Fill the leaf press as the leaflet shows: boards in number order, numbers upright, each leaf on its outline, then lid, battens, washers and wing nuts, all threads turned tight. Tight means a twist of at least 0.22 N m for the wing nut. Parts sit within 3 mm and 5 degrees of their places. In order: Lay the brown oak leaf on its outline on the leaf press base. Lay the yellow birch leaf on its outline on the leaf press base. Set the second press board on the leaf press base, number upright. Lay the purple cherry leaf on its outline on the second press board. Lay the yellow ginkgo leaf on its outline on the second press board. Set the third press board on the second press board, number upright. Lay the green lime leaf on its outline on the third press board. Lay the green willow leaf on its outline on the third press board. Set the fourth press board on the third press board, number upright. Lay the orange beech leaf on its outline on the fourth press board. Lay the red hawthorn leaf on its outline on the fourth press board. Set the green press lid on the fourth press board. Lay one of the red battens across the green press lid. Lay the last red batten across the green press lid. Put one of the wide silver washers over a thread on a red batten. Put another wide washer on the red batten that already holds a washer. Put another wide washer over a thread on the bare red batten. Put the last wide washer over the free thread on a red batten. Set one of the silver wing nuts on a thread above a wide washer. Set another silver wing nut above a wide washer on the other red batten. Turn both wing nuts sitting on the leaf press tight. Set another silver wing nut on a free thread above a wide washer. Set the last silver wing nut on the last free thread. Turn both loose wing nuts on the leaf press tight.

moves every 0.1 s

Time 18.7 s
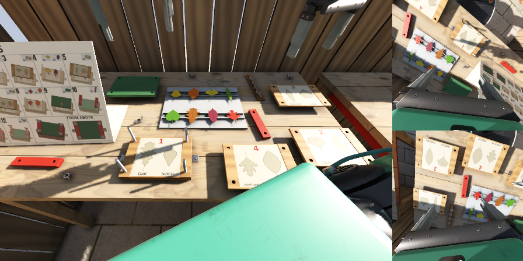C550 R568542347499600500409500459110e635505285 L471530339500600500409500459110e406489273

R500499499 L499499498
hold
R499499498e500498502 L500500499e500499502
R499500498e502496502 L500500499e499496503
Re503495503 Le498493503
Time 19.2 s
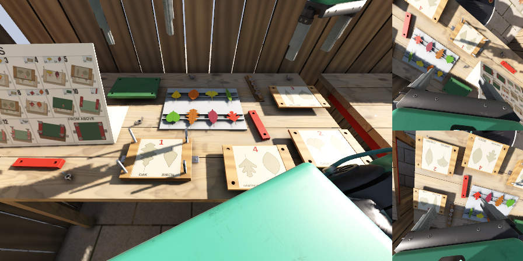C550 R568544347499600500409499459110e636506286 L471533339500600500409500459110e406491274

Re503494504 Le497492503
Re504493504 Le496490503
Re504492504 L499500498e496489504
Re504491504 Le496488504
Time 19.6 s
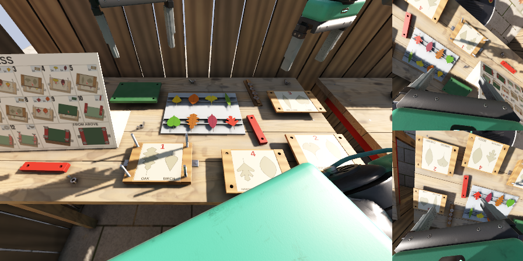C550 R568551347499600500409500459110e638510287 L471539339500600500409500459110e404493274

Re504491505 Le496488505
Re504490505 Le496487505
Re504490505 Le496487505
R499499498e504490505 Le497487505
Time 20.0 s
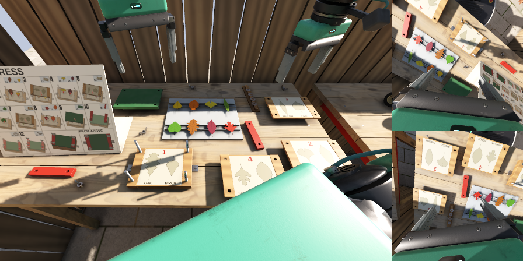C550 R568560347499600500409499459110e639515288 L471548339500600500409500459110e402496276

Re504490504 Le497487505
Re503490504 Le498487505
R500498498e503491504 Le498489505
Re502492504 L500499499e498491505
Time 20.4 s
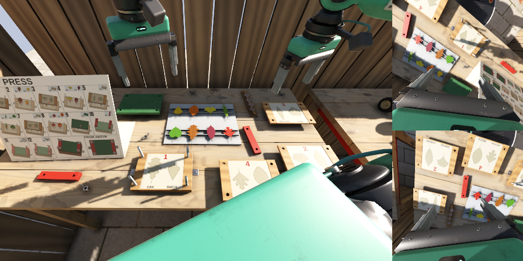C550 R568567347499600500409500459110e641519289 L471556339500600500409500459110e400498278

Re501494503 Le499493504
L499498499
Re500497502 Le500497502
hold
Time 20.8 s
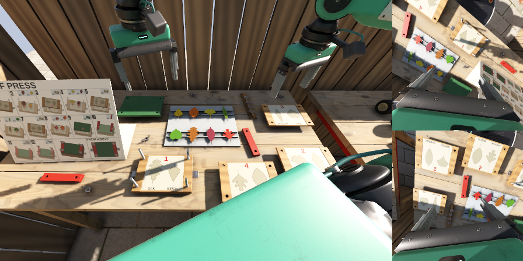C550 R568570347499600500409499459110e642520290 L471559339500600500409500459110e400498278

hold
hold
hold
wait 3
R501499498500501501500
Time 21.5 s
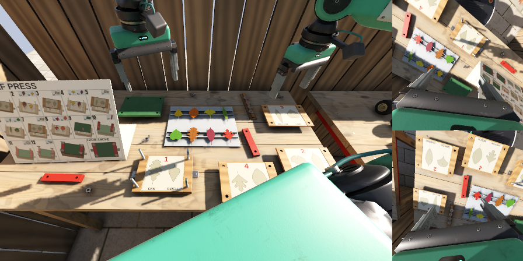C550 R568571347499600500409499459110e642520290 L471559339500600500409500459110e400498278

R502500498
R502501499500501502500 L500499498
R502501499500502502500
R503501498500503502500e504511499
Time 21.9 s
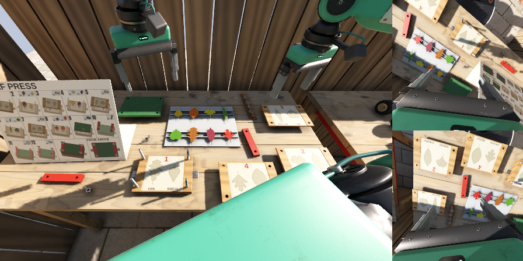C550 R569572347497600500408497461110e643522289 L471559339500600500409500459110e400498278

R503502498499503503500e505513499
R503503498499503504500e505515499
R502504498499503504500e505514499
R501505498499503504500e505517501
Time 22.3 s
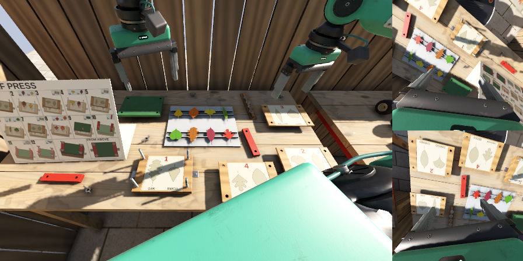C550 R570573347491600499407491466110e645527287 L471559339500600500409500459110e400498278

R501505499499503504500e505519502
R500505499498503504500e506521502
R498506499498502505500e505522503
R496506499498502505500e504523505
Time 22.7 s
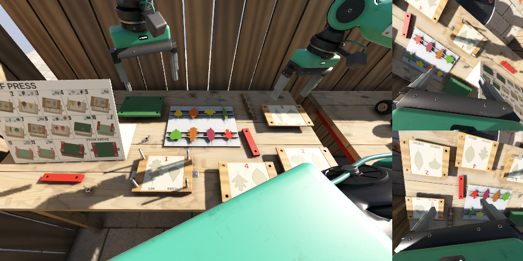C550 R571576347484599497406484470110e648536288 L471559339500600500409500459110e400498278

R495506500498502505500e503522506
R493506500498501505500e501521508
R491506501498501505500e500521510
R489506501498500505500e499522512
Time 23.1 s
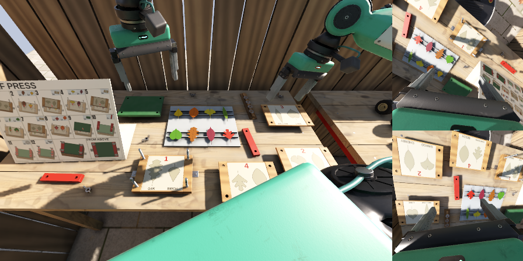C550 R568579348476597494407476472110e648544290 L471559339500600500409500459110e400498278

R488505501498500504500e497521515
R486504501498499503500e496519517
R484503501498498503500e495516518
R483503501499498503500e494512518
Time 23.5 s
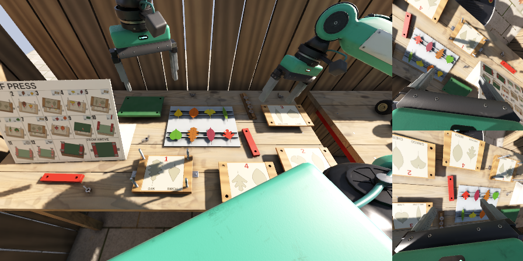C550 R562581349471595490409470472110e647552297 L471559339500600500409500459110e400498278

R482501502499498502500e493510519
R482499502499498501500
R482499501499497500500
R482498501500497500500e489505522
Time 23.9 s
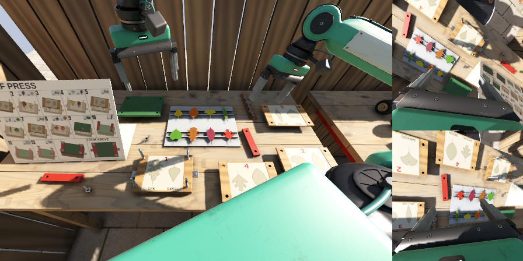C550 R555582350470595488411467469110e643556305 L471559339500600500409500459110e400498278

R482497501500496499500e489499520 Le501499501
R483496501501496498500e489494519 Le501500500
R483494502501496497500e486491520
R483493502502496496500e485488521
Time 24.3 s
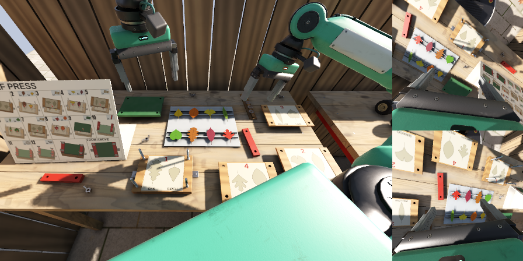C550 R548581351472595486412469465110e639555312 L471559339500600500409500459110e400498278

R485493502502497495500e487486518
R489494501502498495500e490488514
R491493501503498495500e489486513
R493493501503498495500e491484510
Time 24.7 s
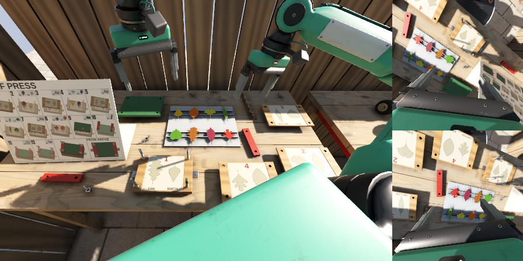C550 R543579352480597489411477460110e634549319 L471559339500600500409500459110e400498278

R494493501503498495500e490482509
R495493502503499495500e492483507
R497492502503499495500e492483506
R499492501503500495500e493483504
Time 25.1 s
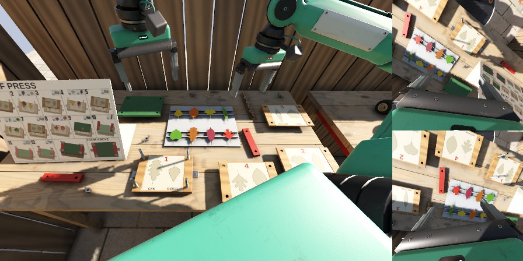C550 R541576354488599492410486458110e631542322 L471559339500600500409500459110e400498278

R499492501503500495500e494484503
R500493501503500495500e495485502
R501493501503501496500e494485501
R501493501502501496500e497487500
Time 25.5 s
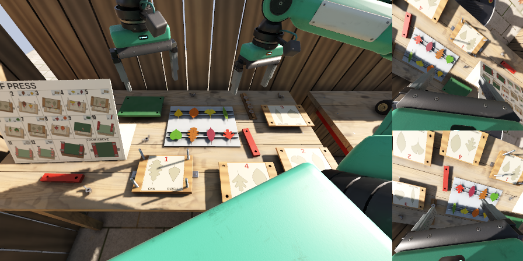C550 R541573355495600496409494458110e629535322 L471559339500600500409500459110e400498278

R501494501502501497500e496488500
R501495501502501497500e497490500
R501495500e497492500
R501496500501500498500e498494500
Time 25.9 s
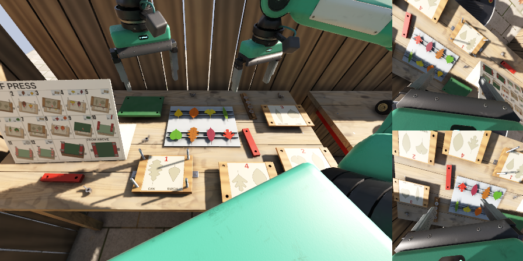C550 R542572355499600499409498459110e628531322 L471559339500600500409500459110e400498278

R501497500e498495500
R500498499501500499500
hold
hold
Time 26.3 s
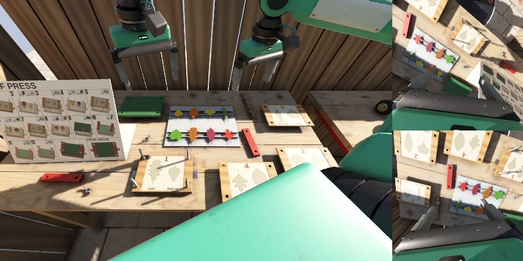C550 R542571356500600500409500459110e627529322 L471559339500600500409500459110e400498278

hold
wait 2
R499498497
hold
hold
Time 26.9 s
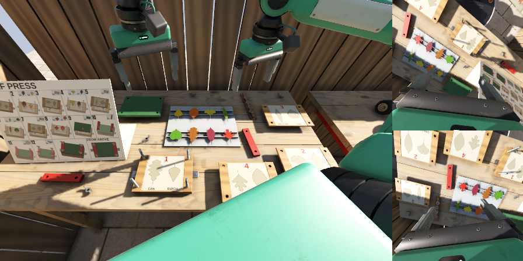C550 R542571355500600500409500459110e627529322 L471559339500600500409500459110e400498278

hold
R489508498498503499495 L489507497
R478518498496506498485 L477516494
R465528499494509498500 L465525492
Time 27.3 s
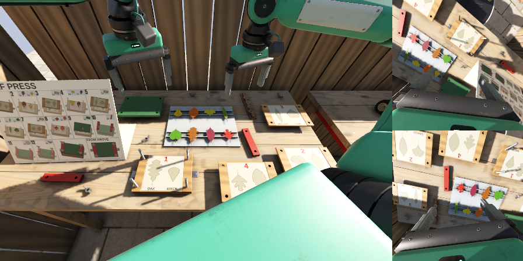C550 R536576355502600496407500464110e623527325 L464564338500600500409500459110e396499277

R457535498493511498475 L458530491
R455538497493512498500e456488531 L455532490
R455538498493512498466e453492531 L455533489
R455538497492512499500e451499530 L455533489
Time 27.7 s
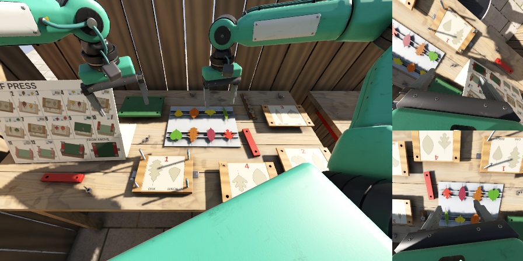C550 R517593355503599484402500481076e606522338 L446578334500600500409500459110e381507271

R455539497492512499489 L455533490e469518482
R456540498492512499500 L456532490e472517482
R460540498493511500497 L458530490e474518483
R471542498495508501500 L466525492e479517486
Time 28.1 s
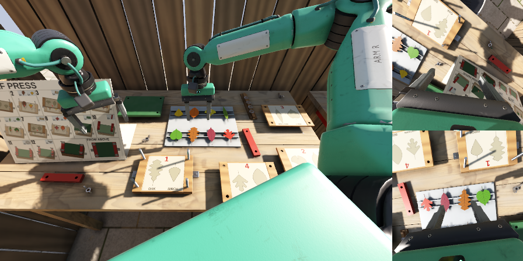C550 R500610354501596472400501498065e586526349 L428592330500600500409500459110e369514263

R484543499497505501500 L476517494e486512490
R494538499 L489508496
R499529499
R501516499
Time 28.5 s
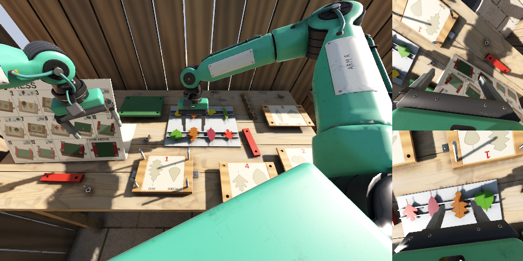C550 R497625354500595470400500501065e580534353 L423596329500600500409500459110e365517260

L500499499
hold
hold
hold
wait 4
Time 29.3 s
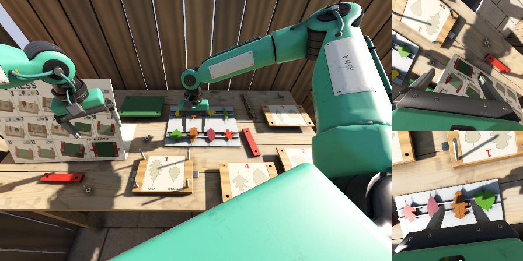C550 R497626354500595470400500501065e580535353 L423596329500600500409500459110e365517260

R499507499500500500497 L501498499
R498515499
R498516499 L500499499
R499511499
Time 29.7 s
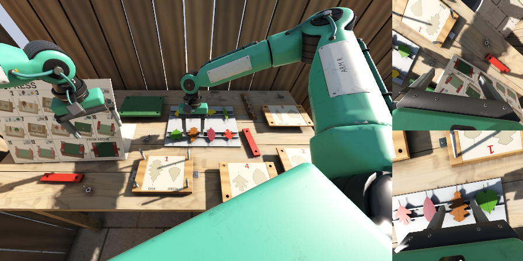C550 R496631354500595470400500501062e578537354 L423595329500600500409500459110e365517260

R500505499501501500500
hold
hold
R500499499500500500491
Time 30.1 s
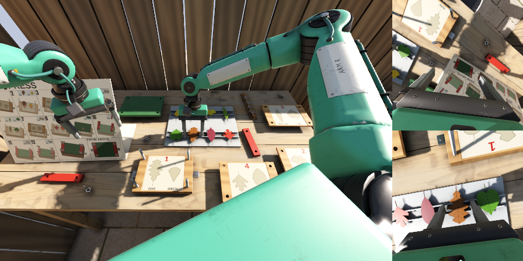C550 R496632354500596471400500502062e578538355 L423595329500600500409500459110e365517260

hold
hold
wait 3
R501499499500500500509
hold
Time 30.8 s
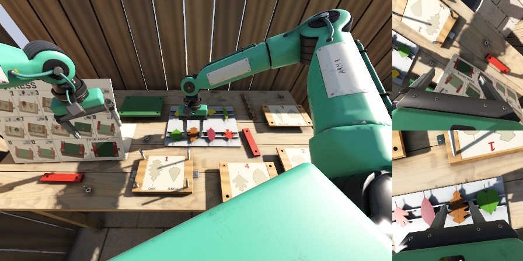C550 R496632354500596471400500502054e578538354 L423595329500600500409500459110e365517260

hold
hold
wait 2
R500493499
R500486499500500500503e499493499
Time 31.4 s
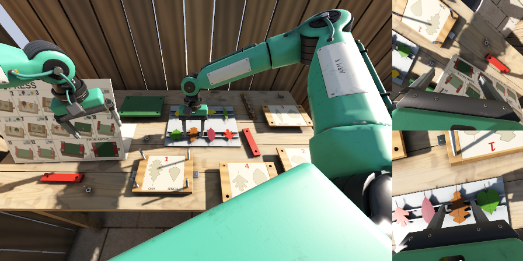C550 R496631354500596470400500502062e578538354 L423595329500600500409500459110e365517260

R500483499e500491498
R500485499e501492498
R500491499
hold
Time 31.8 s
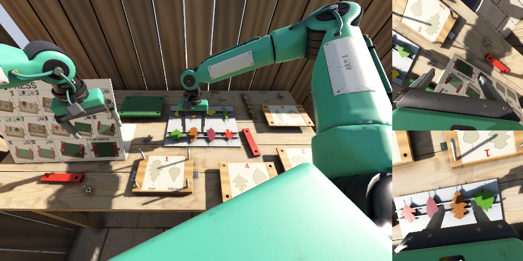C550 R496626354500596471400500502065e579534353 L423596329500600500409500459110e365517260

hold
hold
hold
R500499499500500500540
R500499499500500500540
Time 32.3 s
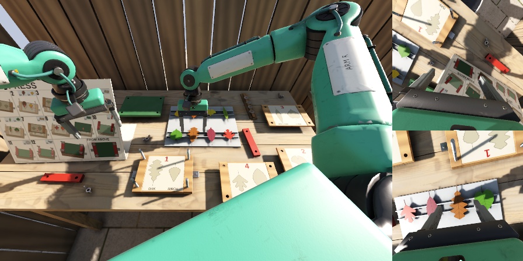C550 R496626354500595470400500502090e579534353 L423596329500600500409500459110e365517260

R500499499500500500531
hold
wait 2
R500499499500500500460
R500499499500500500460
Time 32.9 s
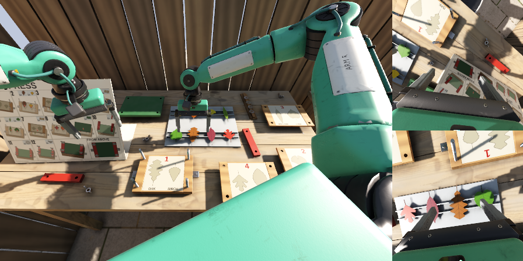C550 R496626354500595470400500502100e579534353 L423596329500600500409500459110e365517260

R500499499501500500465
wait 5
R500499499500500500540
R500499499500500500540
R500499499500500500540
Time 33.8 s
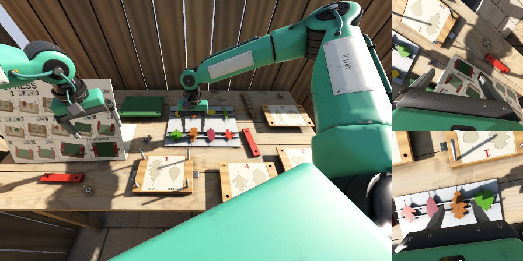C550 R496626354500596471400500502065e579534353 L423596329500600500409500459110e365517260

R501499499500500500540
R501499499500500500540
R500499499500500500533
hold
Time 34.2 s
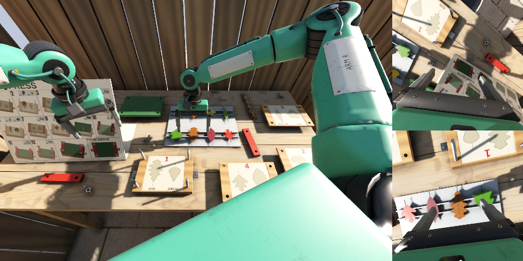C550 R496626354500596471400500502110e579534353 L423596329500600500409500459110e365517260

hold
R500500499500500500460
R500500499500500500460
R500499499500500500460
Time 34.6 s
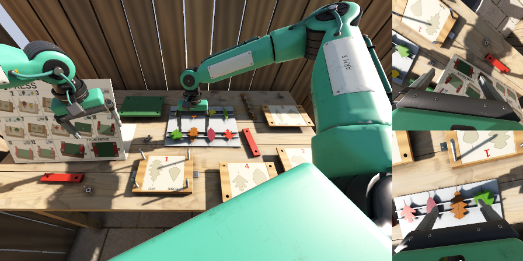C550 R496626354500596470400500502088e579534353 L423596329500600500409500459110e365517260

R500499499500500500478
hold
hold
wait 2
R500507499500500500497
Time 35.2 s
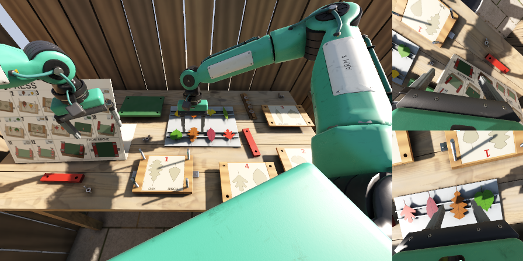C550 R496626354500596470400500502066e579534353 L423596329500600500409500459110e365517260

R500515499
R500515499
R500511499
hold
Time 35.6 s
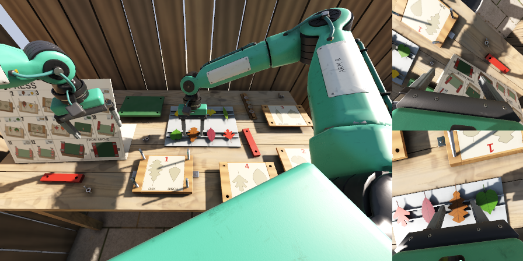C550 R496632354500595470400500502063e578538354 L423596329500600500409500459110e365517260

R501501499
hold
hold
R500499499500499500490
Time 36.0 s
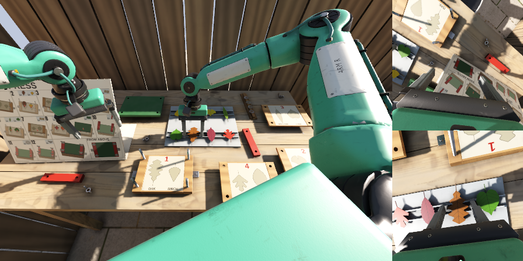C550 R496632354500595470400500502063e578538355 L423596329500600500409500459110e365517260

hold
hold
hold
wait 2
R500486499
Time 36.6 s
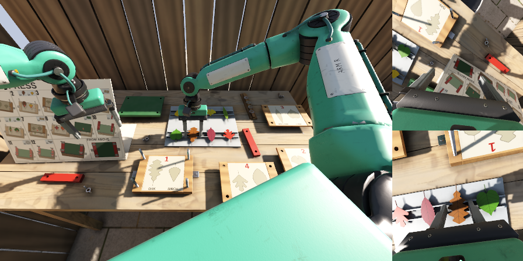C550 R496632354500595470400500501053e578538355 L423596329500600500409500459110e365517260

R500470499e504486496
R499455498e507478493
R496448494e505476492
R486457481500499500500e494479495
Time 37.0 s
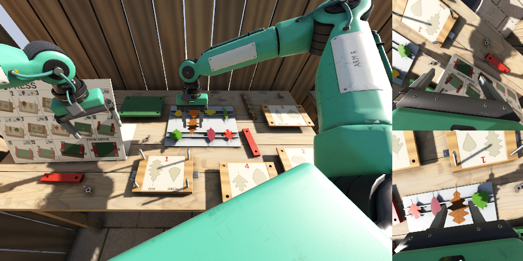C550 R495615353500596470400500501053e580529352 L423595329500600500409500459110e365517260

R474472466500498500500e480484500
R466487457500497500500e468489504
R464496454500497500500e461491504
R464500452500497500500e457494504
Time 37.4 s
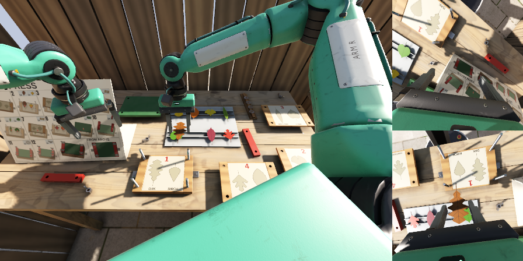C550 R482608337501596471400500497053e569523352 L423596329500600500409500459110e365517260

R464500452500496500500e455495502
R465502453500496501500e453496500
R467506456500497501500e454500499
R476519468e462509501
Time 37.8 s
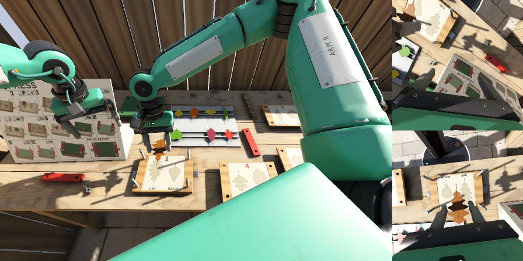C550 R467609317503596471400500492053e549521352 L423595329500600500409500459110e365517260

R486532481499499500500e471517504
R495535492
R500529498
R502516500
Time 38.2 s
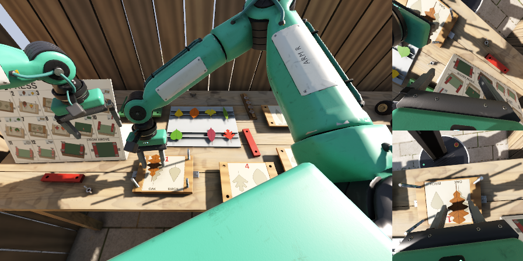C550 R463623312503595470400501491053e540528354 L423596329500600500409500459110e365517260

hold
R501499499
hold
R500500499
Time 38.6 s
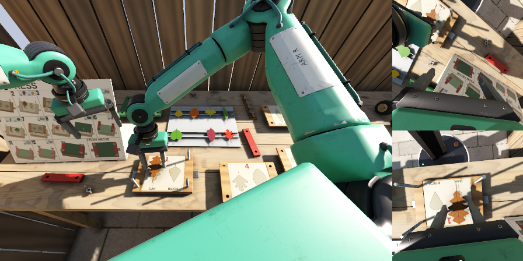C550 R464625312503595470400500491053e540529354 L423596329500600500409500459110e365517260

R498506500
R497512499
R498513499
R499509499
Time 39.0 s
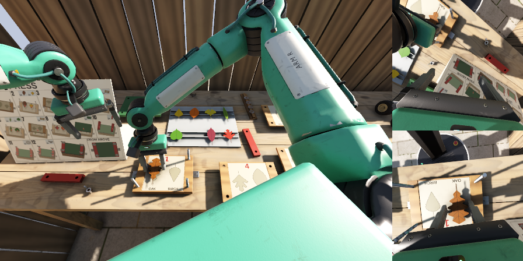C550 R462629312503595470400500491053e538532354 L423596329500600500409500459110e365517260

R501504499
R501501499
hold
hold
R501499500
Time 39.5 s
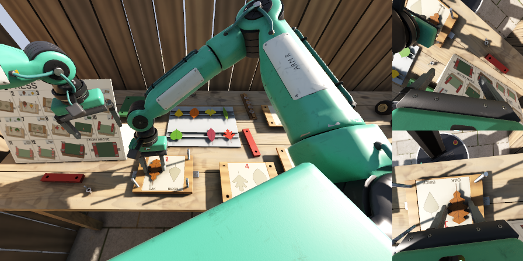C550 R462630312503595470400500491053e537532354 L423596329500600500409500459110e365517260

R501499500501501500506
R501499500
R501500500500500500500
hold
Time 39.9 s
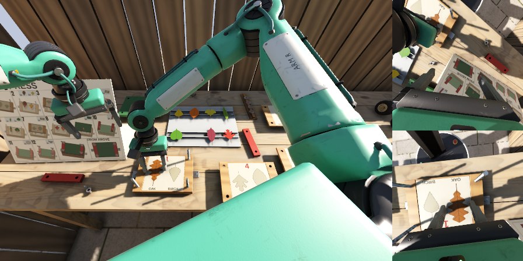C550 R462630313503596471400500492059e537532354 L423596329500600500409500459110e365517260

hold
R501499499
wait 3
R501485499e504491498
R501469501e509482496
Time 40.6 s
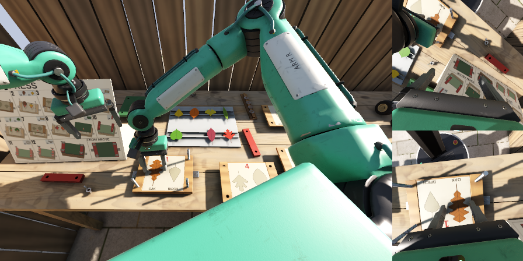C550 R463628312503596471400500492059e538530354 L423596329500600500409500459110e365517260

R502456508502500501500e516476495
R504453518504501501500e520475494
R509468537507502500500e523482496
R512486553509502500497e522491498
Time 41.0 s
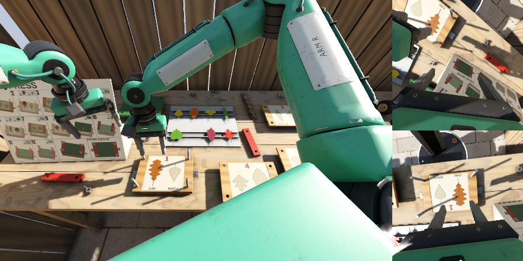C550 R464611321502597477400500493059e547520352 L423595329500600500409500459110e365517260

R513497561511502501500e520496500
R514499563512502501540e518497500
R514500562513502500540e514499500
R514500562513502500489e511501500
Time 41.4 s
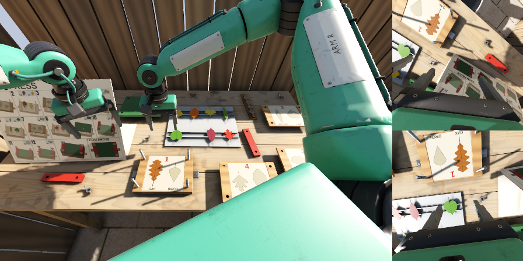C550 R470611348500600492400500496087e555519351 L423596329500600500409500459110e365517260

R513499563512502500500e510501500
R513499563512502500487e509504501
R513500562513502500500e511514505
R513504559512502500500
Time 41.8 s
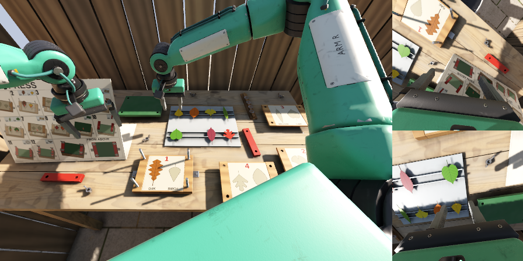C550 R475610375500600510400500499054e560521352 L423595329500600500409500459110e365517260

R511517546510502500500
R507530530507501500500e499526509
R503534514e499532510
R501530504
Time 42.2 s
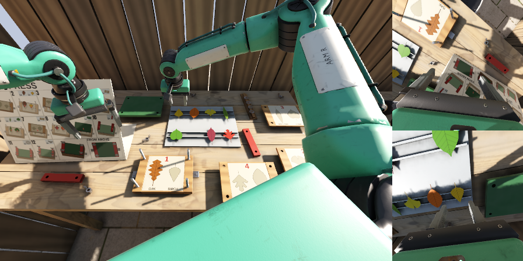C550 R479619389501598519400500501054e561531355 L423596329500600500409500459110e365517260

R500517499
hold
hold
hold
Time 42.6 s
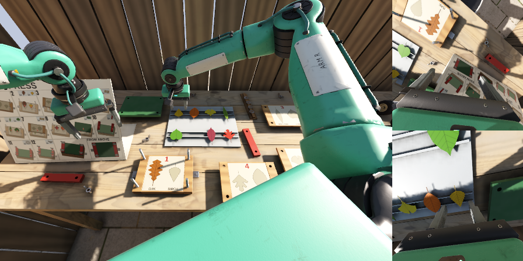C550 R479625390500598520400500501054e561534356 L423596329500600500409500459110e365517260

R500500499501500500540
R500500499500500500540
R500499499500500500540
R500498499500500501525
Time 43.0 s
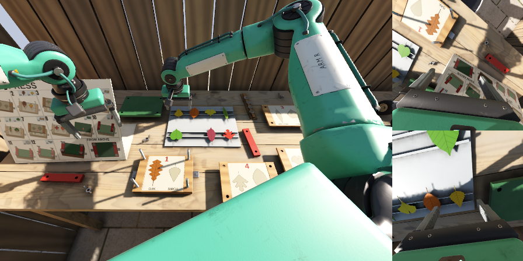C550 R479626390501598520400500501099e560534356 L423596329500600500409500459110e365517260

hold
R501499499500500500500
R501499499500500500460
R500499499500500500460
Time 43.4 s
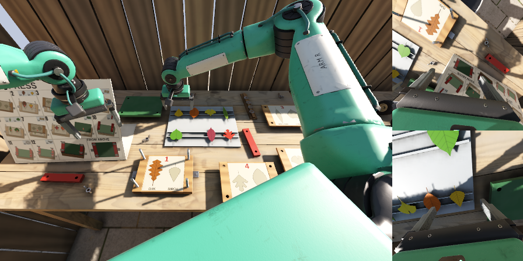C550 R479625390500598520400500501109e561534356 L423596329500600500409500459110e365517260

R500499499500500500460
R500499499500500500465
hold
hold
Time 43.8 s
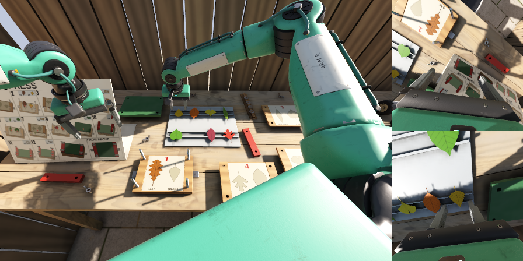C550 R479625390500598520400500501052e561534356 L423596329500600500409500459110e365517260

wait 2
R501499499501500500540
R501499499501500500540
R500499499500500500540
R500499499500500500537
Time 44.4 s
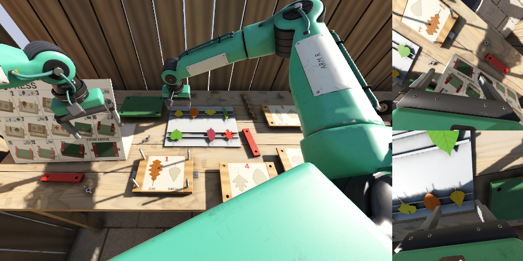C550 R479625390500598520400500501093e561534356 L423596329500600500409500459110e365517260

hold
hold
R500499499500500500460
R500499499500500500460
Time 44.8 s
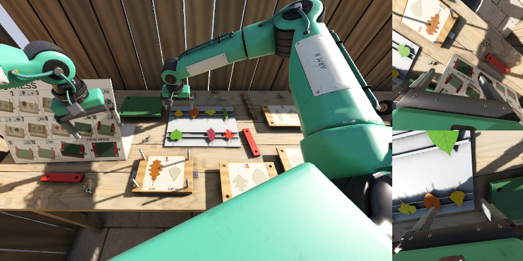C550 R479625390500598520400500501110e561534356 L423596329500600500409500459110e365517260

R501499499500500500460
R501499499500500500468
hold
hold
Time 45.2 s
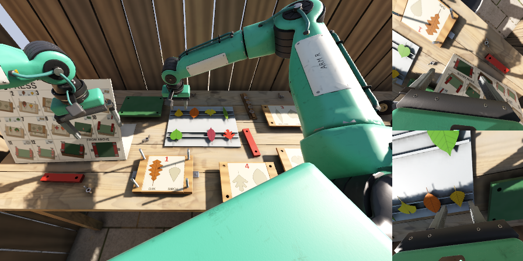C550 R479625390500598520400500501053e561534356 L423596329500600500409500459110e365517260

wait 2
R500499499500500500540
R500499499500500500540
R500499499500500500540
R500499499500500500537
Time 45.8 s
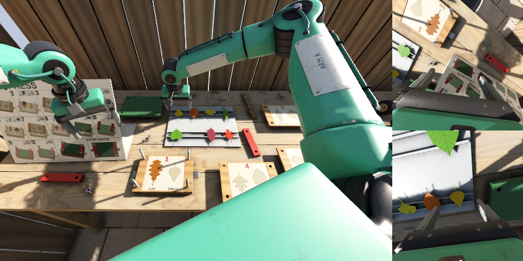C550 R479625390500598520400500501103e561534356 L423596329500600500409500459110e365517260

hold
hold
R501499500500500500460
R501499500500500500460
R501499499500500500460
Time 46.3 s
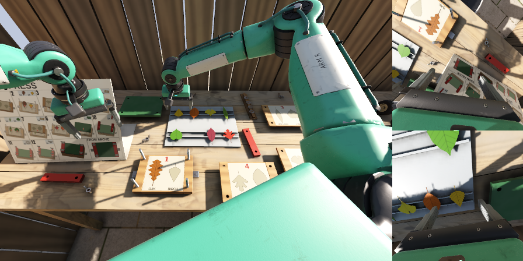C550 R479625390500598520400500501090e561534356 L423596329500600500409500459110e365517260

R500499499500500500463
R500499499
hold
hold
hold
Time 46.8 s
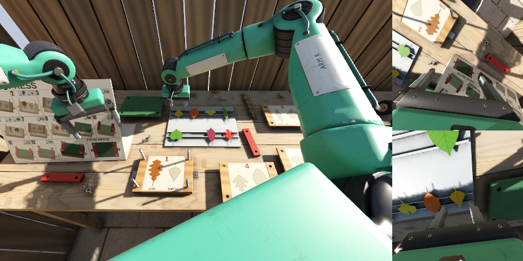C550 R479625390500598520400500501053e561534356 L423596329500600500409500459110e365517260

R499507499500500500497
R498515498
R499516498
R500511499
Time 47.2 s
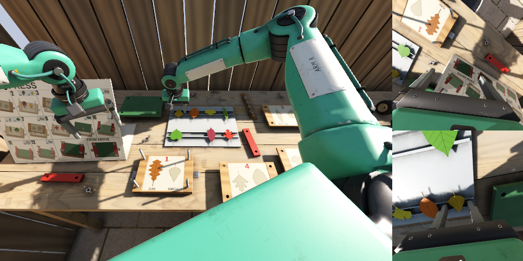C550 R478631389500598520400500501050e559537357 L423596329500600500409500459110e365517259

R500505499
hold
hold
hold
R501499499501500500491
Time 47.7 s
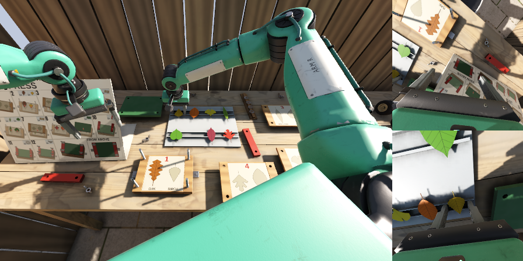C550 R478632389500598520400500501050e559538357 L423596329500600500409500459110e365517260

hold
hold
hold
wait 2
R500485500e501492498
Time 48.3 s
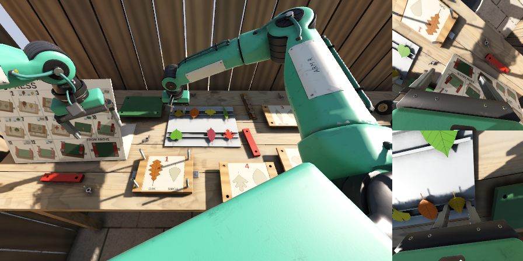C550 R478632389500598520400500501041e559538357 L423596329500600500409500459110e365517260

R500468499e504484496
R500452497500497500500e508478494
R500447492500492500500e512477493
R500459480500479500500e515484494
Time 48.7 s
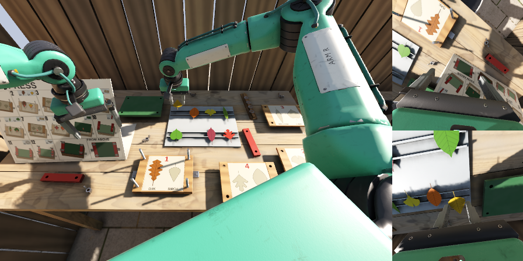C550 R478614388499598521400500496041e563528354 L423596329500600500409500459110e365517260

R500477468499466500500e519492495
R499491461499458500500e519500497
R499497460500457500500e517504499
R499500459500457500500e514507500
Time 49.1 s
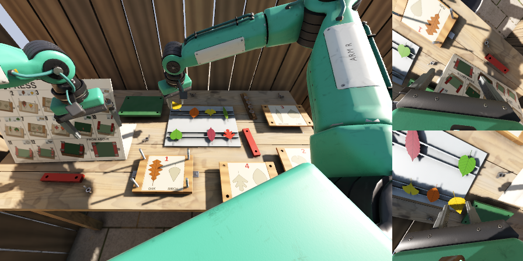C550 R477608373488598517418500443041e572526353 L423595329500600500409500459110e365517260

R499500459499456499500e512507500
R499499459499456499500e509507500
R500499459500457500500e508506500
R500499459500457500500e505507501
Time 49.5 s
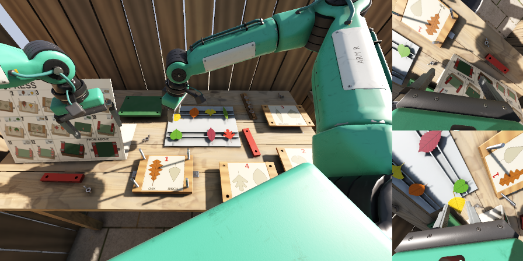C550 R477608356481598507470501405041e577528352 L423595329500600500409500459110e365517260

R501500459499457500500e502508502
R501500458499457500500e500509503
R501499459500456500500e495507503
R501499459500456500500e492507504
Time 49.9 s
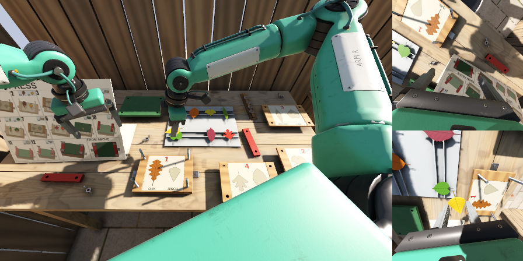C550 R477608339481598494533501406041e577531353 L423596329500600500409500459110e365517260

R502500459500457500500e488506504
R502500459500457500500e486507505
R503499459499457499500e482506505
R503501460499457499500e477505505
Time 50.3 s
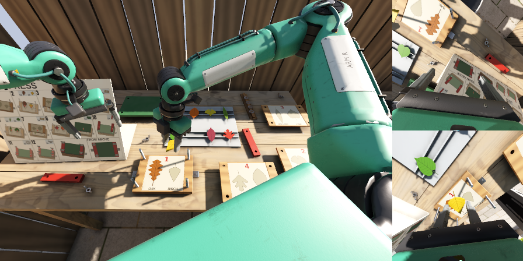C550 R478609321489598484583500445041e571533355 L423596329500600500409500459110e365517260

R502505462500458500500e475506505
R502519470500467500500e476514506
R502533479500478500500e478521506
R502536490500489500500e485521505
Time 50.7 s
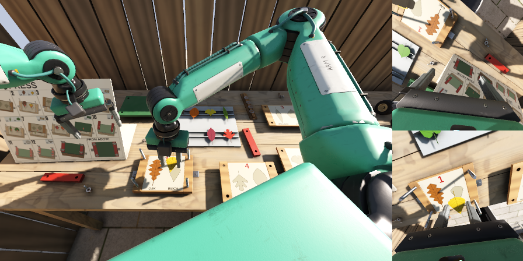C550 R479617309498598481600500491041e561538357 L423596329500600500409500459110e365517260

R501530497e493518504
R501517499
hold
hold
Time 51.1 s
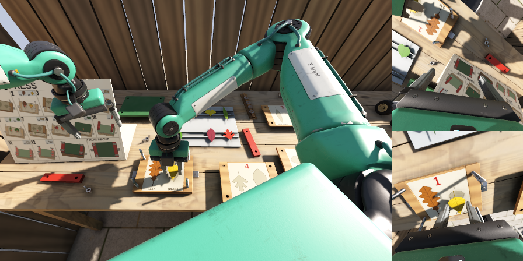C550 R479625308499598480600500494041e559543358 L423596329500600500409500459110e365517260

R500499500
hold
hold
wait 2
R501500500
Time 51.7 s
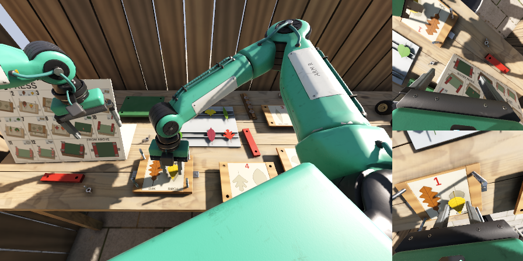C550 R479625308499598481600500494041e559543358 L423596329500600500409500459110e365517260

hold
hold
R500499499
R500503499
R501509500
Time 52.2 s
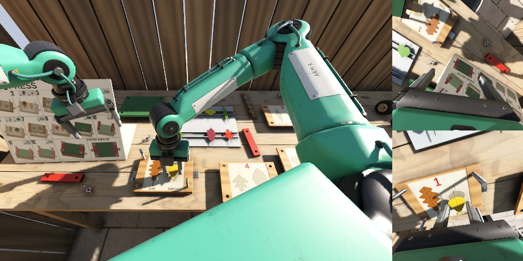C550 R479626308499598481600500494041e559544358 L423596329500600500409500459110e365517260

R501512500
R501510499
R501507499
hold
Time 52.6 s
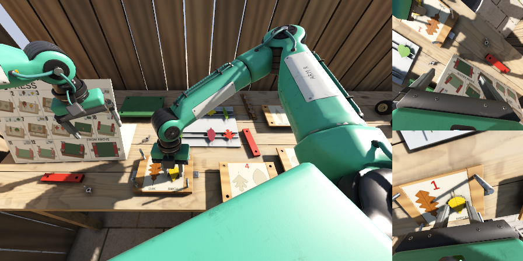C550 R479631308499598481600500494041e558547359 L423596329500600500409500459110e365517260

hold
hold
R500499499500500500506
hold
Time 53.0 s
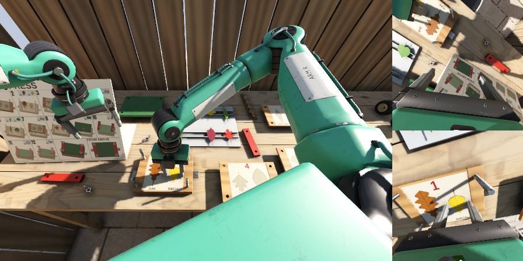C550 R479631308499598481600500494047e558547359 L423596329500600500409500459110e365517260

hold
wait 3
R501488499
R501475500
R501462500e507477496
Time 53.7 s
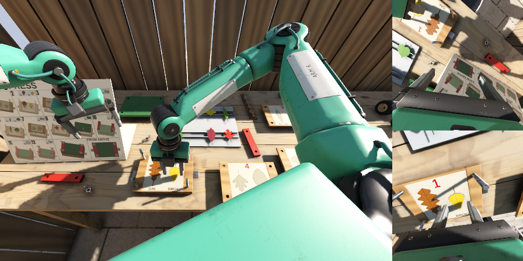C550 R480626308499598481600500494047e559544358 L423596329500600500409500459110e365517260

R500456499501501500500e507472495
R500460501507501500500e501470494
R500470502512500499500e493471494
R500483503513500499500e488476494
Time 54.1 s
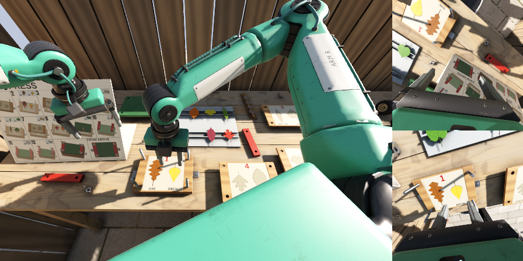C550 R480611309499599487600501493047e559531356 L423596329500600500409500459110e365517260

R500494502511500499500
R501499501
R501500500502500500500
hold
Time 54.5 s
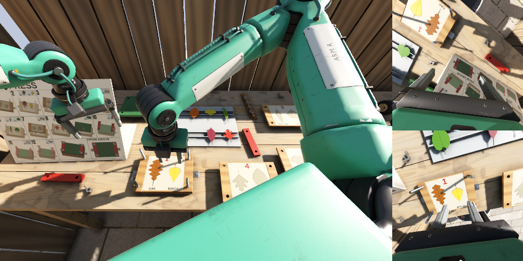C550 R480608310500600500600500493047e557527354 L423596329500600500409500459110e365517260

hold
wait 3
R501499498
hold
hold
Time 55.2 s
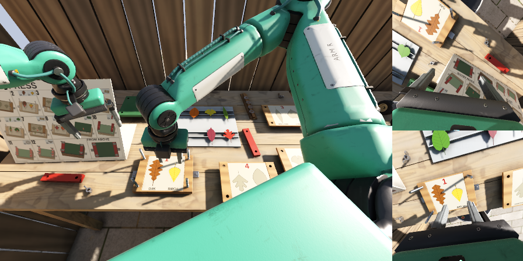C550 R480608310500600500600500493047e556527354 L423596329500600500409500459110e365517260

hold
B498498498
B492491494
B482482487
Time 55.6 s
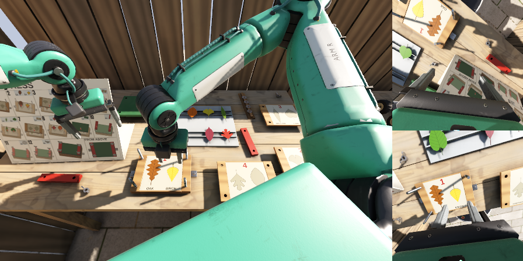C550 R480608309500600500600500493047e556526355 L424596329501600500409500459110e365517259

R504499499 B473473481
B466465475
B461459472
B457456469
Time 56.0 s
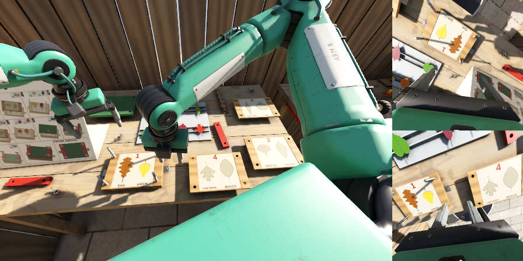C550 R480608309500600500600500493047e552526356 L423596329500600500409500459110e362517259

B456456468
B456457468
B459460471
B465465475
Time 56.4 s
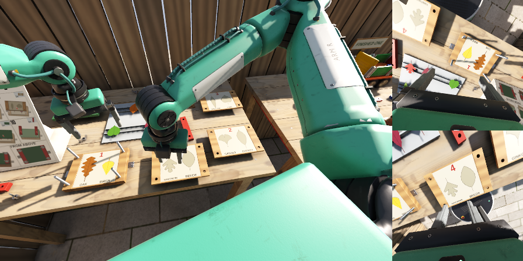C550 R479608310499600500600501493047e552527356 L423595329500600500409500459110e361517260

B473471479
B481480485
B490490492
hold
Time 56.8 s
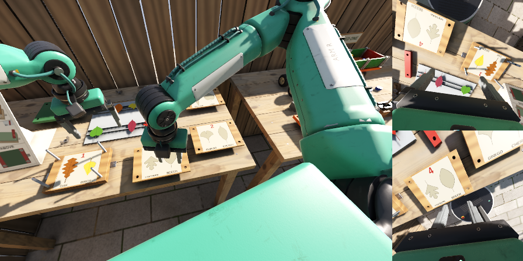C550 R479608310499600500600501493047e555527355 L422596329500600500409500459110e364517260

hold
hold
hold
hold
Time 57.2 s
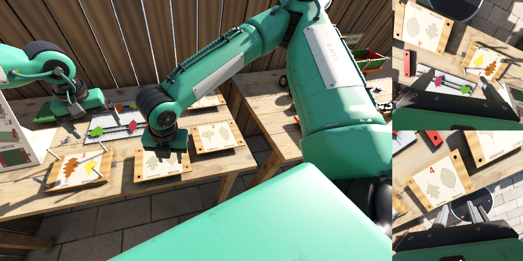C550 R480608310500600500600500493047e556527354 L423596329500600500409500459110e365517260

hold
hold
R502500501500502500496 L502500500500500500492
R512500507500514500500 L511501501500501500500
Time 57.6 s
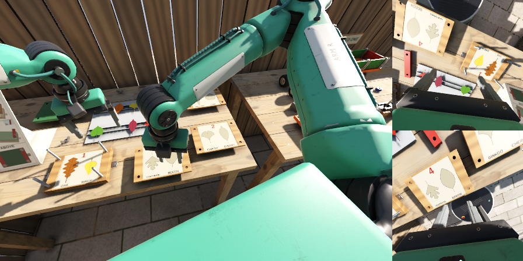C550 R481608310500600500599500490043e557527354 L424596329500600500409500459102e366517260

R524500514500527500492 L521503503500502500488
R533500520500536500500e544500496 L530505506500502500500
R537500524500541500494e549500492 L534506507500503500486
R537500525500544500500e551503490 L538507507500503500500
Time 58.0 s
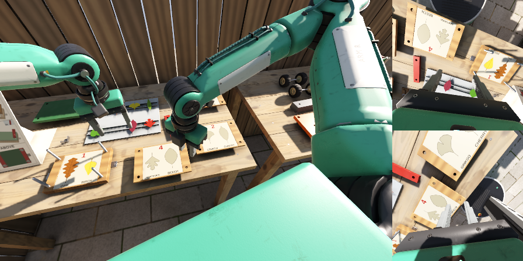C550 R494609320499600500579500439032e574527352 L436598332500600499407500462076e371517268

R537501524500544500495e550505487 L540508507500503500486
R537501524501543500500 L542508508500503500500
R536501523501543499495 L542509508501504500486e530504528
R536500523500543499500 L542509508501504500500e531504527
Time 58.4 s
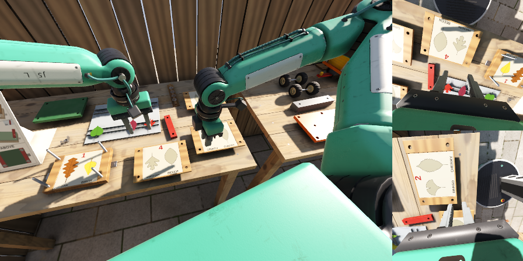C550 R510610330500600500525500403022e596529346 L454602336500600500406500467048e383518280

R536500524500543500494 L541508508500504500485e532506526
R536500524500544500500 L542508508500503499500e532508524
R536501524500544499495 L541508508500503499486e533509523
R536500524500543499500 L541508508501504500500
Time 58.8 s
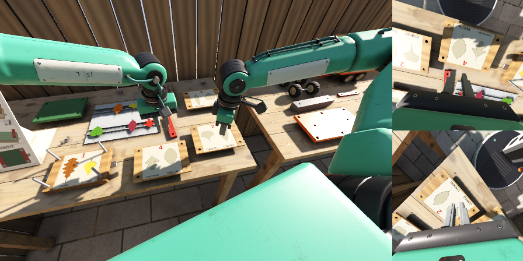C550 R525610341499600500461499408011e614535336 L472606340500600499404500472018e397520290

R536500524501543499497 L540509508501504500490
R536501524501543499500 L538513507500503499500
R535502523500543500494 L533516506500503499493
R534508523500542500500 L526519505
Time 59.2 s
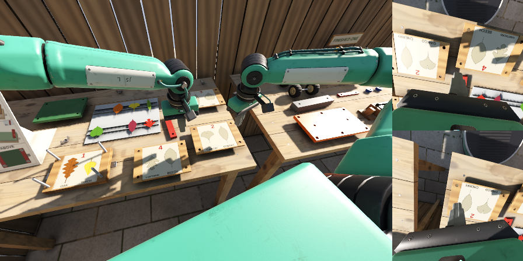C550 R541611352499600500414499450000e628543325 L488613343500600499403500477000e410526298

R531516520501538499500 L519520503501502500500
R520524512500524499500 L511520501e514511507
R508525505500510500500 L505518500
R501516500501503500500 L501511499
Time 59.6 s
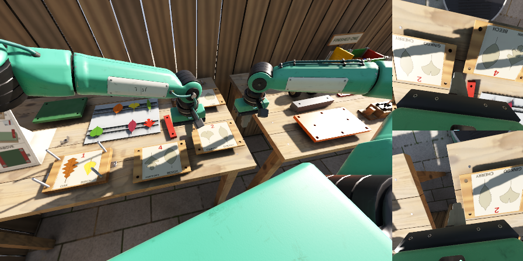C550 R548621357499600499402499478000e632548321 L492621344500600500402500478000e416531301

hold
hold
hold
L499499499
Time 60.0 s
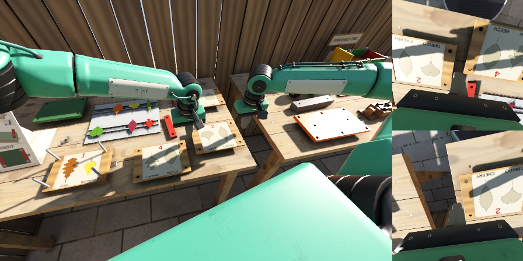C550 R548622357499600500402499478000e632549321 L492621344500600500402500478000e417531302

hold
R499499499
R498498499 L498499499
hold
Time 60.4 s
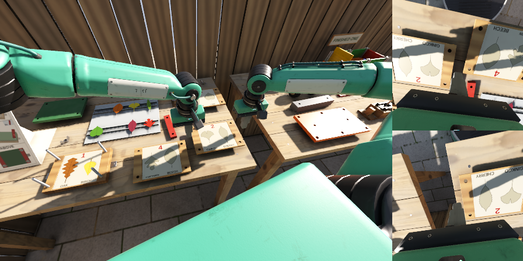C550 R548621357499600500402499478000e632549321 L492621344500600500402500478000e416531302

hold
R500499499
hold
R500504499 L501505498
R500512498 L501516498
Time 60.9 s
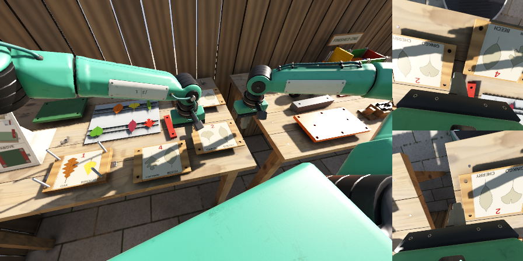C550 R548623357499600500402499478000e632549321 L492623344500600500402500478000e417532302

R500517498500501499500e498508504 L501521499
R500517498 L500519500
R499513498 L500513499
R497505498 L501505499
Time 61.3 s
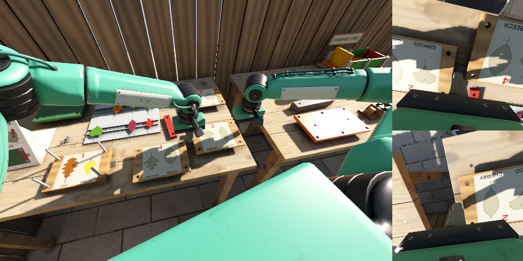C550 R548629356500600500402500479000e631551322 L492630344500600500402500478000e418536303

R496500498 L503500500
R494498498 L505499500
R495499498 L505499500
R496499498
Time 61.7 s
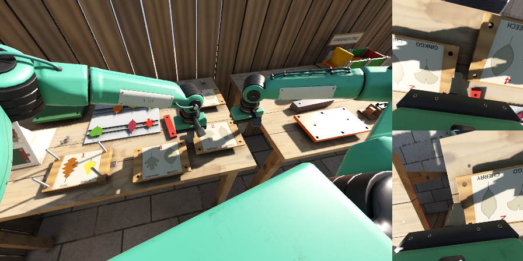C550 R547629356501600500402501479000e630551324 L493630345499600500403499478000e419537304

R496499498500500501500
hold
hold
R497487498 L504486499
R496474498 L503472499
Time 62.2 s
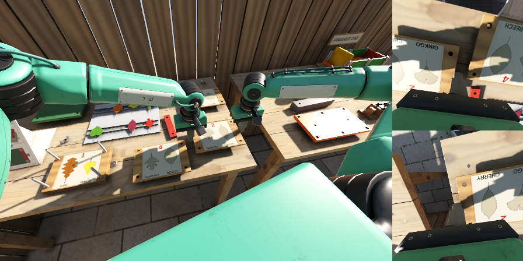C550 R547626356501600500402501480000e630550323 L494627345499600500403499478000e419536303

R494462497 L501460498e496478494
R489459496 L496457496
R475465494 L482463494
R461477491 L468475492
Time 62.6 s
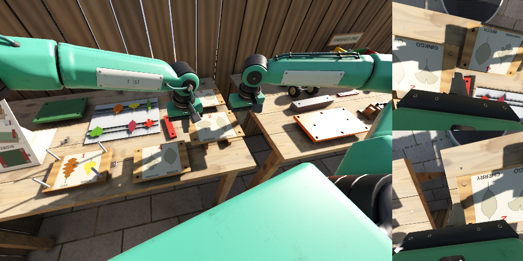C550 R542614356501600500402501480000e628547325 L489614344499600500402499478000e413527300

R452487489 L458487490
R448494487e460482533 L455495488e461494482
R448498486e456483532 L454498487e462496481
R448498487e454486530 L455498488e462498480
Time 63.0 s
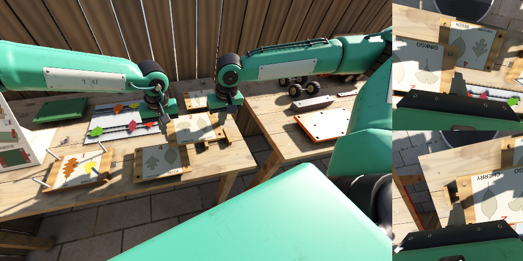C550 R521611351501600500402501479000e613540338 L468611339499600500402499478000e397523291

R448498487e451489528 L454498488e462500478
R448499487e450490525 L454499488e463501476
R448499487e449491522 L454499488
R447498487 L454499488
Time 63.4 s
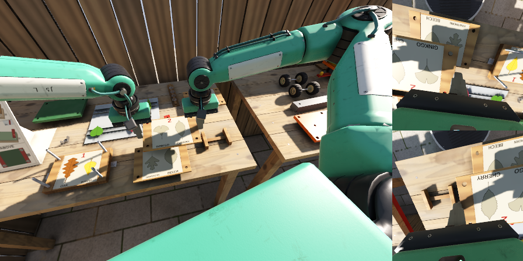C550 R500611346501600500402501479000e592535349 L447611334499600500402499478000e382522281

R447498487 L454498488
R447499487 L454498487
R448498488e446497510 L454499488e471504470
R447498487e446497507 L454499488e473503469
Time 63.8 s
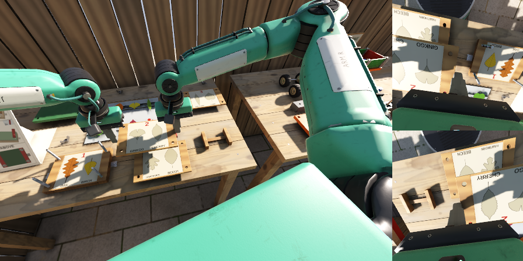C550 R480611341502600500402502479000e570533355 L426611329499600500402499478000e368524268

R448498487e447499505 L454498488e475505469
R448499487e448501502 L455499488e476507469
R448498488e448502499 L454499488
R448499488e449504497 L454499488
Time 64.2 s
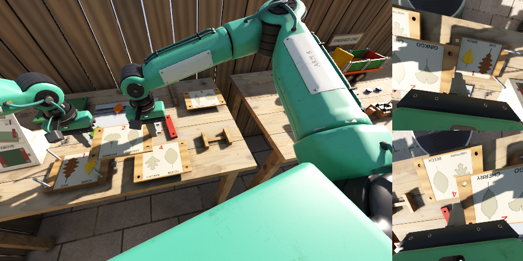C550 R459611337502600500402502479000e548532356 L406611325499600500403499478000e358526253

R448499487e451506495 L455498489
R448498487e451505492 L455498489
R448498487e450506489 L455499489
R448498488e452507487 L455499489
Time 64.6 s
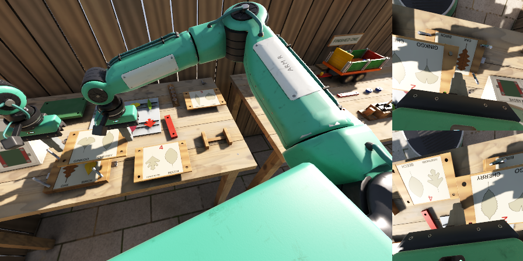C550 R438611332502600500402502479000e528534353 L385611320499600500403499478000e351529240

R450498488e453508485 L457499489
R452498488 L459498489
R460498490 L467498491
R470498492 L477499494
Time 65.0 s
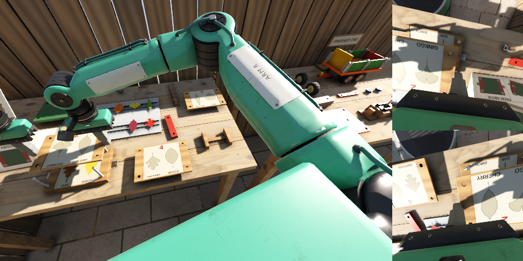C550 R421612329502600500402502479000e511537347 L368611316499600500403499478000e347532229

R483498495 L490498497
L500498499
L505498500500500499500
R498497499
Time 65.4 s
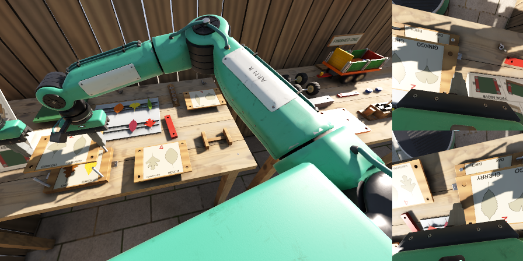C550 R418612328501600499402501479000e507538345 L365611316499600500403499477000e346533227

hold
R498498497 L505499498
R500499491 L507499493
R502499485 L509500487
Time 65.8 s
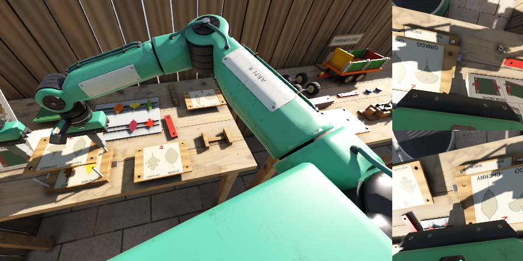C550 R419612326502600499402501479000e507538345 L366611314499600500403499477000e346534226

R502499482 L509501484500501499500e495512488
R502500483 L509501485
R500501488 L507502491
R499501495 L506502497
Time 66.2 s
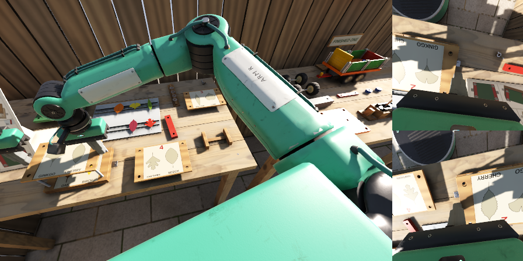C550 R420613321502600500402501479000e507538345 L367612309499600500402499478000e344537221

R498502499 L505503500
R498503499e499500499 L505504500
R498503498 L505504499
R498504498 L505504499
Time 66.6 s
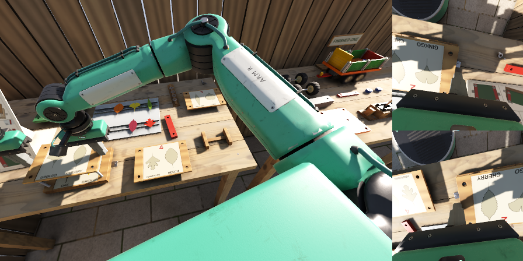C550 R420615321502600500402501479000e507538344 L367615309499600500402499478000e344538221

hold
L505500500
hold
hold
R498509499 L505510500
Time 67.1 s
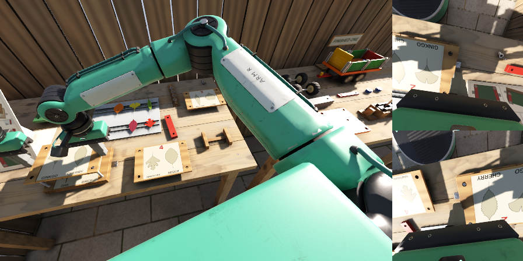C550 R420616321501600500402501479000e506538345 L367616309499600500402499478000e344538222

R498521499 L505522500
R497528499 L504528500
R497527498 L505527500
R498522498 L505522499
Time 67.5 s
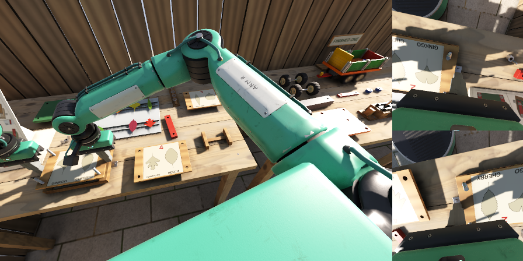C550 R420628321502600500402502480000e505545345 L367627309499600499402499478000e344542224

R498515498 L505516500e501503508
R498507498 L505508500e501500506
L505501500e500501502
hold
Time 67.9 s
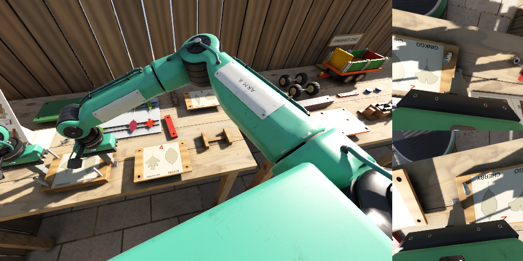C550 R420631321501600500402501480000e505547345 L367631309499600499402499478000e344543225

hold
R499499499 L503499500
R501498499 L502500499
R503498499 L500499499
R505498500e502497501 L498498499
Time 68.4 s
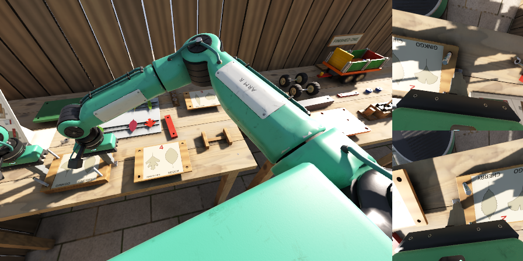C550 R420630321501600500402500479000e505547345 L367631309500600500402500478000e344543224

R506499501 L497498499
R505499501 L497499498
hold
hold
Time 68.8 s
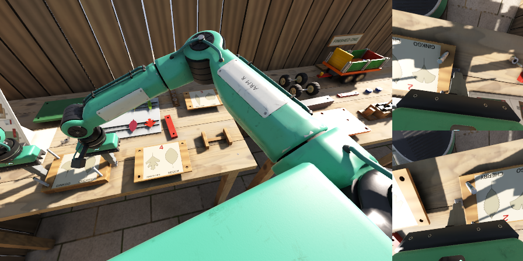C550 R422630321500600500402500479000e507546346 L365631308500600500402500478000e343543224

hold
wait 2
R503499500 L503498500
R504499500
L503498500
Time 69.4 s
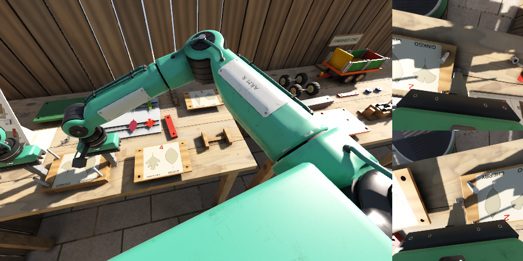C550 R422630321500600500402500479000e507546346 L366631308500600500402500478000e343543224

hold
hold
R501487499 L501487499
R501474499 L501474499
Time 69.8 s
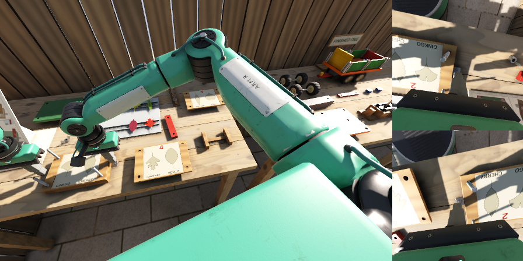C550 R423627321500600499402500479000e508545346 L366628308500600500402500478000e344543223

R501460499 L501462499
R501455500e504476498 L501457499e502486494
R501459500 L501460500e502486496
R501469500501500500500 L501470500500500500500e502489498
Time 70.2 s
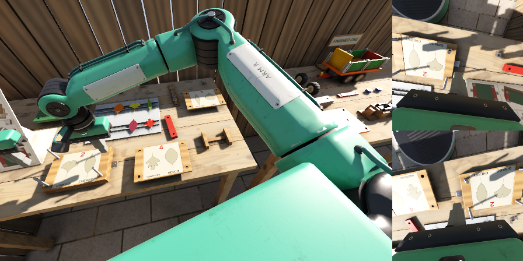C550 R422610321500600500402500479000e510536346 L366611308500600500402500478000e344538220

R501484500 L501484499e501496500
R501494500
hold
L501499500
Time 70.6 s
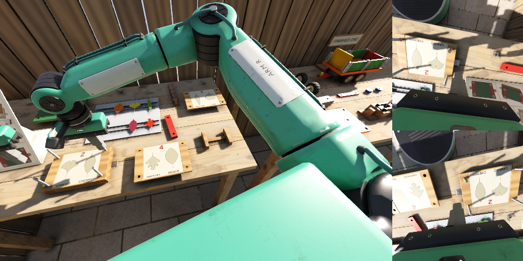C550 R422608321500600500402500479000e510533345 L366609308500600500402500478000e344536219

B501499500
B507494500
B519485500
B531476500
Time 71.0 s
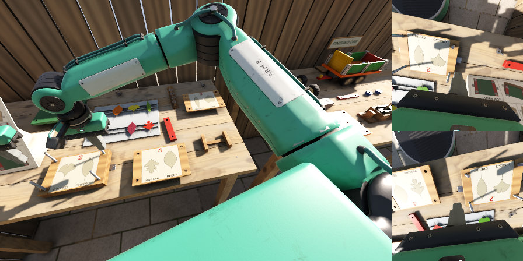C550 R423607322500600501402500479000e510533345 L366609309500600501402500478000e344537220

B539471500
B540470499
B534473500
B524481500
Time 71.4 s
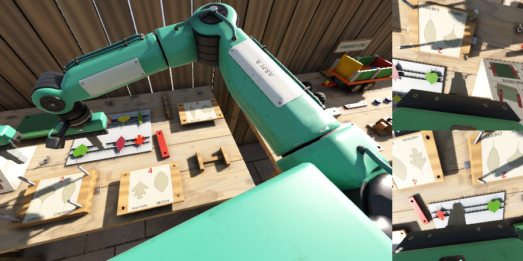C550 R422608321500600500402500479000e510533342 L366609308500600499402500478000e343536216

B511491500
hold
hold
hold
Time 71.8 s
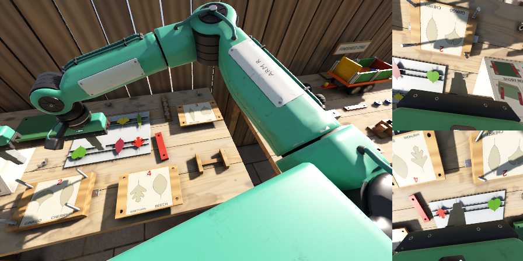C550 R422607321500600501402500479000e510533346 L366609308500600500402500478000e344537219

hold
hold
hold
hold
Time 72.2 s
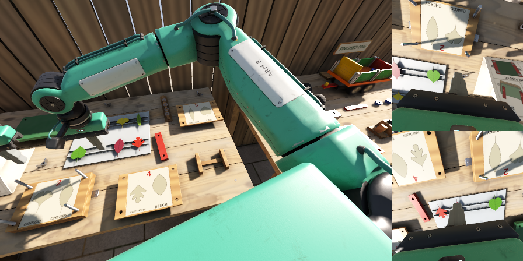C550 R422608321500600500402500479000e510533345 L366609308500600500402500478000e344536219

R516499501 L513499506499500500510
R532499503 L528500514497500500516
R548499506 L542500522496500499500
R558499507e548493516 L550500526495500499510e515490550
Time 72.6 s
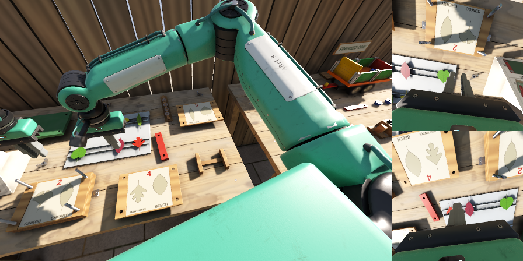C550 R437608323500600501402500479000e521532350 L378609315501600495402500478025e346535229

R561499507e553492514 L553501527495501499500e519490555
R559499506e552494511 L554501528495501499510e523493555
R548499504 L553502528495500499500e525498554
R535499503 L554502528495500499510e529500554
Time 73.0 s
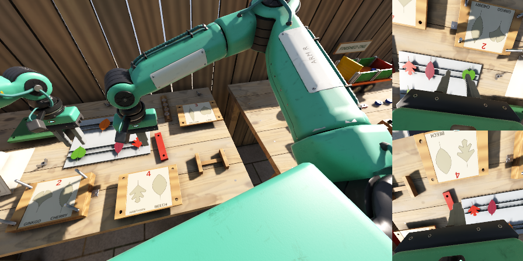C550 R457608325499600501402499479000e542529354 L398610326502599488402500479036e355531253

R519499501 L553502528495501498500e532501552
L550505526496501498503
L539518520497500499500
L525531512
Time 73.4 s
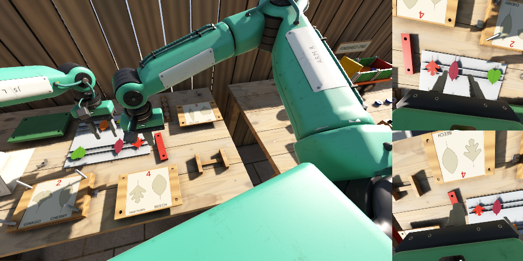C550 R462608326500600501402500479000e546529354 L419616338504598481402500480049e368533272

L512534506499500500500
L503528501
L500516499
hold
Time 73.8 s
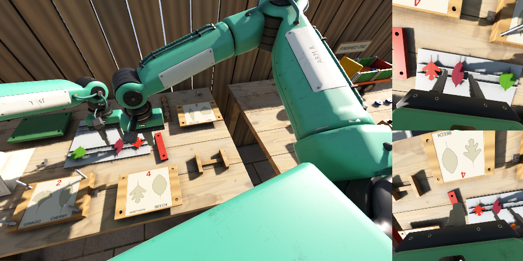C550 R462608326500600501402500479000e546528354 L421626339504598480402500480049e370540277

hold
L500499499
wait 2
L500499499
R500500499 L499499499
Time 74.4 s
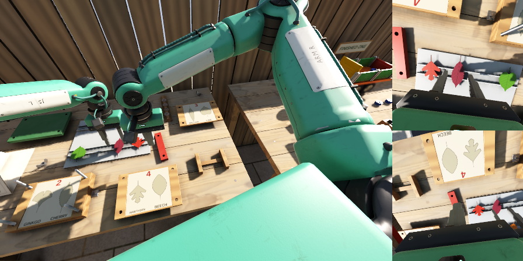C550 R462608326500600501402500479000e546529354 L421626339504598480402500480049e370540277

hold
hold
hold
L500508499498499499497e504504505
L500516500496498498500e506512509
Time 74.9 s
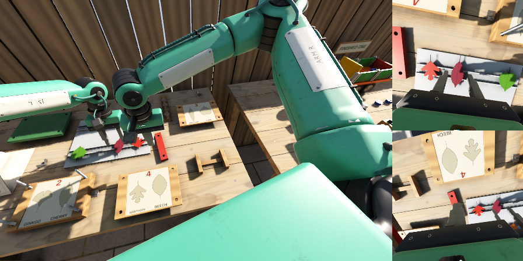C550 R462608326500600501402500479000e546529355 L421628339504598479402500479046e370541277

R500499500 L500517501496499499500
L500512500
L500506499
hold
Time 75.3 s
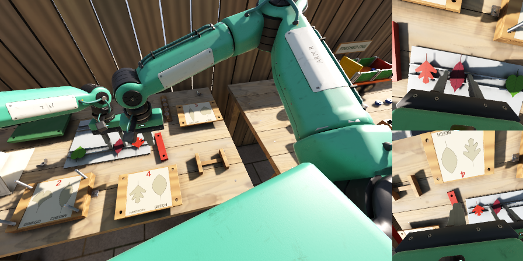C550 R461608326500600501402500479000e546529354 L420634339506597476402500478046e372544279

hold
hold
L501499499500500500491
hold
hold
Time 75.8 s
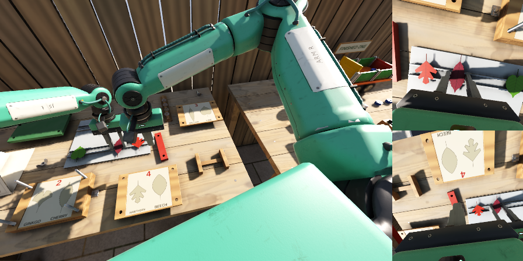C550 R461608326500600501402500479000e546529354 L420634339506597476402500478037e372544279

L500499499
hold
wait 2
L501485499
L500470499
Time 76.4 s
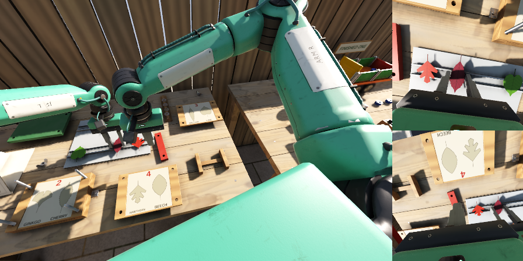C550 R462608326500600501402500479000e546529354 L420630339506597476402500478037e372544278

L500455498
L498448493e496473488
L489457478e486474476
L480473462
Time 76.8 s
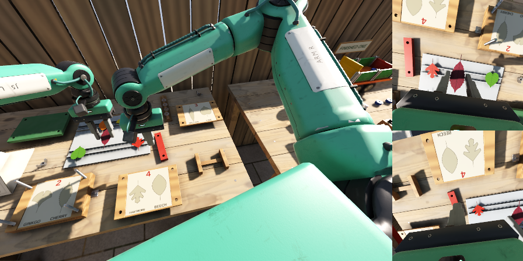C550 R461608326500600501402500479000e546529354 L417611333505597476402500478037e368533272

L474488451
L473496447
L473500446e472501452
L473500447e474501449
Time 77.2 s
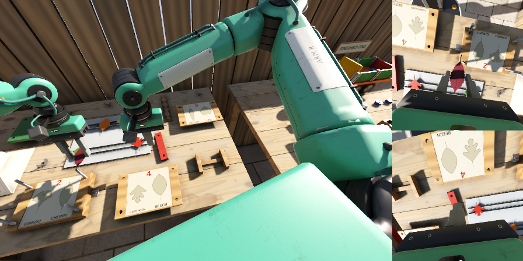C550 R462608326500600501402500479000e546529355 L406610311506597476402501478037e355531252

L473501447e476504446
L474504449e480508448
L479517460e486512462
L487529473
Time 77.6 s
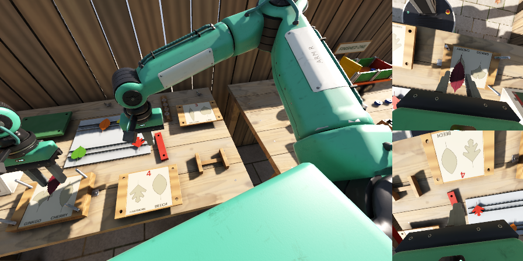C550 R462608326500600501402500479000e546529355 L396615292506597476402501478037e346534230

L495533487
L499528496
L501516499
hold
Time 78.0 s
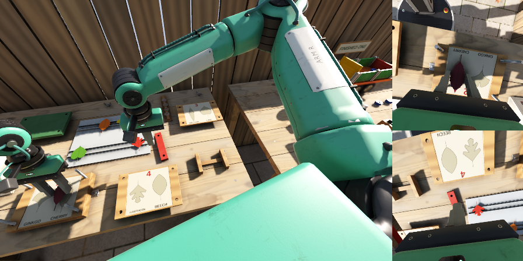C550 R462608326500600501402500479000e546529355 L395625290506597475402500478037e345539229

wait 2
L501499500
hold
L501499501
L502499501
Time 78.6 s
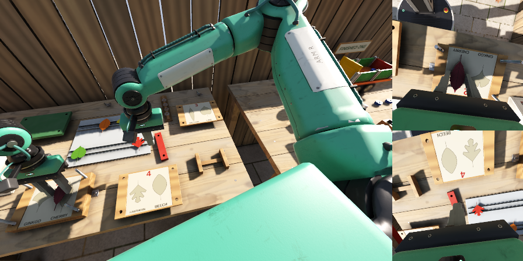C550 R461608326500600501402500479000e546529355 L395624290506597476402500478037e345539229

hold
hold
hold
L501505499
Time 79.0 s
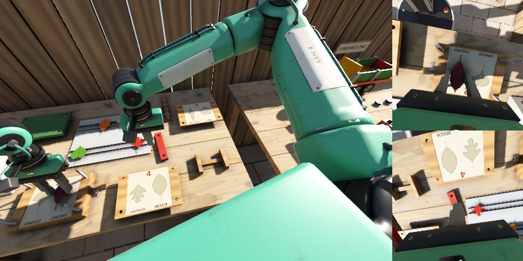C550 R461608326500600501402500479000e546529355 L395625290506597476402500478037e345539230

L501511499
L501511499
L500508499
L501504499
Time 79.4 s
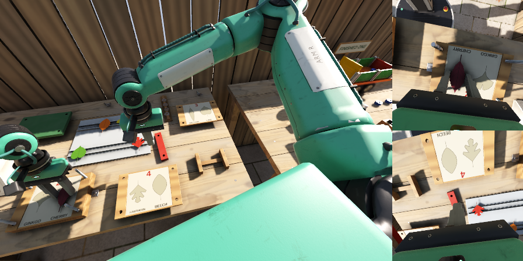C550 R461608326500600501402500479000e546529355 L395629290506597475402500478037e345541231

hold
hold
hold
L501499500501500500506
hold
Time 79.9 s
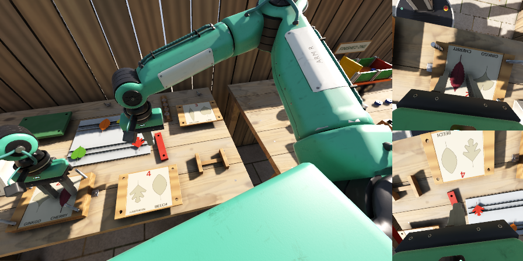C550 R461608326500600501402500479000e546529355 L395630290506597476402501478043e345542230

hold
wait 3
L501483499e501492498
L501467501500499500503e502483495
L504457514502500501500
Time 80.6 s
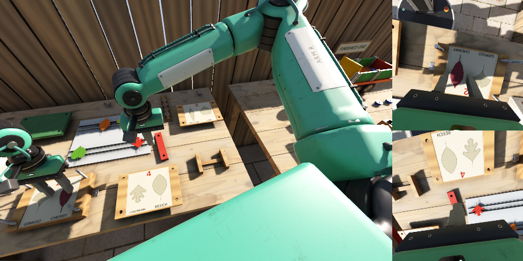C550 R462608326500600501402500479000e546529355 L395623290506597477403501478043e345538229

L508458528505500502506
L512473546508500502500
L515490559511500502510
L516499565512500503500e518494547
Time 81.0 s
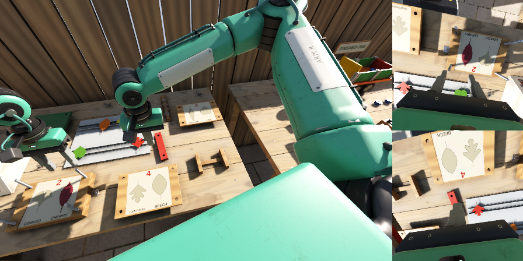C550 R461608326500600501402500479000e546529355 L399611309503599487402500478053e349532239

L517499566512500503540e521495547
L517499566513500503540e522499545
L517500566513500503488e523502543
L516499566513500503500e525503542
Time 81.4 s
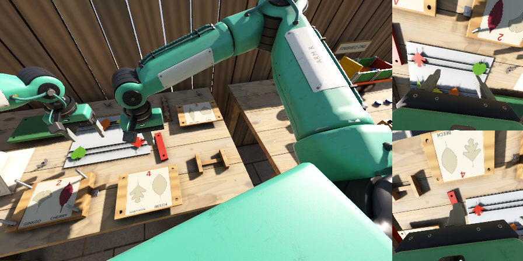C550 R461608326500600501402500479000e546529355 L405611337499600505402500478073e358531258

L516500566513500503493e526506540
L516499566513500503500e528507539
L516502563513500502500e528511537
L513515551511500502500e524516531
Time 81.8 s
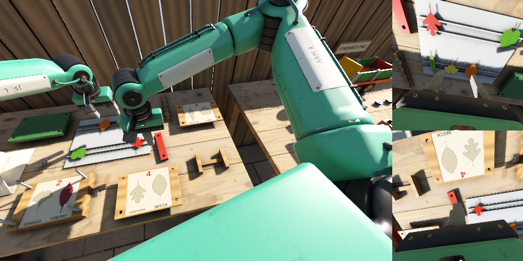C550 R461608326500600501402500479000e546529354 L411611362496598520402500478066e370533274

L508530536508500502500e519522525
L504535519e512522517
L501532505502500500503
L500519499
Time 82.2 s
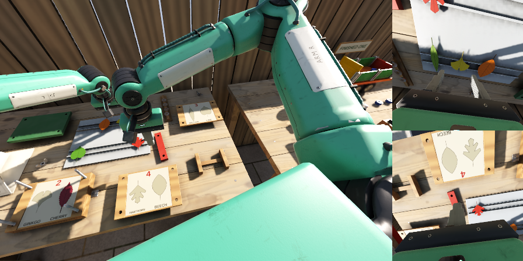C550 R461608326500600501402500479000e546528354 L414624375494596528403500478068e375541282

L500507498
hold
hold
hold
hold
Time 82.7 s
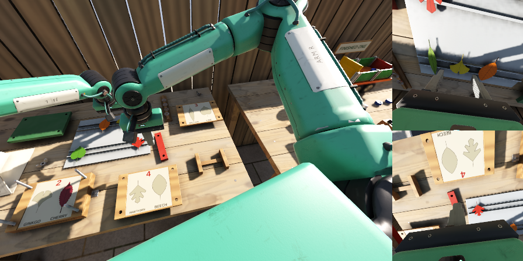C550 R461608326500600501402500479000e546529354 L414626375494596529402500478069e375542282

hold
hold
L500499498
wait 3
L499507499500500500497
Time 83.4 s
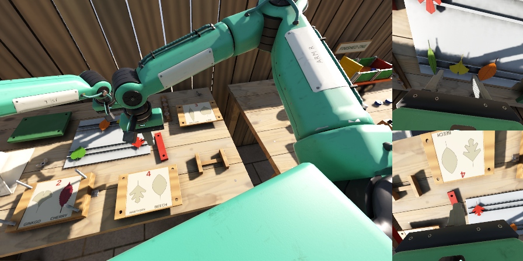C550 R462608326500600501402500479000e546529354 L414626374494596529402500478069e375542282

L498515499
L498517499
L500512500
L501505499
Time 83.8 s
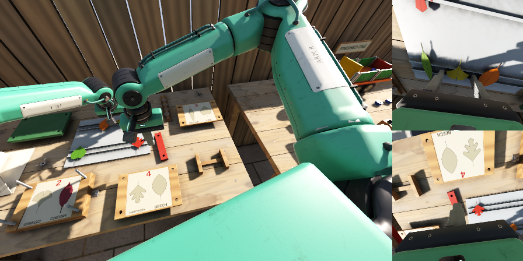C550 R462608326500600501402500479000e546529354 L413633375494596529402500478066e375546282

L501500499
hold
hold
hold
L500499499500500501490
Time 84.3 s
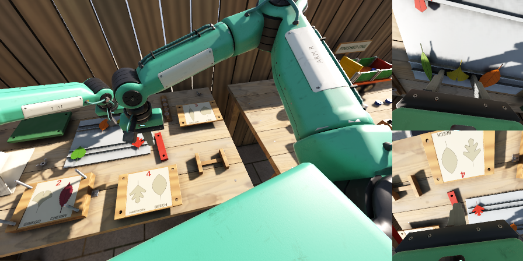C550 R461608326500600501402500479000e546529354 L413633375494596529402500478066e375546282

hold
L501498499
hold
hold
hold
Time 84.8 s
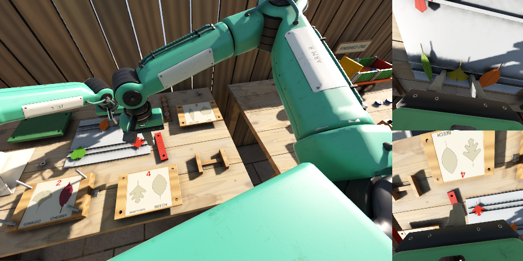C550 R461608326500600501402500479000e546529354 L413633375493596529402500478056e375546283

R511499509 L500483499
R523499521 L500466499
R535499532 L500450495
R542499539 L497446488e492472485
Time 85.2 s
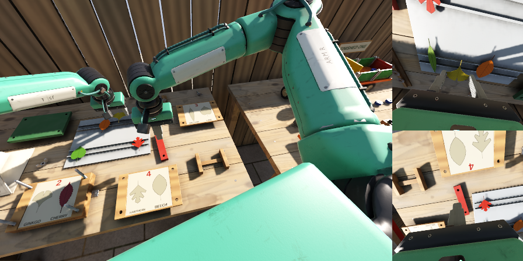C550 R470608334500600501402500479000e558530355 L413621374493596529402500478056e374539280

R545499542 L487459470e480475472
R545499542 L479479451e469484460
R544499542 L475493441e465492453
R544498542 L474498439e466496449
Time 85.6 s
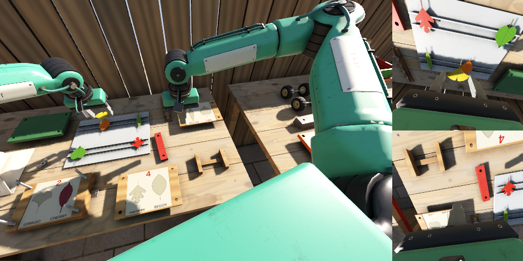C550 R489608353499600500402499479000e580533353 L406609357493595529402500478056e362531264

R545499543 L474501438e468498446
R545499543 L474501438
R544499542e532507488 L474501439
R544499542e525506489 L474501439
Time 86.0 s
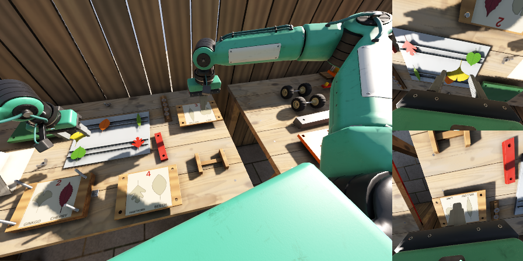C550 R508608372499600500402499479000e597537347 L395609331493595529402500478056e349531239

R543498542e522507490 L474501438
R542499540e517507492 L474501438500499500500
R535499533500500499500 L474501438
R525499523 L475504440
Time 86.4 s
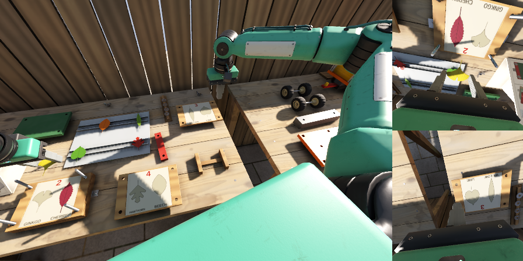C550 R526607389500600500402500479000e606540343 L384609305493595530403500477056e342538209

R512499512 L479516450e498534439
L484528462
R500499500 L491534479
L497531492
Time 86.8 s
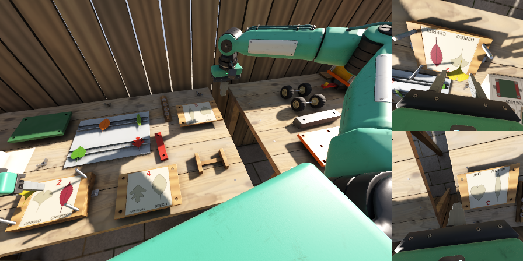C550 R529607392500600500402500479000e607540343 L377619289493595529403500477056e343550190

L500518499
L501506499
hold
hold
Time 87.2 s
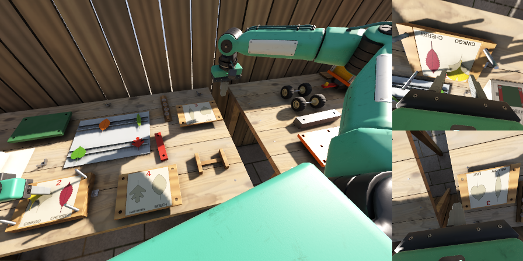C550 R529607392500600500402500479000e607540343 L377624289493595529403500477056e342551190

hold
hold
L500499500
hold
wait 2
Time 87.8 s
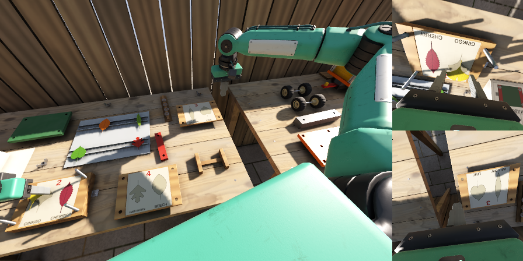C550 R529607392500600500402500479000e607540343 L377624289493595529403500477056e342551190

L500506500500501500500
L500512500e499507505
L500513500
L500509500
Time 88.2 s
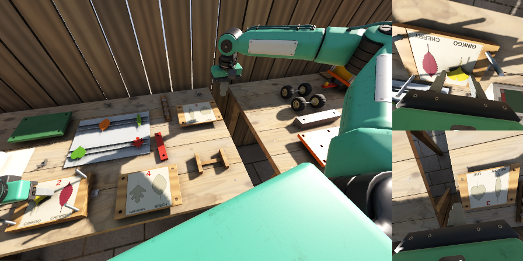C550 R529607392500600500402500479000e607540343 L376628289493596529402500478056e342553191

L500504500
hold
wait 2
L501499498
L501499498500500500506
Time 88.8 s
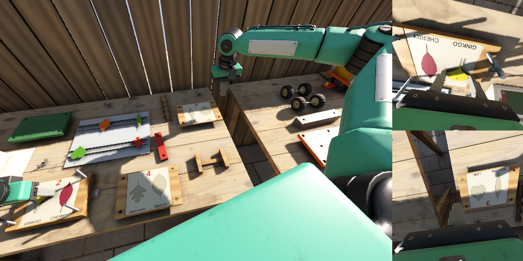C550 R529607392500600500402500479000e607540343 L376629289493595529402500478056e342553191

hold
hold
hold
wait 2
R500502499 L501485499
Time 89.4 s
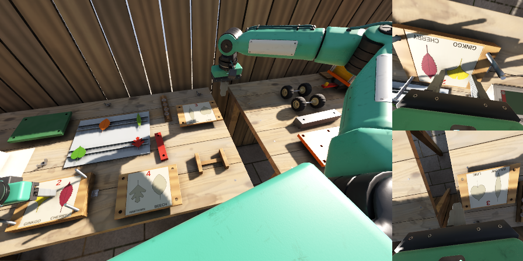C550 R529607392500600500402500479000e607540343 L376629289493596529402500478062e342553191

R501504499 L502469500500500500497
R501504499 L509459506
R501504500 L518458515499500499494
R501505500 L530472527497500499500e497475551
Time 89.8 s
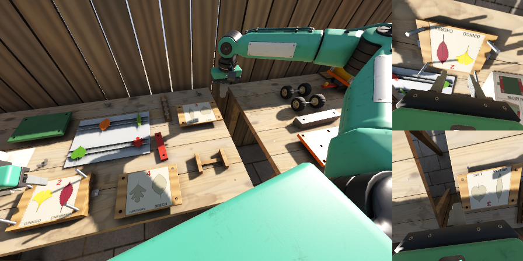C550 R529609392500600501402500479000e607541343 L382612294494596528403501478053e342549194

R501505500 L539489536496500500494e499472570
R501505500 L544498540496500500500e505475578
R502505500 L545500540496501499494e511481576
R502504499500499500500 L545499539496500498500e517485573
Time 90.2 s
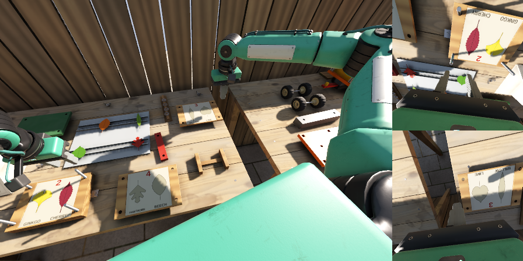C550 R529612392500600500402500479000e607542343 L400611311495598521402500478041e344538225

R501503498 L545499540497500499494e521489570
R500503498 L544499540497500499500e526493567
R500504499 L544499540497500499494e529494562
R501504499 L544499539497500499500e533496558
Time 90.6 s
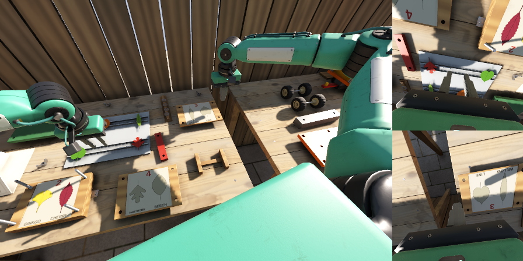C550 R530614392500600500402500478000e607543343 L419612329496599516403500478029e355534254

R500503499 L544499539497501499494e536500555
R500503499 L544499540497501499500e538502551
R500503499 L543499540497500499494e540505548
R500503499 L543499540497500499500e543507545
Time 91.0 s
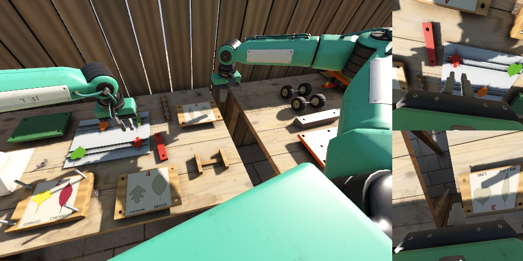C550 R530616392500600500402500478000e607543343 L438611346497599510402499478017e371534276

R499503498 L543499539497500499494e546507542
R499503498 L544499539497500498500
R500503499 L544499540497500498497
R500503499 L543500540497500499500
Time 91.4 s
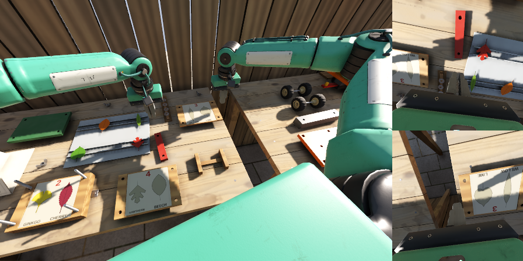C550 R529618392500600500402500478000e607544343 L455612362499600505402500478006e391538293

R500502499 L542500539497500499494
R499502499 L539507535497500499500
R499502499 L533516530
R499503498 L519523519500500500500
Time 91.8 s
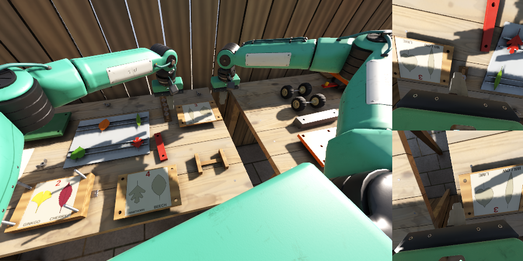C550 R529620392500600500402500478000e606544343 L473616378500600500402500478000e415546304

R499503498 L506524508500500500500
L499516501
hold
hold
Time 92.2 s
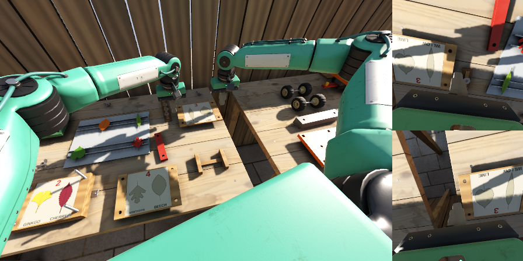C550 R529620392500600500402500478000e606545343 L474622379500600500402500478000e419551305

hold
hold
hold
L498499498
R499498498
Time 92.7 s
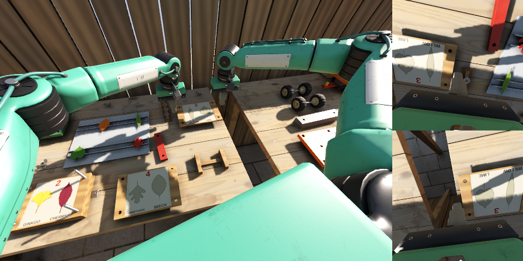C550 R529620392500600500402500478000e606545343 L474622379500600500402500478000e418551305

hold
hold
L499499498
hold
R500504499 L499504499
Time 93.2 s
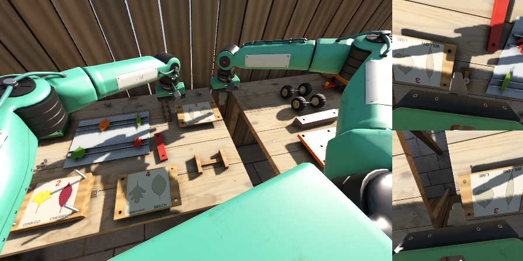C550 R529620392500600500402500478000e606545343 L473622379500600500402500478000e418551305

R501514499 L500513499
R502520499e496505503 L500519499
R501519499 L500519499
R499513498 L500512499
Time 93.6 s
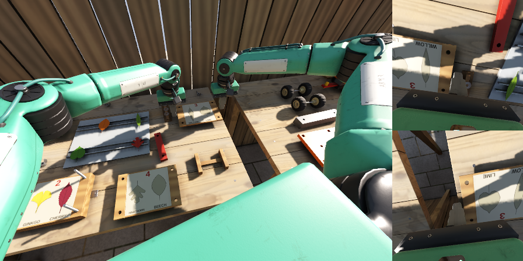C550 R530628392500600500402500478000e605547344 L473629379500600500402500478000e419555305

R497505498 L502505499
R496500498 L504500499
R495498498 L505498499
R495498498 L504498500
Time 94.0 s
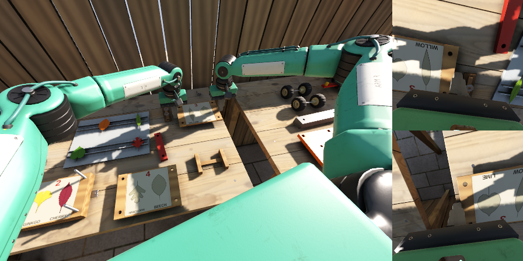C550 R528629391500600500402500479000e604547345 L475631379500600500402500478000e420556306

R496498498
R496498498500500501500
hold
hold
R497486498 L503487498
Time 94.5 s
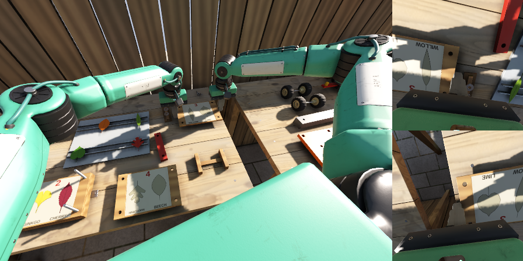C550 R528629391501600500402501479000e604547345 L475631380499600500402499478000e421556306

R496473497 L503473498
R495461496 L501462497e499479499
R492458493 L498458494
R481464486e492485502 L488464486
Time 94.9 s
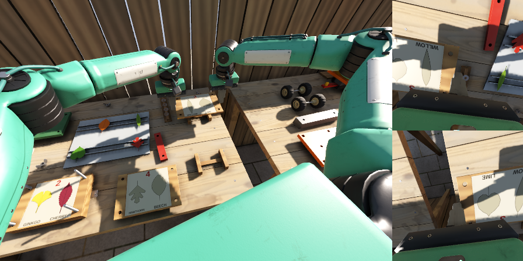C550 R526614390501600501402501479000e605543344 L473616378499600500402499478000e418547305

R470474478e487486505 L477474478
R462485472e481491509 L468486473
R459493469e477494511 L465494470
R459498468e473495512 L465498468
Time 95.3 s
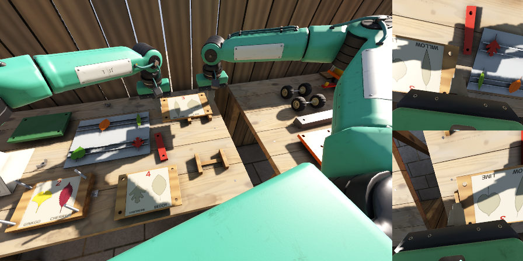C550 R512610379501600500402501479000e599538346 L459611367499600500402499478000e401541298

R459499468e471495512 L465498468
R458498467e469495512 L464498468
R458498467e469495511 L464499468
R458498467e465497511 L464499468
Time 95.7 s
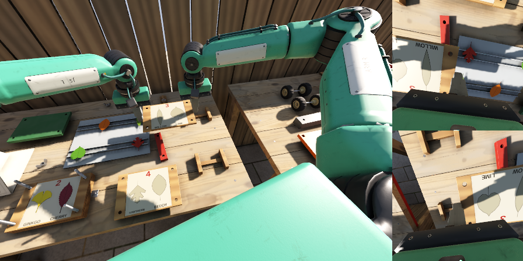C550 R496610366501600500402501479000e587535351 L443611354499600500402499478000e383538288

R458499467e463496510 L464499469
R458499467e461496509 L464498469500499499500
R458499468e460497508 L464498468
R459499468e459497506 L464499468
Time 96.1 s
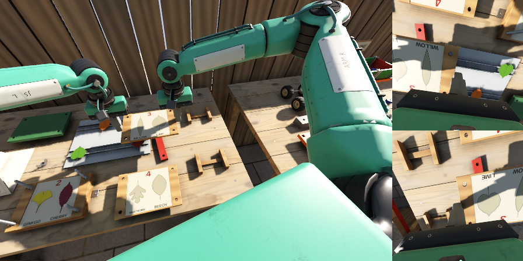C550 R480610353501600500402501479000e572534355 L427611341499600500403500477000e369537274

R459499468 L464499469
R459498468 L464499469
R459498468 L464498469e475499462
R459499468 L464499469
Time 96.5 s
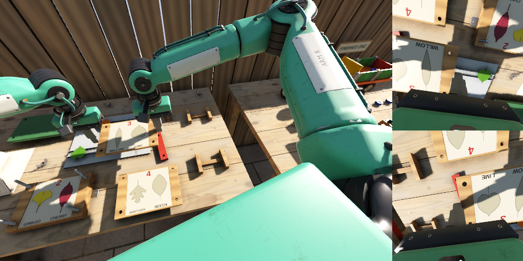C550 R464610341501600500402501479000e554532356 L410611329500600501403500477000e357537258

R459499468e453498496 L465499469
R459499468500499502500 L465499469
R459498468 L465498469
R460499468 L465499469
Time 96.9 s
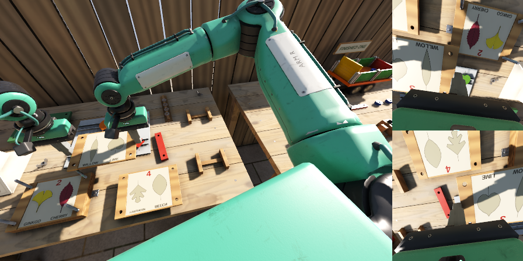C550 R449610330501600500402501478000e535532354 L396611317500600501403500477000e348539240

R460499468 L465499469e487506457
R459499468 L465499469e490505458
R460498468 L465498470
R460499468e456502481 L465499469
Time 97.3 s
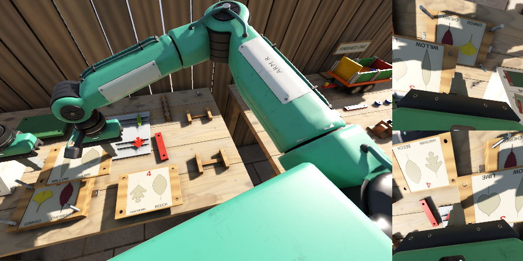C550 R431610315501600500402501478000e517533348 L378612303500600500403500477000e343542220

R460499469 L465499469
R461498469 L466499470
R463498470 L468498472
R469499475 L475498477
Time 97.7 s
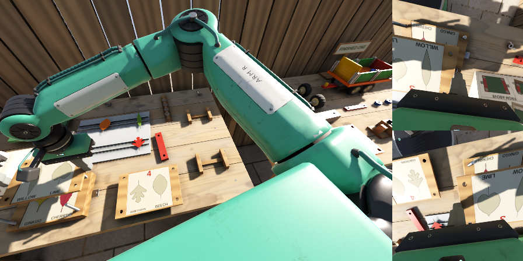C550 R416610303501600500402501478000e500534340 L363612291500600500403500477000e342547202

R477499482 L482499483
R487498490e486499489 L492499491
Re494498495 L500498497
R498498499
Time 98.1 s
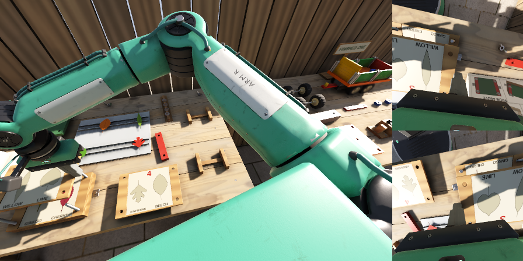C550 R412610300501600500402501478000e494535336 L358612288500600500403500477000e343549196

hold
hold
R500500492 L506500494
R503501486 L508500488
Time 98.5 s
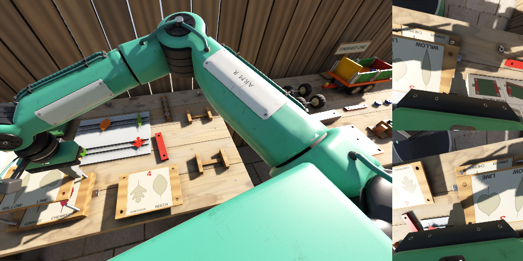C550 R412611298501600500402501478000e494535335 L359613286499600500403499477000e343549195

R504501483 L509500485
R503501485 L508500486
R501502490 L506502492
R499502496 L505503497
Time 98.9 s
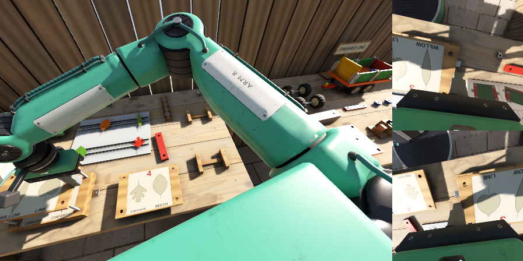C550 R413612293501600500402501478000e493535335 L360614282499600500403499477000e343551191

R499503499 L504503500
R499504499 L504504500
R499504498 L504504500
R499504498 L504504499
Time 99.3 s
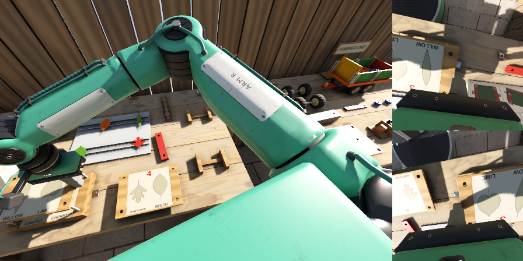C550 R413615293501600500402501478000e493536335 L360616282499600500403499477000e343551191

L504502500
hold
L504499500
hold
R498500499 L504500499
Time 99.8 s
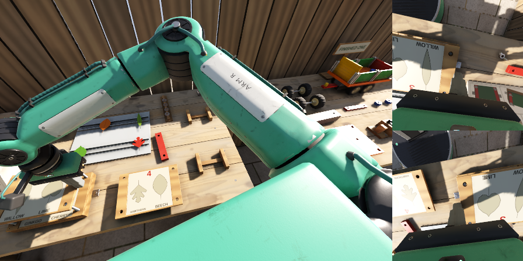C550 R413615293501600500402501478000e493537335 L360616282499600500403499477000e343552191

R498509499 L504509500
R499519499 L504519500
R499524499 L504524500e499502504
R499524499 L504524500e499500506
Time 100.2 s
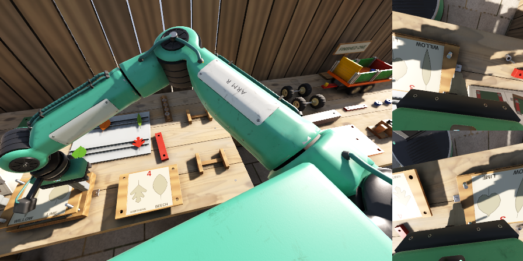C550 R413624293501600500402501478000e492541335 L360625281500600500403500477000e343553191

R499519499 L504519500
R499512499 L504512500
R499505499e496502497 L504506500
R499501499
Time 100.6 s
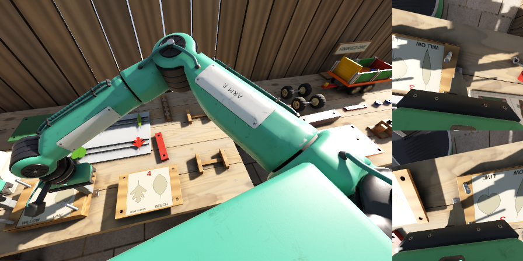C550 R413629293501600500402501478000e491544335 L360630281499600500403499477000e343553193

hold
hold
L504499500
R498500499 L504500500
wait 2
R500500500 L503500500
R502500500 L501500499
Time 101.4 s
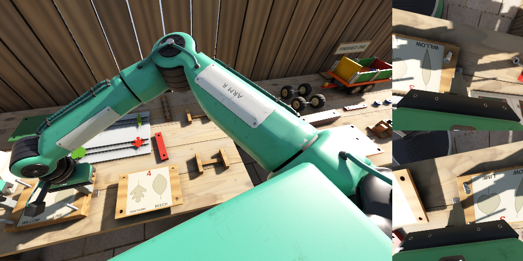C550 R413629293501600500402501478000e491543335 L360630282499600500403499477000e343553193

R504499500 L499500499
R505499501 L497499498
R505499501 L496499498
R505499500 L497499499
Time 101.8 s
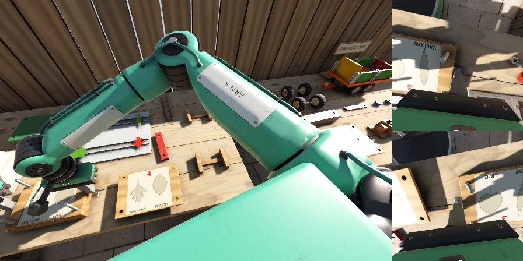C550 R415629294500600500402500478000e492543336 L359630281500600500403500477000e343553192

R504499500
hold
hold
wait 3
R502499500 L503498500
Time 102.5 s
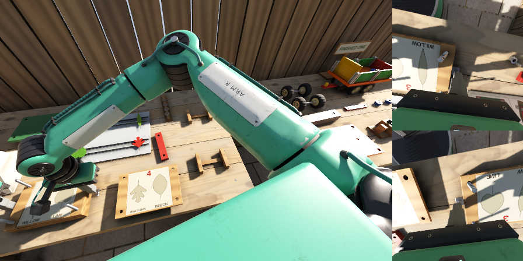C550 R415629294500600500402500478000e493543336 L358630281500600500403500477000e343553192

hold
R502499500
hold
hold
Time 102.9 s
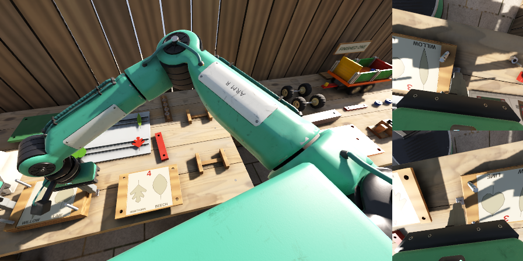C550 R416629294500600500402500478000e493543336 L359630281500600500403500477000e343553192

R501485500 L502486500
R503468500 L502472501500500500510
R509454500e510475502 L505459506501500501507
R518451501e518469505 L510456514502500501513
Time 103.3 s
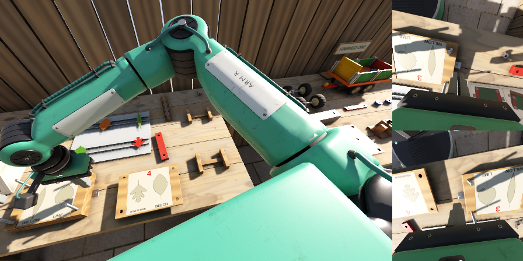C550 R418614294500600500402500478000e496536337 L360617283500600501403500477006e343552191

R536466503e529475513 L517469531503501501500
R554485505 L524486545504501501517e497482546
R562496507 L528496552505500501500e499483552
R560499506 L528498552506500501514
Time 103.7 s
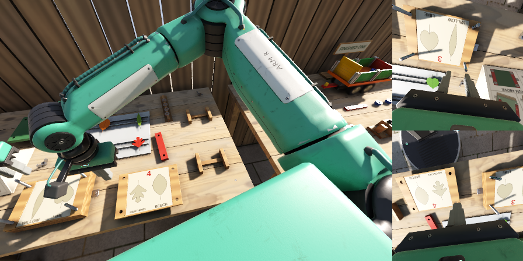C550 R440608296499600500402499478000e512527344 L369612302498600507403500478043e342545207

R549500503 L527499551506500501500
R536500502 L527499551507500502514
R520500501 L526501550507500502500
L525505548506501501504e511496547
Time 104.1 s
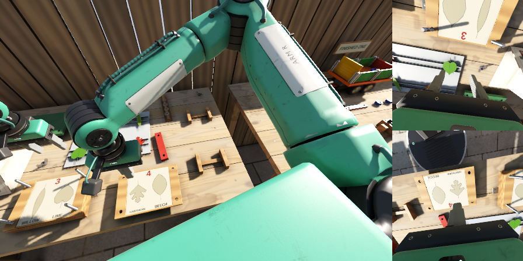C550 R452608297500600500402500478000e524526349 L380612324496599516402500478066e344542229

L519518536504501500500
L512530522503500501500
L505532509
L502526502
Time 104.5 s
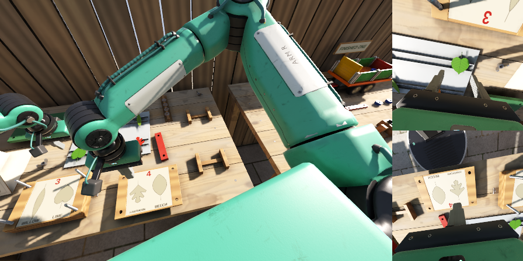C550 R452608297500600500402500478000e524526349 L384624333495598519402500478065e348545241

L501515499
hold
hold
hold
L501499500500500500540
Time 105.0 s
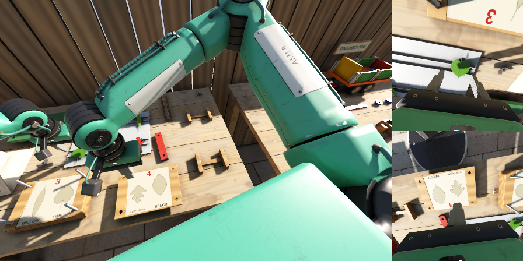C550 R452608297500600500402500478000e524526349 L384627333495598519402500478065e347547242

L501499500500500500540
L501499499500500500540
L501498499500500500522
hold
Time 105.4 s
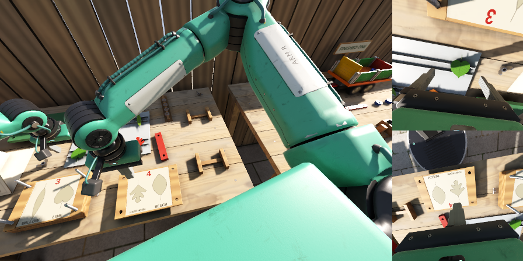C550 R452608297500600500402500478000e524526349 L384627333496598519402500478110e347547242

hold
L501499500500500500460
L501499500500500500460
L502499499500500500465
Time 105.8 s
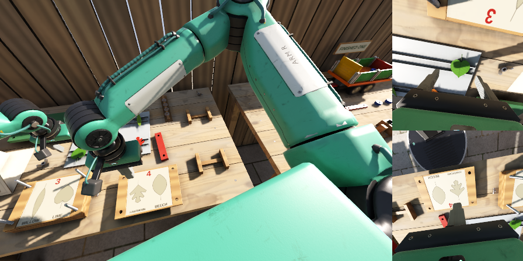C550 R452608297500600500402500478000e524526349 L384627333496598519402500478089e347547242

hold
hold
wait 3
L501499500500500500540
L501499500500500500540
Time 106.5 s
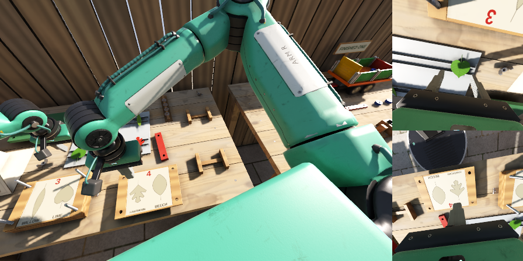C550 R452608297500600500402500478000e524526349 L385627333496598519402500478065e347547242

L501499500500500500540
hold
hold
hold
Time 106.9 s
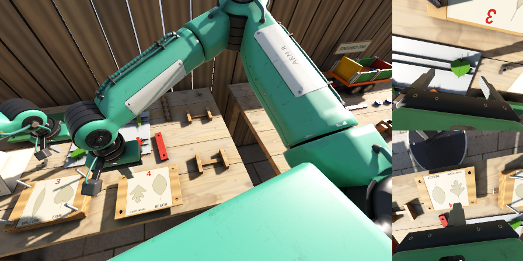C550 R452608297500600500402500478000e524526349 L384627333496598519402500478110e347547242

L501499499501500500460
L501499499501500500460
L501499499500500501461
hold
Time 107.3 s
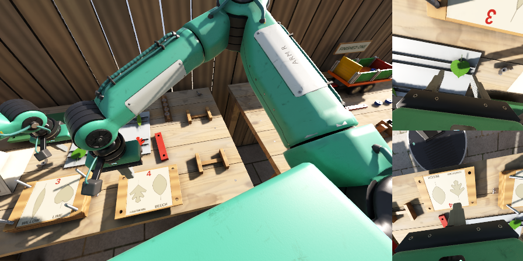C550 R452608297500600500402500478000e524526349 L384627333495598519402500478066e347547242

hold
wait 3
L501498500500500500540
L501498500500500500540
L501499499500500500534
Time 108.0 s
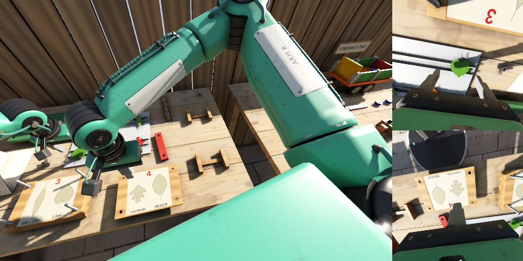C550 R452608297500600500402500478000e524526349 L384627333495598519402500478097e347547242

L501499499
hold
hold
L502499500500500500460
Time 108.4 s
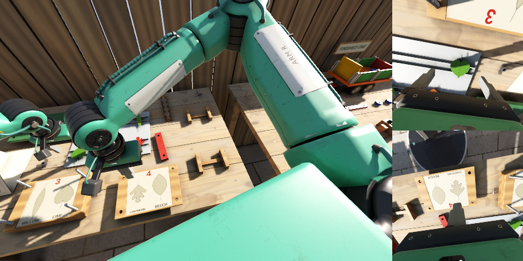C550 R452608297500600500402500478000e524526349 L384627333496598519402500478109e347547242

L502499500500500500460
L501499499500500500466
hold
hold
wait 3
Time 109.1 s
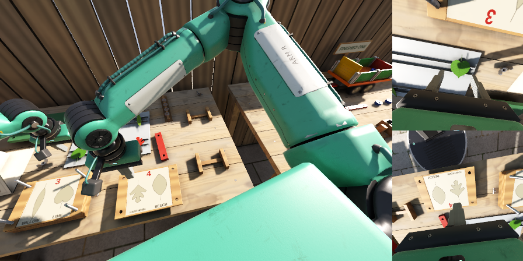C550 R452608297500600500402500478000e524526349 L384627333496598519402500478066e347547242

L501499500500500500540
L501499500500500500540
L502499500500500500539
hold
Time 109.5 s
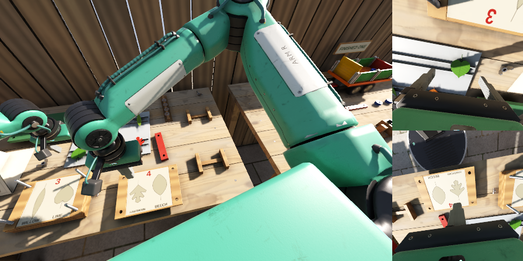C550 R452608297500600500402500478000e524526349 L385627333496598519402500478110e347547242

L501498499
hold
L501499499500500500460
L501499500500500500460
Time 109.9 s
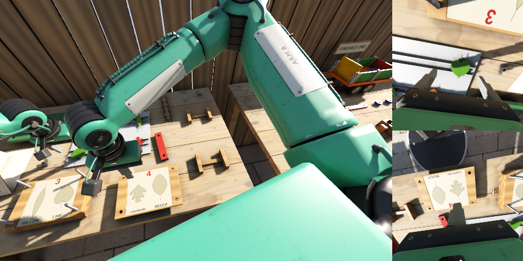C550 R452608297500600500402500478000e524526349 L384627333496598519402500478089e347547242

L501499500500500501465
hold
hold
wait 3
L501499499500500500540
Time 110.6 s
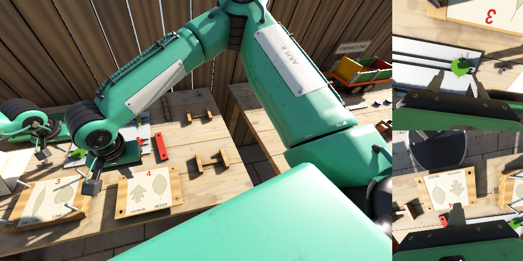C550 R452608297500600500402500478000e524526349 L384627333495598519402500478065e348547242

L501499499500500500540
L501499499500500500540
L501499500500500500522
hold
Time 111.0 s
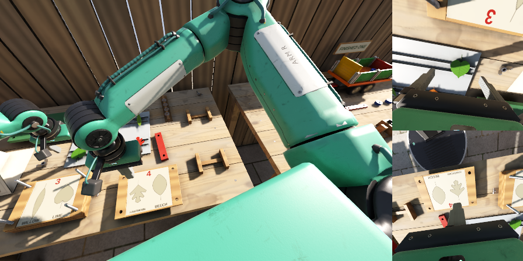C550 R452608297500600500402500478000e524526349 L384627333495598519402500478110e347547242

hold
L502498499500500500460
L502498499500500500460
L501499499501500500467
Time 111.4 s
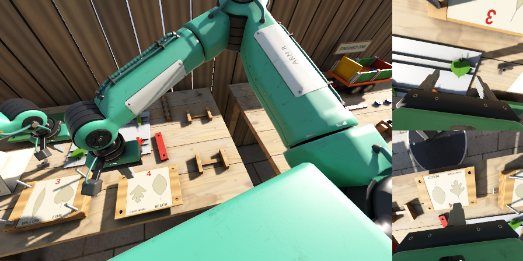C550 R452608297500600500402500478000e524526349 L385627333496598519402500478076e347547242

hold
L501499500
hold
hold
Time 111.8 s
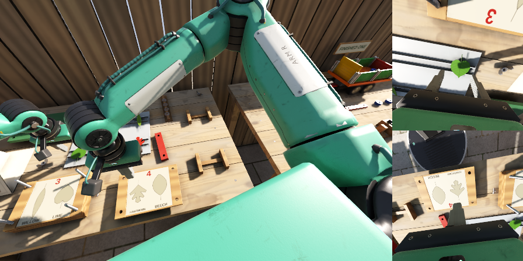C550 R452608297500600500402500478000e524526349 L384627333496598520402500478065e347547241

hold
L499507499500500500497
L497514499
L498515499
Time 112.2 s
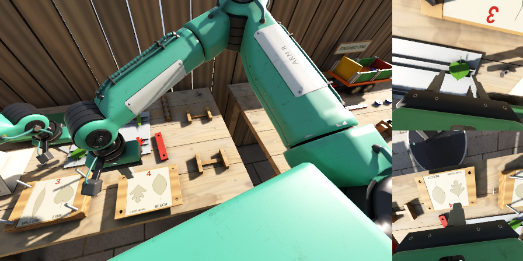C550 R452608297500600500402500478000e524526349 L383631333496598520402500478062e347549242

L500511500e501503504
L501505500
hold
hold
hold
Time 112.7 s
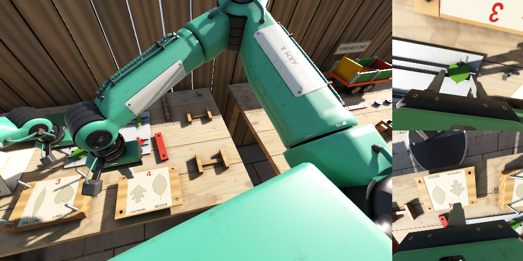C550 R452608297500600500402500478000e524526349 L383634333496598520402500478062e347550242

hold
L501498499500500500491
hold
hold
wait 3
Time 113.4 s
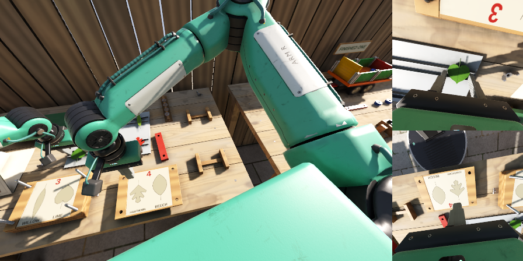C550 R452608297500600500402500478000e524526349 L383633333496598520402500478053e347550242

L501499500500500500509
hold
hold
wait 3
L501487499500500500503
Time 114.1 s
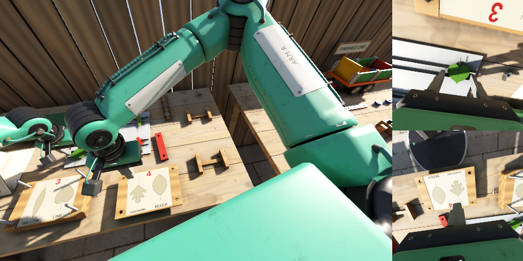C550 R452608297500600500402500478000e524526349 L383633333496598520402501478062e347550242

L501476499
L502480500
hold
L501499500
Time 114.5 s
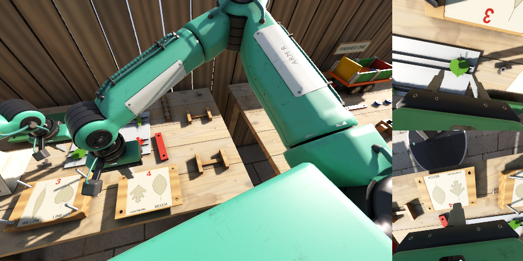C550 R452608297500600500402500478000e524526349 L383627333496598520402501478065e347547241

hold
hold
hold
L501499499500500501540
L501499499500500501540
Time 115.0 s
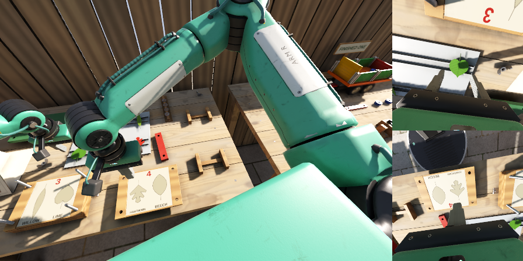C550 R452608297500600500402500478000e524526349 L383627333496598520402500478068e347547241

L501499500500500500540
L501499500500500500520
hold
hold
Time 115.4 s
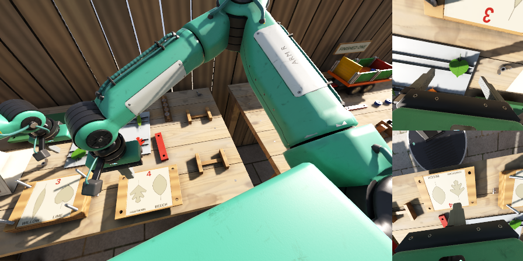C550 R452608297500600500402500478000e524526349 L383627333496598519402500478110e347547241

L502498499500500500460
L501498499500500500460
L501499500500500500460
L501499500
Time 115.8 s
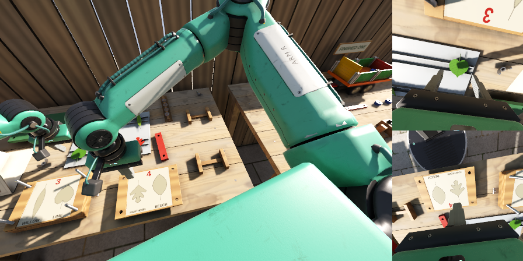C550 R452608297500600500402500478000e524526349 L383627333496598519402500478064e347547241

hold
hold
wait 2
L501507499500500500497
L501515499
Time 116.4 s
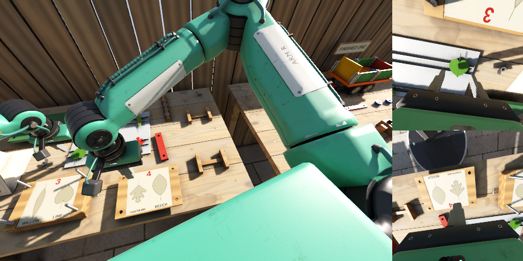C550 R452608297500600500402500478000e524526349 L383627333496598519402500478061e347548241

L501516499
L501511500
L501505500
hold
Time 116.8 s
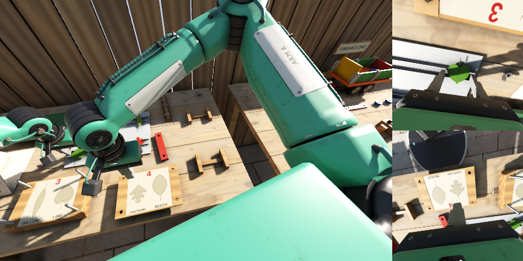C550 R452608297500600500402500478000e524526349 L383634333496598519402500478061e347550242

hold
hold
L502498499500500501491
hold
hold
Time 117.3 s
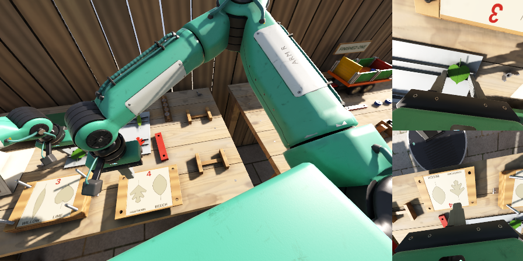C550 R452608297500600500402500478000e524526349 L383634333495598519402500478053e347550242

hold
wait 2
L501486499
L501471499e500486496
L501457499e500480494
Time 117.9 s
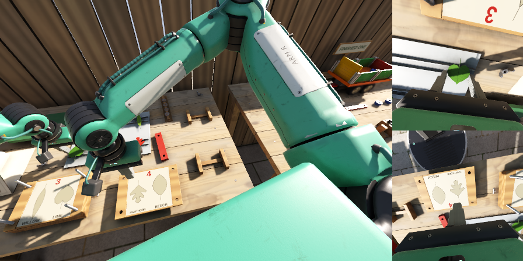C550 R452608297500600500402500478000e524526349 L383628332495598519402500478053e347547241

L503450495e499480490
L507457479500501500500e496485480
L511472461500502500500e493492469
R501499499 L514486450500503500500e491498462
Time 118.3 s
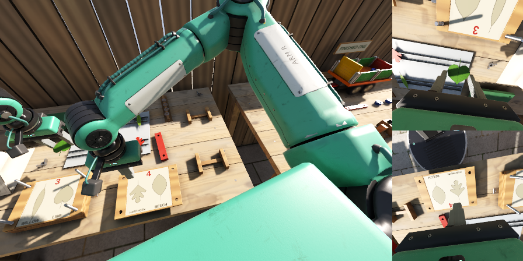C550 R452608297500600500402500478000e524526349 L386611324496598520402500480053e345540232

L516495445e492503461
L516499444499502500500e493506460
L516503446499503500500e494510460
L514514454499503500500e496512468
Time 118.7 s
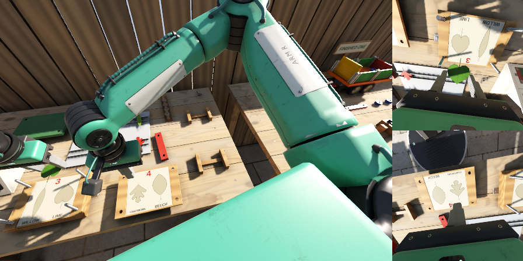C550 R452608297500600500402500478000e524526349 L392610301496598520401500483053e342543214

L511525465e497512478
L507528481
L503525493500501500500
L501515499
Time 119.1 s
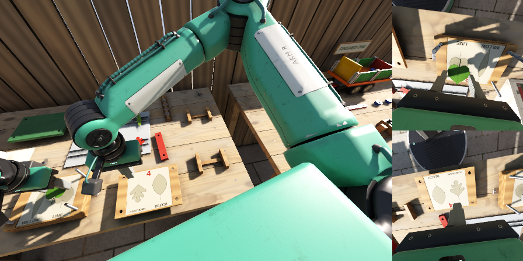C550 R452608298500600500402500478000e524526349 L395621292497598520401500486053e342547209

L501505499
hold
hold
L501505500500499500500
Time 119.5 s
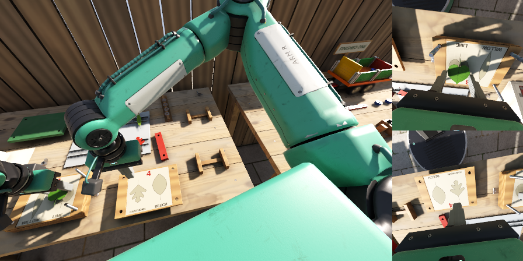C550 R452608297500600500402500478000e524526349 L395622292497598520401500486053e341548209

L501511501
L501512501
L502509500
hold
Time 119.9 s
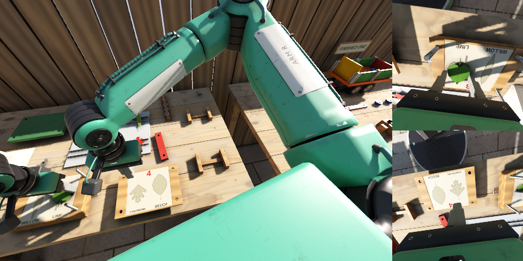C550 R452608297500600500402500478000e524526349 L395627292497598520401500485053e341550210

L501500499
L501499499
hold
L501499499500500500506
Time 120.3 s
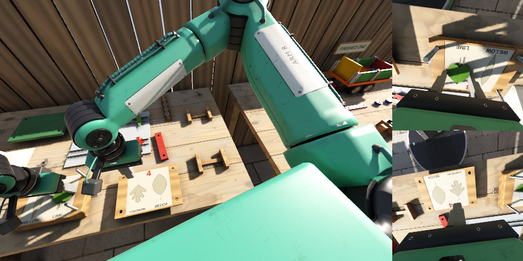C550 R452608297500600500402500478000e524526349 L395627292497598520401500485053e341550210

hold
hold
hold
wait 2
L501484500
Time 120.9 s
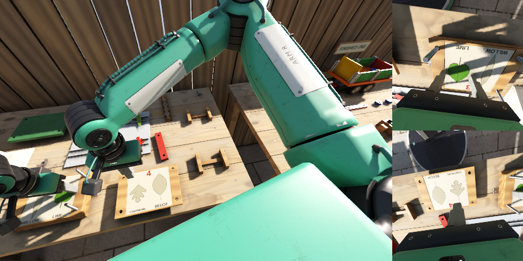C550 R452608297500600500402500478000e524526349 L395627292497598520401500485059e341550210

L502469502500500500497
L508461515e503482516
L514464529500499500500e504478534
L520477544500498501497e508480554
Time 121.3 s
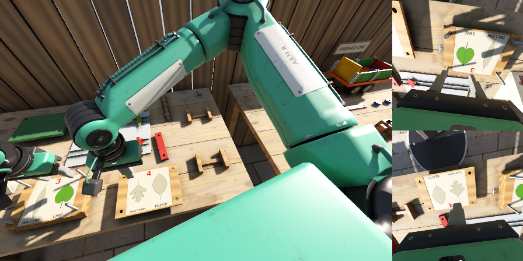C550 R452608298500600500402500478000e524526349 L398612301497598520401500484053e342543216

L524492553501497501493e513486565
L526499557501497500500e517490566
L526499557502498500496e521493562
L526498557502498500500
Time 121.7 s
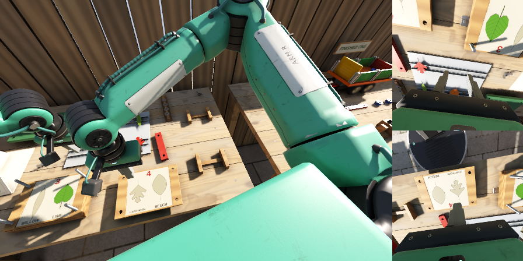C550 R452608297500600500402500478000e524526349 L409611325495598521402500480045e349538243

L526498557502497500497
L526500557
L525500557502498500496
L525499557502497500500
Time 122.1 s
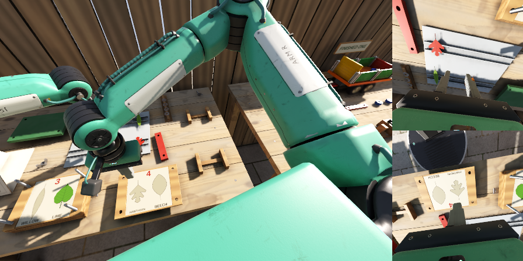C550 R452608297500600500402500478000e524526349 L419611349495597522403500477038e361538266

L525498558502497501496e539503547
L525500557502498501500e542504545
L524503555502498500500
L518516543502498500500
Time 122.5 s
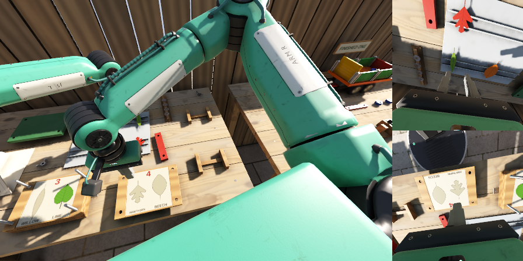C550 R452608297500600500402500478000e523526349 L429612371494597523404500473034e378540284

L512530529
L505535514
L500531504
L499518500
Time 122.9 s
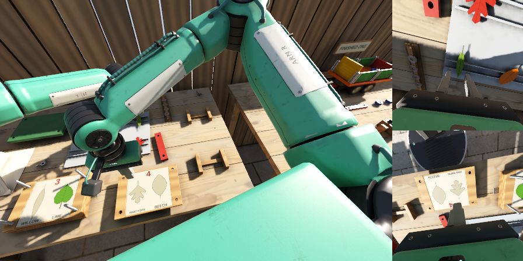C550 R452608297500600500402500478000e523526348 L432626379493597524404500473034e385549291

L500505499
hold
hold
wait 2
L499499499
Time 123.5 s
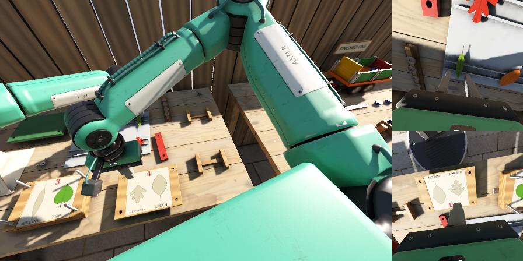C550 R452608297500600500402500478000e523526349 L432627379493597524404500473034e385550291

hold
hold
hold
L500499499500500500540
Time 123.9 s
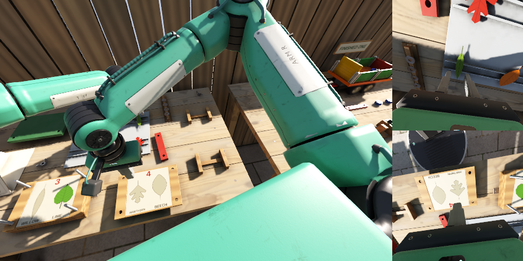C550 R452608297500600500402500478000e523526349 L432627379493597524404500473034e385550291

L500499499500500500540
L501499499500500500540
L501499499500500500540
L501499499500500500528
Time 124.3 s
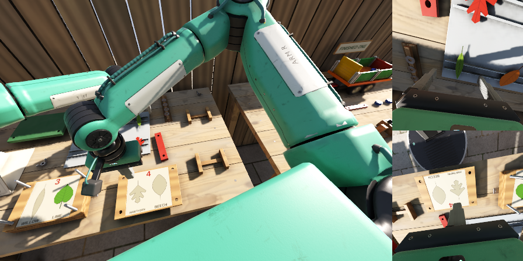C550 R452608297500600500402500478000e523526349 L432627379494597524404500473110e385550291

hold
hold
hold
L500499499500500500460
L500499499500500500460
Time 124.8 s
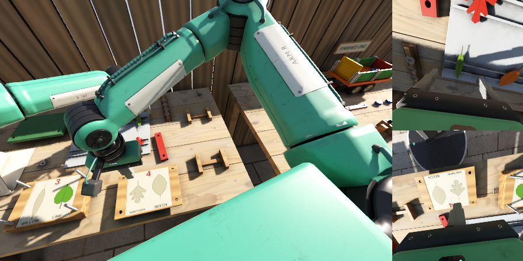C550 R452608297500600500402500478000e523526349 L431627379494597524404500473087e385550291

L500499499500499500460
L501499500500499500460
L501499500500500501475
hold
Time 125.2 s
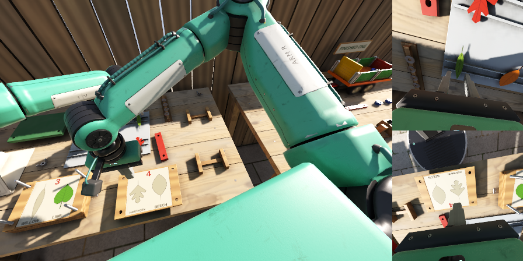C550 R452608297500600500402500478000e523526349 L432627379493597524404500472032e385550291

hold
hold
L501499499500500500540
L501499499500500500540
L500499499500500500540
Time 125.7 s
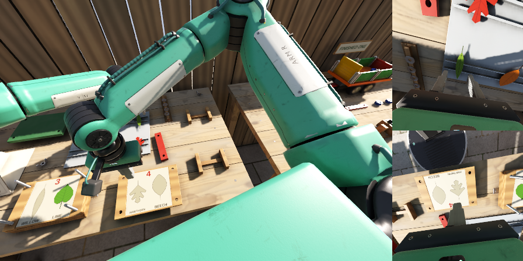C550 R452608297500600500402500478000e523526349 L432627379493597523404500472060e385550291

L500499499500500500540
L500499499500500500532
L501499499
hold
hold
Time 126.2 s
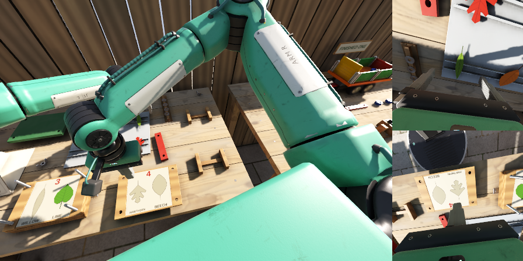C550 R452608297500600500402500478000e523526349 L432627379493597523404500472110e385550291

L501499499500500500460
L501499499500500500460
L500499499501500500460
L500499499501500500460
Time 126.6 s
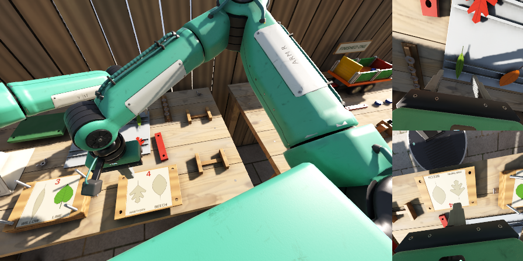C550 R452608297500600500402500478000e523526349 L432627379493597524404500472060e385550291

L500499499500500500472
hold
hold
hold
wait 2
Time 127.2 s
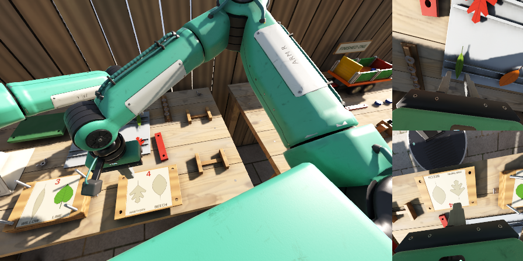C550 R452608297500600500402500478000e523526349 L432627379493597524404500472032e385550291

L500507498500500500497
L500515497
L500516497
L500512498
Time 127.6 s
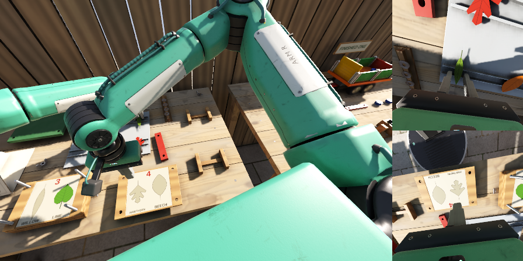C550 R452608297500600500402500478000e523526349 L431632378493597524404500472029e385552291

hold
L501501499
hold
hold
L500499499500500500491
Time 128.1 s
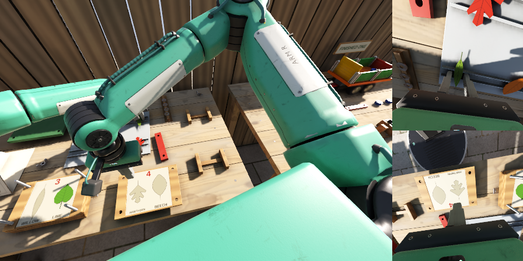C550 R452608297500600500402500478000e523526349 L431634378493597524404500472029e385553291

hold
hold
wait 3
L501499500500500500509
hold
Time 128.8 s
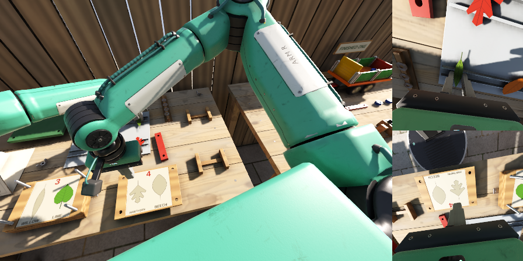C550 R452608297500600500402500478000e523526349 L431634378493597523404500472027e385553291

L501499499
hold
hold
hold
L500492499
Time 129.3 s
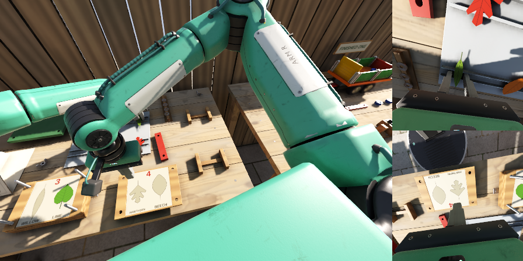C550 R452608297500600500402500478000e523526349 L431633378493597523404500472029e385553291

L500485499500500500503
L501483499
L501486499
L500491499
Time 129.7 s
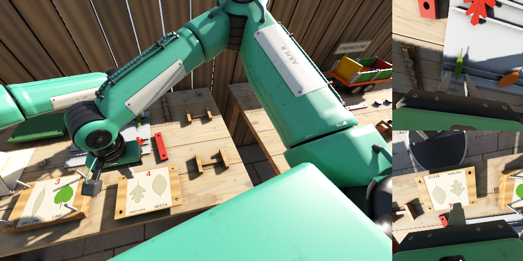C550 R452608297500600500402500478000e523526349 L431627378493597523404500472032e384550290

hold
hold
L501499500
hold
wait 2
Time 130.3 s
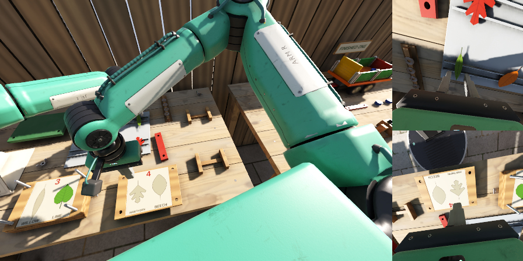C550 R452608297500600500402500478000e523526349 L431627378493597523404500472032e385550290

L501499499500500500540
L501499499500500500540
L500498499500500500540
L500498499501500500540
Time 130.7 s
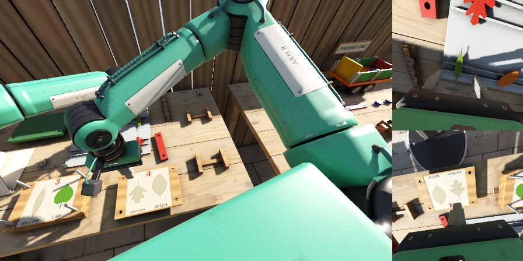C550 R452608297500600500402500478000e523526349 L431627378493597523404500472084e385550290

L500499499501500500526
hold
hold
L501499499500500500460
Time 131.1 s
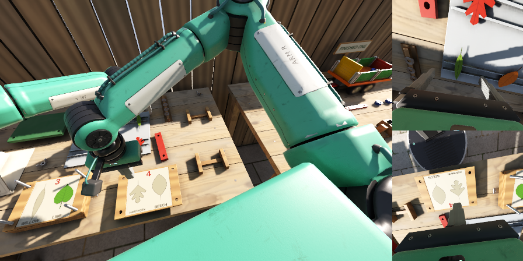C550 R452608297500600500402500478000e523526349 L431627378493597524404500472110e384550290

L501499499500500500460
L501499499500500500460
L501499499500500500460
L500499499500500500463
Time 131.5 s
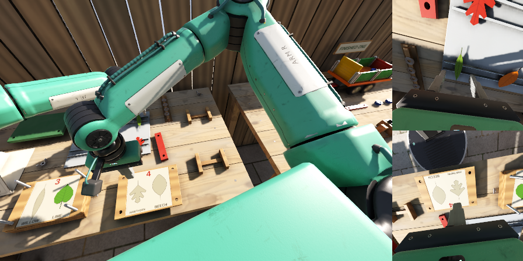C550 R452608297500600500402500478000e523526349 L431627378493597524404500472047e384550290

hold
hold
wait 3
L501499500500500501540
L501499500500500501540
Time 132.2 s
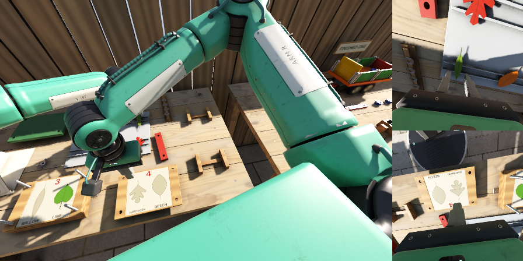C550 R452608297500600500402500478000e523526349 L431627378493597524404500472042e384550290

L501498499500500500540
L501498499500500500540
L500499499500500500528
hold
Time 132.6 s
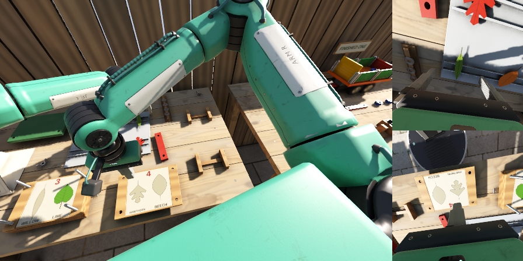C550 R452608297500600500402500478000e523526349 L431627378493597524404500472110e385550290

hold
L501499499
L501499499500500500460
L501499499500500500460
L501499499500500500460
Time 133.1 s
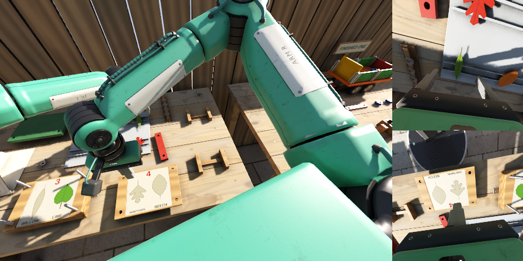C550 R452608297500600500402500478000e523526349 L431627378493597523404500472083e384550290

L501499499500500500460
L501499499500500500468
hold
hold
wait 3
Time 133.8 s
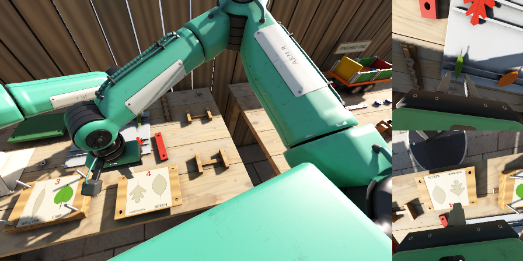C550 R452608297500600500402500478000e523526349 L431627378493597523404500472032e385550290

L500499500500500500540
L500499500500500500540
L500499499500500500540
L501498499501500500540
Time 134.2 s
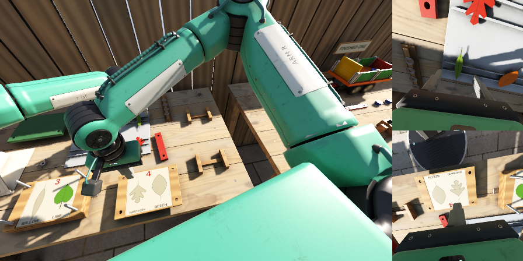C550 R452608297500600500402500478000e523526349 L431627378493597523404500472076e385550290

L501498499501500500534
hold
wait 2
L500499499500500500460
L500499499500500500460
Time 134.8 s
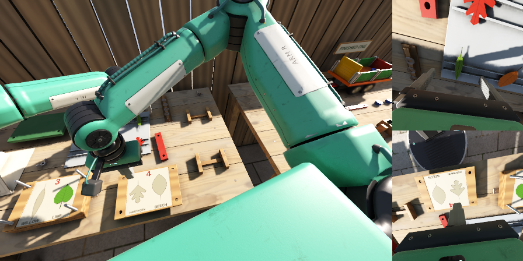C550 R452608297500600500402500478000e523526349 L431627378493597524404500472104e384550290

L500499499500500500460
L501499499500500500460
L501499499500500500468
hold
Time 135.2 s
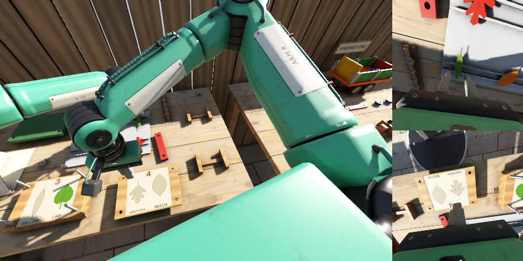C550 R452608297500600500402500478000e523526349 L431627378493597524404500472032e384550290

hold
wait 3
L500507500500500500497
L500515500
L501516499
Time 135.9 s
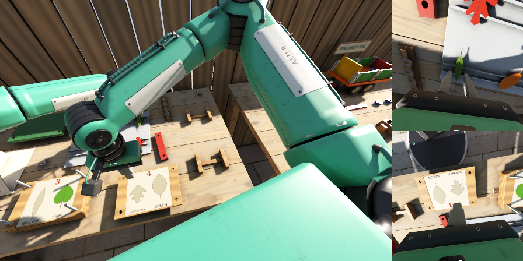C550 R452608297500600500402500478000e523526349 L431630378494597524404500472029e385552291

L501511499
L501505499
hold
hold
L500499499
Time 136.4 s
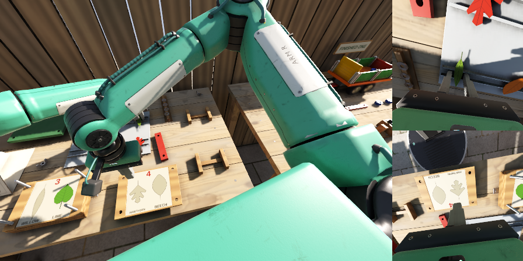C550 R452608297500600500402500478000e523526349 L431633378493597524404500472029e385554291

L500499499500500500491
hold
hold
hold
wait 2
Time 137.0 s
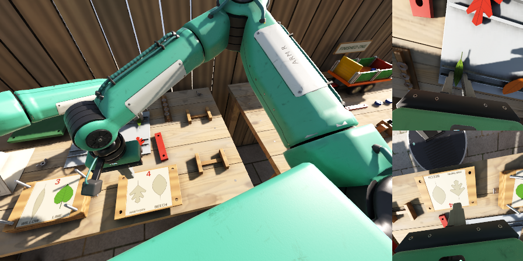C550 R452608297500600500402500478000e523526349 L431633378494597524404500472020e385554291

L501499499500500501509
hold
hold
hold
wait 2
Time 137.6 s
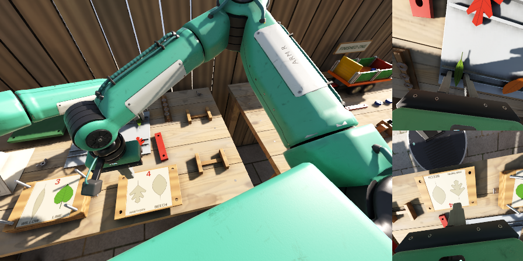C550 R452608297500600500402500478000e523526349 L431633378493597523404500472029e385553291

L500492500
L500485499500500500503
L501483499
L501486498
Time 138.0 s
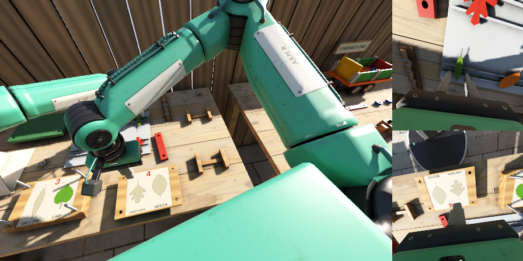C550 R452608297500600500402500478000e523526349 L431628378493597523404500472032e385551291

L501491499
hold
hold
hold
L500498499501500500540
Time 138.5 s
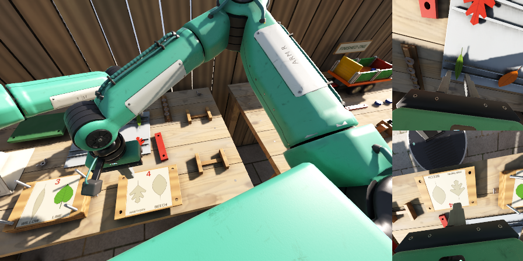C550 R452608297500600500402500478000e523526349 L431627378493597523404500472032e385550290

L500498499501500500540
L500499499500500500540
L501499499500500500540
L501499499500500500528
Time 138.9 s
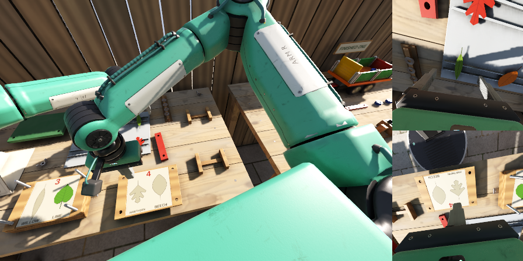C550 R452608297500600500402500478000e523526349 L431627378493597524404500472110e384550290

hold
hold
hold
L500499500500500500460
L501499500500500500460
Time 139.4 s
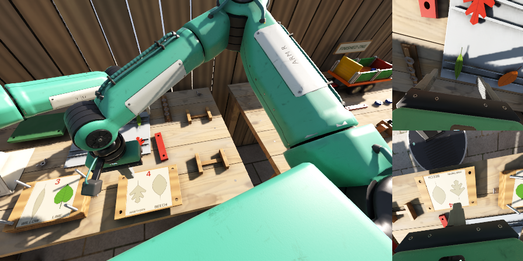C550 R452608297500600500402500478000e523526349 L431627378493597524404500472085e384550290

L501499499500500500460
L501499499500500500460
L500499499500500500477
hold
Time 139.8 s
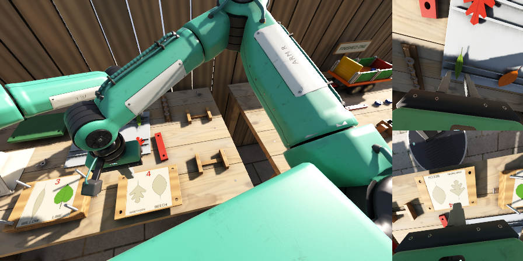C550 R452608297500600500402500478000e523526349 L431627378493597524404500472032e384550290

hold
hold
L501499499500500500540
L501499499500500500540
L501499499500500500540
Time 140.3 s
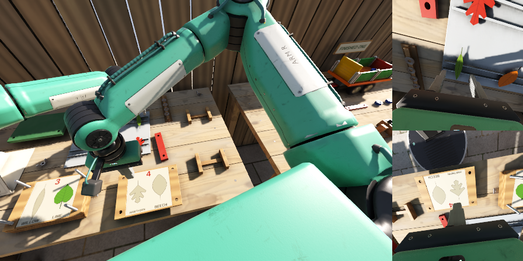C550 R452608297500600500402500478000e523526349 L431627378493597524404500472068e384550290

L500499499500500500540
L500499499500500500535
hold
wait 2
L501499500500500500460
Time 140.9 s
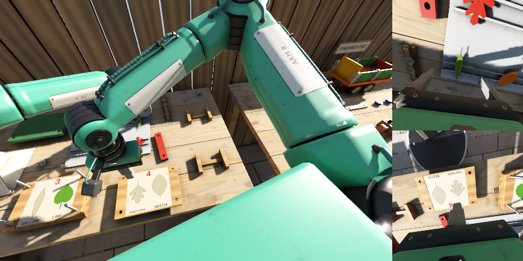C550 R452608297500600500402500478000e523526349 L431627378493597523404500472110e384550290

L501499500500500500460
L501499499501500500460
L500499499501500500460
L500499499500500500463
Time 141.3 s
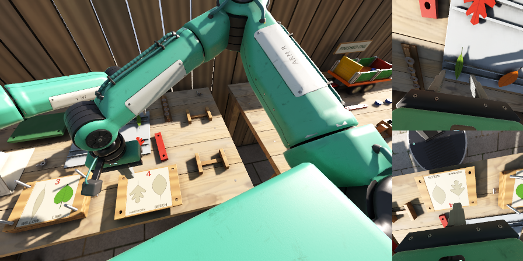C550 R452608297500600500402500478000e523526349 L431627378493597524404500472048e384550290

hold
hold
hold
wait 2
L500507499500500500497
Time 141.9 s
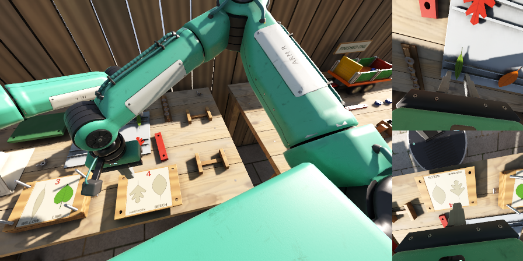C550 R452608297500600500402500478000e523526349 L431627378493597524404500472032e384550290

L500514500e504506503
L500515500
L500510499
L501505499
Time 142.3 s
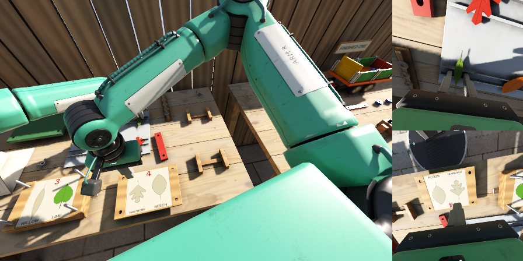C550 R452608297500600500402500478000e523526348 L431633378493597524404500472029e385552291

hold
L501500499
hold
hold
hold
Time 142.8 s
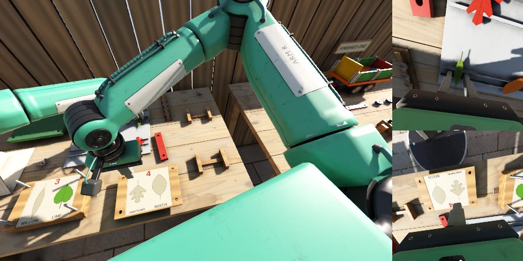C550 R452608297500600500402500478000e523526348 L431633378493597524404500472029e385552291

L500498499500500500491
hold
hold
hold
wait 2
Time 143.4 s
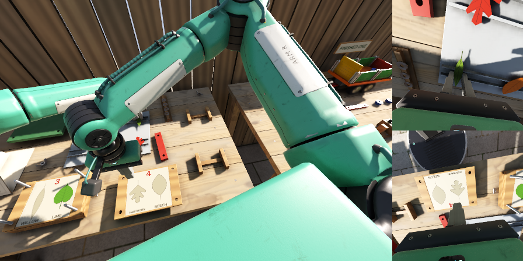C550 R452608297500600500402500478000e523526349 L431633378494597524404500472020e385552291

L501484499
L500466498
L498449495501497500500
L494445489500491501500
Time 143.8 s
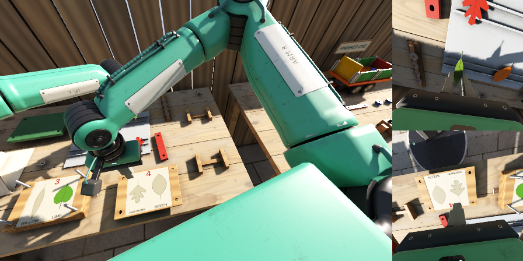C550 R452608297500600500402500478000e523526348 L430617377493597524405501469020e383546289

L485459474500477500500
L476479458500463500500
L469493451499455500500
L469498449499454500500e478489477
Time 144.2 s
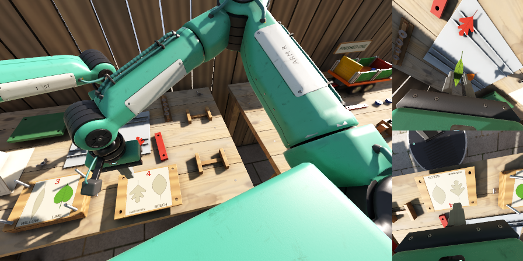C550 R452608297500600500402500478000e524526349 L420609360481597517435500424020e375536281

L471501448500454500500e479489476
L471501448500454500500
L471500448499453500500
L472500448499453499500
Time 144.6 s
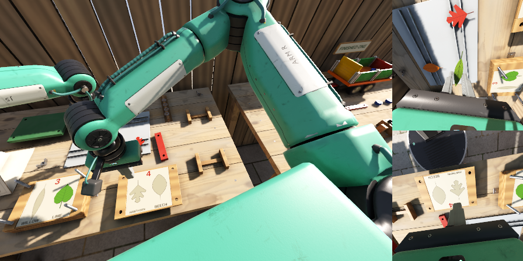C550 R452608297500600500402500478000e524526349 L408609338475597501497501400020e366532269

L473501448499454500500
L473501447499454500500e478499466
L473500448499454500500e478499462
L474499448500454500500e477502457
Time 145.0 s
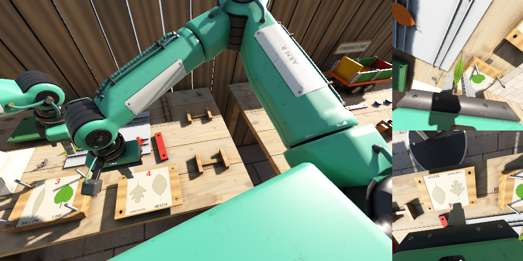C550 R452608297500600500402500478000e524526349 L397609319479597487553500415020e356531253

L475500448499454500500e477505453
L475500449499454500500e479507450
L475500451499454500500e481509446
L476502452500455500500e484512443
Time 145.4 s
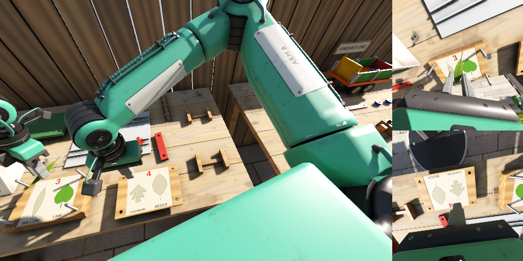C550 R452608297500600500402500478000e524526349 L385610295494597477597500476020e346534231

L479511456500459500500e488516447
L483521463499465500500
L490528478499479500500
L497528492499492500500
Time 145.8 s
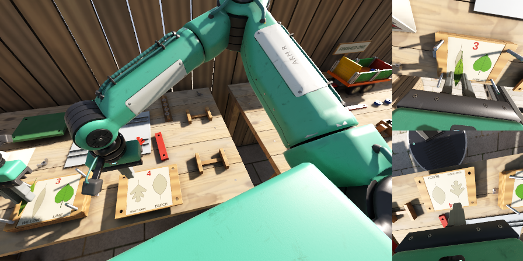C550 R452608298500600500402500478000e524526349 L379619282505597476598499518020e343542212

L501518499
hold
hold
hold
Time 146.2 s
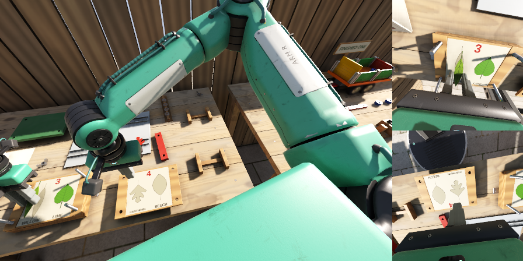C550 R452608297500600500402500478000e524526349 L378623282505597475598500518020e342543213

hold
hold
L501499501
hold
L502498500
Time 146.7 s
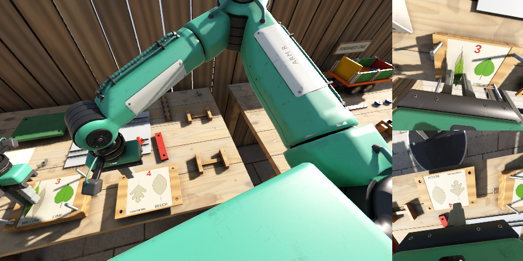C550 R452608297500600500402500478000e524526349 L378623282505597475598500518020e342543213

hold
hold
L501506500
L501512500
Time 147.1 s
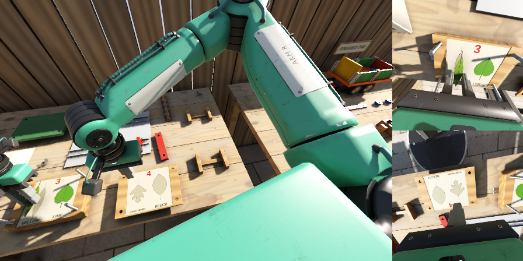C550 R452608297500600500402500478000e524526349 L379623283505597475598500518020e342544214

L501513500500499500500
L501509499
L501504499
hold
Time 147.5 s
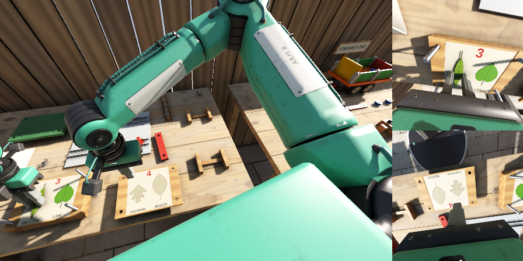C550 R452608297500600500402500478000e524526349 L379628282505597475598500519020e342545214

hold
L501499500501500500506
hold
hold
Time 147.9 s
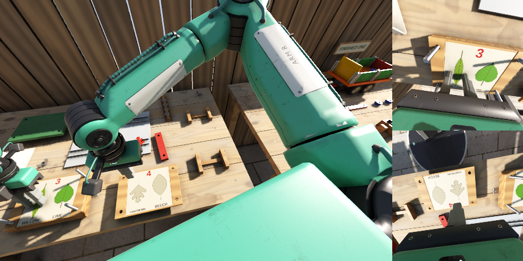C550 R452608297500600500402500478000e524526349 L379628283505597476598499519026e342545214

hold
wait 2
R506500500 L501484499
R511500500 L502468499500502501500e502488498
R513499501 L508460500501512501500e502485499
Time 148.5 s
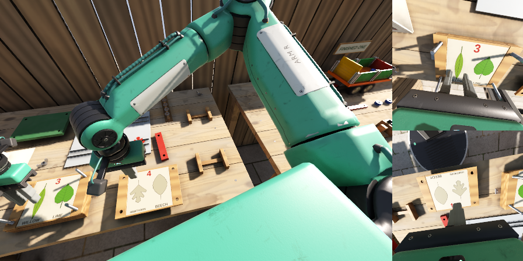C550 R455608298500600500402500478000e526526350 L379619283504597476599500516026e342543213

R513499501 L514463501501523500496e503484506
R514500501 L518477502502531500500
R515501502 L521491502503536500493
R518501502 L523499502503538499500
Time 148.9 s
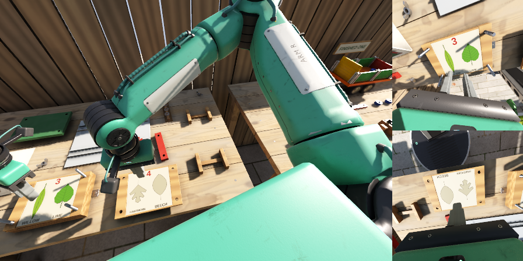C550 R460609298500600500402500478000e530526351 L387612284493598481595500468019e343538216

R520501501 L524499503503538499500
R522500501 L524499503503539499500e503495515
R522500501 L524499503502539498496e503494514
R521501502 L524499503502538498500e503497514
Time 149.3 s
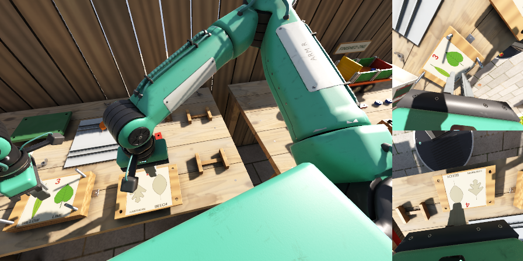C550 R469609299500600500402500478000e538525353 L396611285487599490562500422015e344536222

R521501502 L524499503502538497497e503499513
R522501501 L524500503501538497500e503498513
R522501501 L525500503501539497500e503497513
R521501502 L526499502500538497500
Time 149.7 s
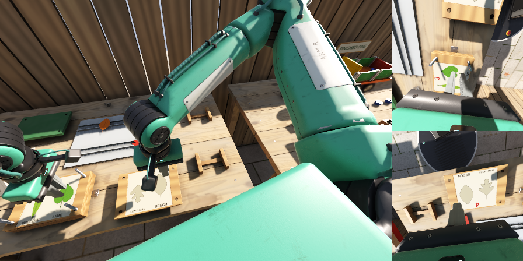C550 R478610300500600500402500478000e546525354 L406612287488599499509500400012e345535227

R520502501 L526499502500538497497
R518506501 L525500502499539497500
R516509501e512503501 L525499502499539497500e504498516
R514510501 L526499501499538497500e505498517
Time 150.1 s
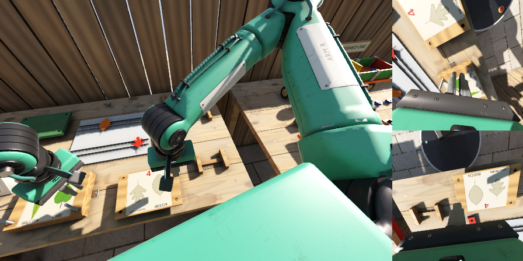C550 R485613301500600500402500478000e552526354 L417612288494600504453500412008e347535233

R513510501 L526499501498538497500e506498519
R511509500 L525500501498538498500e506499520
R508509500 L524501501498538498492e509499522
R505509500 L524507501497538498500
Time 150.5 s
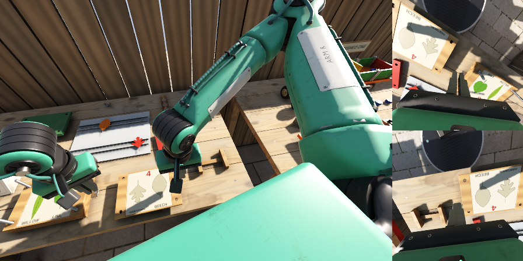C550 R488617301500600500402500478000e555529355 L426612288498600503417500445005e349534242

R503509499 L522514501497535499500
R501509499 L515522500498523499500
R501508499 L507526499499510499500
R501505499 L502518499500503500500
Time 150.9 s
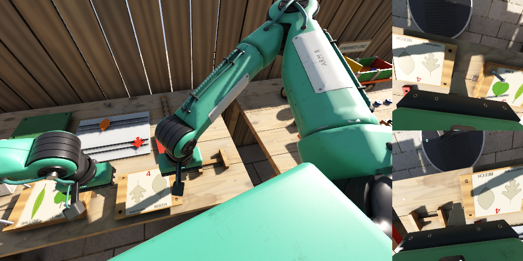C550 R489621301500600500402500478000e555531356 L433621289500600500403500477000e352539251

hold
hold
hold
R500508499500501500500 L501508500
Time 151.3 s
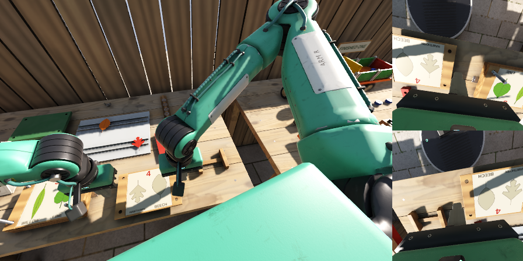C550 R489622301500600500402500478000e555532356 L433623289500600500402500478000e352540252

R499516499500502500500 L501518500e501509506
R499519499 L501520500e502510507
R499515499 L501516500e501509505
R499509498 L502508500
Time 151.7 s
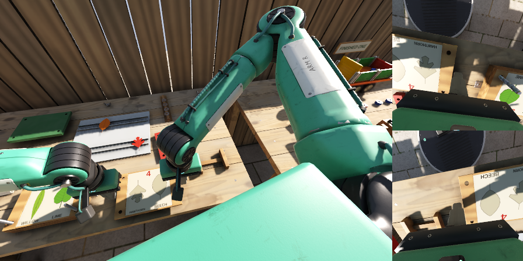C550 R488629301500600500402500480000e552537357 L433630289500600500402500478000e353544254

R498502498 L503502500
R496499498 L505499500
R495499498 L507499500
hold
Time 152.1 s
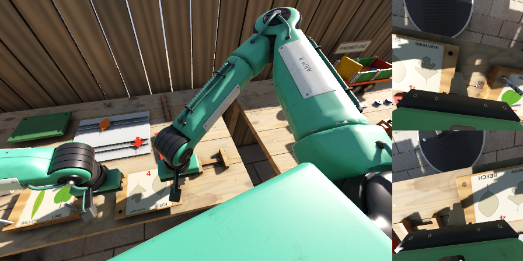C550 R487629301501600500402501480000e550537357 L434630289499600500403499478000e354544256

R497500499
hold
hold
R497488499 L504488500
R497475499 L504475500
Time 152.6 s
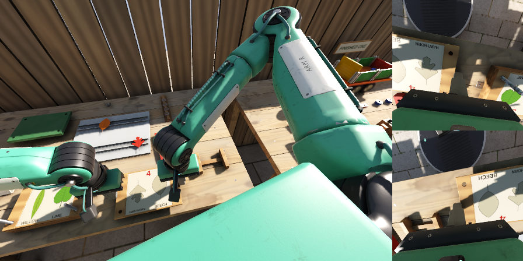C550 R487627300501600500402502480000e550536357 L434629289499600500403499478000e354543256

R495463499e508476494 L502463499
R491459498e506473493 L498459499
R477465499e493479494 L484465500
R464475499e478488495 L471475500
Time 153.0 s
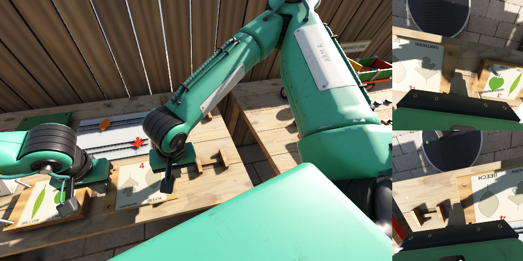C550 R483613301501600501402501480000e550526354 L430615289498600500403498478000e351535248

R453486499e465496495 L460486500
R449495498e460502495 L456495499
R448499498e458505494 L455498499
R449499498 L456498500
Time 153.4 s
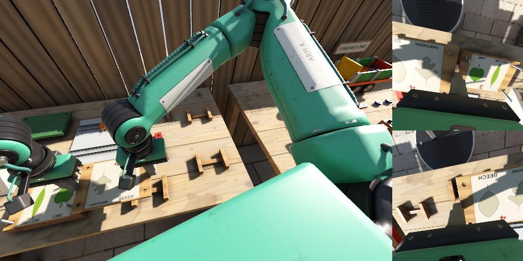C550 R465610301502600500402502480000e535525352 L412611289499600500403499478000e345538228

R449499498 L456499500
R449499499 L456499499501501499500
R448499499 L456499499e496510465
R449499498 L456499500e498507470
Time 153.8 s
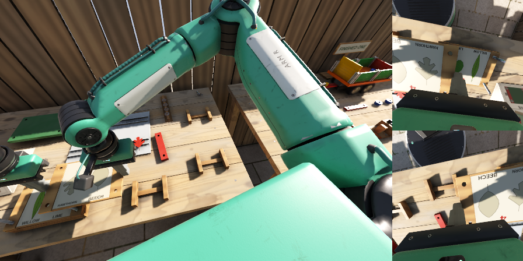C550 R444610301502600500402502480000e518529348 L391612289499600500402499478000e342543211

R449499498 L456498500e499506473
R449499498 L456498500
R450499498 L458499500
R452499498e466507480 L460499499
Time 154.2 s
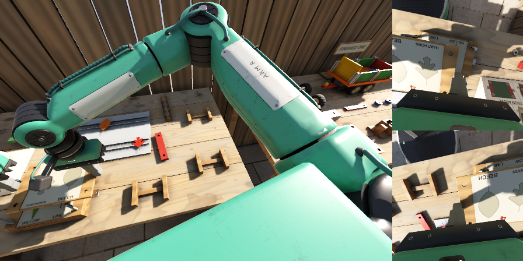C550 R424611300502600500402502480000e503533341 L371612289499600500402499478000e342546201

R460498498e472506482 L468498499
R470498498 L478498500
R483498499500500503500 L491498501
L500498501
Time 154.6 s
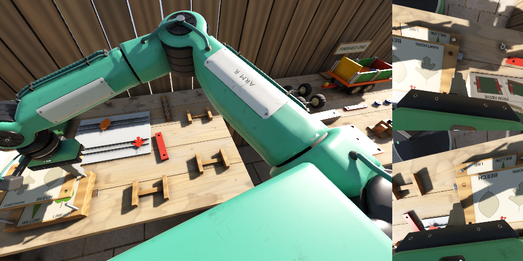C550 R412611300502600500402502480000e495535336 L359612289499600500402499478000e343547198

hold
hold
R499499491 L507500492
R501500484 L509502486
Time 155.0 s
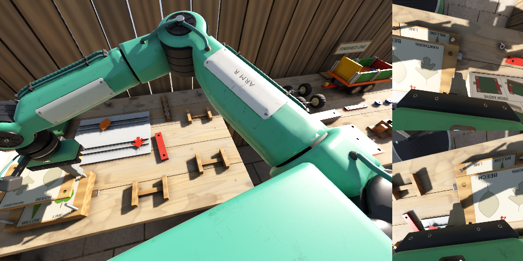C550 R412611299501600500402501480000e494535335 L359612287499600500402499478000e343548196

R501500481 L509502483
R501500483 L509501484
R500501489 L508501490
R499502495 L506502497
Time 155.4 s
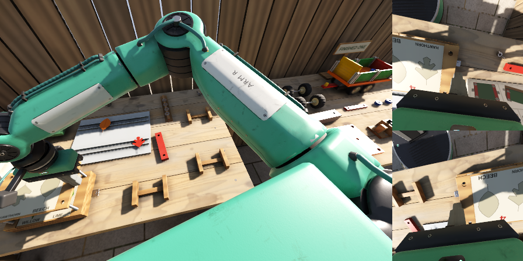C550 R413612293501600501402502480000e493535335 L360613282499600500402499478000e343550191

R498503498 L505504500
R497504499 L505504501
R497504499 L505504500
R498503498 L505504500
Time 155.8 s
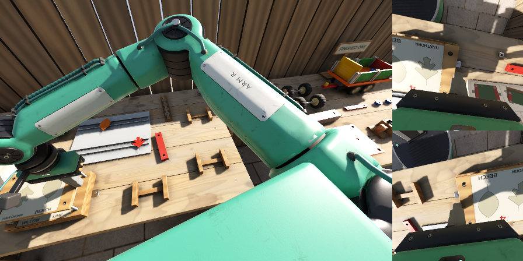C550 R413614293501600500402502480000e493536334 L360615282499600500402499478000e343551191

R498501498500501502500
hold
hold
R498507499 L506508500
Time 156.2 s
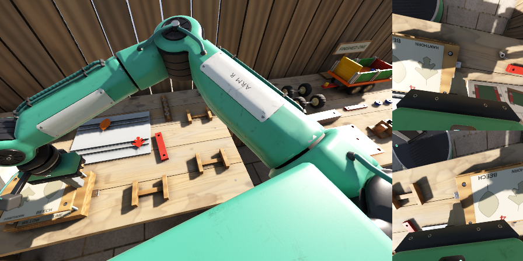C550 R413615293501600501402502481000e493536334 L360616282499600500402499478000e343551191

R498517499 L506517500
R497521498e495513499 L505521500
R497520498e495510498 L505521500
R498516498 L505516499
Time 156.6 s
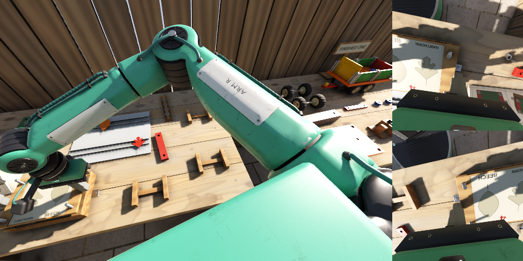C550 R413623293502600500402502481000e491540334 L360625282499600500402499478000e343552192

R498510499 L506510500
R498504499 L506504500e500497505
R497500499
hold
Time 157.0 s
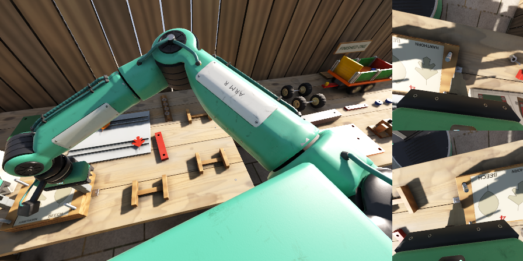C550 R413625293501600500402501481000e491542334 L360627282499600500402499478000e343551193

L505499500
hold
R499499499 L504499500
R500499500 L502499500
R502499500 L500499499
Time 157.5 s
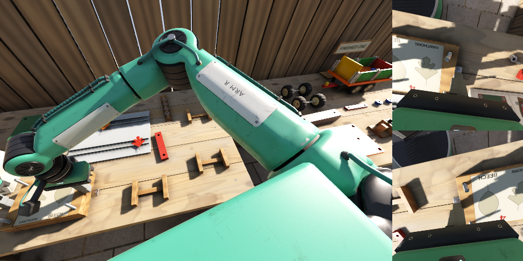C550 R414626293501600500402501481000e491542335 L360627282499600500402499479000e343551193

R504499501 L498499499
R506499501 L497499498
R506499500 L498498499
L499498499
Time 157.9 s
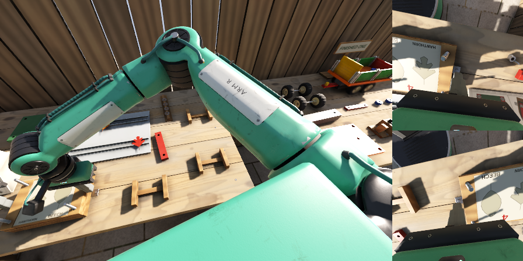C550 R415626293500600500402500481000e493541336 L359627281500600500402500479000e343551192

hold
hold
hold
R501484500 L501484499
R503469499e504482500 L502469502500500500510
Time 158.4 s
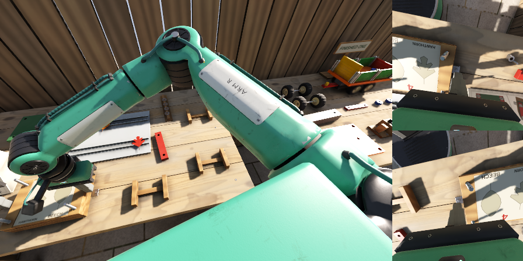C550 R415623293500600500402500481000e493540336 L359625281500600500402500479000e343551191

R512458495e510474502 L508460514501500500508
R523457491e516473505 L514462529502500501513
R538471485e522478509 L520476545503499501500
R548488481e522484510 L524491555504499501515
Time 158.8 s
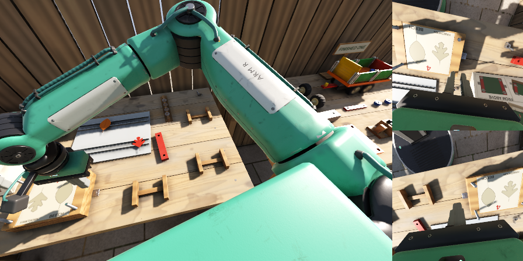C550 R424609290499600501402500481000e500530338 L363612293499600503402500478014e342545202

R544498481499500499500e518491509 L526499559505500501500
R532499485 L526499559505500501509
R518500491 L525499558505499501500
L525499558506499501508
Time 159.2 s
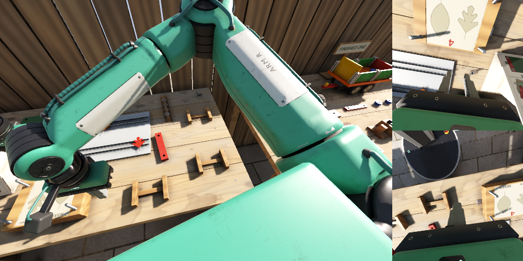C550 R438608284500600500402500481000e506526341 L374612318498600509403500477031e344540227

L525499559506499501500
L526500559505500501509
L526499559505500501500
L526499558506499502508
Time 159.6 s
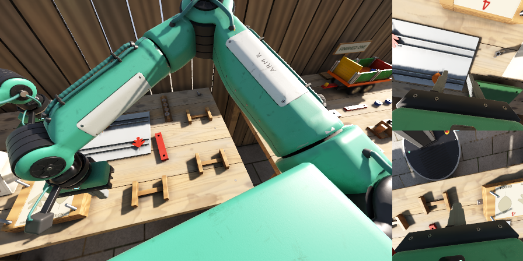C550 R438608283500600500402500481000e506526340 L384612343497599516403500477048e352540250

L525499558506499502500
L524502556505499501504e530504548
L519516545504500501500
L513529531503500501500
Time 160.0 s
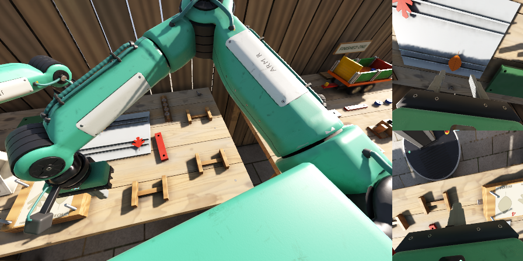C550 R438608283500600500402500481000e505526340 L394614366495597522403500475060e363541269

L506534515
L501530504
L499518499
L500506498501500500500
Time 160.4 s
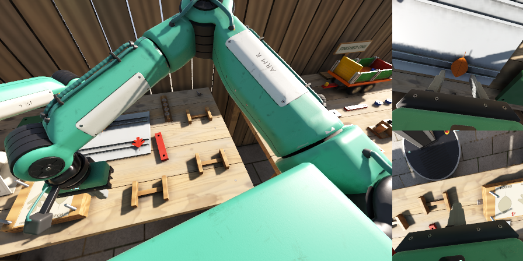C550 R438608283501600500402500481000e506526340 L395627370494597523403500475060e366548274

hold
hold
L501499500500500501540
L501499500500500501540
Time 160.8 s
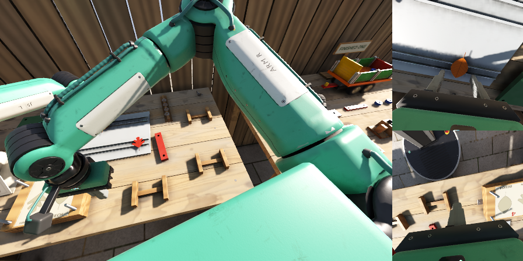C550 R438608283500600500402500481000e505526340 L395627370494597524403500475074e366548273

L501498499500500500536
L501498499
hold
hold
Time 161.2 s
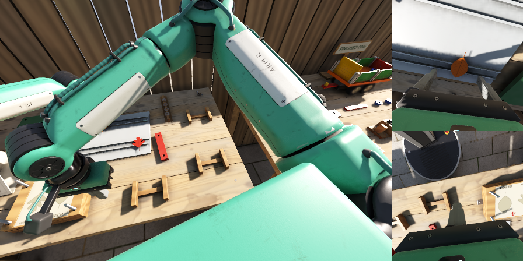C550 R438608283500600500402500481000e505526340 L395627370494597524403500475100e366548273

hold
hold
L501499499500500500460
L501499499500500500460
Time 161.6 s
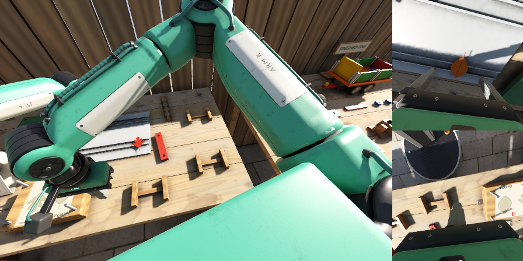C550 R438608283500600500402500481000e505526340 L395627370494597524403500475105e366548273

L501499500500500500460
L501499500500500500477
hold
hold
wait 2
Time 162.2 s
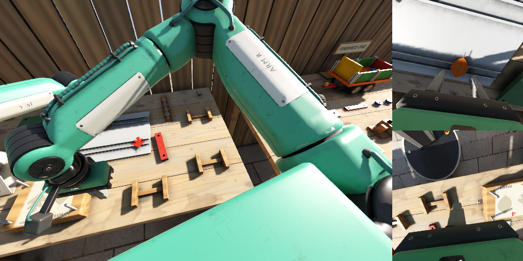C550 R438608283500600500402500481000e505526340 L395627370495597524403501475060e366548273

L501498499500500501540
L501498499500500501540
L502499499501500500540
L501499500501500500527
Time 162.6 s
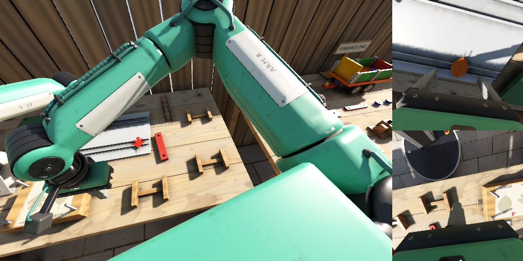C550 R438608283500600500402500481000e505526340 L395627370494597524403500475109e366548273

L501499500500500500500
hold
hold
L501499499500500500460
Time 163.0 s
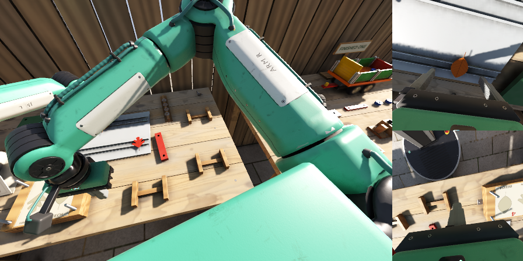C550 R438608283500600500402500481000e505526340 L395627370494597524403500475110e366548273

L501499499500500500460
L501499499500500500460
L501499499500500500477
hold
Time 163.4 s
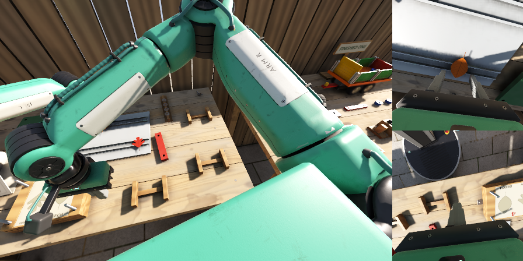C550 R438608283500600500402500481000e505526340 L395627370494597524403501475060e366548273

hold
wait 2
L500507500503501501497
L499514501505503502500
L499516501
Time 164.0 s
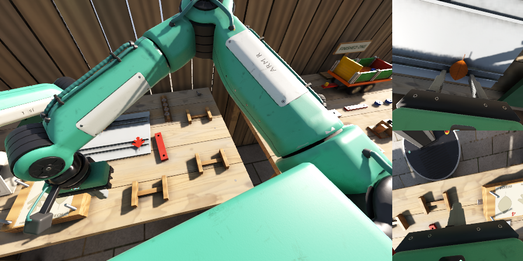C550 R438608283500600500402500481000e505526340 L394631371494596528402500478057e365550273

L500511500502501501500
L501505500
L501500499
hold
hold
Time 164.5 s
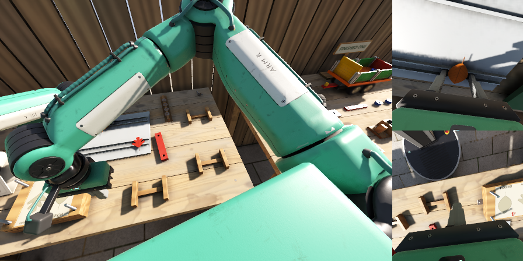C550 R438608283500600500402500481000e505526340 L394633371493595529402500478057e365552272

L501499500500500500491
hold
hold
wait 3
L501484499
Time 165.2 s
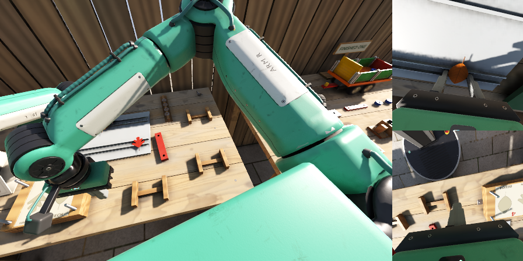C550 R438608283500600500402500481000e505526340 L394634371493595529402500478048e365552273

L501467499
L501451497e498477494
L502447491e497473491
L501458472500499500500
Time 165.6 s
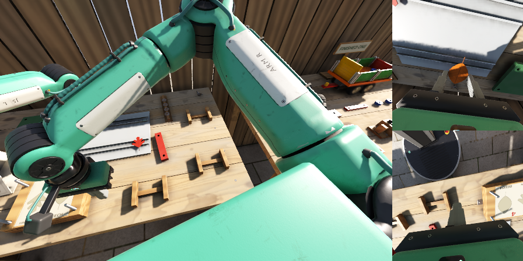C550 R438608283500600500402500481000e505526340 L394616369493595529402500478048e363542269

L501476452500498500500
L500489441499498500500
L500496438499498500500
L501500437499498500500e479497456
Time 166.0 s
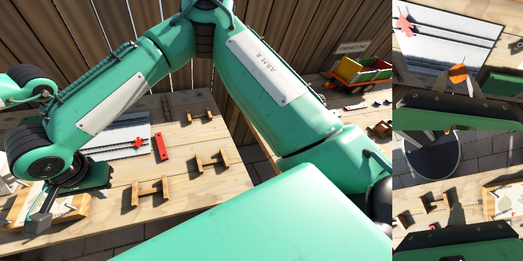C550 R438608283500600500402500481000e506526340 L394609347492595529403500476048e353537252

L501501437500498500500e481499454
L501501437500498500500e482502451
L501501436499498500500e485505451
L501500437499498500500e487507449
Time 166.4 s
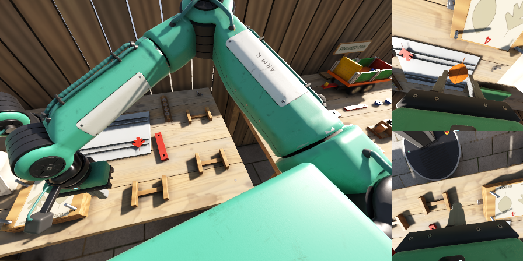C550 R438608283500600500402500481000e506526341 L394609320491595529404500473048e346537230

L501502438499498500500e489512448
L501508442499498500500e492514451
L501516450499498500500e495515458
L502524469
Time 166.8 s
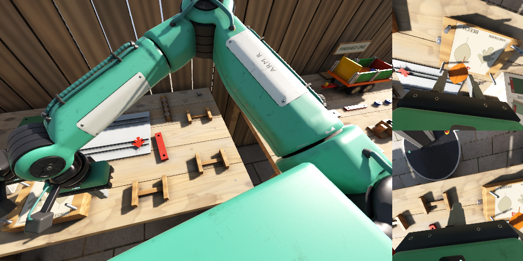C550 R438608284500600500402500481000e506526341 L394613296491595529405500470048e342543210

L502526487
L501517497
L501505499
hold
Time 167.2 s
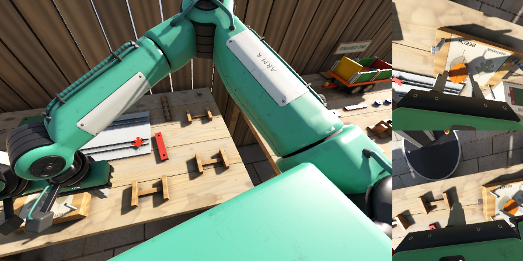C550 R438608284500600500402500481000e506526341 L394620293491596528405500470048e342546208

hold
hold
L501506500
L501512500
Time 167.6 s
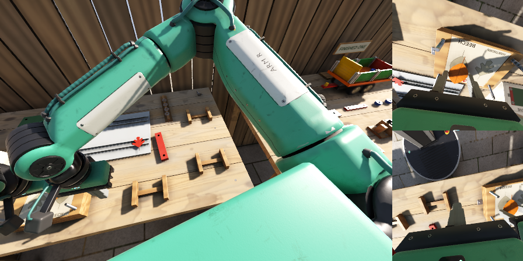C550 R438608284500600500402500481000e506526341 L394621293491596528405500470048e342546208

L501513500
L501509500
L501504499
hold
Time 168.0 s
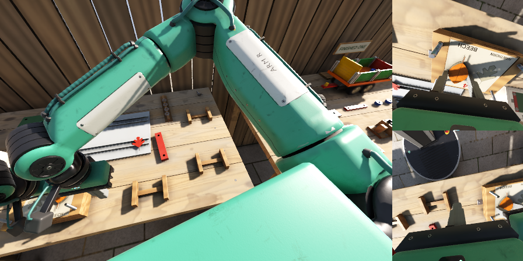C550 R438608284500600500402500481000e506526341 L394626293491596528405499470048e342548209

hold
hold
L501499500500501500506
hold
hold
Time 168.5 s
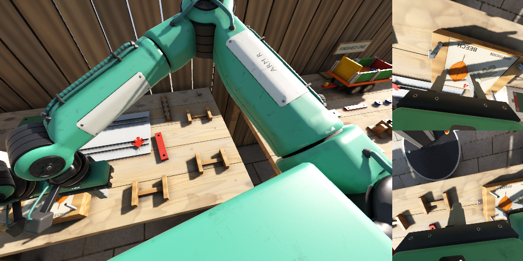C550 R438608284500600500402500481000e506526341 L394626293491596528404500471054e342548209

hold
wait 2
R512499507 L501484500
R523499516 L504469502
R535499524 L515465515500500500500e503481520
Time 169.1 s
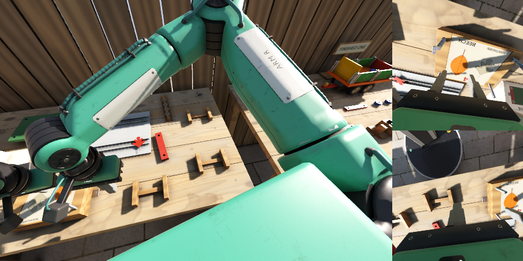C550 R444608288500600500402500481000e511526344 L395617294491596528405500470054e342546209

R542499530 L527470529499501500503e506476546
R546499534 L535482540e511477564
R546499534 L540493545499501500503e517483572
R546499532 L541499547499501499500e522488571
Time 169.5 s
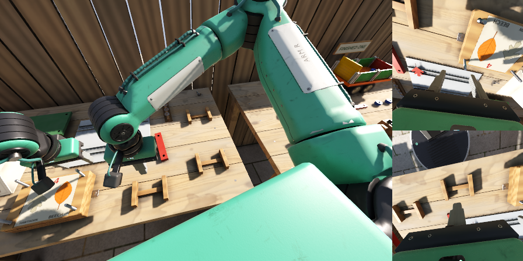C550 R463608302500600500402500481000e533526352 L410611311492596526404499472059e346537233

R546499532 L542500546499502499540e526492567
R545499531 L542499546499502499540e530495563
R543499530 L542498547499501500483e532498559
R535500524 L541500547499501500500e535500555
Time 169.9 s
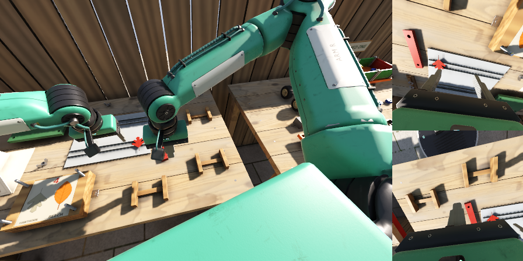C550 R481608316500600500402500481000e559527354 L427611332493597524404499473068e359534260

R525500517 L539503545500501500485e536502549
R512499509 L530516534500501499500
L520529523500501499500
L509534511
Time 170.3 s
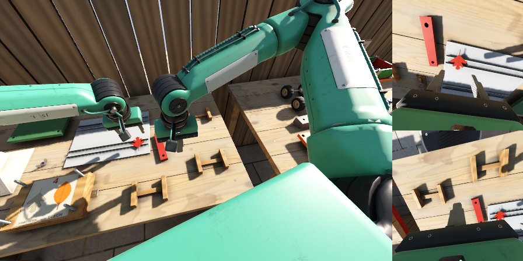C550 R486608319500600500402500480000e568528354 L439620345494597523403500475063e371538277

R499499498500500500500 L502530503
L499517499
L500505498
hold
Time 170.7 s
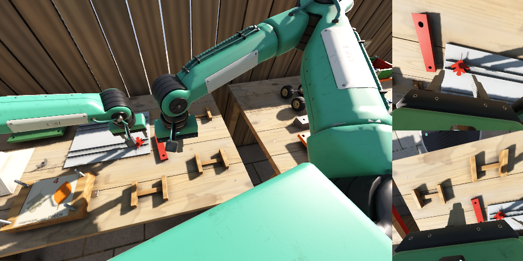C550 R486608319500600500402500480000e568528354 L439626346494597524403500475063e372543280

hold
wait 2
L499499499
R499500499 L498499498
hold
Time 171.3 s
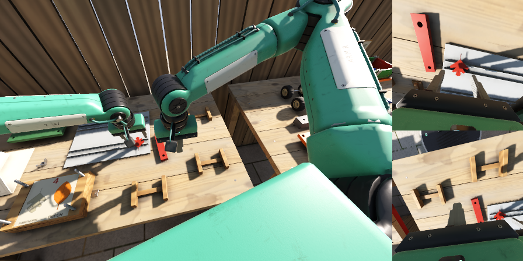C550 R485608319500600500402500480000e568528354 L439626345494597524403500475063e372543279

hold
hold
L501499499500500500540
L501499499500500500540
L500499499500500500540
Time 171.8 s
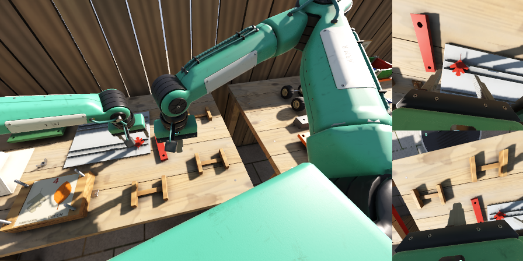C550 R485608319500600500402500481000e567528354 L439626345494597524403500475088e372543279

L500499499500500500522
hold
hold
L500499499501500500460
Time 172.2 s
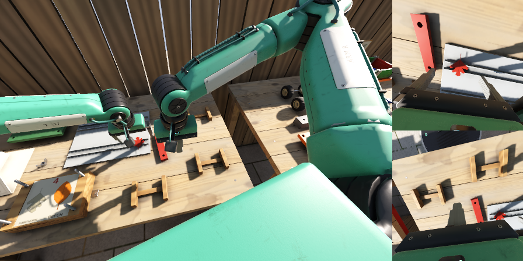C550 R485608319500600500402500480000e567528354 L439626345494597524403500475110e372543279

L500500499501500500460
R500499499 L500500499500500500460
L500499499500500500476
hold
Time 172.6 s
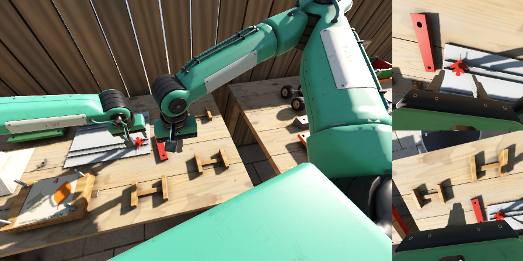C550 R485608319500600500402500481000e567528354 L439626345494597524403500475063e372543279

hold
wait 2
L500499499500500500540
L500499499500500500540
L500499499500500500539
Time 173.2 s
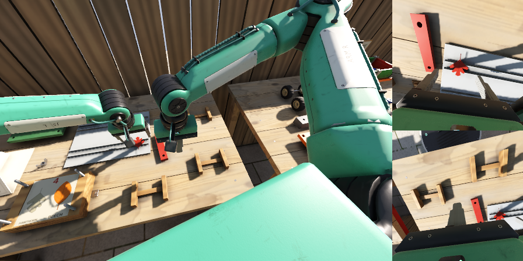C550 R485608319500600500402500480000e567528354 L439626345494597524403500475103e372543279

hold
hold
hold
L500499499500500500460
L500499499500500500460
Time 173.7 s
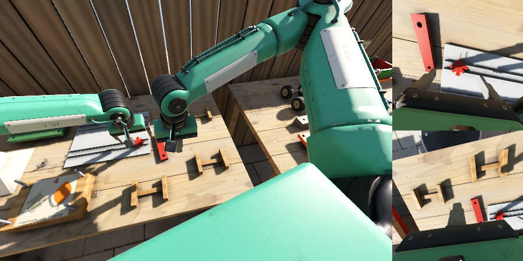C550 R485608319500600500402500480000e567528354 L439626345494597524403500475105e372543279

L500500500500500500460
L501500500500500500481
L501499499
hold
hold
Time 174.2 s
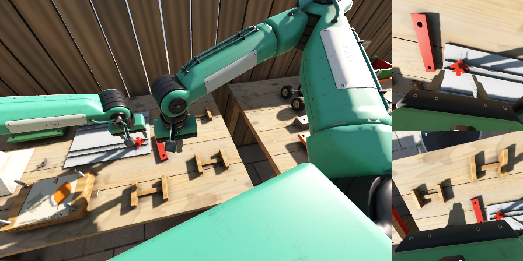C550 R485608319500600500402500480000e567528354 L439626345494597524403500475064e372543279

hold
L500508499500502500497
L499516500500503500500
L499516500
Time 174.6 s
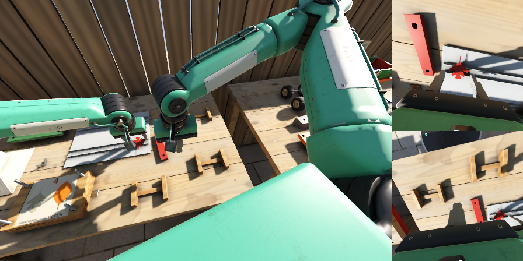C550 R485608319500600500402500480000e567528354 L439631346495597524403500478061e372545280

L500511499
L501505499
hold
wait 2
L500499498
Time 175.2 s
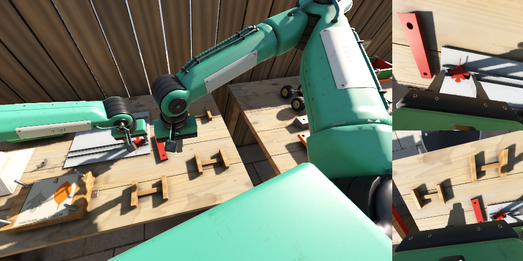C550 R485608319500600500402500480000e567528354 L439633346495597524403500478061e372547280

L500500498500501500490
hold
hold
hold
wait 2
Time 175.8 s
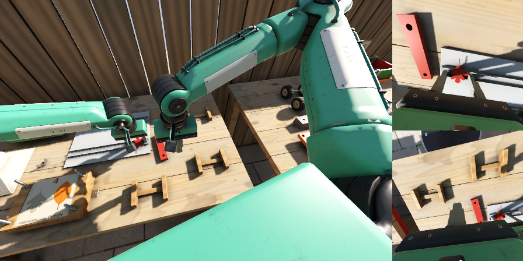C550 R485608319500600500402500480000e567528354 L439633345495597524402500478051e372547280

L500484499
L499467499500499500500
L498451497500497500500e498471492
L494446493500492500500
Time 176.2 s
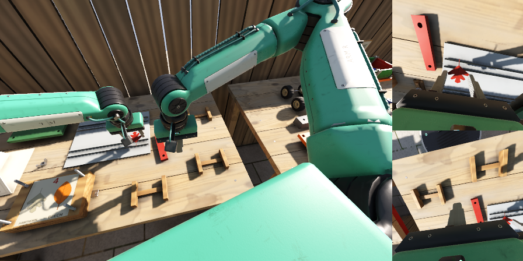C550 R485608319500600500402500481000e568528354 L438621345494597524403500476051e371540278

L483459483500478500500
L473478473500464500500
L467491468500457500500
L466497467500456500500e487493481
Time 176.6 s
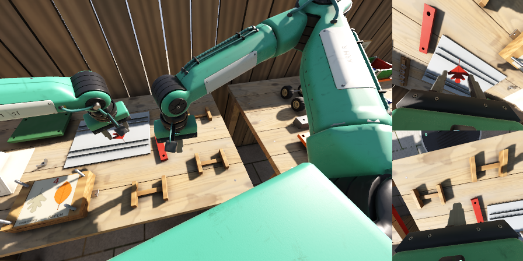C550 R485608319500600500402500480000e567528354 L428610336485597519423501436051e366532270

L467500466500456500500e487494480
L468500466500455500500
L469500466499455500500
L469499466499456500500
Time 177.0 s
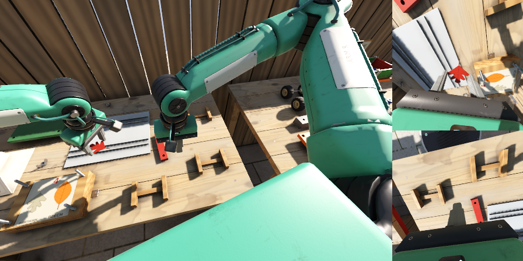C550 R485608319500600500402500480000e567528354 L414610321476597506479501402051e359530260

L469499466500456500500e485500474
L470499466500456500500
L471499466499456500500
L471499467499456500500
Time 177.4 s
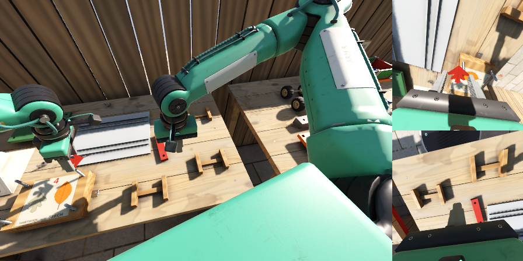C550 R485608319500600500402500480000e567528354 L401610307478597489543500410051e352532247

L471499468500456501500e485505464
L471500467500456501500e487505462
L472499467500456500500e487508457
L473500468500456500500e488511455
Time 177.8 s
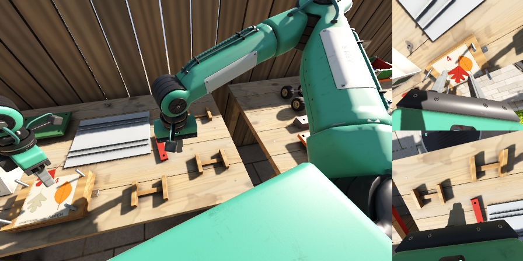C550 R485608319500600500402500481000e568528354 L390610295487597479585500448051e346534229

L474507469500457500500e490514456
L476515473499461500500
L484522482499475500500
L494525492500489501500
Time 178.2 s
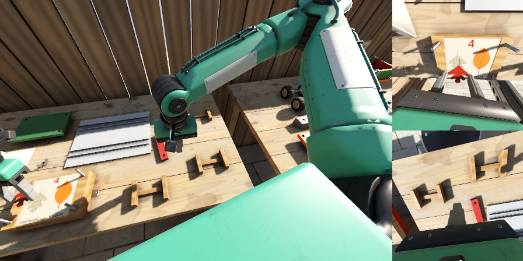C550 R485608319500600500402500480000e568528354 L379614283502597475600499505051e342541212

L500517499500497501500
hold
hold
hold
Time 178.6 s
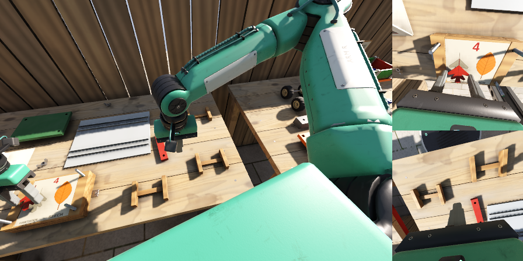C550 R485608319500600500402500481000e568528354 L378621282503597475599500510051e342542213

hold
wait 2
L502499500
hold
hold
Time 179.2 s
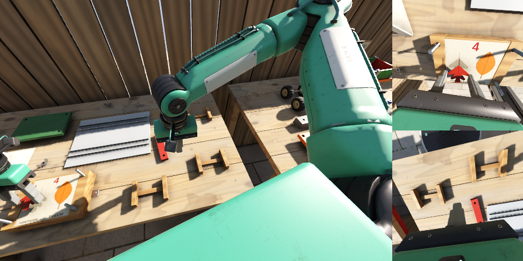C550 R485608319500600500402500480000e568528354 L378620282502597475599500510051e342542213

hold
L500505499
L500512499
L500512499
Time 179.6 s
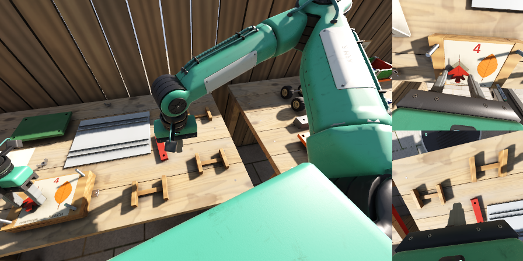C550 R485608319500600500402500480000e568528354 L378624282503597475599500510051e342543213

L501509500
hold
hold
L501499499
hold
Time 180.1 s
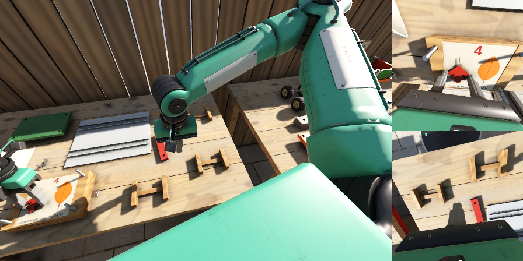C550 R485608319500600500402500480000e568528354 L378626282502597475599500510051e342544214

hold
hold
L501499500500499500506
hold
hold
L501499499
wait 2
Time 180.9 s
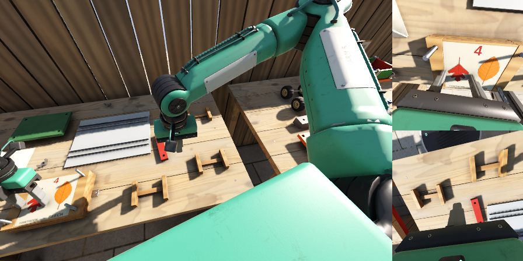C550 R485608319500600500402500481000e568528354 L378626282503597475599500511057e342544214

hold
L501484499e501493499
L502469501e501488496
L512461508502500500500e503485505
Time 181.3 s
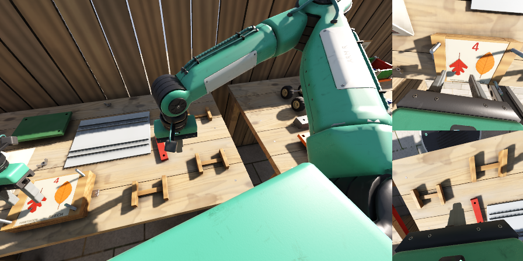C550 R485608319500600500402500481000e568528354 L379618283503597476599500511057e342542213

L523462517502500500500
L536474528503500501500
L545490536504500501500
L549499539504500500500e514487556
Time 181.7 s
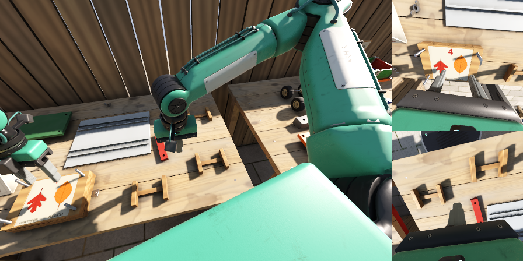C550 R485608319500600500402500481000e568528354 L395609295502598481599500511057e345535226

L549500539505500500500e518487556
L549500539505500500500e521490555
L550500538505500500500e524493554
L549499539506500500500
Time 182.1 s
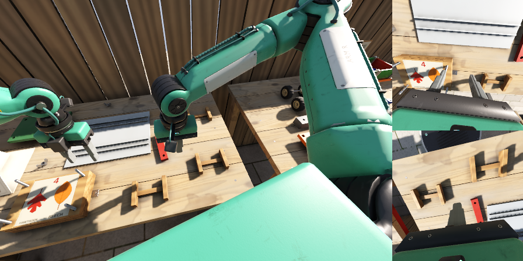C550 R485608319500600500402500480000e567528354 L415609312501599487599500511057e354530249

L549499539506500500500
L549500539505500500500
L548500539505500501500e535498546
L547500538506500501500e538498543
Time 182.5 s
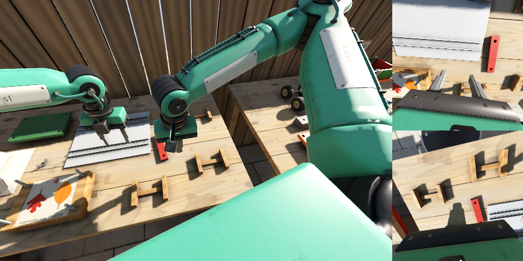C550 R485608319500600500402500481000e567528354 L436609329500600494599501511057e367529270

L546499536506500500500e537500538
L537499530504500500500
L526499522503500500500
L513500511
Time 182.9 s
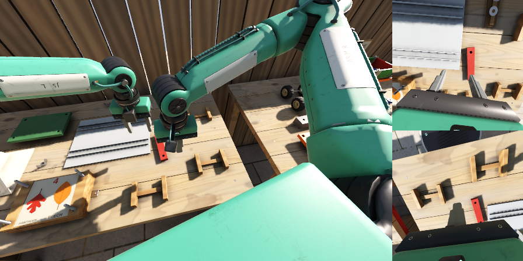C550 R485608319500600500402500480000e567528354 L449609340500600499599501511057e381529283

hold
L500499499
hold
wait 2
L499499498
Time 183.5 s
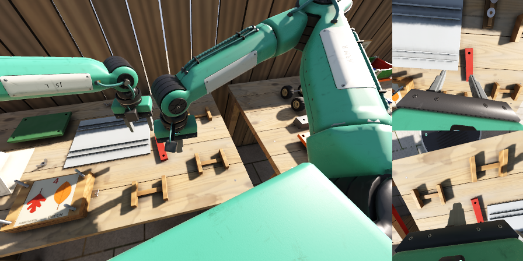C550 R485608319500600500402500480000e567528354 L450609341500600500599500511057e382529284

hold
hold
hold
B500502499
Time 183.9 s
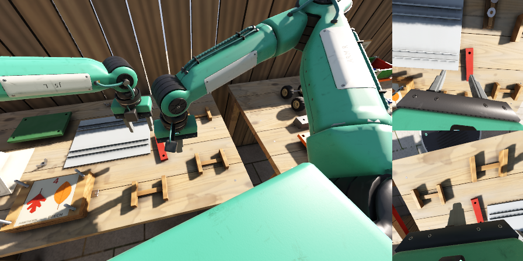C550 R485608319500600500402500481000e567528354 L450609341500600500599500511057e381529283

B500507497
B500514494
B501521491
B501529488
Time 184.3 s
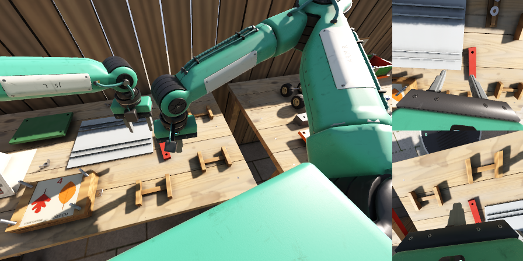C550 R485608319500600500402500480000e567528355 L450609341500600500599500511057e382529283

L498500499 B501536485
B501542482
L499499498 B502547480
B502553477
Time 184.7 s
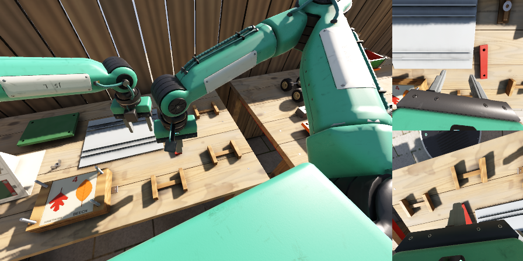C550 R485608319500600500402500480000e568528356 L450609341500600500599500511057e383529283

B503558475
B503562473
B503566472
B503569471
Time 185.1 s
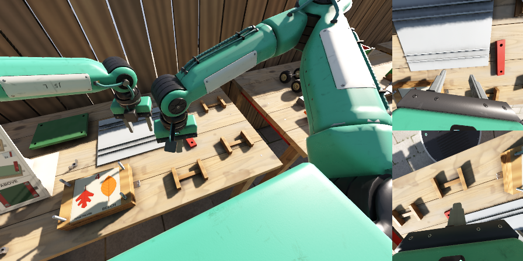C550 R485608319500600500402500480000e569528356 L450609341500600500599500511057e384529284

B503571470
B503572469
B503572469
B504573470
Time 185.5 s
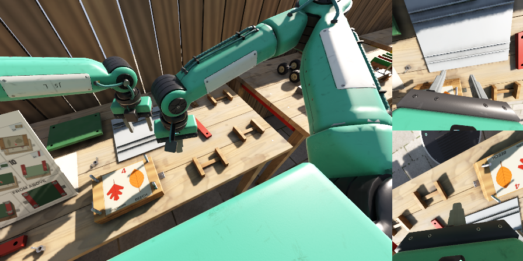C550 R485608319500600500402500480000e569528356 L450609341500600500599500511057e384529284

B504572470
B503570470
B503567471
B503564473
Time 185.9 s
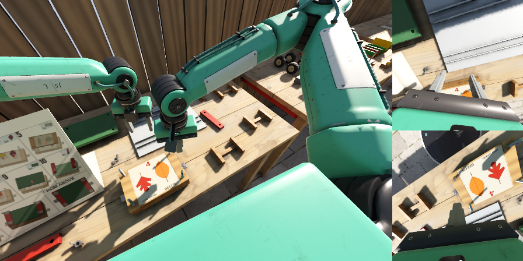C550 R486608319500600500402500481000e568528354 L450609341500600500599500511057e382529284

B503560474
B502555476
B502550479
B501545481
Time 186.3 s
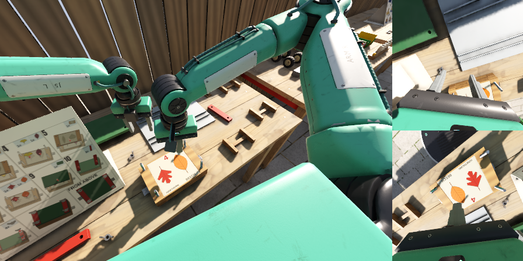C550 R486608319500600500402500481000e569528355 L450609341500600500599500511057e383529284

B501538484
B501531487
B501525490
B500518492
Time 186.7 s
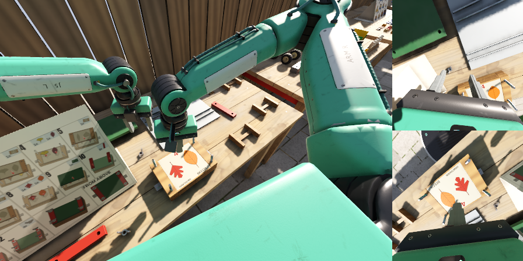C550 R486608319500600500402500481000e568528354 L450609341500600500599500511057e382529284

B500510495
hold
hold
hold
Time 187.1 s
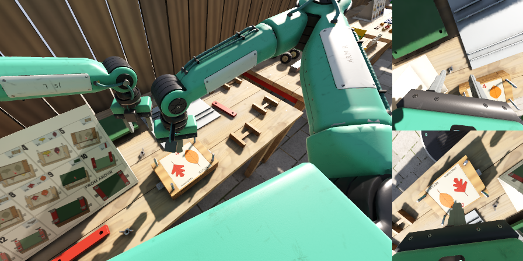C550 R485608319500600500402500480000e567528354 L450609341500600500599500511057e381529283

hold
hold
hold
hold
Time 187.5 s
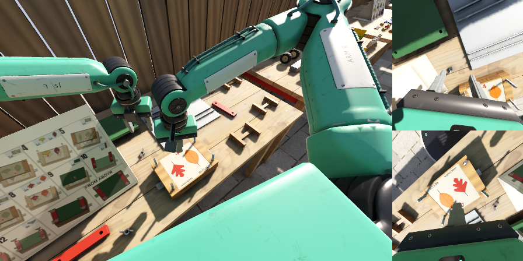C550 R485608319500600500402500480000e567528354 L450609341500600500599500511057e381529283

L487499509500507500480
L473500518500515500460
L459500523500526500460
L452500523500535500474
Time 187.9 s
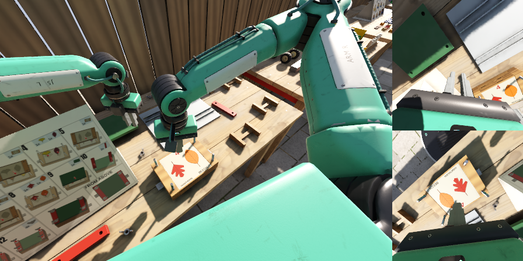C550 R485608319500600500402500480000e567528354 L437609349500600499598500482004e378532282

L452500517500541500500
R499499500 L456501510501544500495
R491500509500498500500 L461501504501544500500e485509488
R481500519500495500500 L465500500500544500500
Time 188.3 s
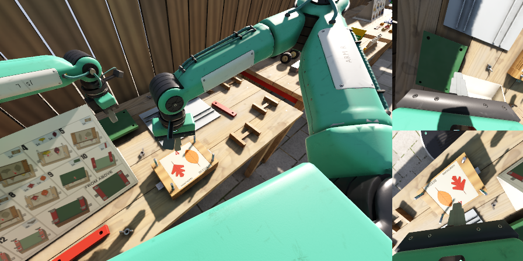C550 R483608322500600500402500478000e567528354 L419610353500600500568500427000e370538276

R470501530500493500500 L467500497500545500500
R463502538500491500500 L468501495500545500500
R460502542501490500500e471509504 L468501495500544500500
R460501542501490500500e470508503 L469500495500544500500
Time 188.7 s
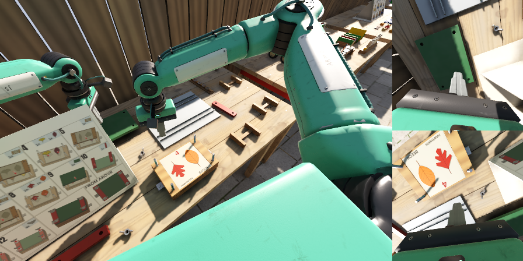C550 R467609338500600500406500466000e557532356 L405611351500600500509500400000e364541270

R460500542501490500500e468510502 L470500494500544500500
R459501543500490501500e465513501 L470500494500544500500
R459501543500490501500e463512499 L469500495500545500500
R459501543501490500500e460513497 L470502495500543500500
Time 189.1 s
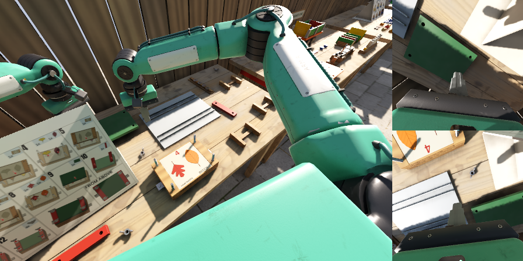C550 R450610357500600499412500452000e543536356 L391611349500600499446500416000e359544264

R459501543501490500500e457515495 L475511493500536501500
R460502542501490501500e457516493 L482520490501527501500
R464508539501491501500 L491521485500516500500
R469516533501492500500 L499516481
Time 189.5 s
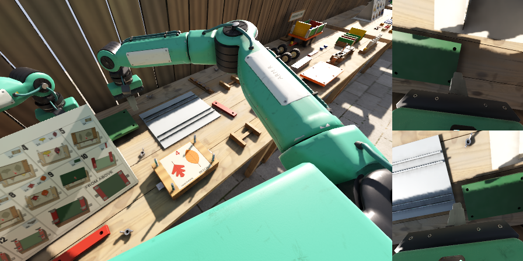C550 R433613374501600499420500441000e525543353 L385619344500600500421500438000e355548258

R480521521501495500500 L502509486
R492521509501498501500
R500513502
hold
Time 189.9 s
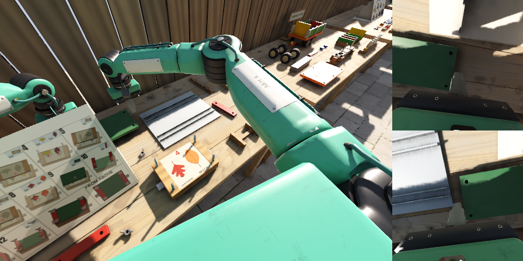C550 R429620378500600499422500438000e518550351 L385621342500600499422500438000e354549256

hold
hold
L501499499
hold
R502499500
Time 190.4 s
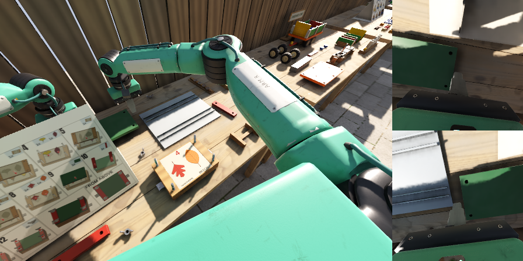C550 R429620378500600500422500438000e518550351 L385621342500600499422500438000e354549256

L502499500
R502499499
R502499499
L502498499
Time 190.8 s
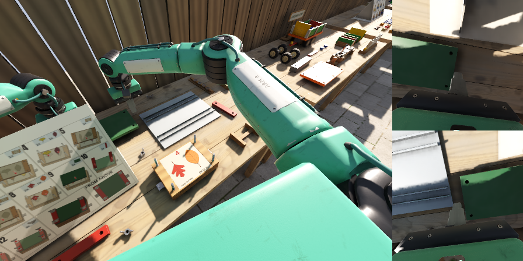C550 R430620378500600500421500438000e518550352 L385621342500600499422500438000e354549256

hold
Le503492504
Le506477505
Le510467508
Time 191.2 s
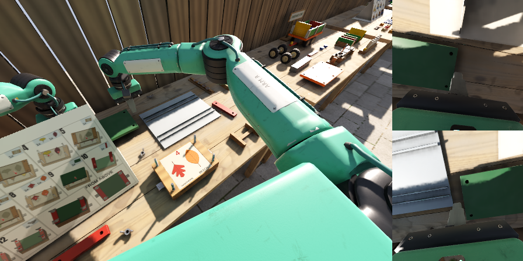C550 R430620378500600500421500438000e518550352 L386621342500600500422500438000e355544257

L501499499e512467509
Le514468510
Le516468510
Le519468512
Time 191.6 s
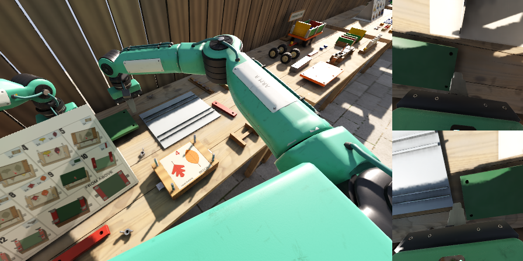C550 R430620378500600500422500438000e518550352 L385621342500600500422500438000e360529260

Le521470513
Le523471514
Le524474514
Le521480512
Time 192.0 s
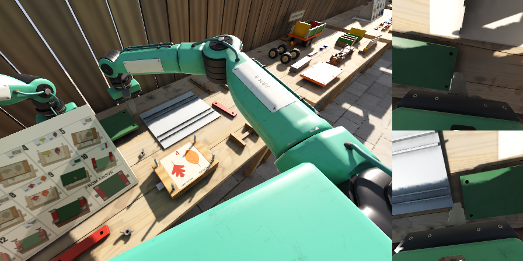C550 R430620378500600500421500438000e518550352 L385621342500600500422500438000e369516264

L501499499
hold
hold
hold
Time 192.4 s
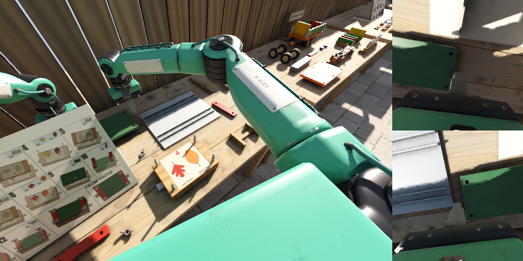C550 R430620378500600500421500438000e518550352 L385621342500600500422500438000e372513265

hold
R500510499 L499509500
R498521499 L496520501e491523505
R498524499500501500500 L496523501e487529504
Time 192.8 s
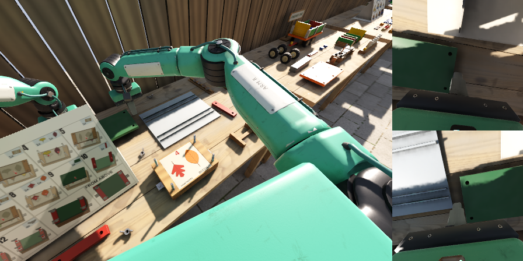C550 R429624378500600500422500438000e516553351 L384625342500600500421500438000e370517266

R499519499 L498519500e489525502
R500509498 L501509500e492519501
R499502497 L504502501e495513501
R497499496 L505498503e498510503
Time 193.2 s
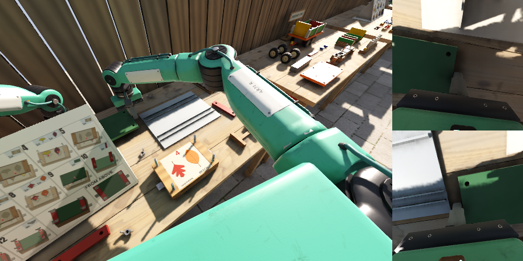C550 R428630378500600500421500439000e516556351 L384630343500600500422500438000e367524266

R497500495 L506499503e499510504
R498500497
L504499502501500500500
hold
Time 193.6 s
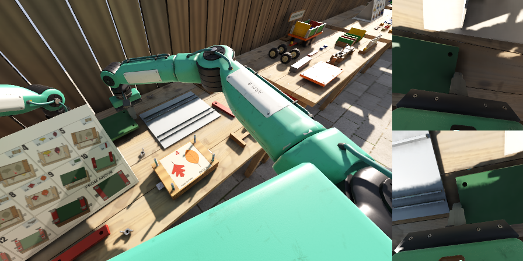C550 R427630378501600500421500439000e515556351 L385630343499600499422499438000e366526266

hold
R499488501e497493498 L505488505e499504501
R500475505 L506476509e496505498
R501463508 L507464513e495506497
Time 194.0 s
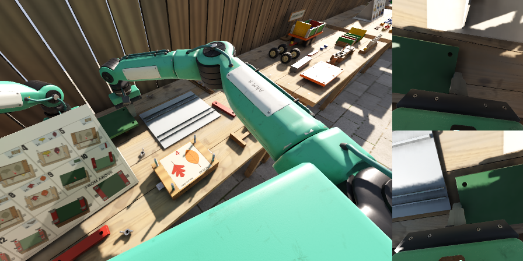C550 R428625379501600500421501439000e515552350 L385626345499600499422499438000e365526265

R504459510 L510459515e497508500
R511461515 L516461521e504507508
R518466521 L524467526
R526476526 L532476530
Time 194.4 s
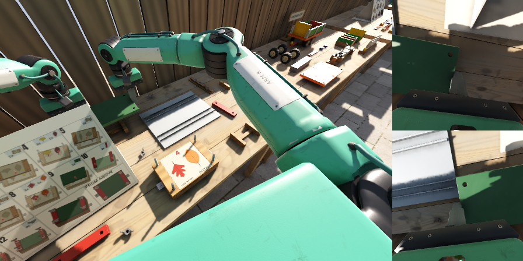C550 R433610387501600500421501439000e519545351 L390611353499600499422499438000e367527267

R532485527 L538484532
R535491527 L541491532
R536492528e521498506 L542493532
R536493528 L542493531
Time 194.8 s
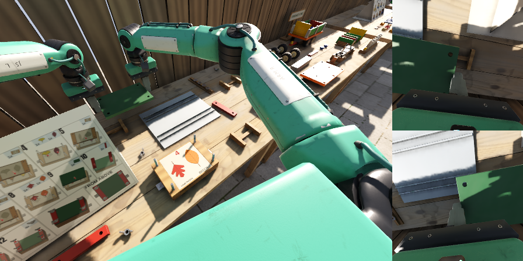C550 R447606400500600500421500439000e529544354 L404607366499600499422499438000e378528279

R537492527 L543493531
R539494522500501500500 L544494527501501499500e538507529
R542494515500502500500 L546494522501502499500e537505525
R545494500500503501500 L547493510501504499500e529501517
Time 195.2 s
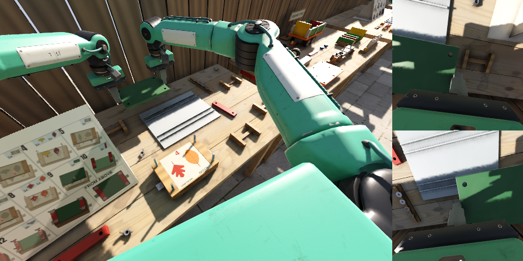C550 R464604410501600501420501440000e541543356 L421605377499600499421499438000e392530290

R546494484499505501500 L546494496501506499500
R542495469499507501500e554490499 L541495483502508499500
R536496458499507501500 L534497474502508499500
R531497452499507500500 L529498468501508499500
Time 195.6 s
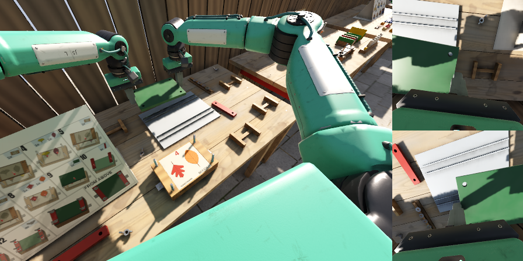C550 R483603400500600501415501448000e565539356 L436605371499600500416499446000e395526291

R529498450499508500500 L527498466500508499500
R528498450499508501500e541494490 L527498466500508499500
R528498450499508501500 L527498466501508499500
R528497450499508501500 L528497466501509499500e500489495
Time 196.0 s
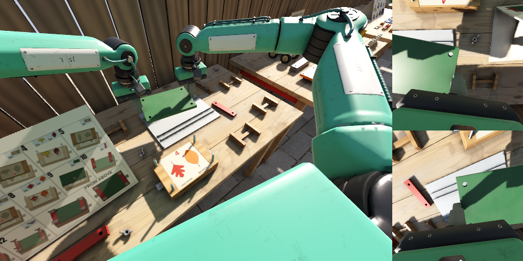C550 R496603381500600501409501458000e584536352 L447605358499600500410499456000e392521287

R528498449499508500500 L528498466500509499500e502490496
R527497451499507500500 L528498467500508499500e502492497
R525498453499507501500 L526499468500507498500e502493498
R520498460499506501500 L522498473500506498500
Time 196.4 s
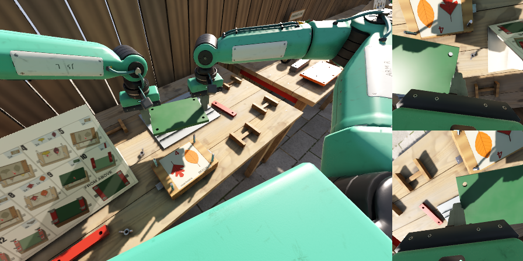C550 R509603362501600501405501469000e599536346 L457604344499600500406499467000e392516286

R514498470499505501500 L517498480500505499500
R506498483 L511499489500503499500
hold
L503499498
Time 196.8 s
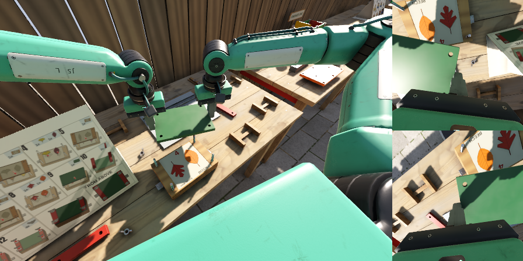C550 R513604354501600501404501473000e604537344 L461604339499600499404499471000e393515286

hold
hold
hold
hold
B500498502
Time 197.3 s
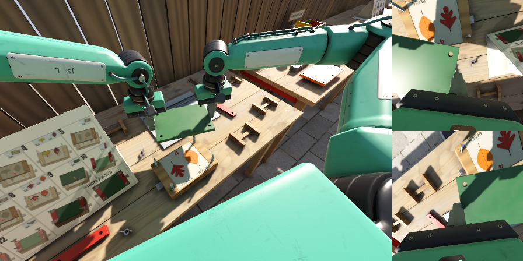C550 R513604354501600500404501473000e604537343 L461604339499600499404499471000e393515285

B499497503
B499496504
B499495505
B499494507
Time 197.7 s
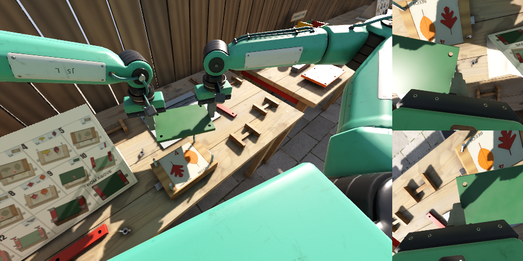C550 R513604354501600500404501473000e604537343 L461604339499600499404499471000e393515286

B498493507
B498492508
B498491509
B498491510
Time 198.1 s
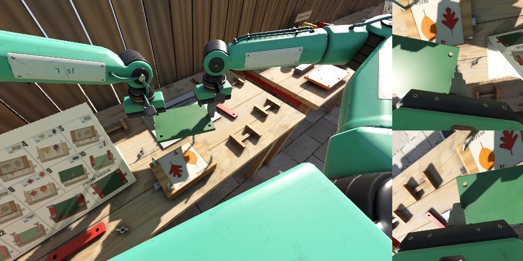C550 R513604354501600500404501473000e604537343 L461604339499600499404499471000e393515286

B498491510
B498490510
B498490510
B497490511
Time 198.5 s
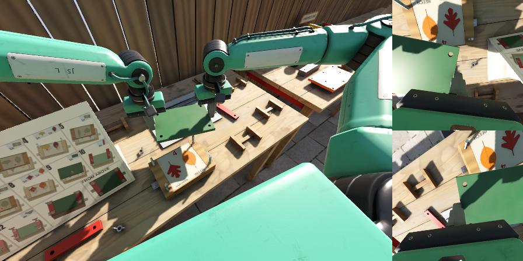C550 R513604354501600500404501473000e604537343 L461605339499600499404499471000e393515286

B497490511
B498489511
B498490510
B498490510
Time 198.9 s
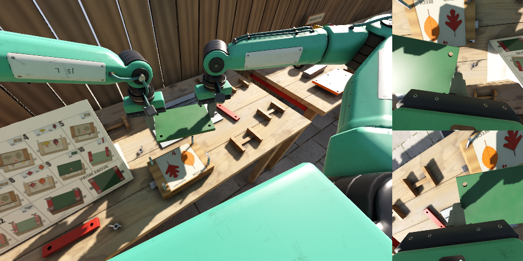C550 R513604354501600500404501473000e604537343 L461605339499600499404499471000e393515286

B498491510
B498491509
B498492508
B498493507
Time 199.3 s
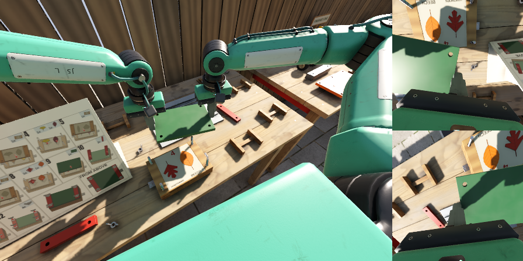C550 R513604354501600500404501473000e604537343 L461604339499600499404499471000e393515286

B499494507
B499495506
B499496504
B499497503
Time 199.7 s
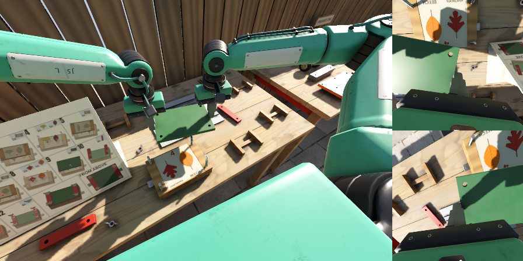C550 R513604354501600500404501473000e604537343 L461605339499600499404499471000e393515285

hold
hold
B500499500
B500498502
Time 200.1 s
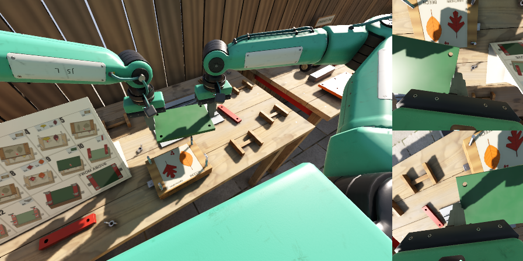C550 R513604354501600500404501473000e604537343 L461605339499600499404499471000e393515286

B499497503
B499496504
B499495505
B499494506
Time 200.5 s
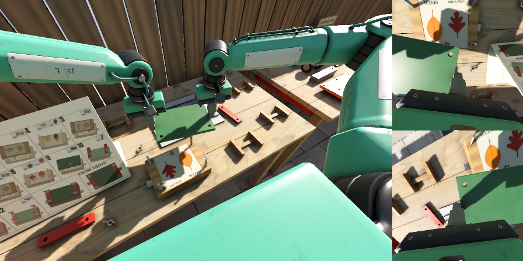C550 R513604354501600500404501473000e604537343 L461604339499600499404499471000e393515286

B498494507
B498493508
B498492509
B498491509
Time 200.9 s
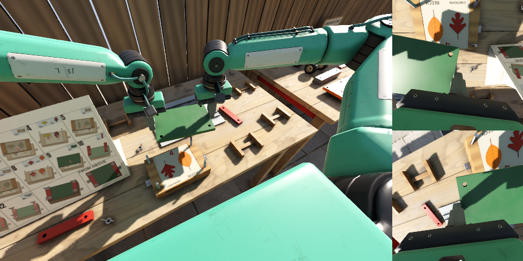C550 R513604354501600500404501473000e604537343 L461604339499600499404499471000e393515286

B498490510
B498490511
B498490511
B498489510
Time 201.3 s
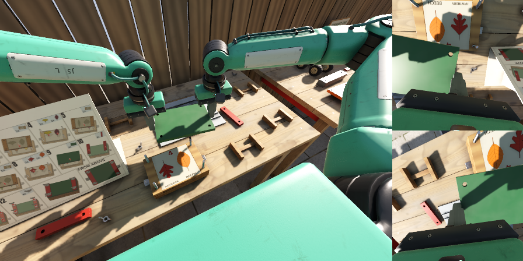C550 R513604354501600500404501473000e604537343 L461605339499600499404499471000e393515286

B497489511
B497490511
B498490511
B498490510
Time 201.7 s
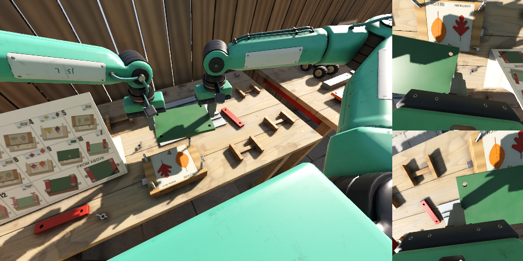C550 R513603354501600500404501473000e604537343 L461604339499600499404499471000e393515286

B498490510
B498491509
B498492509
B498493508
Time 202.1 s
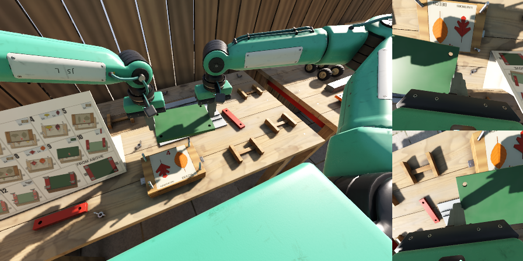C550 R513604354501600500404501473000e604537343 L461605339499600499404499471000e393515286

B498493507
B499494506
B499495505
B499496504
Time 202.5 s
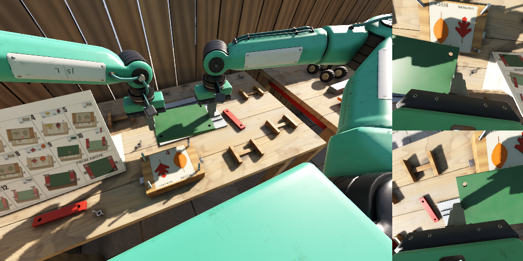C550 R513604354501600500404501473000e604537343 L461605339499600499404499471000e393515285

B499497503
hold
B500499501
hold
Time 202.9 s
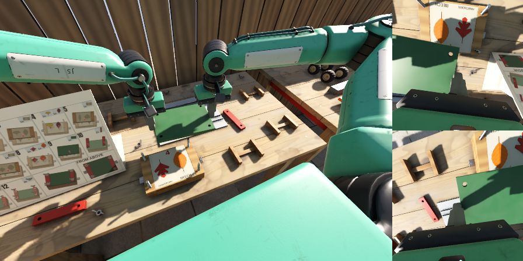C550 R513604354501600500404501473000e604537344 L461604339499600499404499471000e393515285

B500498502
B499497503
B499496504
B499496505
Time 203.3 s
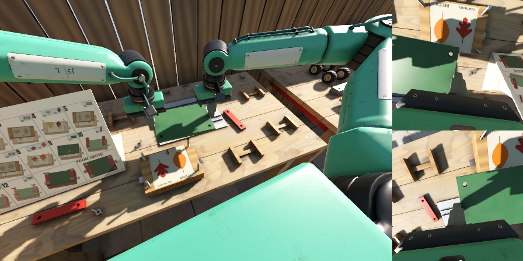C550 R513604354501600500404501473000e604537343 L461604339499600499404499471000e393515286

B499494506
B498493507
B498493508
B498492508
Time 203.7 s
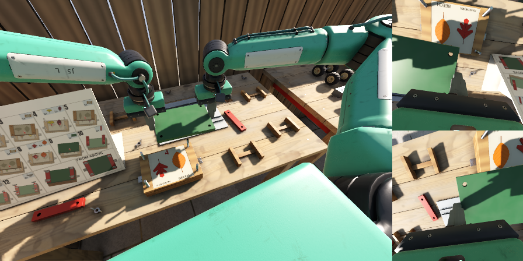C550 R513604354501600500404501473000e604537343 L461604339499600499404499471000e393515286

B498491509
B498491510
B498490510
B498490510
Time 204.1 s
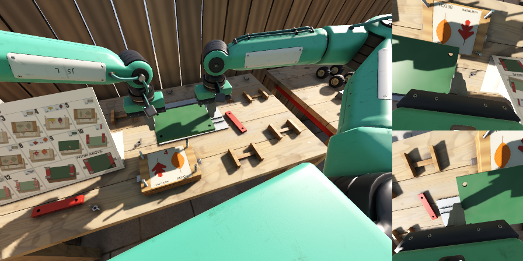C550 R513604354501600500404501473000e604537343 L461605339499600499404499471000e393515286

B498490511
B498490511
B497489511
B497489511
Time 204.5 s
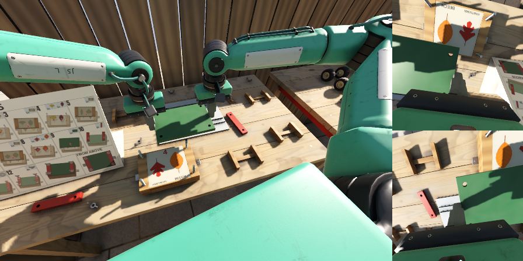C550 R513604354501600500404501473000e604537343 L461605339499600499404499471000e393515286

B498490511
B498490510
B498490510
B498491509
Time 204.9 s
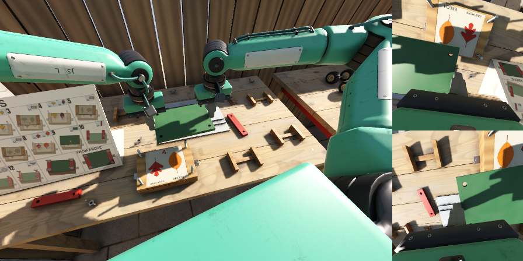C550 R513604354501600500404501473000e604537343 L461605339499600499404499471000e393515285

B498492509
B498493508
B499493507
B499494506
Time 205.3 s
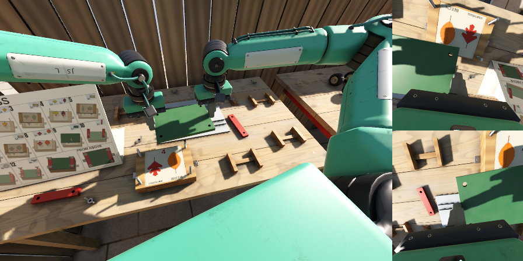C550 R513604354501600500404501473000e604537343 L461604339499600499404499471000e393515286

B499495505
B499496504
B499497503
hold
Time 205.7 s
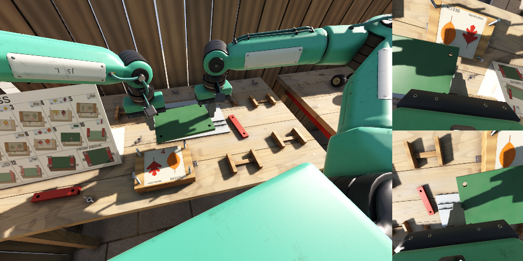C550 R513604354501600500404501473000e604537343 L461605339499600499404499471000e393515285

B500499501
hold
B500499502
B499498503
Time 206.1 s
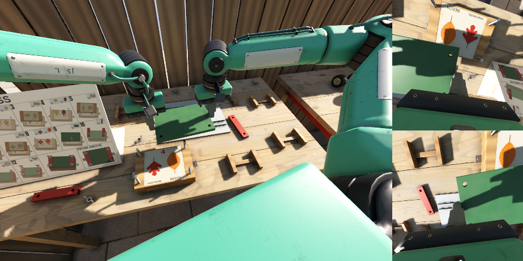C550 R513604354501600500404501473000e604537343 L461605339499600499404499471000e393515286

B499496504
B499495504
B499494505
B498494507
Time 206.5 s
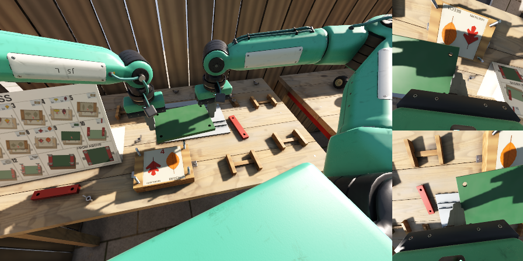C550 R513604354501600500404501473000e604537343 L461605339499600499404499471000e393515286

B498493508
B498492508
B498491509
B498491510
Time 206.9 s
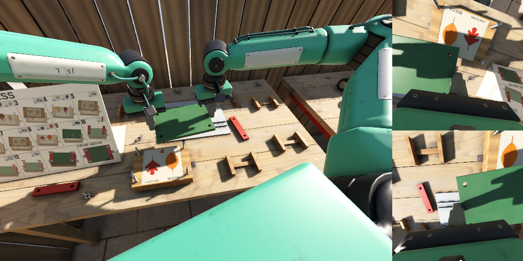C550 R513604354501600500404501473000e604537344 L461604339499600499404499471000e393515285

B498491510
B498490510
B498490511
B498489511
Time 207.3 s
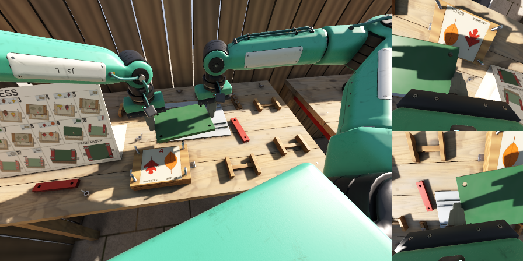C550 R513604354501600500404501473000e604537343 L461604339499600499404499471000e393515286

B497489511
B497489511
B498490511
B498490510
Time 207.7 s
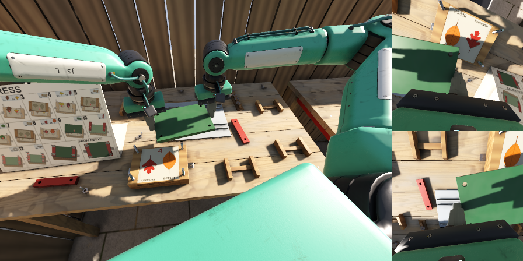C550 R513604354501600500404501473000e604537343 L461604339499600499404499471000e393515286

B498491510
B498491510
B498491509
B498492508
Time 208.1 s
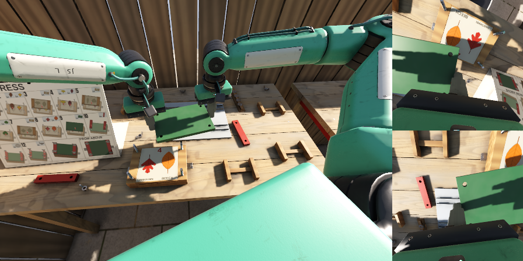C550 R513604354501600500404501473000e604537343 L461605339499600499404499471000e393515286

B498493507
B499494507
B499494506
B499495505
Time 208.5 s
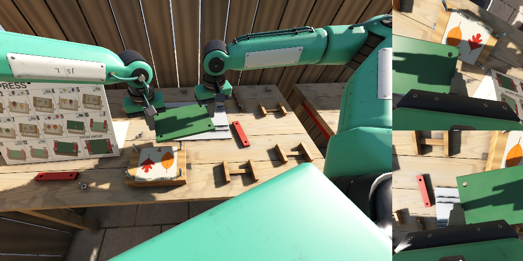C550 R513604354501600500404501473000e604537343 L461605339499600499404499471000e393515286

B499497503
B499498502
hold
B500499501
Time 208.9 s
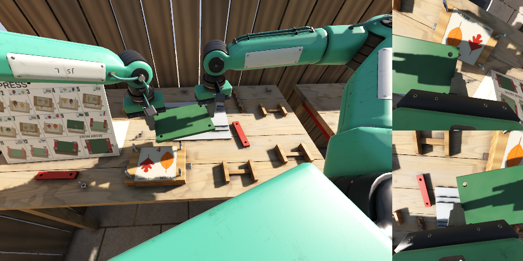C550 R513604354501600500404501473000e604537344 L461604339499600499404499471000e393515285

B500499501
B500498502
B500497503
B499496504
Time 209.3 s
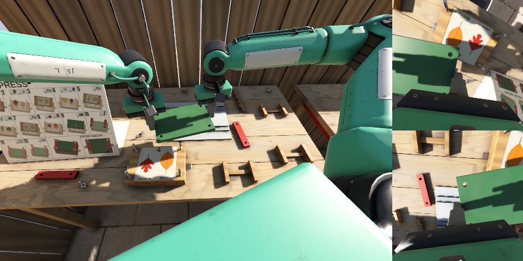C550 R513604354501600500404501473000e604537343 L461605339499600499404499471000e393515286

B499496505
B499495506
B498494507
B498493507
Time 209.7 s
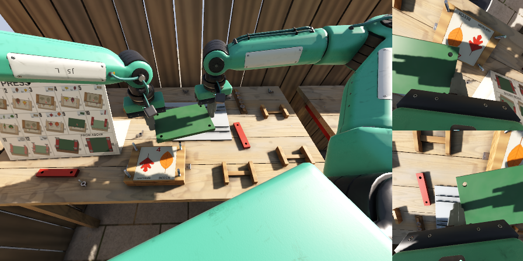C550 R513604354501600500404501473000e604537343 L461605339499600499404499471000e393515286

B498492508
B498491509
B498491510
B498490510
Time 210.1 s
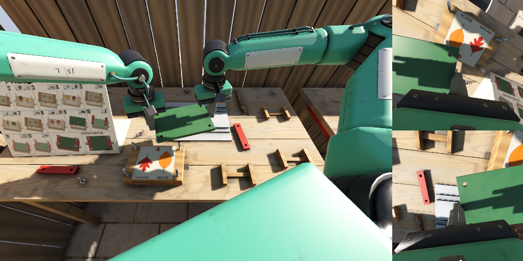C550 R513604354501600500404501473000e604537343 L461604339499600499404499471000e393515286

B498490510
B498490511
B498490511
B497489511
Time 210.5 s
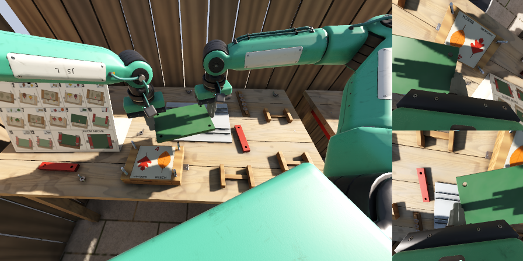C550 R513604354501600500404501473000e604537343 L461605339499600499404499471000e393515286

B497489511
B498490511
B498490510
B498490510
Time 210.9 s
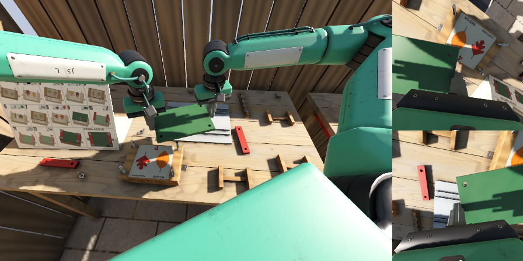C550 R513604354501600500404501473000e604537343 L461605339499600499404499471000e393515286

B498490510
B498491510
B498491509
B498492508
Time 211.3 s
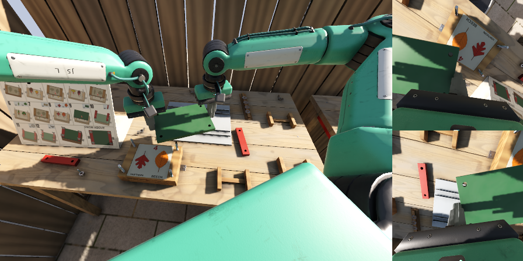C550 R513604354501600500404501473000e604537344 L461605339499600499404499471000e393515285

B498493507
B498494507
B499494506
B499495505
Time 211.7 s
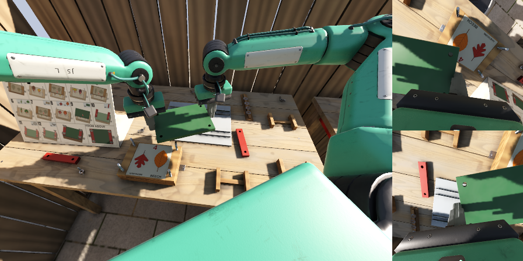C550 R513604354501600500404501473000e604537343 L461604339499600499404499471000e393515286

B499496504
hold
B500499502
B500499502
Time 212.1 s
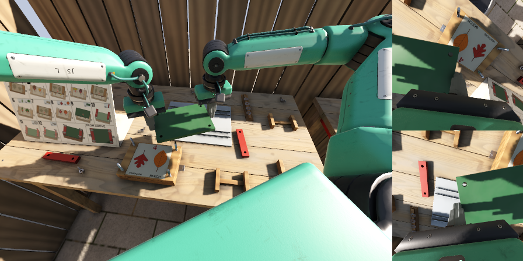C550 R513604354501600500404501473000e604537343 L461604339499600499404499471000e393515286

B498492508
B496483517
B495477523
B496482518
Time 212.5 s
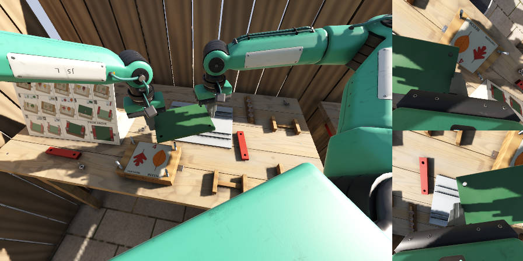C550 R513604354501600500404501473000e604537343 L461604339499600499404499471000e392515286

hold
hold
hold
hold
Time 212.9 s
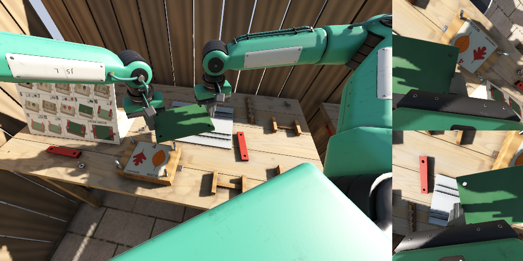C550 R513603354501600500404501473000e604537344 L461605339499600500404499471000e394515285

hold
hold
hold
hold
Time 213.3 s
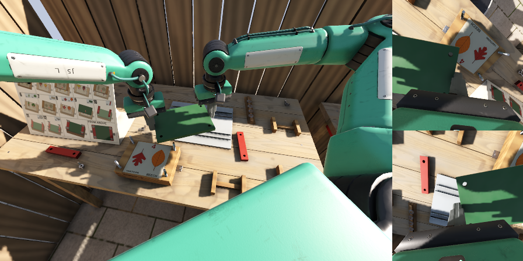C550 R513604354501600500404501473000e604537343 L461604339499600499404499471000e393515285

hold
hold
hold
R489500488500504501500 L493501497501505499500
R479502478500509501500 L482503495501509499500
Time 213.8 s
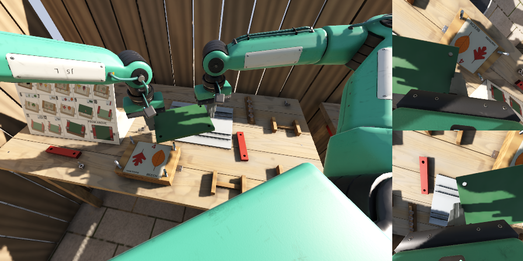C550 R513604354501600500404501474000e603537344 L460605339499600500404499472000e392516285

R471504470500512501500 L472505494500512498500
R467505466500513501500 L469506493500514499500
R466506465500514501500e462494515 L470507492500515499500
R465506465500514502500e460493514 L471506492500515499500
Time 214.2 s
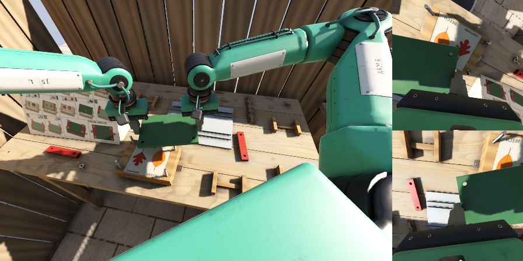C550 R500607340502600500400502494000e590535350 L446608336499600500400499492000e381519279

R464506466500514502500e457494513 L471506492500515499500
R465506466500514502500e455495511 L473506493500514499500
R469504471500512502500 L478505493500513499500
R475503478500510502500 L484504494500510499500
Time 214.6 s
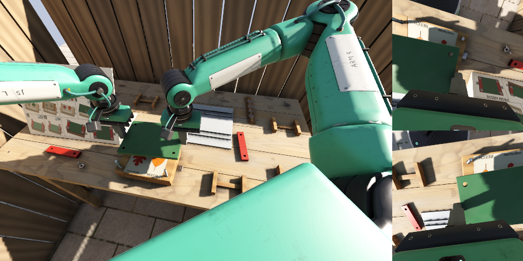C550 R488610327501600500401501514000e573532354 L434611334499600500401499512000e373523273

R485501487 L493502496500506499500
R493499495
L504499498
hold
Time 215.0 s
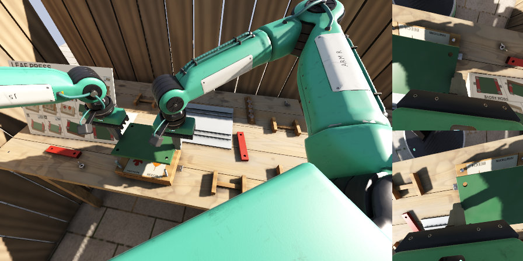C550 R484611324501600500402501518000e568532355 L431612333499600500402499517000e370524271

hold
R495500494501500501500 L502500491e499497497
R494501487 L501501484
R494501484 L500501481500499499500
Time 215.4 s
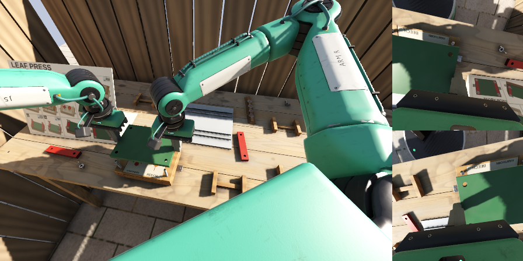C550 R484611321501600500402501518000e565532355 L430612330499600500402499517000e369523269

R494501485 L500502483
R495502491 L502503489
R497502497 L503503495
R498503500 L504503498
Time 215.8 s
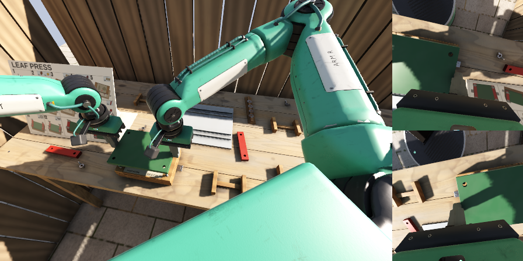C550 R483613317501600500402501518000e562533356 L429614327499600500401499516000e368523267

R498503500 L504504498
R497504500 L504505498
R497504500 L504505498
hold
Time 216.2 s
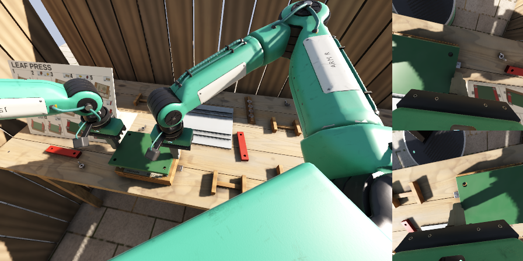C550 R483615317501600500402501518000e562534356 L429616327499600500401498516000e368524268

hold
hold
R497506500 L504507498
R497515500 L504515498
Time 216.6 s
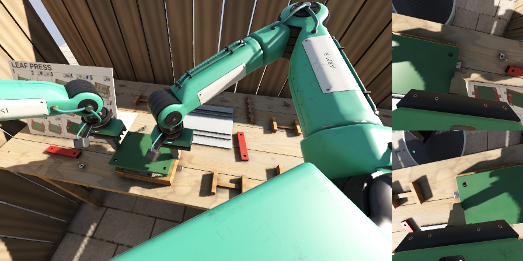C550 R483616317501600500402501518000e562535356 L429616327498600500401498516000e368525268

R497518500e496510503 L504518498
R498517500e496508502 L504517498
R498513500 L504513498
R497508500 L504509498
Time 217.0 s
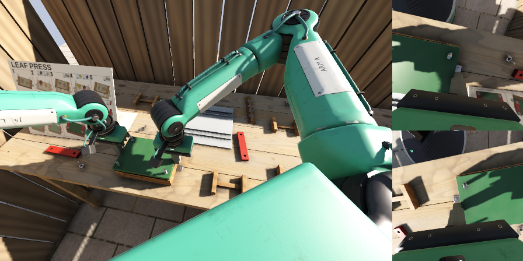C550 R483624317501600500402501518000e560538357 L429625326499600500401499516000e368529270

R498503500500499501500 L504504498
hold
hold
R499499500 L502500498
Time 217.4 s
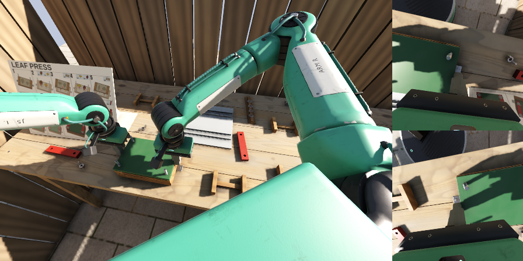C550 R483625317501600500402501517000e560539358 L429626327499600500401499516000e368529271

R500500500 L501499498
R503500499 L499499499
R505500499 L497499499
R505499499 L496499499500500499500
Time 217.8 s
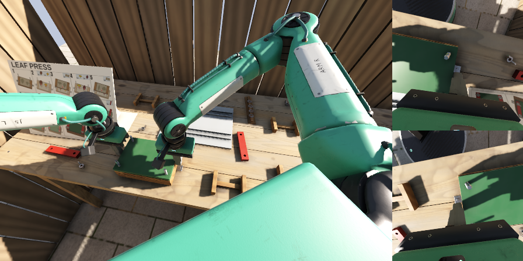C550 R484625317500600500402500517000e561539357 L428626326499600500401499516000e367530270

R504499498 L497499499
L498499500
R501499499
hold
hold
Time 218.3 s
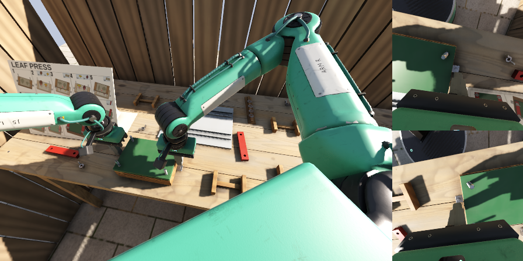C550 R485625317500600500402500517000e562539357 L427626327500600500401500516000e366530269

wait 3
R500500499 L500499499
hold
hold
R500499499
hold
R500494499 L500492499e502494500
R500486499 L500478499
R501476499 L490468500500493500510
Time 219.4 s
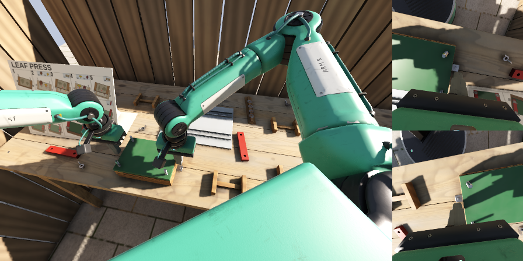C550 R484623317500600500402500517000e562538357 L427622327500600500401500516000e366527268

R501468499 L474468501500480500508
R500467499 L458476504500469500505
R499473500 L448488505500462500500e486495476
R500482500 L444497505500459500511e487499478
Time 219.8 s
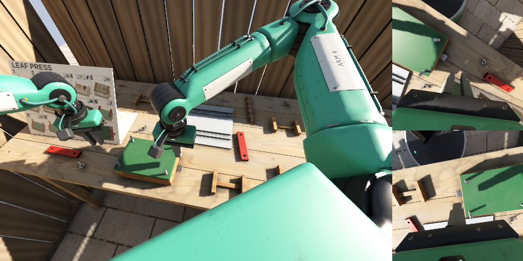C550 R485610317500600500402500517000e565532356 L411612328500600500403500475015e361523258

L443499506500458501500e488503481
R501498499 L444499506500458501508e486512482
L444499506500458500500e486515483
L444502505500458500508
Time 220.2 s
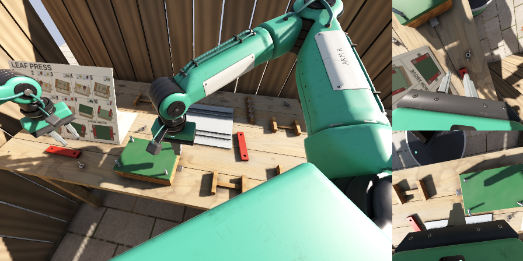C550 R485608317500600500402500517000e566530355 L386612331500600500436500423030e355527248

L446505505500460501500e491515491
L457515505501468501500e491523495
L475530502501481500500
L489537501500491500500
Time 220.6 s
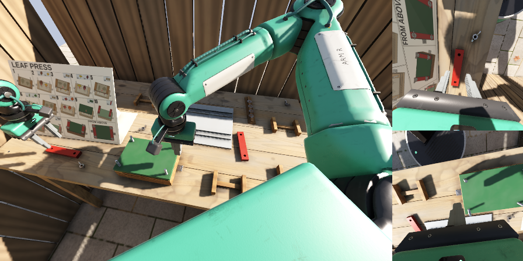C550 R485608317500600500402500517000e566530355 L368619333501600500478500402038e351535246

L498533500
L501522499
L502509499
hold
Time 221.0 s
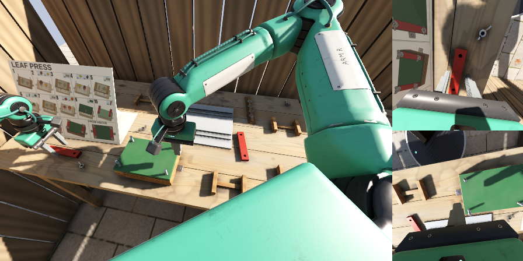C550 R485608317500600500402500517000e566530355 L367630333500600500481500402038e351540248

hold
L501499500
hold
hold
hold
L501499500
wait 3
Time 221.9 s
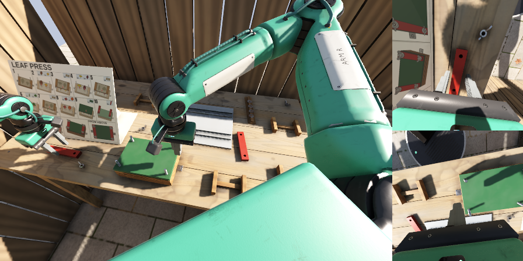C550 R485608317500600500402500517000e566530355 L367630333500600500480500402038e351540248

L498506500
L496514501
L497516500
L499513500
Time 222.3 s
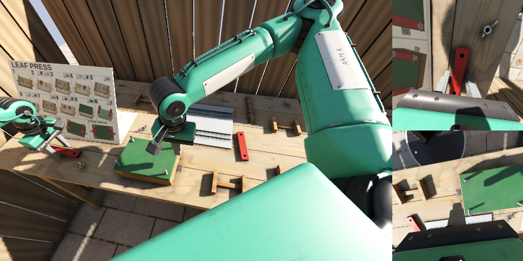C550 R485608317500600500402500517000e566530355 L366635334500600500481500402038e351542249

L500507499
hold
hold
hold
hold
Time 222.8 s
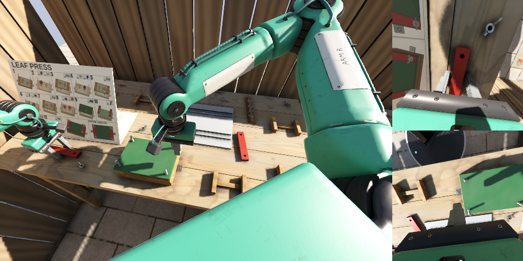C550 R485608317500600500402500517000e566530355 L366637333500600500480500402038e351544249

L501499500500500501483
hold
L501498499500500500500
hold
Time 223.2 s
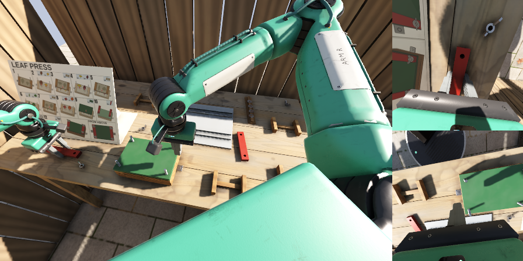C550 R485608317500600500402500517000e566530355 L366637333500600500481500402027e351543249

L501499499
hold
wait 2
R515500505e518500498 L501485500e501492500
R530499511e538502494 L501469500e500484497
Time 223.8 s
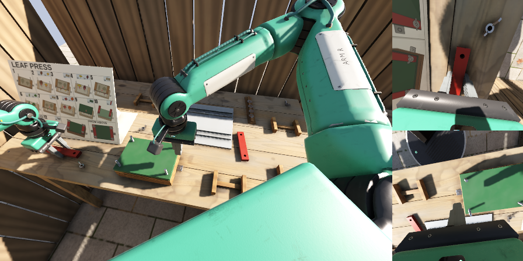C550 R485608317500600500401500517000e569530355 L366636333500600500481500402027e351542249

R546499517e557506489 L502452499e501480493
R555499520e569511483 L506446498500498500500e502478492
R559499521e574515476 L521453496500488500500
R559499522e573517469 L540468494500478500500
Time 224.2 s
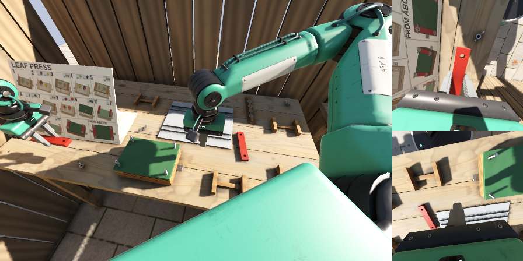C550 R508608326500600500402500517000e597534347 L369615333500600500488500401027e351532245

R559500523e570520463 L552484493500472500500
R559500523e564522458 L557494493500468500500
R558500522e559522454 L559499492500466500500
R555499521 L560500492500466499500
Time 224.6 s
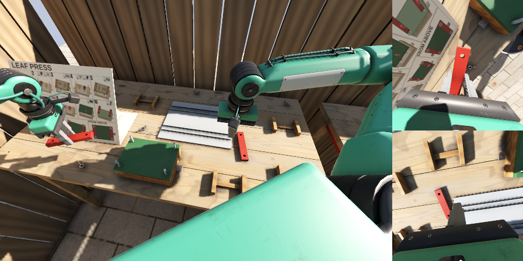C550 R533609336499600500402499517000e625544329 L393611330499600500533501406027e356525250

R545499517 L559500491500466499500
R533499513 L559499492500466499500
R517499507 L559500492500466499500e526483528
L558500492500466500500e531481530
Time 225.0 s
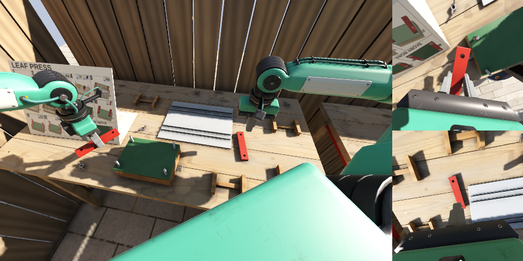C550 R547609342499600500402499517000e637551316 L418611328500600500574500433027e365518261

L558500491500466500500e534482530
R500499499 L556500491500467499500e534485527
L546501493500473499500
L533502494500480500500
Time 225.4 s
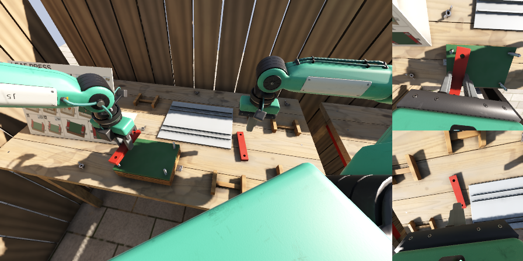C550 R548609342500600500402500517000e636551316 L442611325499600500596500473027e379511272

L517502497501489500500
hold
hold
hold
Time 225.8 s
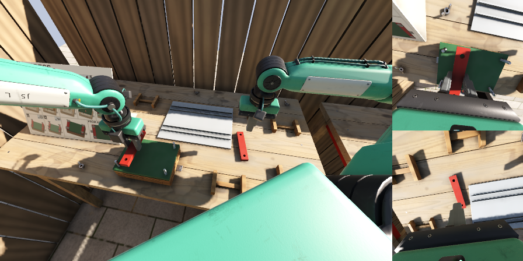C550 R547609342500600500402500517000e637551316 L446612324499600500598501482027e383510275

hold
hold
L499499498
hold
hold
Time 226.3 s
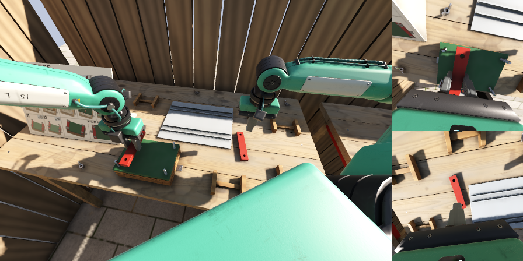C550 R548609342500600500402500517000e637551316 L446612324499600500598501482027e383510275

L499499499
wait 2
L488500500
L477501502
L473502503
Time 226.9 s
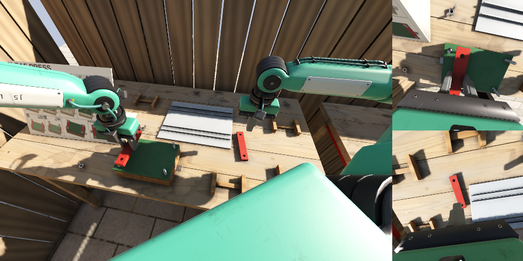C550 R547609342500600500402500517000e636551316 L441612325499600500598501482027e379511272

L477501503500499500500
L487501502
L495502500
L499504499
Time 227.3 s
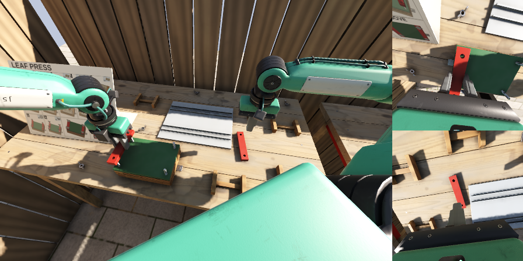C550 R548609342500600500402500517000e637551316 L435613326500600500599500483027e376513270

L500504498
L500504498
L500503499
L500502499
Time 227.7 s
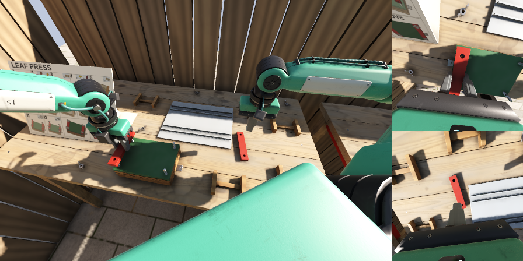C550 R548609342500600500402500517000e637551316 L435616326499600500599501483027e376513271

hold
hold
hold
L499508499
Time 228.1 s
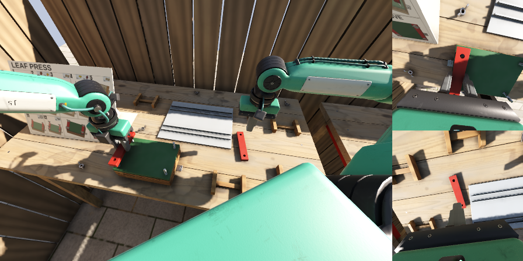C550 R548609342500600500402500517000e637551316 L435616326499600500599501483027e376514271

L499516499
L500517499
L500512499e503505506
Le502502503
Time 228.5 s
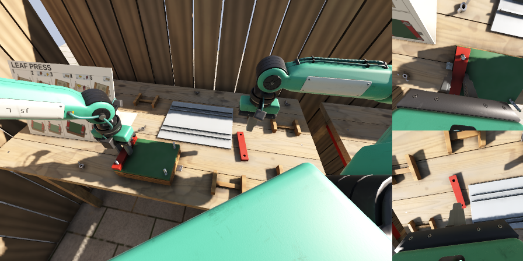C550 R548609342500600500402500517000e637551316 L435623326499600500599501483027e377517274

hold
L499500499
hold
L499500499500500500510
L500500499500500500509
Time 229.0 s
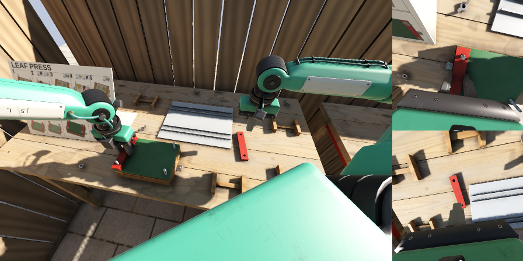C550 R548608342500600500402500517000e637551316 L435623326499600500599501483036e377517274

hold
hold
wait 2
R499511499500494500536 L499485499
R499524499500488500540 L496472500
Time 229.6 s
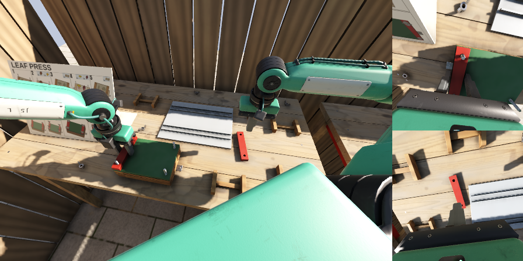C550 R547610342500600500401500514006e637551316 L435621326499600500599501483036e377516273

R500533498500489500500 L482467504
R500536498 L467470508
R499532498 L454481512e480501478
R499524499 L446493515
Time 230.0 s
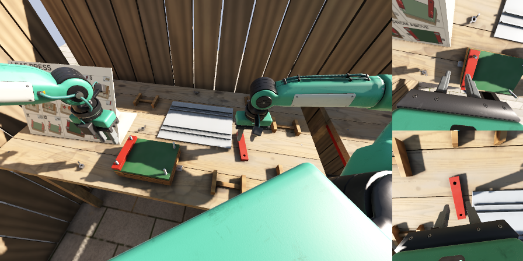C550 R547625342500600500400500504040e635554318 L422609330500600500599501483036e370513264

R500513499 L444499515e475523484
L447500514e477525486
L457500511
L470499508
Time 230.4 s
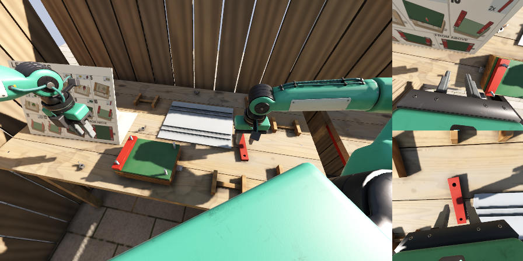C550 R548629342500600500400500505040e636554318 L401609336500600500599500483036e362521258

L484499503500500500500
hold
hold
hold
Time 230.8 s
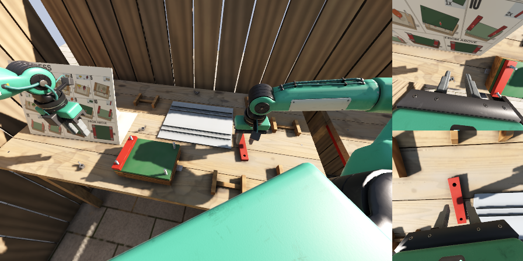C550 R548629342500600500400500505040e635554318 L397609337500600499599500483036e360522257

R499499499500499500500 L500499500
R499501499
R499508500
R499515501500501500500
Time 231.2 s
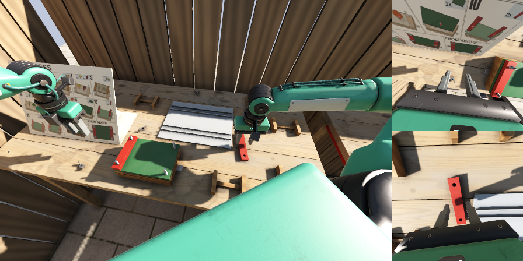C550 R547629342500600500400500504040e635554319 L397609337500600500599500483036e361522257

R499516500e495497507
R499513500e495497507
R499507499
hold
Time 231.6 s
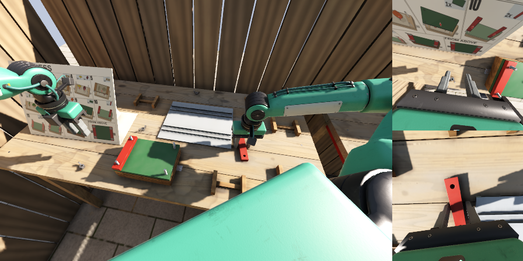C550 R547637342500600500400500505040e633554321 L397610337500600500599500483036e361522257

hold
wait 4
R499498499
hold
hold
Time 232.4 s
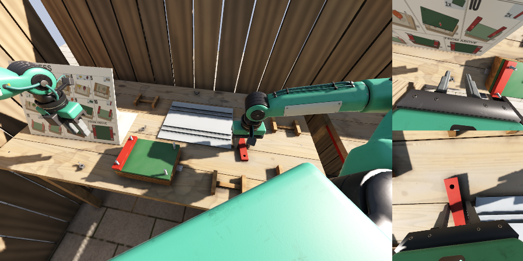C550 R547636342500600500400500505040e633554321 L397610337500600500599500483036e361522257

hold
R500499499500500500481
hold
hold
hold
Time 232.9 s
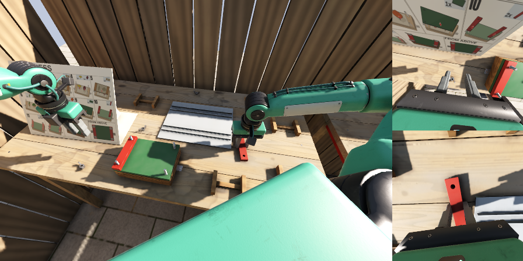C550 R547636342500600500400500505027e633554321 L397610337500600500599500483036e361522257

hold
hold
R500486499
R500470500
R500455499 L500499498
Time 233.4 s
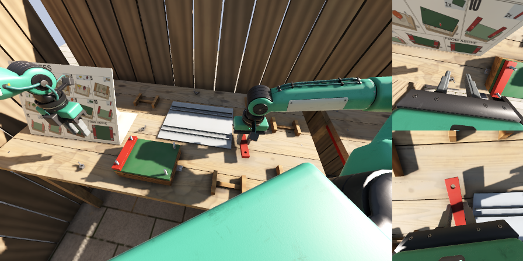C550 R547628343500600500400500505027e634554319 L397610337500600500599500483036e361522257

R497448498
R484453492500501500500
R468464485500502500500e475479527
R455480480500503499500e463472540
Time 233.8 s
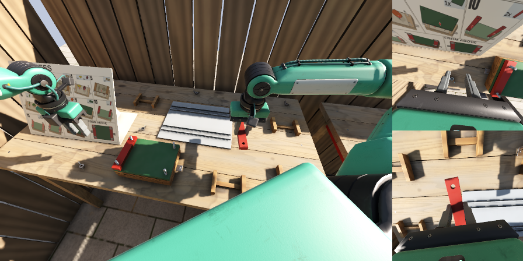C550 R538610339500600500400500507027e631548323 L397609337500600500599500483036e360522257

R448493477500504500500e451473545
R446499475500504500500e443478546
R446499475500503501500e437479541
R445500475500503501500
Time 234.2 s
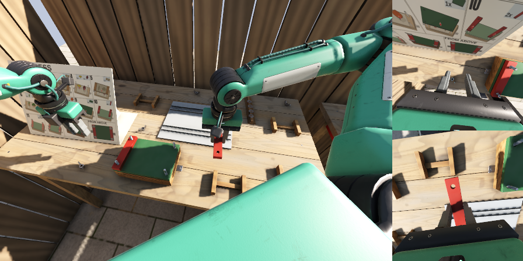C550 R515609328500600500401500512027e608537341 L397609337500600500599500483036e361522257

R445499475500504501500
R446499475500504501500
R448500476500504501500e431490520
R457502481e443493513
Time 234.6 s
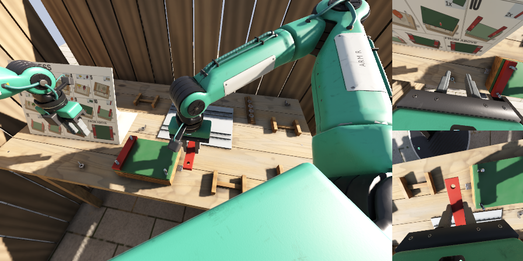C550 R493609319501600501402500517027e578531353 L397609337500600500599500483036e361522257

R469503486500502501500
R484503492
hold
hold
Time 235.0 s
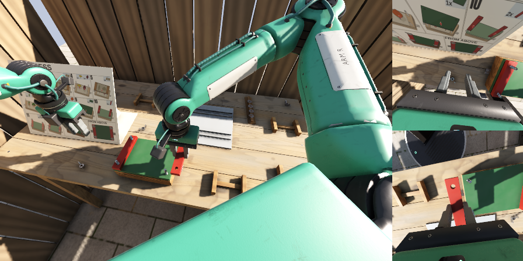C550 R487611316500600500402500519027e567531355 L397609337500600500599500483036e361522257

hold
hold
hold
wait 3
R491501502
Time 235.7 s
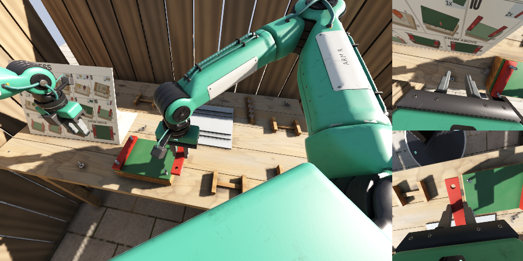C550 R487611316500600500402500519027e567531355 L397609337500600500599500483036e361522257

R481502504
R477503504
R479502503
R488502501
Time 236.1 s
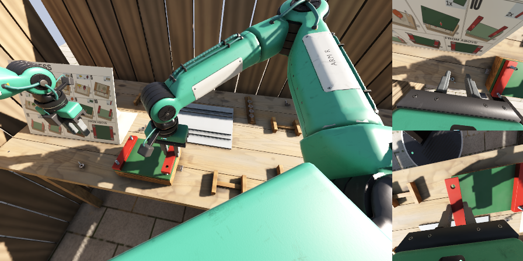C550 R478612318500600500402500519027e559532356 L397609337500600500599500483036e361522257

R496502499
R501503499
R501504499
R501505500
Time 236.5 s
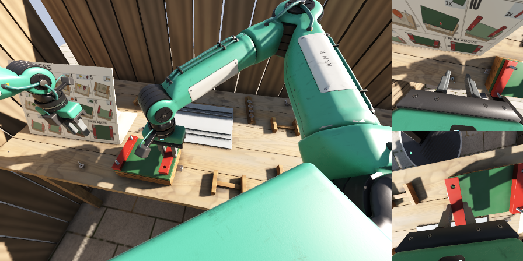C550 R477613318500600500402500519027e557533356 L397609337500600500599500483036e361522257

R501504500
R501502499
hold
hold
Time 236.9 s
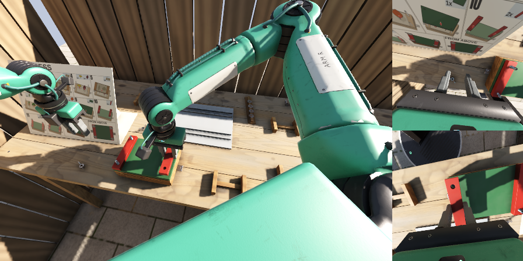C550 R477615318500600500402500519027e557534356 L397609337500600500599500483036e361522257

hold
R501508499
R501517499e495508502
R501517500500499500500
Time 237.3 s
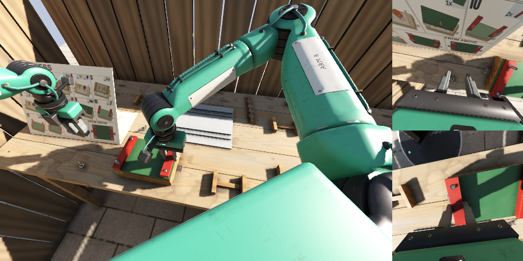C550 R477620318500600500402500519027e556535357 L397609337500600500599500483036e361522257

R500511499
R501505499
R501501499
hold
hold
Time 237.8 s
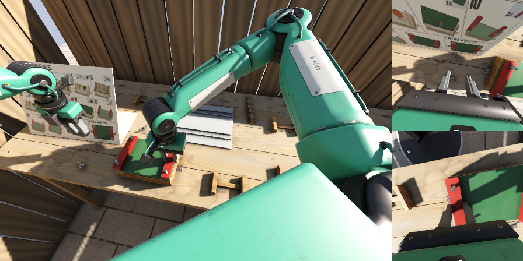C550 R477622318500600500402500518027e556537357 L397609337500600500599500483036e361522257

R501499499500500500510
R501499499500500500509
hold
hold
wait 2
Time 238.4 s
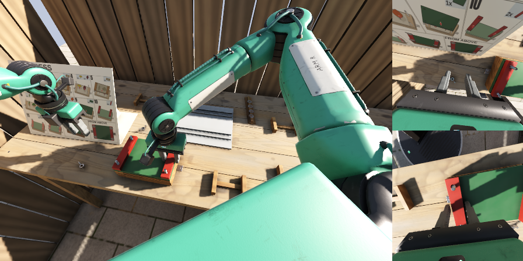C550 R477622318500600500402500518036e556537357 L397609337500600500599500483036e361522257

R502485501
R507472505499500500500
R523472516496500501500
R539481527493499501500
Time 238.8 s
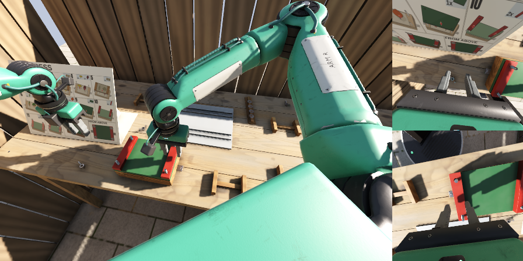C550 R482613321499600498402500518036e565534356 L397610337500600500599500483036e361522257

R549491534491499501500e572510488
R550497536491499501500e569513484
R550499535492499501500e563517481
R550499535492500501500e557516478
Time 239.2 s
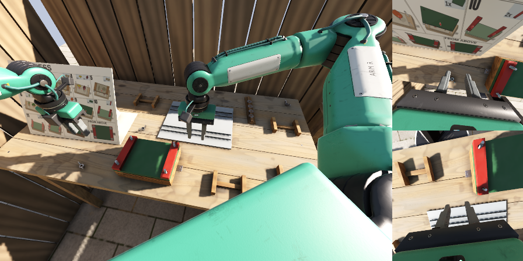C550 R502611336497599485401500516036e595540349 L397609337500600500599500483036e361522257

R550500535491500501500e548514477
R550499536491499501500e540514478
R550499536492499501500e532512480
R550499535492499501500e526509482
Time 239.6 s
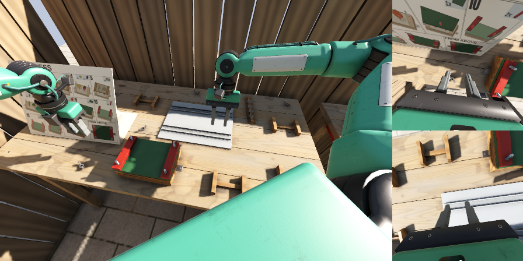C550 R524611352495596472401499516036e614545339 L397609337500600500599500483036e361522257

R550499535492499500500e519508486
R549498536491499500500e513506490
R549498536491499500500e508506494
R549499536492499501497e503505498
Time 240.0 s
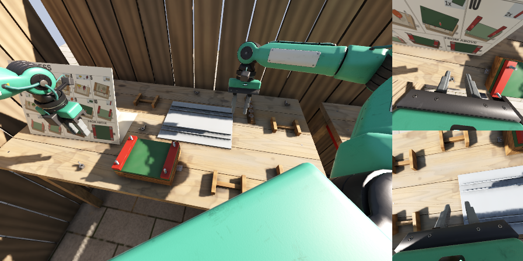C550 R545611368493591459401499515036e622549333 L397609337500600500599500483036e361522257

R548501535492498501497e498503502
R546505533492499500500e493502506
R533519524495499499500e489506511
R518533514497499499500
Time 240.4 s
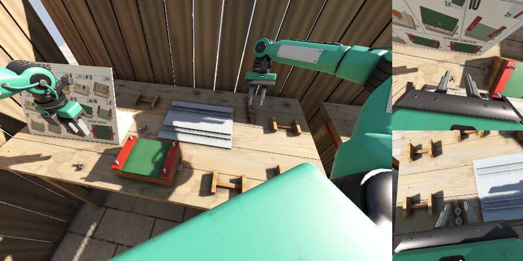C550 R563612380492586449401499514033e621550334 L397609337500600500599500483036e360522257

R506537506
R501531501
R499516499
R499504498
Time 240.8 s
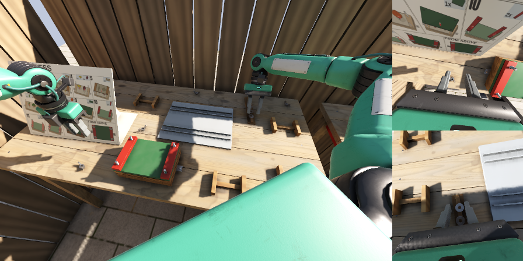C550 R566628383493585447401500513033e618555336 L397610337500600500599500483036e360522257

R499499499
hold
R499500499
R498504498
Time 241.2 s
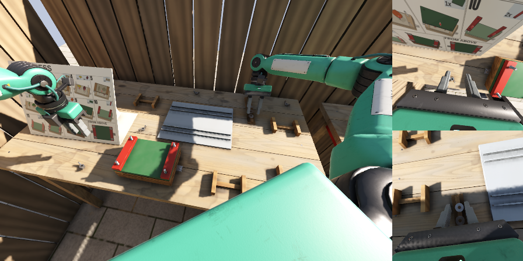C550 R566628383493585448401500513033e618555336 L397610337500600500599500483036e360522257

R497508497
R498509497
R499508498
R499504499
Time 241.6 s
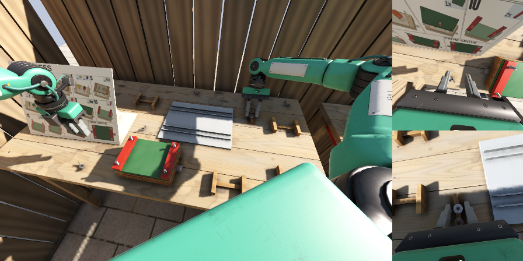C550 R565632383493585448401500513033e618556337 L397610337500600500599500483036e360522257

hold
hold
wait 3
R500498498
hold
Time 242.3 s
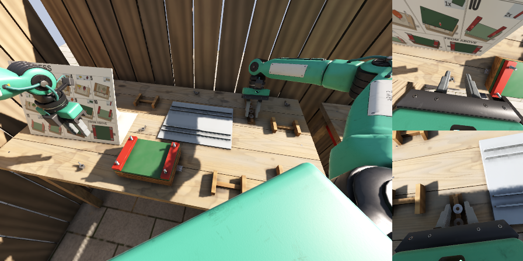C550 R565632382493585448401500513033e618556337 L397610337500600500599500483036e360522257

hold
hold
R499499499500500500467
hold
hold
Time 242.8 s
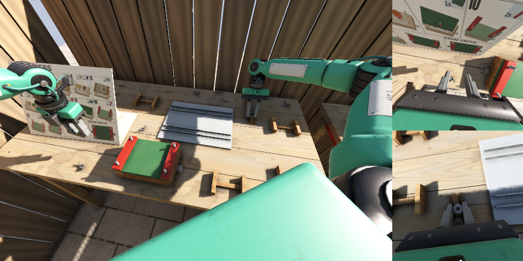C550 R565632382493585448401500513023e618556337 L397610337500600500599500483036e360522257

hold
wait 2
R500484499
R499469498e501489499
R495455496
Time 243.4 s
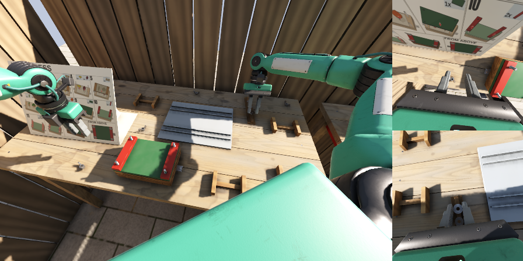C550 R565624382493585448401500513023e619554336 L397610337500600500599500483036e360522257

R488450493
R473462484
R457481475500500500500e492494506
R449493471e487494510
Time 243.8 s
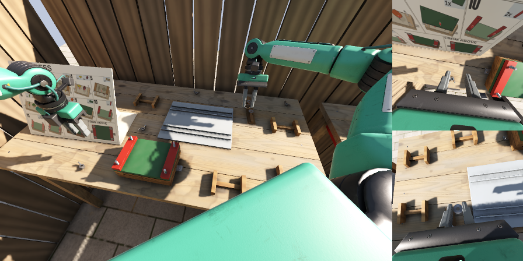C550 R551611375493585448401500513023e619550336 L397609337500600500599500483036e360522257

R447497470e483495513
R447499469e480498515
R447500469e477496516
R447500470
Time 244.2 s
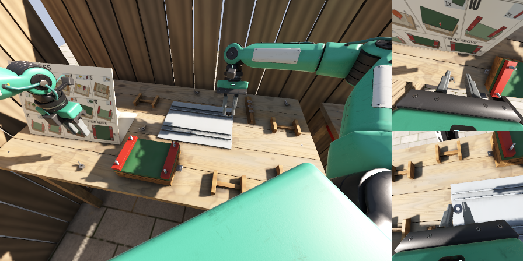C550 R529611362494585448401500513023e611547341 L397609337500600500599500483036e361522257

R447499470
R446499469
R447499469e463496519
R447499470e461495518
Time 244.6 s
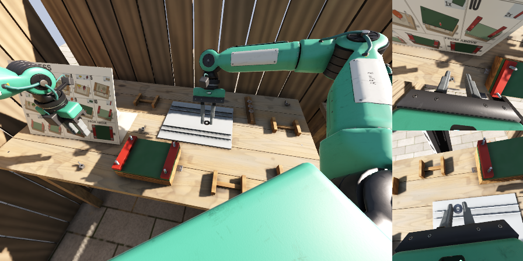C550 R507611349494585448401501513023e599546348 L397609337500600500599500483036e361522257

R447500470e459496517
R448500470
R451500472
R460502477
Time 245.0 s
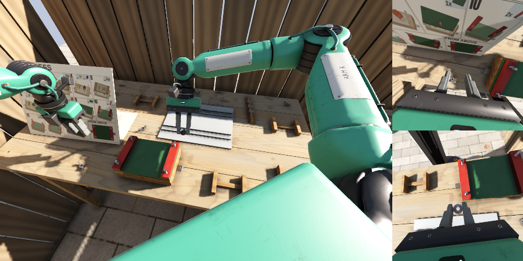C550 R485611337494585448401501513023e581545355 L397609337500600500599500483036e361522257

R471504483
R485503491e485499503
R496501497e494498501
hold
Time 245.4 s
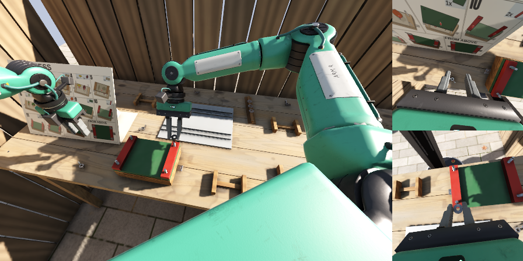C550 R479612334493585448401500513023e574545357 L397609337500600500599500483036e361522257

hold
hold
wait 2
R501500499
hold
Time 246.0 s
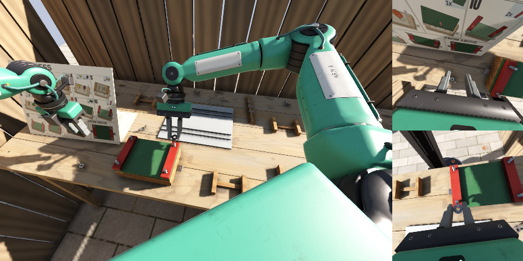C550 R479612334493585448401500513023e574545357 L397609337500600500599500483036e361522257

hold
hold
R500499491
R499498483
R500500487
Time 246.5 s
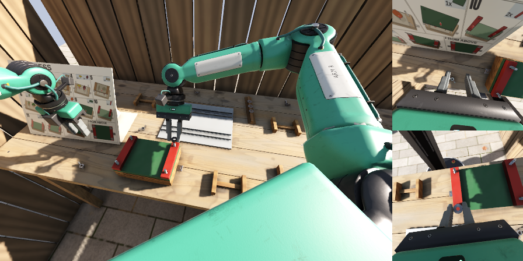C550 R479612332493585448401500513023e573545356 L397609337500600500599500483036e361522257

R500502495
R500503499
R500504499
R501504499
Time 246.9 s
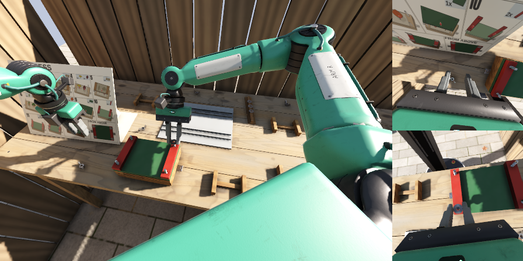C550 R479614330493585448401500513023e573545357 L397609337500600500599500483036e361522257

R501504499
hold
hold
hold
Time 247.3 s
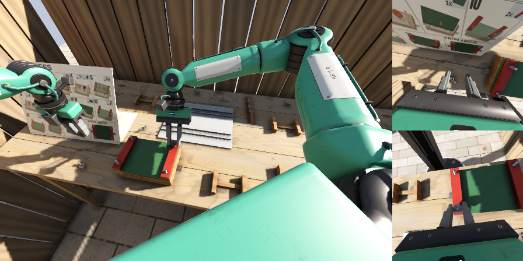C550 R479615330493585448401500513023e573546357 L397609337500600500599500483036e361522257

hold
R501503500
R501506500
R501505500
R500502500501500500500
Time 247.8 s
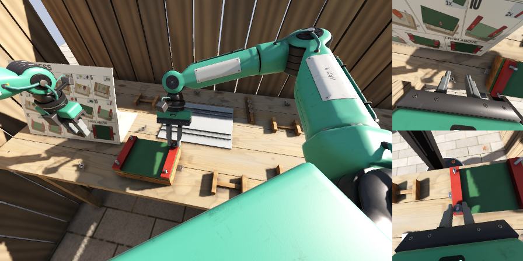C550 R479617330493585447401500513023e573547357 L397609337500600500599500483036e361522257

hold
hold
R501499500500500500510
R501499500500500500508
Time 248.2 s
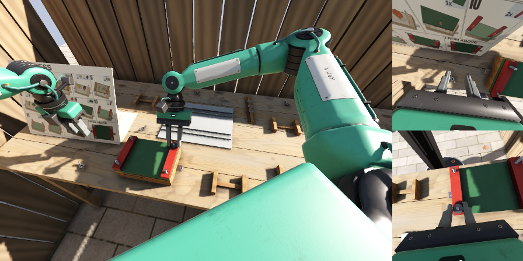C550 R479617330493585448401500513033e573547357 L397609337500600500599500483036e361522257

hold
hold
hold
hold
R505486503
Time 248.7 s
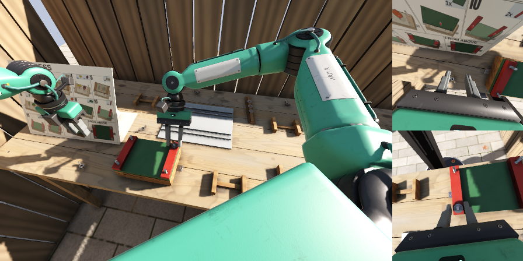C550 R479617330493585448401500513031e573547357 L397609337500600500599500483036e361522257

R513475508
R528479518e526492493
R542489527e536498490
R549496532e541500487
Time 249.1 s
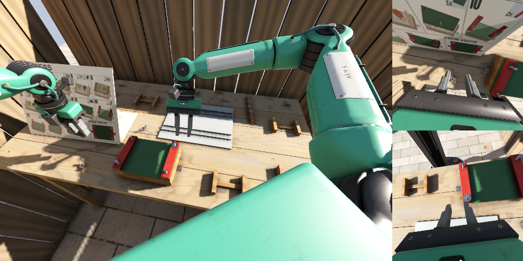C550 R490609338493585448401500513031e585544354 L397609337500600500599500483036e361522257

R550499533
R549499533
R549499533500500500503
R549499533e526503487
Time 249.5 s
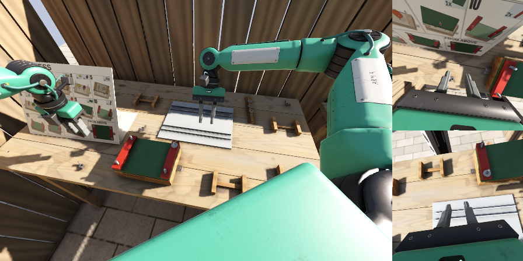C550 R511609352492585448401499513034e601546347 L397609337500600500599500483036e361522257

R549499533e523500487
R549499533501499499500
R550500533
R549500534
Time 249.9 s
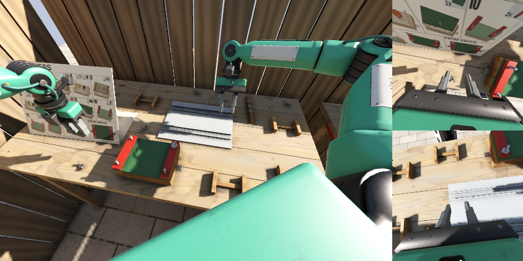C550 R533609367493585448401499513034e611547341 L397609337500600500599500483036e361522257

R549500533e510501493
R549499533
R548499533
R547503532
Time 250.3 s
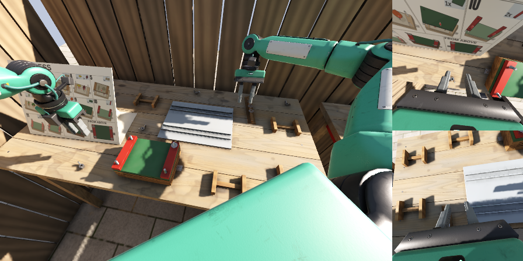C550 R554609382493585448401499513034e616548338 L397609337500600500599500483036e361522257

R543508530
R530522521e493506506
R515534510e491509508
R505535503e491511508
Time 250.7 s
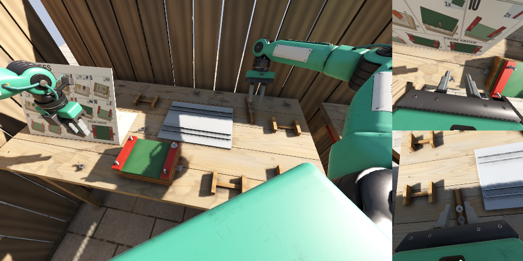C550 R567618391493585448401499513034e614552339 L397609337500600500599500483036e360522257

R500529500e492510507
R498516499
hold
hold
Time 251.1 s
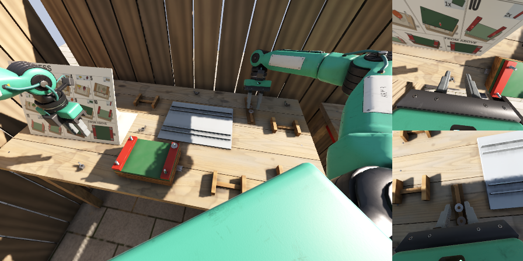C550 R568627391493585448401500513034e613555340 L397610337500600500599500483036e360522257

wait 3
R499498499
hold
R499498498
hold
hold
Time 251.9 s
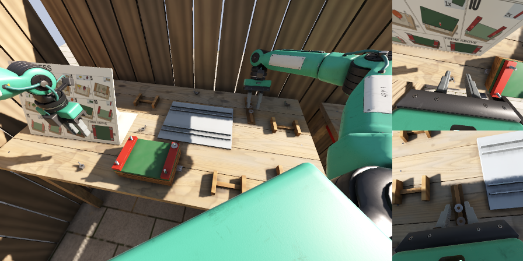C550 R567627391493585449401500513034e613554340 L397610337500600500599500483036e360522257

R499505498
R499511498
R500512498
R500508499
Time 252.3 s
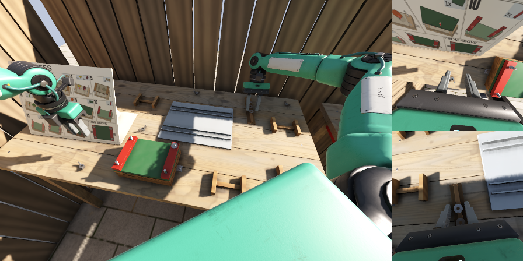C550 R567631391493585448401500513034e613556340 L397610337500600500599500483036e360522257

R499504499
hold
hold
R500498498
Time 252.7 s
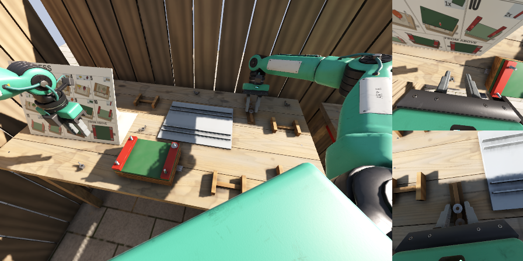C550 R567632391493585448401500513034e613556341 L397610337500600500599500483036e360522257

R500498498500500500466
hold
R500499499
hold
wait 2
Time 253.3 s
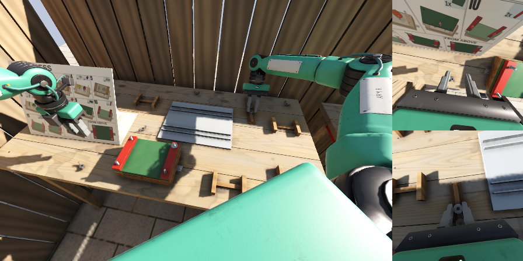C550 R567632391493585448401500513023e613556341 L397610337500600500599500483036e360522257

R500485499
R499469499
R496454496e503486498
R491449491e504484496
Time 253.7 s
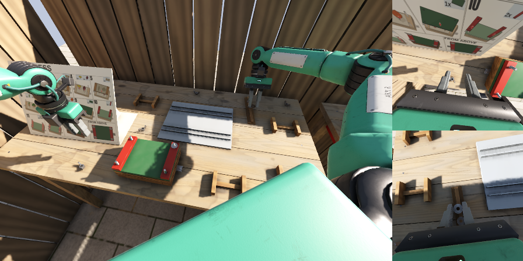C550 R567624391493585449401500513023e615553339 L397610337500600500599500483036e360522257

R477462479e503487497
R464480467e503494497
R457492461e500498500
R455497459e497497502
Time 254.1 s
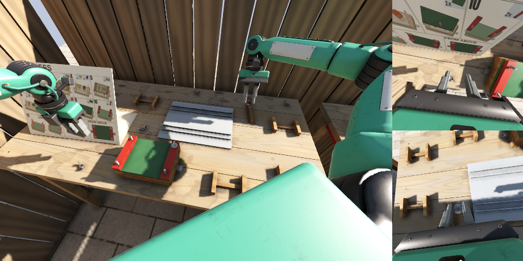C550 R554610379494586449401500512023e617549337 L397609337500600500599500483036e360522257

R454500459
R453500459
R453500458
R453500458e483497512
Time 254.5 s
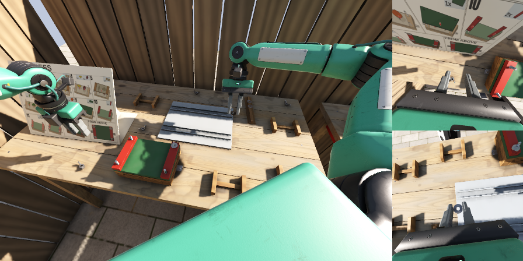C550 R534610362494586449401500512023e614548339 L397609337500600500599500483036e361522257

R454500458e481496513
R454499459e476495515
R454500459
R454500459
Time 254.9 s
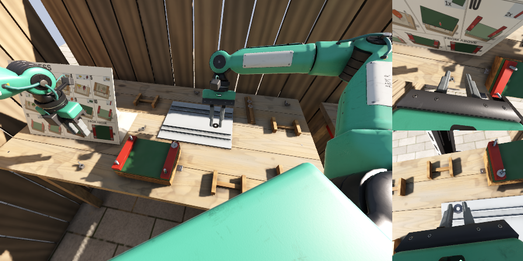C550 R515610345494585448401501512023e605546345 L397609337500600500599500483036e361522257

R454500458
R454500458e461496518
R454500459e458493517
R454499459e454495516
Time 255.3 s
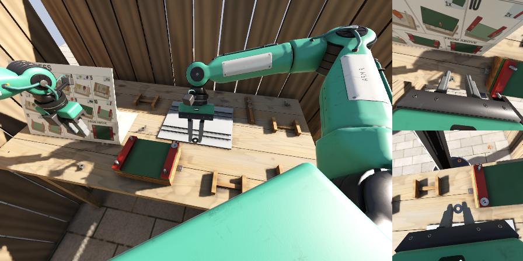C550 R496610328494585448401501512023e590544352 L397609337500600500599500483036e361522257

R454500459e451498515
R456500461e449497512
R464503468
R474505476
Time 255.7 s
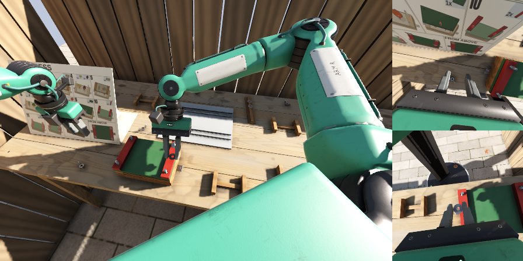C550 R478610312494585448401501512023e570542357 L397609337500600500599500483036e361522257

R486503487
R496501495
hold
hold
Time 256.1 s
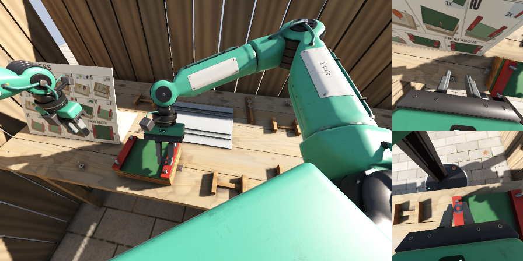C550 R475611309494585448401500513023e566543357 L397609337500600500599500483036e361522257

hold
hold
R501500499
R502500499
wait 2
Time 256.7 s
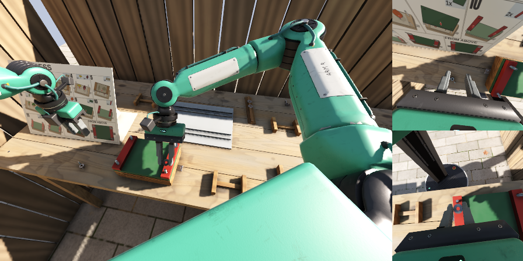C550 R475611309494585448401500513023e566543357 L397609337500600500599500483036e361522257

hold
R499500490
R498502482
R499503485
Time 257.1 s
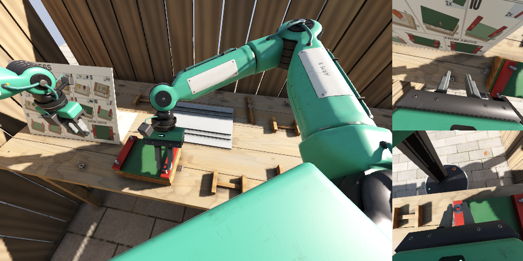C550 R474612304494585448401500513023e565543358 L397609337500600500599500483036e361522257

R500503494
R500503499
R500504500
R501504500
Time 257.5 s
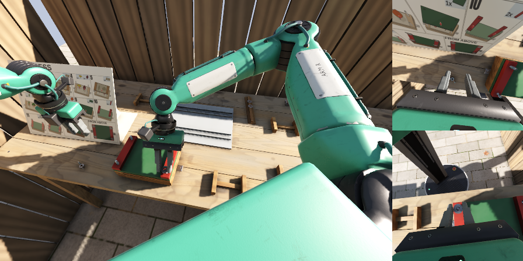C550 R474614304494585448401500513023e564544358 L397609337500600500599500483036e361522257

R501503499
R501502499
hold
hold
hold
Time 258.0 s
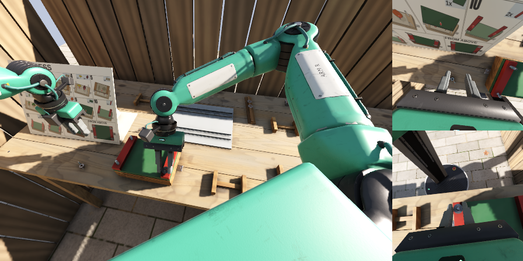C550 R474615304494585448401500513023e564544358 L397609337500600500599500483036e361522257

R500503499
R500507499
hold
R501502500
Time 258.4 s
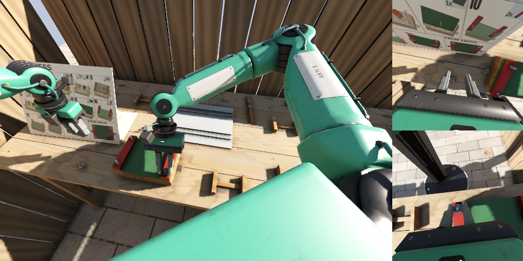C550 R474617304494585448401500513023e563545358 L397609337500600500599500483036e361522257

hold
hold
R501499499500500500510
R501499499500500500508
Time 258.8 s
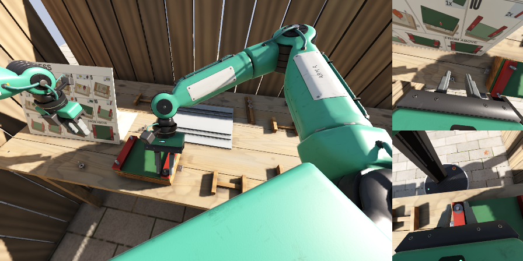C550 R474617304494585448401500513033e563546358 L397609337500600500599500483036e361522257

hold
hold
hold
hold
R506486505500495500500
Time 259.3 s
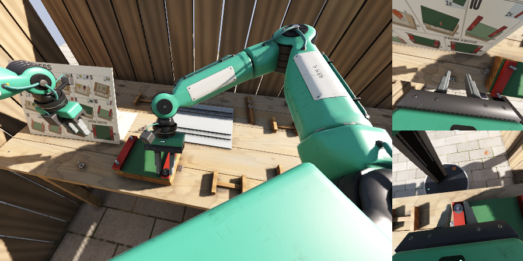C550 R475617304494585448401501512031e563546358 L397609337500600500599500483036e361522257

R515474512500488500500e508488497
R530478525500475500500e515492498
R544489537500463500500e515500498
R551497545500457500500e514503498
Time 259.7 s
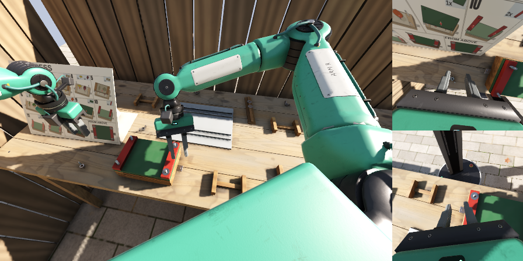C550 R489609317515585450404500471031e569543357 L397609337500600500599500483036e361522257

R552499547500455500500e513503498
R551499548500455499500e513501498
R551500548500455499500e515500497
R551500549500455499500e517488494
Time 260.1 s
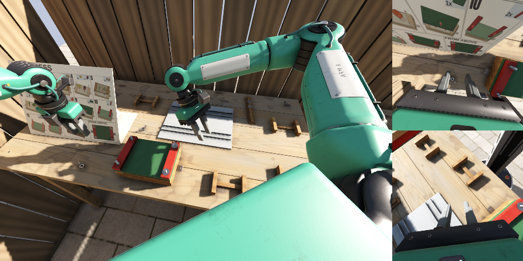C550 R508609335539585466436499423031e577543356 L397610337500600500599500483036e361522257

R550500550501455499500e517476491
R549499551501454499500e523475488
R548498550501454499503e533485486
R547499550500455500500e540498484
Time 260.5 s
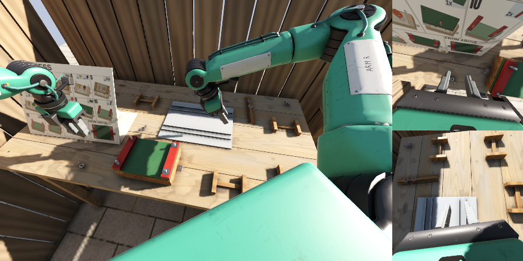C550 R531609359552586502505500400034e589535351 L397609337500600500599500483036e361522257

R545499551500455500500e547503480
R544500551501455500500e552506474
R543500549501455500500e556510468
R542499549501454500500e559519462
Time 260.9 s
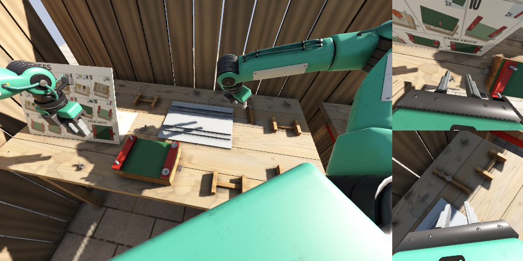C550 R549609380539586533565500424034e611537339 L397609337500600500599500483036e361522257

R541499548501454500500e557530458
R541502547501455499500
R539506544501458500500
R528520532502469500500
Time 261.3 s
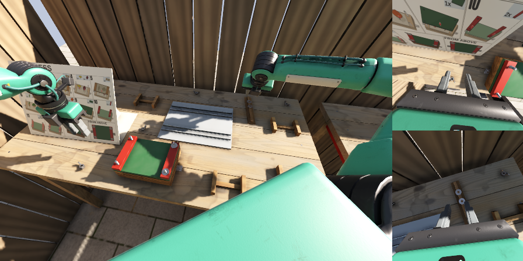C550 R566612400513586550597500475034e633549321 L397609337500600500599500483036e360522257

R516533518502481500500
R505537508501491500500
R501531502
R499518499
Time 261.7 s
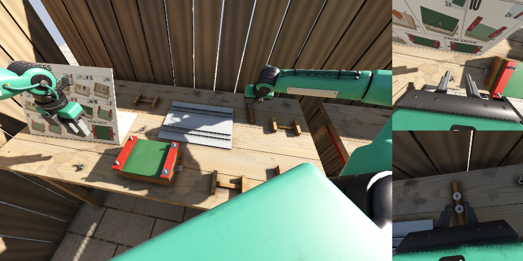C550 R568626403507585552599500487034e635553319 L397610337500600500599500483036e360522257

R500505498
hold
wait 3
R499498499
hold
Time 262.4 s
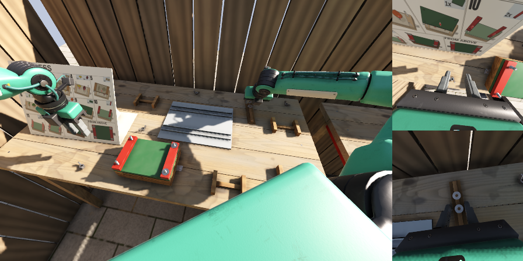C550 R569627403507585552599500487034e635553319 L397609337500600500599500483036e360522257

R499498499
R499498499
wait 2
R500505498
R501510498
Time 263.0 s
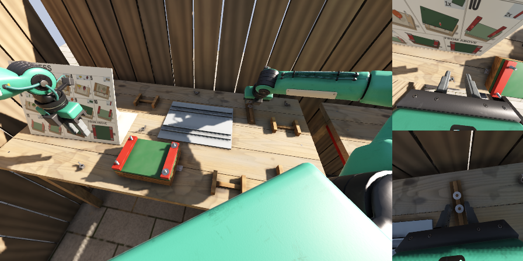C550 R568627403507585552599500487034e635553319 L397609337500600500599500483036e360522257

R501511498
R500508498
R500504499
hold
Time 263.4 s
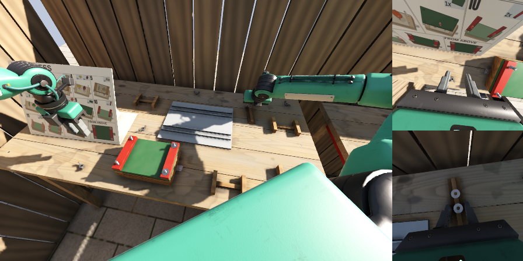C550 R569632403507585552599500487034e634554320 L397609337500600500599500483036e360522257

hold
hold
R499499498500500500466
hold
hold
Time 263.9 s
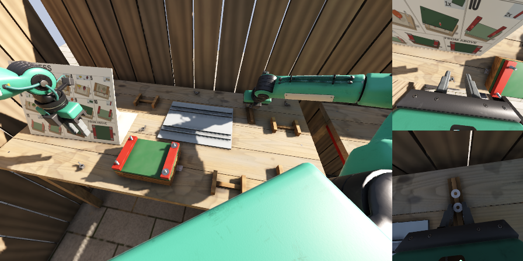C550 R569632403507585552599500487022e634554320 L397609337500600500599500483036e360522257

hold
hold
hold
R500483499
R499466499
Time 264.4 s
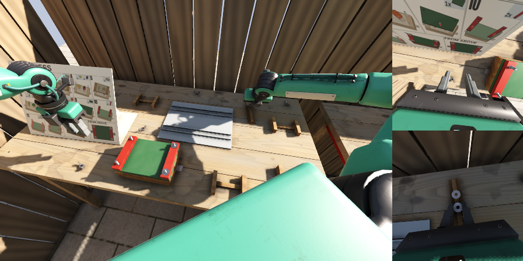C550 R569627403507585552599500487022e635554319 L397610337500600500599500483036e360522257

R494452496
R485448491
R467463482
R451483474
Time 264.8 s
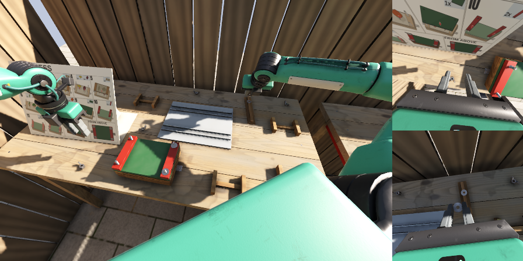C550 R559611398507585552599500487022e634551319 L397609337500600500599500483036e360522257

R443496471e472485532
R442499470e466483535
R443499469e460483536
R443499469
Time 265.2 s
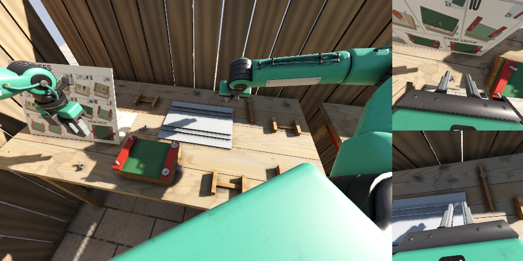C550 R537610386507585552599500487022e621545333 L397609337500600500599500483036e361522257

R443499469
R443499469
R443499470e441490532
R444500470e438490528
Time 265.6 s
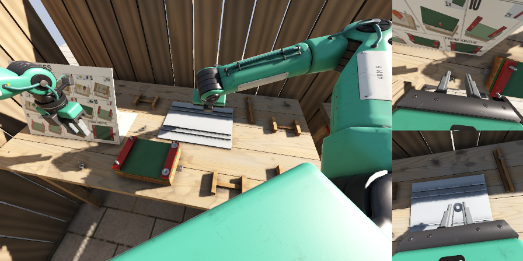C550 R510610372507585552599500487022e599540347 L397610337500600500599500483036e361522257

R443499469e434491524
R443499470e432494519
R443499470
R444499469
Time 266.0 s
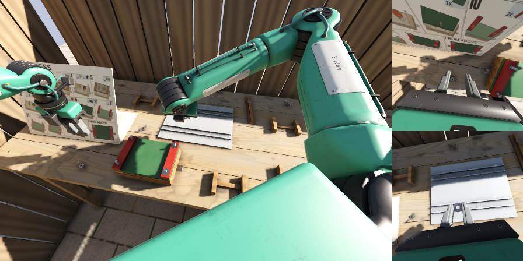C550 R485610359507585552599500487022e570537356 L397609337500600500599500483036e361522257

R444499470
R444499470e433501500
R444499470e434500495
R444499470501500501500
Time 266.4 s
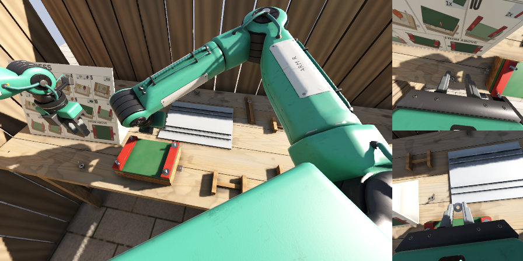C550 R461610346507585551599499487022e541537356 L397609337500600500599500483036e361522257

R444500470
R447500471
R456502476
R468504483
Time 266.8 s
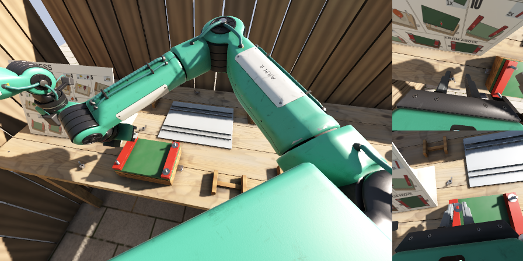C550 R440611335508585552599500486022e517540350 L397609337500600500599500483036e361522257

R484503491
hold
hold
hold
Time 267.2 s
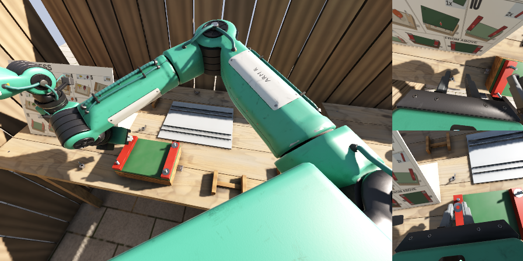C550 R437612334507585552599500487022e512541348 L397609337500600500599500483036e361522257

hold
hold
R502499500
R503499500
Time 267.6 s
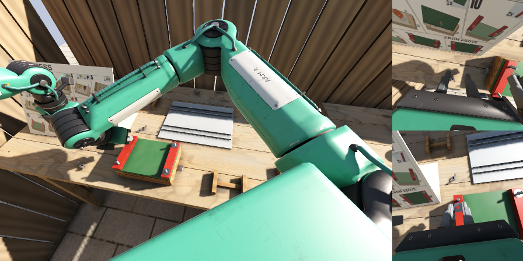C550 R437612334507585552599500487022e512541348 L397609337500600500599500483036e361522257

hold
hold
hold
R503501509
R505503518
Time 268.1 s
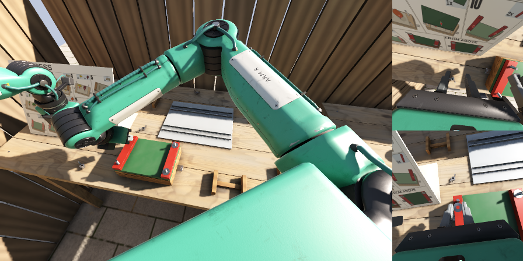C550 R438612336507585552599500487022e514541349 L397609337500600500599500483036e361522257

R504504514
R502503505
R501503499
R501504498e498500499
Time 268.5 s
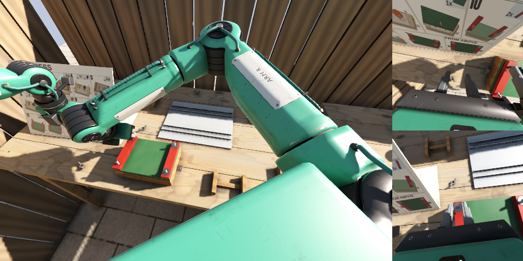C550 R438614339507585552599500487022e515542350 L397609337500600500599500483036e361522257

R502504499
R501503500
R501502500
hold
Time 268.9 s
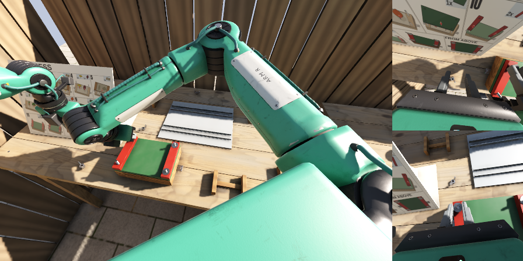C550 R438615339507585552599500487022e515542349 L397609337500600500599500483036e361522257

hold
hold
R502503499
R502506499
R501505499
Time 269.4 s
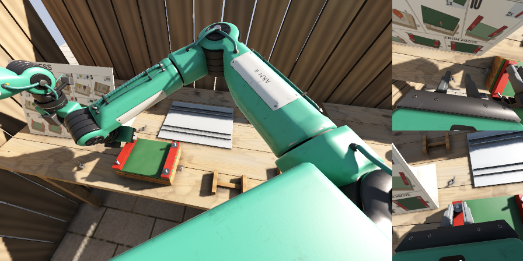C550 R439617339507585552599500487022e515543349 L397609337500600500599500483036e361522257

hold
hold
hold
R501499500500500500510
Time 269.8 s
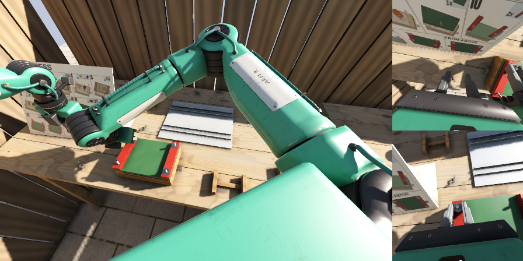C550 R438617339507585552599500487022e514543349 L397609337500600500599500483036e361522257

hold
hold
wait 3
R507486502
R516475507
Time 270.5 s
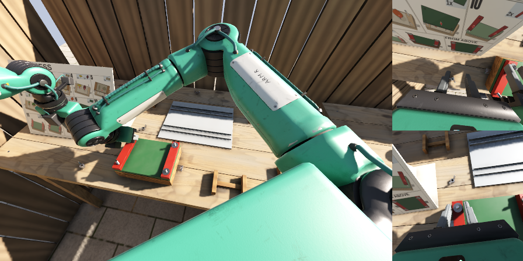C550 R439616340507585552599500487032e516542350 L397609337500600500599500483036e361522257

R532478516
R546488524
R554496529
R554498529e559495511
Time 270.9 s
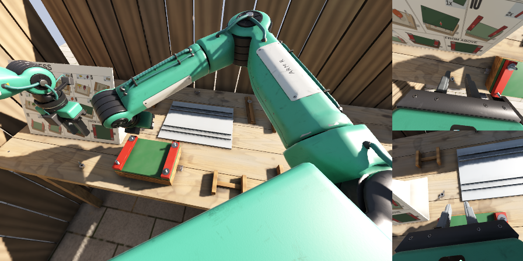C550 R456610349507585552599500487032e535538355 L397609337500600500599500483036e361522257

R554499529e560495507
R554499528e562498504
R555499529e563500500
R555499529e563502496
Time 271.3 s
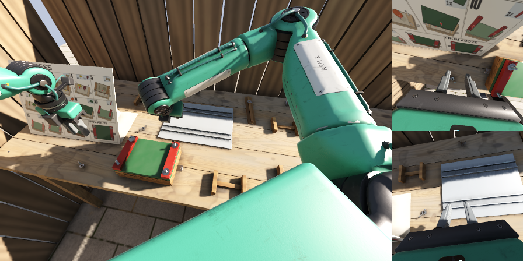C550 R479610362506585552599500487032e562537357 L397609337500600500599500483036e361522257

R554499529e562504492
R554500529e559505488
R553499529e557504484
R553499528e555505481
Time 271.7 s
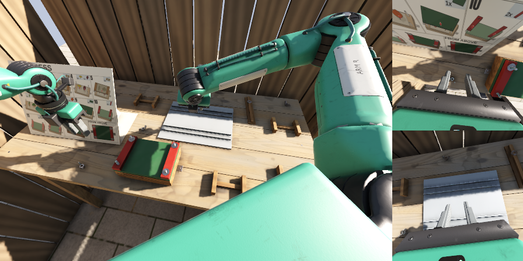C550 R502610375506585552599500487032e588538352 L397609337500600500599500483036e361522257

R553499528e553508478
R554499529500500499503e550509476
R554499529e547509474
R553499528500500500500e543511473
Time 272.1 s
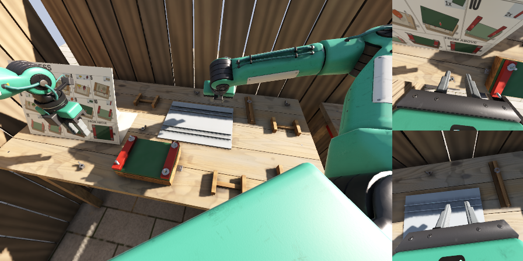C550 R525610388507585552599500487035e610542341 L397609337500600500599500483036e361522257

R553499528e537510473
R553499529
R553499529
R553499529
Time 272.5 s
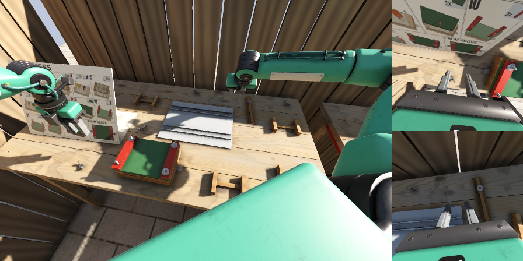C550 R548610400506585552599500487035e626547329 L397609337500600500599500483036e361522257

R552501528
R548506525
R534521517
R518534509e499505502
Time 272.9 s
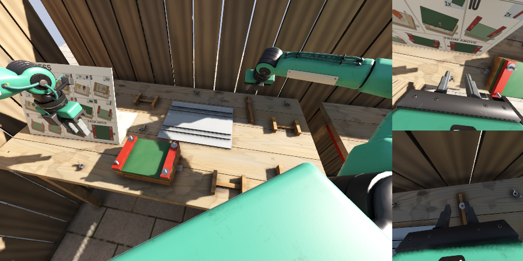C550 R568614411506585552599501487035e633551321 L397609337500600500599500483036e360522257

R506536503e494501507
R501529500
R499515498
R499503498
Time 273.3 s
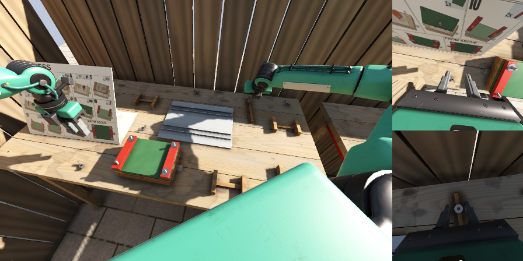C550 R570627412507585552599500487035e632552323 L397609337500600500599500483036e361522256

R500499498
hold
hold
hold
R499498498
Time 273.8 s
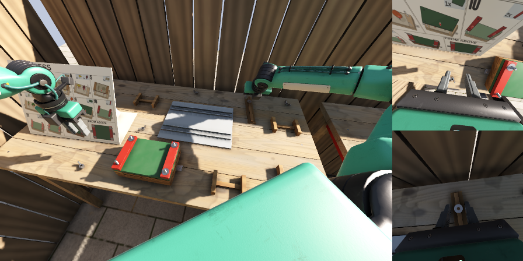C550 R570627412507585552599500487035e631552323 L397609337500600500599500483036e360522257

R498498498
hold
hold
hold
R500504499
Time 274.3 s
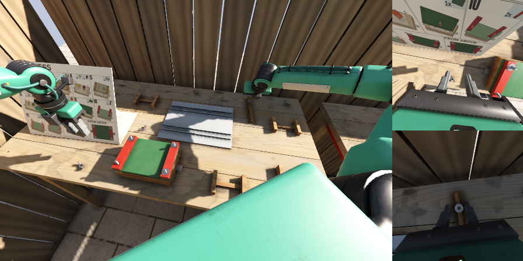C550 R569627412507585552599500487035e631552323 L397609337500600500599500483036e360522257

R500509499
R500510499
R500507500
R500503499
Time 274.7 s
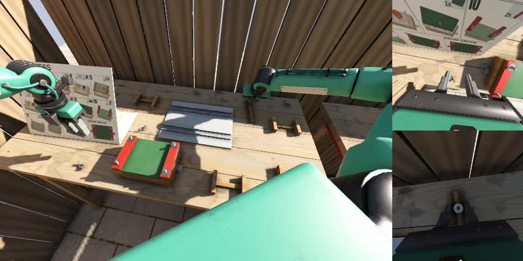C550 R570631412507585552599500487035e631553324 L397609337500600500599500483036e360522257

R500500499
hold
hold
R499499499500500500466
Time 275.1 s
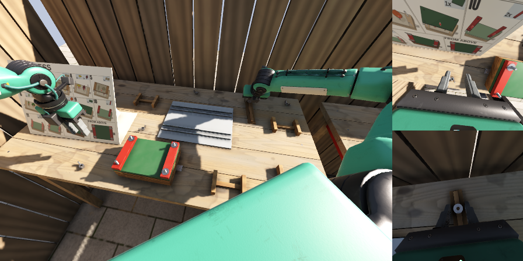C550 R570631412507585552599500487035e631553324 L397609337500600500599500483036e360522257

hold
R500498499
hold
hold
hold
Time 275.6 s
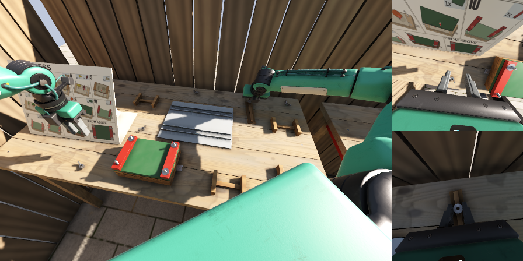C550 R570631412506585552599500487023e631553324 L397609337500600500599500483036e360522257

R499484499
R499468498
R495454495
R488449490500499500500
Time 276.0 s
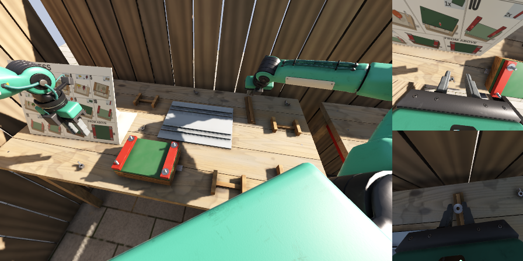C550 R568617411506585552599501487023e632552322 L397609337500600500599500483036e360522257

R472463479500497499500
R458482468500496499500e491489510
R451494462500496500500
R450498461500496500500
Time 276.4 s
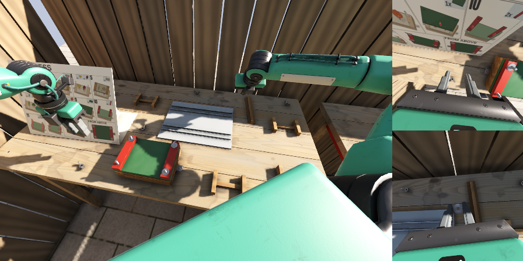C550 R551610398504585553600500493023e630548324 L397609337500600500599500483036e361522257

R450500461500496500500
R450499461499496500500
R450499461499496500500e469488527
R450500461500495500500e465486528
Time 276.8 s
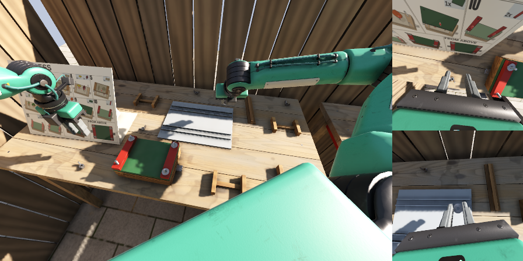C550 R529610382501585552600499499023e620545334 L397609337500600500599500483036e361522257

R450499462500495501500e460487528
R450499461500496501500
R450499461500496500500
R451499462500496500500
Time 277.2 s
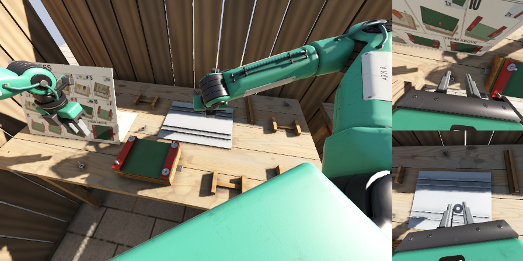C550 R508610365498585553600500505023e601540346 L397609337500600500599500483036e361522257

R451499462499496500500e442493524
R450499461499495500500e436490520
R450499461500495500500
R451499461500496501500
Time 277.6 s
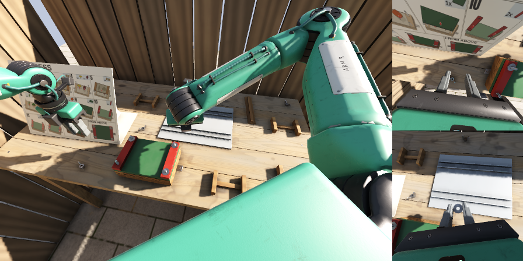C550 R489610351495585552599499511023e574536355 L397609337500600500599500483036e361522257

R451500461500496501500
R451500462500495500500
R451499462500495500500
R451499462500496500500e436500494
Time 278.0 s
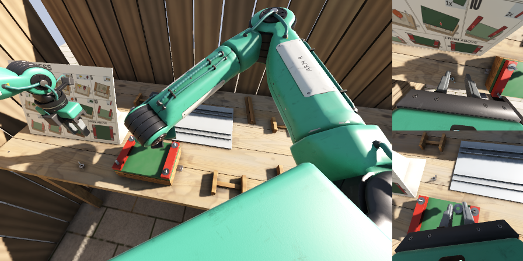C550 R468610335492585552599499517023e545537357 L397609337500600500599500483036e361522257

R451499462500496501500e436500488
R452499462500496501500
R452499462500495501500
R454500463500495500500
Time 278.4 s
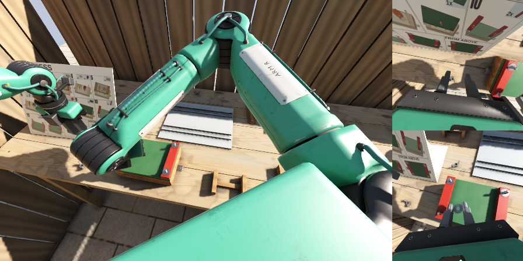C550 R444611317488585551597500524023e519538350 L397609337500600500599500483036e361522257

R462502469500496500500
R473504478
R487503489500499501500
hold
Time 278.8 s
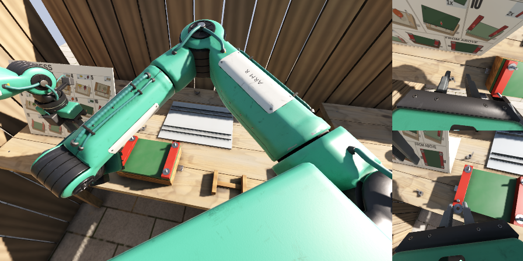C550 R434612309487585551596499527023e505540344 L397609337500600500599500483036e361522257

hold
hold
hold
hold
R502500500
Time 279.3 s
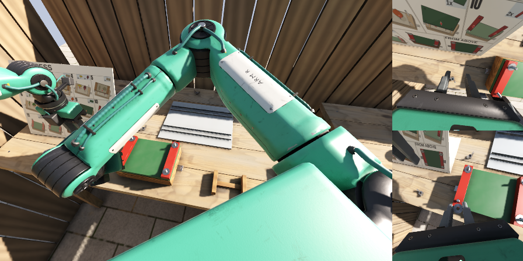C550 R434612309486585551596500527023e505540344 L397609337500600500599500483036e361522257

R503500500
hold
hold
R501499500
hold
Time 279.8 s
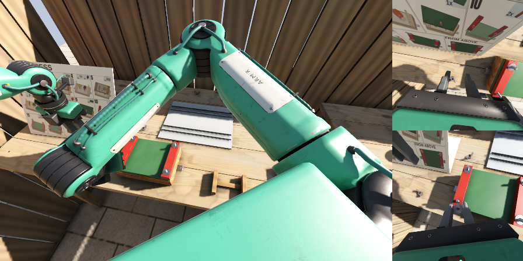C550 R435612309486585551596500527023e505540344 L397609337500600500599500483036e361522257

R500500505
R497501514
R497503516
R499503509
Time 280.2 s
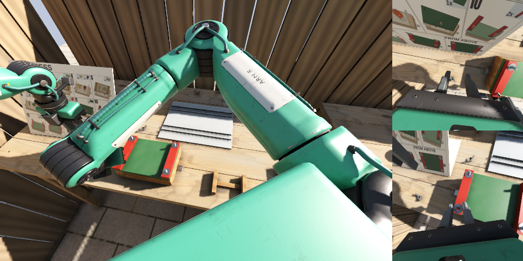C550 R433613314487585550596500527023e507541345 L397609337500600500599500483036e361522257

R501503502
R501503499
R501504499
R501504499
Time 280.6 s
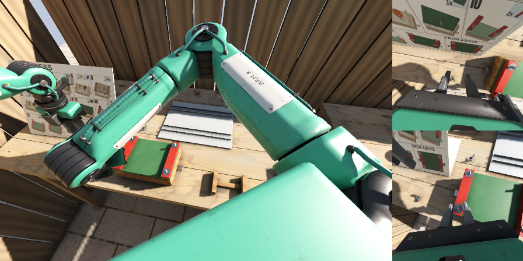C550 R433615314486585551596500527023e507542345 L397609337500600500599500483036e361522257

hold
R501501500
hold
hold
hold
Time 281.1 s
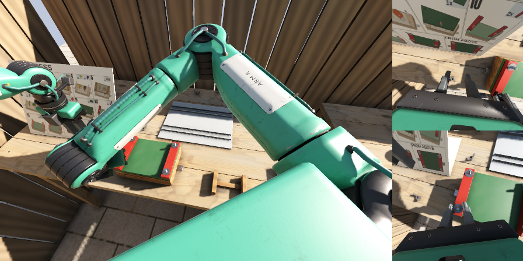C550 R433616314486585551596500527023e507542345 L397609337500600500599500483036e361522257

R501503499
R501506499
R501505499
hold
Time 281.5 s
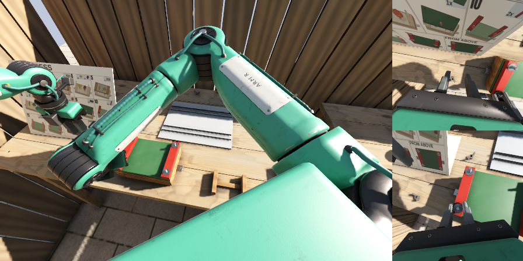C550 R433618314486585551596500526023e506544345 L397609337500600500599500483036e361522257

hold
R502500500500500500510
R502500500500500500508
hold
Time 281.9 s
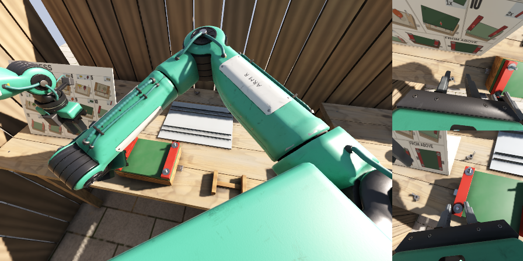C550 R433618314486585551596500526031e506544345 L397609337500600500599500483036e361522257

R501500499
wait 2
R503485503499501500500 L500499496500496500500
R507473509498505500500 L499499492500491500500
R518474526497514499500 L499498489500488500500
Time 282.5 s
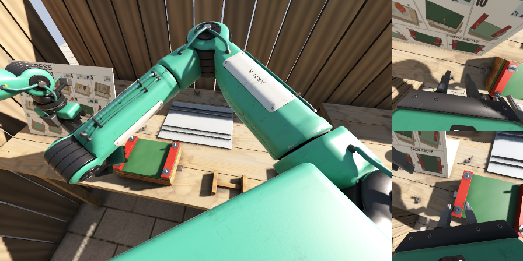C550 R434614315487586550597500525031e509541346 L397610336500600500599500487036e361522256

R528484543495522499500e534494515 L499499489500488500497e495503493
R533493553493527500500e541500517 L499500490500488500500e494504493
R535498554493529501500 L499500489500487500500e495503493
R535500553493530501500 L498499488500486501500e493506491
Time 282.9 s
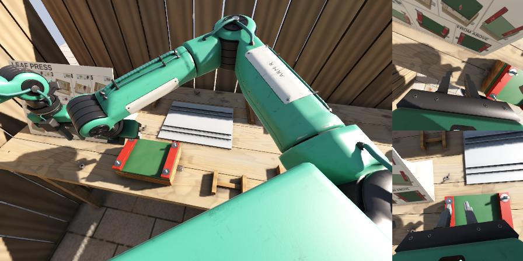C550 R447608336506590543599500486031e525540353 L396610331500600500600500508033e358522251

R534500552493529501500 L498499486500486501500e491510490
R533499553494529502500 L498499486500485500500e492508490
R533500553494529503500 L498500486500485500500e495502491
R533500552495529504500 L498502487500485500500
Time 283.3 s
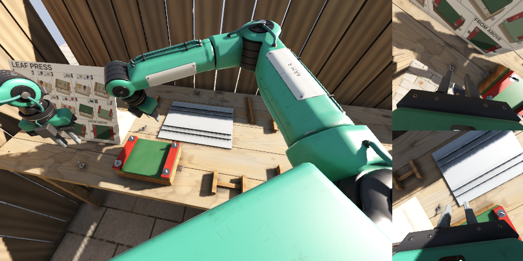C550 R461609360518594527584499446031e542544357 L394610325500600500595500530033e355524246

R532500552495529505500 L499505488500486500497
R531499553496529506500 L498507489500487500500
R531500553496529506500e524508502 L498508489500487500500e495508495
R531500553497529506500e519506501 L498509489500488500500e495510495
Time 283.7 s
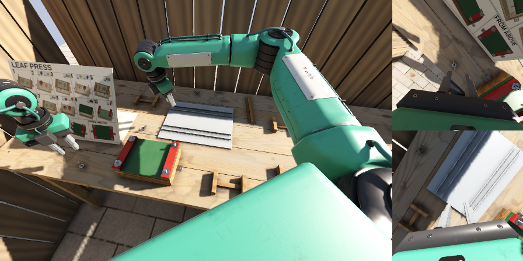C550 R474609382519598511553500415031e555548359 L393613320500600500587500549030e352525242

R530499553498528506500e515507500 L499510490500490500500e496509497
R529499553499528507500e512508500 L500512494500494500500e495513499
R529499554499529507500e507508500 L500514497500497500500e495518502
R530500555500529507500e503508500 L500515498e496517503
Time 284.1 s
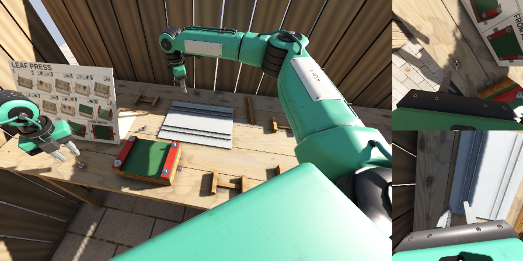C550 R487609406512599501512500401031e561550359 L392618318500600500582500558030e350531241

R529501554501528507500e498508501 L500515499e499511505
R527505551502527507500e493510501 L501513499
R524512546502525506500e487514501 L501512499500499500500
R516526530502516504500e488518501 L500511499
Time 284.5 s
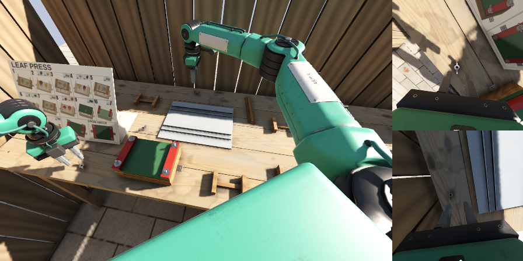C550 R498612428502600499472499404031e559554359 L392625317500600500581500558030e350534242

R507538513502507502500e490521501 L500510499
R501539503e491521500 L500510498e501506505
R499531499e491517500 L500508499e501508504
R500518498e494511500 L500505499
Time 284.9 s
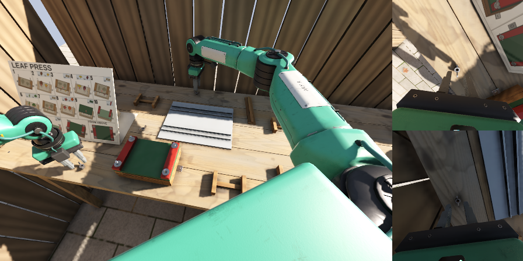C550 R500627432500600500466500406031e558562359 L392629317500600500581500559030e350536243

R500504499 L501499500
hold
hold
hold
hold
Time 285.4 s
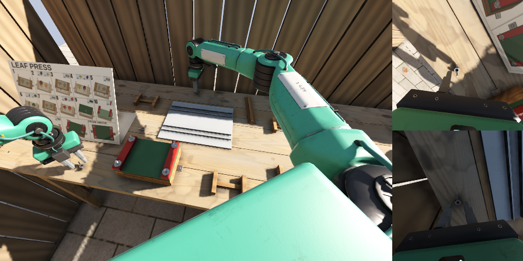C550 R500629432500600500466500406031e558563359 L392630317500600500581500559030e350536243

R500499498
hold
R500498498
hold
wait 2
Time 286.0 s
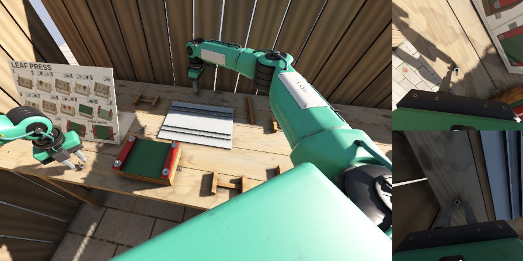C550 R500629432500600500466500406031e558562359 L392630317500600500581500559030e350536243

R500508500500502500500 L498505500500491500500
R500516501500504500500 L496512500500483500500
R500518500 L497517500500487500500
R501513499 L500516500500495500500
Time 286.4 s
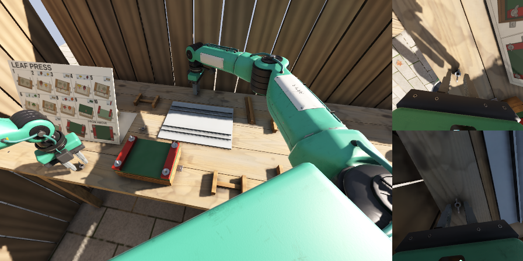C550 R500634433500600500463500407031e556565359 L391634318500600500571500571030e350539244

R501506498 L501509499
hold
hold
hold
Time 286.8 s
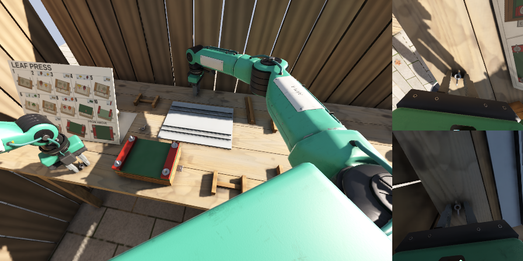C550 R500636432500600500463500407031e556567359 L391637318500600500570500571030e350540245

R500499499500500500469 L500499500500500500470
hold
hold
R501499499
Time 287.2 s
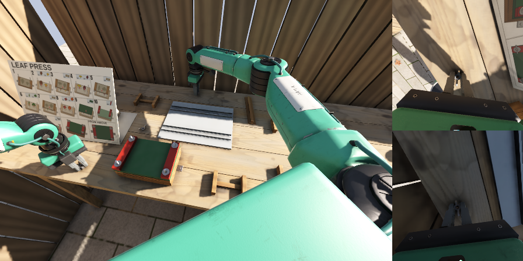C550 R500636433500600500463500407015e556567359 L391637318500600500570500571015e350540245

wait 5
L501499499
hold
L501499499
hold
hold
R500483499 L501490499
R500466499 L501481499
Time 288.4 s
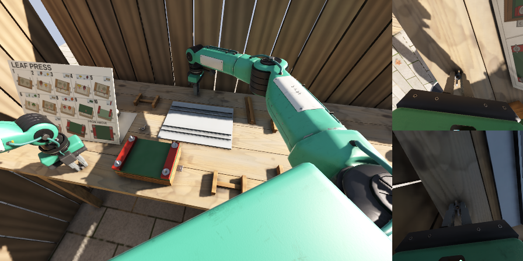C550 R500634432500600500463500407015e556565358 L392635318500600500570500571015e350539245

R501449498 L501474499
R500442494500498500500e503472501 L500471498e501487495
R497450478500491500500e515473499 L500466499e502484495
R493465459500482500500 L501464499500499500500
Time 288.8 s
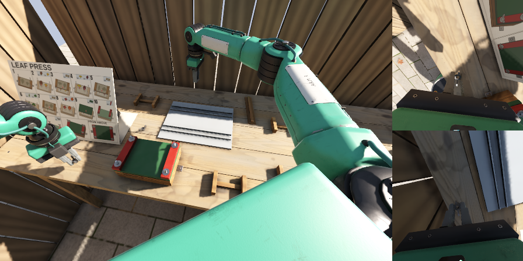C550 R499612429500600501468501405015e562554359 L392623318500600500570500571015e350534241

R491482445499475500500 L509466499500495500500
R488493438499472500500 L518471498500491500500
R488500436499471500500e522498496 L524477498500487501500
R488501435499471500500 L527482499500485500500
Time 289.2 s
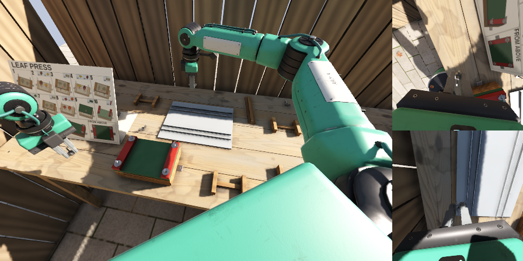C550 R494607404500600501506501400015e575551357 L398611317500600500561500580015e351527241

R488500435498471500500 L532489498500482500500e512486518
R487500435498471500500 L537495497500479500500
R487500436499471500500 L539499497500479500500
R487500435499471500500 L539500498500479499500
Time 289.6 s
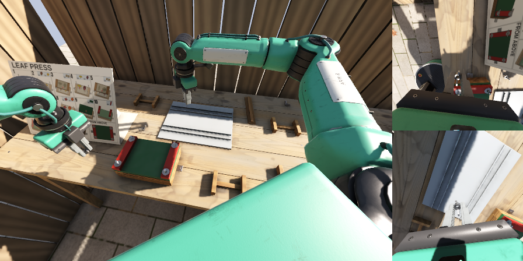C550 R490608380500600500542500409015e579551356 L411608317499600500539500592015e357522249

R487499435499470500500 L539500497500478499500
R487500435499470500500e489498502 L538500497500478500500
R487500435499471500500 L538499497500478500500e522488525
R487499435499471500500 L537499497500479500500e523487525
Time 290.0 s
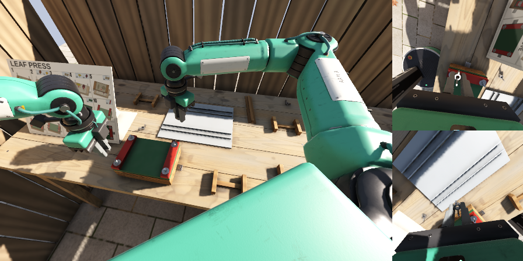C550 R484607350501600500580500440015e576549357 L429608316500600500503500600015e365517259

R487499435499471501500 L533501498500482499500e520490523
R488502438499472500500 L527506498500485499500e518497520
R490505450499477500500 L521507498500487500500e514500517
R493510464499484500500 L516508498500490500500e511502514
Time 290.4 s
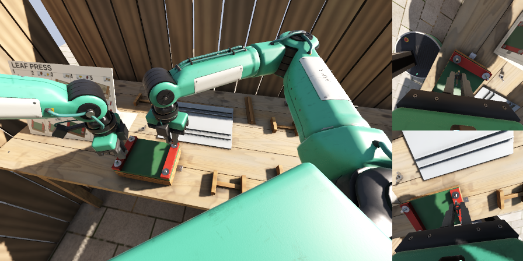C550 R479609325500600500597500475015e565549359 L441610316500600500480500598015e373515268

R496507481499492500500e489510502 L510505499
hold
R500500499
hold
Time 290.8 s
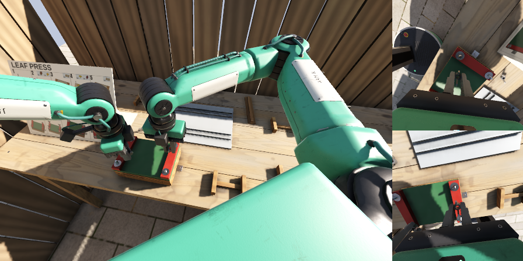C550 R478611321500600499598500482015e562552359 L444612316500600500476500597015e374515270

hold
hold
R502500509 L489500496500499500500
R504501519 L479500493
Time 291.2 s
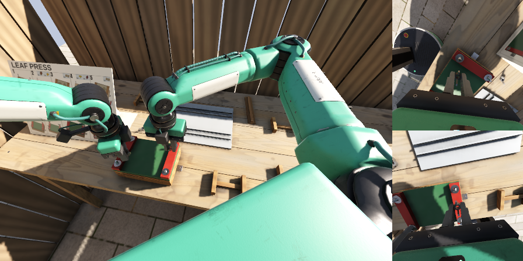C550 R478611324500600499598500482015e562552359 L440612315500600500475500597015e373515268

R504502523 L475501491
R504502520501500500500 L478501492
R503502512 L487502495
R501502504 L496503498
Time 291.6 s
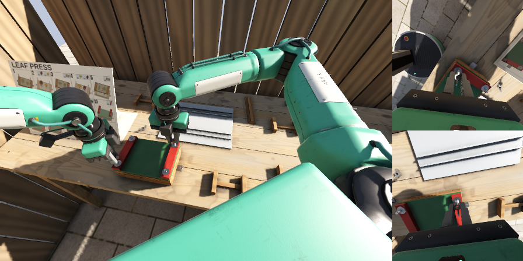C550 R480612331500600500598500482015e568553358 L433613312500600500475500597015e367516262

R500504500 L500504499
R501505499 L500504499
R501505499 L500505499
R500504499 L501504499
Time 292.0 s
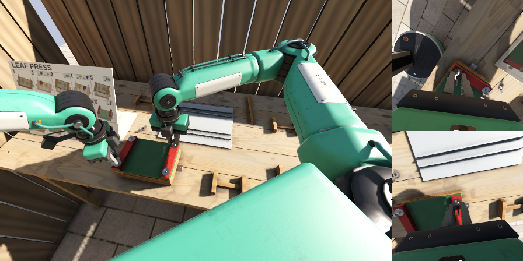C550 R480614331500600500598500482015e568554359 L433615313500600500475500597015e367518263

R500504499 L501504499
hold
hold
R501500499 L501501499
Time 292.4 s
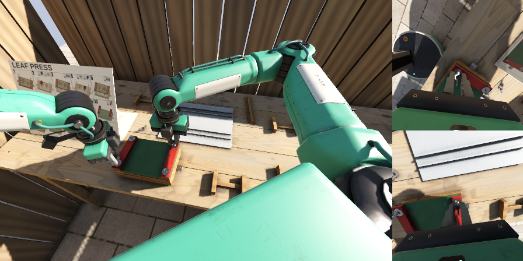C550 R479615331500600500598500482015e567555359 L433615313500600500475500597015e367518263

R500495499 L501499499
L501499500
L502499500
hold
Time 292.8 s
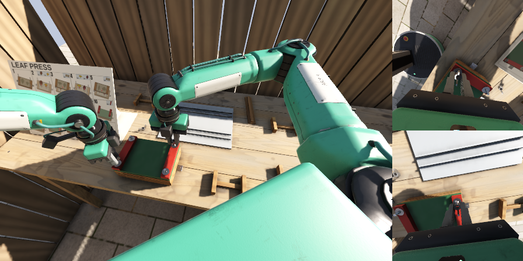C550 R479614331500600500598500482015e567554358 L433615313500600500475500597015e367517263

R500501499 L501501499
R500503499 L500503499
R500504499 L500504499
hold
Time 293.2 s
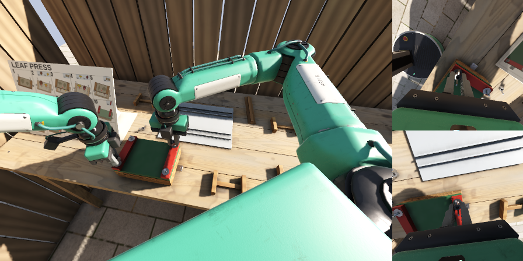C550 R479615331500600500598500482015e567555358 L433616313500600500475500597015e367518263

R501501499
hold
hold
R500501499 L500502499
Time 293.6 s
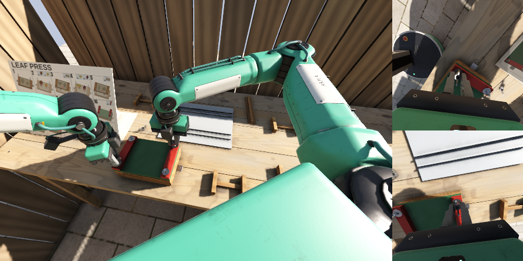C550 R479616331500600500598500482015e567555358 L433616313500600500475500597015e367518263

R500503499 L500504499
R500504499 L500504499
R500503499 L500503499
hold
hold
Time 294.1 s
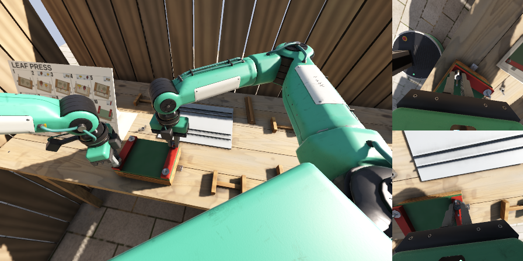C550 R479617331500600500598500482015e567556359 L433618313500600500475500597015e367519264

R500501499500524500500e500499500 L500501499500524500500e499503501
R499500499500548500500 L500500500500549500500
R500500499500558500500 L500500500500559500500
R500500499501559501500e500501500 L500500500501559500500e495511500
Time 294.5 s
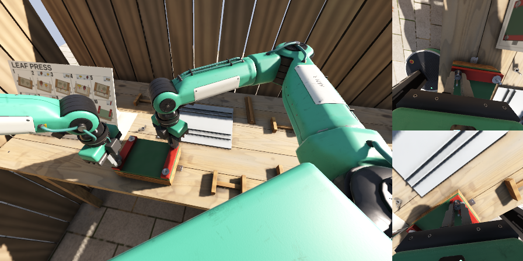C550 R479617331500600500574500433015e567556359 L433618313500600500530500595015e366522264

R500500499501559500500 L500500500501559500500
R500500499500559500500 L500500500500559500500
R500500499500559500500e500502500 L501500500500559500500e497509501
R501500499500559500500 L501500501501559500500
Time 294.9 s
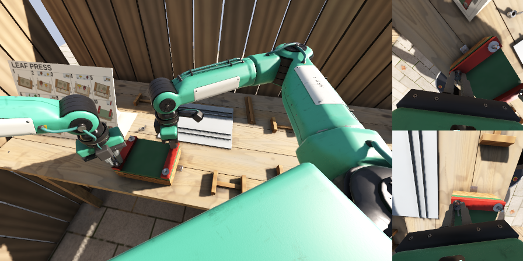C550 R479617331500600500508500400015e567556359 L433618313500600499587500549015e364525264

R501500499500559501500 L501500501501559500500
R501500498500559501500e501501500 L501500500500559500500e497508501
R501500498500559500500 L502500500500559500500
R501500498500555500525 L502500500500555500525
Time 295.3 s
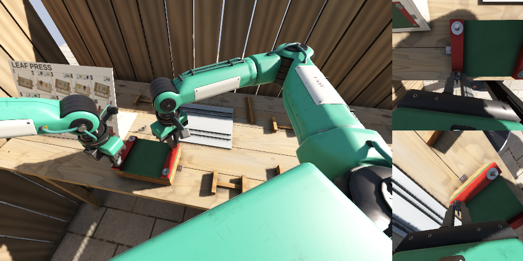C550 R479617332500600500422500437015e567556358 L433618313499600499589500455015e363528264

R501500497500535500500 L502500500501535499500e498506500
R500500498500513500500 L501500500501513499500
hold
R500498499
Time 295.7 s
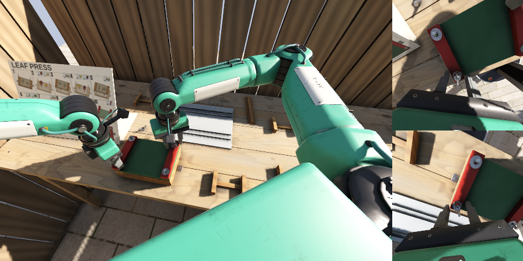C550 R479617331500600500407500464040e567557359 L434618313500600500571500430040e362529263

R498493497 L498495501
R496489494 L494491502500499500500
R497492488500496500500 L489493497500495500500
R500496483500491500500e495497501 L485497492500491500500
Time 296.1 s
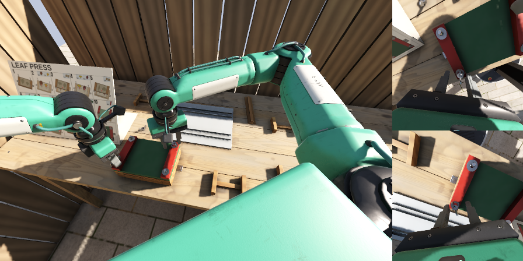C550 R478615329500600500407500462040e565556359 L431616313500600500573500432040e361529261

R498499482500489500500e491498501 L483499493500490500500
R494499484500489500500e487499501 L485499498500490500500
R491500490500489500500e486500501 L488500505500489500500
R488499495500489500500 L490500510500489501500
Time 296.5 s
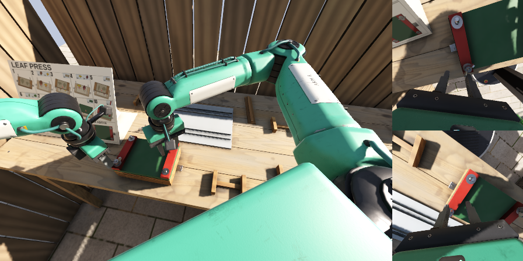C550 R476614323500600500415500447041e560555359 L425616312501600500583499444040e357529256

R486499501500489500500 L495499514500489501500
R487500506500489500500 L501500515500489500500
R490500511500490501500 L507499514501489500500
R494500514500490501500 L511499512501489500500
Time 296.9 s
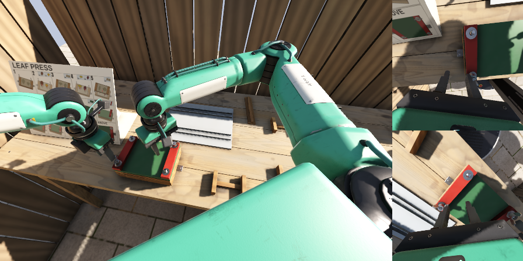C550 R471615325500600500424500435040e556556359 L425616318500600500591500458040e360529260

R500499514500489500500 L514499506500489500500
R506499512500489500500 L515499500500489500500
R512499508500489500500 L513499493501489500500e507495506
R516499504501489500500 L512499488501489500500
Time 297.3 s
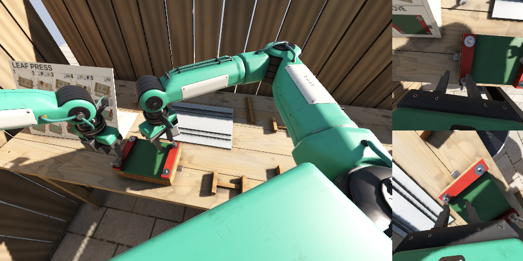C550 R472615330500600499436500423040e560556359 L430616319500600500596500474039e363528263

R519499499501489500500 L508499483500489500500
R520499494500489500500 L504500479499489500500
R519500489500489500500 L498500478500489500500
R516500484500489500500 L494499479500489500500
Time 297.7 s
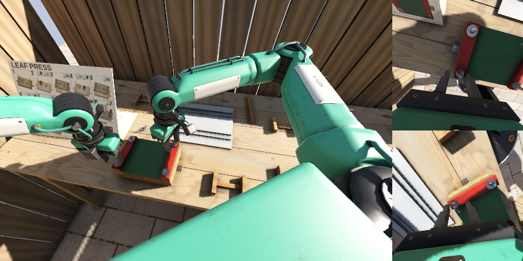C550 R479615328500600500450500414040e567556358 L431616311500600500599500490040e361526260

R509499482500490500500 L490499484500490500500
R502499483500490499500 L487499490500490500500
R496499486500489499500 L486500497499489500500
R491499488500489500500e487497502 L486500502499489500500
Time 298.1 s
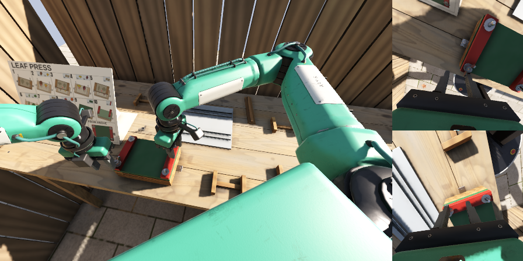C550 R481615322500600500464501407041e565556359 L426616307500600500600500506040e358526254

R487499493500489500500 L488500508500489500500
R485500498500489500500 L492500513500489500500
R485500503499489500500 L498500515500489500500
R487500508499489500500 L502499516501489501500
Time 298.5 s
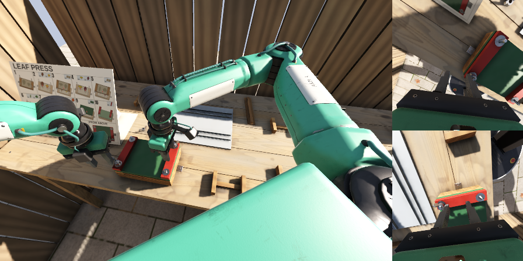C550 R475616321500600500480500402040e559556359 L423617312501600500598500522040e358528256

R493500511500489500500 L508499512501489501500
R499499512501489501500 L513499507500489500500
R505499513500490501500 L515498501500489500500e510494510
R511499513500489500500 L516499496500489500500
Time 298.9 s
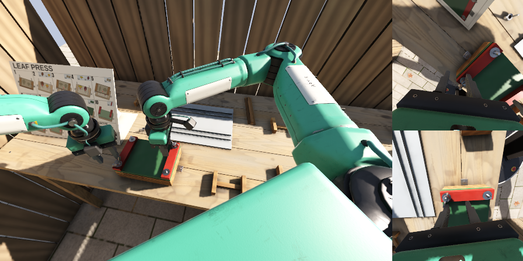C550 R474615326500600500496500400040e561556359 L427617316500600500593500538039e362525260

R517499510501489500500 L516499489500489500500
R520499505501489500500 L515499484500490500500
R521499499500490500500 L511499480500490500500
R521499495500490500500 L506499479500489500500
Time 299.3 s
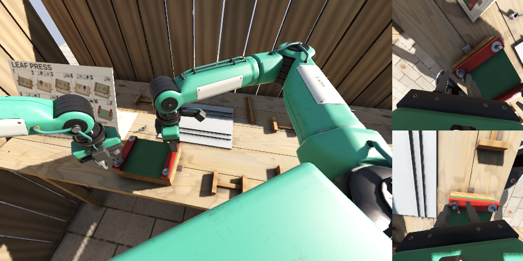C550 R481615329500600500512500401040e569556358 L432616310500600500585500552040e363523261

R517499491500489500500e514498498 L500499481500489500500
R511500488500489500500e507498499 L494500485500490499500
R504500486500489499500e496499500 L489500490500490499500
R498500484500489499500e491500502 L486500494500489500500
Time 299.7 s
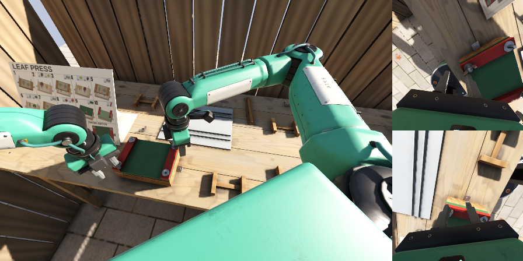C550 R486616326499600500526500403041e572556357 L431617304500600500577499563040e360523256

R491499486500489500500 L485500501499489501500
R487499489500489500500 L486499507500489501500
R485500494500489500500 L489500511500489500500
R484500499500489500500 L493500514500489500500
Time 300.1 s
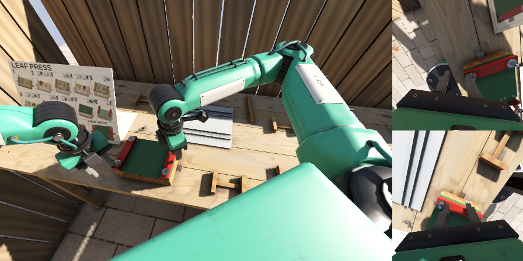C550 R482615321500600500541500409040e565555359 L426616306500600500566500575040e358523254

R487500505500490500500 L500499514500489500500
R492499510500489500500 L507499512500489500500
R498499514500489500500 L512499508501489500500
R503499516500489501500 L516499505501489500500e512495515
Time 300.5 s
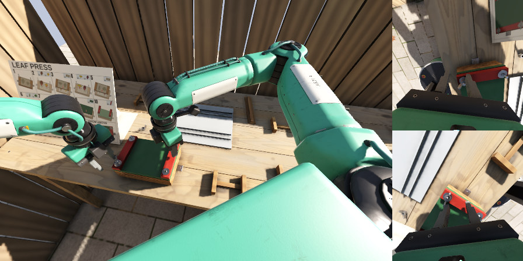C550 R478615325501600500557500418040e563555359 L427616312500600500551500586039e361523258

R509499517500490501500 L520499499500489500500
R514499515500489500500 L521499494500489500500
R517500512500489500500 L519500489500490500500
R519500507501489500500 L515499485500490500500
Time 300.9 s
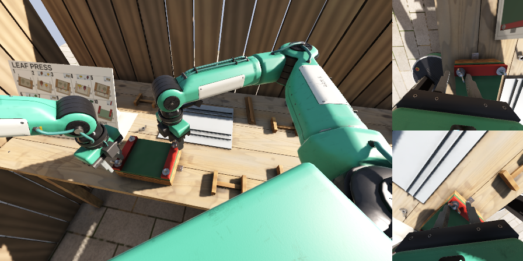C550 R483615331500600499570500428040e571556358 L435616310500600500536500593040e366520263

R518499500501490500500 L509499484500489500500
R515499495500490500500 L503499484500489500500
R510499489500489500500 L496500486500490500500
R506499485500489499500 L491500488500490500500
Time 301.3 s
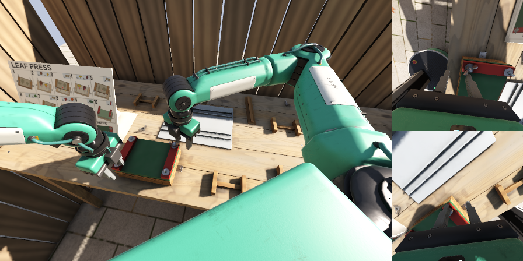C550 R488615330499600500580501440041e577556356 L436616304500600500521500598040e365519261

R500499483500489499500 L486500492500489500500
R494499484500489500500 L483500497499489500500
R489499486500489500500 L484499503499489500500
R487499491500489500500e482497503 L487499507500489500500e498499495
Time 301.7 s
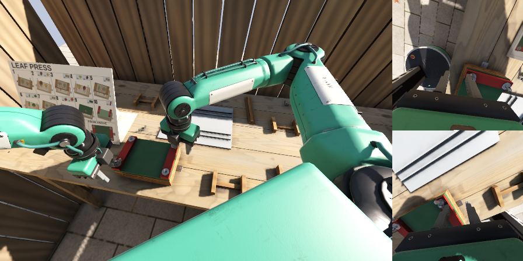C550 R487615324500600500589500454040e573556358 L430616303500600500505500600040e362519256

R486500498500489500500 L492500511500489500500
R488500504500489500500 L499500513500489500500
R490500510499489500500 L506499514500489500500
R493499515500489500500 L511499513501489500500
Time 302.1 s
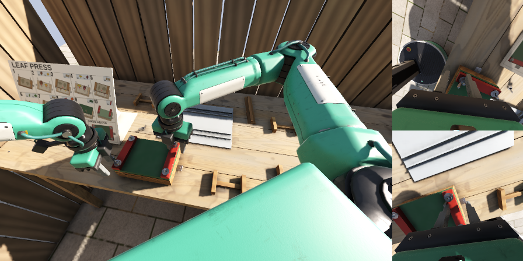C550 R482615326500600500595500469040e568555359 L429616308500600499489501599039e363518259

R499499517500489500500 L516499508501489501500
R505499515500490501500 L517499502500490500500
R506500510500494501500 L513499500500494500500
hold
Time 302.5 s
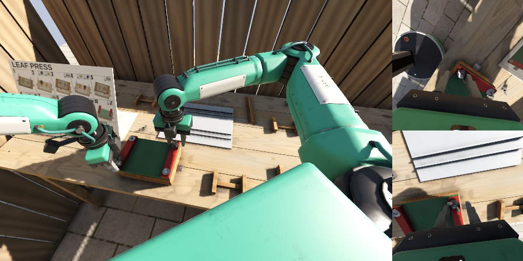C550 R482615331500600499598500482040e571556358 L434616310500600499475500597040e368517264

hold
hold
R496503499 L499504503
R491507498501501500460 L496507508500501499460
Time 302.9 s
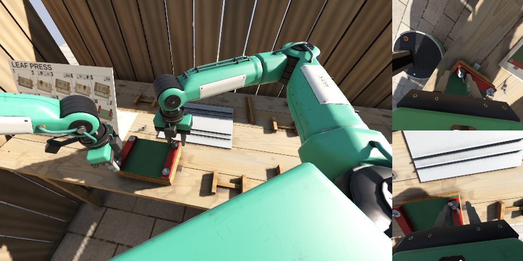C550 R481616332500600500599500483040e570556358 L434617311499600500475500597040e368518264

R492506498 L495506506
hold
L500499499
R500499498500504500500 L501499500501503501500
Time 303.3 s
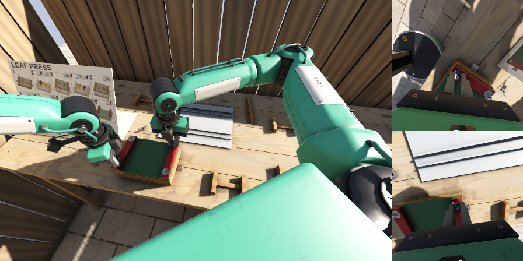C550 R479617331500600500599500483014e568557358 L433619313500600499475501597014e367519264

R500499498500522500500 L501499500501521500500
R499500498500541500500e499500500 L501499500500541500500e497506501
R499500498500550500500 L500499500500550500500
R499500498500552501500 L500499500500552500500
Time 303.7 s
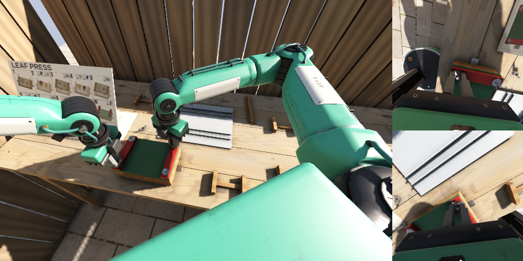C550 R479617331500600500579500439014e567557359 L433619313500600500522500597014e366521264

R499500498500553501500e500501500 L500499500500553500500e496509500
R499500498500554501500 L501499500501554500500
R499500498500554500500 L501499500501554500500
R499500498500554500500 L501499500500554499500e496508500
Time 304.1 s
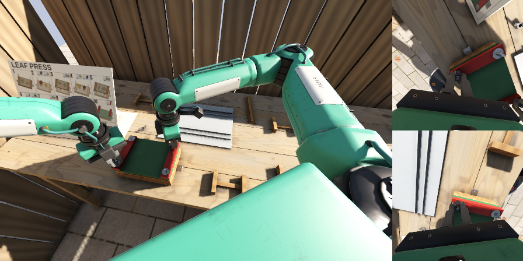C550 R479617331500600500524500403015e567557359 L433618313499600500578501563014e364525264

R499500498500554501500 L501499500500554499500
R499500498500551501500 L501499500501551500500
R499500498500533501500e499500500 L501499500501534500500
R499500498500514501500
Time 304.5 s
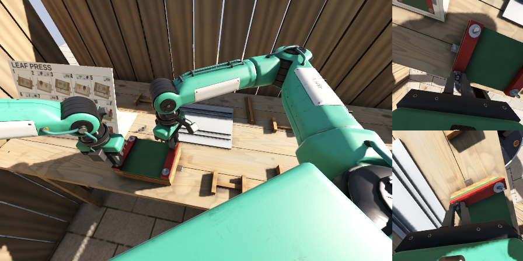C550 R479617331500600500453501412015e567558358 L433619313500600500600500496015e363527264

hold
hold
R499500498500503500521 L501499500500503500521
hold
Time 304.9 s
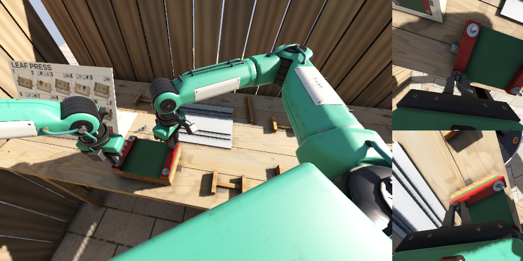C550 R479617331501600501452501412015e567557359 L433619313500600500600500494020e363527264

hold
hold
hold
hold
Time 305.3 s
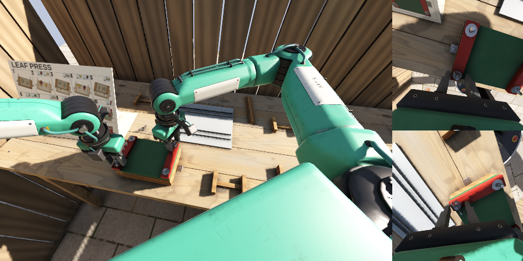C550 R479618331500600500450501414036e567557359 L433619313500600500600500492036e363527264

R501499499
L500500499
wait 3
R504486501 L501492501500501500500e500495499
R510474505500501500500 L501486503500502500500e502492499
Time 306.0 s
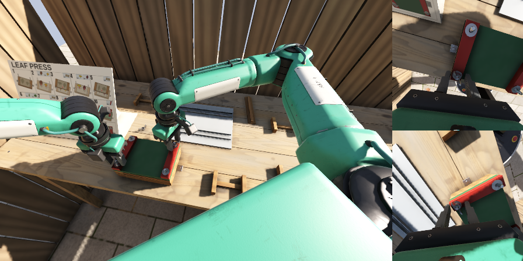C550 R480616331501600500450500414036e568556358 L433618313500600500600500491036e364527264

R526475514500504501500 L502483504500503500500
R542485522500506500500 L502485505500503500500
R552493528500507500500 L504488512500506500500
R554497529500507500500 L505491519500511500500
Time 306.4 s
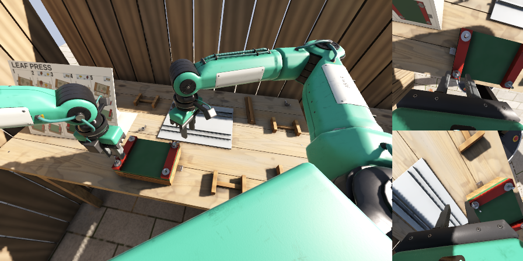C550 R492609338500600500444500417036e587554354 L434612316500600500599500487036e365524264

R554499529500507500500 L506494524500513500500
R554500529500507500500e554500472 L506495526500514500497
R553499529500507499500e548499471 L506496526501515500500e513504517
R553498529500507499497e543502471 L505497527501515500500
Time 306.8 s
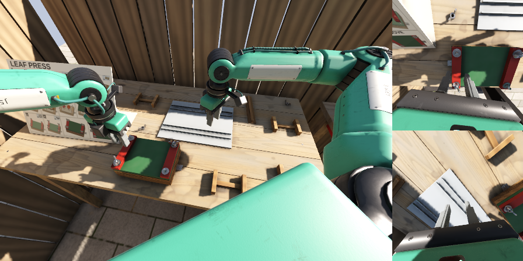C550 R518608353499600500435500424036e611554342 L436609328500600500593500465033e369525270

R553499529500507499500e540501470 L505498527500515500500
R554501529500507500500 L506500527500515500500
R553499529501507500500 L506499527501515500500
R553499529501507499500 L506499527501515500500
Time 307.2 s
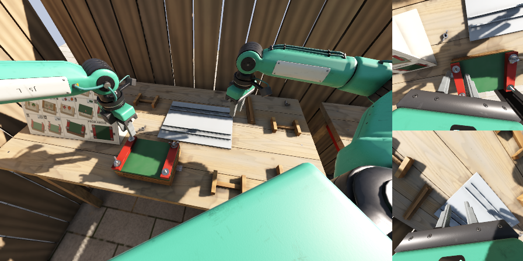C550 R541609366499600500427499431033e627555328 L439609340500600500583500445033e374528277

R553498529500507499500 L505500527500515500500
R553498529500508499500 L505500527500514500500
R552499529501508499500 L505502525501513500500
R553499529501507500500 L505506522501512500497
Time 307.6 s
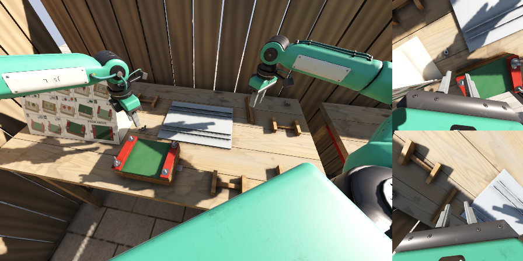C550 R564608379500600500420500440033e635557318 L441610352500600499570500428033e381532284

R553499529500507500500 L503511518501510500500
R553498529500507499500 L502514514501508500500
R552499529501507499500 L502516511500507500500
R553499528501507499497 L501516509500505500500
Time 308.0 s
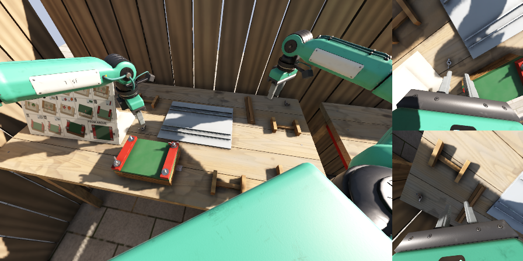C550 R587608392500600500414499449033e638557314 L443616359500600500559500420030e385538289

R553498528501507499500e498498502 L500518505500503500500
R552499529500507499500e495497507 L499518502
R548506527500507500500e493498510 L498518501e502507502
R542515523501506500500 L497517501e502510502
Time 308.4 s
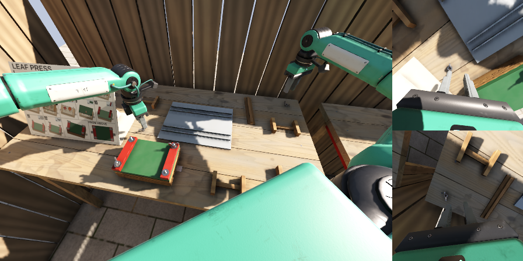C550 R610611404499600499409499458030e637557315 L442625361500600500557500418030e386543291

R527526515501504499500 L495512503
R511536506 L493507506
R501536501 L491504508
R499530499 L492504506
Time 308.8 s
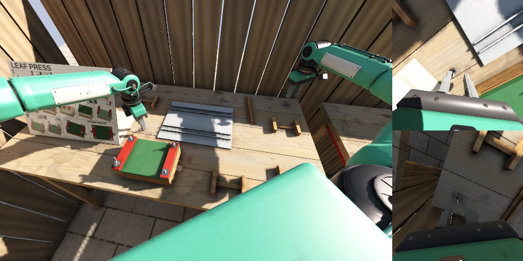C550 R618622408500600499408500461030e636559317 L440628363500600499557500418030e387545292

R498516499 L495502503
R499504499
R499499499
hold
hold
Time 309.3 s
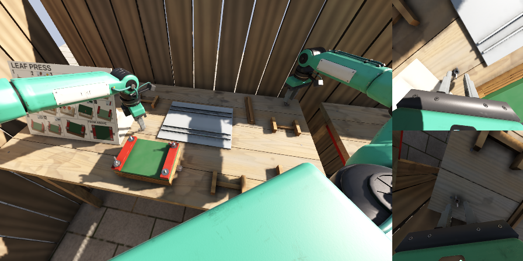C550 R618628409500600500408500461030e635560318 L439629364500600500557500418030e387546292

hold
L499499499
R499498498
hold
R499498499
hold
R499498499
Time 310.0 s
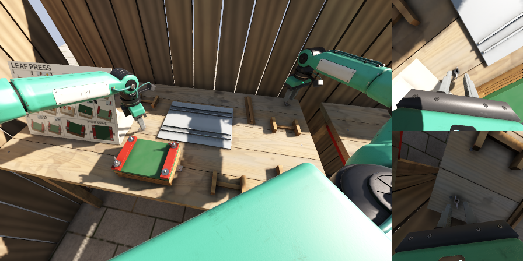C550 R617628408500600500408500461030e635560318 L438629365500600500557500418030e387546292

R500503499500501500500 L498504498501497500500
R502511498500503500500 L497512498501492500500
R502517498e497501505 L497518498500492500500
R501516499e496500506 L499517499
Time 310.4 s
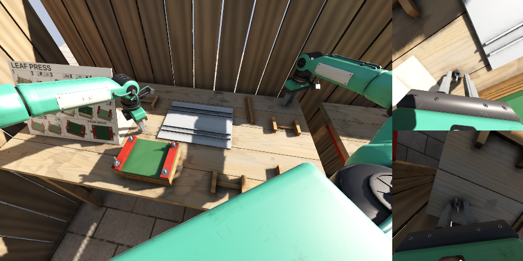C550 R618634408500600500407500464030e635560318 L437635364500600500564500423030e387548292

R499510499 L500511499500499500500
hold
R500499498501501500500
hold
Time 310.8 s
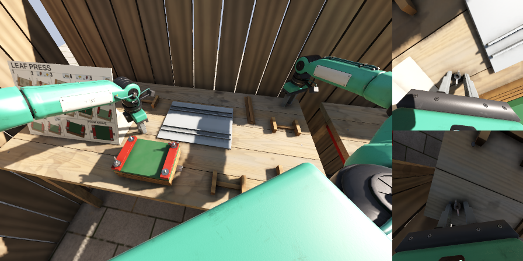C550 R618636408500600500407500464030e635560318 L438637364500600500564500424030e387550292

R500498499500500500500
L499499500500500499485
R500498498
R500497497
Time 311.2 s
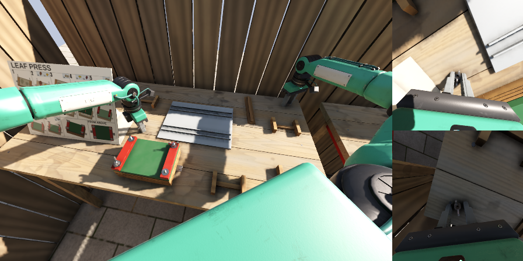C550 R618636408500600500407500464030e635560318 L437637364500600500565499424016e387550292

L500499498
R500498499
hold
R499499499500500500470 L500499499500500500492
L500499499500500500492
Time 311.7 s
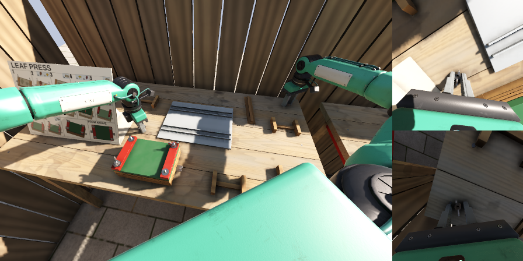C550 R618636408500600500407500464025e635560318 L437637364500600500564499424016e387550292

L500499499501500500492
R500498499
hold
hold
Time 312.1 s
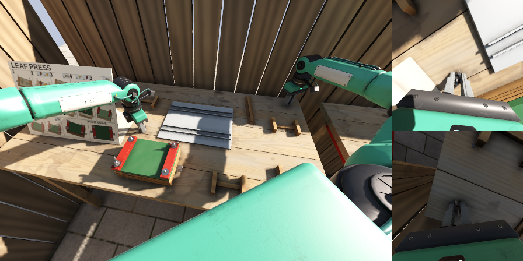C550 R618636408500600500407500464015e635560318 L438637364500600500564500424015e387550292

hold
L499493499
L500487498
L505485493
L510488487
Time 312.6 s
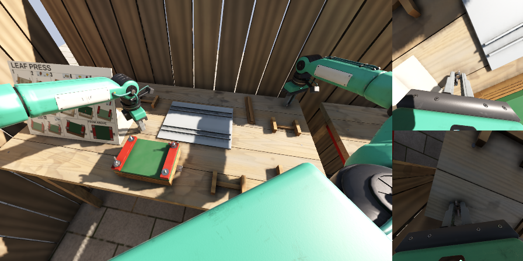C550 R618636408500600500407500464015e635560318 L438633363500600500565500424015e386548291

L515491483
L517493481
L511496486
hold
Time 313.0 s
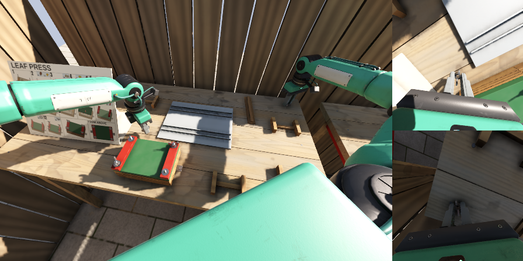C550 R618636408500600500407500464015e635560318 L444630357500600501564500424015e385545291

hold
hold
R500484499 L500492499
R500467499 L500485499
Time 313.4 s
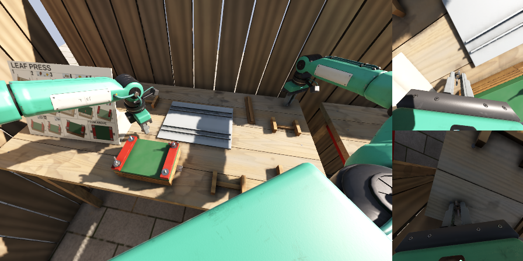C550 R618633408500600500407500464015e635560318 L444630357500600500565500424015e385544290

R499451498 L500480498
R496445496500499500500 L500480498500499500500
R485450488500494500500 L499476498499498500500
R472462478500489500500 L499472498500497500500e502484498
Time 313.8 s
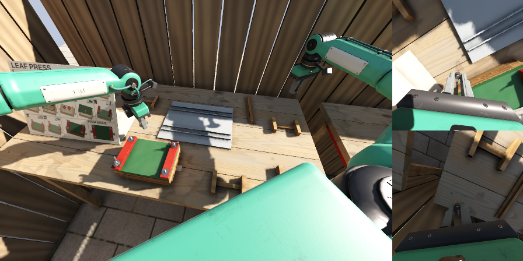C550 R616613406500600500408500461015e637557315 L444621357500600500566500424015e385540289

R459478469500484500500 L500471497500495500500
R453492464499481500500 L500474496500493500500
R450499462499479500500 L500482494500487500500
R449500462499479500500 L500488492500482500500
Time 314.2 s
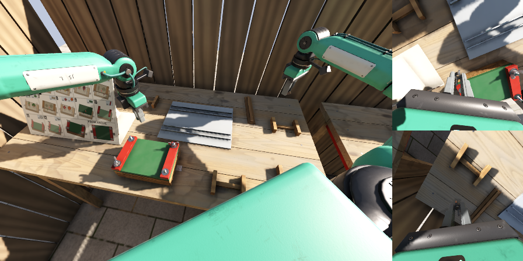C550 R597607392501600501422501438015e640557310 L445611356500600500574500433015e384533288

R449500462499480501500 L501492490500479500500
R449500461499480501500 L500493490500479500500
R449500461499479501500 L500496491500479500500
R449500461499479501500 L500499491500478500500
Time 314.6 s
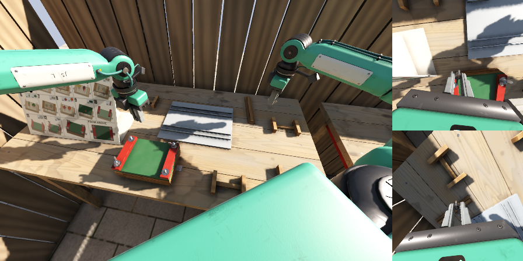C550 R576607377501600500444501417015e641557310 L445608352500600500591500459015e383530286

R449500462499480501500e491497514 L500500491500478500500e500500500
R449500462500480500500 L501499490500478500500e501493498
R448499462500479500500 L501499490500478500500e502489497
R449500461499479501500 L501499490500479500500
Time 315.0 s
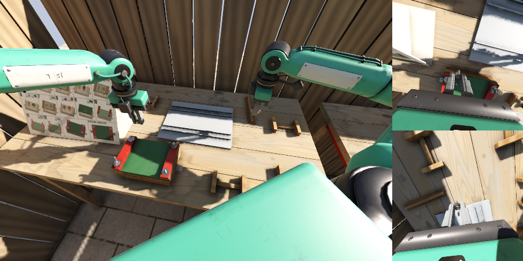C550 R555607361501600501471501404015e636556317 L445608349500600500600500491015e383526284

R450499462499480501500 L500499491500479500500
R450499462499480501500 L500499491500478500500
R449500461499479500500 L500499490500478500500
R449500462500480500500e459495539 L500499490500478500500
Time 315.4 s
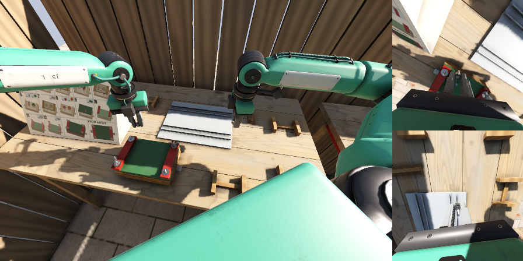C550 R533607345500600500501500400015e624555331 L446608345500600500597500524015e383523283

R450499462500480501500e453494538 L501499490500478500500
R450498462500480501500e449494537 L501499491500479500500
R451499462499480500500 L500500490500479500500
R450499463500480500500 L500499491500478500500
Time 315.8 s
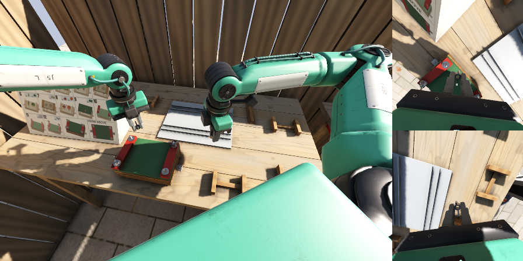C550 R515607331500600501527500404015e602552347 L446608342500600500587500550015e383520281

R450499463500480501500 L500498491501478500500e501490498
R450499462500480501500 L501499490500478500500e502490498
R450499462499480500500 L501499490500478500500e502491497
R450500462499480500500 L500501490500479500500
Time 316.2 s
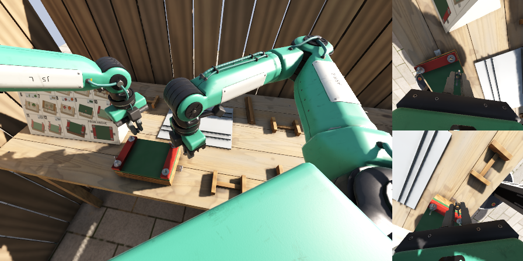C550 R491607313500600500558500418015e571551358 L447608338500600500563500578015e384516280

R451499463500480501500 L500503492500482500500
R453500464500480501500 L501505493500485500500
R463505471500485500500 L501507494500487500500
R475509480500490500500 L501507495500488500500
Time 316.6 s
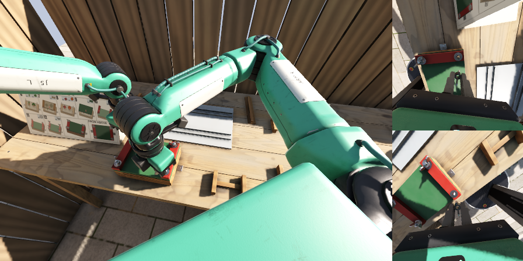C550 R472608299501600500578500437015e542552358 L447610335500600500542500591015e385514279

R488507491500495501500 L501504496500493500500
R497503497500498501500 L501501498
hold
hold
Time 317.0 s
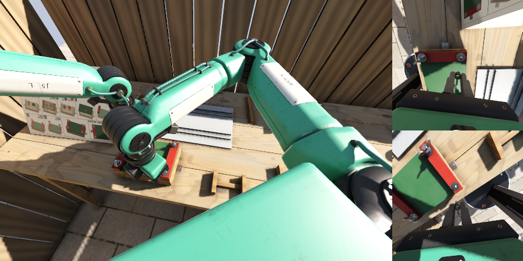C550 R468610297500600500581500441015e537554358 L447612335500600500536500593015e385514279

hold
hold
R501499500
R502499500
hold
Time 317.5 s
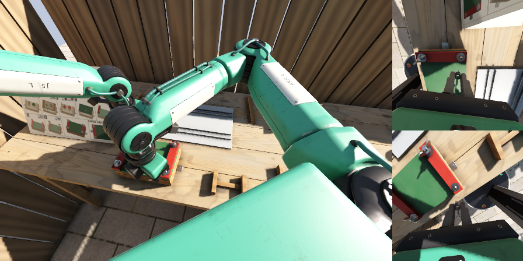C550 R469610297500600500581500441015e538554358 L447612335500600500536500593015e385515279

hold
hold
R506501507 L491500503
R512502516 L482501507
R515502519 L480502509
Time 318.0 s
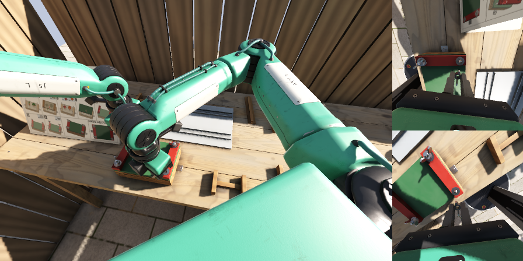C550 R471611300500600500581500441015e543554358 L443612336500600500537500593015e383516279

R513502516 L482502508501499500500
R508502509 L489502504
R503503502e505498500 L496503501
R500504499e501500500 L500504499e501503503
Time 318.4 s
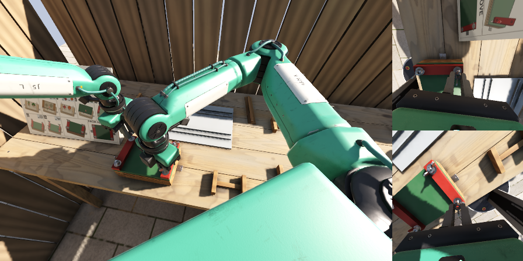C550 R475612305500600500581500441015e549554359 L438613339500600501536499593015e381517277

R500504499 L500504499e502502504
R500504499 L500504499
R501505499 L501505499
R500503499
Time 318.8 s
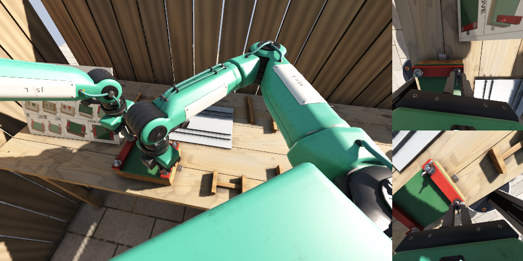C550 R475615305500600500581500441015e549556359 L438616338500600500536500593015e381518278

L500500499
R500499499
hold
hold
R500501499 L500501499
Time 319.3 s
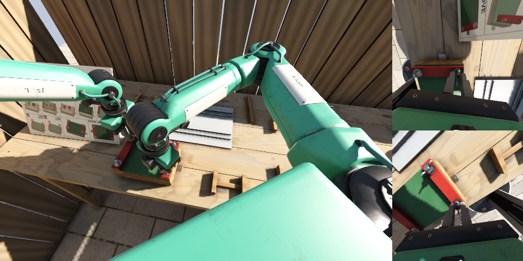C550 R474615305500600500581500441015e549556359 L438616338500600501536499593015e381518278

R501503499 L500503499
R501504499 L501504499
R500503499 L501503499
R500502499 L500501499
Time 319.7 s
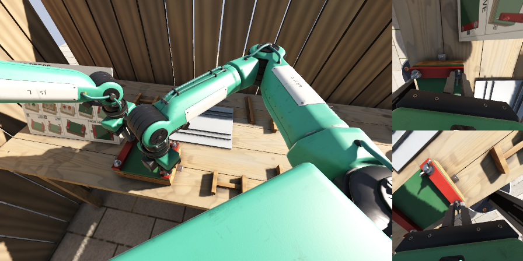C550 R475616305500600500581500441015e549557359 L438618339500600501536499593015e381519279

hold
hold
R501501499
R501502499
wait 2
R501502499500524500500 L500500499500524500500
R501501499500548500500 L500500499500548500500
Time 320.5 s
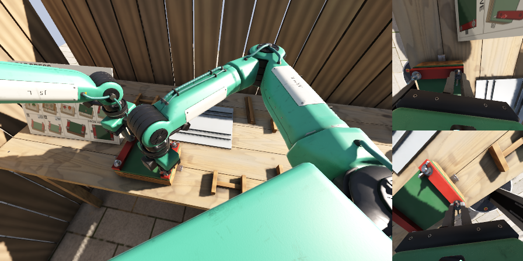C550 R474617305500600500572500431015e549557359 L438618339500600501548500588015e380520279

R501501499500558500500e501503500 L500500499500558500500
R501501499500559500500 L500500499500559500500
R501501499500559500500 L500500499500559500500
R501501498500559500500e501503500 L500500499500559500500e496513501
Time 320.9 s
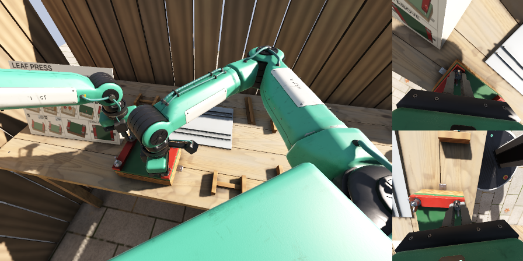C550 R475617305500600500495500400015e549559359 L438618338500600500598500522015e377527278

R501501498500559500500 L501500500500559500500
R501501498500559500500 L501500500500559500500
R501501498500559500500 L501500500501559500500
R500501498500559500500e500503500 L501500500501559500500e497510501
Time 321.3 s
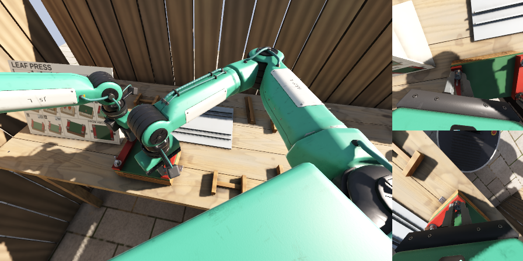C550 R475617305500600500421500439015e549560359 L438618338500600500580500440015e374531278

R500501498500560500500 L502500500500559500500
R500501498500556501525 L502500500500556500525
R500501498500535501500 L502500499501535499500
R500500498500513500500 L502500499501513499500
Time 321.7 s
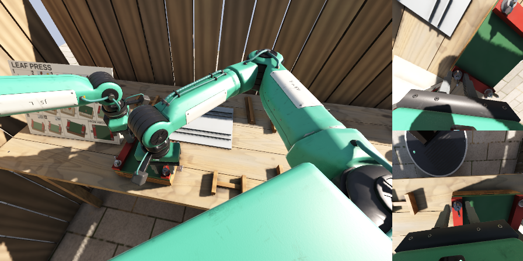C550 R475617305500600500400500508040e549561359 L438618338500600500519500402038e373534278

L501499499500502500500
L501498500
R497495500 L500494503
R494491499500499500500 L499490505
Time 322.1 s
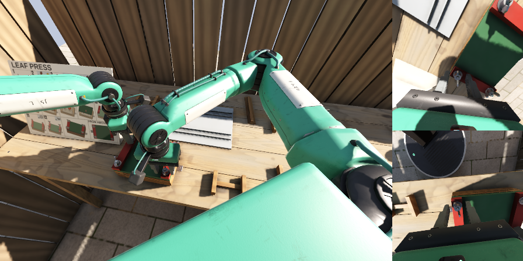C550 R474617305500600500400500510040e549561359 L438618339500600500518500402040e373534278

R493493492500495500500 L492492504500496500500
R493497485500491500500 L485496502500491500500
R491499484500490500500 L483499504500489500500
R488500488500489500500 L486499508500489500500e499500499
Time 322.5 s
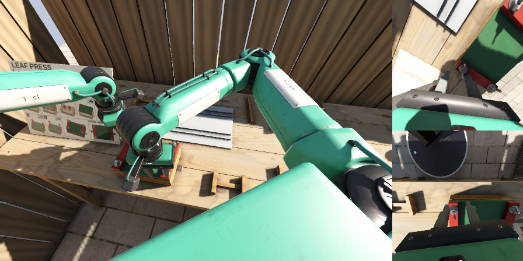C550 R470615300500600500400500499040e542560358 L433615341500600500528500404040e371534276

R487500495500489500500 L493500511500489500500e504499504
R487500501500489500500 L498499514501489500500
R489500507500489501500 L505499514501489500500
R492500512500489501500 L510499512500489500500
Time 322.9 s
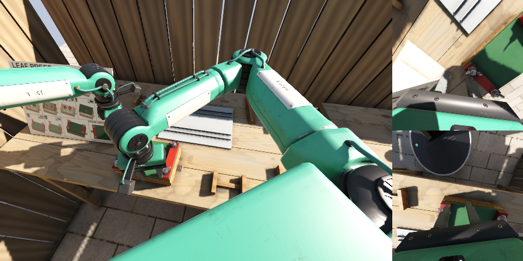C550 R465615301500600500402500482040e538560358 L431616347501600500543500410040e374534278

R497499515500490500500 L515499507500490500500
R501499515500489500500 L517499503501489500500
R506499513501489500500 L516499497501489500500
R511499508501489500500 L512499492500489500500
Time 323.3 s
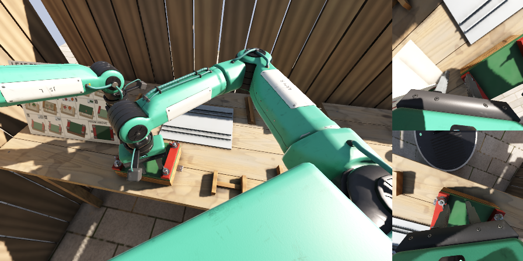C550 R465615306500600500406500467040e541560358 L437616348500600500557500418040e378533281

R514499502500489500500 L507499487500489500500
R516500497500489500500e514496502 L503499483500489500500
R517500491500489500500e510497501 L497499481500489500500e492495491
R516499485500489500500 L491499481500489500500
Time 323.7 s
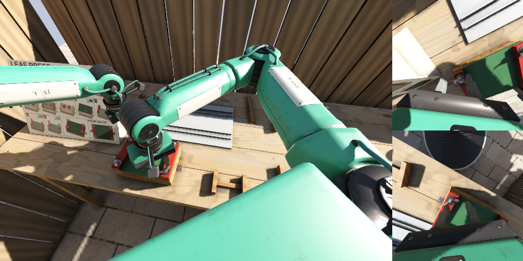C550 R471615306500600500412500452040e547558359 L438615342500600500570500428039e376530279

R512499481500489500500 L487499484500490500500
R508499479500490499500 L483500487499490500500
R500499481500490499500 L483500493499489500500
R495499484500489500500 L484500499500489500500
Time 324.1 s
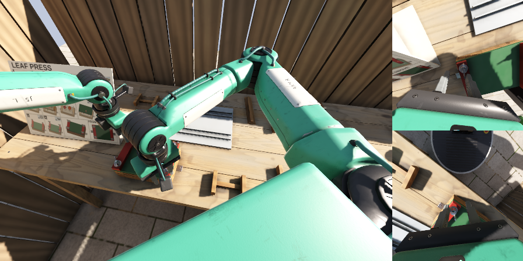C550 R474615299500600500421500439040e544559359 L432616337500600500580500440040e371530274

R491500489500489500500 L487500506500489500500
R488500493500489500500 L490499510500489500500
R485500500500489500500 L496499514500489501500
R486499505500489500500 L502499515500489501500
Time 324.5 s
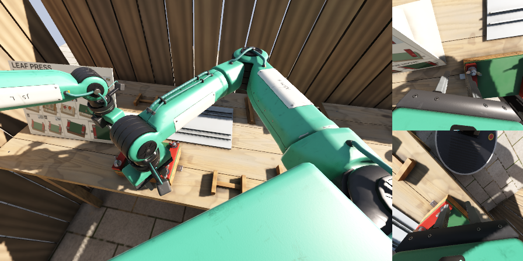C550 R469615296500600500432501426040e538559358 L428616341500600500589500454040e371530275

R489499510500490500500 L508499513500489500500
R492499513500489501500 L512500511501489500500
R498500514500489501500 L514500506501489500500
R505500512500489500500 L515499499501490500500
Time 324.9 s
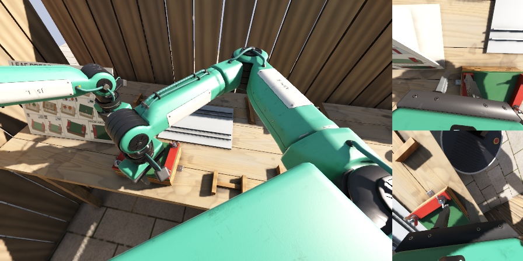C550 R466615301500600500445500416040e539559358 L432616346500600500595500469040e375530278

R511499509500489500500 L513498492500490500500e506494503
R516499506500489500500 L512499486500489500500
R520499501501490500500 L509499482500489500500
R521499496501489500500 L504499479500489500500
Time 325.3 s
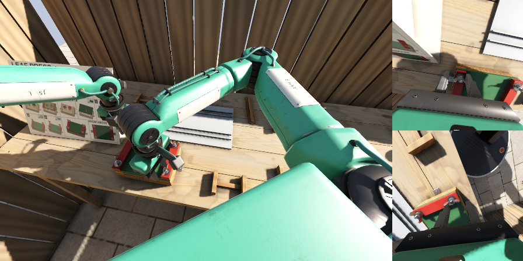C550 R471615303500600500459500409040e545559359 L436616341500600500599500485040e376527278

R520499491500489500500 L497499478500489500500
R517499487500489500500 L493499480500489500500
R510500484500489500500 L489499485500490499500
R504500484500489499500 L487499491500490499500
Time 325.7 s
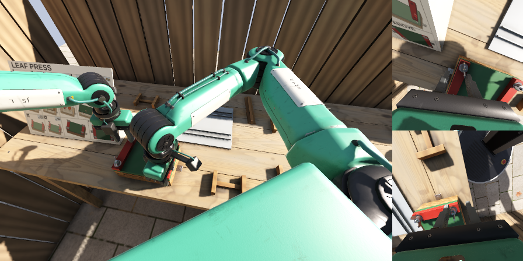C550 R478615299499600500475500403041e548559359 L433616334500600501600500501040e372525273

R498500486500490499500 L486500498499489500500
R492499487500490500500 L486500504499489501500
R487499491500489500500 L489499509500489501500
R485500496500489500500 L493499513500489500500
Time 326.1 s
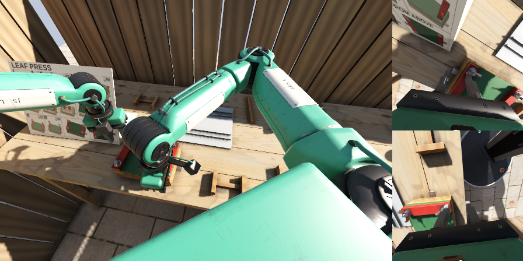C550 R475615295500600500491500400041e541559358 L428616335500600500599500517040e370525272

R485500502500489500500 L498499515500489500500
R486500507500489500500 L503499515501489500500
R492499510500489500500 L509499511501489500500
R498499512500489501500 L513499506500489500500e513497511
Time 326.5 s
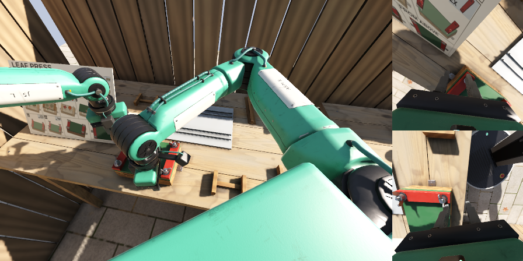C550 R470615297501600500507500400040e539559358 L429616341500600500594500533039e374526275

R504499514500489501500 L516499500500489500500
R510499514500489500500 L518499495501489500500
R515499511500490500500e521495502 L517499488500489500500
R519499507500490500500e523496502 L514499483500490500500
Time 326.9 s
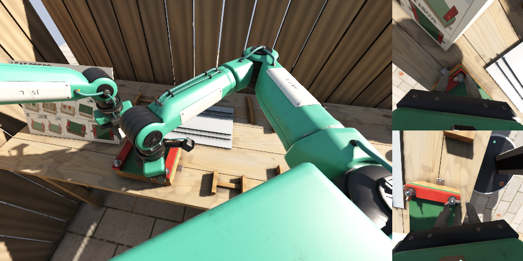C550 R473615302500600499523499403040e546558359 L435616339500600500588500548039e377522277

R521499503501489500500 L510499480500490500500
R521500498501489500500 L505499479500489500500
R517500493500489500500 L499499482500489500500
R511500489500489500500 L493500486500489500500
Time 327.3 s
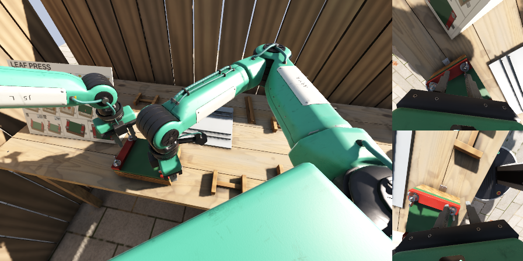C550 R481615302499600500539500408041e553557359 L437615332500600501579500562040e376519274

R505500486500490499500 L488500492500489500500
R500499484500490499500 L486500496499490500500
R493499485500489500500 L485499501499490500500
R488499488500489500500 L486499507500489500500
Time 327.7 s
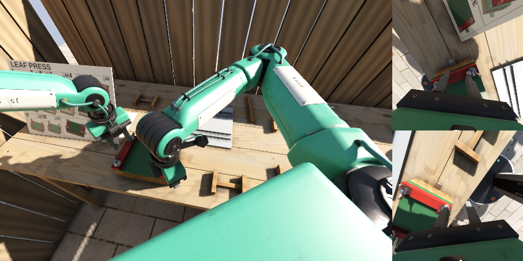C550 R481615297500600501553501415041e549557359 L432615330500600500568500573040e373519271

R486500492499489500500 L489499511500489500500
R485500497499489500500 L493500514500489500500
R487500504500489500500 L501500513500489500500
R491499509500489500500 L508499511500489501500
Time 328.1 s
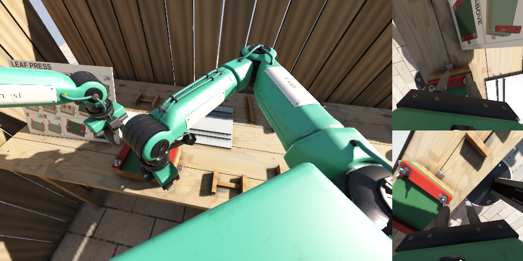C550 R476615296500600500566500425040e543558359 L430616335501600500555500583039e374520273

R496499514500489500500 L513499508501489501500e514496513
R501500517500489501500 L517499504501489500500e514495512
R507500516501489501500 L518499498500489500500
R512500512501490500500 L517500492500490500500
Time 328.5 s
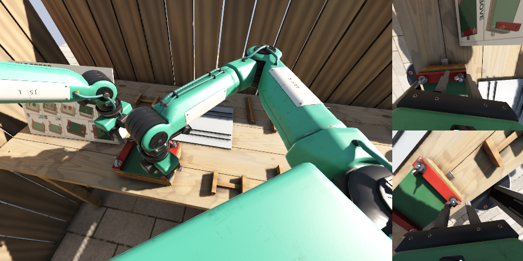C550 R475616302500600500577500437040e548558359 L436616337500600500541500591040e380518277

R509499507501494500500 L512499492500494499500
R505499502
R501499499500500500500
hold
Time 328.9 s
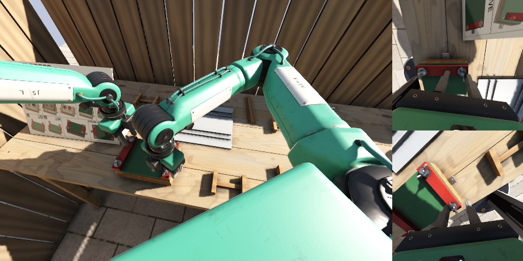C550 R477616304500600500581500441040e552558359 L438616335500600500536500593040e380517277

R500500499 L500500500
R495503500 L500504505
R489507502500500500460 L500507510501500501460
R491506502 L500505508
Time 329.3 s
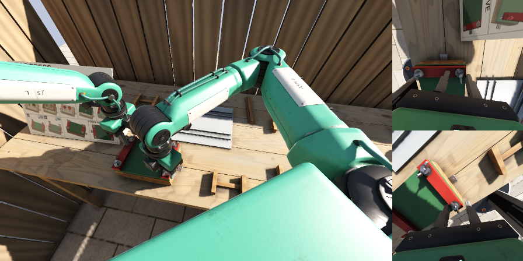C550 R475617305500600500581500441037e550559359 L438618338500600500536500593037e381519279

L500501503500500500500
hold
R500499499500504500500 L501499499500503500500
R500499499500522500500 L501499499500521500500
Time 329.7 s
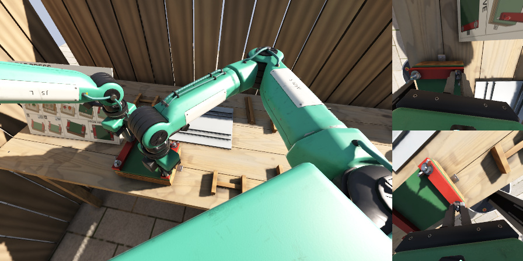C550 R474618305500600500580500439014e549559359 L438619339500600500537500593014e382519279

R500499499501540500500 L501499499500541500500
R500499499501549500500e500502500 L501499499500550500500
R500499499500552501500 L501499500500552499500
R500499499500552501500e502501500 L501499500500552499500
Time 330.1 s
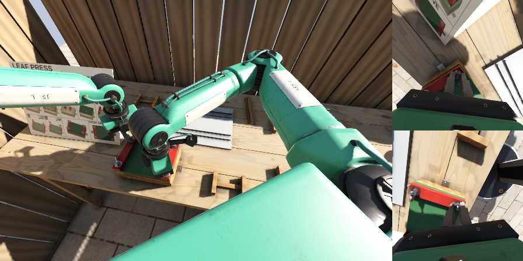C550 R475619305500600500525500403014e549562359 L438620339500600500587500550014e378525279

R500499499500551500500 L501499500501552500500e495512499
R500499498500552500500 L501499500501552500500
R500499498500552500500 L501499500500552500500
R500499498500552500500 L501499500500552499500
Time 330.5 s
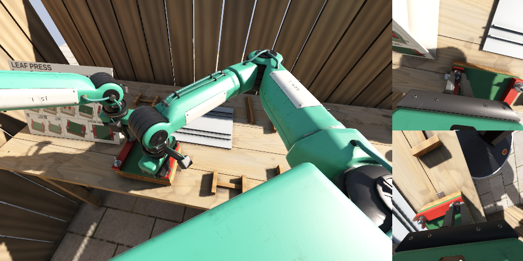C550 R474618305500600500459500409014e549561359 L438619338499600500599501486014e376528279

R500499498500549500500 L502499500501549499500e496510500
R500499498500531500500 L502499499501532500500
R500499498500512501500
hold
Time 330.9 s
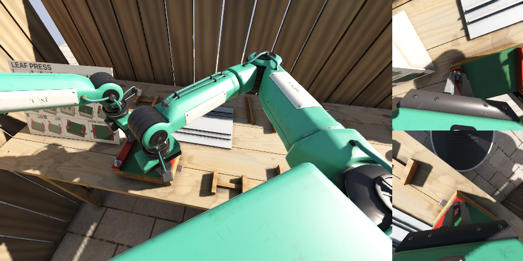C550 R475618305500600500418500443015e549562359 L438619339499600500577501436014e375530278

L502499499500502499500
hold
hold
R500499498500501500522 L501499499500501500521
hold
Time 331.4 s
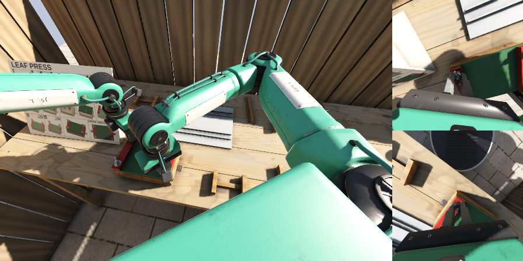C550 R475618305500600500417500444020e549562359 L438618339500600500576500436024e375530278

L501499499
R500499499
hold
hold
R500485499 L500485499
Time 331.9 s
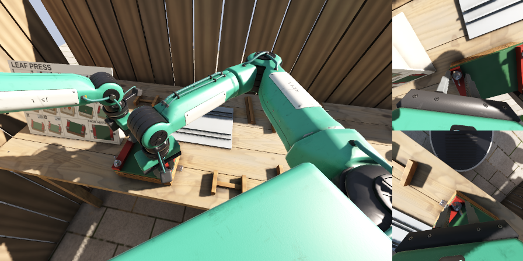C550 R474617305500600500417500444037e549562359 L438618339500600500576500435036e375530279

R500470499 L500470499
R500464499e501476500 L500463499e499493496
R501465499 L501464498e500484493
R500465500 L500465499e502480493
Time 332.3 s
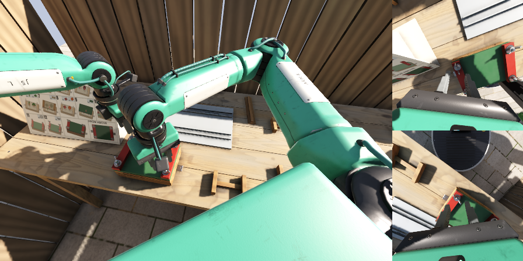C550 R474603305500600500417500444037e549554359 L438603339500600500576500435036e375525276

R501467500 L501467499e502484494
R500479499 L501479499e501493497
Le501497499
hold
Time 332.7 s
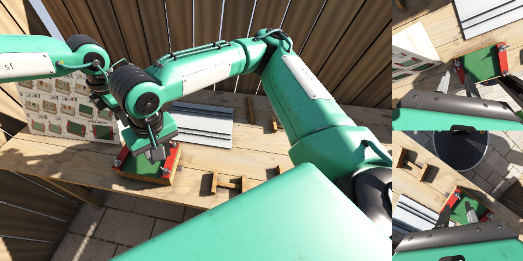C550 R474595305500600500417500444037e549548359 L438596339500600500576500435036e375520274

R501500500
hold
hold
hold
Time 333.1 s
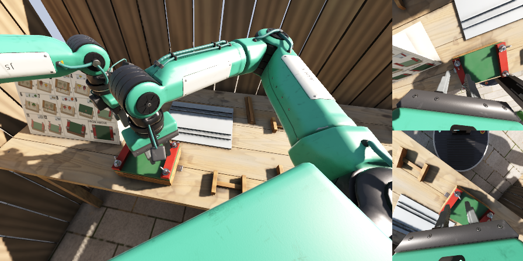C550 R474595305500600500417500444037e549548359 L438596339500600500576500435036e375520274

L501499499
hold
hold
hold
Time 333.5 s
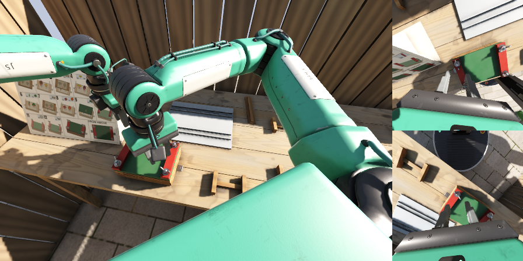C550 R474595305500600500417500444037e549548359 L438596339500600500576500435036e375520274

hold
hold
hold
hold
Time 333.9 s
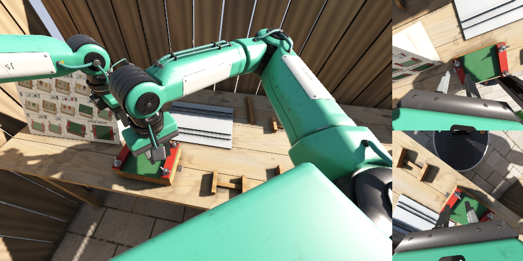C550 R474595305500600500417500444037e549548359 L438596339500600500576500435036e375520274

done
